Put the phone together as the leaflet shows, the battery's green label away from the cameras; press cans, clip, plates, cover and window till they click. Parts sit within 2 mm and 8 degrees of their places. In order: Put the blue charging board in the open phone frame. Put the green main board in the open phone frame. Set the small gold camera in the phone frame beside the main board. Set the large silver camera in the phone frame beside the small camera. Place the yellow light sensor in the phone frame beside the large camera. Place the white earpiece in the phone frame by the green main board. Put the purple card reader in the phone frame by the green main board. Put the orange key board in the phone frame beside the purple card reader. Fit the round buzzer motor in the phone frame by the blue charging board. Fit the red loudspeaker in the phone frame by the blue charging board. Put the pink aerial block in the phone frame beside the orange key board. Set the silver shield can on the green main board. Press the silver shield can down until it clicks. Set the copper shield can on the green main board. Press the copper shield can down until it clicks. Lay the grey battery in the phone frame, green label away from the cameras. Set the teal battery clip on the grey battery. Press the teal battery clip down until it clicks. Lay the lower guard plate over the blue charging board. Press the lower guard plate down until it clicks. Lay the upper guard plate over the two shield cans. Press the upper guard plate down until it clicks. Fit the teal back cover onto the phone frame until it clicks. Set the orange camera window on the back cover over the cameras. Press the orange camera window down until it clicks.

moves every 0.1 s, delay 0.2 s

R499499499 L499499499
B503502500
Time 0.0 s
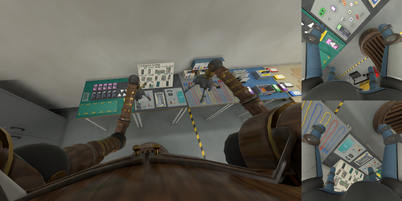C561 R605684380500600500400500492195t500390679i609500679m500609679r391500679e648621285 L471706367500600500600500508195t500610679i610500679m500390679r390500679e448669270

B511509500
B522517500
B531525500
B538530500
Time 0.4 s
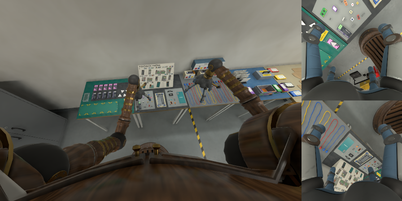C560 R604684381499600500400499492195t500390679i609500679m500609679r391500679e645621288 L470706368499600500600501508195t500610679i610500679m500390679r390500679e446669273

B541532501
B540532501
L502498496 B536529500
B529523499
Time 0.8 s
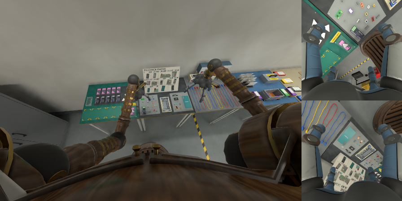C561 R605684380500600499400500492195t500390679i609500679m500609679r391500679e649621284 L471707367500600499600500508195t500610679i610500679m500390679r390500679e449669270

B520515500
B509507501
hold
hold
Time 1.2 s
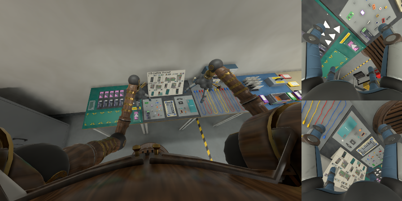C561 R606684379500600500400500492195t500390679i609500679m500609679r391500679e650621282 L472706366500600500600500508195t500610679i610500679m500390679r390500679e449669269

R500499498
hold
hold
hold
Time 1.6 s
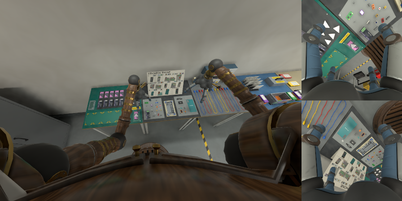C561 R605684380500600500400500492195t500390679i609500679m500609679r391500679e647621286 L471706367500600500600500508195t500610679i610500679m500390679r390500679e447669271

hold
hold
hold
hold
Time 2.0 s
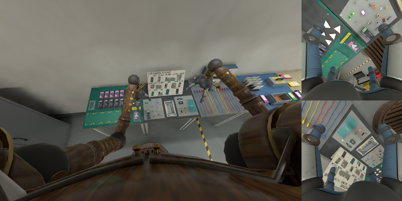C561 R605684380500600500400500492195t500390679i609500679m500609679r391500679e648621284 L471706367500600500600500508195t500610679i610500679m500390679r390500679e448669270

R499501499 L499502499
R498507500e499508503 L498508500e501507503
R498515499e499516503 L498515500e501516503
R498521499e499521502 L499521499e500521502
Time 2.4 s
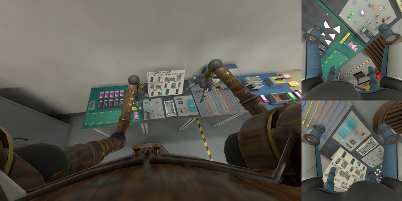C561 R605685380500600500400500492195t500390679i609500679m500609679r391500679e648621285 L471707367500600500600500508195t500610679i610500679m500390679r390500679e448669271

R499524499e498523501 L499525499e500521501
R499524498e498523502 L499525498e500520501
R499520498e499521502 L500521498e501520502
R499518499e500519503 L499518499e501520503
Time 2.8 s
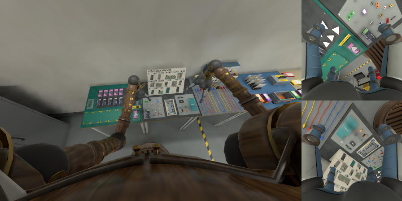C561 R605686380500600500400500492195t500390679i609500679m500609679r391500679e647622284 L471708367500600500600500508195t500610679i610500679m500390679r390500679e448669270

R499519499e499520503 L499519499e501520503
R499520499e499521502 L499520499e500520502
R499519499e499520502 L499520499e501520502
R499518499e499520502 L499520499e501520502
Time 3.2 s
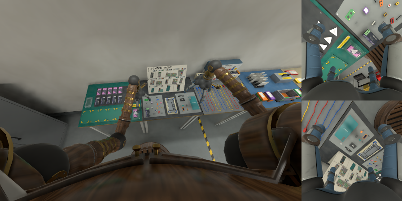C561 R605686380500600500400500492195t500390679i609500679m500609679r391500679e647622285 L471708367500600500600500508195t500610679i610500679m500390679r390500679e448669270

R499517499e499520502 L499518499e501519503
R499514498e500518503 L499514499e501519504
R499507498e501511503 L499507499e501513504
hold
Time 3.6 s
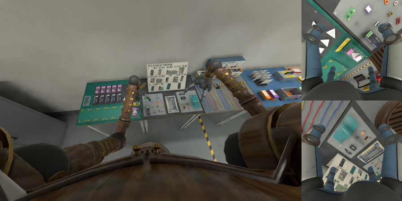C561 R605685380500600500400500492195t500390679i609500679m500609679r391500679e648622285 L471707367500600500600500508195t500610679i610500679m500390679r390500679e448669271

hold
hold
R499500499
hold
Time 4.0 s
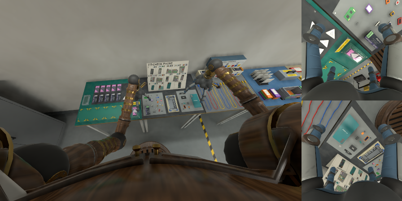C561 R605684380500600500400500492195t500390679i609500679m500609679r391500679e648621285 L471706367500600500600500508195t500610679i610500679m500390679r390500679e448669271

Ri503500499r497500499
Ri513500494r487500494
Ri523500489r477500489
Ri530500482r470500482
Ri521500487r479500487
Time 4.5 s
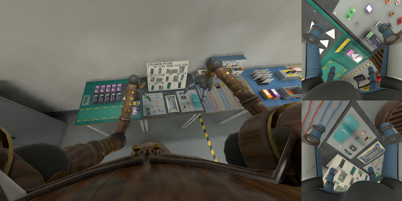C561 R605684380500600500400500492195t500390679i622500674m500609679r378500674e648621285 L471706367500600500600500508195t500610679i610500679m500390679r390500679e448669271

Ri513500490r487500490
hold
Ri503500497r497500497
hold
R496499499500501500500t500506500m500494500 L497500499
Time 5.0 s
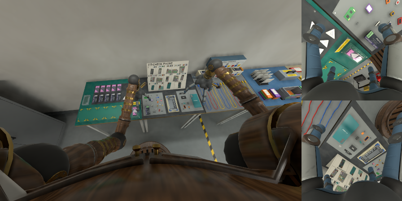C561 R605684380500600500400500492195t500390679i643500660m500609679r357500660e648621285 L471706367500600500600500508195t500610679i610500679m500390679r390500679e448669271

R492499500500503500500t500512500m500489500 L493500498
R488499501500506500500t500511500m500489500 L487499498
R483499501500508500500t500509500i503500497m500489500r497500497 L480499498
R478499501500510500500t500506500m500489500 L472500497
R474499502501512500500t500505500m500489500 L466500496
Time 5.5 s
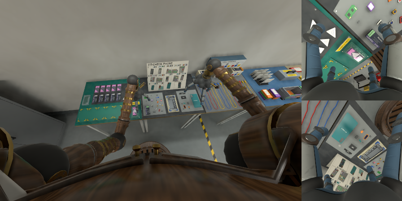C561 R601684380499600500400499499175t500403679i643500660m500597679r357500660e645623287 L467706367500600500600500508195t500610679i610500679m500390679r390500679e447669270

R477500502501511501500t500505500m500489500 L469500497
R486500501500507501500t500507500m500489500 L480499498
R492500500500504500500t500508500m500489500 L489499498
R493500499500503500500t500508500m500489500 L491500498
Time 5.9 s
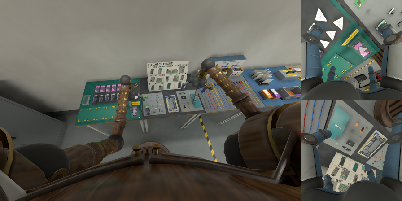C561 R592684382499600500401499515153t500410679i642500661m500583679r358500661e642627290 L455706366500600500600500508195t500610679i610500679m500390679r390500679e444670268

R492499499500503500500t500508500m500489500 L490500499
R492499500500503500500t500508500m500488500 L489499499e505500501
R492499501501503500500t500508500m500488500 L489499499e511499501
R492499500501503500500t500508500m500488500 L490500498e511499500
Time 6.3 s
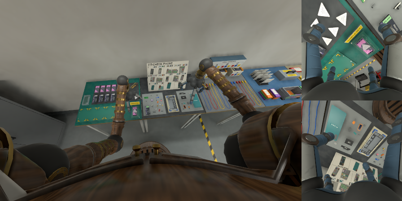C561 R589685382499600500402499520129t500421679i642500661m500570679r358500661e639628291 L450706366500600500600500508195t500610679i610500679m500390679r390500679e444670267

R492499500500503500500t500509500m500487500 L490500498e508499501
R489500500500505500500t500511500m500487500 L485499497e506500501
R479501502500510501500t500512500m500487497 L469499497e505499502
R469502503501515501500t500512500m500487491 L456499496e502499504
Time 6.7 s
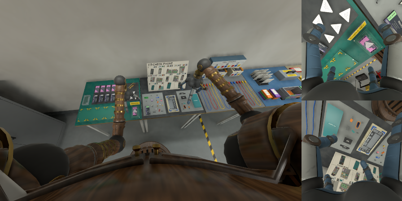C561 R586685383499600500403499525103t500432679i642500661m500554679r358500661e637630293 L446706365500600500600500507195t500610679i610500679m500390679r390500679e448670267

R465503503501516500500t500513499m500489488e481510514 L452499496e498499505
R465503503501516500500t500513498m500489487e488501517 L453500496
R467504503501516501500t500513493m500488492e490497518 L457500496
R468505503501516501500t500511491m500489497e484504516 L463499496
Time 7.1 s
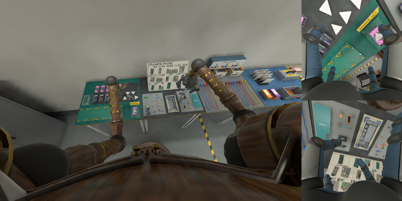C561 R573686384498600502411497546069t500449679i642500661m500538669r358500661e631633298 L428706364500600500600500507195t500610679i610500679m500390679r390500679e447670268

R467506503501516501500t500509489m500489499e478510513 L469499497
R467507503501515501500t500512490m500487499 L475500497
R467508503501515501500t500510494m500494499 L483500498
R468510503501515500500t500508498m500494500 L490500498
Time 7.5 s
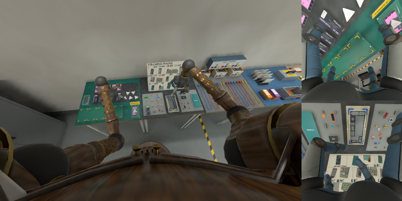C561 R559689386498600503425496567040t500464667i642500661m500524663r358500661e623637303 L413706363500600500600500508195t500610679i610500679m500390679r390500679e445670270

R469511503501515500500t500505500
R469512503501515500500t500504500m500497500 L499499499
R470515502501514500500t500505500
R472516503502513500500t500506500e478509507
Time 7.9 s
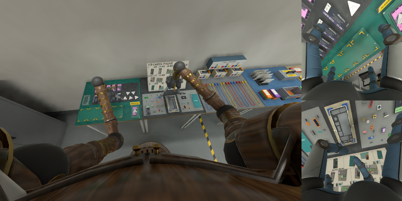C561 R545694388498600504443496582023t500474663i642500661m500517663r358500661e612642307 L409706362500600500600500508195t500610679i610500679m500390679r390500679e445669270

R473518503502513500500t500506500e479508506
R474521502501512501500t500506500e478508504
R477524501501511501500t500502498i503500497m500496498r497500497e479509502
R481525502502510500500t500502500i505500496m500499500r495500496e481508501
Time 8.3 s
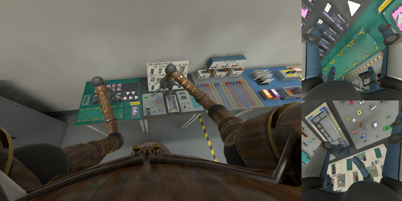C561 R533702390499600505462495592015t500482663i642500661m500516663r358500661e602646309 L409706362500600500600500508195t500610679i610500679m500390679r390500679e445669270

R483527501501508500500t500501500m500501500
R487527501501506500500i503500497r497500497
R491526500501504500500
R494523499501502501500
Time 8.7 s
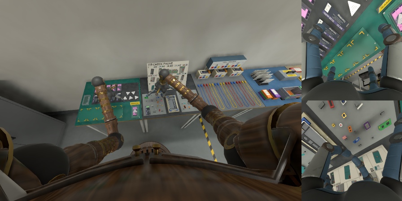C561 R525714391500600506475494597011t500484663i646500658m500515663r354500658e594650309 L409706362500600500600500508195t500610679i610500679m500390679r390500679e445669270

R498517499
R499512499501501500500e493506496
R499508499
R499506499
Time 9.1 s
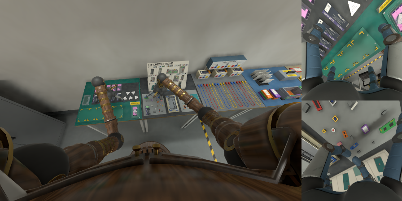C561 R523723391500600506478494597012t500484663i646500658m500516663r354500658e591652307 L409706362500600500600500508195t500610679i610500679m500390679r390500679e445670270

R500503499
R500502499
R500501499
hold
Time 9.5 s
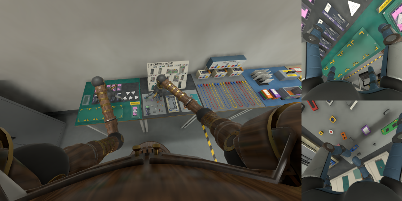C561 R523726391500600507479493598012t500484663i646500658m500516663r354500658e590653307 L409706362500600500600500508195t500610679i610500679m500390679r390500679e445669270

R500500499
hold
hold
hold
hold
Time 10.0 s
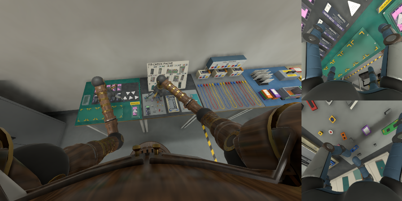C561 R523726391500600507479493597012t500484663i646500658m500516663r354500658e590653307 L409706362500600500600500508195t500610679i610500679m500390679r390500679e445669270

R500499498
R500498498 L499499498
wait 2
R495503498
R490507498500499500500
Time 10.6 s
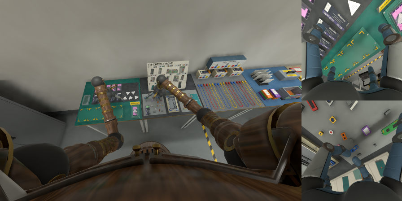C561 R523726391500600507479493597012t500484663i646500658m500516663r354500658e590653306 L409706362500600500600500508195t500610679i610500679m500390679r390500679e445669270

R492510498
R497511499 L500499499
R499509499
R500504499
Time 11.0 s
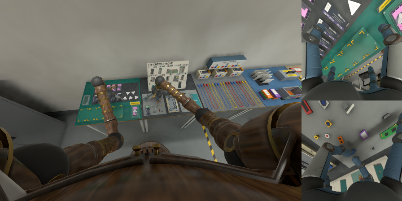C561 R520730391500600507478493597012t500484663i646500658m500516663r354500658e588654307 L409706362500600500600500508195t500610679i610500679m500390679r390500679e445669270

R501501499
hold
hold
Rt500503500m500497500
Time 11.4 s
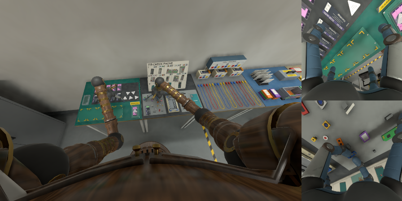C561 R520732391500600507478493597012t500484663i646500658m500516663r354500658e587654306 L409706362500600500600500508195t500610679i610500679m500390679r390500679e445669270

Rt500505500m500495500
Rt500505500
Rt500505500m500495500
Rt500501499i498500502m500498498r502500502
Rt500500498i496500503r504500503
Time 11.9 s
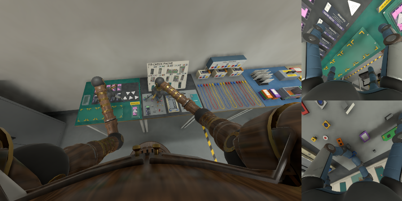C561 R520732391500600507478493597006t500488664i646500658m500514664r354500658e587654306 L409706362500600500600500508195t500610679i610500679m500390679r390500679e445669270

Ri495500504r505500504
Ri496500503r504500503
hold
hold
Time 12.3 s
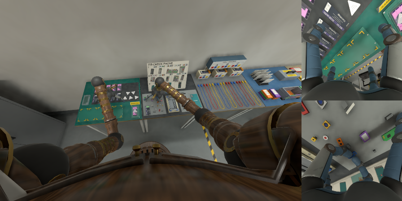C561 R520732391500600507478493597006t500487663i641500662m500513663r359500662e587654306 L409706362500600500600500508195t500610679i610500679m500390679r390500679e445669270

R500494499
R501488498
R508484493499500500500i499500501r501500501
R517484486498501500500
R527489477496502500500e516504483
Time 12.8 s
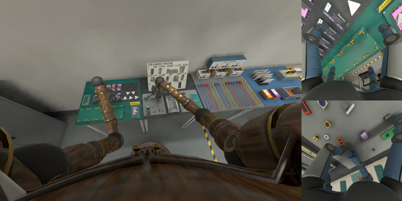C561 R520728390500600507478493597006t500487663i640500662m500513663r360500662e589654305 L409706362500600500600500508195t500610679i610500679m500390679r390500679e445669270

R534495471495503499500e518506477
R538498468494503499500e517508473
R539499467493503499500e515508471
R539500467493503499500e514507471
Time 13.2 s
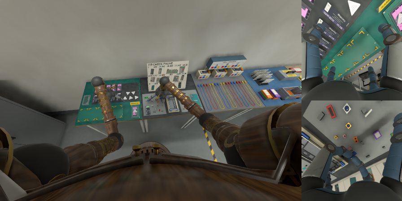C561 R533725380501600502481498598006t500487663i639500663m500513663r361500663e597658294 L409706362500600500600500508195t500610679i610500679m500390679r390500679e445670270

R539501467493503499500e514506472
R538501468493503499500e513504473
R536500470494503499500e513502476
R529501475495502499500
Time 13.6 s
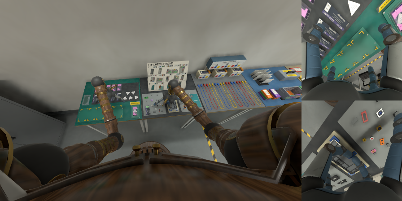C561 R549725366501600493485507599006t500487663i639500663m500513663r361500663e603661279 L409706362500600500600500508195t500610679i610500679m500390679r390500679e445669270

R521503481495502499500
R512505489
R506506495
R502504497
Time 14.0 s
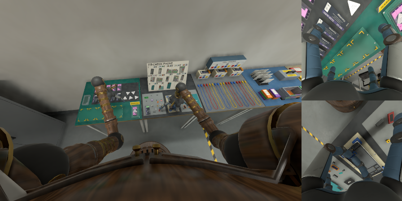C561 R561725357501599487489513599006t500487663i639500663m500513663r361500663e606662272 L409706362500600500600500508195t500610679i610500679m500390679r390500679e445669271

R500502498
hold
hold
hold
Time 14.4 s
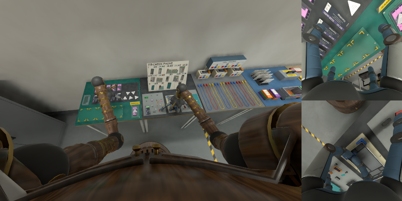C561 R562727356501599486489514598006t500487663i639500663m500513663r361500663e606662271 L409706362500600500600500508195t500610679i610500679m500390679r390500679e445669270

R499501499
R499502498
R499502498
R500501499
Rt500501500m500499500
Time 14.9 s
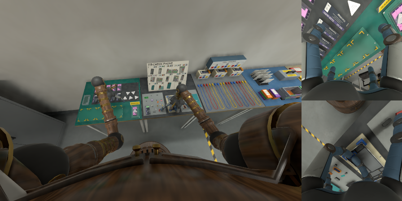C561 R562728356501599486489514598006t500487663i639500663m500513663r361500663e606662271 L409706362500600500600500508195t500610679i610500679m500390679r390500679e445669270

Rt500499500m500501500
Rt500498500m500502500
Rt500497500m500503500
Rt500497500i503500497r497500497
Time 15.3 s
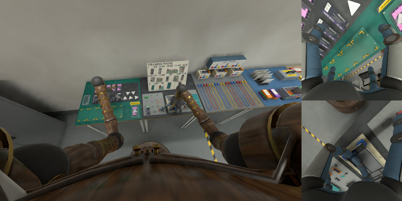C561 R562729356501599486489514598007t500487663i639500663m500514663r361500663e606662271 L409706362500600500600500508195t500610679i610500679m500390679r390500679e445669270

Ri505500496r495500496
Ri505500496r495500496
hold
R500497499
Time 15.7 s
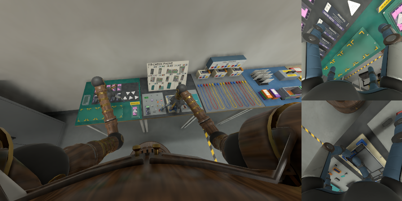C561 R562729356501599486489514598013t500484663i643500660m500516663r357500660e606662271 L409706362500600500600500508195t500610679i610500679m500390679r390500679e445669270

R500493499
R503491498i501500499r499500499
R506491497
R506493498
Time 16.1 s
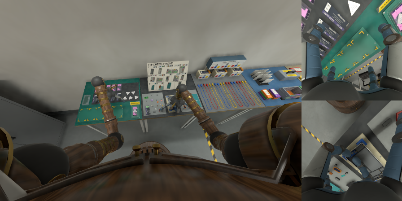C561 R562727356501599486489514598013t500484663i645500659m500516663r355500659e607662271 L409706362500600500600500508195t500610679i610500679m500390679r390500679e445669270

R503496499
hold
hold
R493499502t500498500m500502500
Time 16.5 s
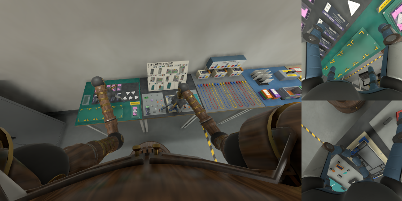C561 R564725355501599486489514598013t500484663i645500658m500516663r355500658e608661271 L409706362500600500600500508195t500610679i610500679m500390679r390500679e445669271

R484499507501499500500t500494500m500506500
R473500512502497500500
R465499516502496500500m500504500
R457499520502495501500
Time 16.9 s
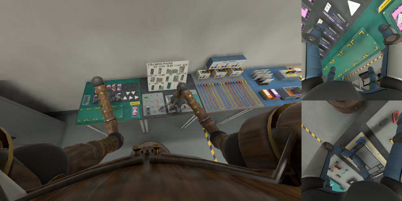C561 R559725358501599487488513598020t500480663i645500658m500520663r354500658e605661275 L409706362500600500600500508195t500610679i610500679m500390679r390500679e445669271

R454499522503495501500e484494534
R453499523504495501500e484492535
R453499523504495502500e483491536
R452499522504495502500e481490535
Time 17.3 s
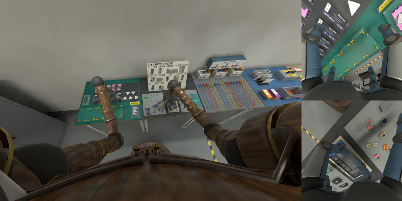C561 R541725367502599489481511598025t500478663i646500658m500522663r354500658e597659290 L409706362500600500600500508195t500610679i610500679m500390679r390500679e445669270

R453499523504495502500e479488535
R453499523504495503500e477487535
R453499523503495503500
R454499523503495502500
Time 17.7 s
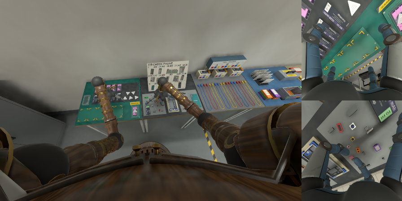C561 R520725377500600493473506596025t500478663i646500658m500522663r354500658e588654306 L409706362500600500600500508195t500610679i610500679m500390679r390500679e445670270

R457499522504495502500
R464499518504496502500
R473499514503497502500
R483500509
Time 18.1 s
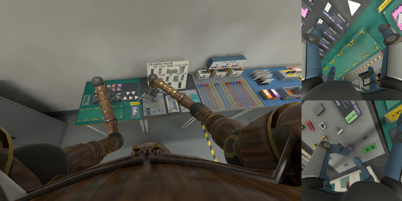C561 R500725387499600497466503594025t500478663i646500658m500522663r354500658e576648318 L409706362500600500600500508195t500610679i610500679m500390679r390500679e445670270

R491501505
R497502502501499501500
R500502500
R501501499
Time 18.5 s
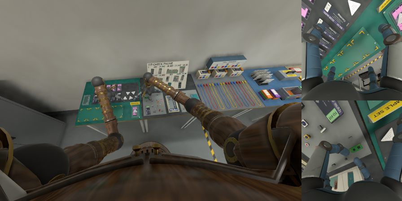C561 R493726391498600498464501593025t500478663i646500658m500522663r354500658e571646321 L409706362500600500600500508195t500610679i610500679m500390679r390500679e445670270

hold
hold
R498504498
R496509496e496499502
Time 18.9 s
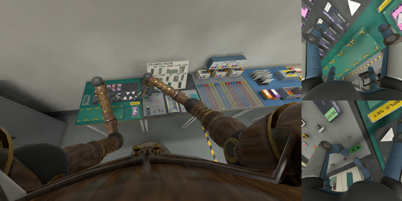C561 R493726391497600499463500593025t500478663i646500658m500522663r354500658e571646321 L409706362500600500600500508195t500610679i610500679m500390679r390500679e445670270

R497511497e497499502
R500510499e497500501
R501507499e497500500
R501504499e497499500
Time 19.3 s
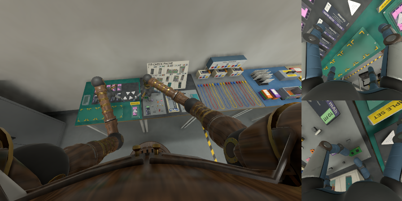C561 R492731390497600499463500593025t500478663i646500658m500522663r354500658e570646321 L409706362500600500600500508195t500610679i610500679m500390679r390500679e445669270

R500501499e498498501
R500500499
hold
Rt500503500m500497500
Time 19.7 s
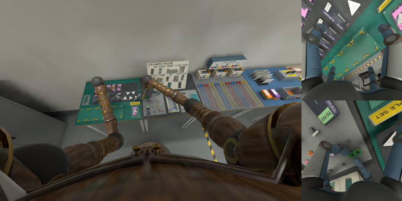C561 R492732390497600499463500593025t500478663i646500658m500522663r354500658e570646321 L409706362500600500600500508195t500610679i610500679m500390679r390500679e445670270

Rt500505500m500494500
Rt500505500
Rt500505499m500494499
Rt500501499m500499499
Rt500501498i498500502m500497497r502500502
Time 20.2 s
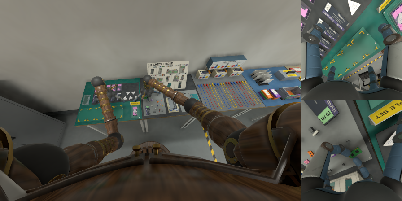C561 R492732390497600499463500593016t500482664i646500658m500518664r354500658e570646321 L409706362500600500600500508195t500610679i610500679m500390679r390500679e445670270

Ri496500503r504500503
Ri495500504m500497498r505500504
Rt500502499i496500503m500498499r504500503
hold
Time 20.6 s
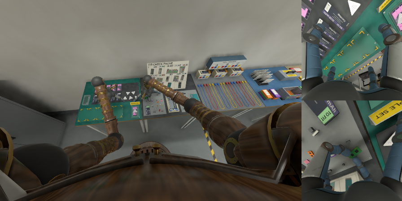C561 R492732390497600499463500593016t500482663i642500660m500518663r357500660e570646321 L409706362500600500600500508195t500610679i610500679m500390679r390500679e445670270

hold
R501494499
R503489498
R512486498500502501500
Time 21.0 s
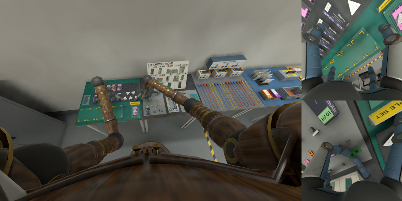C561 R492732390498600499463500593016t500482663i640500662m500518663r359500661e570646321 L409706362500600500600500508195t500610679i610500679m500390679r390500679e445670270

R524487497501503500500
R538491497501504500500
R547496496500505500500e529508482
R551499495500506499500e529508480
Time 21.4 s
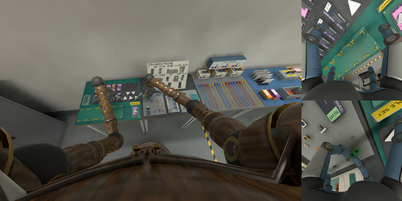C561 R499726390497600500466499594016t500482663i640500662m500518663r360500662e578649316 L409706362500600500600500508195t500610679i610500679m500390679r390500679e445670270

R551500496501506499500e526508478
R551500496501506499500e524507478
R551499496500506499500e522506479
R551500495500505499500e520505479
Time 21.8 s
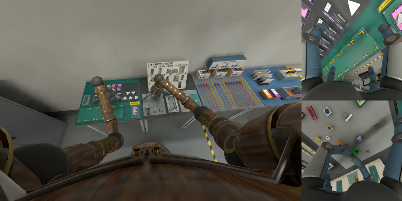C561 R521726389497600502474498597016t500482663i640500662m500518663r360500662e591654305 L409706362500600500600500508195t500610679i610500679m500390679r390500679e445669270

R551500495500505499500e519504480
R549500495500506498500e518503481
R546499496501506498500e516502484
R538499497501504499500
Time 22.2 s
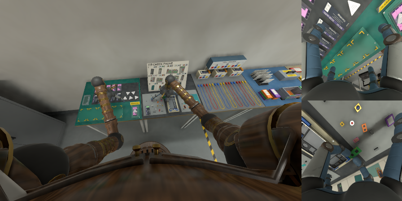C561 R544726387498600503483497598016t500482663i640500662m500518663r360500662e600656294 L409706362500600500600500508195t500610679i610500679m500390679r390500679e445670270

R528500497500503499500
R517501498
R508502499500501499500
R503503499
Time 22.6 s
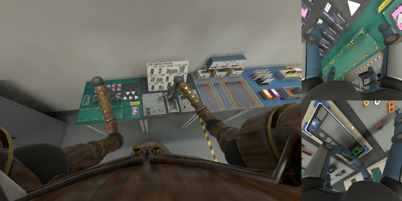C561 R559726386499600504489496599016t500482663i640500662m500518663r360500662e604657289 L409706362500600500600500508195t500610679i610500679m500390679r390500679e445669270

R500502499
hold
hold
hold
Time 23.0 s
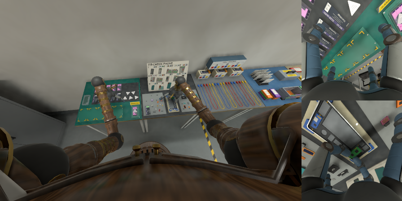C561 R560728386500600504489496599016t500482663i640500662m500518663r360500662e604657288 L409706362500600500600500508195t500610679i610500679m500390679r390500679e445669270

R499501499
R499503498
hold
R500501499i499500501m500498499r501500501
Rt500501500m500499500
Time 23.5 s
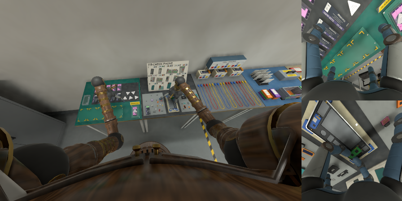C561 R560729386500600504489496599016t500482663i640500662m500518663r360500662e603658288 L409706362500600500600500508195t500610679i610500679m500390679r390500679e445669270

Rt500499500i501500500m500501500r499500500
Rt500498500i501500499m500502500r499500499
Rt500497500m500503500
Rm500503500
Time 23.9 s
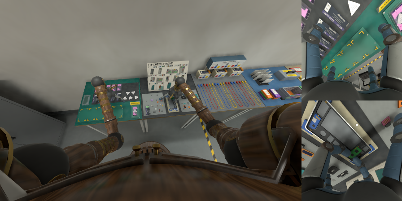C561 R560729386500600504489496599017t500482663i641500662m500518664r359500662e603658288 L409706362500600500600500508195t500610679i610500679m500390679r390500679e445669270

Rm500503500
Rt500499500
Rm500502501
R499496499m500502501
R500493499
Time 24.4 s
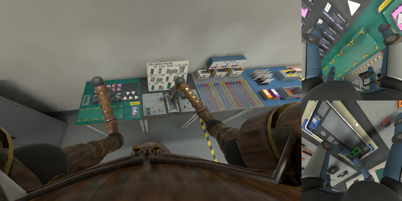C561 R560729386500600504489496599023t500479663i640500662m500521663r360500662e603658288 L409706362500600500600500508195t500610679i610500679m500390679r390500679e445669270

R504491498i502500499m500501500r498500499
R507491497i503500497m500499500r497500497
R505493498i504500497m500499499r496500497
R503496499
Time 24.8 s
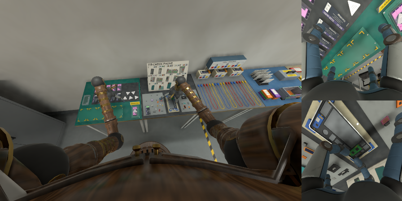C561 R562726386500600504489496599024t500478663i642500661m500522664r358500661e604657287 L409706362500600500600500508195t500610679i610500679m500390679r390500679e445669270

R501498499t500501499i502500498r498500498
Rm500499500
Ri501500499r499500499
hold
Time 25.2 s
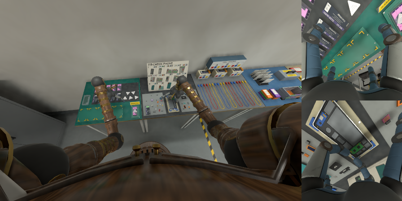C561 R563725386500600504489496599023t500479663i645500658m500521663r355500658e605657287 L409706362500600500600500508195t500610679i610500679m500390679r390500679e445669270

R498499498t500503500m500497500
R492499495t500505500m500495500
R484499491499500500500m500495500
R472499486t500503498i498500502m500495497r502500502e491503502
R463499482t500501500i500500501m500498500r500500501e488505501
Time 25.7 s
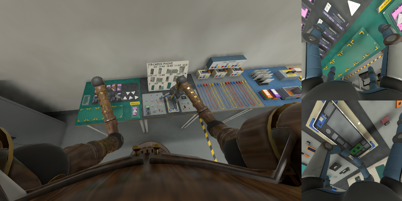C561 R560725385500600504489496599015t500483663i646500657m500518663r354500657e603658287 L409706362500600500600500508195t500610679i610500679m500390679r390500679e445669270

R456499478499500499500t500503498i497500502m500495496r503500502e483507500
R452499476t500506496i494500505m500490493r506500505e479507501
R451500476499500499500t500499501i502500498m500501501r498500498e478507501
R454500477t500497503i505500496m500505504r495500496e479506503
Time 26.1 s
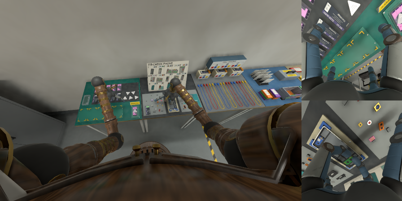C561 R544725377500600502489498599007t500486661i642500661m500512660r357500661e596661286 L409706362500600500600500508195t500610679i610500679m500390679r390500679e445669270

R461499481499500500500i509500492r492500492
R470499485499500500500i504500496r496500496
R481500489
R489500493
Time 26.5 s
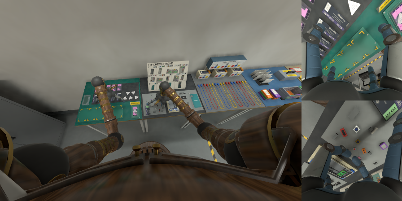C561 R525725368502600501490499599010t500485663i646500658m500515662r356500659e589664286 L409706362500600500600500508195t500610679i610500679m500390679r390500679e445669270

R495500496
R498501498
hold
hold
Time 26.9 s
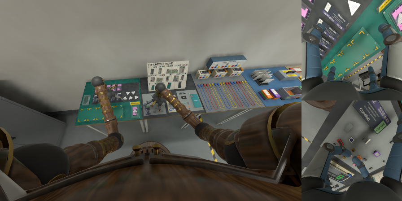C561 R521725365502600500489500599011t500485663i646500657m500515662r354500657e587664286 L409706362500600500600500508195t500610679i610500679m500390679r390500679e445669270

R500499499
hold
R500500499
R497503499
R495506498500499500500
R496507498
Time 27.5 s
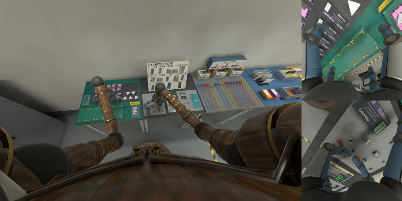C561 R520726365501600500489500599011t500485663i646500657m500515662r354500657e586664286 L409706362500600500600500508195t500610679i610500679m500390679r390500679e445669270

R499507499
R500506499
R500504499
hold
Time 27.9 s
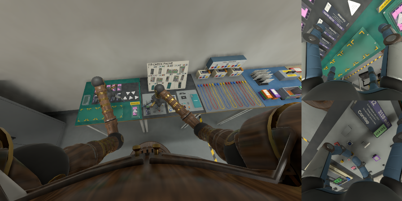C561 R519729365502600500489500599011t500485663i646500657m500515662r354500657e586665286 L409706362500600500600500508195t500610679i610500679m500390679r390500679e445669270

hold
Rt500503500m500498500
Rt500505500m500495500
Rt500505500
Rt500505500m500495500
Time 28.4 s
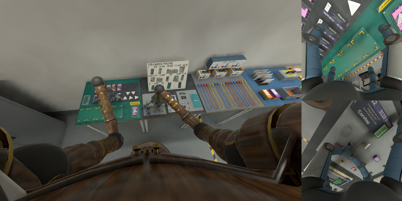C561 R519730365501600500489500599008t500486663i646500657m500514663r354500657e585665286 L409706362500600500600500508195t500610679i610500679m500390679r390500679e445669270

Rt500501498i499500501m500498498r502500502
Ri496500503r504500503
Ri495500504r505500504
Rt500501499i496500504r504500503
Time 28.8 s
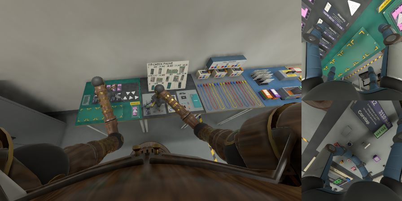C561 R519730365501600500489500599005t500488664i645500658m500513664r355500658e585665286 L409706362500600500600500508195t500610679i610500679m500390679r390500679e445670270

hold
Ri497500502r502500502
Ri500500499
R501498499i500500499
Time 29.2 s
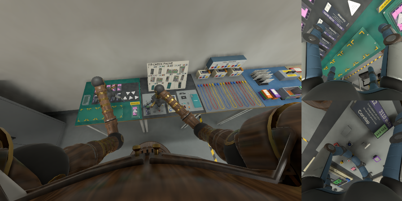C561 R519730365501600500489500599005t500488663i641500662m500513663r359500662e585665285 L409706362500600500600500508195t500610679i610500679m500390679r390500679e445669270

R501494499i500500501
R502490500
R512490506e509494509
R523492514
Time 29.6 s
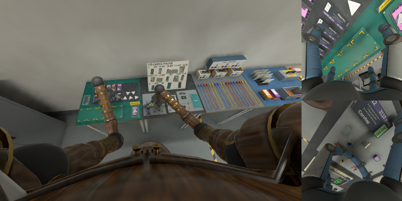C561 R519728365501600500489500599005t500488663i641500662m500513663r361500663e586665286 L409706362500600500600500508195t500610679i610500679m500390679r390500679e445669270

R534495521i501500499
R541498525499500501500
R542500526
R541499525i499500500
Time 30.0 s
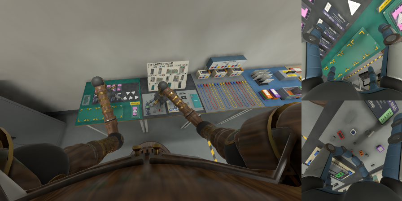C561 R530726372501600500489500599005t500488663i640500663m500513663r361500663e592661289 L409706362500600500600500508195t500610679i610500679m500390679r390500679e445669270

R533499520501501501500e515490510
R525499515
R515501508
R507502503
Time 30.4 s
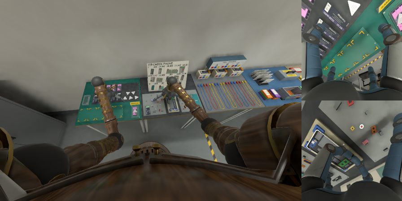C561 R546726383500600500489500599005t500488663i639500663m500513663r361500663e599658292 L409706362500600500600500508195t500610679i610500679m500390679r390500679e445669270

R502503501
R500502500
hold
hold
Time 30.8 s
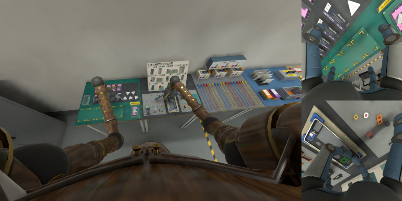C561 R549727385500600500489500599005t500488663i639500663m500513663r361500663e599657293 L409706362500600500600500508195t500610679i610500679m500390679r390500679e445670270

hold
R500501498
R500503498
R500503499
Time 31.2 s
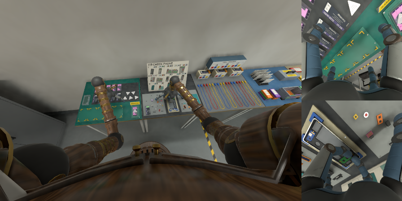C561 R549728385500600500489500599005t500488663i639500663m500513663r361500663e599657293 L409706362500600500600500508195t500610679i610500679m500390679r390500679e445670270

R500502499
R500501499
R500501499t500501500
Rm500499500
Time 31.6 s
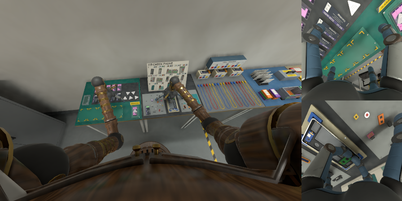C561 R549729385500600500489500599005t500488663i639500663m500513663r361500663e599658292 L409706362500600500600500508195t500610679i610500679m500390679r390500679e445670270

Rt500499500m500501500
Rt500498500m500502500
Rt500497500m500503500
Rt500497500i503500498r497500498
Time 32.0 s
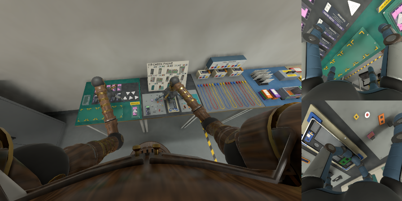C561 R549729385500600500489500599007t500487663i639500663m500513663r361500663e599658292 L409706362500600500600500508195t500610679i610500679m500390679r390500679e445670270

Ri504500497r496500497
hold
hold
R500496499
R500493499
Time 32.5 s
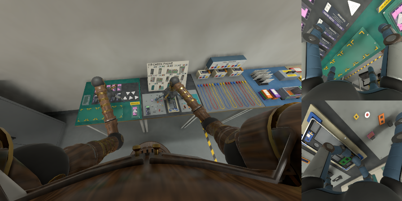C561 R549729385500600500489500599012t500484663i642500660m500515663r357500660e599658292 L409706362500600500600500508195t500610679i610500679m500390679r390500679e445670270

R504491498i502500499r499500499
R507491497i502500498r498500498
R505493498i502500498
R502496499r498500498
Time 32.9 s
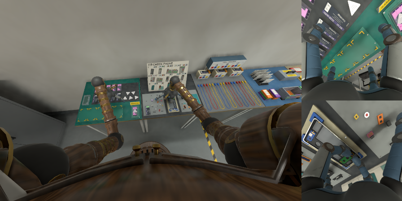C561 R550727384500600500489500599012t500484663i645500659m500516663r356500660e600658291 L409706362500600500600500508195t500610679i610500679m500390679r390500679e445670270

Ri505500496
Ri505500496
hold
hold
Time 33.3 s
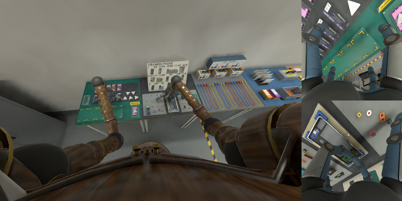C561 R551725384500600500489500599012t500484663i643500661m500516663r354500658e600658291 L409706362500600500600500508195t500610679i610500679m500390679r390500679e445670270

R493499494500499499500t500499500m500501500
R486499488
R476499481500500499500e492506495
R469499475500500499500e489507494
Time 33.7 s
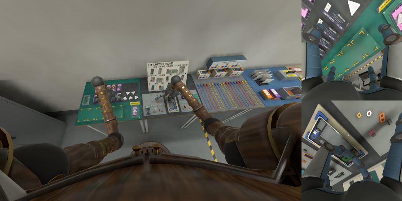C561 R549725383500600500488500599013t500484663i646500658m500516663r354500657e599659290 L409706362500600500600500508195t500610679i610500679m500390679r390500679e445670270

R463500471500499498500e485509492
R459500469500499498500e482509492
R458500468500499498500e481509492
R461499470e481508493
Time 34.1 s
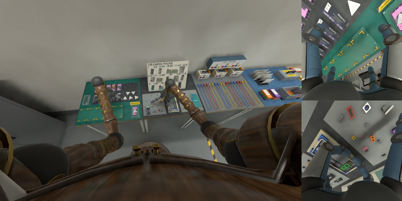C561 R535725372502600501488500599014t500483663i646500658m500517663r354500657e593663286 L409706362500600500600500508195t500610679i610500679m500390679r390500679e445669270

R468499475500500499500e484506496
R475500480500500499500
R485501487
R491502492
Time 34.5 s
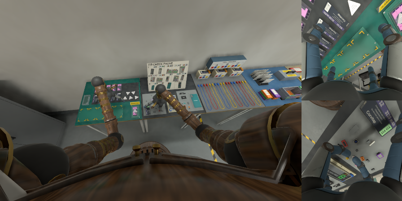C561 R520725360505600501487500599014t500483663i646500658m500517663r354500657e586666283 L409706362500600500600500508195t500610679i610500679m500390679r390500679e445669270

R496502496
hold
R500500499
hold
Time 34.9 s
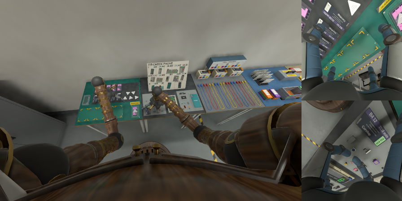C561 R516726357505600501487500599014t500483663i646500658m500517663r354500657e584666282 L409706362500600500600500508195t500610679i610500679m500390679r390500679e445669270

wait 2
R499504499500499500500
R498509498
R498511498
R500509499
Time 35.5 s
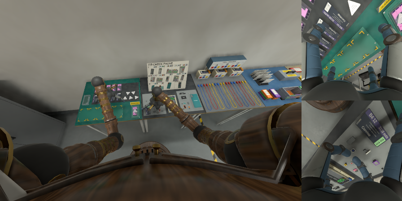C561 R516728357505600501486500599014t500483663i646500658m500517663r354500657e584666282 L409706362500600500600500508195t500610679i610500679m500390679r390500679e445669270

R500506499
R500504499
hold
hold
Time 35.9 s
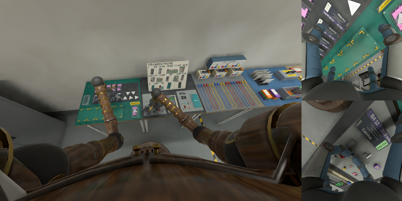C561 R515731357505600501486500599014t500483663i646500658m500517663r354500657e583667281 L409706362500600500600500508195t500610679i610500679m500390679r390500679e445669270

Rt500503500m500497500
Rt500505500m500495500
Rt500505500m500494500
Rt500506500m500494500
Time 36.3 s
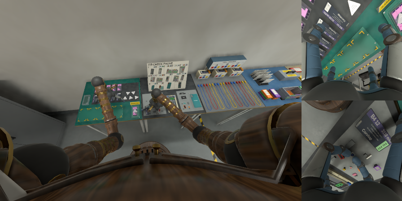C561 R515732357505600501486500599009t500486663i646500658m500514663r354500657e583667281 L409706362500600500600500508195t500610679i610500679m500390679r390500679e445669270

Rt500502498i499500501m500498497r502500502
R501501499i497500502r504500503
Rt500501497r505500504
Ri497500503m500497498r504500503
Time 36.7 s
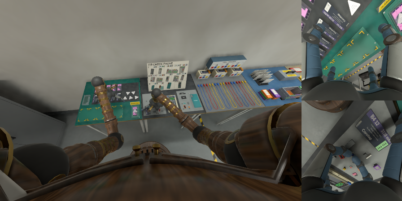C561 R515732357505600501486500599008t500487664i645500659m500514664r356500659e583667281 L409706362500600500600500508195t500610679i610500679m500390679r390500679e445669271

Ri497500503r503500502
hold
hold
R500494499i500500499
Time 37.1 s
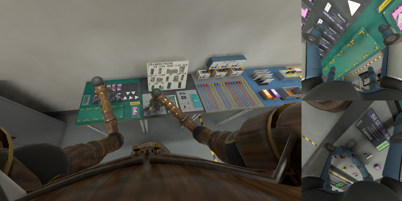C561 R516732357505600501486500599008t500486663i641500662m500514663r359500661e583667281 L409706362500600500600500508195t500610679i610500679m500390679r390500679e445669270

R502489500
R509486507i499500501
R518486516e512492514
R528491525500500501500e516490517
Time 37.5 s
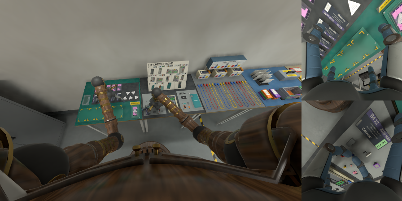C561 R517728359505600501486500599008t500486663i641500662m500514663r360500662e585666282 L409706362500600500600500508195t500610679i610500679m500390679r390500679e445669270

R536497531499501502500e517490516
R539499534500501502500i501500499r501500501e517489517
R538499535500501502500e517487518
R537499533e516486518
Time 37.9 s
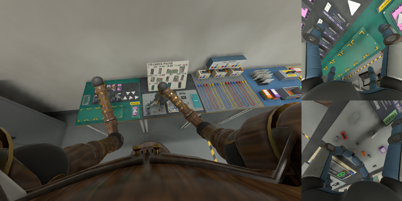C561 R531726372503600500487500599008t500486663i639500663m500514663r361500662e592662289 L409706362500600500600500508195t500610679i610500679m500390679r390500679e445669270

R535499531501501501500i499500500e514487517
R529499526501501501500
R522499519
R513501511500500501500
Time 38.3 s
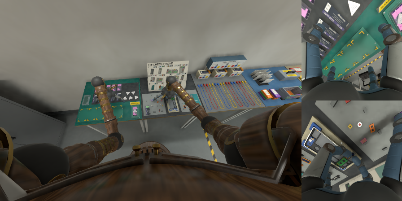C561 R546726386501600500489501599008t500486663i639500663m500514663r361500663e598656296 L409706362500600500600500508195t500610679i610500679m500390679r390500679e445669270

R507502505
R502502501501500500500
R500502499
hold
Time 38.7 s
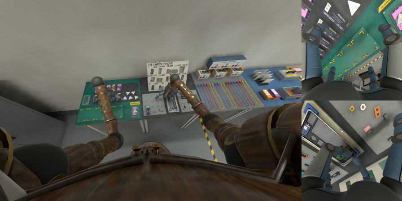C561 R550727389500600500489500599008t500486663i639500663m500514663r361500663e599655297 L409706362500600500600500508195t500610679i610500679m500390679r390500679e445669270

hold
hold
R500501499
R499502498
R499502498
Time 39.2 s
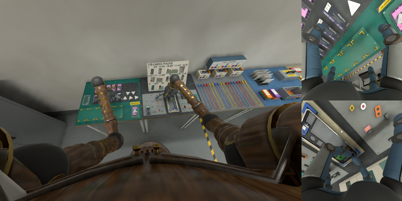C561 R550728389500600500489500599008t500486663i639500663m500514663r361500663e599655297 L409706362500600500600500508195t500610679i610500679m500390679r390500679e445669270

Rt500501499m500498499
Rm500499500
Rt500499500m500501500
Rm500502500
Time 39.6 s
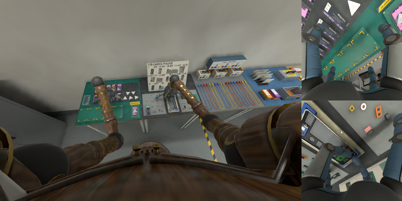C561 R550728389500600500489500599008t500486663i639500663m500514663r361500663e598656297 L409706362500600500600500508195t500610679i610500679m500390679r390500679e445670270

Rt500497500m500503500
Rt500497500m500503500
Rm500503500
Ri501500499m500501500r499500499
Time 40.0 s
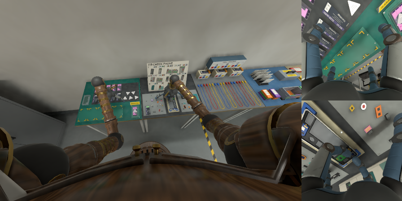C561 R550728389500600500489500599013t500484663i639500663m500516663r361500663e598656297 L409706362500600500600500508195t500610679i610500679m500390679r390500679e445669270

Ri504500497r496500497
R500497499i505500496r494500496
R500494499i505500496r495500496
R503491499
R507490498r499500499
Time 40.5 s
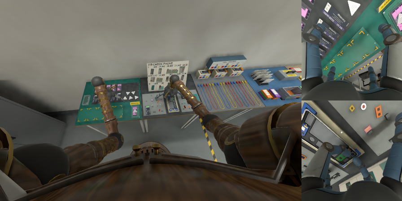C561 R550728389500600500489500599015t500483663i643500660m500518663r356500659e599656297 L409706362500600500600500508195t500610679i610500679m500390679r390500679e445669270

R506492498i501500499r495500496
R502496498r495500496
hold
Ri501500500
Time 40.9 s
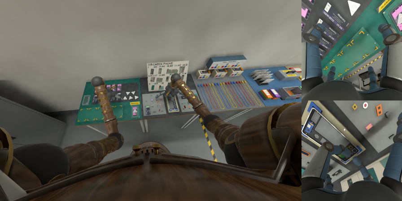C561 R552724389500600500489500599015t500483663i645500658m500517663r355500659e600655296 L409706362500600500600500508195t500610679i610500679m500390679r390500679e445670270

hold
R500499499
R500499498t500503500m500497500
R495499493500501500500t500503498i499500501m500495497r499500499
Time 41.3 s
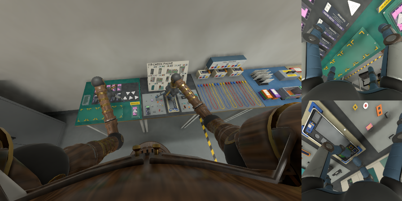C561 R552724389500600500489500599015t500483663i647500657m500517663r355500659e600655296 L409706362500600500600500508195t500610679i610500679m500390679r390500679e445669270

R489499487500502499500t500502500m500498500
R482499479500504499500m500499500r498500498e493507490
R477499472500505499500e490510485
R473499467500506498500i500500499e486513482
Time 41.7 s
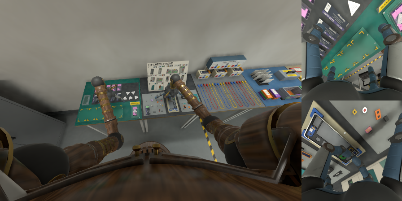C561 R549724385501600500491500600009t500485663i646500658m500514662r356500660e598658292 L409706362500600500600500508195t500610679i610500679m500390679r390500679e445669270

R472500466500506498500r497500497
R476500472500505499500i501500499
R482500479500504499500
R489501486
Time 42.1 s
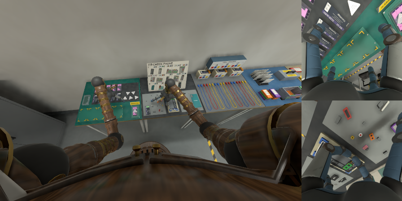C561 R537724372502600500500500600009t500485663i645500658m500514663r356500660e591664283 L409706362500600500600500508195t500610679i610500679m500390679r390500679e445669270

R494502492499501499500
R498502496
R499502497
R500501498
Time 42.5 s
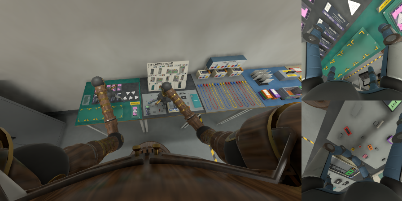C561 R533725367504600500503500600009t500485663i646500657m500514663r356500660e589666281 L409706362500600500600500508195t500610679i610500679m500390679r390500679e445669270

hold
hold
R497502499500504500500m500501500
R495505499500507500500
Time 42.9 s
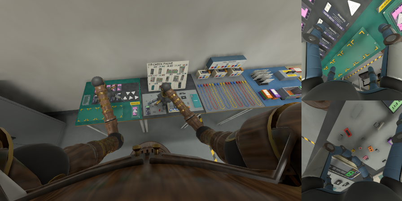C561 R533726366504600500503500600009t500485663i646500657m500514663r356500660e589666281 L409706362500600500600500508195t500610679i610500679m500390679r390500679e445669270

R496508498500505500500
R499508499501502500500
R500506499
R500504499
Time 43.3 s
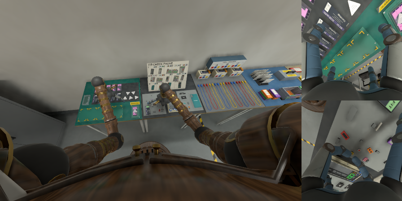C561 R531729366504600500510500599010t500485663i646500657m500515663r356500660e586667280 L409706362500600500600500508195t500610679i610500679m500390679r390500679e445669270

hold
hold
Rt500503499m500498500r498500498
Rt500506499m500495500
Rt500505500
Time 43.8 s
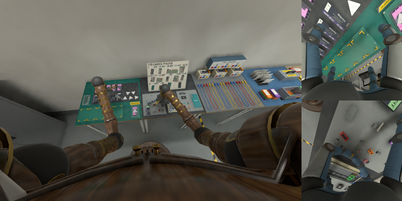C561 R531730366504600500510500599010t500486663i646500657m500515663r357500660e586667279 L409706362500600500600500508195t500610679i610500679m500390679r390500679e445669270

Rt500505500m500495500r497500497
Rt500500499m500499499
R500500499i497500503m500498498r498500498
Ri495500504r499500499
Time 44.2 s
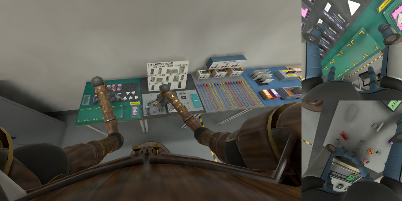C561 R531730366504600500510500599002t500490664i646500657m500512664r358500661e586667279 L409706362500600500600500508195t500610679i610500679m500390679r390500679e445669270

Rt500501499i496500503
Ri498500502m500499499r499500499
R500498499i498500502
R500494499
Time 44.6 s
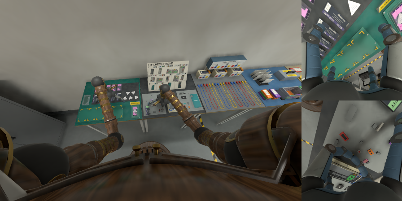C561 R531730366504600500510500599002t500489663i641500661m500511663r359500662e586667279 L409706362500600500600500508195t500610679i610500679m500390679r390500679e445669270

R502490500i499500500e505497506
R508490507501498501500e510495509
R516492517503495501500i499500500
R525495526504493501500
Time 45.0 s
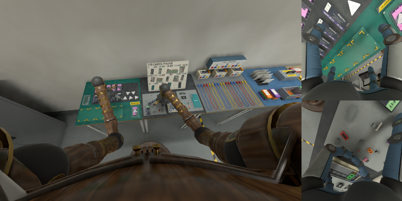C561 R532727367504600500510499600002t500490663i639500663m500512663r361500664e588666281 L409706362500600500600500508195t500610679i610500679m500390679r390500679e445669270

R530498531505492501500
R532499533506491502500
R530499531506492502500e521489510
R524499524505494501500e517490509
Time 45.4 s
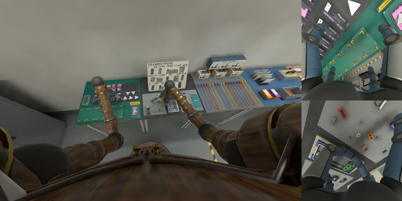C561 R543726379502600507499493600002t500490662i639500663m500512663r361500664e596662285 L409706362500600500600500508195t500610679i610500679m500390679r390500679e445669270

R517500517504495501500
R510501510503497501500
R504503504
R501503500
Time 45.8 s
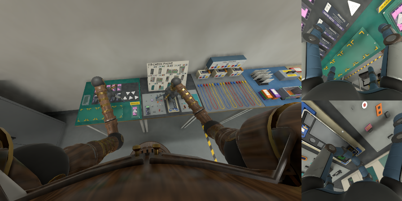C561 R552726390499599513490487599002t500490662i639500663m500512663r361500664e601659288 L409706362500600500600500508195t500610679i610500679m500390679r390500679e445670270

hold
hold
R499500499
hold
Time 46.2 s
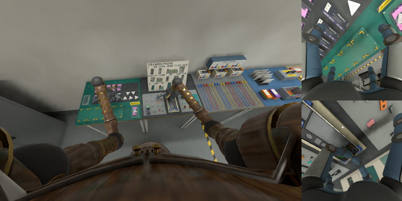C561 R553727390498599514489486598002t500490662i639500663m500512663r361500664e601659287 L409706362500600500600500508195t500610679i610500679m500390679r390500679e445669270

hold
R500501498
R500502498
R500502499
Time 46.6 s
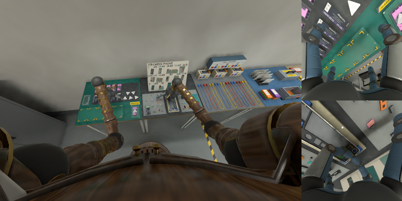C561 R553728390498599514490486598002t500490662i639500663m500512663r361500664e601659287 L409706362500600500600500508195t500610679i610500679m500390679r390500679e445669270

R500501499r498500498
Rt500501500m500499500r499500499
Rt500499500m500501500r499500499
Rt500498500m500502500
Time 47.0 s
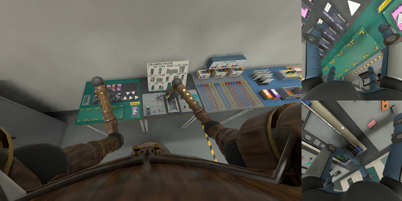C561 R553729390498599514490486598002t500490663i639500663m500512663r363500665e600659287 L409706362500600500600500508195t500610679i610500679m500390679r390500679e445669270

Rt500497500m500503500
Rt500497500m500503500
hold
hold
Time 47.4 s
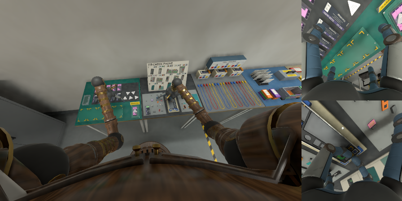C561 R553729390498599514490486598008t500486663i639500663m500514662r364500666e600659287 L409706362500600500600500508195t500610679i610500679m500390679r390500679e445669270

hold
R500496499
R500493499
R504491498i503500498r494500495
R507491498i505500496
R505493498t500499500i505500496r495500496
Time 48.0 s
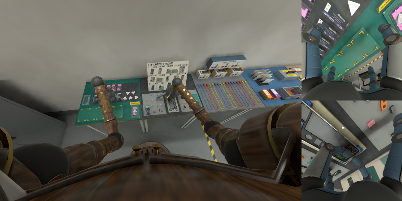C561 R553727390498599514490486598009t500486663i639500663m500515663r364500666e601659287 L409706362500600500600500508195t500610679i610500679m500390679r390500679e445669270

R502496498i504500497r495500496
Ri503500498r495500496
R500499499r495500496
Rr496500496
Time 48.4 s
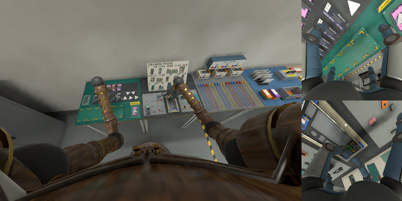C561 R555725390498599514490486598010t500485663i645500658m500515663r359500662e602659286 L409706362500600500600500508195t500610679i610500679m500390679r390500679e445669270

Rr497500497
R499499499500498500500t500497500m500503500
R494499497500494500500
R487499494500488500500
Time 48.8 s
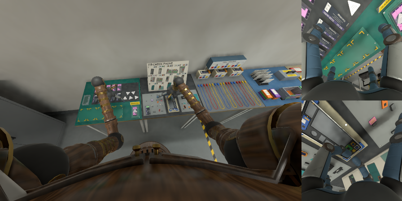C561 R555725390498599514489486598011t500485663i646500658m500515663r355500658e602659286 L409706362500600500600500508195t500610679i610500679m500390679r390500679e445669270

R479499490499480499500e507493509
R471499487499472499500e508490514
R465499484498467499500e507490517
R462499483498464499500e505489521
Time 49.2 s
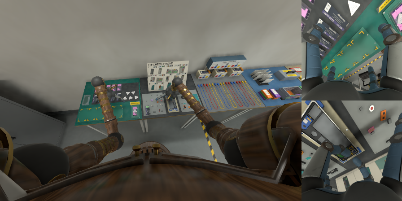C561 R548725387496599512466487593016t500482663i646500658m500518663r354500658e604657289 L409706362500600500600500508195t500610679i610500679m500390679r390500679e445669270

R461499483498462499500e502487524
R460499483498462500500e499485526
R460499482498462499500e496485528
R461499482499463499500e493485530
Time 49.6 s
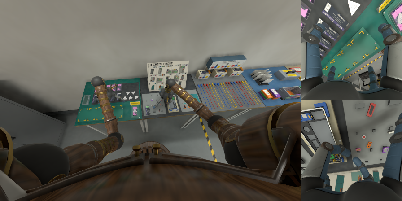C561 R531725379493600506421491561016t500482663i646500658m500518663r354500658e605651299 L409706362500600500600500508195t500610679i610500679m500390679r390500679e445669270

R461499483499464499500
R463499484500465499500
R470499487500471499500
R477500489500479499500
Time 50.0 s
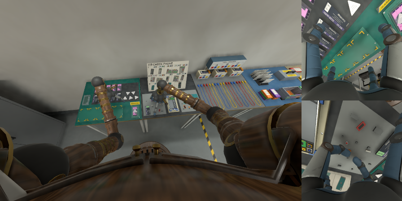C561 R514725372494600501401494508016t500482663i646500658m500518663r354500658e602645311 L409706362500600500600500508195t500610679i610500679m500390679r390500679e445670270

R485501493500487500500
R492502496500492501500
R497502497500496501500
R499501498500499500500
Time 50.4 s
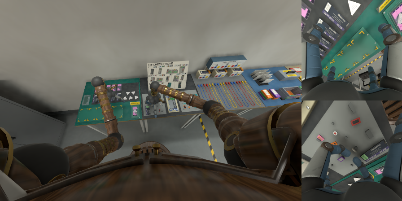C561 R505726368495600499402495479016t500482663i646500658m500518663r354500658e598643316 L409706362500600500600500508195t500610679i610500679m500390679r390500679e445670270

hold
hold
R501503496
R501507493
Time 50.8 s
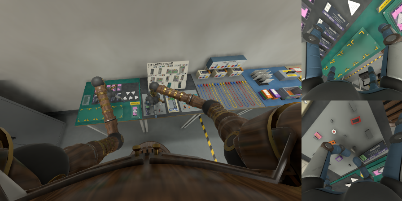C561 R505726368495600499403495477016t500482663i646500658m500518663r354500658e598643316 L409706362500600500600500508195t500610679i610500679m500390679r390500679e445670270

R501508494
R501508498
R501506499
R500504499
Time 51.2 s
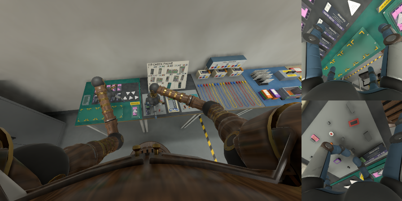C561 R505729366495600499403495477016t500482663i646500658m500518663r354500658e598644315 L409706362500600500600500508195t500610679i610500679m500390679r390500679e445670270

hold
hold
Rt500503500m500498500
Rt500505500m500495500
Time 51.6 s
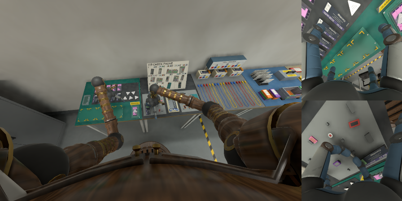C561 R505731366495600499403495477016t500482663i646500658m500518662r354500658e597645314 L409706362500600500600500508195t500610679i610500679m500390679r390500679e445669270

Rt500505500
Rt500500499m500498498
Ri498500501r503500503
Ri497500502r504500504
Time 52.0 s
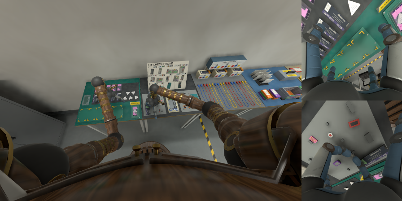C561 R505731366495600499403495477013t500485664i646500658m500517664r354500658e597645315 L409706362500600500600500508195t500610679i610500679m500390679r390500679e445670270

Ri497500502r505500504
Ri496500503r502500501
hold
R501498499r501500501
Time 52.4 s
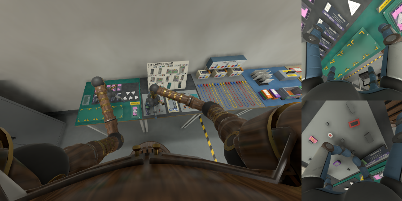C561 R505731366495600499403495477014t500483663i642500660m500517663r359500662e597645314 L409706362500600500600500508195t500610679i610500679m500390679r390500679e445670270

R502495500
R504493500500502500500
R511495502500506500500
R517498504500509500500
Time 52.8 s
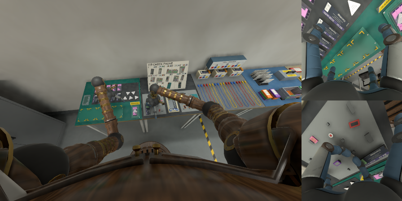C561 R505730366495600499403495477013t500483663i640500662m500517662r360500662e598644314 L409706362500600500600500508195t500610679i610500679m500390679r390500679e445669270

R514502503500508500500
R507504501500504500500
R502504500
R501502499m500499500
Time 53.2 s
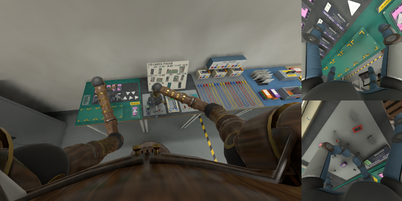C561 R511730368495600499401495488014t500483663i640500662m500517662r360500663e601646311 L409706362500600500600500508195t500610679i610500679m500390679r390500679e445670270

R500501499
Rt500499500m500501500
Rt500498500m500502500
Rt500497500
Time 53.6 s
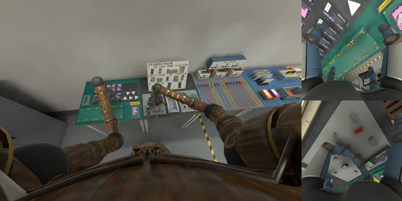C561 R511731368495600499401495488014t500483662i640500662m500517663r360500663e601646311 L409706362500600500600500508195t500610679i610500679m500390679r390500679e445669270

Ri503500498m500502500r497500498
Ri505500497r495500496
R500499501i504500497m500501500
R500499503i503500498r497500497
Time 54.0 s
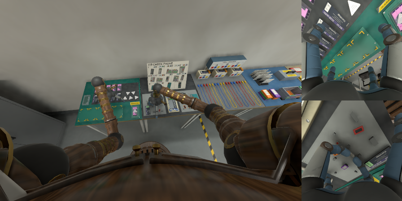C561 R511731368495600499401495488018t500481662i642500661m500519663r358500661e601646311 L409706362500600500600500508195t500610679i610500679m500390679r390500679e445669270

R499500505500501499500
R498500506500501498500t500502500i501500499m500497500
R498501505500500497500t500505500m500495500
R499501504501500497500m500495500
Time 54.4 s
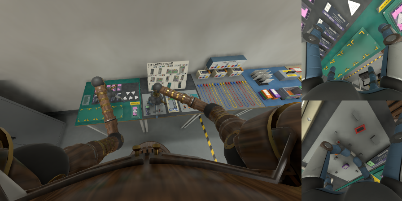C561 R511731370496600499401496489019t500480662i645500659m500519663r357500661e599645313 L409706362500600500600500508195t500610679i610500679m500390679r390500679e445669270

R499501502501500498500t500505500m500495500
Rt500505500m500495500
Rt500505500m500495500
Rt500505500m500495499
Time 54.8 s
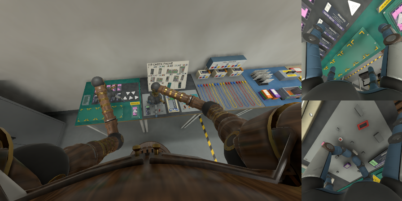C561 R511732372499600500401499489007t500487663i644500660m500513663r358500661e597644315 L409706362500600500600500508195t500610679i610500679m500390679r390500679e445670270

Rt500504500m500495499
Rt500500499i502500498m500498499
Rt500500499i500500499m500498498r498500498
R500500498500499499500t500501499i499500500m500498498r499500499
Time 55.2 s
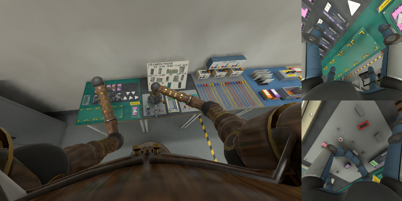C561 R511732372499600500401499489000t500492663i644500660m500509663r358500661e597644315 L409706362500600500600500508195t500610679i610500679m500390679r390500679e445670270

R500500497m500498499
R500500497t500501500
R500499496
R501499495
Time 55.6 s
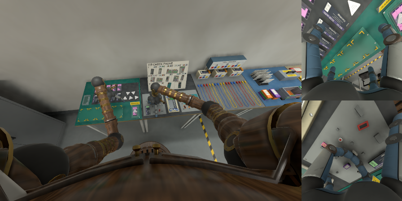C561 R511732371500600500401500488000t500491663i638500665m500508663r360500663e597644315 L409706362500600500600500508195t500610679i610500679m500390679r390500679e445670270

R501499495e502499501
R501498495e502498502
R500497495
R500496496i506500495
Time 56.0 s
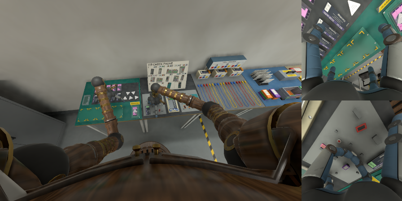C561 R511732370500600500401500488000t500491663i637500665m500508663r360500663e598644315 L409706362500600500600500508195t500610679i610500679m500390679r390500679e445669270

R501496496
R501495496
R500493497i505500496m500499499r496500496
R500492498500503500500t500499500i505500496m500501500r495500496
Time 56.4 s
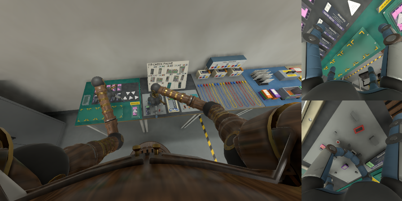C561 R511731368500600500401500488000t500491663i640500663m500508663r360500663e599644314 L409706362500600500600500508195t500610679i610500679m500390679r390500679e445669270

R501492499500506500500t500496500m500505500
R501494499501513500500t500494500i503500497m500507500
R501496498501521500500t500495500r495500496
R501497497501529500500i503500497
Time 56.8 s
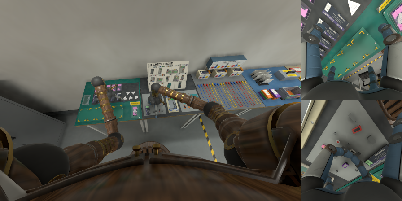C561 R511727368500600500400500495003t500489663i644500660m500511663r357500661e599645312 L409706362500600500600500508195t500610679i610500679m500390679r390500679e445670270

R502497499501533500500r498500498
R502499499501535499500i504500496
R502499498501536499500e487515485
R501499498501534499500
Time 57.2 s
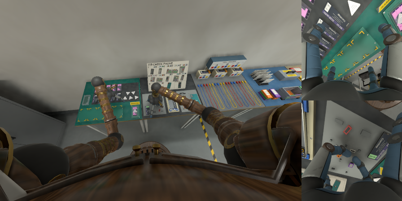C561 R512726368500600501408500540011t500485663i643500660m500515663r354500658e595653304 L409706362500600500600500508195t500610679i610500679m500390679r390500679e445670270

R501499499501531499500i504500496
R501500498501525499500
R501500498501518499500i503500497
R501499499501511499500
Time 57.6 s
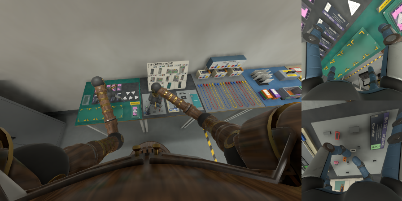C561 R513726367502600501439500579011t500485663i643500660m500515663r354500657e590658297 L409706362500600500600500508195t500610679i610500679m500390679r390500679e445669270

R500499499500507500500
R500499499500504500500
Ri503500497
hold
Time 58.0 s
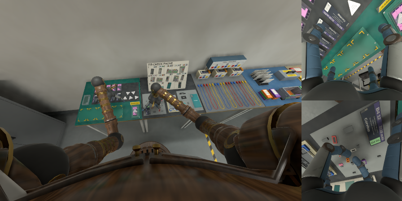C561 R513726367503600501453500588011t500485663i643500661m500515663r354500657e588660296 L409706362500600500600500508195t500610679i610500679m500390679r390500679e445669270

R500499499500500500500
Ri503500497
hold
R500501499i503500497
R498504498i503500497
R496508496i503500497
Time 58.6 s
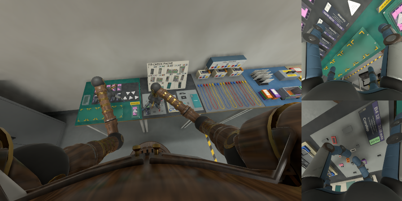C561 R513726367503600501454500589011t500485663i640500662m500515663r354500657e588660296 L409706362500600500600500508195t500610679i610500679m500390679r390500679e445669270

R496510497i503500497
R498510499i503500497
R500507499
R501504499i505500496
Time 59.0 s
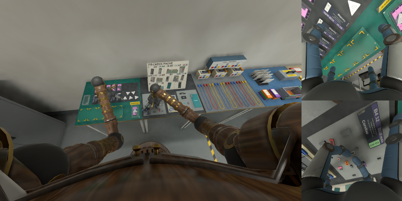C561 R511730366503600501453500589011t500485663i638500664m500515663r354500657e586661295 L409706362500600500600500508195t500610679i610500679m500390679r390500679e445669270

hold
R500500499i506500495
Rt500503500i506500494m500497500
Rt500505500i504500496m500495500
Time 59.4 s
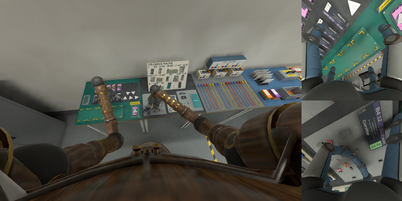C561 R512732366503600501453500589011t500485663i641500662m500515663r354500657e586661295 L409706362500600500600500508195t500610679i610500679m500390679r390500679e445669270

Rt500505500m500495500
Rt500505500m500494500
Rt500505500m500494500
Rt500501499i503500497m500498498r502500501
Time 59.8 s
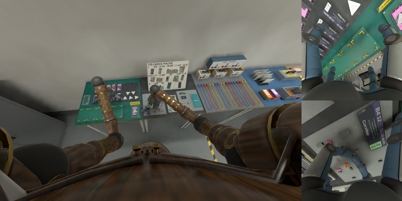C561 R511732366503600501453500589002t500489663i642500661m500511663r354500657e586661295 L409706362500600500600500508195t500610679i610500679m500390679r390500679e445669270

Ri502500498r504500503
Rt500501497i502500498r504500504
Ri502500498r503500503
hold
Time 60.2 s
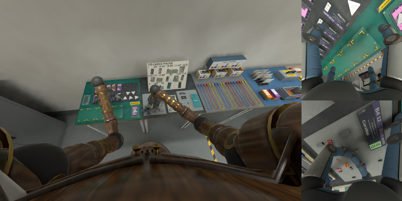C561 R511732366503600501453500589002t500489664i640500663m500511664r357500660e586661295 L409706362500600500600500508195t500610679i610500679m500390679r390500679e445669270

hold
R501493499i503500497r502500501e503496505
R503487500
R514486506501503501500
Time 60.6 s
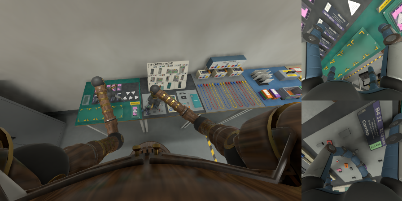C561 R511731366503600501453500589002t500489663i638500664m500511663r360500662e587660295 L409706362500600500600500508195t500610679i610500679m500390679r390500679e445669270

R527488513502506501500
R539492519503509502500
R546496522503510503500e518499490
R549499524503511502500e519497492
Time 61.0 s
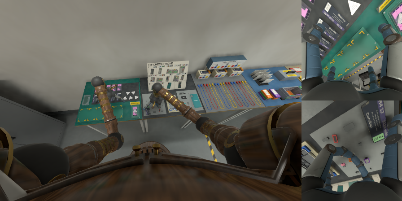C561 R519726371502600503459498591002t500489663i636500666m500511663r361500663e592660292 L409706362500600500600500508195t500610679i610500679m500390679r390500679e445669270

R549500524504511502500e516497493
R548499524504511502500e514497493
R547499523504511501500e513497495
R540499519504509501500e511497498
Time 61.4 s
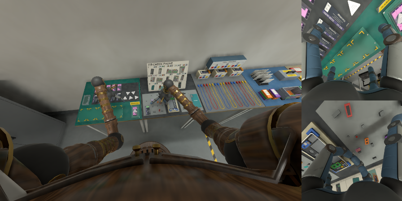C561 R540726382498600508475491596002t500489663i636500666m500511663r361500663e599660288 L409706362500600500600500508195t500610679i610500679m500390679r390500679e445669270

R530500514503507501500
R520501509502505500500
R510503504
R503503501
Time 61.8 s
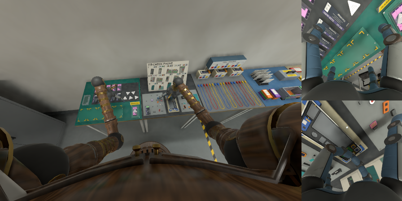C561 R556726390498599513488487598002t500489663i636500666m500511663r361500663e602659286 L409706362500600500600500508195t500610679i610500679m500390679r390500679e445669270

R500502500
hold
hold
hold
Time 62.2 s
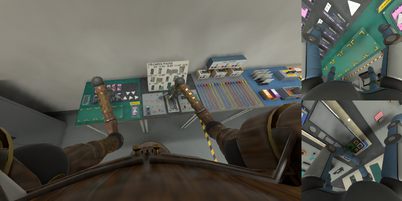C561 R558728391498599513489487598002t500489663i636500666m500511663r361500663e602659286 L409706362500600500600500508195t500610679i610500679m500390679r390500679e445669270

R499499498
R498499498
R497499499501501500500
R497499499
R498501499500500500500
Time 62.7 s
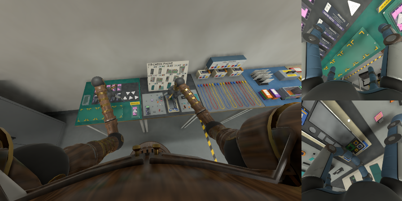C561 R558728391498599514489486598002t500489663i636500666m500511663r361500663e602659286 L409706362500600500600500508195t500610679i610500679m500390679r390500679e445669270

R499502499
R500502499
Rt500501499i505500496
Rt500501500i502500499m500499500
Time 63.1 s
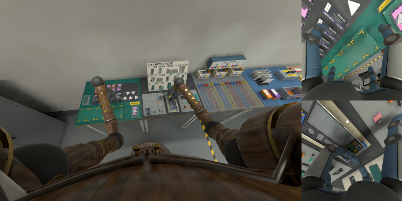C561 R557728391498599514489486598002t500489663i636500666m500511663r361500663e602659286 L409706362500600500600500508195t500610679i610500679m500390679r390500679e445669270

R499500499t500499500i500500501m500501500
Rt500498500m500502500
Rt500497500i499500501m500503500
Rt500497500m500503500
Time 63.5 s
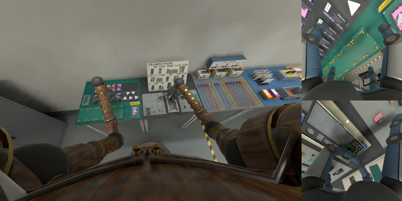C561 R557729391498599514489486598003t500489663i637500665m500511663r361500663e601659286 L409706362500600500600500508195t500610679i610500679m500390679r390500679e445669270

Rm500503501
Rm500503501
hold
R500496499
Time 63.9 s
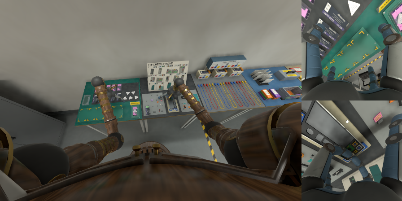C561 R557729391498599514489486598008t500486663i636500666m500514663r361500663e601659286 L409706362500600500600500508195t500610679i610500679m500390679r390500679e445669270

R500493498
R504491498i504500497m501500500r497500498
R507491498i506500495m500499500r495500496
R506493498i507500494r495500496
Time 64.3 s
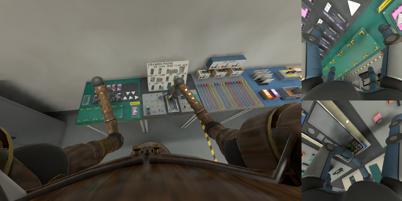C561 R557727391498599514489486598010t500486663i637500666m500516663r361500663e602659286 L409706362500600500600500508195t500610679i610500679m500390679r390500679e445669270

Rr496500497
R500498499i505500496
Ri505500496r499500499
R500499499
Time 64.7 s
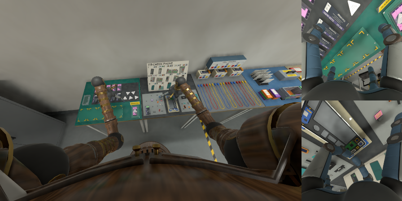C561 R559725391498599514489486598010t500486663i642500662m500515663r354500658e603659285 L409706362500600500600500508195t500610679i610500679m500390679r390500679e445669270

hold
R499499499t500497500i502500498m500502500r497500497
R492499498t500493500m500506500
R483499496499500500500r495500496
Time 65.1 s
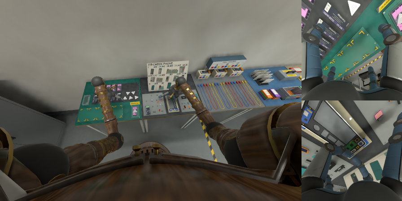C561 R559725391498599514489486598010t500485663i644500659m500515663r357500661e603659285 L409706362500600500600500508195t500610679i610500679m500390679r390500679e445669270

R472499494498500500500e492498513
R464499492497500500500m500502500r498500498e490498516
R456500491497499500500e484498518
R451499490496499500500e481498520
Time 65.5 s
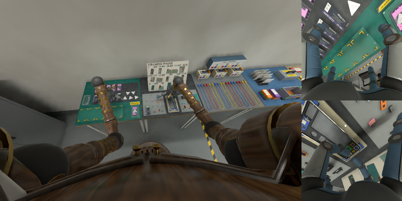C561 R550725389498599512489488599022t500479663i644500659m500520663r354500657e599659289 L409706362500600500600500508195t500610679i610500679m500390679r390500679e445670270

R449499490496499500500e479497522
R450499490496499500500e479497522
R451499490497499500500e478495521
R454499490497499501500e479495520
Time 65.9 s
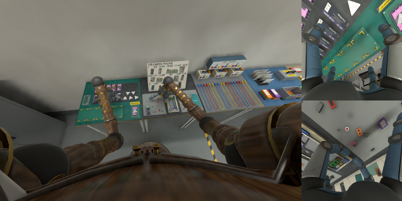C561 R529725385499600506488494599023t500479663i644500659m500521663r354500658e590658298 L409706362500600500600500508195t500610679i610500679m500390679r390500679e445670270

R463499492497500501500
R472499494498500501500
R482500496
R490501497
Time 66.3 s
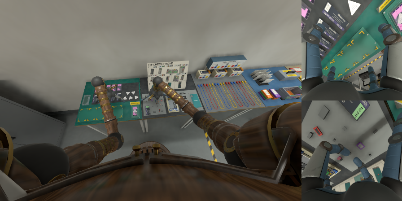C561 R511725381499600501487499599023t500479663i644500659m500521663r354500658e582656305 L409706362500600500600500508195t500610679i610500679m500390679r390500679e445669270

R496501498
R499501499
hold
R500500499
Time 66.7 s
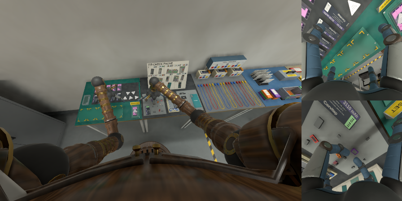C561 R507725380498600500487500599023t500479663i644500659m500521663r354500658e581656305 L409706362500600500600500508195t500610679i610500679m500390679r390500679e445670270

hold
hold
R497502502
R494505504
R495507503
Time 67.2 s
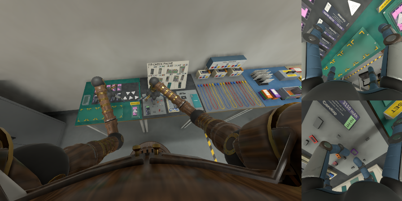C561 R506726380498600500487499599023t500479663i644500659m500521663r354500658e580656306 L409706362500600500600500508195t500610679i610500679m500390679r390500679e445669270

R498508501500499500500
R500506499
R501503499500500500500
R501502499
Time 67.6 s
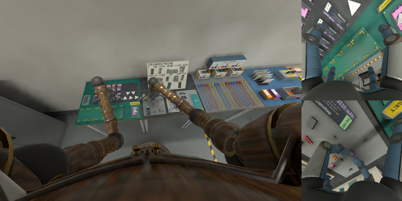C561 R505729382498600500486500599023t500479663i644500659m500521663r354500658e579656307 L409706362500600500600500508195t500610679i610500679m500390679r390500679e445669270

hold
hold
Rt500503500m500497500
Rt500505500m500495500
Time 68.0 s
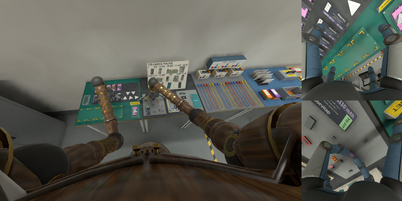C561 R505730382498600500487500599023t500479663i644500659m500521663r354500658e578656307 L409706362500600500600500508195t500610679i610500679m500390679r390500679e445669270

Rt500505500m500495500
Rt500502500i502500498m500498500
Rt500501499i501500499m500498498r502500502
Rt500501498i500499500r504500503
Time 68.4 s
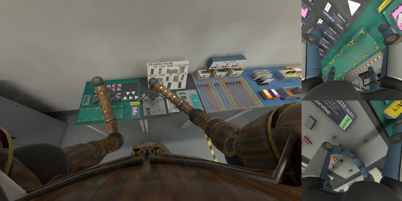C561 R505730382498600500487500599017t500482664i644500659m500518664r354500658e578656307 L409706362500600500600500508195t500610679i610500679m500390679r390500679e445669270

Ri499499500r504500503
Rr503500503
Rr502500502
R500498498
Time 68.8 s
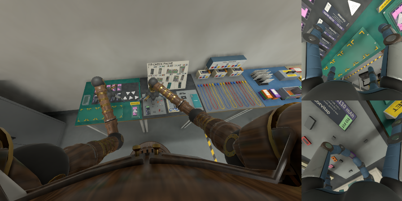C561 R505730382498600500487500599017t500482663i640500663m500518663r358500661e578656307 L409706362500600500600500508195t500610679i610500679m500390679r390500679e445669270

R501494499i504500497
R503490499
R513489498e510498499
R526491497500500500500
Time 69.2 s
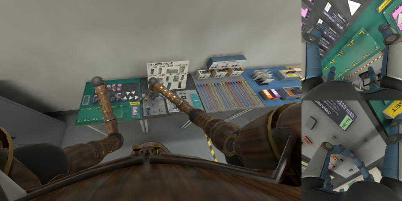C561 R505728382498600500487500599017t500482663i640500663m500518663r360500662e579656307 L409706362500600500600500508195t500610679i610500679m500390679r390500679e445669270

R539495498
R547499497
R550500496500501499500e522504481
R551499497e523502483
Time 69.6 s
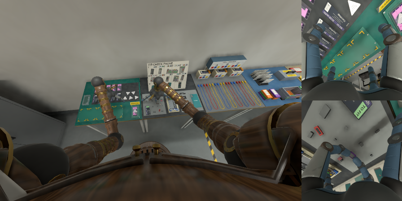C561 R520726381498600500487500599017t500482663i642500661m500518663r360500662e587658299 L409706362500600500600500508195t500610679i610500679m500390679r390500679e445670270

R551500497e521502483
R550500496499501499500e519501483
R549499496e518500485
R546499497e517499487
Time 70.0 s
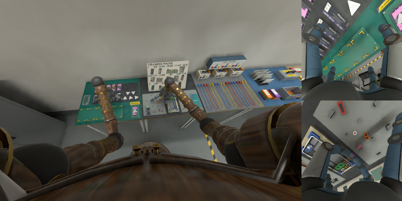C561 R543726380499600500488499599017t500482663i642500661m500518663r360500662e597660290 L409706362500600500600500508195t500610679i610500679m500390679r390500679e445669270

R538500497e513498491
R528500498e510497495
R516501498500501499500
R507503499
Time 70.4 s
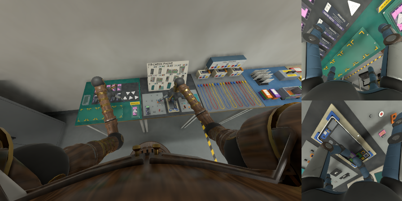C561 R559726379499600500488500599017t500482663i642500661m500518663r360500662e603660284 L409706362500600500600500508195t500610679i610500679m500390679r390500679e445669270

R501503499500500499500
R500501499
R500500499
hold
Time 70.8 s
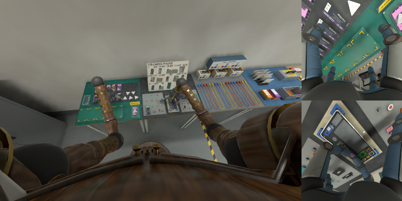C561 R562728379500600500489500599017t500482663i642500661m500518663r360500662e603660283 L409706362500600500600500508195t500610679i610500679m500390679r390500679e445669270

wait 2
R499501498
R499502498
R499502499
R500502499
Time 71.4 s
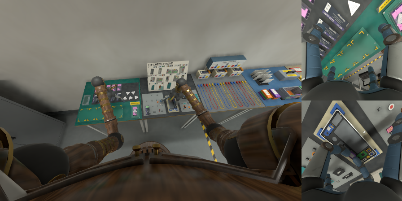C561 R562728379500600500489500599017t500482663i642500661m500518663r360500662e603660283 L409706362500600500600500508195t500610679i610500679m500390679r390500679e445669270

hold
R499500499m500499499
R499500499t500501500
Rt500499500m500501500
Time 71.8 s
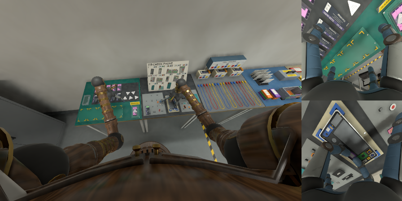C561 R562729379500600500489500599017t500482663i642500661m500518663r360500662e602660283 L409706362500600500600500508195t500610679i610500679m500390679r390500679e445669270

Rt500498500m500502500
Rt500497500m500503500
Rt500497500
Rm500503501
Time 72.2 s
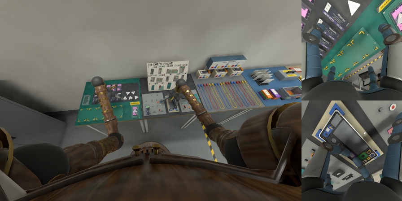C561 R561729379500600500489500599019t500480663i642500661m500519663r360500662e602660283 L409706362500600500600500508195t500610679i610500679m500390679r390500679e445669270

hold
hold
R500496499
R501493499
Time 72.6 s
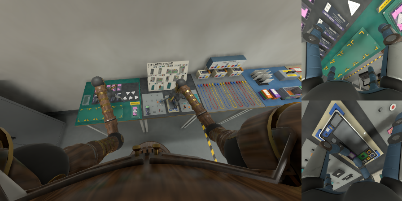C561 R561729379500600500489500599024t500478663i642500661m500522663r360500662e602660283 L409706362500600500600500508195t500610679i610500679m500390679r390500679e445669270

R504491499i501500499r498500498
R506491498i503500498r496500497
R505493498i503500497m500499500r496500496
R503496498i503500497r497500497
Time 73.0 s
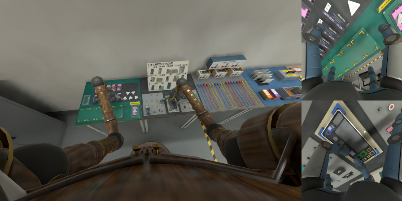C561 R563726379500600500489500599025t500478663i642500661m500522663r358500661e603660282 L409706362500600500600500508195t500610679i610500679m500390679r390500679e445669270

Rr498500498
Ri502500499
Rr499500499
hold
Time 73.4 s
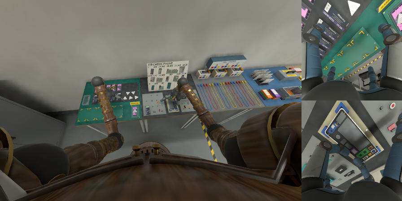C561 R564725379500600500489500599024t500478663i646500658m500522663r355500658e604660282 L409706362500600500600500508195t500610679i610500679m500390679r390500679e445669270

R498499499500499500500t500503500m500497500
R492499499500493500500t500505500m500494500
R485499499500486500500t500505500
R474499498500478500500t500502499m500497498e505492516
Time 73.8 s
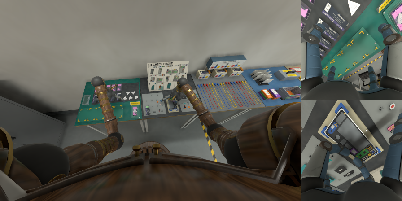C561 R562725379500600500485500599019t500481663i645500659m500519664r355500658e604659283 L409706362500600500600500508195t500610679i610500679m500390679r390500679e445669270

R465499498500470500500t500506496i499500501m500491494r503500503e505489522
R459499498500464500500t500502499i501500499m500497498r500500501e503487527
R456499498500461500500t500504498i499500501m500494497r504500503e500485530
R454499498500461500500t500499502i502500498m500504503r499500499e497485532
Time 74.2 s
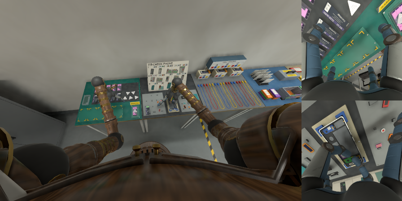C561 R548725378500600500444500583006t500486661i644500659m500512660r355500659e606655291 L409706362500600500600500508195t500610679i610500679m500390679r390500679e445669270

R456499498500462501500m500504503r498500498e494485532
R463499498500468501500t500498502e493487528
R471499498500475501500i503500497e493489522
R481500499500483501500
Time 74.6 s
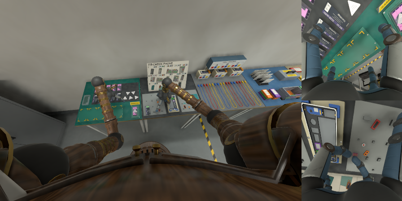C561 R530725378501600500408501540010t500485662i644500660m500515662r355500658e604649305 L409706362500600500600500508195t500610679i610500679m500390679r390500679e445669270

R489500499500490501500
R495501499501496501500
R498501499
R499501499500500500500
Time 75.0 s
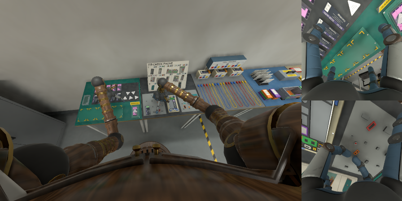C561 R524726378500600500403500523010t500485663i644500660m500515663r354500658e602647309 L409706362500600500600500508195t500610679i610500679m500390679r390500679e445669270

R500500499
hold
hold
R494502497500499500500
R488505496
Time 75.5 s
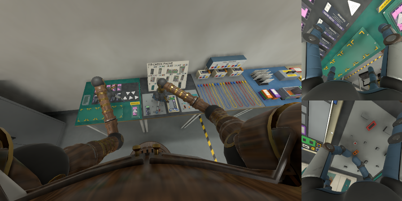C561 R524726378500600500403500523011t500485663i644500660m500515663r354500658e602647309 L409706362500600500600500508195t500610679i610500679m500390679r390500679e445669270

R490509497
R495511498
R499510499
R500506499
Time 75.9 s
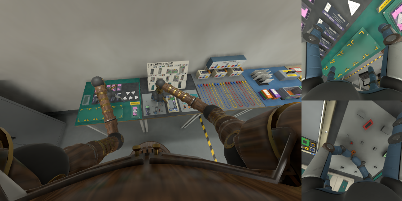C561 R520729377500600500402500522011t500485663i644500660m500515663r354500658e599648309 L409706362500600500600500508195t500610679i610500679m500390679r390500679e445669270

hold
hold
Rt500503500i502500498m500497500
Rt500505500m500495500
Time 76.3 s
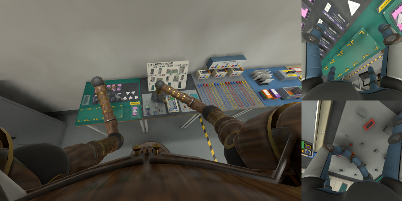C561 R520732377500600500402500522011t500485663i644500660m500515663r354500658e598648309 L409706362500600500600500508195t500610679i610500679m500390679r390500679e445670270

Rt500505500m500495500
Rt500505500m500495500
Rt500501498i502500498m500498498r501500502
Ri501500499r504500503
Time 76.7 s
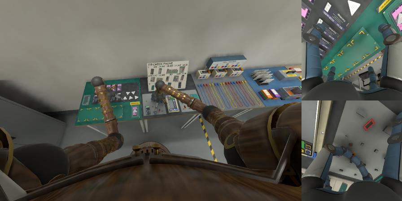C561 R520732377500600500402500522005t500488664i642500661m500513664r354500658e598648309 L409706362500600500600500508195t500610679i610500679m500390679r390500679e445670270

Rr505500504
Ri501500499r502500502
hold
hold
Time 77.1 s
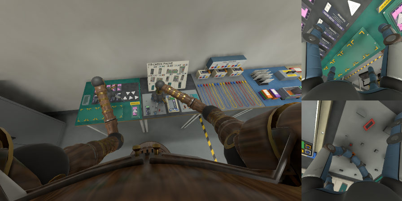C561 R520732377500600500402500522005t500488663i641500662m500513663r362500664e598648309 L409706362500600500600500508195t500610679i610500679m500390679r390500679e445669270

R500494499
R502489499
R510486498500497500500
R521487497500495499500
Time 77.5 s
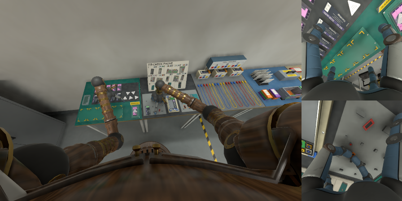C561 R520730377500600500402500522005t500488663i639500663m500513663r358500661e599648309 L409706362500600500600500508195t500610679i610500679m500390679r390500679e445669270

R534491496500493498500e524490496
R544496495499490497500
R548498494499489497500
R548499494499489497500
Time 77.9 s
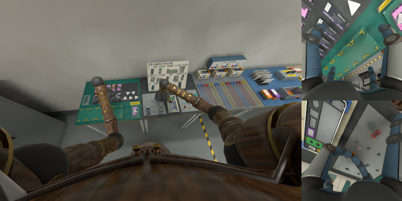C561 R534726375503600500401503511005t500488663i639500663m500513663r357500661e610645306 L409706362500600500600500508195t500610679i610500679m500390679r390500679e445670270

R547499494500490497500
R543499495500491497500
R534500496499493497500
R524500496499494498500
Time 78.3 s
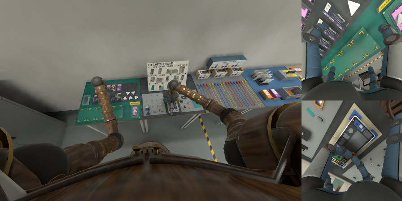C561 R555726373507600501400507495005t500488663i639500663m500513663r357500661e623640299 L409706362500600500600500508195t500610679i610500679m500390679r390500679e445670270

R515501498
R506503498500499499500
R501503499
hold
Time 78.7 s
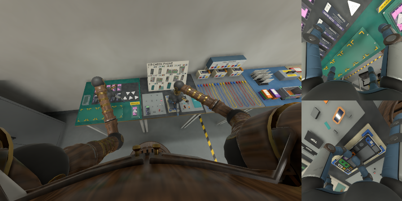C561 R562727372508600501401508489005t500488663i639500663m500513663r357500661e627638297 L409706362500600500600500508195t500610679i610500679m500390679r390500679e444669270

R499500499
hold
hold
hold
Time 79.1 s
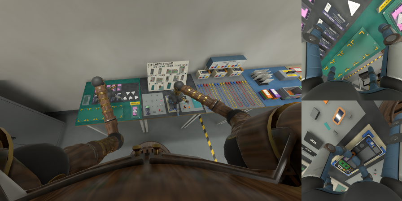C561 R562728372509600501401509489005t500488663i639500663m500513663r357500661e627638297 L409706362500600500600500508195t500610679i610500679m500390679r390500679e445670270

R500500499
R500502499
R499502499
R499501499t500501500i502500498
Rt500501500i501500499m500499500
Rt500499500i501500500m500501500
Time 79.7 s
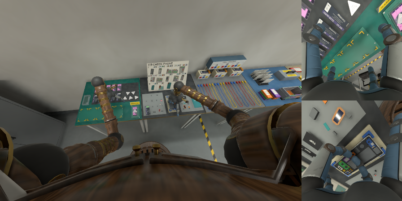C561 R562729372509600501401509489005t500488663i639500663m500513663r357500661e626638297 L409706362500600500600500508195t500610679i610500679m500390679r390500679e445670270

Rt500498500m500502500
Rt500497500m500503500
Rt500497500i501500500m500503500
Rt500497500i498500501
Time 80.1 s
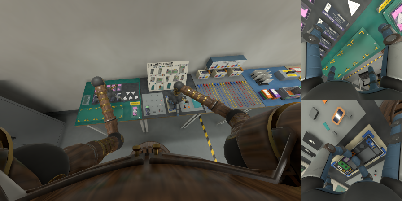C561 R562729372509600501401509489007t500487663i639500664m500514663r357500661e626638297 L409706362500600500600500508195t500610679i610500679m500390679r390500679e445670270

Ri500500501
hold
R499496499i503500497
R499493499
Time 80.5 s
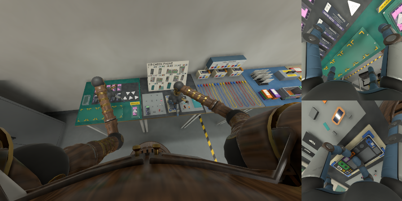C561 R562729372509600501401509489013t500484663i637500665m500516663r357500661e626638297 L409706362500600500600500508195t500610679i610500679m500390679r390500679e445670270

R500491503t500501500i504500497r498500499
R501490506i506500496r498500498
R501493505i505500496r497500497
R500496502
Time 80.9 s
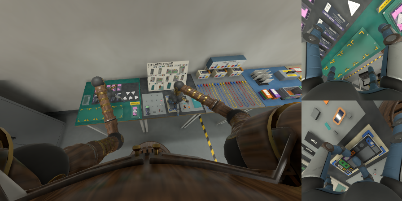C561 R562726374509600501401509489013t500484663i642500661m500516663r357500660e627637299 L409706362500600500600500508195t500610679i610500679m500390679r390500679e445670270

Ri502500498r496500496
Rr495500496
hold
Ri503500497r497500497
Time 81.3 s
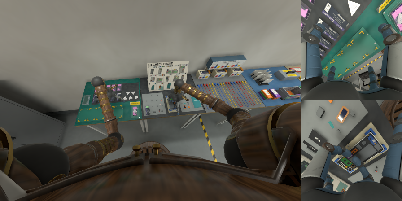C561 R563725375509600501401509489012t500484663i644500659m500516663r358500661e627637299 L409706362500600500600500508195t500610679i610500679m500390679r390500679e445669270

R499499500500501500500t500502500i503500498m500497499
R499499503500506499500t500505500m500494499e495500506
R498499508500513498500m500495500
R496500514500522497500t500505500m500495500
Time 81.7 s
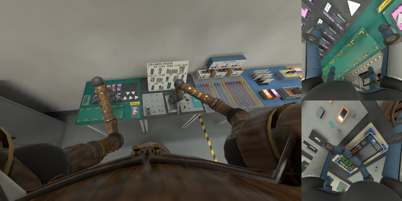C561 R563725375509600501401509491009t500486663i645500659m500515663r354500657e626637300 L409706362500600500600500508195t500610679i610500679m500390679r390500679e445669270

R494500519500530496500t500505500m500495500
R493500522499534495500t500504500m500495500
R494500522499534495500t500500499i499500501m500498499r502500501e469504525
R495502518499528496500t500501499i498500502m500498498r503500503
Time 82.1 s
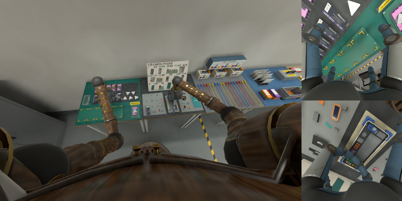C561 R561725382513599495405514528000t500492663i646500657m500509664r354500657e615641306 L409706362500600500600500508195t500610679i610500679m500390679r390500679e445670270

R497504512500520497500i497500503m500498498r503500503
R498506505500510499500i497500503m500498499
R500506500
R500503499i499500501
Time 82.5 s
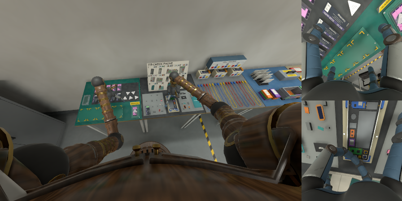C561 R560727389515598488423519561000t500492663i644500660m500508663r356500660e607641312 L409706362500600500600500508195t500610679i610500679m500390679r390500679e445669270

R500502499i501500499
R501501499
R502501499
R503500499r501500501
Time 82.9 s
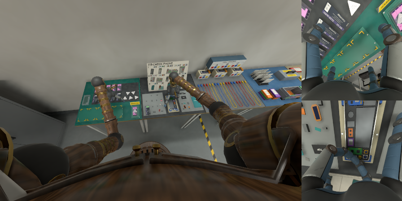C561 R560728389515598488423519561000t500492663i642500661m500508663r357500661e607642312 L409706362500600500600500508195t500610679i610500679m500390679r390500679e445670270

R503500499
Ri502500498r500500499
R501500499501500500500t500501499r499500499
R501497499502500502500r500500499
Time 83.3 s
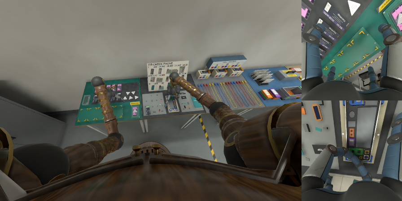C561 R561728389514598488423519561000t500492663i641500662m500508663r358500661e607642312 L409706362500600500600500508195t500610679i610500679m500390679r390500679e445669270

R502494499504500505500i504500496r501500500
R503491500506500507500t500499499m500501499r499500500
R505490500506500508500t500496499i503500497m500505499r497500498
R505492500505500506500t500494500i506500495m500506500r496500497
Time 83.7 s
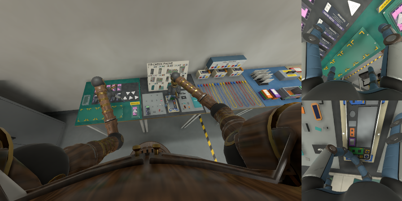C561 R561727389510599492423512562000t500491663i640500663m500508663r359500661e611643306 L409706362500600500600500508195t500610679i610500679m500390679r390500679e445669270

R504495500504500504500
R502497500502500503500i505500496
R501498500501500502500i503500497
hold
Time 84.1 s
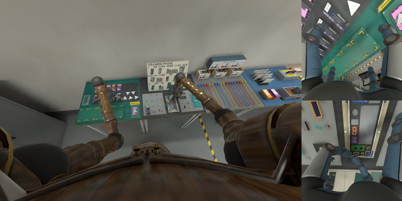C561 R563724390501600499422501562009t500485663i644500659m500514663r355500658e615645301 L409706362500600500600500508195t500610679i610500679m500390679r390500679e445669270

hold
R492499495500496500500
R484499491500491500500
R474499486500485500500e498497505
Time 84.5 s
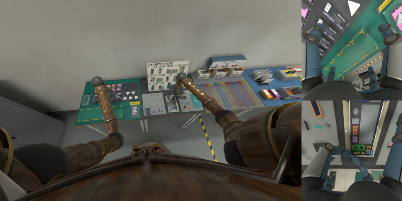C561 R563724390500600500421500562009t500485663i646500658m500514663r354500658e615645300 L409706362500600500600500508195t500610679i610500679m500390679r390500679e445669270

R466499482500480500500e498496508
R459499479500476500500
R456499477500474500500
R455499476500474500500
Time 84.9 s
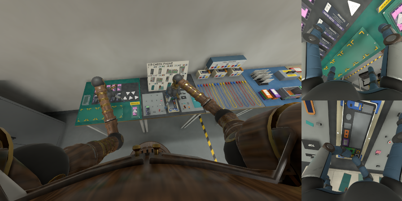C561 R550724384500600500408500540009t500485663i646500657m500514663r354500658e614645302 L409706362500600500600500508195t500610679i610500679m500390679r390500679e445670270

R457499477500475500500
R465500482500479500500
R474502486500485500500
R484503491500491501500
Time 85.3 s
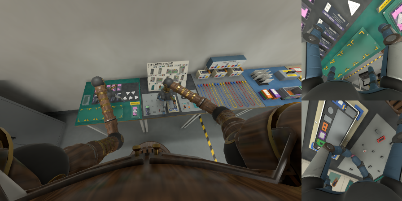C561 R531724374500600500400500502009t500485663i646500657m500514663r354500658e610644307 L409706362500600500600500508195t500610679i610500679m500390679r390500679e445669270

R492504495500495501500
R497503498
R499502498
hold
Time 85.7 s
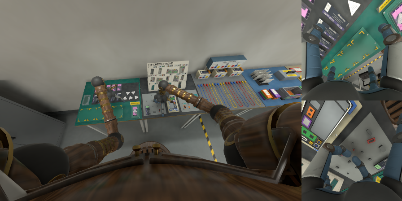C561 R525726371500600500401500489009t500485663i646500657m500514663r354500658e608644308 L409706362500600500600500508195t500610679i610500679m500390679r390500679e445669270

R500500499500500500500
hold
hold
R501503496
R501508493
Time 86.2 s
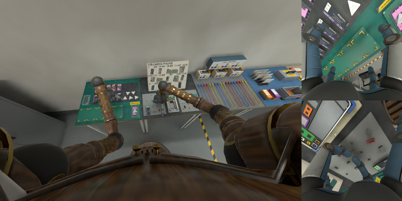C561 R525726371500600500401500489009t500485663i646500657m500514663r354500658e608644308 L409706362500600500600500508195t500610679i610500679m500390679r390500679e445669270

R500510494
R500510497
R500508499e498499503
R500504499
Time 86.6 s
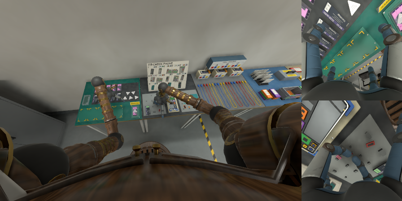C561 R525731369500600500401500489009t500485663i646500657m500514663r354500658e608646306 L409706362500600500600500508195t500610679i610500679m500390679r390500679e445669270

R500501499
hold
Rt500503500m500497500
Rt500505500m500494500
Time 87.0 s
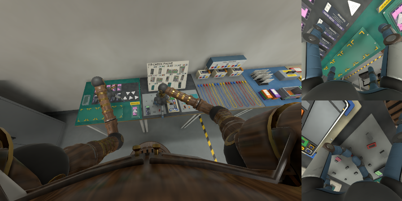C561 R526732369500600500401500489009t500485663i646500657m500514663r354500658e608645307 L409706362500600500600500508195t500610679i610500679m500390679r390500679e445669270

Rt500505500
Rt500501499m500498498
Ri497500502m500498497r502500502
Ri496500504r504500503
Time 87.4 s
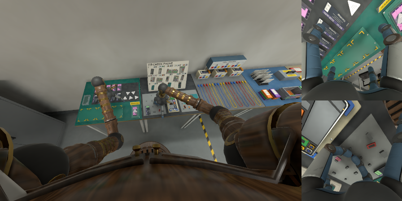C561 R525732369500600500401500489005t500488664i646500657m500512665r354500658e608645307 L409706362500600500600500508195t500610679i610500679m500390679r390500679e445669270

Ri496500504
Ri496500503r503500502
Ri499500501r502500502
R500498499
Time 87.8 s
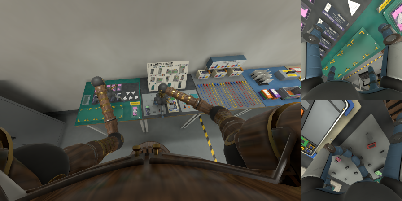C561 R525732369500600500401500489005t500487663i641500662m500512663r359500661e608645307 L409706362500600500600500508195t500610679i610500679m500390679r390500679e445669270

R500494499i499500501m500498499
R501489499500502500500i500499500
R509486498500511500500
R518487496500521499500
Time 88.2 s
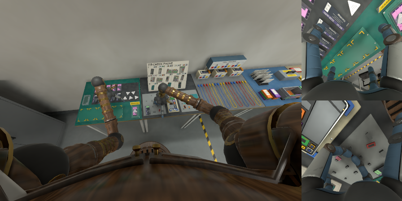C561 R526730369500600500400500490005t500487663i641500662m500512663r360500663e608645307 L409706362500600500600500508195t500610679i610500679m500390679r390500679e445669270

R526492494500530499500
R531496493500536499500
R532499492499538499500
R532500492499538499500
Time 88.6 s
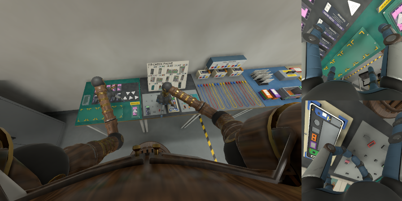C561 R536726367501600500405500533005t500487663i642499661m500512663r360500663e611650295 L409706362500600500600500508195t500610679i610500679m500390679r390500679e445669270

R533500493499538499500
R533499493499539498500
R532499493499538498500e492513473
R530500492499536499500e491511476
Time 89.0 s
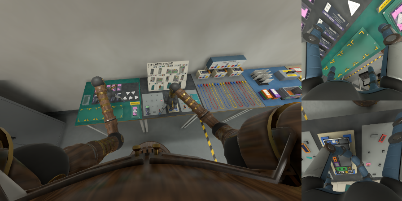C561 R551726365501600498440502580005t500487663i642499661m500512663r360500663e610658280 L409706362500600500600500508195t500610679i610500679m500390679r390500679e445669270

R525500493499530499500
R519500495499523499500
R512501497500514499500
R506503498500507499500
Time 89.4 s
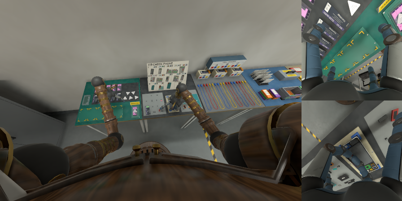C561 R562726362500600497483503598005t500487663i642499661m500512663r360500663e606662270 L409706362500600500600500508195t500610679i610500679m500390679r390500679e445669271

R502503498
R500502499
hold
hold
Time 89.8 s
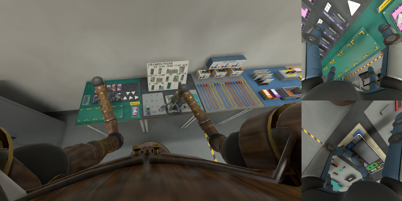C561 R564728362500600497489504599005t500487663i642499661m500512663r360500663e605663269 L409706362500600500600500508195t500610679i610500679m500390679r390500679e445669270

hold
R500502499
R499504499
R499503499
R499501499m500499499
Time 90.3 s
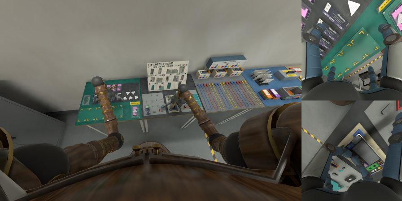C561 R564729362501600496489504599005t500487663i642499661m500512663r360500663e604663269 L409706362500600500600500508195t500610679i610500679m500390679r390500679e445669270

Rm500499500
Rt500499500m500501500
Rt500498500m500502500
Rt500497500m500503500
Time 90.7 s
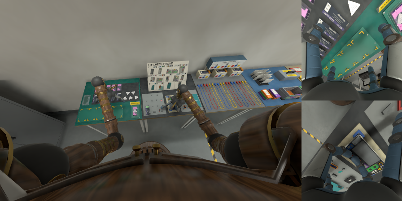C561 R564729362501600497489504599005t500487663i642499661m500512664r360500663e604663269 L409706362500600500600500508195t500610679i610500679m500390679r390500679e445669270

Ri501500499m500503500r498500498
hold
Ri501500499
Ri502500498r497500498
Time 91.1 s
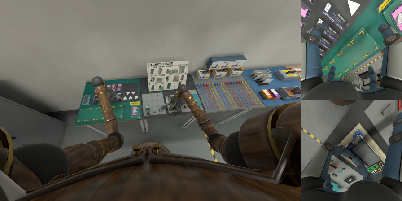C561 R564729362501600497489504599011t500484663i642499661m500515663r359500662e604663269 L409706362500600500600500508195t500610679i610500679m500390679r390500679e445669270

R500497499i503500498r497500497
R501493499r497500498
R504491498r498500498
R506491497i500501499
R505493498r499500499
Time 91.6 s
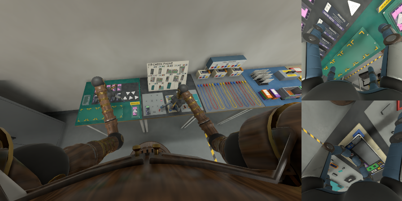C561 R564727362501600497489503599012t500484663i645499659m500515663r355500659e605663268 L409706362500600500600500508195t500610679i610500679m500390679r390500679e445669270

R503496499i503500497
Ri503500497
Ri503500497
Ri503500497
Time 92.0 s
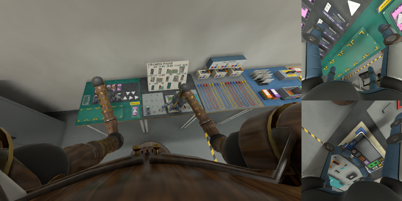C561 R566725362501600497489503599012t500484663i642500661m500515663r354500658e606663268 L409706362500600500600500508195t500610679i610500679m500390679r390500679e445669270

Ri503500497
R498499498t500498500i503500497m500502500
R492499497500503500500t500493500i506500494m500507500
R484499496500506500500
R473499493501509500500m500505500
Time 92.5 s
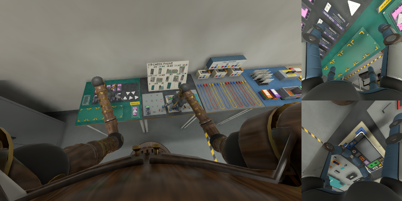C561 R565725361501600497490504599014t500483663i639500664m500517663r354500658e605663268 L409706362500600500600500508195t500610679i610500679m500390679r390500679e445669270

R464499491501512500500
R456499489501515500500
R451500488501517499500
R451500488502517499500
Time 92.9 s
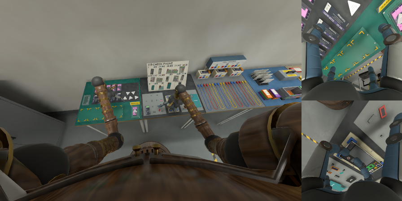C561 R553725359500600497506503600025t500477663i640500663m500522663r354500658e593668266 L409706362500600500600500508195t500610679i610500679m500390679r390500679e445669270

R454500489502516500500
R463499491501513500500
R473500493501509500500
R484501495500506500500
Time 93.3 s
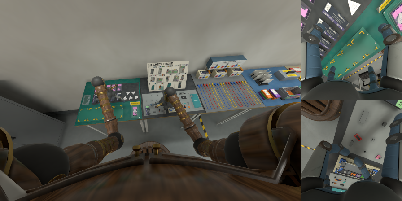C561 R532725354500600499531501595026t500477663i640500663m500523663r354500658e578672263 L409706362500600500600500508195t500610679i610500679m500390679r390500679e445669271

R491502497500503500500
R496502498
R498502498
hold
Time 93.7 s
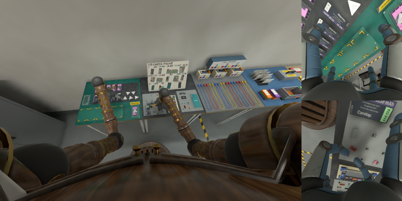C561 R525726353500600500538500592026t500477663i640500663m500523663r354500658e573673262 L409706362500600500600500508195t500610679i610500679m500390679r390500679e445669271

hold
hold
R497503499501500502500
R495508500502500503500
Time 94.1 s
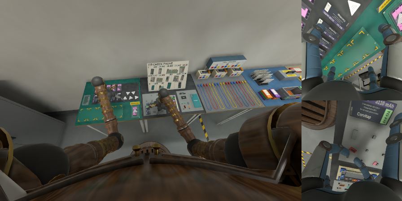C561 R525726353500600500538500593026t500477663i640500663m500523663r354500658e573673262 L409706362500600500600500508195t500610679i610500679m500390679r390500679e445669271

R497510500
R499510499
R500508499500500501500
R501504499
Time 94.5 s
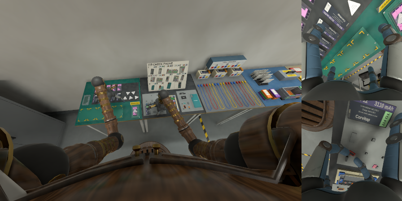C561 R523731353498600501538500592026t500477663i640500663m500523663r354500658e575672262 L409706362500600500600500508195t500610679i610500679m500390679r390500679e445669271

R501501499
hold
hold
Rt500503500m500497500
Rt500505500m500494500
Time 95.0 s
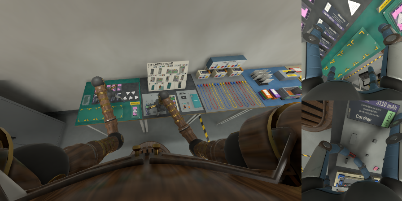C561 R523732353497600501538500592026t500477663i640500663m500523663r354500658e576672262 L409706362500600500600500508195t500610679i610500679m500390679r390500679e445669271

Rt500505500
Rt500506499m500494499
Rt500502498i505500495m500498498r501500501
Rt500501498i504500497r503500503
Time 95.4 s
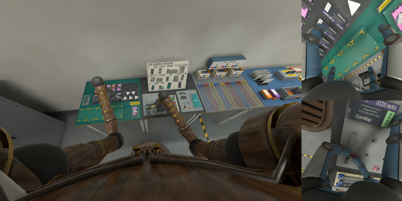C561 R523732353497600501538500592018t500481664i640500663m500519664r354500658e576672262 L409706362500600500600500508195t500610679i610500679m500390679r390500679e445669271

Ri503500497r505500504
Ri502500498
hold
Rr502500501
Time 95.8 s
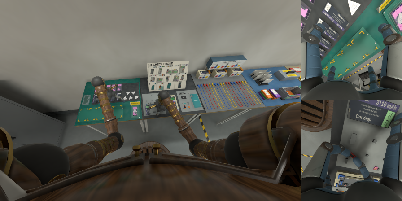C561 R523732353497600501538500592018t500481663i639500664m500519663r359500662e576672262 L409706362500600500600500508195t500610679i610500679m500390679r390500679e445669271

hold
R500499498
R500495498
R502490499500501500500
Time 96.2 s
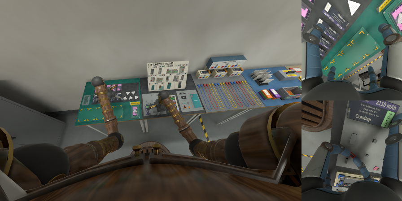C561 R523732353497600501538500592018t500481663i638500664m500519663r361500663e576672262 L409706362500600500600500508195t500610679i610500679m500390679r390500679e445669271

R508487500499508500500
R516487500499516500500
R526491500498525500500
R533496500497531501500e506500495
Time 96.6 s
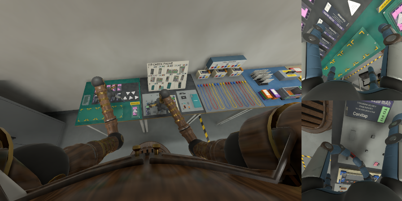C561 R527727354497600501549501587018t500481663i638500664m500519663r361500663e576672261 L409706362500600500600500508195t500610679i610500679m500390679r390500679e445669270

R535498500497534501500e519498499
R535499501498535501500e529495501
R534499501498534502500e532493501
R532500500498531502500e532492500
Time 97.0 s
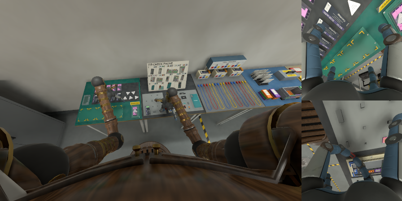C561 R541726354495600499585505552018t500481663i638500664m500519663r361500663e584671260 L409706362500600500600500508195t500610679i610500679m500390679r390500679e445669271

R526500500498524502500e526493500
R518500500499517502500e519494500
R510502499500510501500e513495501
R504503499500505500500e510496502
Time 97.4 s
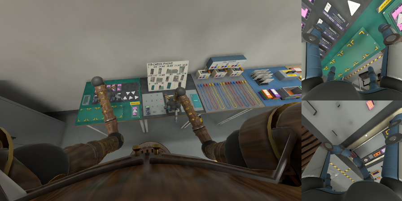C561 R552726355492600499598508516018t500481663i638500664m500519663r361500663e595668259 L409706362500600500600500508195t500610679i610500679m500390679r390500679e445669271

R501503499e510496504
Re509496505
R500500499
hold
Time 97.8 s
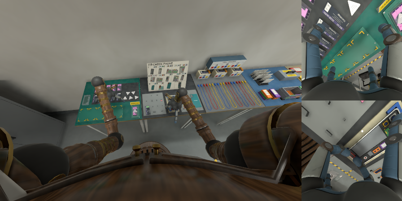C561 R554728355492600499599508511018t500481663i638500664m500519663r361500663e600666260 L409706362500600500600500508195t500610679i610500679m500390679r390500679e445669271

hold
hold
R499501499e505498503
R499502499e509496505
R500502499e510495505
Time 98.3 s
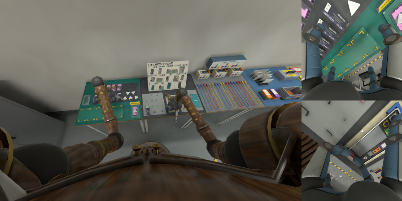C561 R554728355492600499599508511018t500481663i638500664m500519663r361500663e602666261 L409706362500600500600500508195t500610679i610500679m500390679r390500679e445669271

Ri502500498e509496505
Rt500501500i501500499m500499500
Rt500499500i501500500m500501500
Rt500498500m500502500
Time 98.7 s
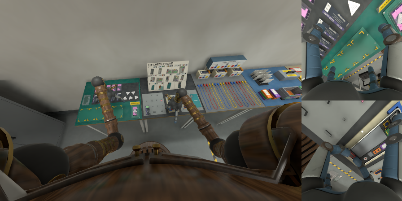C561 R554728355492600499599508511018t500481663i638500665m500519663r361500663e605664262 L409706362500600500600500508195t500610679i610500679m500390679r390500679e445669271

Rt500497500m500503500
Rt500497500i503500498m500503500
R500500499500501500500i505500496
Ri499500501m500502500
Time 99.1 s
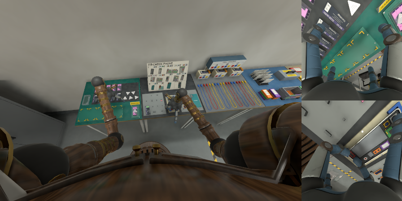C561 R554728355492600499599508511022t500479663i639500664m500521663r361500663e605664262 L409706362500600500600500508195t500610679i610500679m500390679r390500679e445669271

Ri497500503m500502501
R499497499i498500502r499500499
R499493498i501500499r497500498
R499491495i503500497m500499500e508496503
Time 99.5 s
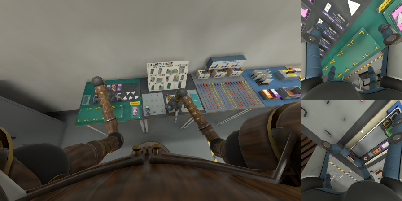C561 R554728355492600499599508511026t500477663i640500663m500523663r361500663e605664262 L409706362500600500600500508195t500610679i610500679m500390679r390500679e445669271

R499491492i505500496r496500497e513493503
R499493493i505500496r497500497e512493504
Ri504500497r497500498e509495506
Rr498500498
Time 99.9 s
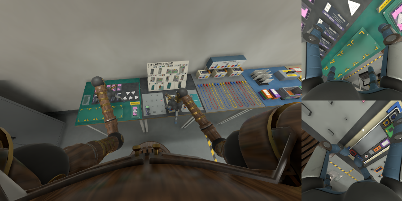C561 R553725353492600499599508510025t500477663i643500660m500522663r357500660e610662262 L409706362500600500600500508195t500610679i610500679m500390679r390500679e445669271

R500499499i501500499
hold
Rr499500499
R499499500500499500500t500503500m500497500
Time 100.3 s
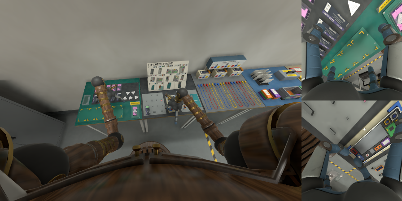C561 R553725353492600499599508510025t500477663i645500658m500522663r355500658e611661263 L409706362500600500600500508195t500610679i610500679m500390679r390500679e445669271

R495499506500495499500t500505500m500495500
R490500512500490497500t500505500m500494500
R485500518500486495500t500506500m500494500e487500531
R483499522501484494500t500506499m500494499
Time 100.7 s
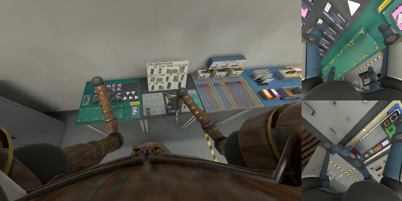C561 R552725355493600499598507516018t500481663i646500658m500519663r354500657e610661268 L409706363500600500600500508195t500610679i610500679m500390679r390500679e445669271

R481499522501483493500t500506499m500494499
R480499524502481493500t500505500m500494500
R479499526503480493500t500504500m500495500
R478499528504479493500t500504500m500495500
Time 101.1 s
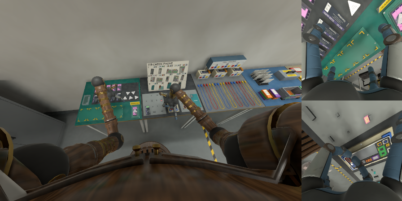C561 R545725364503600498592498540003t500489662i646500658m500512663r354500657e606658285 L409706362500600500600500508195t500610679i610500679m500390679r390500679e445669270

R475501531505476493500t500501500i499500501m500498499r501500501e491480547
R476505532506476493500t500501499i498500502r501500502e489479544
R482510524505482495500m500498498r502500502
R490512512503490498500r504500503
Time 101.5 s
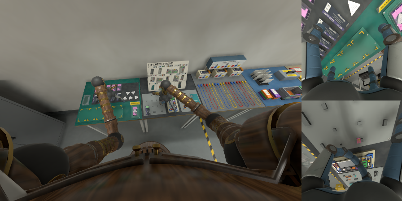C561 R535725378514599506572486568000t500491663i645500658m500508664r354500657e601650305 L409706362500600500600500508195t500610679i610500679m500390679r390500679e445669270

R497510504502495500500r503500503
R500507500
R501504499r501500501
R501502498t500501500r500500499
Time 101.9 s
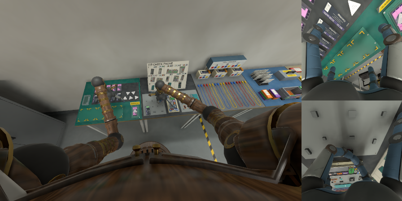C561 R531730383516598511561481577000t500491663i644500660m500508663r357500660e599649308 L409706362500600500600500508195t500610679i610500679m500390679r390500679e445670270

R500502495r499500499
R499502492r501500500
R498502488r501500501
R498501485
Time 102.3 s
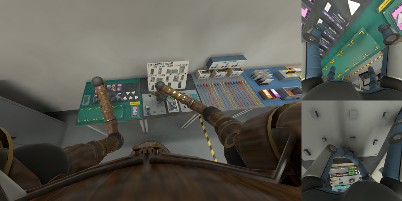C561 R531731382516598512561481577000t500492662i644500660m500508663r357500660e599650307 L409706362500600500600500508195t500610679i610500679m500390679r390500679e445670270

R498501487e501502497
R498500492
R499499496
hold
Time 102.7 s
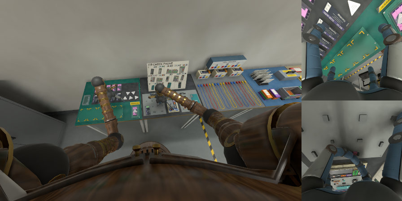C561 R530731378516598512561481577000t500492663i644500660m500509663r358500661e600651305 L409706362500600500600500508195t500610679i610500679m500390679r390500679e445669270

R500496498497500502500
R501493498495500504500i499499501
R503491497493500506500t500499500m500500499r499500499
R503491496492500507500t500495500i501500499m500504499r497500497
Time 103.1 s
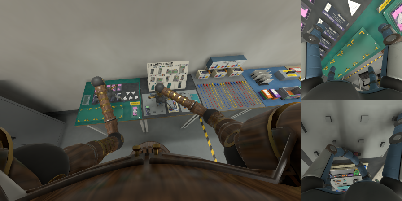C561 R530730377514599508562485577000t500492663i644501659m500509663r358500661e600651304 L409706362500600500600500508195t500610679i610500679m500390679r390500679e445669270

R503492497494500506500t500494500i502500498m500506500r496500496
R502495497496500504500m500505500
R501497497497500502500i503500497
R501498498
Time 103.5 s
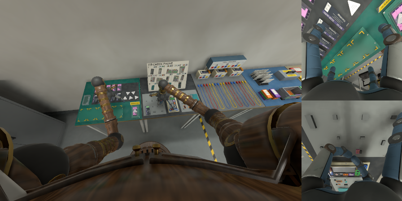C561 R531727376505600499562497578006t500487663i643500660m500513663r355500658e602650303 L409706362500600500600500508195t500610679i610500679m500390679r390500679e445670270

Ri504500496
hold
hold
R500499502502500498500
R500499507504500497500
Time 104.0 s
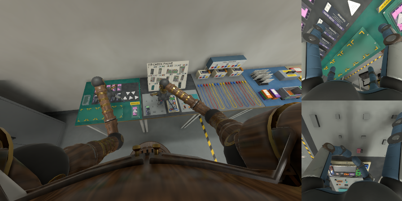C561 R531727375504600497562500578009t500486663i643500660m500514663r354500657e602650304 L409706362500600500600500508195t500610679i610500679m500390679r390500679e445670270

R499500512507500494500e496495511
R499503516510500492500e494494513
R500506514509500493500
R500508507505500496500
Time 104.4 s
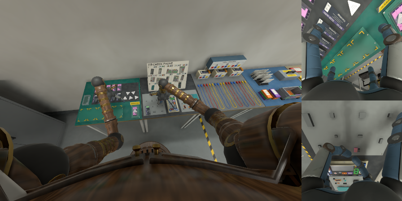C561 R531727380511599505562490578009t500486663i643500660m500514663r354500657e600649307 L409706362500600500600500508195t500610679i610500679m500390679r390500679e445669270

R500507502
R500505500t500503500i503500497m500497500
R500503499501500500500t500505500m500495500
R500502499t500504501i503500497m500495500
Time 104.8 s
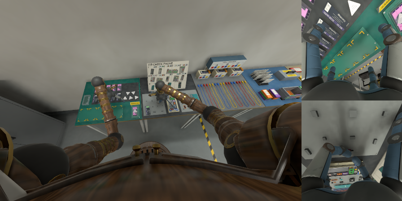C561 R531731383516598511561482577009t500486663i643500660m500514663r354500657e599649308 L409706362500600500600500508195t500610679i610500679m500390679r390500679e445670270

R500502498t500503501m500495500
R499501496m500498500
R497501492t500498501i503500497m500499498r501500501
R495501488i502500498r501500502
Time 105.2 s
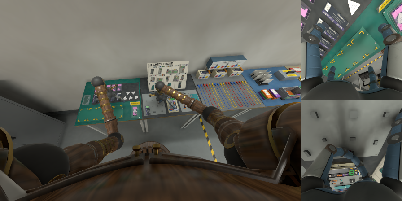C561 R531731383516598512561481577000t500493661i642500661m500510664r354500657e599649307 L409706362500600500600500508195t500610679i610500679m500390679r390500679e445670270

R494500487
R493499488m502497498r504500503
R496500492r503500503
R498500495i502499498r502500502
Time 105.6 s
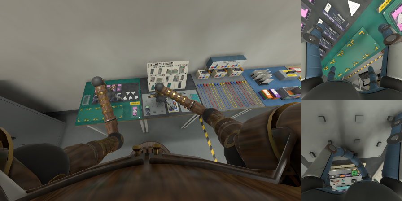C561 R529731379516598512561481577000t500491662i641500662m499510662r355500658e598651305 L409706362500600500600500508195t500610679i610500679m500390679r390500679e445670270

R499500496i502499498
R499499497499499500500r500499500
R500496498497499502500r500500499e502496506
R501493498495499504500r498500499
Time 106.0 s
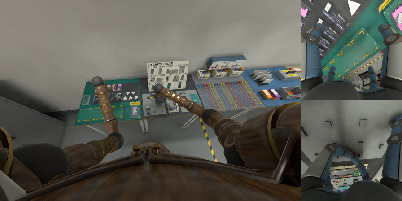C561 R528731377516598512562481576000t500490662i642502661m500509662r357500660e598652304 L409706362500600500600500508195t500610679i610500679m500390679r390500679e445669270

R502491497493499505500t500499500m500501500r497500497
R503491496492500506500t500497501m500504501
R503493496493500505500t500495501i505499496m500505501r497500497
R502495496495500504500
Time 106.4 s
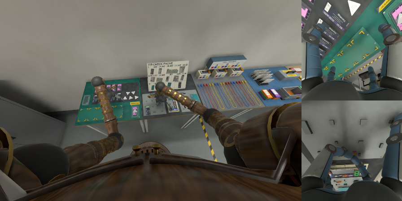C561 R528729376510599504562491578000t500490662i640500663m500510662r356500660e600650305 L409706362500600500600500508195t500610679i610500679m500390679r390500679e445669270

R501497497497500503500
R501498498i504500496m500501500
hold
Ri503500497
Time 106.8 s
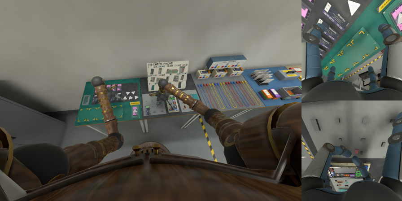C561 R529727375504600497563500578009t500485663i643500660m500514663r354500658e601650304 L409706362500600500600500508195t500610679i610500679m500390679r390500679e445669270

Ri505500496
hold
R500499499500501500500t500498500i502500498m500503500
R500498499500504500500t500494500m500506500
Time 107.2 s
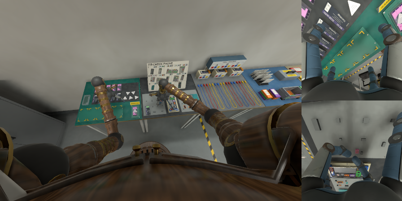C561 R529727375504600497563500578009t500485663i646500658m500514663r354500657e601650304 L409706362500600500600500508195t500610679i610500679m500390679r390500679e445669270

R500498500500509500500
R499498500501517501500
R499499501502525501500e491509490
R499499501502533501500
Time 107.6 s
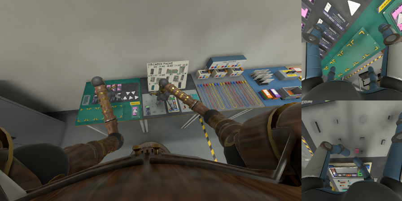C561 R529726375503600497574500568021t500480663i646500658m500520663r354500657e599652302 L409706362500600500600500508195t500610679i610500679m500390679r390500679e445669270

R499499502503538501500e484514484
R498500502503539501500
R499499502503538500500e482514485
R499499501503533499500
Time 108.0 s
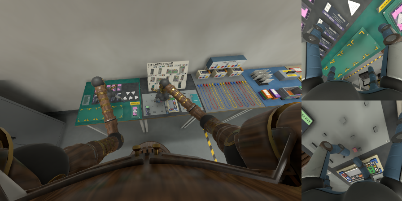C561 R528727376500600499598501519021t500479663i646500658m500520663r354500657e593659295 L409706362500600500600500508195t500610679i610500679m500390679r390500679e445670270

R498499501503526499500
R499500500502517500500e492503496
R500500500501509500500
R501499500501504499500
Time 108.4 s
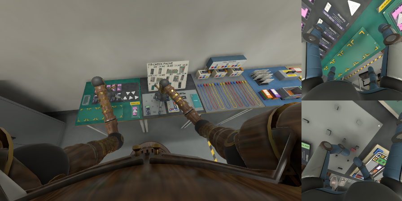C561 R528726377500600502598500478021t500479663i646500658m500520663r354500657e587663290 L409706362500600500600500508195t500610679i610500679m500390679r390500679e445669270

R500499499501502499500
hold
hold
R501504502499501501500
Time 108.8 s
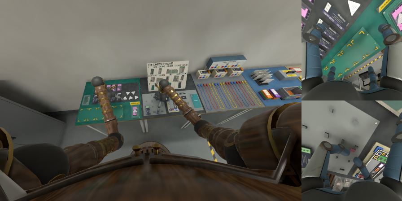C561 R528726377501600503596500474021t500479663i646500658m500520663r354500657e586663289 L409706362500600500600500508195t500610679i610500679m500390679r390500679e445670270

R502509505498502501500
R501510504
R500510501
R500507499
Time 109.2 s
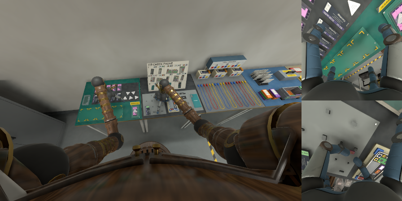C561 R528730379500600501596500472021t500479663i646500658m500520663r354500657e586662291 L409706362500600500600500508195t500610679i610500679m500390679r390500679e445670270

R500504498
hold
hold
Rt500503500m500497500
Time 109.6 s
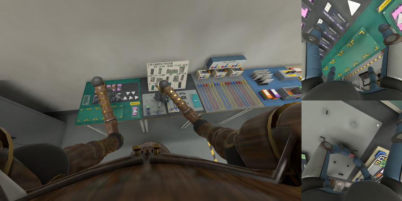C561 R528732379500600501596500472021t500479663i646500658m500520663r354500657e585663291 L409706362500600500600500508195t500610679i610500679m500390679r390500679e445670270

Rt500505500m500495500
Rt500505500m500494500
Rt500505500m500494500
Rt500505500m500494500
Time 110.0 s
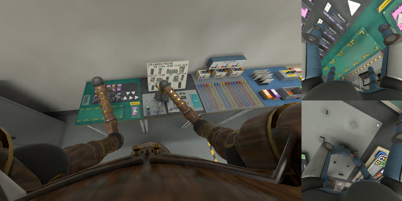C561 R528732379500600501596500472013t500484663i646500658m500516663r354500657e585663290 L409706362500600500600500508195t500610679i610500679m500390679r390500679e445670270

Rt500501499i499500501m500498498r501500501
Ri497500503r503500503
Ri496500504r505500504
Rt500501498i497500502r505500504
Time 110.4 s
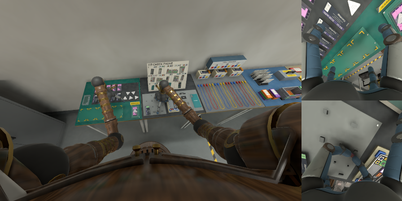C561 R528732379500600502596500472011t500484664i645500659m500515664r355500658e585663291 L409706362500600500600500508195t500610679i610500679m500390679r390500679e445670270

hold
Ri499500501
Ri498500502r501500501
R501494499
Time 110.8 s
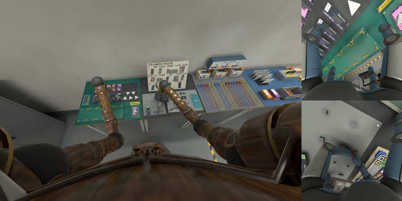C561 R528732379500600501596500472011t500484663i642500661m500515663r360500662e585663291 L409706362500600500600500508195t500610679i610500679m500390679r390500679e445669270

R503488499500499500500i499500500r501500501
R512486495500496499500e510498500
R524487490499492498500i500501500e515499494
R537491486499489498500e519501486
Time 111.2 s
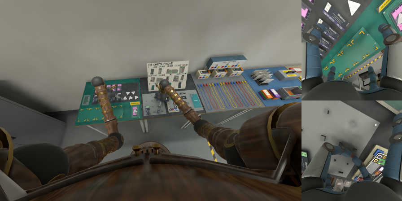C561 R530728378501600502597500475011t500484663i639500663m500515663r361500663e587663290 L409706362500600500600500508195t500610679i610500679m500390679r390500679e445669270

R546496483498486497500e522501480
R549499482498485496500e524499480
R547500483498485496500e526496481
R540500486499487497500e524495486
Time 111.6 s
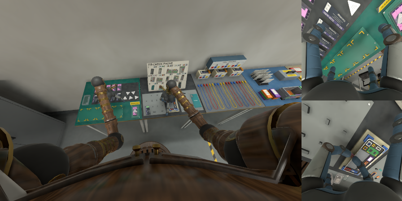C561 R549726372505600501600495495011t500484663i639501663m500515663r361500663e596663280 L409706362500600500600500508195t500610679i610500679m500390679r390500679e445669270

R530500488499490497500e519495490
R519502492499494498500e512496496
R509503496
R503503498499499499500
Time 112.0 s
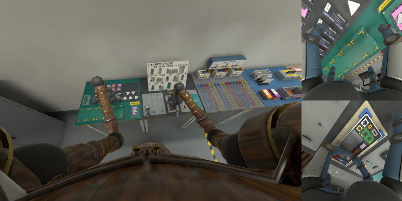C561 R562726368508600502599492510011t500484663i639501663m500515663r361500663e605662274 L409706362500600500600500508195t500610679i610500679m500390679r390500679e445669271

R500502499
hold
hold
hold
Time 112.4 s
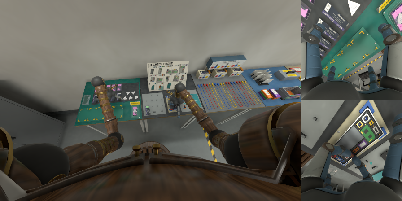C561 R563728367509600501599491511011t500484663i639501663m500515663r361500663e605662274 L409706362500600500600500508195t500610679i610500679m500390679r390500679e445669270

R500499498
R500500497
R500501497
R500502498
R499502499
R499501499t500501500
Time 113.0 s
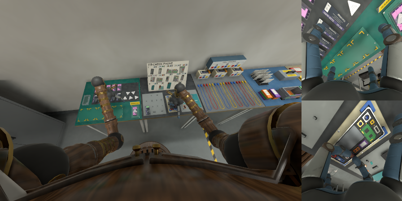C561 R563728367509600501599491511011t500484663i639501663m500515663r361500663e605662273 L409706362500600500600500508195t500610679i610500679m500390679r390500679e445669270

Rm500499500
R500500499t500499500m500501500
Rm500502500
Rt500497499m500503500
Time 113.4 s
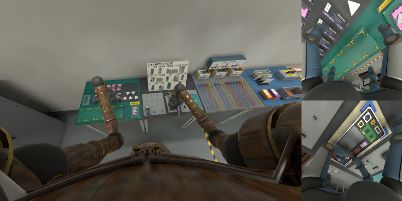C561 R563729367509600501599491511011t500484663i639501663m500515663r361500663e605662273 L409706362500600500600500508195t500610679i610500679m500390679r390500679e445669270

Rm500504501
hold
hold
R500499499m500502501
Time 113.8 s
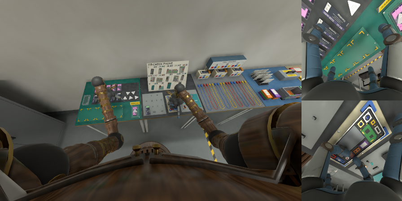C561 R563729367509600501599491511016t500481662i639501663m500517663r361500663e605662273 L409706362500600500600500508195t500610679i610500679m500390679r390500679e445669270

R500496499m500502501
R500493498m500502501
R499491495t500500501i502500498m500501500r498500498
R498491492i504500496r496500496
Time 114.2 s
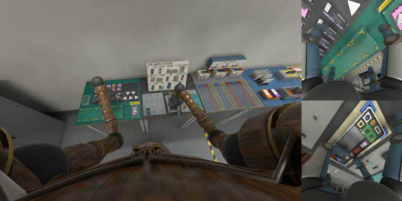C561 R563728367509600501599491511018t500481662i639501663m500519663r361500663e605662273 L409706362500600500600500508195t500610679i610500679m500390679r390500679e445669270

R498493493i505500496m500499499r495500496
Ri505499496r495500496
hold
R500499499
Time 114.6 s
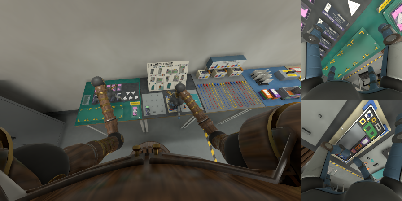C561 R563725364509600501599491511019t500481663i644501659m500519663r356500659e605662272 L409706362500600500600500508195t500610679i610500679m500390679r390500679e445669271

hold
hold
R505499504500496500500t500502500m500498500
R512499510500491501500t500503498i499500501m500495497r501500501
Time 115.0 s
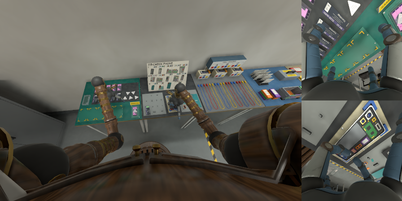C561 R563725364509600501599491511018t500481663i646500658m500519663r355500658e605662272 L409706362500600500600500508195t500610679i610500679m500390679r390500679e445669270

R520499516500485501500t500502500i500500499m500498500r499500500e522485515
R527500522500479501500t500503498i498500501m500496497r501500501e528479520
R534499528499474502500t500500501i501500499m500501502r500500499e530475523
R537499530499471503500e530472526
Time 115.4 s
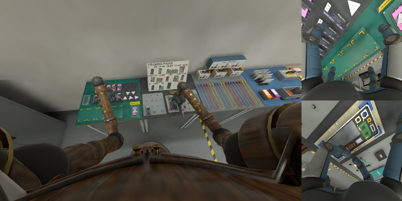C561 R571725372508600502594492533012t500484662i644500658m500515661r354500658e614656278 L409706362500600500600500508195t500610679i610500679m500390679r390500679e445669270

R537498531499471502500m500502502r495500496e528471527
R538498532499471502500r495500496e523470528
R537498532499470502500e519470529
R537498531499471501500r498500498e514471529
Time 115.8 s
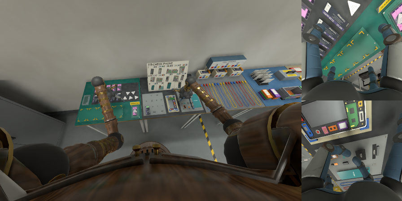C561 R587725386504600501571496571013t500484663i646500657m500517663r356500659e626643289 L409706362500600500600500508195t500610679i610500679m500390679r390500679e444669270

R536498530499472501500e509473529
R533498528499473501500e505475529
R526499523500478500500e501480524
R519499517500484500500
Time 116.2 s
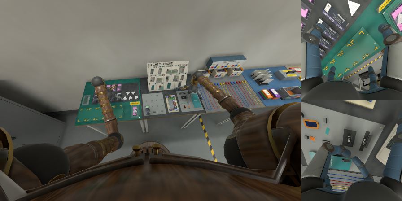C561 R603725399501600500534500594013t500484663i646500657m500517663r354500658e631631302 L409706362500600500600500508195t500610679i610500679m500390679r390500679e444670270

R512500509500490500500
R506502504500495499500
R502502501
R501501500
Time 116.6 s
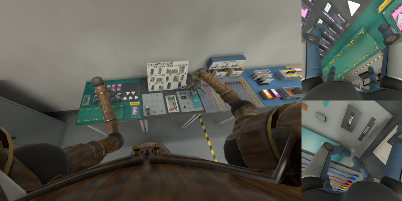C561 R609726405501600499517501599013t500484663i646500657m500517663r354500657e630627307 L409706362500600500600500508195t500610679i610500679m500390679r390500679e444670270

R500500499501500500500
hold
hold
hold
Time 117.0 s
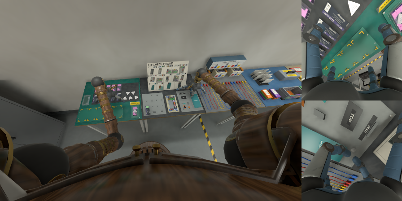C561 R610727405501600500517500599013t500484663i646500657m500517663r354500657e630627307 L409706362500600500600500508195t500610679i610500679m500390679r390500679e444670270

hold
hold
R498498499
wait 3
R494503500500499500500
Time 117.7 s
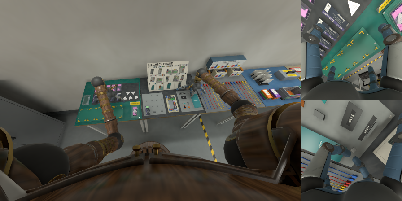C561 R609727405502600500517500599013t500484663i646500657m500517663r354500657e630627307 L409706362500600500600500508195t500610679i610500679m500390679r390500679e444670270

R489507501
R490510500
R494511500
R498509499
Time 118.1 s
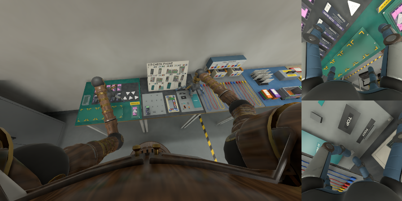C561 R606730406501600500516500599013t500484663i646500657m500517663r354500657e627629308 L409706362500600500600500508195t500610679i610500679m500390679r390500679e444670270

R499505499
R499501499
hold
Rt500503500m500497500
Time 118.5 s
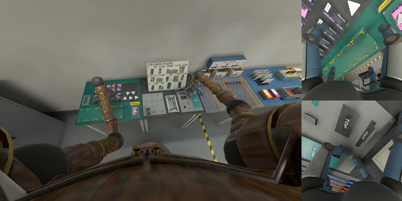C561 R606733406501600500516500599013t500484663i646500657m500517663r354500657e626630309 L409706362500600500600500508195t500610679i610500679m500390679r390500679e444670270

Rt500505500m500495500
Rt500505500m500495500
Rt500501500m500499500
Rt500501498i498500502m500498498r502500502
Ri496500504r504500504
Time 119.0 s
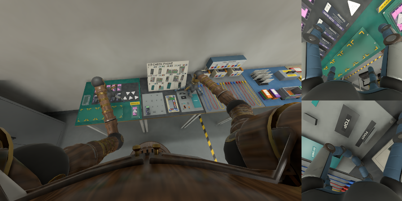C561 R606732406501600500516500599008t500487664i646500657m500514664r354500657e626630309 L409706362500600500600500508195t500610679i610500679m500390679r390500679e444670270

Ri495500504
Rt500501499r502500502
hold
Ri498500501
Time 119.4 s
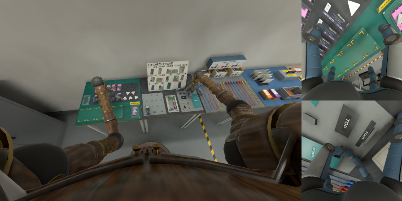C561 R606733406501600500516500599008t500486663i641500661m500514663r357500661e626630309 L409706362500600500600500508195t500610679i610500679m500390679r390500679e444670270

R499494499
R498488498
R489485495500498500500e505496501
R478486490500496500500i500500501e504498499
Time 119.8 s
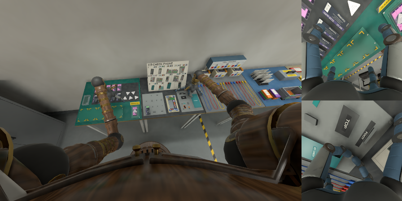C561 R606731406501600500516500599008t500486663i639500663m500514663r358500661e627629308 L409706362500600500600500508195t500610679i610500679m500390679r390500679e444670270

R466490486500495500500e499503498
R456496483500494500500e494507498
R452499481500494500500e492509499
R452499481500493501500i501500499e491508500
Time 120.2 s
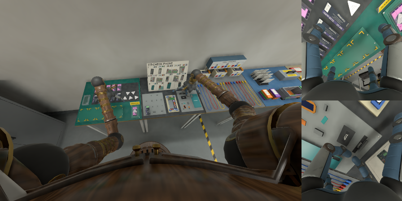C561 R592727401501600500509500600008t500486663i640500663m500514663r358500661e628630306 L409706362500600500600500508195t500610679i610500679m500390679r390500679e444670270

R452499481499493501500e490508502
R453499481499493501500e488508504
R454499481500493501500i499500500e488507504
R456499482500494501500e487506505
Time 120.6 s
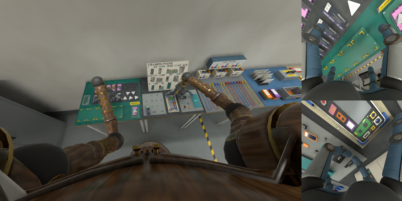C561 R571726392501600500498500600008t500486663i640500662m500514663r358500661e624634305 L409706362500600500600500508195t500610679i610500679m500390679r390500679e445669270

R464499485500495500500e488506506
R474499489500496500500e490504506
R484501493e493502504
R492502496499499501500
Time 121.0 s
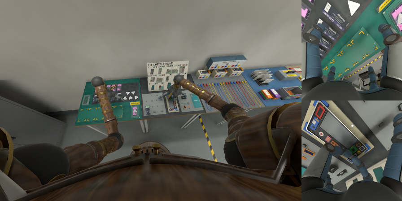C561 R556727386501600500490500600008t500486663i639500663m500514663r358500661e621637307 L409706362500600500600500508195t500610679i610500679m500390679r390500679e445669270

R497502498
R499502499
hold
hold
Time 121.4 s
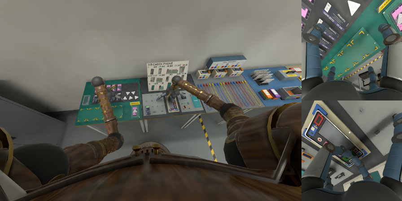C561 R554728385500600499489501599008t500486663i639500663m500514663r358500661e619637307 L409706362500600500600500508195t500610679i610500679m500390679r390500679e445670270

hold
R499500499
R499502499501500500500
R499502499
Rm500499499
Rt500501500
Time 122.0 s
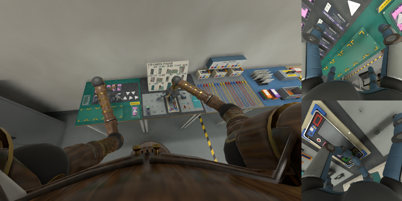C561 R553729385500600500489500599008t500486663i639500663m500514663r358500661e619638306 L409706362500600500600500508195t500610679i610500679m500390679r390500679e445670270

Rt500499500m500501500
Rt500498500m500502500
Rt500497500m500503500
Rt500497500i503500498m500503500r498500498
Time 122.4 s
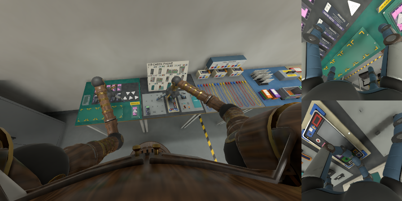C561 R553729385500600500489500599009t500486663i639500663m500515663r358500661e619638306 L409706362500600500600500508195t500610679i610500679m500390679r390500679e445670270

Ri505500496r497500498
Ri505500496r497500497
Ri504500497r497500497
R499497499
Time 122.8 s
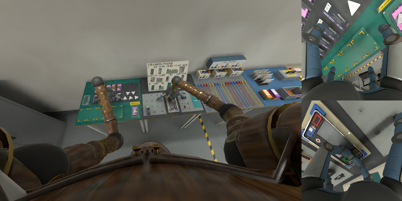C561 R553729385500600500489500599015t500483663i642500660m500518663r357500660e619638306 L409706362500600500600500508195t500610679i610500679m500390679r390500679e445670270

R500494499t500503500i501500499m500497500
R503491498t500505500m500495500
R506490497t500505500m500495500
R506493498t500505500m500495500
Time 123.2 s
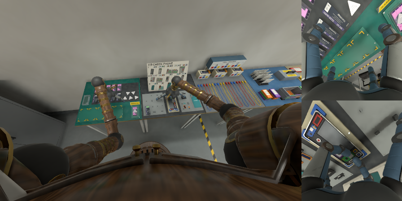C561 R554728385500600500489500599013t500484663i645500658m500516663r354500658e620637306 L409706362500600500600500508195t500610679i610500679m500390679r390500679e445670270

R503496499t500505500m500495500
R500498499t500505500m500495500
Rt500502500m500497500
Rt500501499i498500502m500498498r502500502
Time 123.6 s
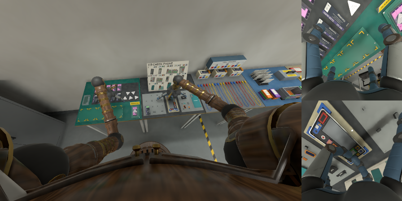C561 R556725385500600500489500599000t500491663i645500658m500510663r354500658e621637305 L409706362500600500600500508195t500610679i610500679m500390679r390500679e444670270

Rt500501499i496500503m500497498r504500503
Ri496500504r505500504
R498502500i497500503m500498499
R496506501
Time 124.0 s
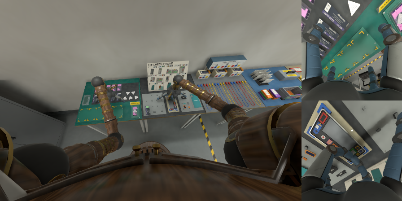C561 R556725385500600500489500599000t500492663i642500660m500509663r358500661e621637305 L409706362500600500600500508195t500610679i610500679m500390679r390500679e445670270

R497508501
R499508500
R499507499
R499507499
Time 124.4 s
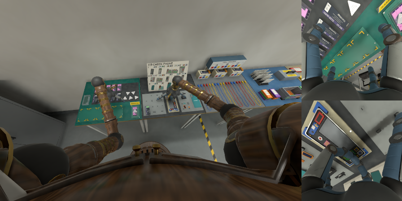C561 R555729386500600500489500599000t500492663i641500662m500509663r359500662e620638306 L409706362500600500600500508195t500610679i610500679m500390679r390500679e445670270

R500511499
R500514499
R500516498i500500499
R500517498r499500500
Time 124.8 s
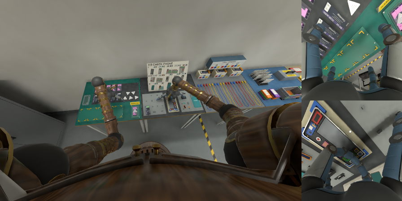C561 R555730387500600501489499599000t500493660i641500662m500508661r359500662e619638307 L409706363500600500600500508195t500610679i610500679m500390679r390500679e445670271

hold
R500514497
R500509497r499500499e498500503
R500503497
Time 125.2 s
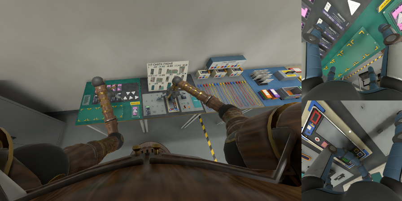C560 R555730387500600501489499599000t500494658i641500661m500508659r358500661e619639307 L409706363500600500600500508195t500610679i610500679m500390679r390500679e445670272

R500498497t500497504i502500499m500501503r498500498
R501492497t500494503i503500498m500504502r497500497
R504488496t500493502i504500497m500506502r497500497
R506487496m500505501
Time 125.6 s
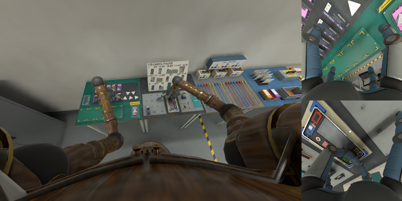C561 R555729385500600500489500599000t500491662i643500660m500510662r356500660e620637306 L409706362500600500600500508195t500610679i610500679m500390679r390500679e445669270

R505491497t500497500
hold
R500498499
hold
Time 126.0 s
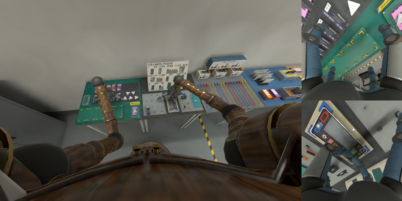C561 R557725385500600500489500599009t500485663i645500658m500514663r354500657e622637305 L409706362500600500600500508195t500610679i610500679m500390679r390500679e445670270

hold
R500499499
hold
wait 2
R500500499
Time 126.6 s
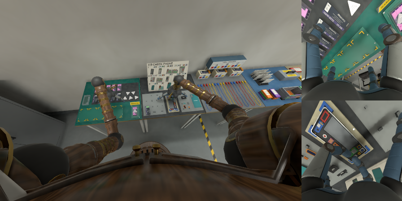C561 R557725385500600500489500599010t500485663i645500658m500515663r354500657e622637305 L409706362500600500600500508195t500610679i610500679m500390679r390500679e445670270

hold
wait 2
R506499496500494500500t500499500m500501500
R513499492500486500500
R523499488500478500500e521485495
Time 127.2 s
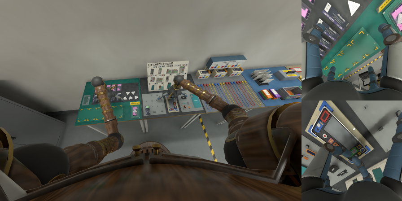C561 R557725385500600500488500599010t500485663i645500658m500515663r354500657e623636304 L409706362500600500600500508195t500610679i610500679m500390679r390500679e445670270

R530499484500471500500e527480493
R536499482500465500500e531477490
R539499480500462500500e531474488
R541498479499461500500e531472487
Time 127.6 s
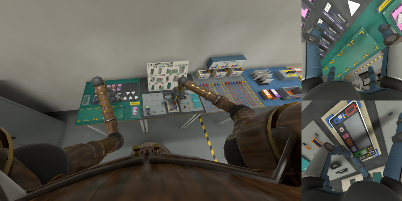C561 R568725379500600500452500588012t500484663i645500658m500515663r354500657e635628300 L409706362500600500600500508195t500610679i610500679m500390679r390500679e445670270

R541498479499461500500e528471488
R539499479500462500500e526470488
R537499480500463500500
R532500483499469499500
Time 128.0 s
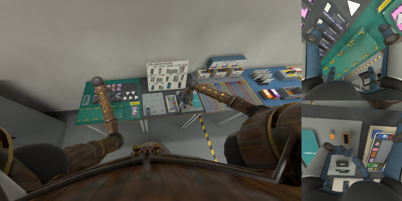C561 R586725371500600500411499545012t500484663i645500658m500515663r354500657e648615293 L409706362500600500600500508195t500610679i610500679m500390679r390500679e444669270

R524500487499476499500
R515500491500484500500
R509501495500491500500
R503502498500496500500
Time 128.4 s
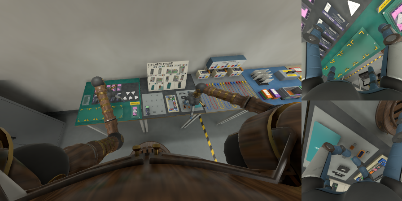C561 R599726364500600500400500503012t500484663i645500658m500515663r354500657e655607289 L409706362500600500600500508195t500610679i610500679m500390679r390500679e444669270

R500502498
hold
R500499499
hold
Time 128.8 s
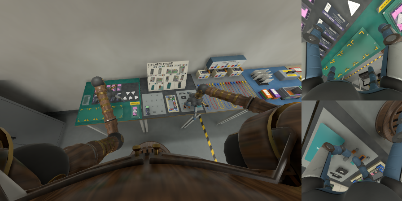C561 R601727363500600500400500497012t500484663i645500658m500515663r354500657e655606289 L409706362500600500600500508195t500610679i610500679m500390679r390500679e444669270

hold
R496503496500499500500
R493508493
R494511495
R497511498
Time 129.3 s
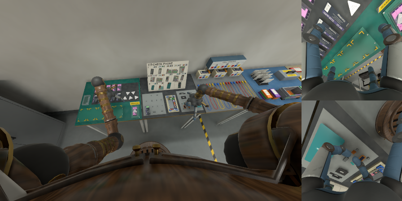C561 R600728363500600500400500497012t500484663i645500658m500515663r354500657e654608289 L409706362500600500600500508195t500610679i610500679m500390679r390500679e444669270

R499508499
R499505499
hold
hold
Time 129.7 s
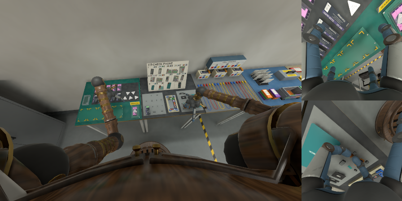C561 R599732362500600500400500497012t500484663i645500658m500515663r354500657e653610289 L409706362500600500600500508195t500610679i610500679m500390679r390500679e444669270

Rt500503500m500497500
Rt500505500m500495500
hold
Rt500500499m500499500
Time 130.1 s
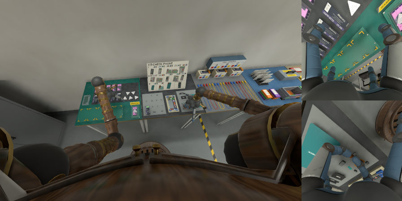C561 R599733362500600500400500497006t500487663i645500658m500513663r354500657e653610289 L409706362500600500600500508195t500610679i610500679m500390679r390500679e444670270

Rt500501499i498500502m500498498r502500502
Ri496500503r504500504
Ri495500504r505500504
Rt500501499r504500504
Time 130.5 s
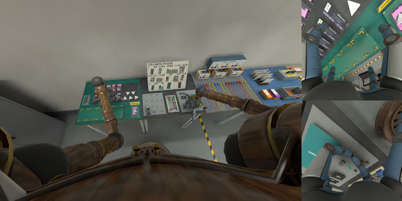C561 R599733362500600500400500497006t500487663i644500659m500513663r356500659e653610289 L409706362500600500600500508195t500610679i610500679m500390679r390500679e444669270

hold
R500499499i498500502r502500501
R500494499r501500500
R499488498500498500500
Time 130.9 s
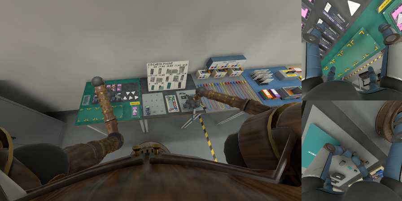C561 R599733362500600500400500497006t500487663i640500662m500513663r360500663e653610289 L409706362500600500600500508195t500610679i610500679m500390679r390500679e444669270

R495487492501490500500r499500500
R492491485501481500500
R489496480502473500500
R489500479502470500500r499500499e505484505
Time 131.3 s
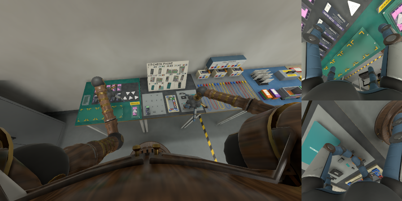C561 R598729359500600501402500482006t500487663i639500663m500513663r359500662e656606288 L409706362500600500600500508195t500610679i610500679m500390679r390500679e444669270

R491506483501476501500
R494510490500485501500
R497509495500494500500
R499505498m500499499r498500498
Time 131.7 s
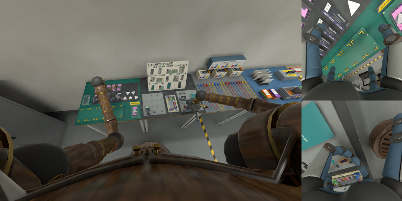C561 R594731352498600503414500448006t500487663i639500663m500513663r361500663e657602290 L409706362500600500600500508195t500610679i610500679m500390679r390500679e444669270

R499502498500500500500t500501500r499500499
Rt500499500m500501500r499500499
Rt500498500m500502500
Rt500497500m500503500
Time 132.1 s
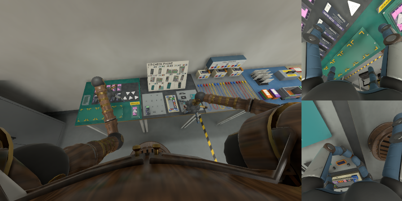C561 R594733352498600503415500447006t500487663i639500663m500513663r363500665e656603290 L409706362500600500600500508195t500610679i610500679m500390679r390500679e444669270

Rt500497500m500503500
hold
Rt500498500
Rt500499500
R500497499
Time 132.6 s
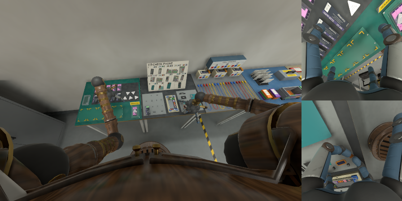C561 R594733352498600503415500447014t500483663i639500663m500516663r364500666e656603290 L409706362500600500600500508195t500610679i610500679m500390679r390500679e444669270

R500494499
R499491499i503500498r494500495
R499489499i505500496
R499489499i505500496r495500496
R499491500i503500497r495500496
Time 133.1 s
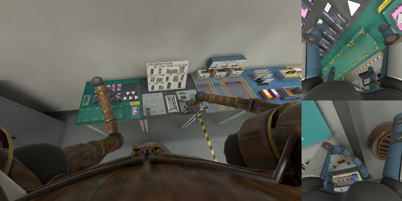C561 R594730352498600503415500447014t500483663i641500662m500516663r362500665e657601289 L409706362500600500600500508195t500610679i610500679m500390679r390500679e444669270

R499494500i502500498r495500496
R499496499i502500498r495500496
Ri504500496
hold
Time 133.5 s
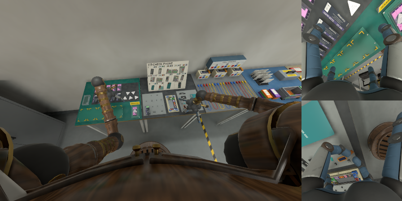C561 R594727352498600503415500447014t500483663i643500661m500516663r357500660e658599289 L409706362500600500600500508195t500610679i610500679m500390679r390500679e444669270

Rr498500498
Ri503500497
R499499499500501500500m500501500
R499499499500504500500r497500497
R500498499501509500500i503500497
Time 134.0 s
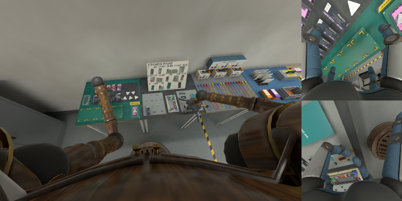C561 R594727352498600503415500448014t500483663i642500661m500516663r356500660e658599289 L409706362500600500600500508195t500610679i610500679m500390679r390500679e444669270

R500498499501516500500
R500499498501524500500
R500499498501531500500i503500497
R499499498501537500500
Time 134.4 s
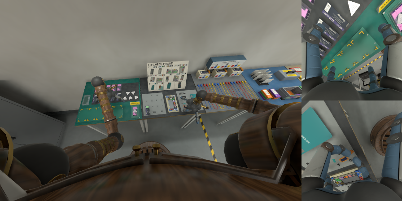C561 R594727352499600504405500470015t500483663i641500662m500517663r356500660e658604284 L409706362500600500600500508195t500610679i610500679m500390679r390500679e444669270

R499499498501539500500i503500497
R500499499502539500500i503500497
R500499499502538499500i503500497
R499499498501537499500i503500497
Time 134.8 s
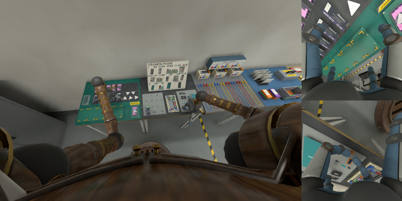C561 R595726352501600506404499527015t500483663i639500664m500517663r356500660e655616273 L409706362500600500600500508195t500610679i610500679m500390679r390500679e444669270

R499499499501531499500
R499500499501524499500i505500496
R500499499500516499500
R499499498500509499500i506500495
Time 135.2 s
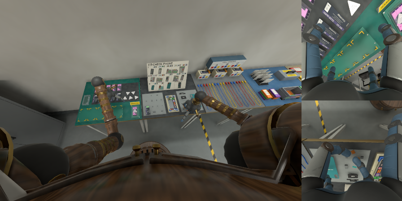C561 R595726351505600506427499569015t500483663i637500665m500517663r356500660e650627266 L409706362500600500600500508195t500610679i610500679m500390679r390500679e444669271

R499499499500504499500i505500496
R499499499500502500500i505500496
hold
hold
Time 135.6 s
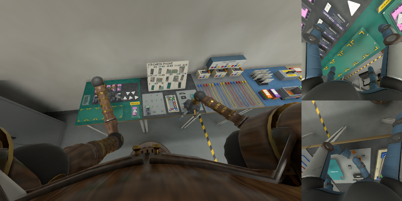C561 R595726351506600505434500575015t500483663i644500659m500517663r356500660e649629265 L409706362500600500600500508195t500610679i610500679m500390679r390500679e444669271

R497504502500501500500i502500498
R495509503
R495512502500501499500
R498511501
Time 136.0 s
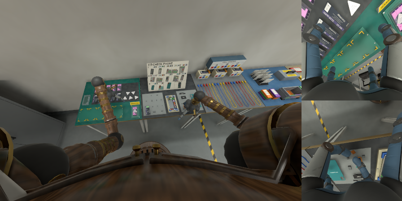C561 R594729352505600505435500576015t500483663i644500660m500517663r356500660e647630266 L409706363500600500600500508195t500610679i610500679m500390679r390500679e444669271

R499508499501500500500
R500504499
R500501499
hold
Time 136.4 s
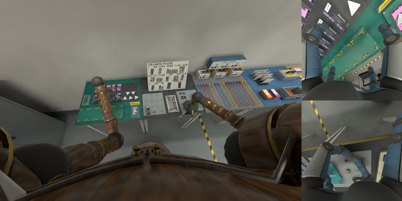C561 R594733353506600505436500577015t500483663i644500660m500517663r356500660e646632266 L409706362500600500600500508195t500610679i610500679m500390679r390500679e444669270

Rt500502500m500498500r498500498
Rt500505500m500495500
hold
Rt500505500m500496500
R499500499t500501499i502500498m500499499
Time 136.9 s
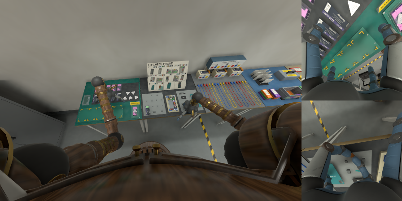C561 R594733353506600505436500577008t500486663i644500660m500514663r357500661e646632267 L409706362500600500600500508195t500610679i610500679m500390679r390500679e444669271

Ri500500499r498500498
Ri499500500r499500499
Rr499500499
hold
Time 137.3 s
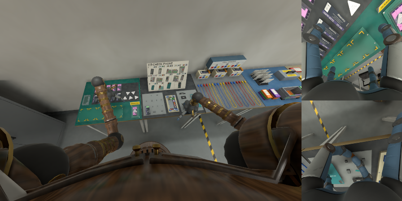C561 R594733353506600505436500577008t500486663i641500662m500514663r358500661e646632267 L409706363500600500600500508195t500610679i610500679m500390679r390500679e444669271

hold
R499494499i505500496r498500499
R497488500500501500500
R488485505499506500500
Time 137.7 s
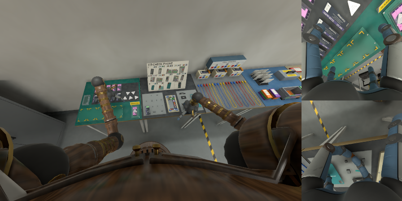C561 R594733353506600505436500577008t500486663i637500665m500514663r360500663e646632267 L409706362500600500600500508195t500610679i610500679m500390679r390500679e444669271

R476486511499512501500i502500498r501500501
R465491520499517502500r502500502
R460497528499520502500
R460499533499519502500r499500499e465521536
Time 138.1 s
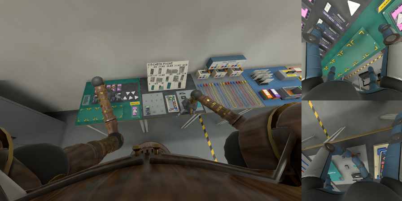C561 R587727356505600503446500584008t500486663i641500662m500514663r358500662e640637272 L409706363500600500600500508195t500610679i610500679m500390679r390500679e444669271

R463499536500517502500e466516538
R466499539500516502500e467512538
R470499538500514502500e468507537
R476499533501511501500e474502531
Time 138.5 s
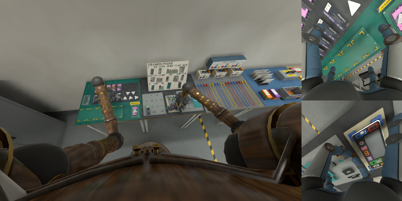C561 R570727371502600500472501596008t500486663i638500664m500514663r360500663e625644288 L409706362500600500600500508195t500610679i610500679m500390679r390500679e445670270

R481499525502508501500e481500524
R489500516502505501500
R495501508
R499502503501501500500
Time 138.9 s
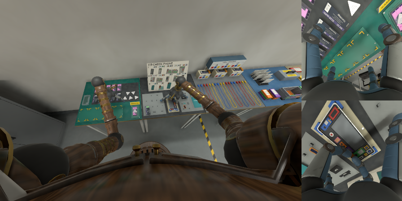C561 R560727384500600499488501599008t500486663i638500664m500514663r361500663e617645298 L409706362500600500600500508195t500610679i610500679m500390679r390500679e445670270

R499501501
hold
hold
hold
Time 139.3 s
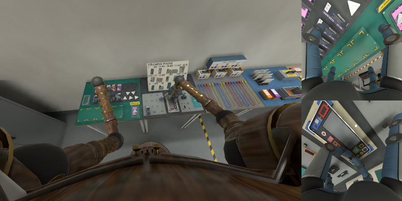C561 R559728386500600499489501599008t500486663i638500664m500514663r361500663e616645299 L409706362500600500600500508195t500610679i610500679m500390679r390500679e445670270

R501501499
R501502499
R500502499
Ri503500498r498500498
Rt500501500i501500499m500499500r499500499
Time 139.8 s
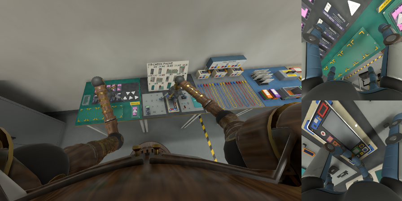C561 R560729386500600500489500599008t500486663i638500664m500514663r361500663e616645299 L409706362500600500600500508195t500610679i610500679m500390679r390500679e445669270

Rt500499500i499500500m500501500r499500500
Rt500498500i499500501m500502500
Rt500497500i497500502m500503500
Rt500497500m500503500r500500501
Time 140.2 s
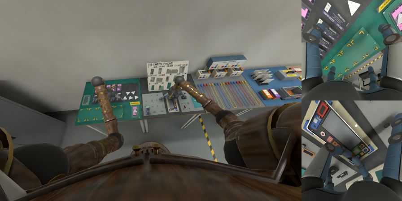C561 R560729386500600500489500599009t500486663i638500664m500514662r362500664e616645299 L409706362500600500600500508195t500610679i610500679m500390679r390500679e445669270

Ri500500501r503500502
Ri499500501r501500501
Ri500500501r499500499
R500497499i501500499
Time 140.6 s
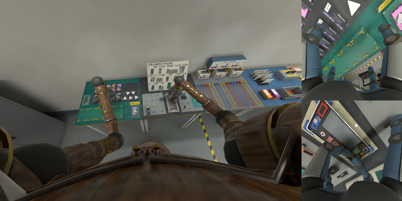C561 R560729386500600500489500599015t500483663i638500665m500517662r364500666e616645299 L409706362500600500600500508195t500610679i610500679m500390679r390500679e445669270

R500494498t500503500i511500491m500498500r490500491
R503491498t500505500m500496500r490500491
R506490498t500505500m500496500
R505492498t500505500m500496500
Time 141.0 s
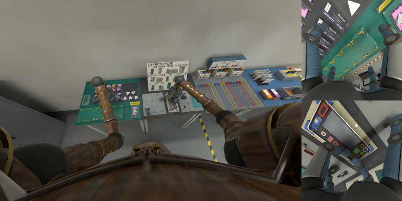C561 R560728386500600500489500599013t500484663i642500661m500517662r362500664e616645298 L409706362500600500600500508195t500610679i610500679m500390679r390500679e445669270

R503496499t500505500m500495500
Rt500505500
R500499499t500504500m500495500
Rm500495500
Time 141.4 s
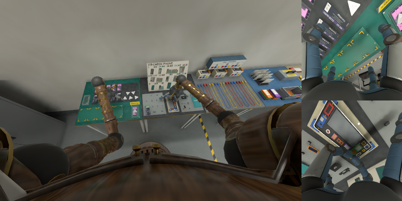C561 R562725386500600500489500599001t500491663i646500658m500511663r360500662e618645298 L409706362500600500600500508195t500610679i610500679m500390679r390500679e445669270

Rt500501499i499500501m500498499r496500496
R499499499t500502499i498500502m500498498r497500497
R495502500i497500502
R491504501t500502499r496500497
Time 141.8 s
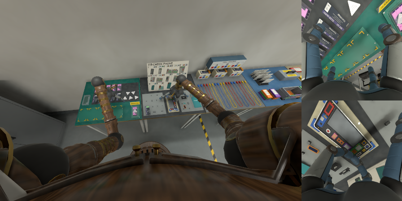C561 R562725386500600500489500599000t500492663i646500658m500509664r360500663e618645298 L409706362500600500600500508195t500610679i610500679m500390679r390500679e445669270

R493507500i499500501
R497508499i498500502
R499508499i498500502
R499508499i499500500
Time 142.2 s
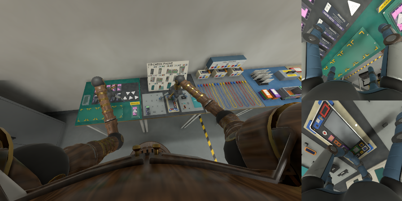C561 R560728386500600499489501599000t500493664i643500660m500509663r359500662e615646299 L409706362500600500600500508195t500610679i610500679m500390679r390500679e445669270

R499511499
R499514498i500501500
R499516498
R499517498
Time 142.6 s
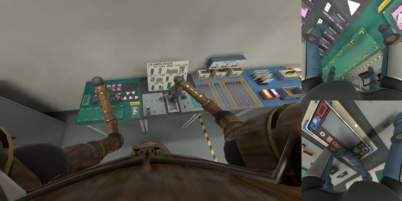C561 R560730387500600500489500599000t500494661i641500661m500509661r358500661e615646300 L409706363500600500600500508195t500610679i610500679m500390679r390500679e445670271

R499517498
R499515498
R499510497
R500504497i500499500e501499501
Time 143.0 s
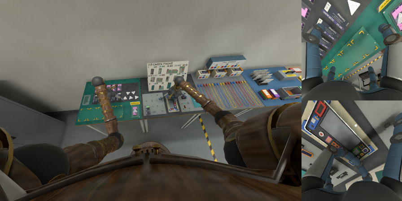C560 R560730388500600500489500599000t500495659i641501662m499509659r358500661e615646300 L409706363500600500600500508195t500610679i610500679m500390679r390500679e445669272

R500498497t500497504i501499499m501500503r498500498e503497501
R500493497500500500500t500493503i503500497m500503502r497500497
R503489496t500492501i505500496m500505501r495500496
R506487496t500494500
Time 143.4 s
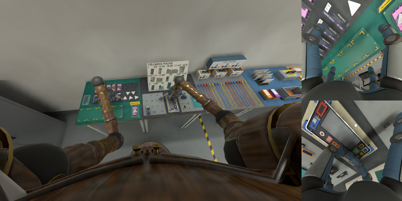C561 R560729386500600500489500599000t500491663i642500661m500510663r359500662e616645299 L409706362500600500600500508195t500610679i610500679m500390679r390500679e445669270

R505490497
R503495498r499500499
hold
hold
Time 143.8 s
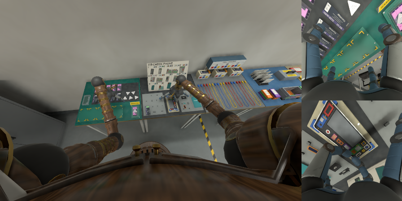C561 R562725386500600500489500599009t500485663i646500657m500514663r354500657e618645298 L409706362500600500600500508195t500610679i610500679m500390679r390500679e445670270

hold
hold
R493499495500504500500t500497500m500503500
R484499491500510500500t500492500m500509500
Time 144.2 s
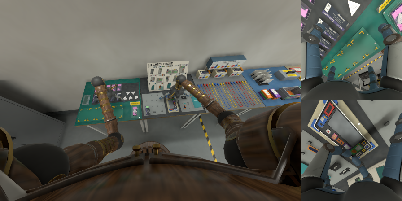C561 R562725385500600500489500599009t500485663i646500657m500514663r354500657e618645298 L409706362500600500600500508195t500610679i610500679m500390679r390500679e445669270

R474499487500516500500t500487500m500514500
R466500483500520500500t500488500m500513500e479516495
R459500479500525499500e474519493
R455500478500528499500e468521491
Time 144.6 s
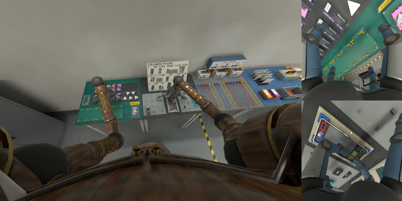C561 R551725380500600500512500599034t500473663i646500657m500527662r354500657e611650295 L409706362500600500600500508195t500610679i610500679m500390679r390500679e445669270

R453499477500528500500e464521489
R454499477500528500500e463520488
R454500476500529500500e462519488
R454500476501529500500e462517488
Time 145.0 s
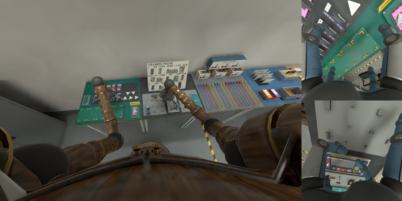C561 R532725371500600500552500585041t500470663i646500657m500530663r354500657e596660289 L409706362500600500600500508195t500610679i610500679m500390679r390500679e445670270

R454500477501528500500e463514488
R455500477500528500500e464511490
R456500477500528500500e467509492
R458500478501526500500e471506495
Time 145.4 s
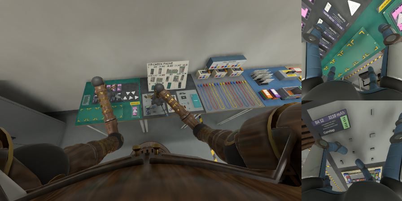C561 R512725361500600499584500554041t500470663i646500657m500530663r354500657e580667283 L409706362500600500600500508195t500610679i610500679m500390679r390500679e445669270

R466500483501521500500
R475499487500516500500
R485500491500510500500
R492501495501506501500
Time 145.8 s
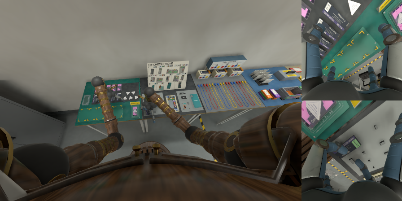C561 R497725353501600499597500523041t500470663i646500657m500530663r354500657e570669282 L409706362500600500600500508195t500610679i610500679m500390679r390500679e445669270

R496501497501503501500
R499501498500501500500
hold
hold
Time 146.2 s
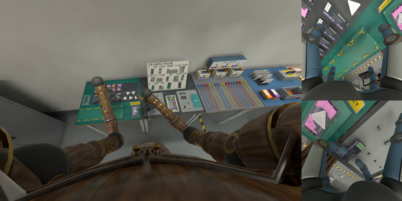C561 R494726352500600500599500517041t500470663i646500657m500530663r354500657e568669281 L409706362500600500600500508195t500610679i610500679m500390679r390500679e445669270

hold
R500499499
R500500499
R501506499
R501511499
R501510499
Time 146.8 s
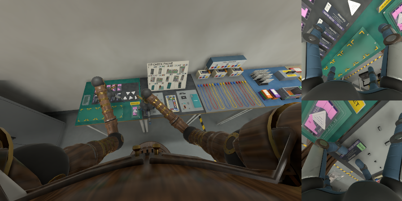C561 R494726352500600500598500517041t500470663i646500657m500530663r354500657e568669280 L409706362500600500600500508195t500610679i610500679m500390679r390500679e445669270

R501506499
hold
hold
Rt500503500m500498500
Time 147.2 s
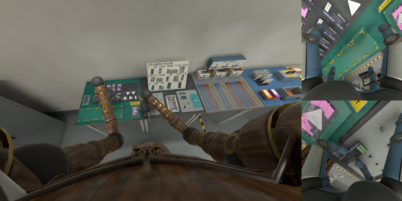C561 R494730352500600500598500517041t500470663i646500657m500530663r354500657e568669279 L409706362500600500600500508195t500610679i610500679m500390679r390500679e445669270

Rt500505500m500495500
Rt500505500
Rt500504500m500495500
Rt500501499i499500501m500497498r501500501
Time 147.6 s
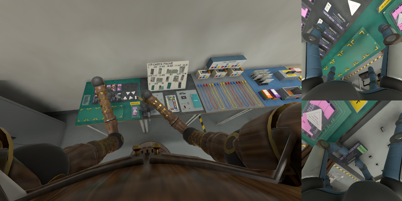C561 R494730352500600500598500517035t500474663i646500657m500528664r354500657e568669279 L409706362500600500600500508195t500610679i610500679m500390679r390500679e445669270

Rt500501498i496500503r505500504
Ri495500505r507500506
Ri495500504r507500506
Ri493500506r507500506
hold
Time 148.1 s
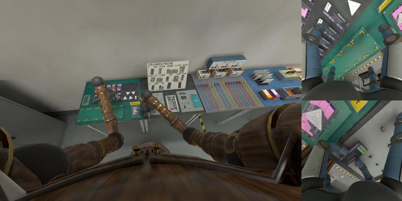C561 R494730352500600500598500517035t500473663i641500662m500528663r360500663e568669279 L409706362500600500600500508195t500610679i610500679m500390679r390500679e445669270

Ri496500503r501500500
Ri501500499r498500499
R501494499
R502489499500497500500
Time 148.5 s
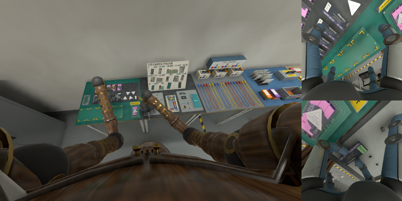C561 R494730352500600500598500517035t500473663i634500668m500528663r365500667e568669279 L409706362500600500600500508195t500610679i610500679m500390679r390500679e445669270

R508489501500488500500r500500499e510498507
R516492503500478500500i503500497r502500502e516497508
R522496506500470500500r504500503e521495508
R526499507500464500500e526493510
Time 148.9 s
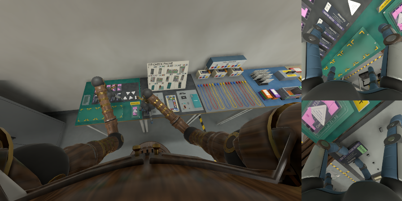C561 R497726353500600500594500535035t500473663i634500667m500528663r363500665e572669281 L409706362500600500600500508195t500610679i610500679m500390679r390500679e445669270

R527499507500462500500r499500499e531490514
R528499506500462499500e535488517
R527499506500462499500e537485519
R527499507500461500500e537482520
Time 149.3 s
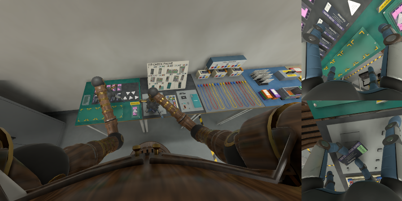C561 R508726356501600501560499580035t500473663i632500669m500528663r368500669e585665285 L409706362500600500600500508195t500610679i610500679m500390679r390500679e445669270

R527499508500461500500e537478521
R527499507499462500500e537476521
R527499506499462500500e535475520
R527499507500462500500e534473519
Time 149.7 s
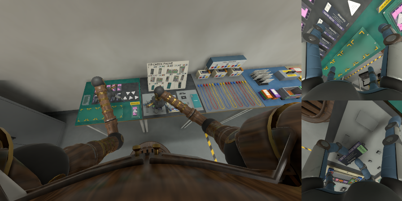C561 R520726360500600502504498600035t500473663i632500669m500528663r366500668e602656293 L409706362500600500600500508195t500610679i610500679m500390679r390500679e445669270

R527499507500462500500e533471519
R527498507500461500500
R526498507500461500500
R526499507500462501500
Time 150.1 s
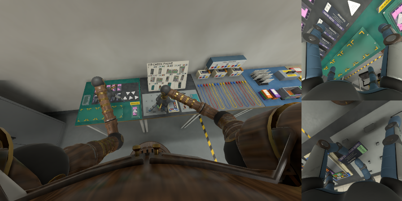C561 R532726363499600502447498585035t500473663i632500669m500528663r366500668e617644301 L409706362500600500600500508195t500610679i610500679m500390679r390500679e445669270

R526499507500462501500
R526499507500462500500
R526499507500462500500
R525499507499464500500
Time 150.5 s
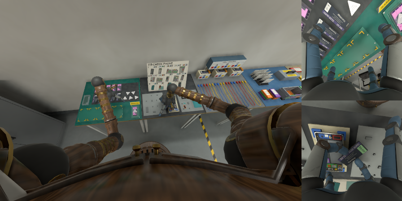C561 R543726366498600502409497541035t500473663i632500669m500528663r366500668e628630307 L409706362500600500600500508195t500610679i610500679m500390679r390500679e445669270

R520498505499470500500e512474513
R515499504500477501500e508480510
R509501502500485500500
R505502500500493500500
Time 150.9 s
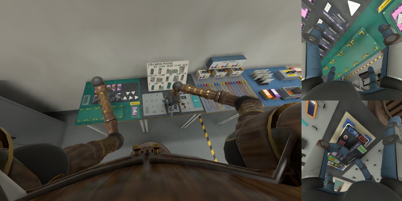C561 R553726369496600500400496495035t500473663i632500669m500528663r366500668e634619311 L409706362500600500600500508195t500610679i610500679m500390679r390500679e445669270

R501502499
R500502499
hold
hold
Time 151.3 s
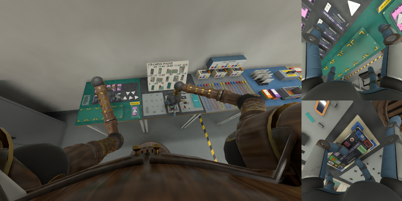C561 R554727369496600499401496489035t500473663i632500669m500528663r366500668e634618312 L409706362500600500600500508195t500610679i610500679m500390679r390500679e445669270

hold
R500500499
R500502498
R500502498
R499501499500499500500t500501499i505500496
Rt500501500i502500499m500499500r499500499
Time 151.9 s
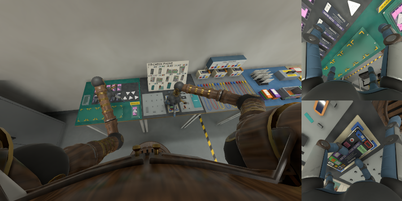C561 R554728369496600499401496489035t500473663i632500669m500528663r366500668e634619311 L409706362500600500600500508195t500610679i610500679m500390679r390500679e445669270

Rt500499500i501500500m500501500r499500500
Rm500502500
Rt500498500m500503500
Rt500497500m500503500r500500501
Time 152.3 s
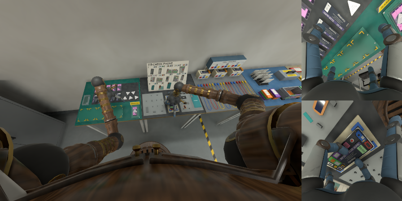C561 R554729369496600499401496488036t500472663i632500669m500528663r367500669e634619312 L409706362500600500600500508195t500610679i610500679m500390679r390500679e445670270

Rr499500500
Rt500498500r501500501
hold
R500497499
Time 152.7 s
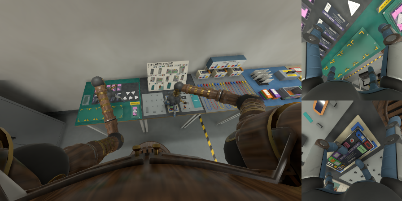C561 R554729369496600499401496488042t500469663i631500670m500531663r366500668e634619312 L409706362500600500600500508195t500610679i610500679m500390679r390500679e445669270

R500493500
R500491503i506500495r495500496
R500491506i507500494r492500494
R500493504i506500496r490500492
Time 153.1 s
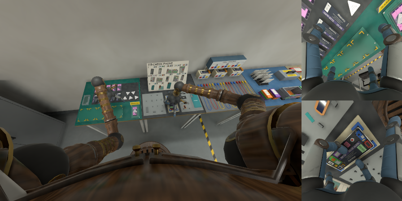C561 R554726370496600499401496488042t500469663i632500669m500531663r366500668e634618312 L409706362500600500600500508195t500610679i610500679m500390679r390500679e445669270

R500496502i513500489r491500493
Ri511500491
Ri508500493r496500496
hold
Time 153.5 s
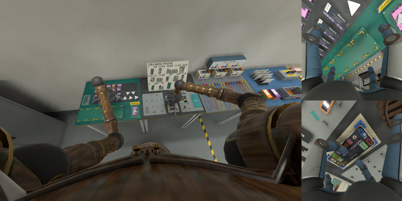C561 R555725372496600499401496488042t500469663i642500661m500531663r358500661e634617313 L409706362500600500600500508195t500610679i610500679m500390679r390500679e445669270

Ri502500498r496500496
R499499498501500499500t500503500m500497500r496500496
R500499493501500496500t500505500m500495500
R502499487501500492500t500505500
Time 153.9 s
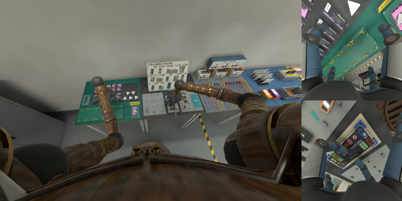C561 R554725371497600500401497488041t500470663i645500658m500530663r358500661e634617313 L409706362500600500600500508195t500610679i610500679m500390679r390500679e445669270

R503499481501500488500t500505500m500495500
R503500478501500486500t500505500m500495500
R502503482501500489500t500505500m500495500
R501505489501500493500t500505500m500495500
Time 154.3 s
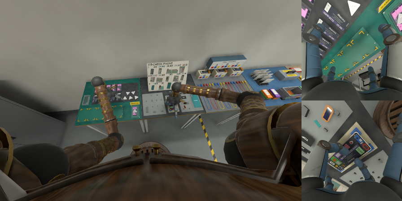C561 R557725364512599501401512489028t500477663i646500658m500524663r359500662e632616316 L409706362500600500600500508195t500610679i610500679m500390679r390500679e445669270

R501505495500500496500t500505500m500495500
R500504498t500505500m500495500
R499503499t500505500m500495500
R499502498t500505500m500495500
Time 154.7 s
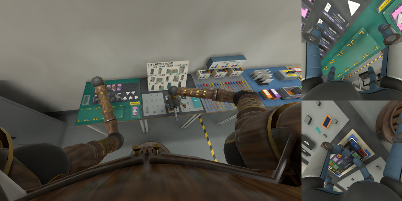C561 R557727362519598502403519489015t500483663i646500658m500518663r359500662e630617317 L409706362500600500600500508195t500610679i610500679m500390679r390500679e445669270

R499501499t500505500m500495500
R499500500t500505500m500495500
R498499501t500505500m500495500
Rt500505500m500495500
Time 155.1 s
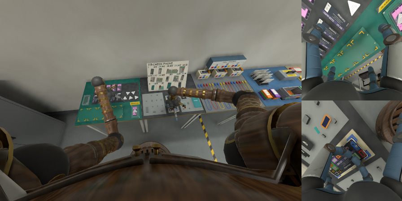C561 R557728362519598502403519489003t500490663i646500658m500512663r359500662e629618317 L409706362500600500600500508195t500610679i610500679m500390679r390500679e445670270

Rt500500499m500499499
Rt500501499i498500502m500498499r497500497
R500496499500500503500i497500503
R501493500500500507500r495500496
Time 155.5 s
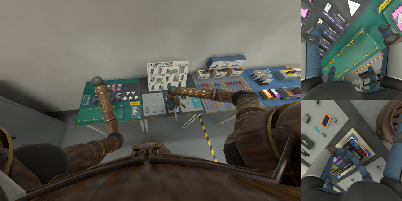C561 R557728362519598502403519489000t500492663i645500658m500509663r359500662e629618317 L409706362500600500600500508195t500610679i610500679m500390679r390500679e445669270

R502491502499500509500t500499500i499500501m500500499r495500496
R503491504499500510500t500496500i501500499m500503499
R502492504499500509500t500494500i503500497m500505500r497500497
R501494503500500506500t500495500r498500498
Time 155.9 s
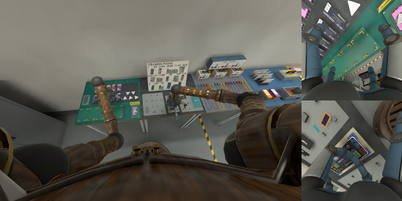C561 R557725363507600501401507488000t500491663i643500660m500510663r356500659e635616312 L409706362500600500600500508195t500610679i610500679m500390679r390500679e445670270

R501497502500500503500t500497500
R500498501500500502500
hold
hold
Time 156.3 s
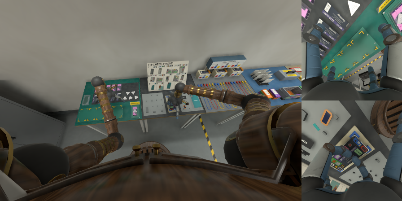C561 R558724365500600500401500488009t500486663i646500657m500514663r354500658e638616310 L409706362500600500600500508195t500610679i610500679m500390679r390500679e445669270

hold
R508499501500504499500t500495500m500505500e501497501
R517499504500509499500t500494500m500506500
R529499508499515498500
R538500511499519498500m500503500
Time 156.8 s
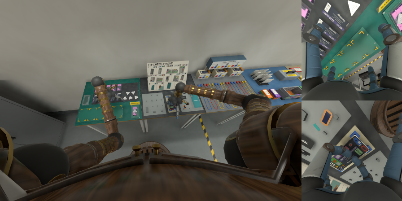C561 R560723366501600500400501493014t500483663i646500657m500517663r354500658e639615308 L409706362500600500600500508195t500610679i610500679m500390679r390500679e445669270

R545499514499522497500
R547499514499523497500
R540501512499520498500e505500493
R531502508499516498500
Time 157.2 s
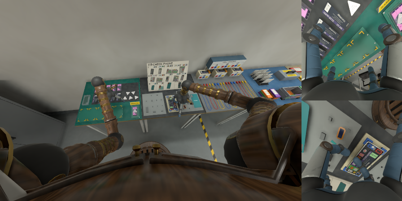C561 R578724371504600498403504523021t500480663i646500657m500520663r354500658e643615302 L409706362500600500600500508195t500610679i610500679m500390679r390500679e444669270

R519503506500510498500
R510504503500505499500
R503503500500502499500
R500502499
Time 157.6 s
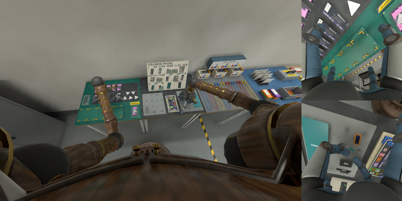C561 R590725375505600495410506542021t500480663i646500657m500521663r354500658e644616300 L409706362500600500600500508195t500610679i610500679m500390679r390500679e444669270

hold
hold
hold
hold
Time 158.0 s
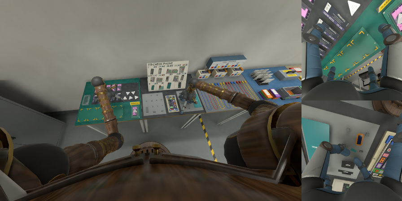C561 R590726375506600495410507543021t500480663i646500657m500521663r354500658e643616300 L409706362500600500600500508195t500610679i610500679m500390679r390500679e444669270

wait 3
R498504496
R496508494
R497511495
R499510497
R499507498
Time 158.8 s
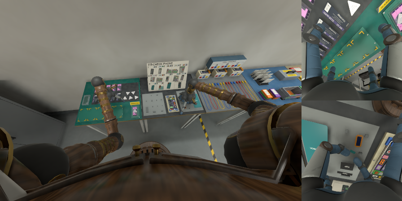C561 R589729374506600495410507543021t500480663i646500657m500521663r354500658e643618300 L409706362500600500600500508195t500610679i610500679m500390679r390500679e444669270

R499504499
hold
R499500499
Rt500503500m500498500
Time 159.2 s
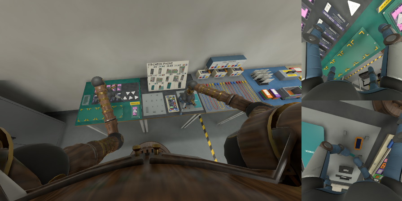C561 R589732374506600495410507543021t500480663i646500657m500520663r354500658e642619300 L409706362500600500600500508195t500610679i610500679m500390679r390500679e444669270

Rt500505500m500495500
Rt500505500
Rt500505500m500496501
Rt500505500m500496501
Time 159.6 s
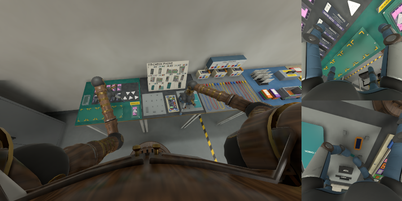C561 R589732374506600495410507543012t500484663i646500657m500516662r354500658e642619300 L409706362500600500600500508195t500610679i610500679m500390679r390500679e444669270

Rt500505500m500496500
Rt500505500m500495500
Rt500505500m500495500
Rm500495500
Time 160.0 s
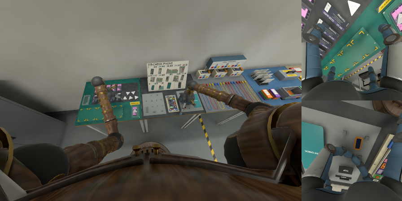C561 R589732374506600495410507543001t500491663i646500657m500511663r354500658e642619300 L409706362500600500600500508195t500610679i610500679m500390679r390500679e444669270

Rt500500499i499500501m500499499r501500501
Rt500501499i496500503m500498498r503500503
Ri495500504r505500504
Ri496500504m500498499r503500502
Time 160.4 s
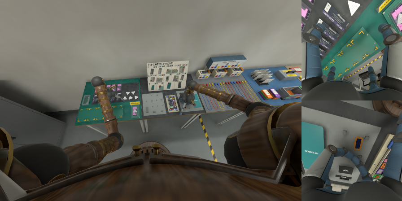C561 R590732374506600495410507543000t500492663i645500658m500509663r355500658e642619300 L409706362500600500600500508195t500610679i610500679m500390679r390500679e444669270

Ri497500503r502500501
Rr502500502
Ri499500501r502500502
Rt500498500i502500499m500501500r500500501
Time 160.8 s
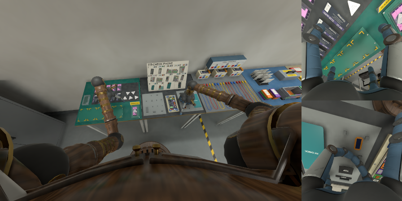C561 R589732374506600495410507543000t500493663i640500663m500509663r359500661e642619300 L409706362500600500600500508195t500610679i610500679m500390679r390500679e444669270

Rt500491500i504500496m500507500r497500497
Rt500488500i504500496m500511500r498500498
Rt500490500r495500496
Ri503500497m500507500
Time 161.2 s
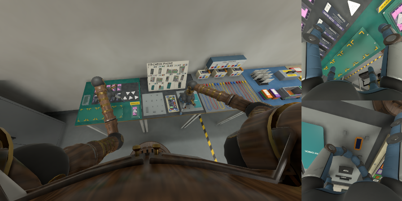C561 R589732374506600496410507543010t500484663i640500663m500515662r359500662e642619300 L409706362500600500600500508195t500610679i610500679m500390679r390500679e444669270

Rm500504501r494500494
Rm500503501
Ri503500497
R499497499
R500494499i505500496r495500496
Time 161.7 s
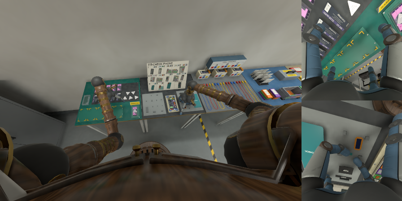C561 R589732374506600495410507543021t500479663i638500664m500520662r358500661e642619300 L409706362500600500600500508195t500610679i610500679m500390679r390500679e444669270

R500491499m500500501
R499490499i506500495m500499500
R499492499i505500496
R499494499i504500496r498500498
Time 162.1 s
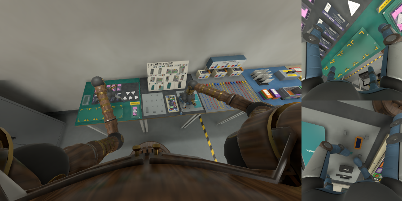C561 R590730373506600495410507543023t500479663i641500662m500522663r356500659e643618299 L409706362500600500600500508195t500610679i610500679m500390679r390500679e444669270

R499496500
R500497500
R500498499
hold
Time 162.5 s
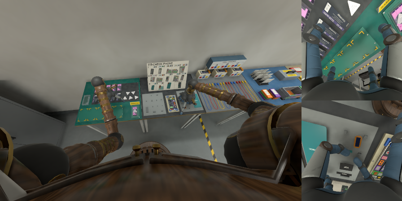C561 R589728374506600495410507543022t500479663i645500658m500521663r356500659e643618299 L409706362500600500600500508195t500610679i610500679m500390679r390500679e444669270

hold
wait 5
R499495499t500495500m500505500
R499490499500502500500t500489500m500510500
R500490501501508501500t500486503m500515504e502498499
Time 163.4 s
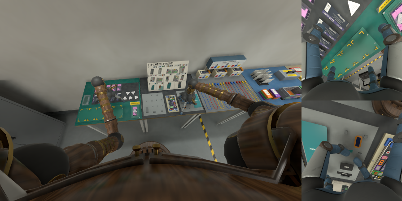C561 R589727373506600495410507543024t500478663i646500658m500522663r356500659e643617299 L409706362500600500600500508195t500610679i610500679m500390679r390500679e444669270

R500492504502514503500t500486510m500517512e501503494
R500494506504521504500t500484515m500517515e500510488
R500496507505527505500e499515483
R500497508506530505500m500506504
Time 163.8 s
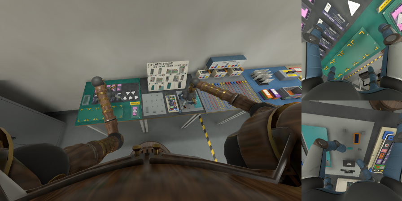C561 R590724375501600498421502561064t500459673i646500658m500542674r356500659e645619296 L409706362500600500600500508195t500610679i610500679m500390679r390500679e444669270

R500498509507530504500t500498501
R500499508507528503500
R500499507506525502500t500499500
R499499505505518501500
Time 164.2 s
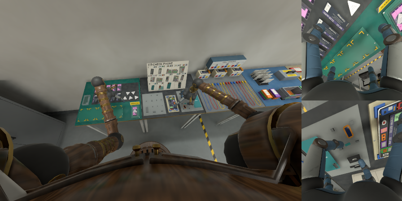C561 R590723380496600508456491589076t500453679i646500658m500548678r356500659e643627287 L409706362500600500600500508195t500610679i610500679m500390679r390500679e444669270

R499499503504512501500
R499499501503508500500
R499499500502505500500
Re500500502
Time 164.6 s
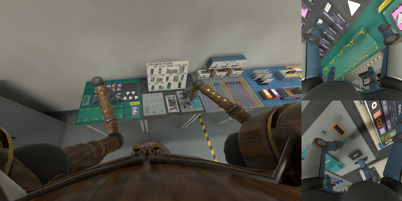C561 R590723382496599514477485596076t500452679i646500658m500548678r356500659e641632282 L409706362500600500600500508195t500610679i610500679m500390679r390500679e444669270

R499499499500501500500
hold
hold
R499502499
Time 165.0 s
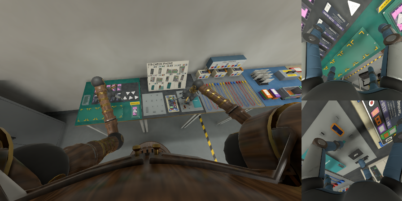C561 R590723382497599515479485597076t500452679i646500658m500548678r356500659e641632282 L409706362500600500600500508195t500610679i610500679m500390679r390500679e444669270

R499505499501499500500
R499506499
R499504499500499500500
R499502500
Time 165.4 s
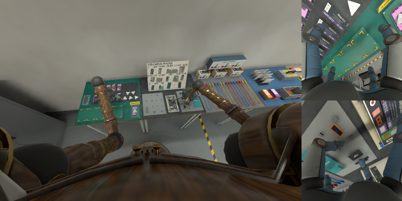C561 R590725382496599515478484596076t500452679i646500658m500548678r356500659e640633282 L409706362500600500600500508195t500610679i610500679m500390679r390500679e444669270

R499501500
R499500501
R498499502
R498499504
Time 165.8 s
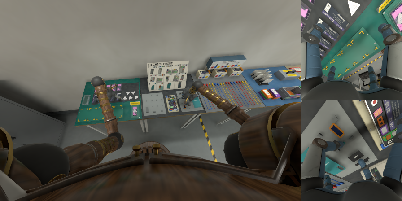C561 R590726383496599515478485596076t500452679i646500658m500548678r356500659e640633282 L409706362500600500600500508195t500610679i610500679m500390679r390500679e444669270

R498500506
R497500507
R497499507
R497499507t500500501
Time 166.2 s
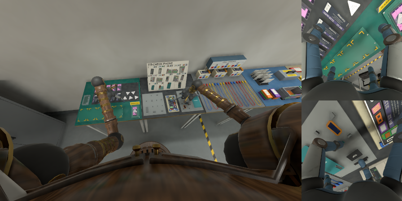C561 R589726386496599515478485596076t500452678i646500658m500548678r356500659e639633285 L409706362500600500600500508195t500610679i610500679m500390679r390500679e444669270

R498499506
R498499504
R499500502
R499498500
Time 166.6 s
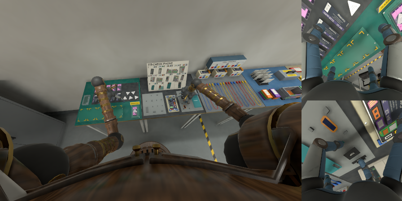C561 R588726388496599515478485596076t500452679i646500658m500548678r356500659e638633288 L409706362500600500600500508195t500610679i610500679m500390679r390500679e444669270

R499496499t500504497m500498500r498500498
R500493499t500509490m500492493
R500491499t500511486m500489488
R499492498500504500500t500511488m500488486
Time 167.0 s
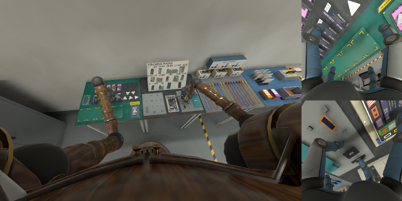C561 R588725389496599515478485596068t500457675i646500658m500545677r357500660e638633287 L409706362500600500600500508195t500610679i610500679m500390679r390500679e444669270

R499495497499509499500t500511493m500489491e497501503
R499497496499516499500m500489496e494505502
R499498494498523500500m500489499e490511499
R499499492497529500500t500502500m500493500e486516498
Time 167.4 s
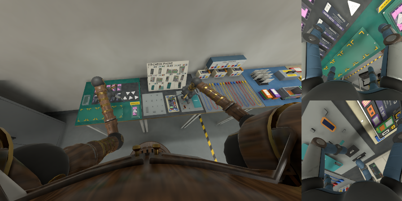C561 R588723388499599514491486599038t500472663i646500658m500530663r357500660e637634287 L409706362500600500600500508195t500610679i610500679m500390679r390500679e444669270

R498500491496534500500t500502501m500495500e483518498
R499499491497536501500t500503500m500496500e481518497
R500499491497537501500t500504500e481518496
R500499491497537502500t500506500e481518496
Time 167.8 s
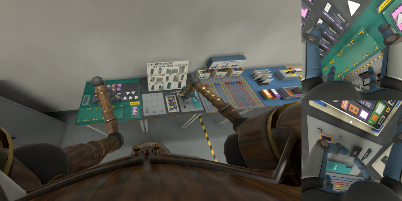C561 R589723384503600509540491591027t500474663i646500658m500522663r357500660e631641284 L409706362500600500600500508195t500610679i610500679m500390679r390500679e444669270

R499500491497536502500t500502500e480518496
R500500491497535502500t500503498i498500502m500494497r498500498e480517495
R499501491498533502500t500502500i501500500m500499500r496500496e481515494
R500501493499527502500r496500496e485512494
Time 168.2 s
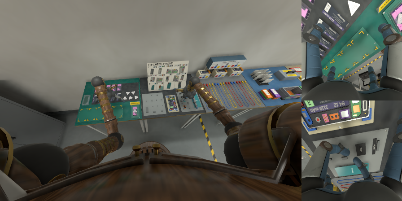C561 R589723381502600502583497556020t500479662i645500658m500519663r357500660e622649281 L409706362500600500600500508195t500610679i610500679m500390679r390500679e444669270

R500501494499520501500e488509496
R500501496500513500500r495500496e492506498
R499501498500507500500r497500497
R499501499500503500500
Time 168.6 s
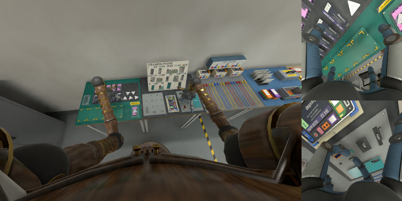C561 R589724378500600500597500526018t500481663i645500658m500519663r356500660e617654278 L409706362500600500600500508195t500610679i610500679m500390679r390500679e445669270

R499501498500502500500
hold
hold
hold
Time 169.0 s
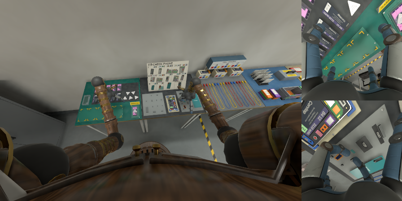C561 R589725378500600500598500522018t500481663i645500659m500519663r354500658e616655277 L409706362500600500600500508195t500610679i610500679m500390679r390500679e445669270

R503505500
R505512500
R504515499500501500500
R501514499
R499510499
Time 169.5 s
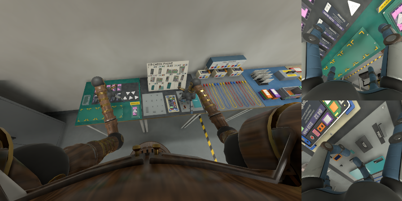C561 R590728378500600500598500522018t500481663i645500659m500519663r354500657e615655277 L409706362500600500600500508195t500610679i610500679m500390679r390500679e445669270

R499506498
hold
R499500499m500501500
Rt500503500m500497500
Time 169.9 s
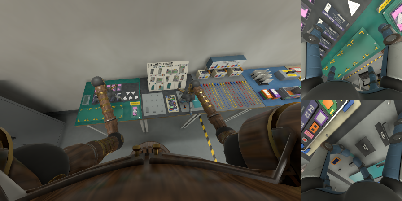C561 R591733378500600500598500521018t500481663i645500659m500518663r354500657e614656277 L409706362500600500600500508195t500610679i610500679m500390679r390500679e445669270

Rt500505500m500495500
hold
Rt500500499i501500499m500499500
Ri499500500m500499498r503500502
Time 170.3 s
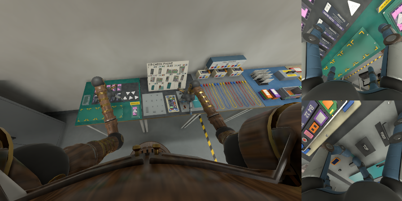C561 R591732378500600500598500521013t500484663i645500659m500517663r354500657e614656277 L409706362500600500600500508195t500610679i610500679m500390679r390500679e445669270

Ri499500501r504500504
Rt500501500i499500500m500499499r504500504
Ri501500499r504500503
Rr501500501
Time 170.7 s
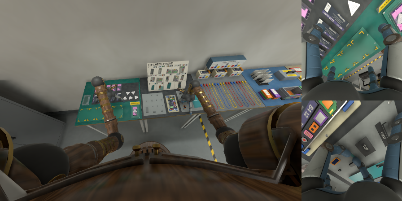C561 R591733378500600500598500521014t500483662i642500661m500517662r357500660e614656277 L409706362500600500600500508195t500610679i610500679m500390679r390500679e445669270

R499498499i497500502r501500501
R499493499
R497488499r500500499e504497503
R486485500501501501500r499500499e501498505
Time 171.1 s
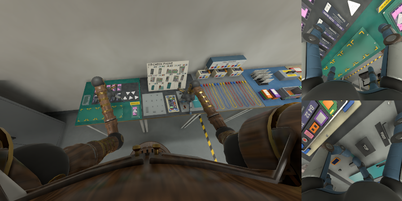C561 R591732378500600500598500521014t500483663i639500663m500517662r359500662e614656277 L409706362500600500600500508195t500610679i610500679m500390679r390500679e445669270

R472486500501502501500t500501499r499500499e493502507
R458491501501503501500r502500501e485505510
R448496502501504502500e480507513
R445498502501504502500e478507514
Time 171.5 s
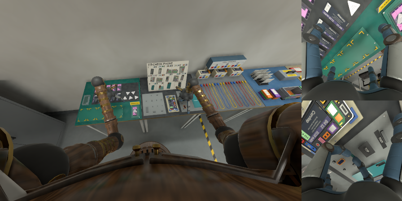C561 R579727379498600501598501519013t500484663i639500663m500517662r360500662e612657279 L409706362500600500600500508195t500610679i610500679m500390679r390500679e444669270

R447499502501503501500e478506513
R456499502501503501500e481504512
R466499501501503502500e485503509
R478500500e491502505
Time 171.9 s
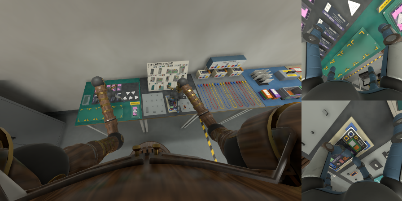C561 R557726380497600502599503513013t500484663i639500663m500517662r361500663e603660284 L409706362500600500600500508195t500610679i610500679m500390679r390500679e445669270

R488501499e495501504
R495501499e498500502
R499502499e499499501
Re500499501
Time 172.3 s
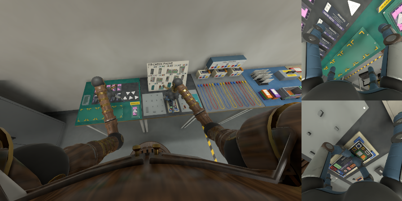C561 R551727380495600502599504512013t500484663i639500663m500517662r361500663e600660285 L409706362500600500600500508195t500610679i610500679m500390679r390500679e445669270

hold
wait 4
R501499499
hold
hold
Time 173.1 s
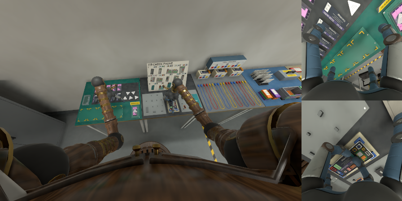C561 R551727380495600503599504512013t500484663i639500663m500517662r361500663e600660285 L409706362500600500600500508195t500610679i610500679m500390679r390500679e445669270

hold
R500501499
R500503499
R500503499
R499502499
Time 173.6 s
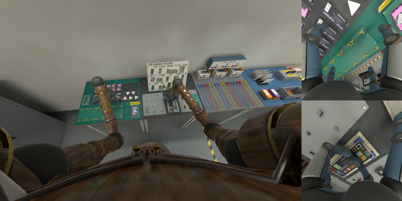C561 R551728380495600503599504512013t500484663i639500663m500517662r361500663e600661284 L409706362500600500600500508195t500610679i610500679m500390679r390500679e445669270

R499501499
R500501499
hold
Rt500499500m500501500
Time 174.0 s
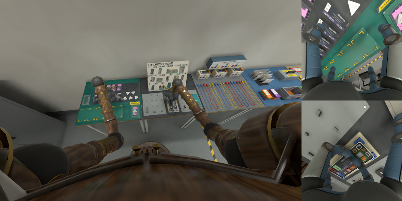C561 R551729380495600503599504512013t500484662i639500663m500516662r361500663e600661284 L409706362500600500600500508195t500610679i610500679m500390679r390500679e445669270

Rt500498500m500502500
Rt500497500m500503500
Rt500497501m500503501
Rt500497501m500503501
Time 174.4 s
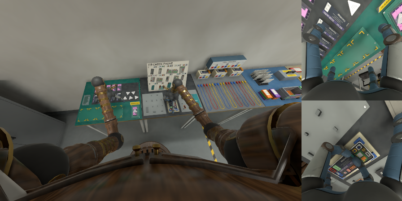C561 R551729380495600503599504512014t500483661i639500663m500517661r361500663e600661284 L409706362500600500600500508195t500610679i610500679m500390679r390500679e445669270

R499496499t500497502m500503502
R499492498501501499500t500500502i507500494m500500502r493500494
R499490495501501497500t500504501m500496501
R498490492500500496500t500505500
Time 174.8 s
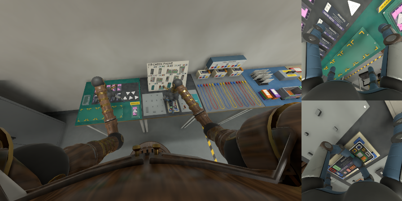C561 R551728380495600503599504512020t500480662i639500663m500519662r361500663e600661284 L409706362500600500600500508195t500610679i610500679m500390679r390500679e445669270

R498493493t500505500m500495500
R499497496500500499500t500505500m500495500
R500498498t500505500m500495500r499500500
Rt500505500m500494500
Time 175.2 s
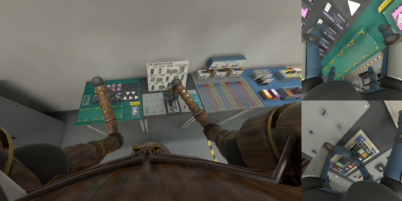C561 R551725378499600503599500511009t500486663i645500657m500514663r355500657e599661283 L409706362500600500600500508195t500610679i610500679m500390679r390500679e445669270

Rt500505500m500494500
Rt500501499i500500501m500498498r502500501
R499500499500499500500t500502499i499500502m500498498r503500502
R500500501500496500500i495500504m500498498r504500503e506495508
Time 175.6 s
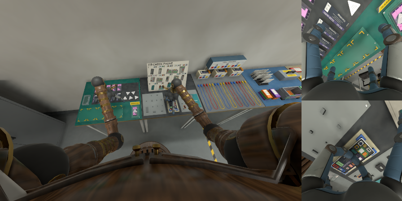C561 R551725378499600503599500511000t500492664i646500657m500509664r354500657e599661283 L409706362500600500600500508195t500610679i610500679m500390679r390500679e445669270

R501500503499492500500i497500503r503500503
R501501504498488499500
R501504505498487499500
R501507503498490500500r501500501
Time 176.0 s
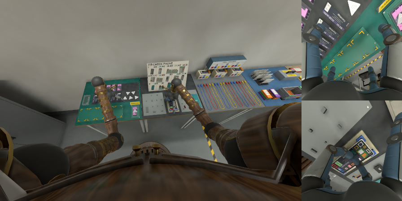C561 R551725379500600502598500520000t500492663i640500663m500509663r358500661e602659287 L409706362500600500600500508195t500610679i610500679m500390679r390500679e445669270

R501508501
R500508499500499500500
R500508499
R499511498
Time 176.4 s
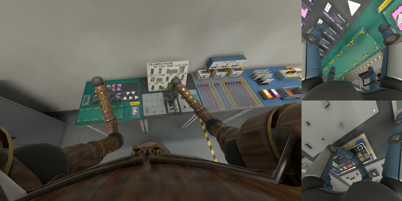C561 R551728380500600500595500531000t500492663i642500661m500509663r359500662e603657290 L409706362500600500600500508195t500610679i610500679m500390679r390500679e445669270

R500514498500500500500
R500515499
R500517499e499500501
hold
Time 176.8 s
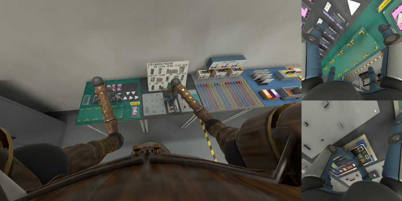C560 R551730382500600500595500532000t500493660i642500661m500508660r359500662e602658291 L409706363500600500600500508195t500610679i610500679m500390679r390500679e445670271

R501515499
R501510499
R501504498i501500499
R501498498t500498503i502500498m500501503r499500499
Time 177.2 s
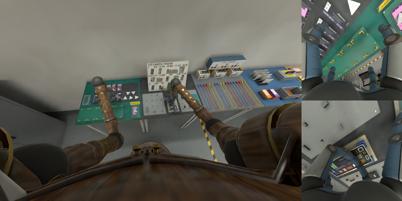C560 R551730382500600500595500532000t500493659i642500661m500508659r359500662e603657292 L409706363500600500600500508195t500610679i610500679m500390679r390500679e445670272

R501493497t500494503i503500497m500504503r497500497
R500489494t500493502i505500496m500506502r495500496
R499487491
R498491493
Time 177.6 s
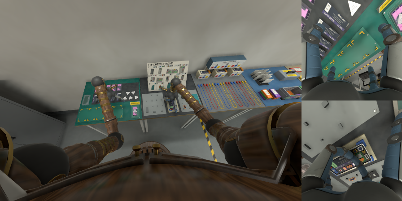C561 R551728380500600500595500532002t500489663i642500662m500510663r357500660e603657289 L409706362500600500600500508195t500610679i610500679m500390679r390500679e445669270

R499495496
hold
R500500499
hold
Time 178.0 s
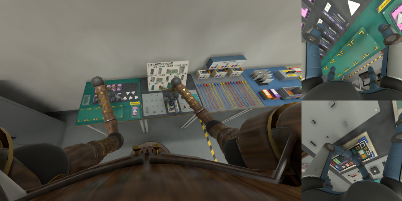C561 R551724378500600500595500531009t500486663i646500657m500514663r354500657e603658288 L409706362500600500600500508195t500610679i610500679m500390679r390500679e445669270

hold
R506499502500494500500t500499499m500502499e509494507
R514499507500487500500e516489511
R525499513500480500500t500499500e521483514
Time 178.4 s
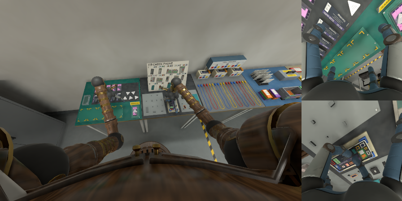C561 R551725378500600500595500533009t500486663i646500657m500514663r354500657e605657288 L409706362500600500600500508195t500610679i610500679m500390679r390500679e445670270

R532499518500474501500e525478516
R539499521500468501500e528474519
R542499523500464500500e528471520
R544498524500463500500e525470521
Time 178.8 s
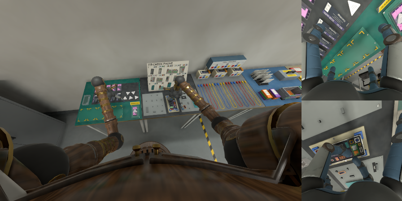C561 R563725385500600500578500563012t500485663i646500657m500516662r354500658e615648295 L409706362500600500600500508195t500610679i610500679m500390679r390500679e445670270

R543498524500463500500e521470520
R542499524501464500500e517471520
R540499522501466500500e513474519
R532499517500472500500
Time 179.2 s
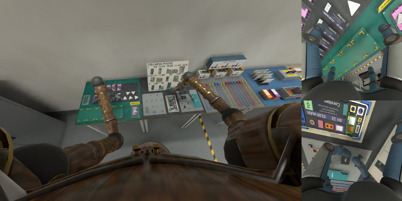C561 R582725396500600500532500595012t500485663i646500657m500516662r354500658e625635303 L409706362500600500600500508195t500610679i610500679m500390679r390500679e444669270

R523500512500479500500
R514501508501487500500
R507502504501493500500
R503502501
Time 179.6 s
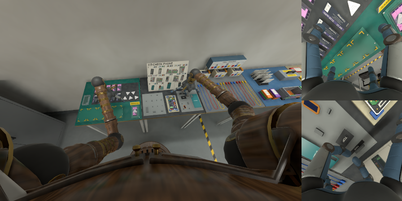C561 R595725403500600500493500600012t500485663i646500657m500516662r354500658e628629307 L409706362500600500600500508195t500610679i610500679m500390679r390500679e444670270

R501501499500499499500
hold
hold
R498505499499501500500
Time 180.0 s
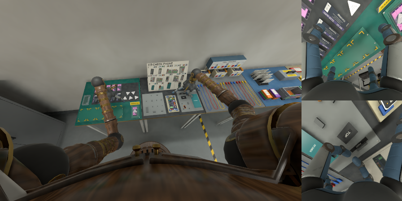C561 R596727404500600500488500599012t500485663i646500657m500516662r354500658e627629308 L409706362500600500600500508195t500610679i610500679m500390679r390500679e444670270

R498510499498501500500
R498511499498500500500
R499510499
R499507499
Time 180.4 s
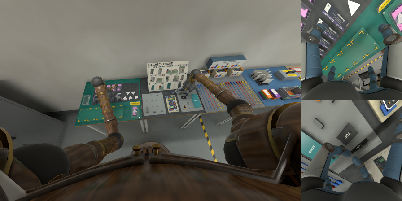C561 R596730404500600498489502599012t500485663i646500657m500516662r354500658e625630310 L409706362500600500600500508195t500610679i610500679m500390679r390500679e444670270

R499503499
R499501499
hold
Rm500500501
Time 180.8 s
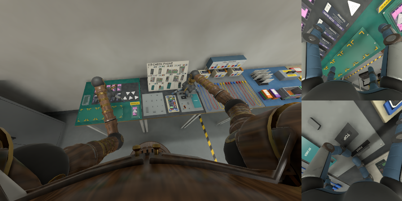C561 R596733404500600497489503599012t500485663i646500657m500516662r354500658e624630310 L409706362500600500600500508195t500610679i610500679m500390679r390500679e444670270

Rt500503500m500498501
Rt500505500m500496501
Rt500505500m500496501
Rt500500499m500501500
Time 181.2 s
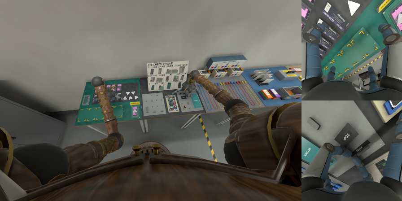C561 R596733405500600497489503599007t500487663i646500657m500514662r354500658e624630310 L409706362500600500600500508195t500610679i610500679m500390679r390500679e444670270

Rt500501498i497500502m500499498r501500501
Ri496500503r503500502
Rt500502500i495500504m500498500r503500503
Rr502500502
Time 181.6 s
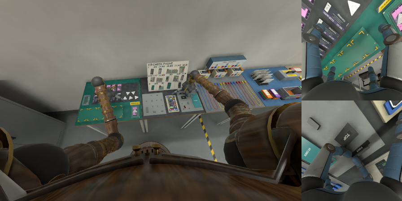C561 R596733404500600497489503599007t500487662i643500660m500514662r356500660e624630310 L409706362500600500600500508195t500610679i610500679m500390679r390500679e444670270

Rr504500503
R499499498i498500502r502500501
R499495498
R498490497r501500501e504495502
R494485490
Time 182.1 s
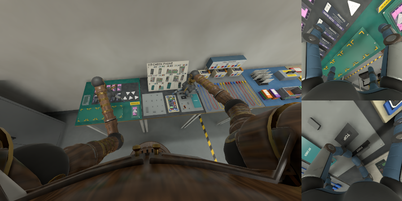C561 R596732404500600497489503599006t500488663i640500662m500514663r360500662e624630310 L409706362500600500600500508195t500610679i610500679m500390679r390500679e444670270

R488484480
R480489469499499500500
R475495461
R472499457498499500500e505511478
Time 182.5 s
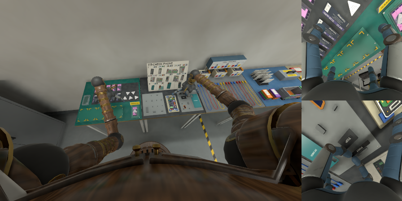C561 R593727398500600498489502599006t500488663i639500663m500514663r361500663e629631304 L409706362500600500600500508195t500610679i610500679m500390679r390500679e444669270

R472500456498499500500e504510480
R472500456498499500500e503510480
R471500456498499500500
R473499458498499500500
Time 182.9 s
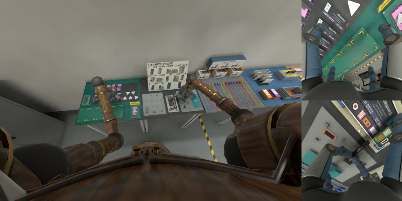C561 R581726380500600496487504599006t500488663i639500663m500514663r361500663e632636292 L409706362500600500600500508195t500610679i610500679m500390679r390500679e444670270

R474499460498499500500
R479499467498499500500
R485500475
R490501485
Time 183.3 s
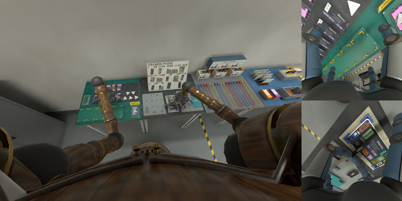C561 R570726362501600495486505599006t500488663i639500663m500514663r361500663e632641284 L409706362500600500600500508195t500610679i610500679m500390679r390500679e445669270

R494502492
R498502497
R499501498499500500500
R499500499
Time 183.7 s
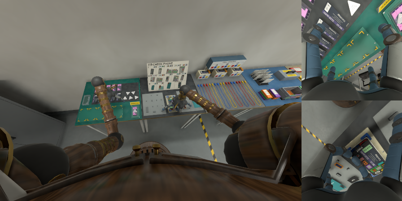C561 R566727357501600494486506599006t500488663i639500663m500514663r361500663e632642282 L409706362500600500600500508195t500610679i610500679m500390679r390500679e445669270

hold
hold
R500501499
R500502498
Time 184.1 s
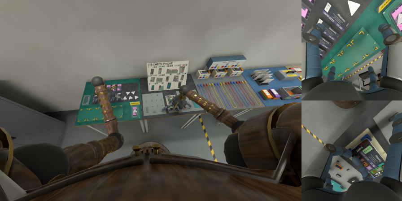C561 R566727357501600493486507599006t500488663i639500663m500514663r361500663e631642282 L409706362500600500600500508195t500610679i610500679m500390679r390500679e445669270

R499503498
R499502499
R499502499
R499503499t500501499
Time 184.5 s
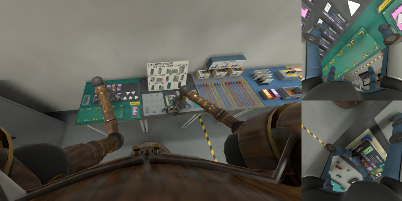C561 R566728356501600493486507599006t500488664i639500663m499514663r361500663e631642282 L409706362500600500600500508195t500610679i610500679m500390679r390500679e445669270

Rm500499500
Rt500499500m500501500
Rm500502500
Rt500498501m500503501
Rt500497501m500503501
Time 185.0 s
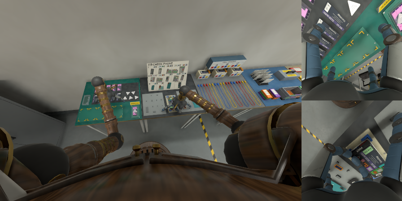C561 R566729357501600493486507599007t500487663i639500663m499514661r361500663e631642282 L409706362500600500600500508195t500610679i610500679m500390679r390500679e445669271

R500501499m500504502
R500497499501499500500t500496502
R500493499502500500500t500502501i507500494m501500502r493500494
R503491498504500500500t500505500m501496501e508495494
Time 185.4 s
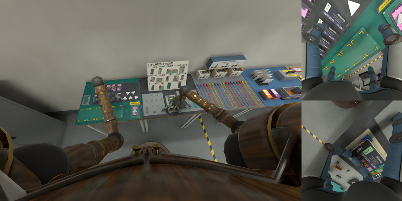C561 R566728356501600494485507599011t500485663i639500663m499516662r361500663e631642282 L409706362500600500600500508195t500610679i610500679m500390679r390500679e445669270

R507490497506500501500t500506499
R505492497t500506500m500495500
R502496498t500505500m500495500
Rm500495500
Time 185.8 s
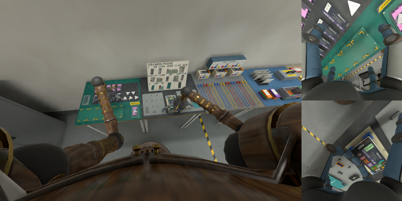C561 R568725356500600500485500599001t500491663i646500658m500512663r354500658e635641277 L409706362500600500600500508195t500610679i610500679m500390679r390500679e444669270

Rt500501498i499500501m500498498r501500501
Rt500502498i497500503m500497497r503500503
Ri495500504m500497498r504500504
R498499498i497500502r503500502
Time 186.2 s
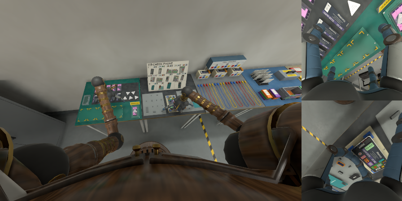C561 R568725356500600500485500599000t500493663i645500658m500509663r355500658e635640277 L409706362500600500600500508195t500610679i610500679m500390679r390500679e445669270

R493499498i499500501m500498499r501500501
R486499498t500502499i499500501r501500500
R479501498r502500501
R476504498i499500500
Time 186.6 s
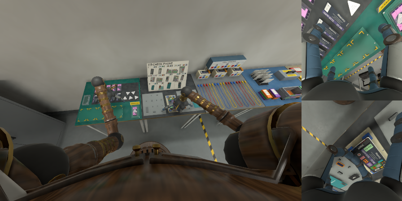C561 R566725356500600500485500599000t500493663i642500661m500509663r358500661e634641278 L409706362500600500600500508195t500610679i610500679m500390679r390500679e444669270

R483507498i500500499
R492509499i501500499r499500500
R497509499501500500500
R499508498
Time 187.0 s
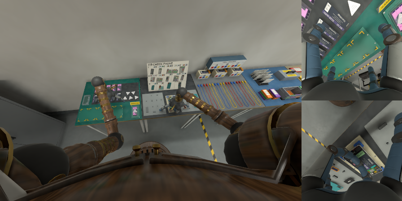C561 R559728355500600499485501599000t500493663i641500662m500510664r359500662e630644280 L409706362500600500600500508195t500610679i610500679m500390679r390500679e445669270

R499511498t500501500r499500499
R499514499r498500498
R499515499
R500517499r501500500
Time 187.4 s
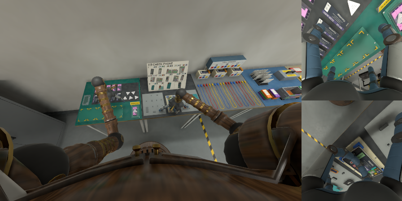C560 R559730356500600501485499599000t500495660i641500661m500509660r358500661e629645281 L409706363500600500600500508195t500610679i610500679m500390679r390500679e445670271

hold
R500515499
R500510499
R500504499
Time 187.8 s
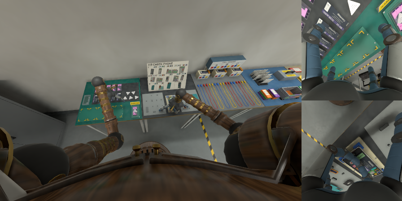C560 R559730357500600501485499599000t500495659i641500661m500509659r359500661e629645281 L409706363500600500600500508195t500610679i610500679m500390679r390500679e445669272

R500498498t500498503i501500499m500500502r498500499
R501493498t500494502i503500497m500503502r497500498
R503489497t500492501i505500496m500505501r496500497
R506487496i504500497
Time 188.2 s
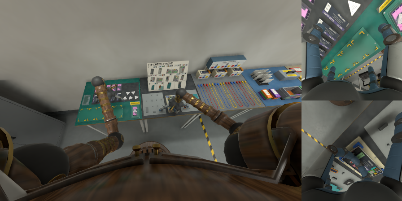C561 R559728355500600500485500599000t500492662i642500660m500510662r357500660e630645280 L409706362500600500600500508195t500610679i610500679m500390679r390500679e445669270

R505491497
R502496498
R500498499t500499500
hold
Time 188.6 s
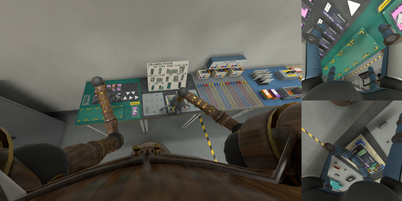C561 R561725355500600500485500599009t500486662i646500657m500514663r354500658e631643279 L409706362500600500600500508195t500610679i610500679m500390679r390500679e445670271

hold
hold
R505499504500499500500t500497500m500503500
R511499511500498500500t500492500m500509500
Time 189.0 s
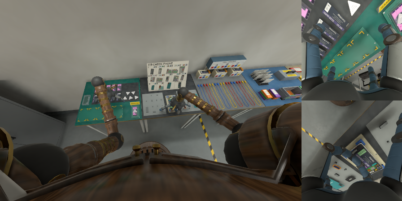C561 R561725355500600500485500599009t500485662i646500657m500514663r354500658e632643279 L409706362500600500600500508195t500610679i610500679m500390679r390500679e445669270

R518500518500496501500t500487500m500514500
R524500524500495501500e508487514
R529499530500494501500
R532499533500493501500
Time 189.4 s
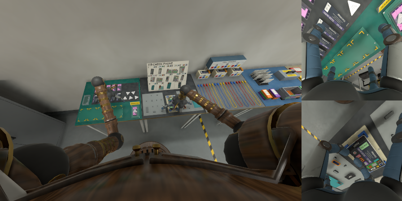C561 R568725363499600500480500598034t500473663i646500657m500526662r354500658e634639283 L409706362500600500600500508195t500610679i610500679m500390679r390500679e445669270

R533499534500493502500
R533498534500493502500
R532498533500494501500
R529499531501494501500
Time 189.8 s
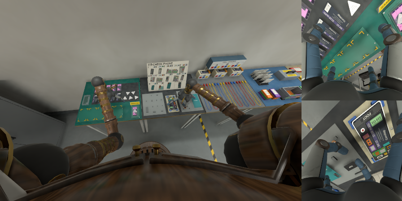C561 R583725378496600498469501595038t500472662i646500657m500529663r354500658e636633290 L409706362500600500600500508195t500610679i610500679m500390679r390500679e444669270

R523500524501495501500e500488518
R517500517501497500500
R510501510501498500500
R505502504
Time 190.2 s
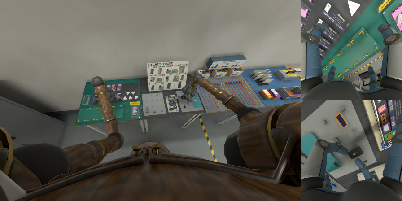C561 R593725389495600498462500593038t500472662i646500657m500529663r354500658e636628297 L409706362500600500600500508195t500610679i610500679m500390679r390500679e444669270

R502502501
R500501500
hold
hold
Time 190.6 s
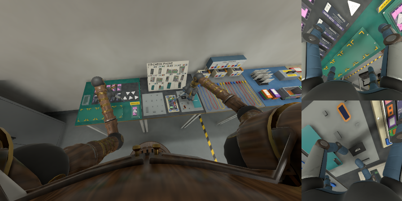C561 R595726391495600498461500592038t500472662i646500657m500529663r354500658e636628298 L409706362500600500600500508195t500610679i610500679m500390679r390500679e444669270

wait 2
R491500498
R485502498
R485507498500499499500
R489510498
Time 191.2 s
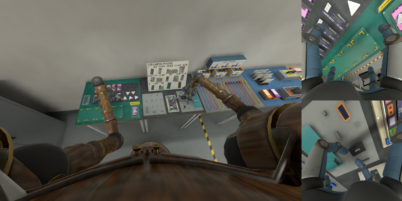C561 R593727391495600498462500592038t500472662i646500657m500529663r354500658e635629299 L409706362500600500600500508195t500610679i610500679m500390679r390500679e444669270

R494508498
R499504499
R500502499
R500500499
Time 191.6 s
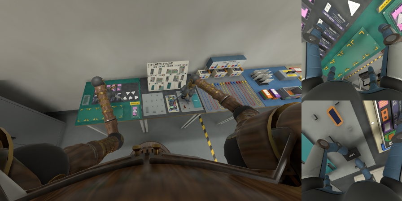C561 R589730390496600498461500592038t500472662i646500657m500529663r354500658e633631299 L409706362500600500600500508195t500610679i610500679m500390679r390500679e445669270

hold
Rt500503500m500497500
Rt500505500m500495500
Rm500495500
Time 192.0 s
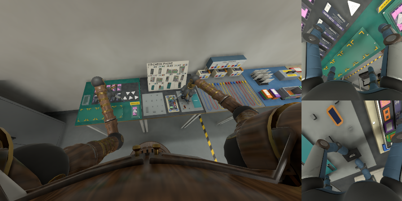C561 R589731390495600498461500592036t500472662i646500657m500528663r354500658e632631300 L409706362500600500600500508195t500610679i610500679m500390679r390500679e444669270

Rt500504500m500495500
Rt500499500m500499500
Rt500500499i497500502m500499499r502500502
Ri496500503r504500503
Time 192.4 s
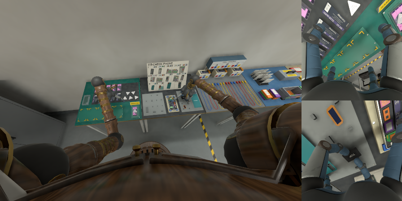C561 R589731390495600498461500592029t500476663i646500657m500524663r354500658e633631300 L409706362500600500600500508195t500610679i610500679m500390679r390500679e444669270

Rt500502499i495500504m500498499
Rt500502500r503500502
Rr502500502
Ri498500502
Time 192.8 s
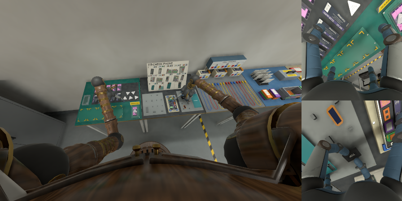C561 R589731390495600498461500592028t500476663i641500661m500524663r359500661e632631300 L409706362500600500600500508195t500610679i610500679m500390679r390500679e444669270

R499498499
R499494499
R497490499500501500500r501500501
R488488498501503500500
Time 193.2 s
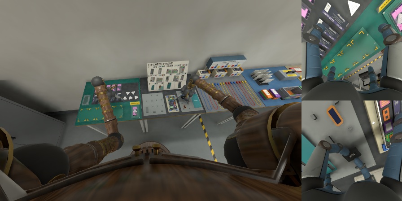C561 R589730390495600498461500592028t500476663i640500663m500524663r360500663e633630299 L409706362500600500600500508195t500610679i610500679m500390679r390500679e444669270

R476490497501506499500r500500499e495501505
R464494496501509498500r498500498e489505508
R455498495501511498500r500500499e482511509
R452499495501512499500e479513509
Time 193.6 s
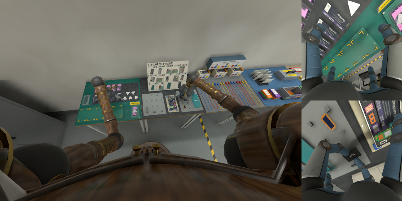C561 R580726390497600500469499595028t500476663i639500663m500524663r360500663e631631301 L409706362500600500600500508195t500610679i610500679m500390679r390500679e444670270

R456499495502511498500e479512510
R465499496502508498500e482510508
R474500497501506499500e485507507
R484500498500504500500
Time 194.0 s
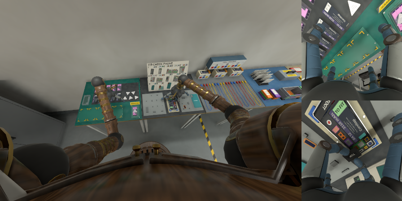C561 R562726388500600502485498599028t500476663i639500663m500524663r361500663e623637303 L409706362500600500600500508195t500610679i610500679m500390679r390500679e445669270

R492501498
R497501499
R499501499501500500500
hold
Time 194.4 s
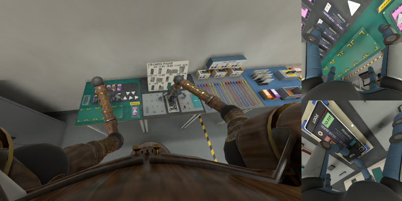C561 R557727388500600502489498599028t500476663i639500663m500524663r361500663e620638305 L409706362500600500600500508195t500610679i610500679m500390679r390500679e445670270

hold
hold
R500499499500497500500
R500499499501493500500
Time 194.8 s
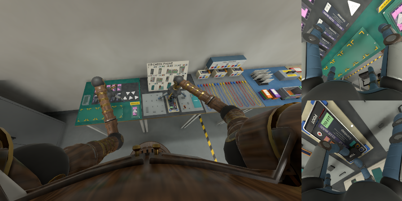C561 R557727388500600503489497599028t500476663i639500663m500524663r361500663e620638304 L409706362500600500600500508195t500610679i610500679m500390679r390500679e445670270

R499499499501491500500
R499500499501492500500
R500501499
R500502499
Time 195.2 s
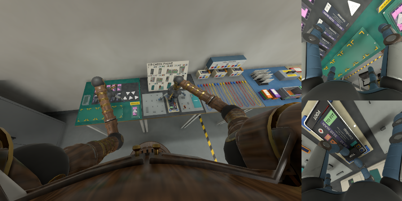C561 R557728388499600504477496597028t500476663i639500663m500524663r361500663e622637305 L409706362500600500600500508195t500610679i610500679m500390679r390500679e445670270

R499502499500500500500
R499502499
R499502499
Rm500499500r500500501
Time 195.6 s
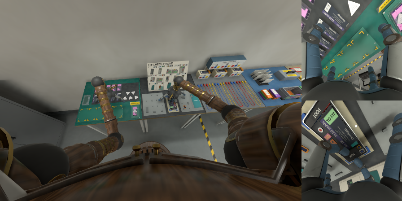C561 R557729388499600504476496597027t500477662i639500663m500524663r361500663e621637304 L409706362500600500600500508195t500610679i610500679m500390679r390500679e445670270

Rr500500501
Rt500499500m500501500r501500500
Rt500498500r500500499
Rt500497500m500503500r500500499
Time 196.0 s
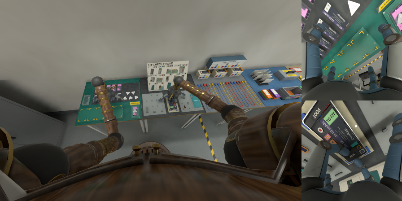C561 R557729388499600504476496597028t500477662i639500663m500524663r361500663e621638305 L409706362500600500600500508195t500610679i610500679m500390679r390500679e445669270

Rt500497501m500504501
Rt500497501
Rm500504501
Rm500503502
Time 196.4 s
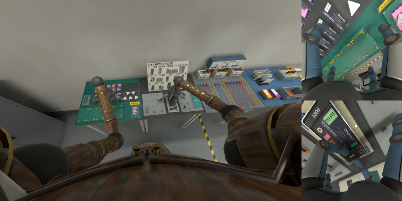C561 R557729388499600504476496597032t500474662i639500663m500526662r361500663e621638304 L409706362500600500600500508195t500610679i610500679m500390679r390500679e445669270

R500497499t500498502m500503502
R500493499499499500500t500501501i507500494m500499501r493500495
R504490499498500500500t500505500m500495500
R506490499497500499500
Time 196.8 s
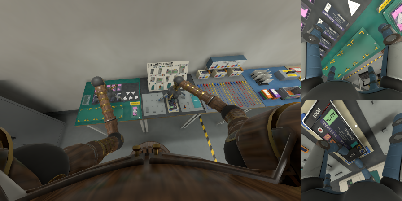C561 R558728388499600503476497597035t500473663i641500662m500528663r359500661e622637305 L409706362500600500600500508195t500610679i610500679m500390679r390500679e445669270

R505493499t500505500m500494500
R502496499t500505500m500495500
R500497499499500500500t500505500m500495500
R500498499t500505500m500494500
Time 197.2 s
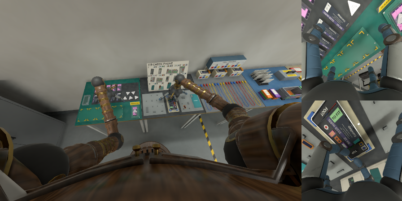C561 R560725388500600501476499597021t500480663i646500658m500521663r354500658e622636306 L409706362500600500600500508195t500610679i610500679m500390679r390500679e445669270

Rt500505500m500494500
Rt500505500m500494499
R499500499t500505500m500494499
R495502499t500505500m500495500e497499505
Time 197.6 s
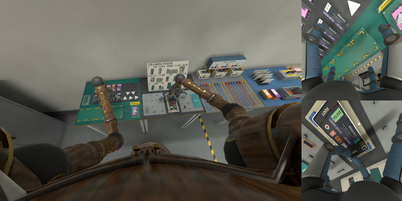C561 R560725387500600500476500597008t500486663i646500657m500514663r354500658e622635306 L409706362500600500600500508195t500610679i610500679m500390679r390500679e445670270

R491504499t500505500m500495500e494500507
R493506500t500505500m500495500
R497508499t500501499i498500502m500498498r502500502
R500509499t500501499i496500503m500497498r503500503
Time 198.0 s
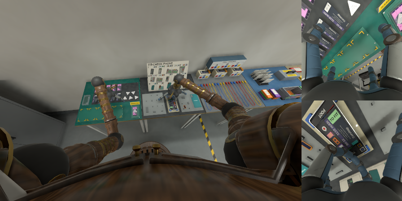C561 R557727388500600500476500597000t500492663i646500657m500509664r354500658e621636307 L409706362500600500600500508195t500610679i610500679m500390679r390500679e445669270

R500508499r504500503
R500511498i497500502
R499515498
R499516498
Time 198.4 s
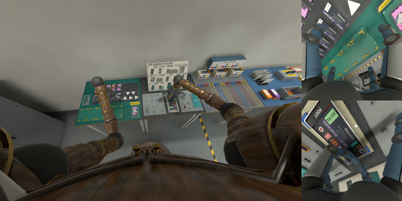C561 R558729389500600500476500597000t500493661i642500661m500508661r359500661e620637308 L409706363500600500600500508195t500610679i610500679m500390679r390500679e445670271

R499517498
R500517498
R500516498
R500511498
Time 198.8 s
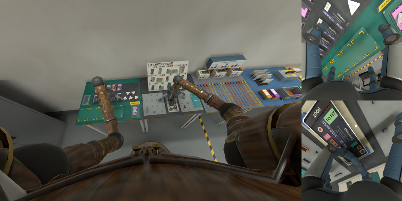C560 R558730389500600500476500597000t500493660i641500661m500507660r359500661e620637309 L409706363500600500600500508195t500610679i610500679m500390679r390500679e445669272

R500505498
R500499498t500499503i501500499m500501503r499500499
R501493497t500495502i503500498m500505502r497500498e503496501
R504489497t500493501i504500497m500507501r496500497e506494501
R506487497i503500497r497500497e506494499
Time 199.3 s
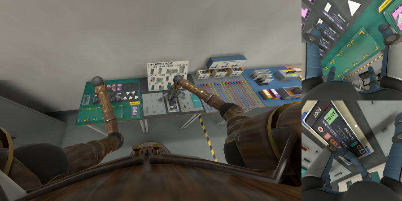C561 R557728388500600500476500597000t500492662i642500661m500508662r358500661e620636307 L409706362500600500600500508195t500610679i610500679m500390679r390500679e445669270

R505491497e504496499
R502495498i501500499r499500499
hold
hold
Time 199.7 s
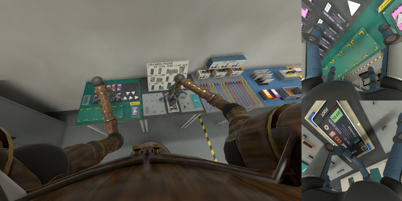C561 R560725387500600500476500597009t500485663i645500658m500514662r355500658e623635306 L409706362500600500600500508195t500610679i610500679m500390679r390500679e445670270

hold
hold
R506496498500496500500
R515494497500490500500
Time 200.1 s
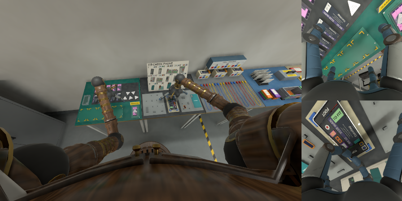C561 R560725387500600500476500597009t500485662i646500657m500514663r354500657e623635306 L409706362500600500600500508195t500610679i610500679m500390679r390500679e445669270

R527495496500482500500
R537497495500475500500
R545499494500469500500e528478492
R548499493500466500500e529474492
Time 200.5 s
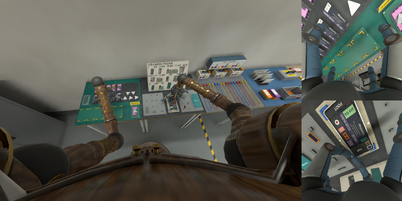C561 R569723386500600500456500590009t500485662i646500657m500514663r354500657e631630303 L409706362500600500600500508195t500610679i610500679m500390679r390500679e445670270

R550499493500466500500e527474491
R549498494500467500500
R542498494500471500500
R534499495500476500500
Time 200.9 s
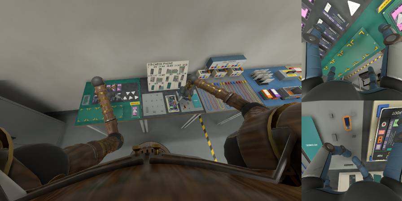C561 R590723384500600500418500557009t500485662i646500657m500514663r354500657e643618298 L409706362500600500600500508195t500610679i610500679m500390679r390500679e444669270

R524499496500483500500
R514499497500489500500
R507499499500495499500
hold
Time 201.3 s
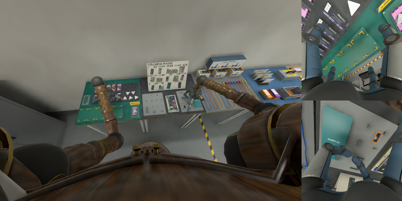C561 R603723382499600500404499527009t500485663i646500657m500514663r354500657e648614295 L409706362500600500600500508195t500610679i610500679m500390679r390500679e444669270

hold
hold
hold
R498498499
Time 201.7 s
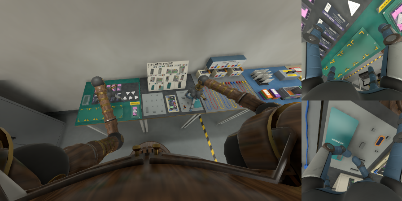C561 R605723382500600500403500525009t500485663i646500657m500514663r354500657e648613295 L409706362500600500600500508195t500610679i610500679m500390679r390500679e444669270

hold
hold
R499499499
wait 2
Rt500496503m500504503
Rt500475515m500525515
Rt500448520m500554521
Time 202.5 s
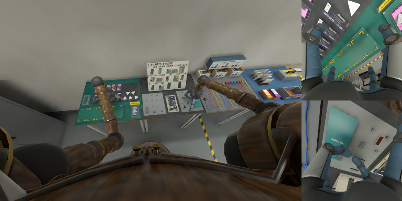C561 R604723382500600500403500525011t500484663i646500657m500515663r354500657e648613295 L409706362500600500600500508195t500610679i610500679m500390679r390500679e444669270

Rt500429514m500578513
Rt500437501m500569500
Rt500458495m500543494
hold
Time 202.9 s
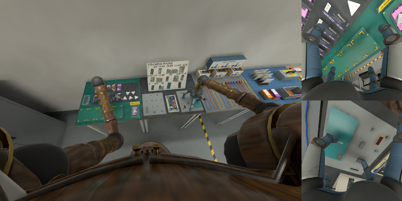C561 R604723382500600500403500525163t500409683i646500657m500592683r354500657e648613295 L409706362500600500600500508195t500610679i610500679m500390679r390500679e444669270

hold
hold
R501497499500499500500t500511500m500494500
R502496499500498500500t500515500m500488500
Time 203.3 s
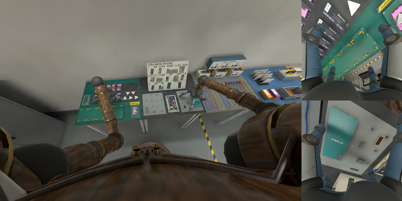C561 R604723382500600500403500525195t500390679i646500657m500610679r354500657e648613295 L409706362500600500600500508195t500610679i610500679m500390679r390500679e444669270

R504497498500497500500m500488500
R506498498500496500500t500506500m500489500
R509498498500495500500t500504500m500489500
R511498498500494500500t500504500m500489500
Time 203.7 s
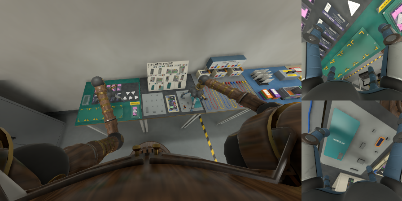C561 R606722382500600500402500520170t500405679i646500657m500595679r354500657e649612295 L409706362500600500600500508195t500610679i610500679m500390679r390500679e444669270

R513499498500493500500t500506500m500489500
R514499498500492500500t500507500m500489500e503493501
R515499498500491500500t500508500m500488500e504492501
R514498498500491500500t500508500m500488500
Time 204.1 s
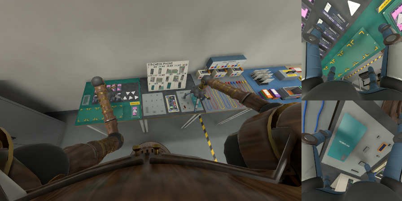C561 R612722382500600500400500510149t500413679i646500657m500581679r354500657e651610294 L409706362500600500600500508195t500610679i610500679m500390679r390500679e444669270

R513498498500493500500t500508500m500488500
R512498498500494500500t500508500m500488500
R509499498500495499500t500508500m500488500
R507499499500496499500t500508500m500488500
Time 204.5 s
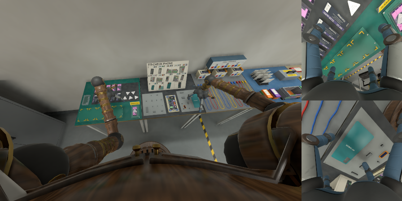C561 R618722381499600500400499498124t500423679i646500657m500566679r354500657e653607293 L409706362500600500600500508195t500610679i610500679m500390679r390500679e444669270

R505499499500497500500t500509500m500488500
R503499499501497500500t500511500m500488500
R502499498501498500500t500512500m500494500
R502499498500498500500t500513500m500494500
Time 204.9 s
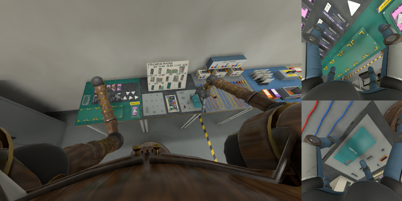C561 R621722381500600500400500492097t500435679i646500657m500552679r354500657e653607292 L409706362500600500600500508195t500610679i610500679m500390679r390500679e444669270

R502498499t500513500
Rt500503499m500496499
R500499499500499500500t500508497i496500504m500487496r503500503
Rt500505500i500500501m500499500r500500501
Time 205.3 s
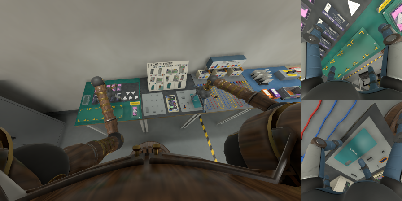C561 R622722381500600500400500490077t500449679i646500657m500546679r354500657e653606292 L409706362500600500600500508195t500610679i610500679m500390679r390500679e444669270

R500499499t500508499i498500502m500492498r502500502
Rt500499501i501500499m500506502r499500499
Rt500499500i502500498
Rt500499501
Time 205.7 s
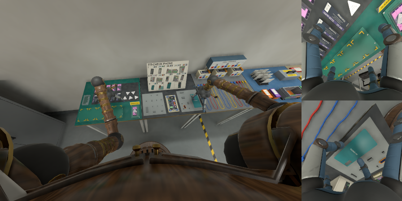C561 R622722381500600500401500489064t500456678i643500660m500539677r356500659e653606292 L409706362500600500600500508195t500610679i610500679m500390679r390500679e444669270

hold
hold
R494501498
R489503498
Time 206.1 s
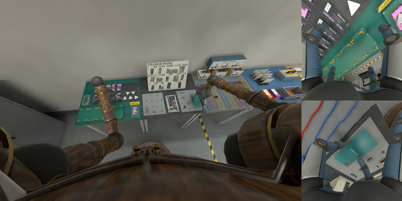C561 R622722381500600500401500490071t500455679i643500660m500545679r354500658e653606292 L409706362500600500600500508195t500610679i610500679m500390679r390500679e444669270

R490506498
R495508498
R498507499
R499504499
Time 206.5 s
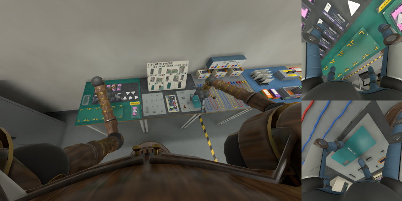C561 R619725381500600500401500490071t500455679i643500660m500545679r354500658e652609292 L409706362500600500600500508195t500610679i610500679m500390679r390500679e444669270

R500501499
hold
hold
Rt500503500m500497500
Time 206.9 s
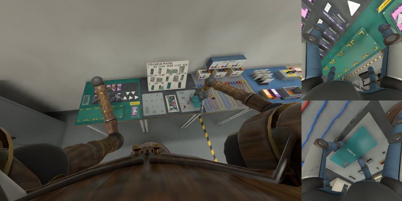C561 R619726381500600500401500490071t500455679i643500660m500545679r354500658e652609293 L409706362500600500600500508195t500610679i610500679m500390679r390500679e444669270

Rt500509500m500491500
Rt500512500m500488500
Rt500503499i502500498m500496499r501500501
Rt500504498i498500501m500492497r507500506
Ri496500503m500493497
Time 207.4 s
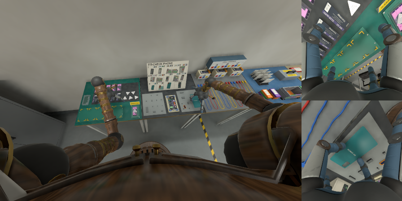C561 R619726381500600500401500490056t500463679i643500660m500539680r354500658e652609293 L409706362500600500600500508195t500610679i610500679m500390679r390500679e444669270

Ri496500503r508500506
Ri499500501r508500506
Ri501500500r508500506
R499498499r508500505
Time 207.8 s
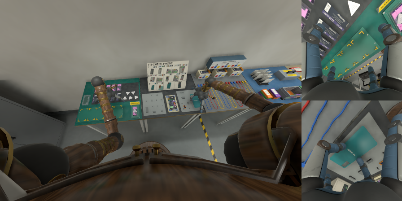C561 R619726381500600500401500490056t500462679i635500667m500538679r363500664e652609293 L409706362500600500600500508195t500610679i610500679m500390679r390500679e444669270

R499493499
R496488499i497500502r504500503e502492503
R484487497i495500503r502500501
R470490495
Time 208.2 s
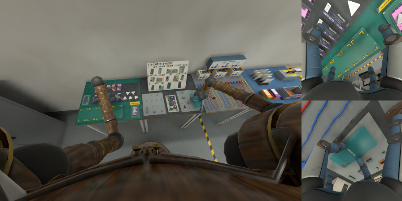C561 R619725381500600500401500490056t500462679i635500666m500538679r372500670e652608293 L409706362500600500600500508195t500610679i610500679m500390679r390500679e444669270

R457494494i496500502
R449497494i496500502
R446499493e486509517
R446499493e485508519
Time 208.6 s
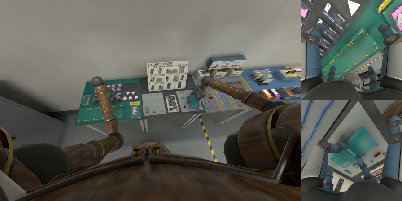C561 R605722379500600500401500490056t500462679i629500670m500538679r373500671e650609296 L409706362500600500600500508195t500610679i610500679m500390679r390500679e444669270

R446499492500499500500e483510519
R446499492e481512519
R446499492e479512520
R448499493e478512520
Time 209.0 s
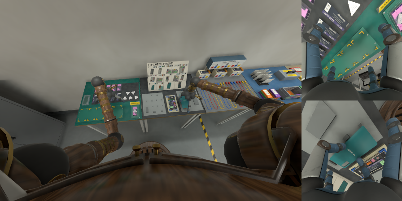C561 R581722376500600500401500489056t500462679i627500671m500538679r373500671e643613303 L409706362500600500600500508195t500610679i610500679m500390679r390500679e444669270

R456499494e480511517
R466499495e483508514
R478500496
R489501497
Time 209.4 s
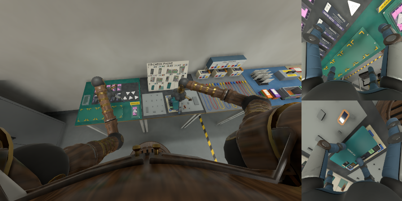C561 R561722373500600500401500489056t500462679i627500671m500538679r373500671e636618310 L409706362500600500600500508195t500610679i610500679m500390679r390500679e445669270

R495501498
R498501499
hold
R500500499
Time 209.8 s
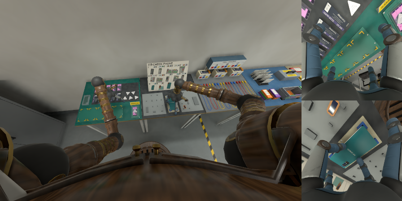C561 R556722373500600500401500489056t500462679i627500671m500538679r373500671e634619311 L409706362500600500600500508195t500610679i610500679m500390679r390500679e445670270

hold
hold
R499500499500499500500
R500502499500497500500
R500502499
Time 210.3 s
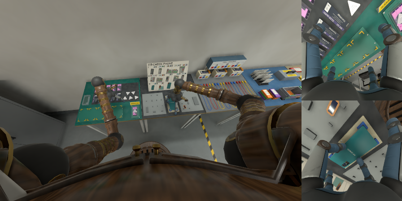C561 R556723373500600500401500489056t500462679i627500671m500538679r373500671e634619311 L409706362500600500600500508195t500610679i610500679m500390679r390500679e445670270

R500501499
R500503499
R500506499
R500509499
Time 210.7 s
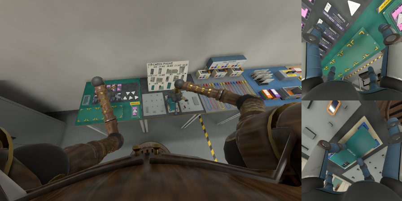C561 R557724373500600500401500486056t500463679i627500671m500538679r373500671e634619311 L409706362500600500600500508195t500610679i610500679m500390679r390500679e445669270

R500512499
R500514499
R500517499
R500518498
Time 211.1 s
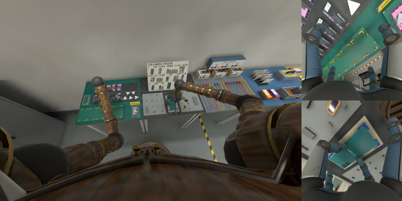C560 R557725374500600500401500486056t500463678i627500671m500539678r373500671e633620312 L409706363500600500600500508195t500610679i610500679m500390679r390500679e445670271

R500519498
hold
hold
R501514498
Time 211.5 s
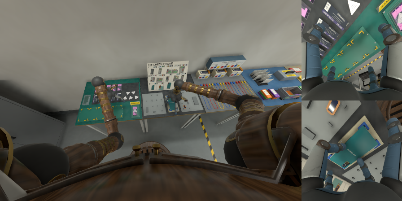C560 R557725374500600500401501486057t500462677i627500671m500539677r373500671e633620313 L409706363500600500600500508195t500610679i610500679m500390679r390500679e445669272

R501509498
R500504498
R500500498
R500499498t500501500i504500498m500497500r495500497
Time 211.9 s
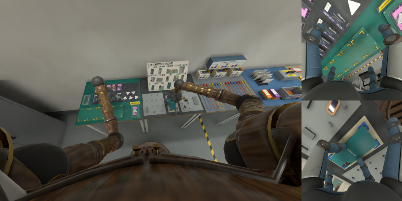C561 R557724373500600500401500486056t500462678i627500671m500538678r373500671e633620312 L409706363500600500600500508195t500610679i610500679m500390679r390500679e445669271

R500499499t500496500i512500492m500503500r488500492
R500496499t500492500i515500489m500507500r486500490
R500494499t500492501i514500490m500508501r488500491
R499492498m500507501r492500493
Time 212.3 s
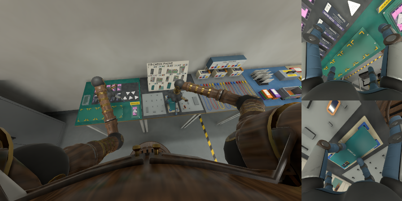C561 R557724373500600500401500486062t500459678i637500664m500540678r363500665e634619311 L409706362500600500600500508195t500610679i610500679m500390679r390500679e445669270

R499491498m500503500r495500496
R499491499
R499493500m500499500r498500499
R500496499
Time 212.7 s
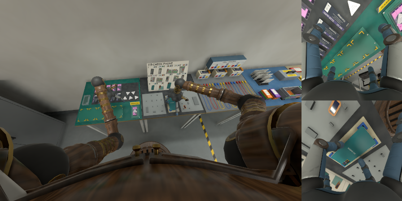C561 R556720372500600500401500486073t500454679i645500658m500546679r354500658e635618311 L409706362500600500600500508195t500610679i610500679m500390679r390500679e445669270

R500498499
hold
R499499499
hold
hold
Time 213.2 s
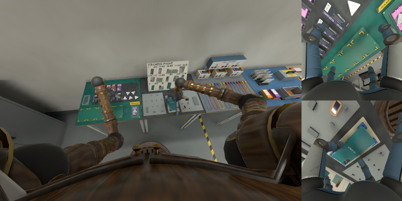C561 R557719372500600500401500486072t500454679i645500658m500546679r354500657e635617311 L409706362500600500600500508195t500610679i610500679m500390679r390500679e445669270

Rt500497501m500503501
Rt500482504m500519504
Rt500463505m500541505
Rt500448499m500554499
Rt500457495m500544495
hold
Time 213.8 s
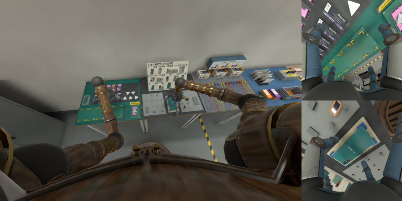C561 R557719372500600500401500486150t500415684i645500658m500585684r354500657e635617311 L409706362500600500600500508195t500610679i610500679m500390679r390500679e445669270

Rt500490498
Rt500497499
hold
R500499499t500514500m500496500
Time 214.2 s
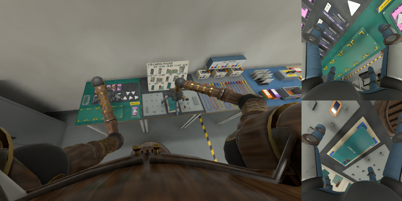C561 R557719372500600500401500486195t500390679i645500658m500609679r354500657e635617311 L409706362500600500600500508195t500610679i610500679m500390679r390500679e445670270

R502499499t500515500m500490500
R504499498m500489500
R506499497t500505499m500490499
R507499497t500504500m500490500
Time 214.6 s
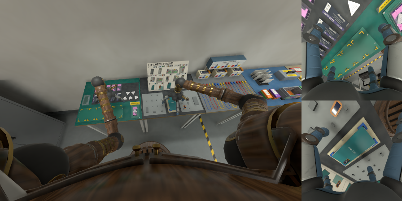C561 R558719372500600500401500486175t500405679i645500658m500599679r354500657e636617310 L409706362500600500600500508195t500610679i610500679m500390679r390500679e445670270

R509499497500499500500t500504500m500489500
R511499496t500506500m500488500
R512499496t500507500m500489500
R513499496500499500500t500507500m500489500e507494496
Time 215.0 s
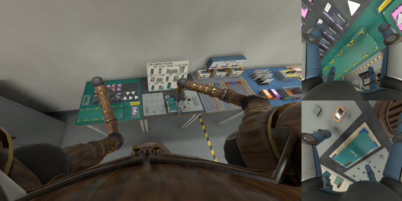C561 R562719371500600500401500485156t500411679i645500658m500586679r354500657e638616308 L409706362500600500600500508195t500610679i610500679m500390679r390500679e445670270

R515499496t500507500m500488500
R517499495500499499500t500507500m500488500
R518500495t500508500m500488500
R519500495500499500500t500508500m500488500
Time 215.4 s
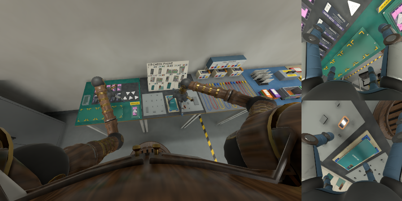C561 R569719370500600500401500484132t500420679i645500658m500572679r354500657e642614305 L409706362500600500600500508195t500610679i610500679m500390679r390500679e444669270

R519499495500499500500t500508500m500488500
R519499495500499500500t500509500m500488500
R518500495500498500500t500512500m500488500
R518501495t500512500m500487498
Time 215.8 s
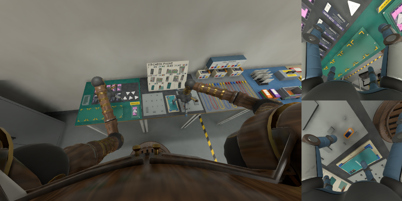C561 R577719368500600500402500482107t500431679i645500658m500557679r354500657e647612300 L409706362500600500600500508195t500610679i610500679m500390679r390500679e444669270

R517502495t500512500m500487493
R516503495500499500500t500512500m500488489
R514503496t500512499m500489487
R512504496t500512494m500489491
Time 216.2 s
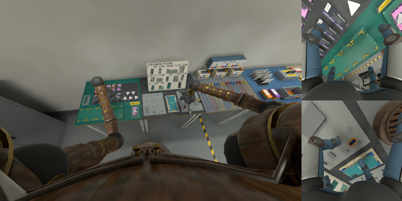C561 R585721366500600500402500480073t500447679i645500658m500540672r354500657e650610295 L409706362500600500600500508195t500610679i610500679m500390679r390500679e444669270

R509505496500499499500t500512489m500489495
R507505497t500510487m500490498
R505504498t500512490m500494499
R503504499t500509495m500495500
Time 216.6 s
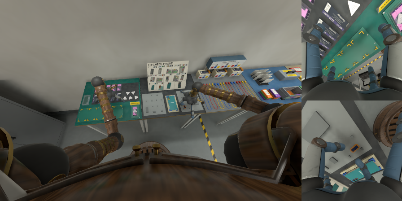C561 R590723365500600500402500479044t500463668i645500658m500527663r354500657e651610293 L409706362500600500600500508195t500610679i610500679m500390679r390500679e444669270

R501503499t500507498m500495500
R500502499t500504500
R500502499t500504500m500498500
R500502499t500504500
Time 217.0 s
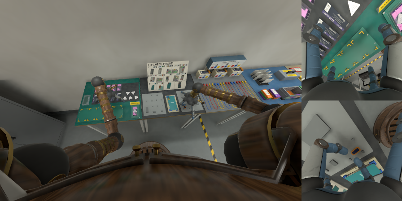C561 R591725365500600500402500479028t500473663i645500658m500521663r354500657e651611292 L409706362500600500600500508195t500610679i610500679m500390679r390500679e444669270

Rt500501500m500499500
R499500499t500503498i498500501m500495497r502500501
R499500499t500502500i501500499m500500499r501500500
Rt500502499i501500500m500498498r501500500
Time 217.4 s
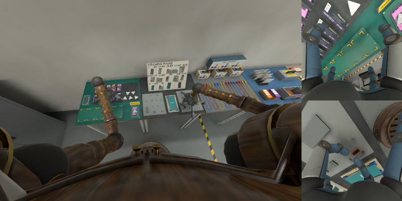C561 R591726365500600500402500479023t500477662i645500658m500519662r355500658e651611292 L409706362500600500600500508195t500610679i610500679m500390679r390500679e444669270

R499500499t500504497i496500503m500494496r504500504
Rt500507495i493500506m500488493r505500505
Ri490500508m500491494r508500506
Rt500496504i507500494m500507505r496500496
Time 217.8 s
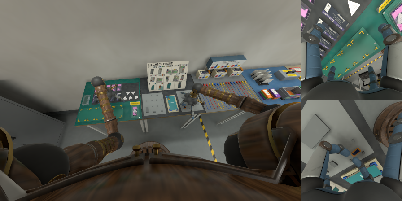C561 R591726365500600500402500479011t500482659i639500664m500512658r358500661e651612292 L409706362500600500600500508195t500610679i610500679m500390679r390500679e444669270

Rt500496505i512500490m500511507r493500494
Rm500510506
R497500497i505500496
R493503493
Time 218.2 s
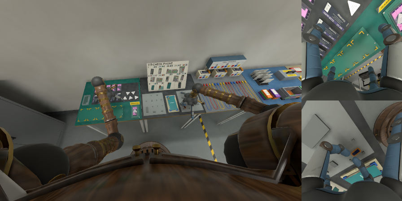C561 R591726365500600500402500479019t500480663i645500659m500519662r354500658e651612292 L409706362500600500600500508195t500610679i610500679m500390679r390500679e444669270

R491507492
R493511494
R497511497e496505503
R499508498e497503503
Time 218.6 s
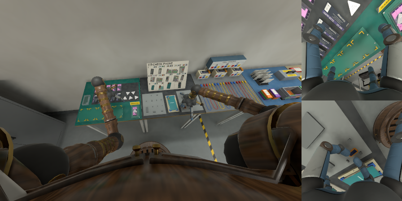C561 R588730363500600500402500479020t500480663i646500658m500520663r354500657e650614292 L409706362500600500600500508195t500610679i610500679m500390679r390500679e444670270

R499504499e498502502
hold
hold
Rt500502500m500498500
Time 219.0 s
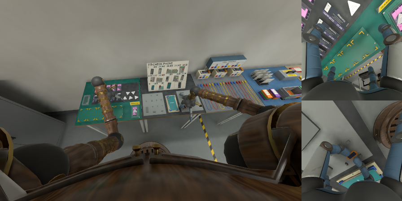C561 R588732363500600500402500479020t500480663i646500658m500520663r354500657e649615292 L409706362500600500600500508195t500610679i610500679m500390679r390500679e444669270

Rt500505500m500495500
R499499499t500505500
Rt500505500m500495500
Rt500501498i499500501m500498498r502500502
Ri497500502r504500503
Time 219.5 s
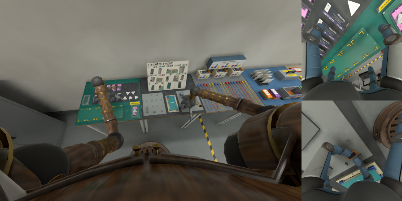C561 R588732363500600500402500479014t500484664i646500658m500518664r354500657e649615292 L409706362500600500600500508195t500610679i610500679m500390679r390500679e444669270

Ri497500503r505500504
Rt500501499i496500503r504500503
hold
Ri499500501r502500502
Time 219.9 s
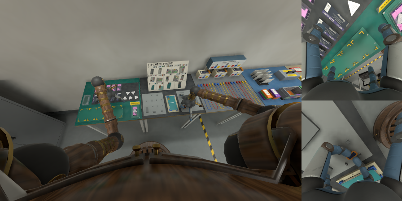C561 R588732363500600500402500479015t500483663i643500660m500518663r359500661e649615292 L409706362500600500600500508195t500610679i610500679m500390679r390500679e444669270

hold
hold
R501494499
R503489498
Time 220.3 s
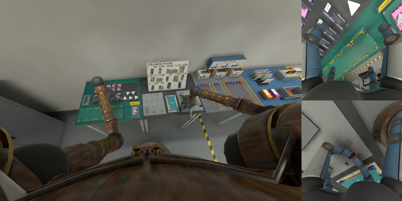C561 R588732363500600500402500479015t500483663i641500662m500518663r360500663e649615292 L409706362500600500600500508195t500610679i610500679m500390679r390500679e444669270

R515490495
R529495492
R540498490
R543499488
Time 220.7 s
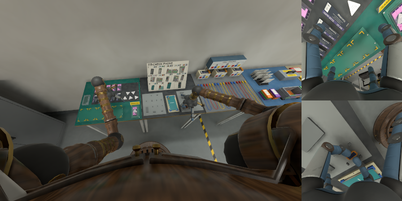C561 R595729361500600500402500479015t500483663i642500661m500518663r360500663e653611288 L409706362500600500600500508195t500610679i610500679m500390679r390500679e445669270

R534502490
R521505494
R509506497500500500500
R502505499t500501500
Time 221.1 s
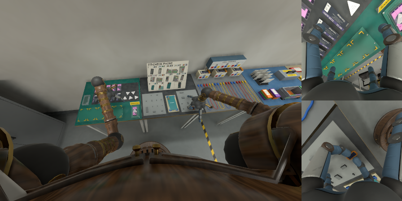C561 R610730358500600500402500479015t500483663i642500661m500518663r361500663e657608281 L409706362500600500600500508195t500610679i610500679m500390679r390500679e444669271

R499503499m500499500
Rt500499500m500501500
hold
Rt500497500m500503500
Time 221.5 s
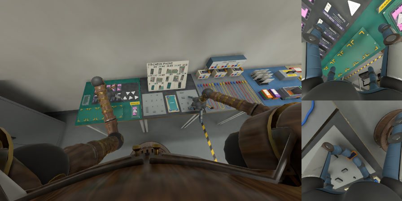C561 R611732357500600500402500479015t500483663i642500661m500518663r361500663e657609280 L409706362500600500600500508195t500610679i610500679m500390679r390500679e444669270

Rt500497500m500503500
Rt500497500
hold
hold
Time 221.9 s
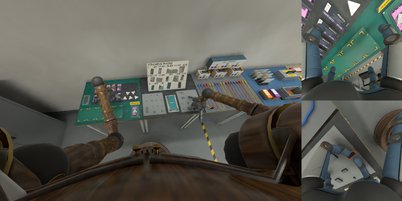C561 R611732358500600500402500479021t500480663i642500661m500521663r361500663e657609280 L409706362500600500600500508195t500610679i610500679m500390679r390500679e444669270

R499497499
R499494499
R499491499
R499489499i502500498r497500497
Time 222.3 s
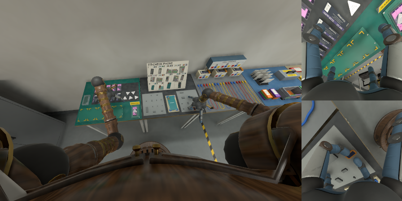C561 R611731357500600500402500479022t500479663i642500661m500521663r361500663e657608280 L409706362500600500600500508195t500610679i610500679m500390679r390500679e444669270

R499489499i503500497r495500496
R500491499i503500497r495500496
R500493500i505500496r497500497
Rr499500499
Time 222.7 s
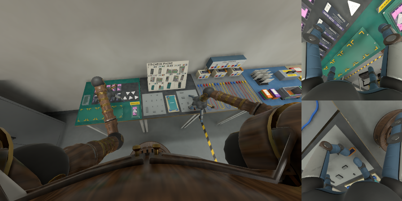C561 R611727357500600500402500479022t500479663i641500662m500521663r356500659e659606279 L409706362500600500600500508195t500610679i610500679m500390679r390500679e444669271

R499498499
Ri501500499r499500499
hold
hold
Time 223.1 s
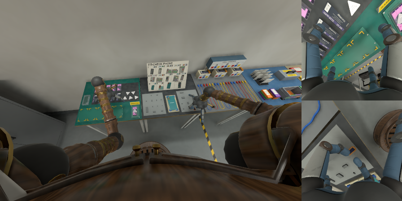C561 R611726357500600500402500479022t500479663i646500658m500521663r355500658e659606279 L409706362500600500600500508195t500610679i610500679m500390679r390500679e444669270

R500499499500506500500t500495500m500505500
R500499499500514500500t500492500m500508500e498505497
R501499498500523500500t500494500
R501498498500531500500
R501499498500536500500
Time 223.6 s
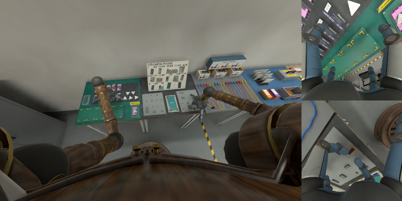C561 R611727357500600500400500499036t500472663i646500658m500527663r354500658e658609277 L409706362500600500600500508195t500610679i610500679m500390679r390500679e444669270

R502499499501539499500
R502499498500540499500
R501499498500540500500
R501499498500540500500e489522487
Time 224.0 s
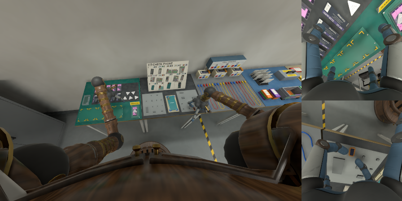C561 R612727357500600500416500555038t500472663i646500658m500529663r354500658e655618270 L409706362500600500600500508195t500610679i610500679m500390679r390500679e444670270

R502499498500539499500
R501499498500533499500
R501499499500526500500
R500499499500517500500
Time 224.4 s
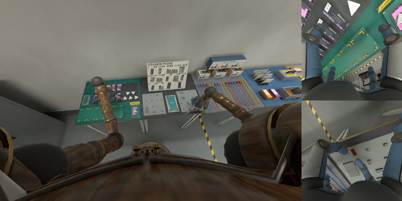C561 R613726357500600500460500592038t500472663i646500658m500529663r354500658e650628263 L409706362500600500600500508195t500610679i610500679m500390679r390500679e444669271

R500499499500509499500
R499499499501505499500
hold
R499499499500501500500
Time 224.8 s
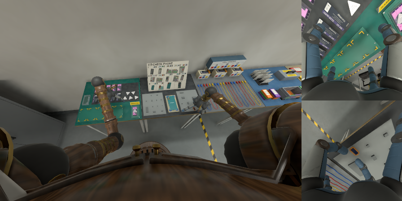C561 R614726357500600500478500598038t500472663i646500658m500529663r354500658e648631261 L409706362500600500600500508195t500610679i610500679m500390679r390500679e444669270

hold
hold
R496504501500499500500
R493508503
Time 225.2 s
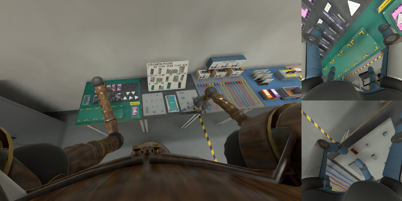C561 R614726357500600500479500598038t500472663i646500658m500529663r354500658e648631261 L409706362500600500600500508195t500610679i610500679m500390679r390500679e444669271

R493510503
R497510501
R499508499
R499505499
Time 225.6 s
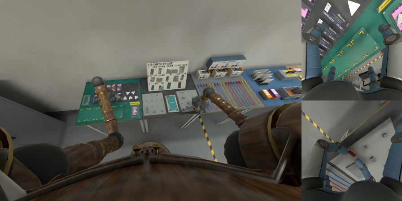C561 R612731358500600500478500598038t500472663i646500658m500529663r354500658e646633263 L409706362500600500600500508195t500610679i610500679m500390679r390500679e444669270

hold
hold
Rt500503500m500497500
Rt500505500m500495500
Rt500505500m500495500
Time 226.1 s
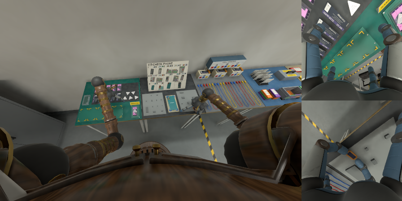C561 R612733358500600500478500598037t500472663i646500658m500529663r354500658e645634263 L409706362500600500600500508195t500610679i610500679m500390679r390500679e444669271

Rt500502500m500498500
Rt500501498i498500501m500498498r502500502
Ri497500503r504500503
Rt500501499i496500503r505500504
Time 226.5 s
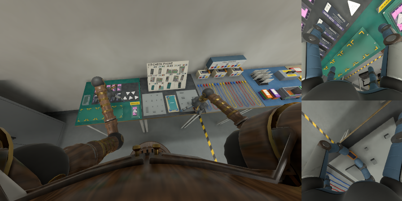C561 R612732358500600500478500598032t500475664i645500658m500526664r354500658e645634263 L409706362500600500600500508195t500610679i610500679m500390679r390500679e444669271

Ri496500503r504500503
Ri498500501r502500502
R499498499
R500494499
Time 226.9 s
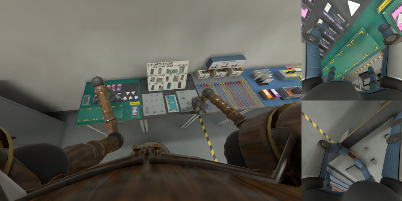C561 R612733358500600500478500598032t500474663i638500664m500526663r359500662e645634263 L409706362500600500600500508195t500610679i610500679m500390679r390500679e444669270

R498488500e504495503
R489485504e502496509
R477484509500501500500e497500516
R465489515
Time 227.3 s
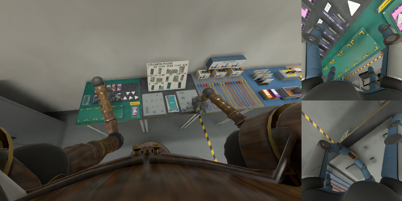C561 R611729358500600500478500598032t500474663i637500665m500526663r360500663e646632264 L409706362500600500600500508195t500610679i610500679m500390679r390500679e444669271

R456495519500502500500
R452499520500502500500
R453499521500502500500
R452499521501502500500e477509535
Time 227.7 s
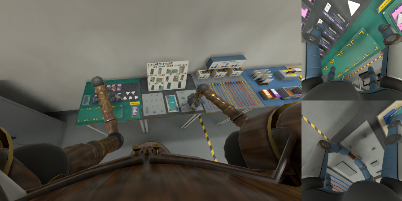C561 R595726366500600500481500598032t500474663i637500666m500526663r360500663e640636276 L409706362500600500600500508195t500610679i610500679m500390679r390500679e444669271

R452499520501502500500e476507535
R452498520501502500500e473507534
R453499521501502500500e471506534
R454499520501502500500e471505534
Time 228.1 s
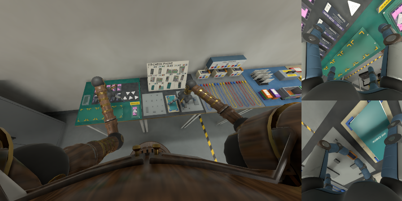C561 R574726375500600499484501599032t500474663i637500666m500526663r360500663e629640291 L409706362500600500600500508195t500610679i610500679m500390679r390500679e444669270

R456499519501502500500e471503532
R464499516501502500500
R473499511
R483499506
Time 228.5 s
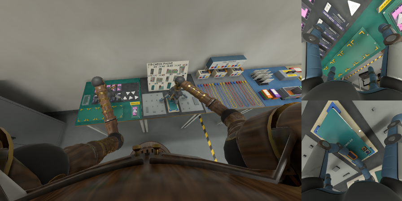C561 R555726384500600499487501599032t500474663i637500666m500526663r360500663e617641304 L409706362500600500600500508195t500610679i610500679m500390679r390500679e445669270

R491500502
R497501501
R499502500
hold
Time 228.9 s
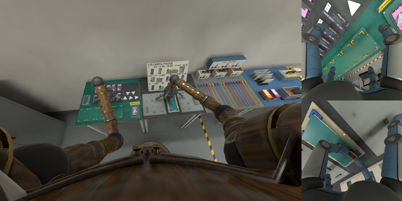C561 R549726387500600500488500599032t500474663i637500666m500526663r360500663e614642306 L409706362500600500600500508195t500610679i610500679m500390679r390500679e445670270

hold
hold
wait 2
R501499499500501500500
hold
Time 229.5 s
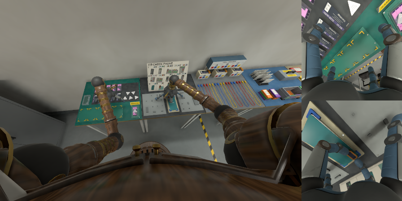C561 R549727387500600500488500599032t500474663i637500666m500526663r360500663e613642306 L409706362500600500600500508195t500610679i610500679m500390679r390500679e445670270

hold
hold
R499501498
R499502498
R500502499
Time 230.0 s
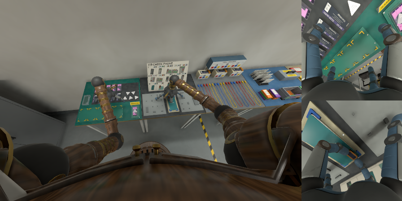C561 R549727387500600500489500599032t500474663i637500666m500526663r360500663e613642306 L409706362500600500600500508195t500610679i610500679m500390679r390500679e445669270

R500501499t500501499i505500496m500499500
Ri502500499
Rt500499500i501500500m500501500
Rt500498500i499500501
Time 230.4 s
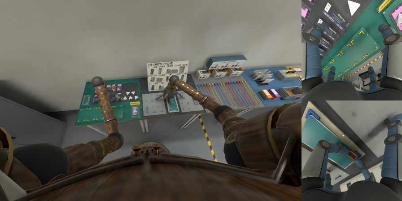C561 R549728387500600500489500599032t500475663i637500665m500526663r360500663e613642306 L409706362500600500600500508195t500610679i610500679m500390679r390500679e445669270

Rt500497500m500503500
Rt500497500i499500500
Ri505500496r497500497
Ri508500494r496500496
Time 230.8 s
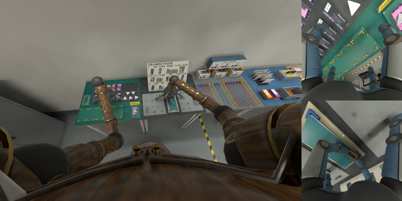C561 R549728387500600500489500599036t500472663i637500666m500528663r360500663e613642306 L409706362500600500600500508195t500610679i610500679m500390679r390500679e445670270

Ri507500494r495500496
R500496499i504500496
R500493499t500503500m500497500r498500498
R503491498t500505500m500495500
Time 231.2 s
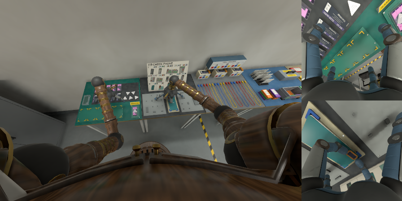C561 R549728387500600500489500599039t500471663i642500661m500529663r355500658e613642306 L409706362500600500600500508195t500610679i610500679m500390679r390500679e445670270

R506491498t500505500i505500496m500495500
R506493498t500505500m500495500
R503496498t500505500m500495500
Rt500505500m500495500
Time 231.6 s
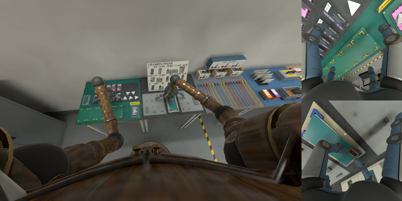C561 R551724386500600500489500599029t500476663i643500660m500524663r354500657e615642305 L409706362500600500600500508195t500610679i610500679m500390679r390500679e445670270

Rt500505500m500494500
Rt500505500m500494500
R500499499t500505500m500494499
R499499499t500505500m500494499
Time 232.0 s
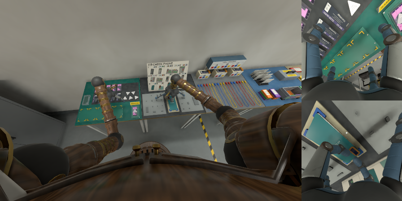C561 R551724386500600500489500599016t500483663i646500658m500518663r354500657e615642305 L409706362500600500600500508195t500610679i610500679m500390679r390500679e445669270

R496501500t500505500m500494500
R492504501t500505500m500495500
R494507500t500505500m500495500e495499506
R497508499t500500499m500499499
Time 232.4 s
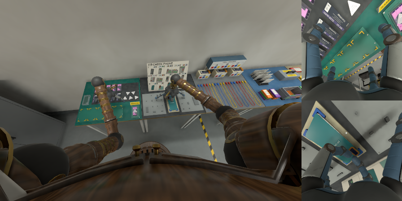C561 R550725387500600500489500599002t500489663i646500658m500511663r354500657e614642306 L409706362500600500600500508195t500610679i610500679m500390679r390500679e445670270

R499508499t500501499i498500502m500498498r502500502
R499508499i497500502
R500510499m500498500r503500503
R500513499i498500501m500499501r503500503
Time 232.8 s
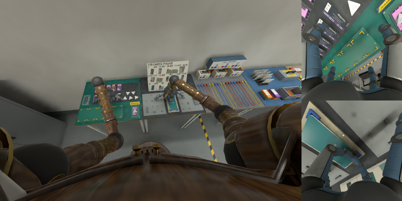C561 R549728387500600500489500599000t500492661i645500658m500508661r355500658e613642306 L409706362500600500600500508195t500610679i610500679m500390679r390500679e445670270

R500515499i499500501
R500516498
R500516498
R500515498
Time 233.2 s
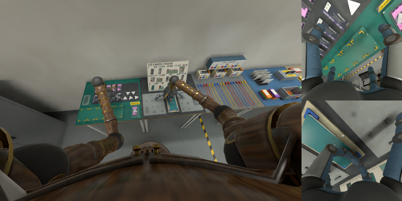C560 R549729388500600500489500599000t500492659i642500660m500508659r358500661e613643308 L409706363500600500600500508195t500610679i610500679m500390679r390500679e445670272

R500510498
R500504498
R500498498t500498503i501500499m500501503r499500499
R501492498t500495503i503500498m500505503r497500497
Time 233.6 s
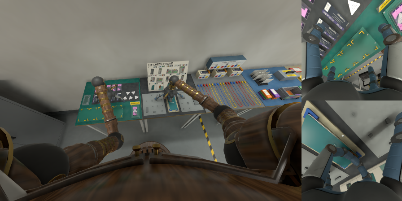C561 R549728388500600500489500599000t500492660i642500661m500508660r358500661e613642307 L409706363500600500600500508195t500610679i610500679m500390679r390500679e445669271

R504488497t500494502i504500497m500507502r496500496
R506487496t500495501e508494500
R505491496i501500499
R503495498t500499500
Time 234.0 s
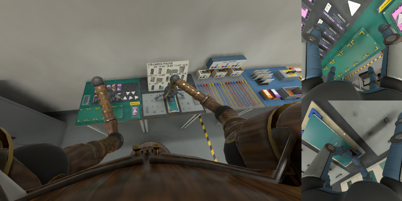C561 R550724386500600500489500599008t500486663i646500658m500514663r355500658e615641305 L409706362500600500600500508195t500610679i610500679m500390679r390500679e445669270

hold
Ri502500498
hold
hold
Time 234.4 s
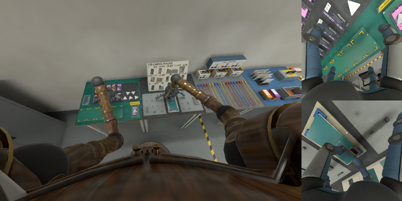C561 R551724386500600500489500599010t500485663i644500659m500515663r354500657e616641305 L409706362500600500600500508195t500610679i610500679m500390679r390500679e445669270

R500492498t500497500m500503500
R500484497t500492500m500508500
R501474495t500487500m500513500
R501467491t500484500m500516500
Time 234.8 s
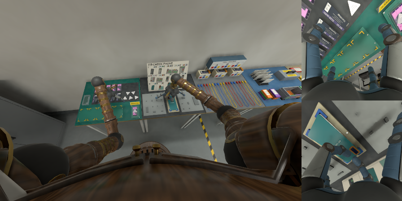C561 R551720385500600500489500599016t500482663i644500659m500518663r354500657e617640305 L409706362500600500600500508195t500610679i610500679m500390679r390500679e445670270

R503463483t500486505m500518508e514492496
R504463475t500485514m500518515
R505468470
R505475470
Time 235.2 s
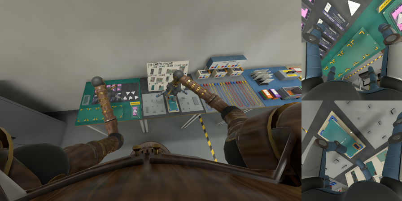C561 R552705379500600501489499599057t500462670i644500659m500539671r354500657e623638302 L409706362500600500600500508195t500610679i610500679m500390679r390500679e445669270

R504482475
R504489482
R503494490t500498500
R503496496
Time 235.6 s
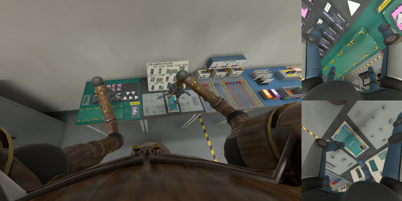C561 R555697369500600501489499599069t500457677i644500659m500545678r354500657e628638295 L409706362500600500600500508195t500610679i610500679m500390679r390500679e445669270

hold
hold
R499499498
hold
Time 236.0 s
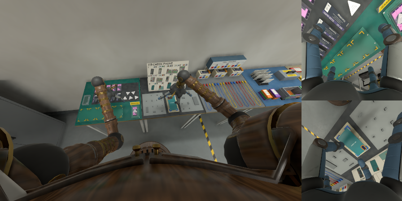C561 R556696368500600500489500599070t500455677i644500659m500545678r354500657e629638294 L409706362500600500600500508195t500610679i610500679m500390679r390500679e445669270

hold
hold
hold
hold
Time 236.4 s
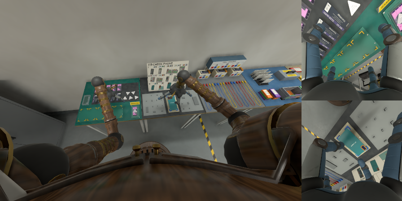C561 R555696368500600500489500599070t500455677i644500659m500545678r354500657e629638294 L409706362500600500600500508195t500610679i610500679m500390679r390500679e445669270

hold
hold
hold
hold
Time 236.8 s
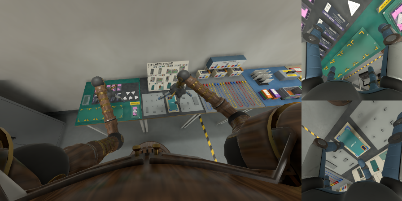C561 R555696368500600500489500599070t500455677i644500659m500545678r354500657e629638294 L409706362500600500600500508195t500610679i610500679m500390679r390500679e445669270

hold
hold
hold
hold
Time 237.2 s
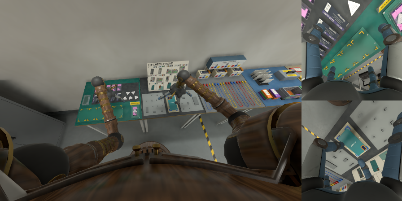C561 R555696368500600500489500599070t500455677i644500659m500545678r354500657e629638294 L409706362500600500600500508195t500610679i610500679m500390679r390500679e445669270

done
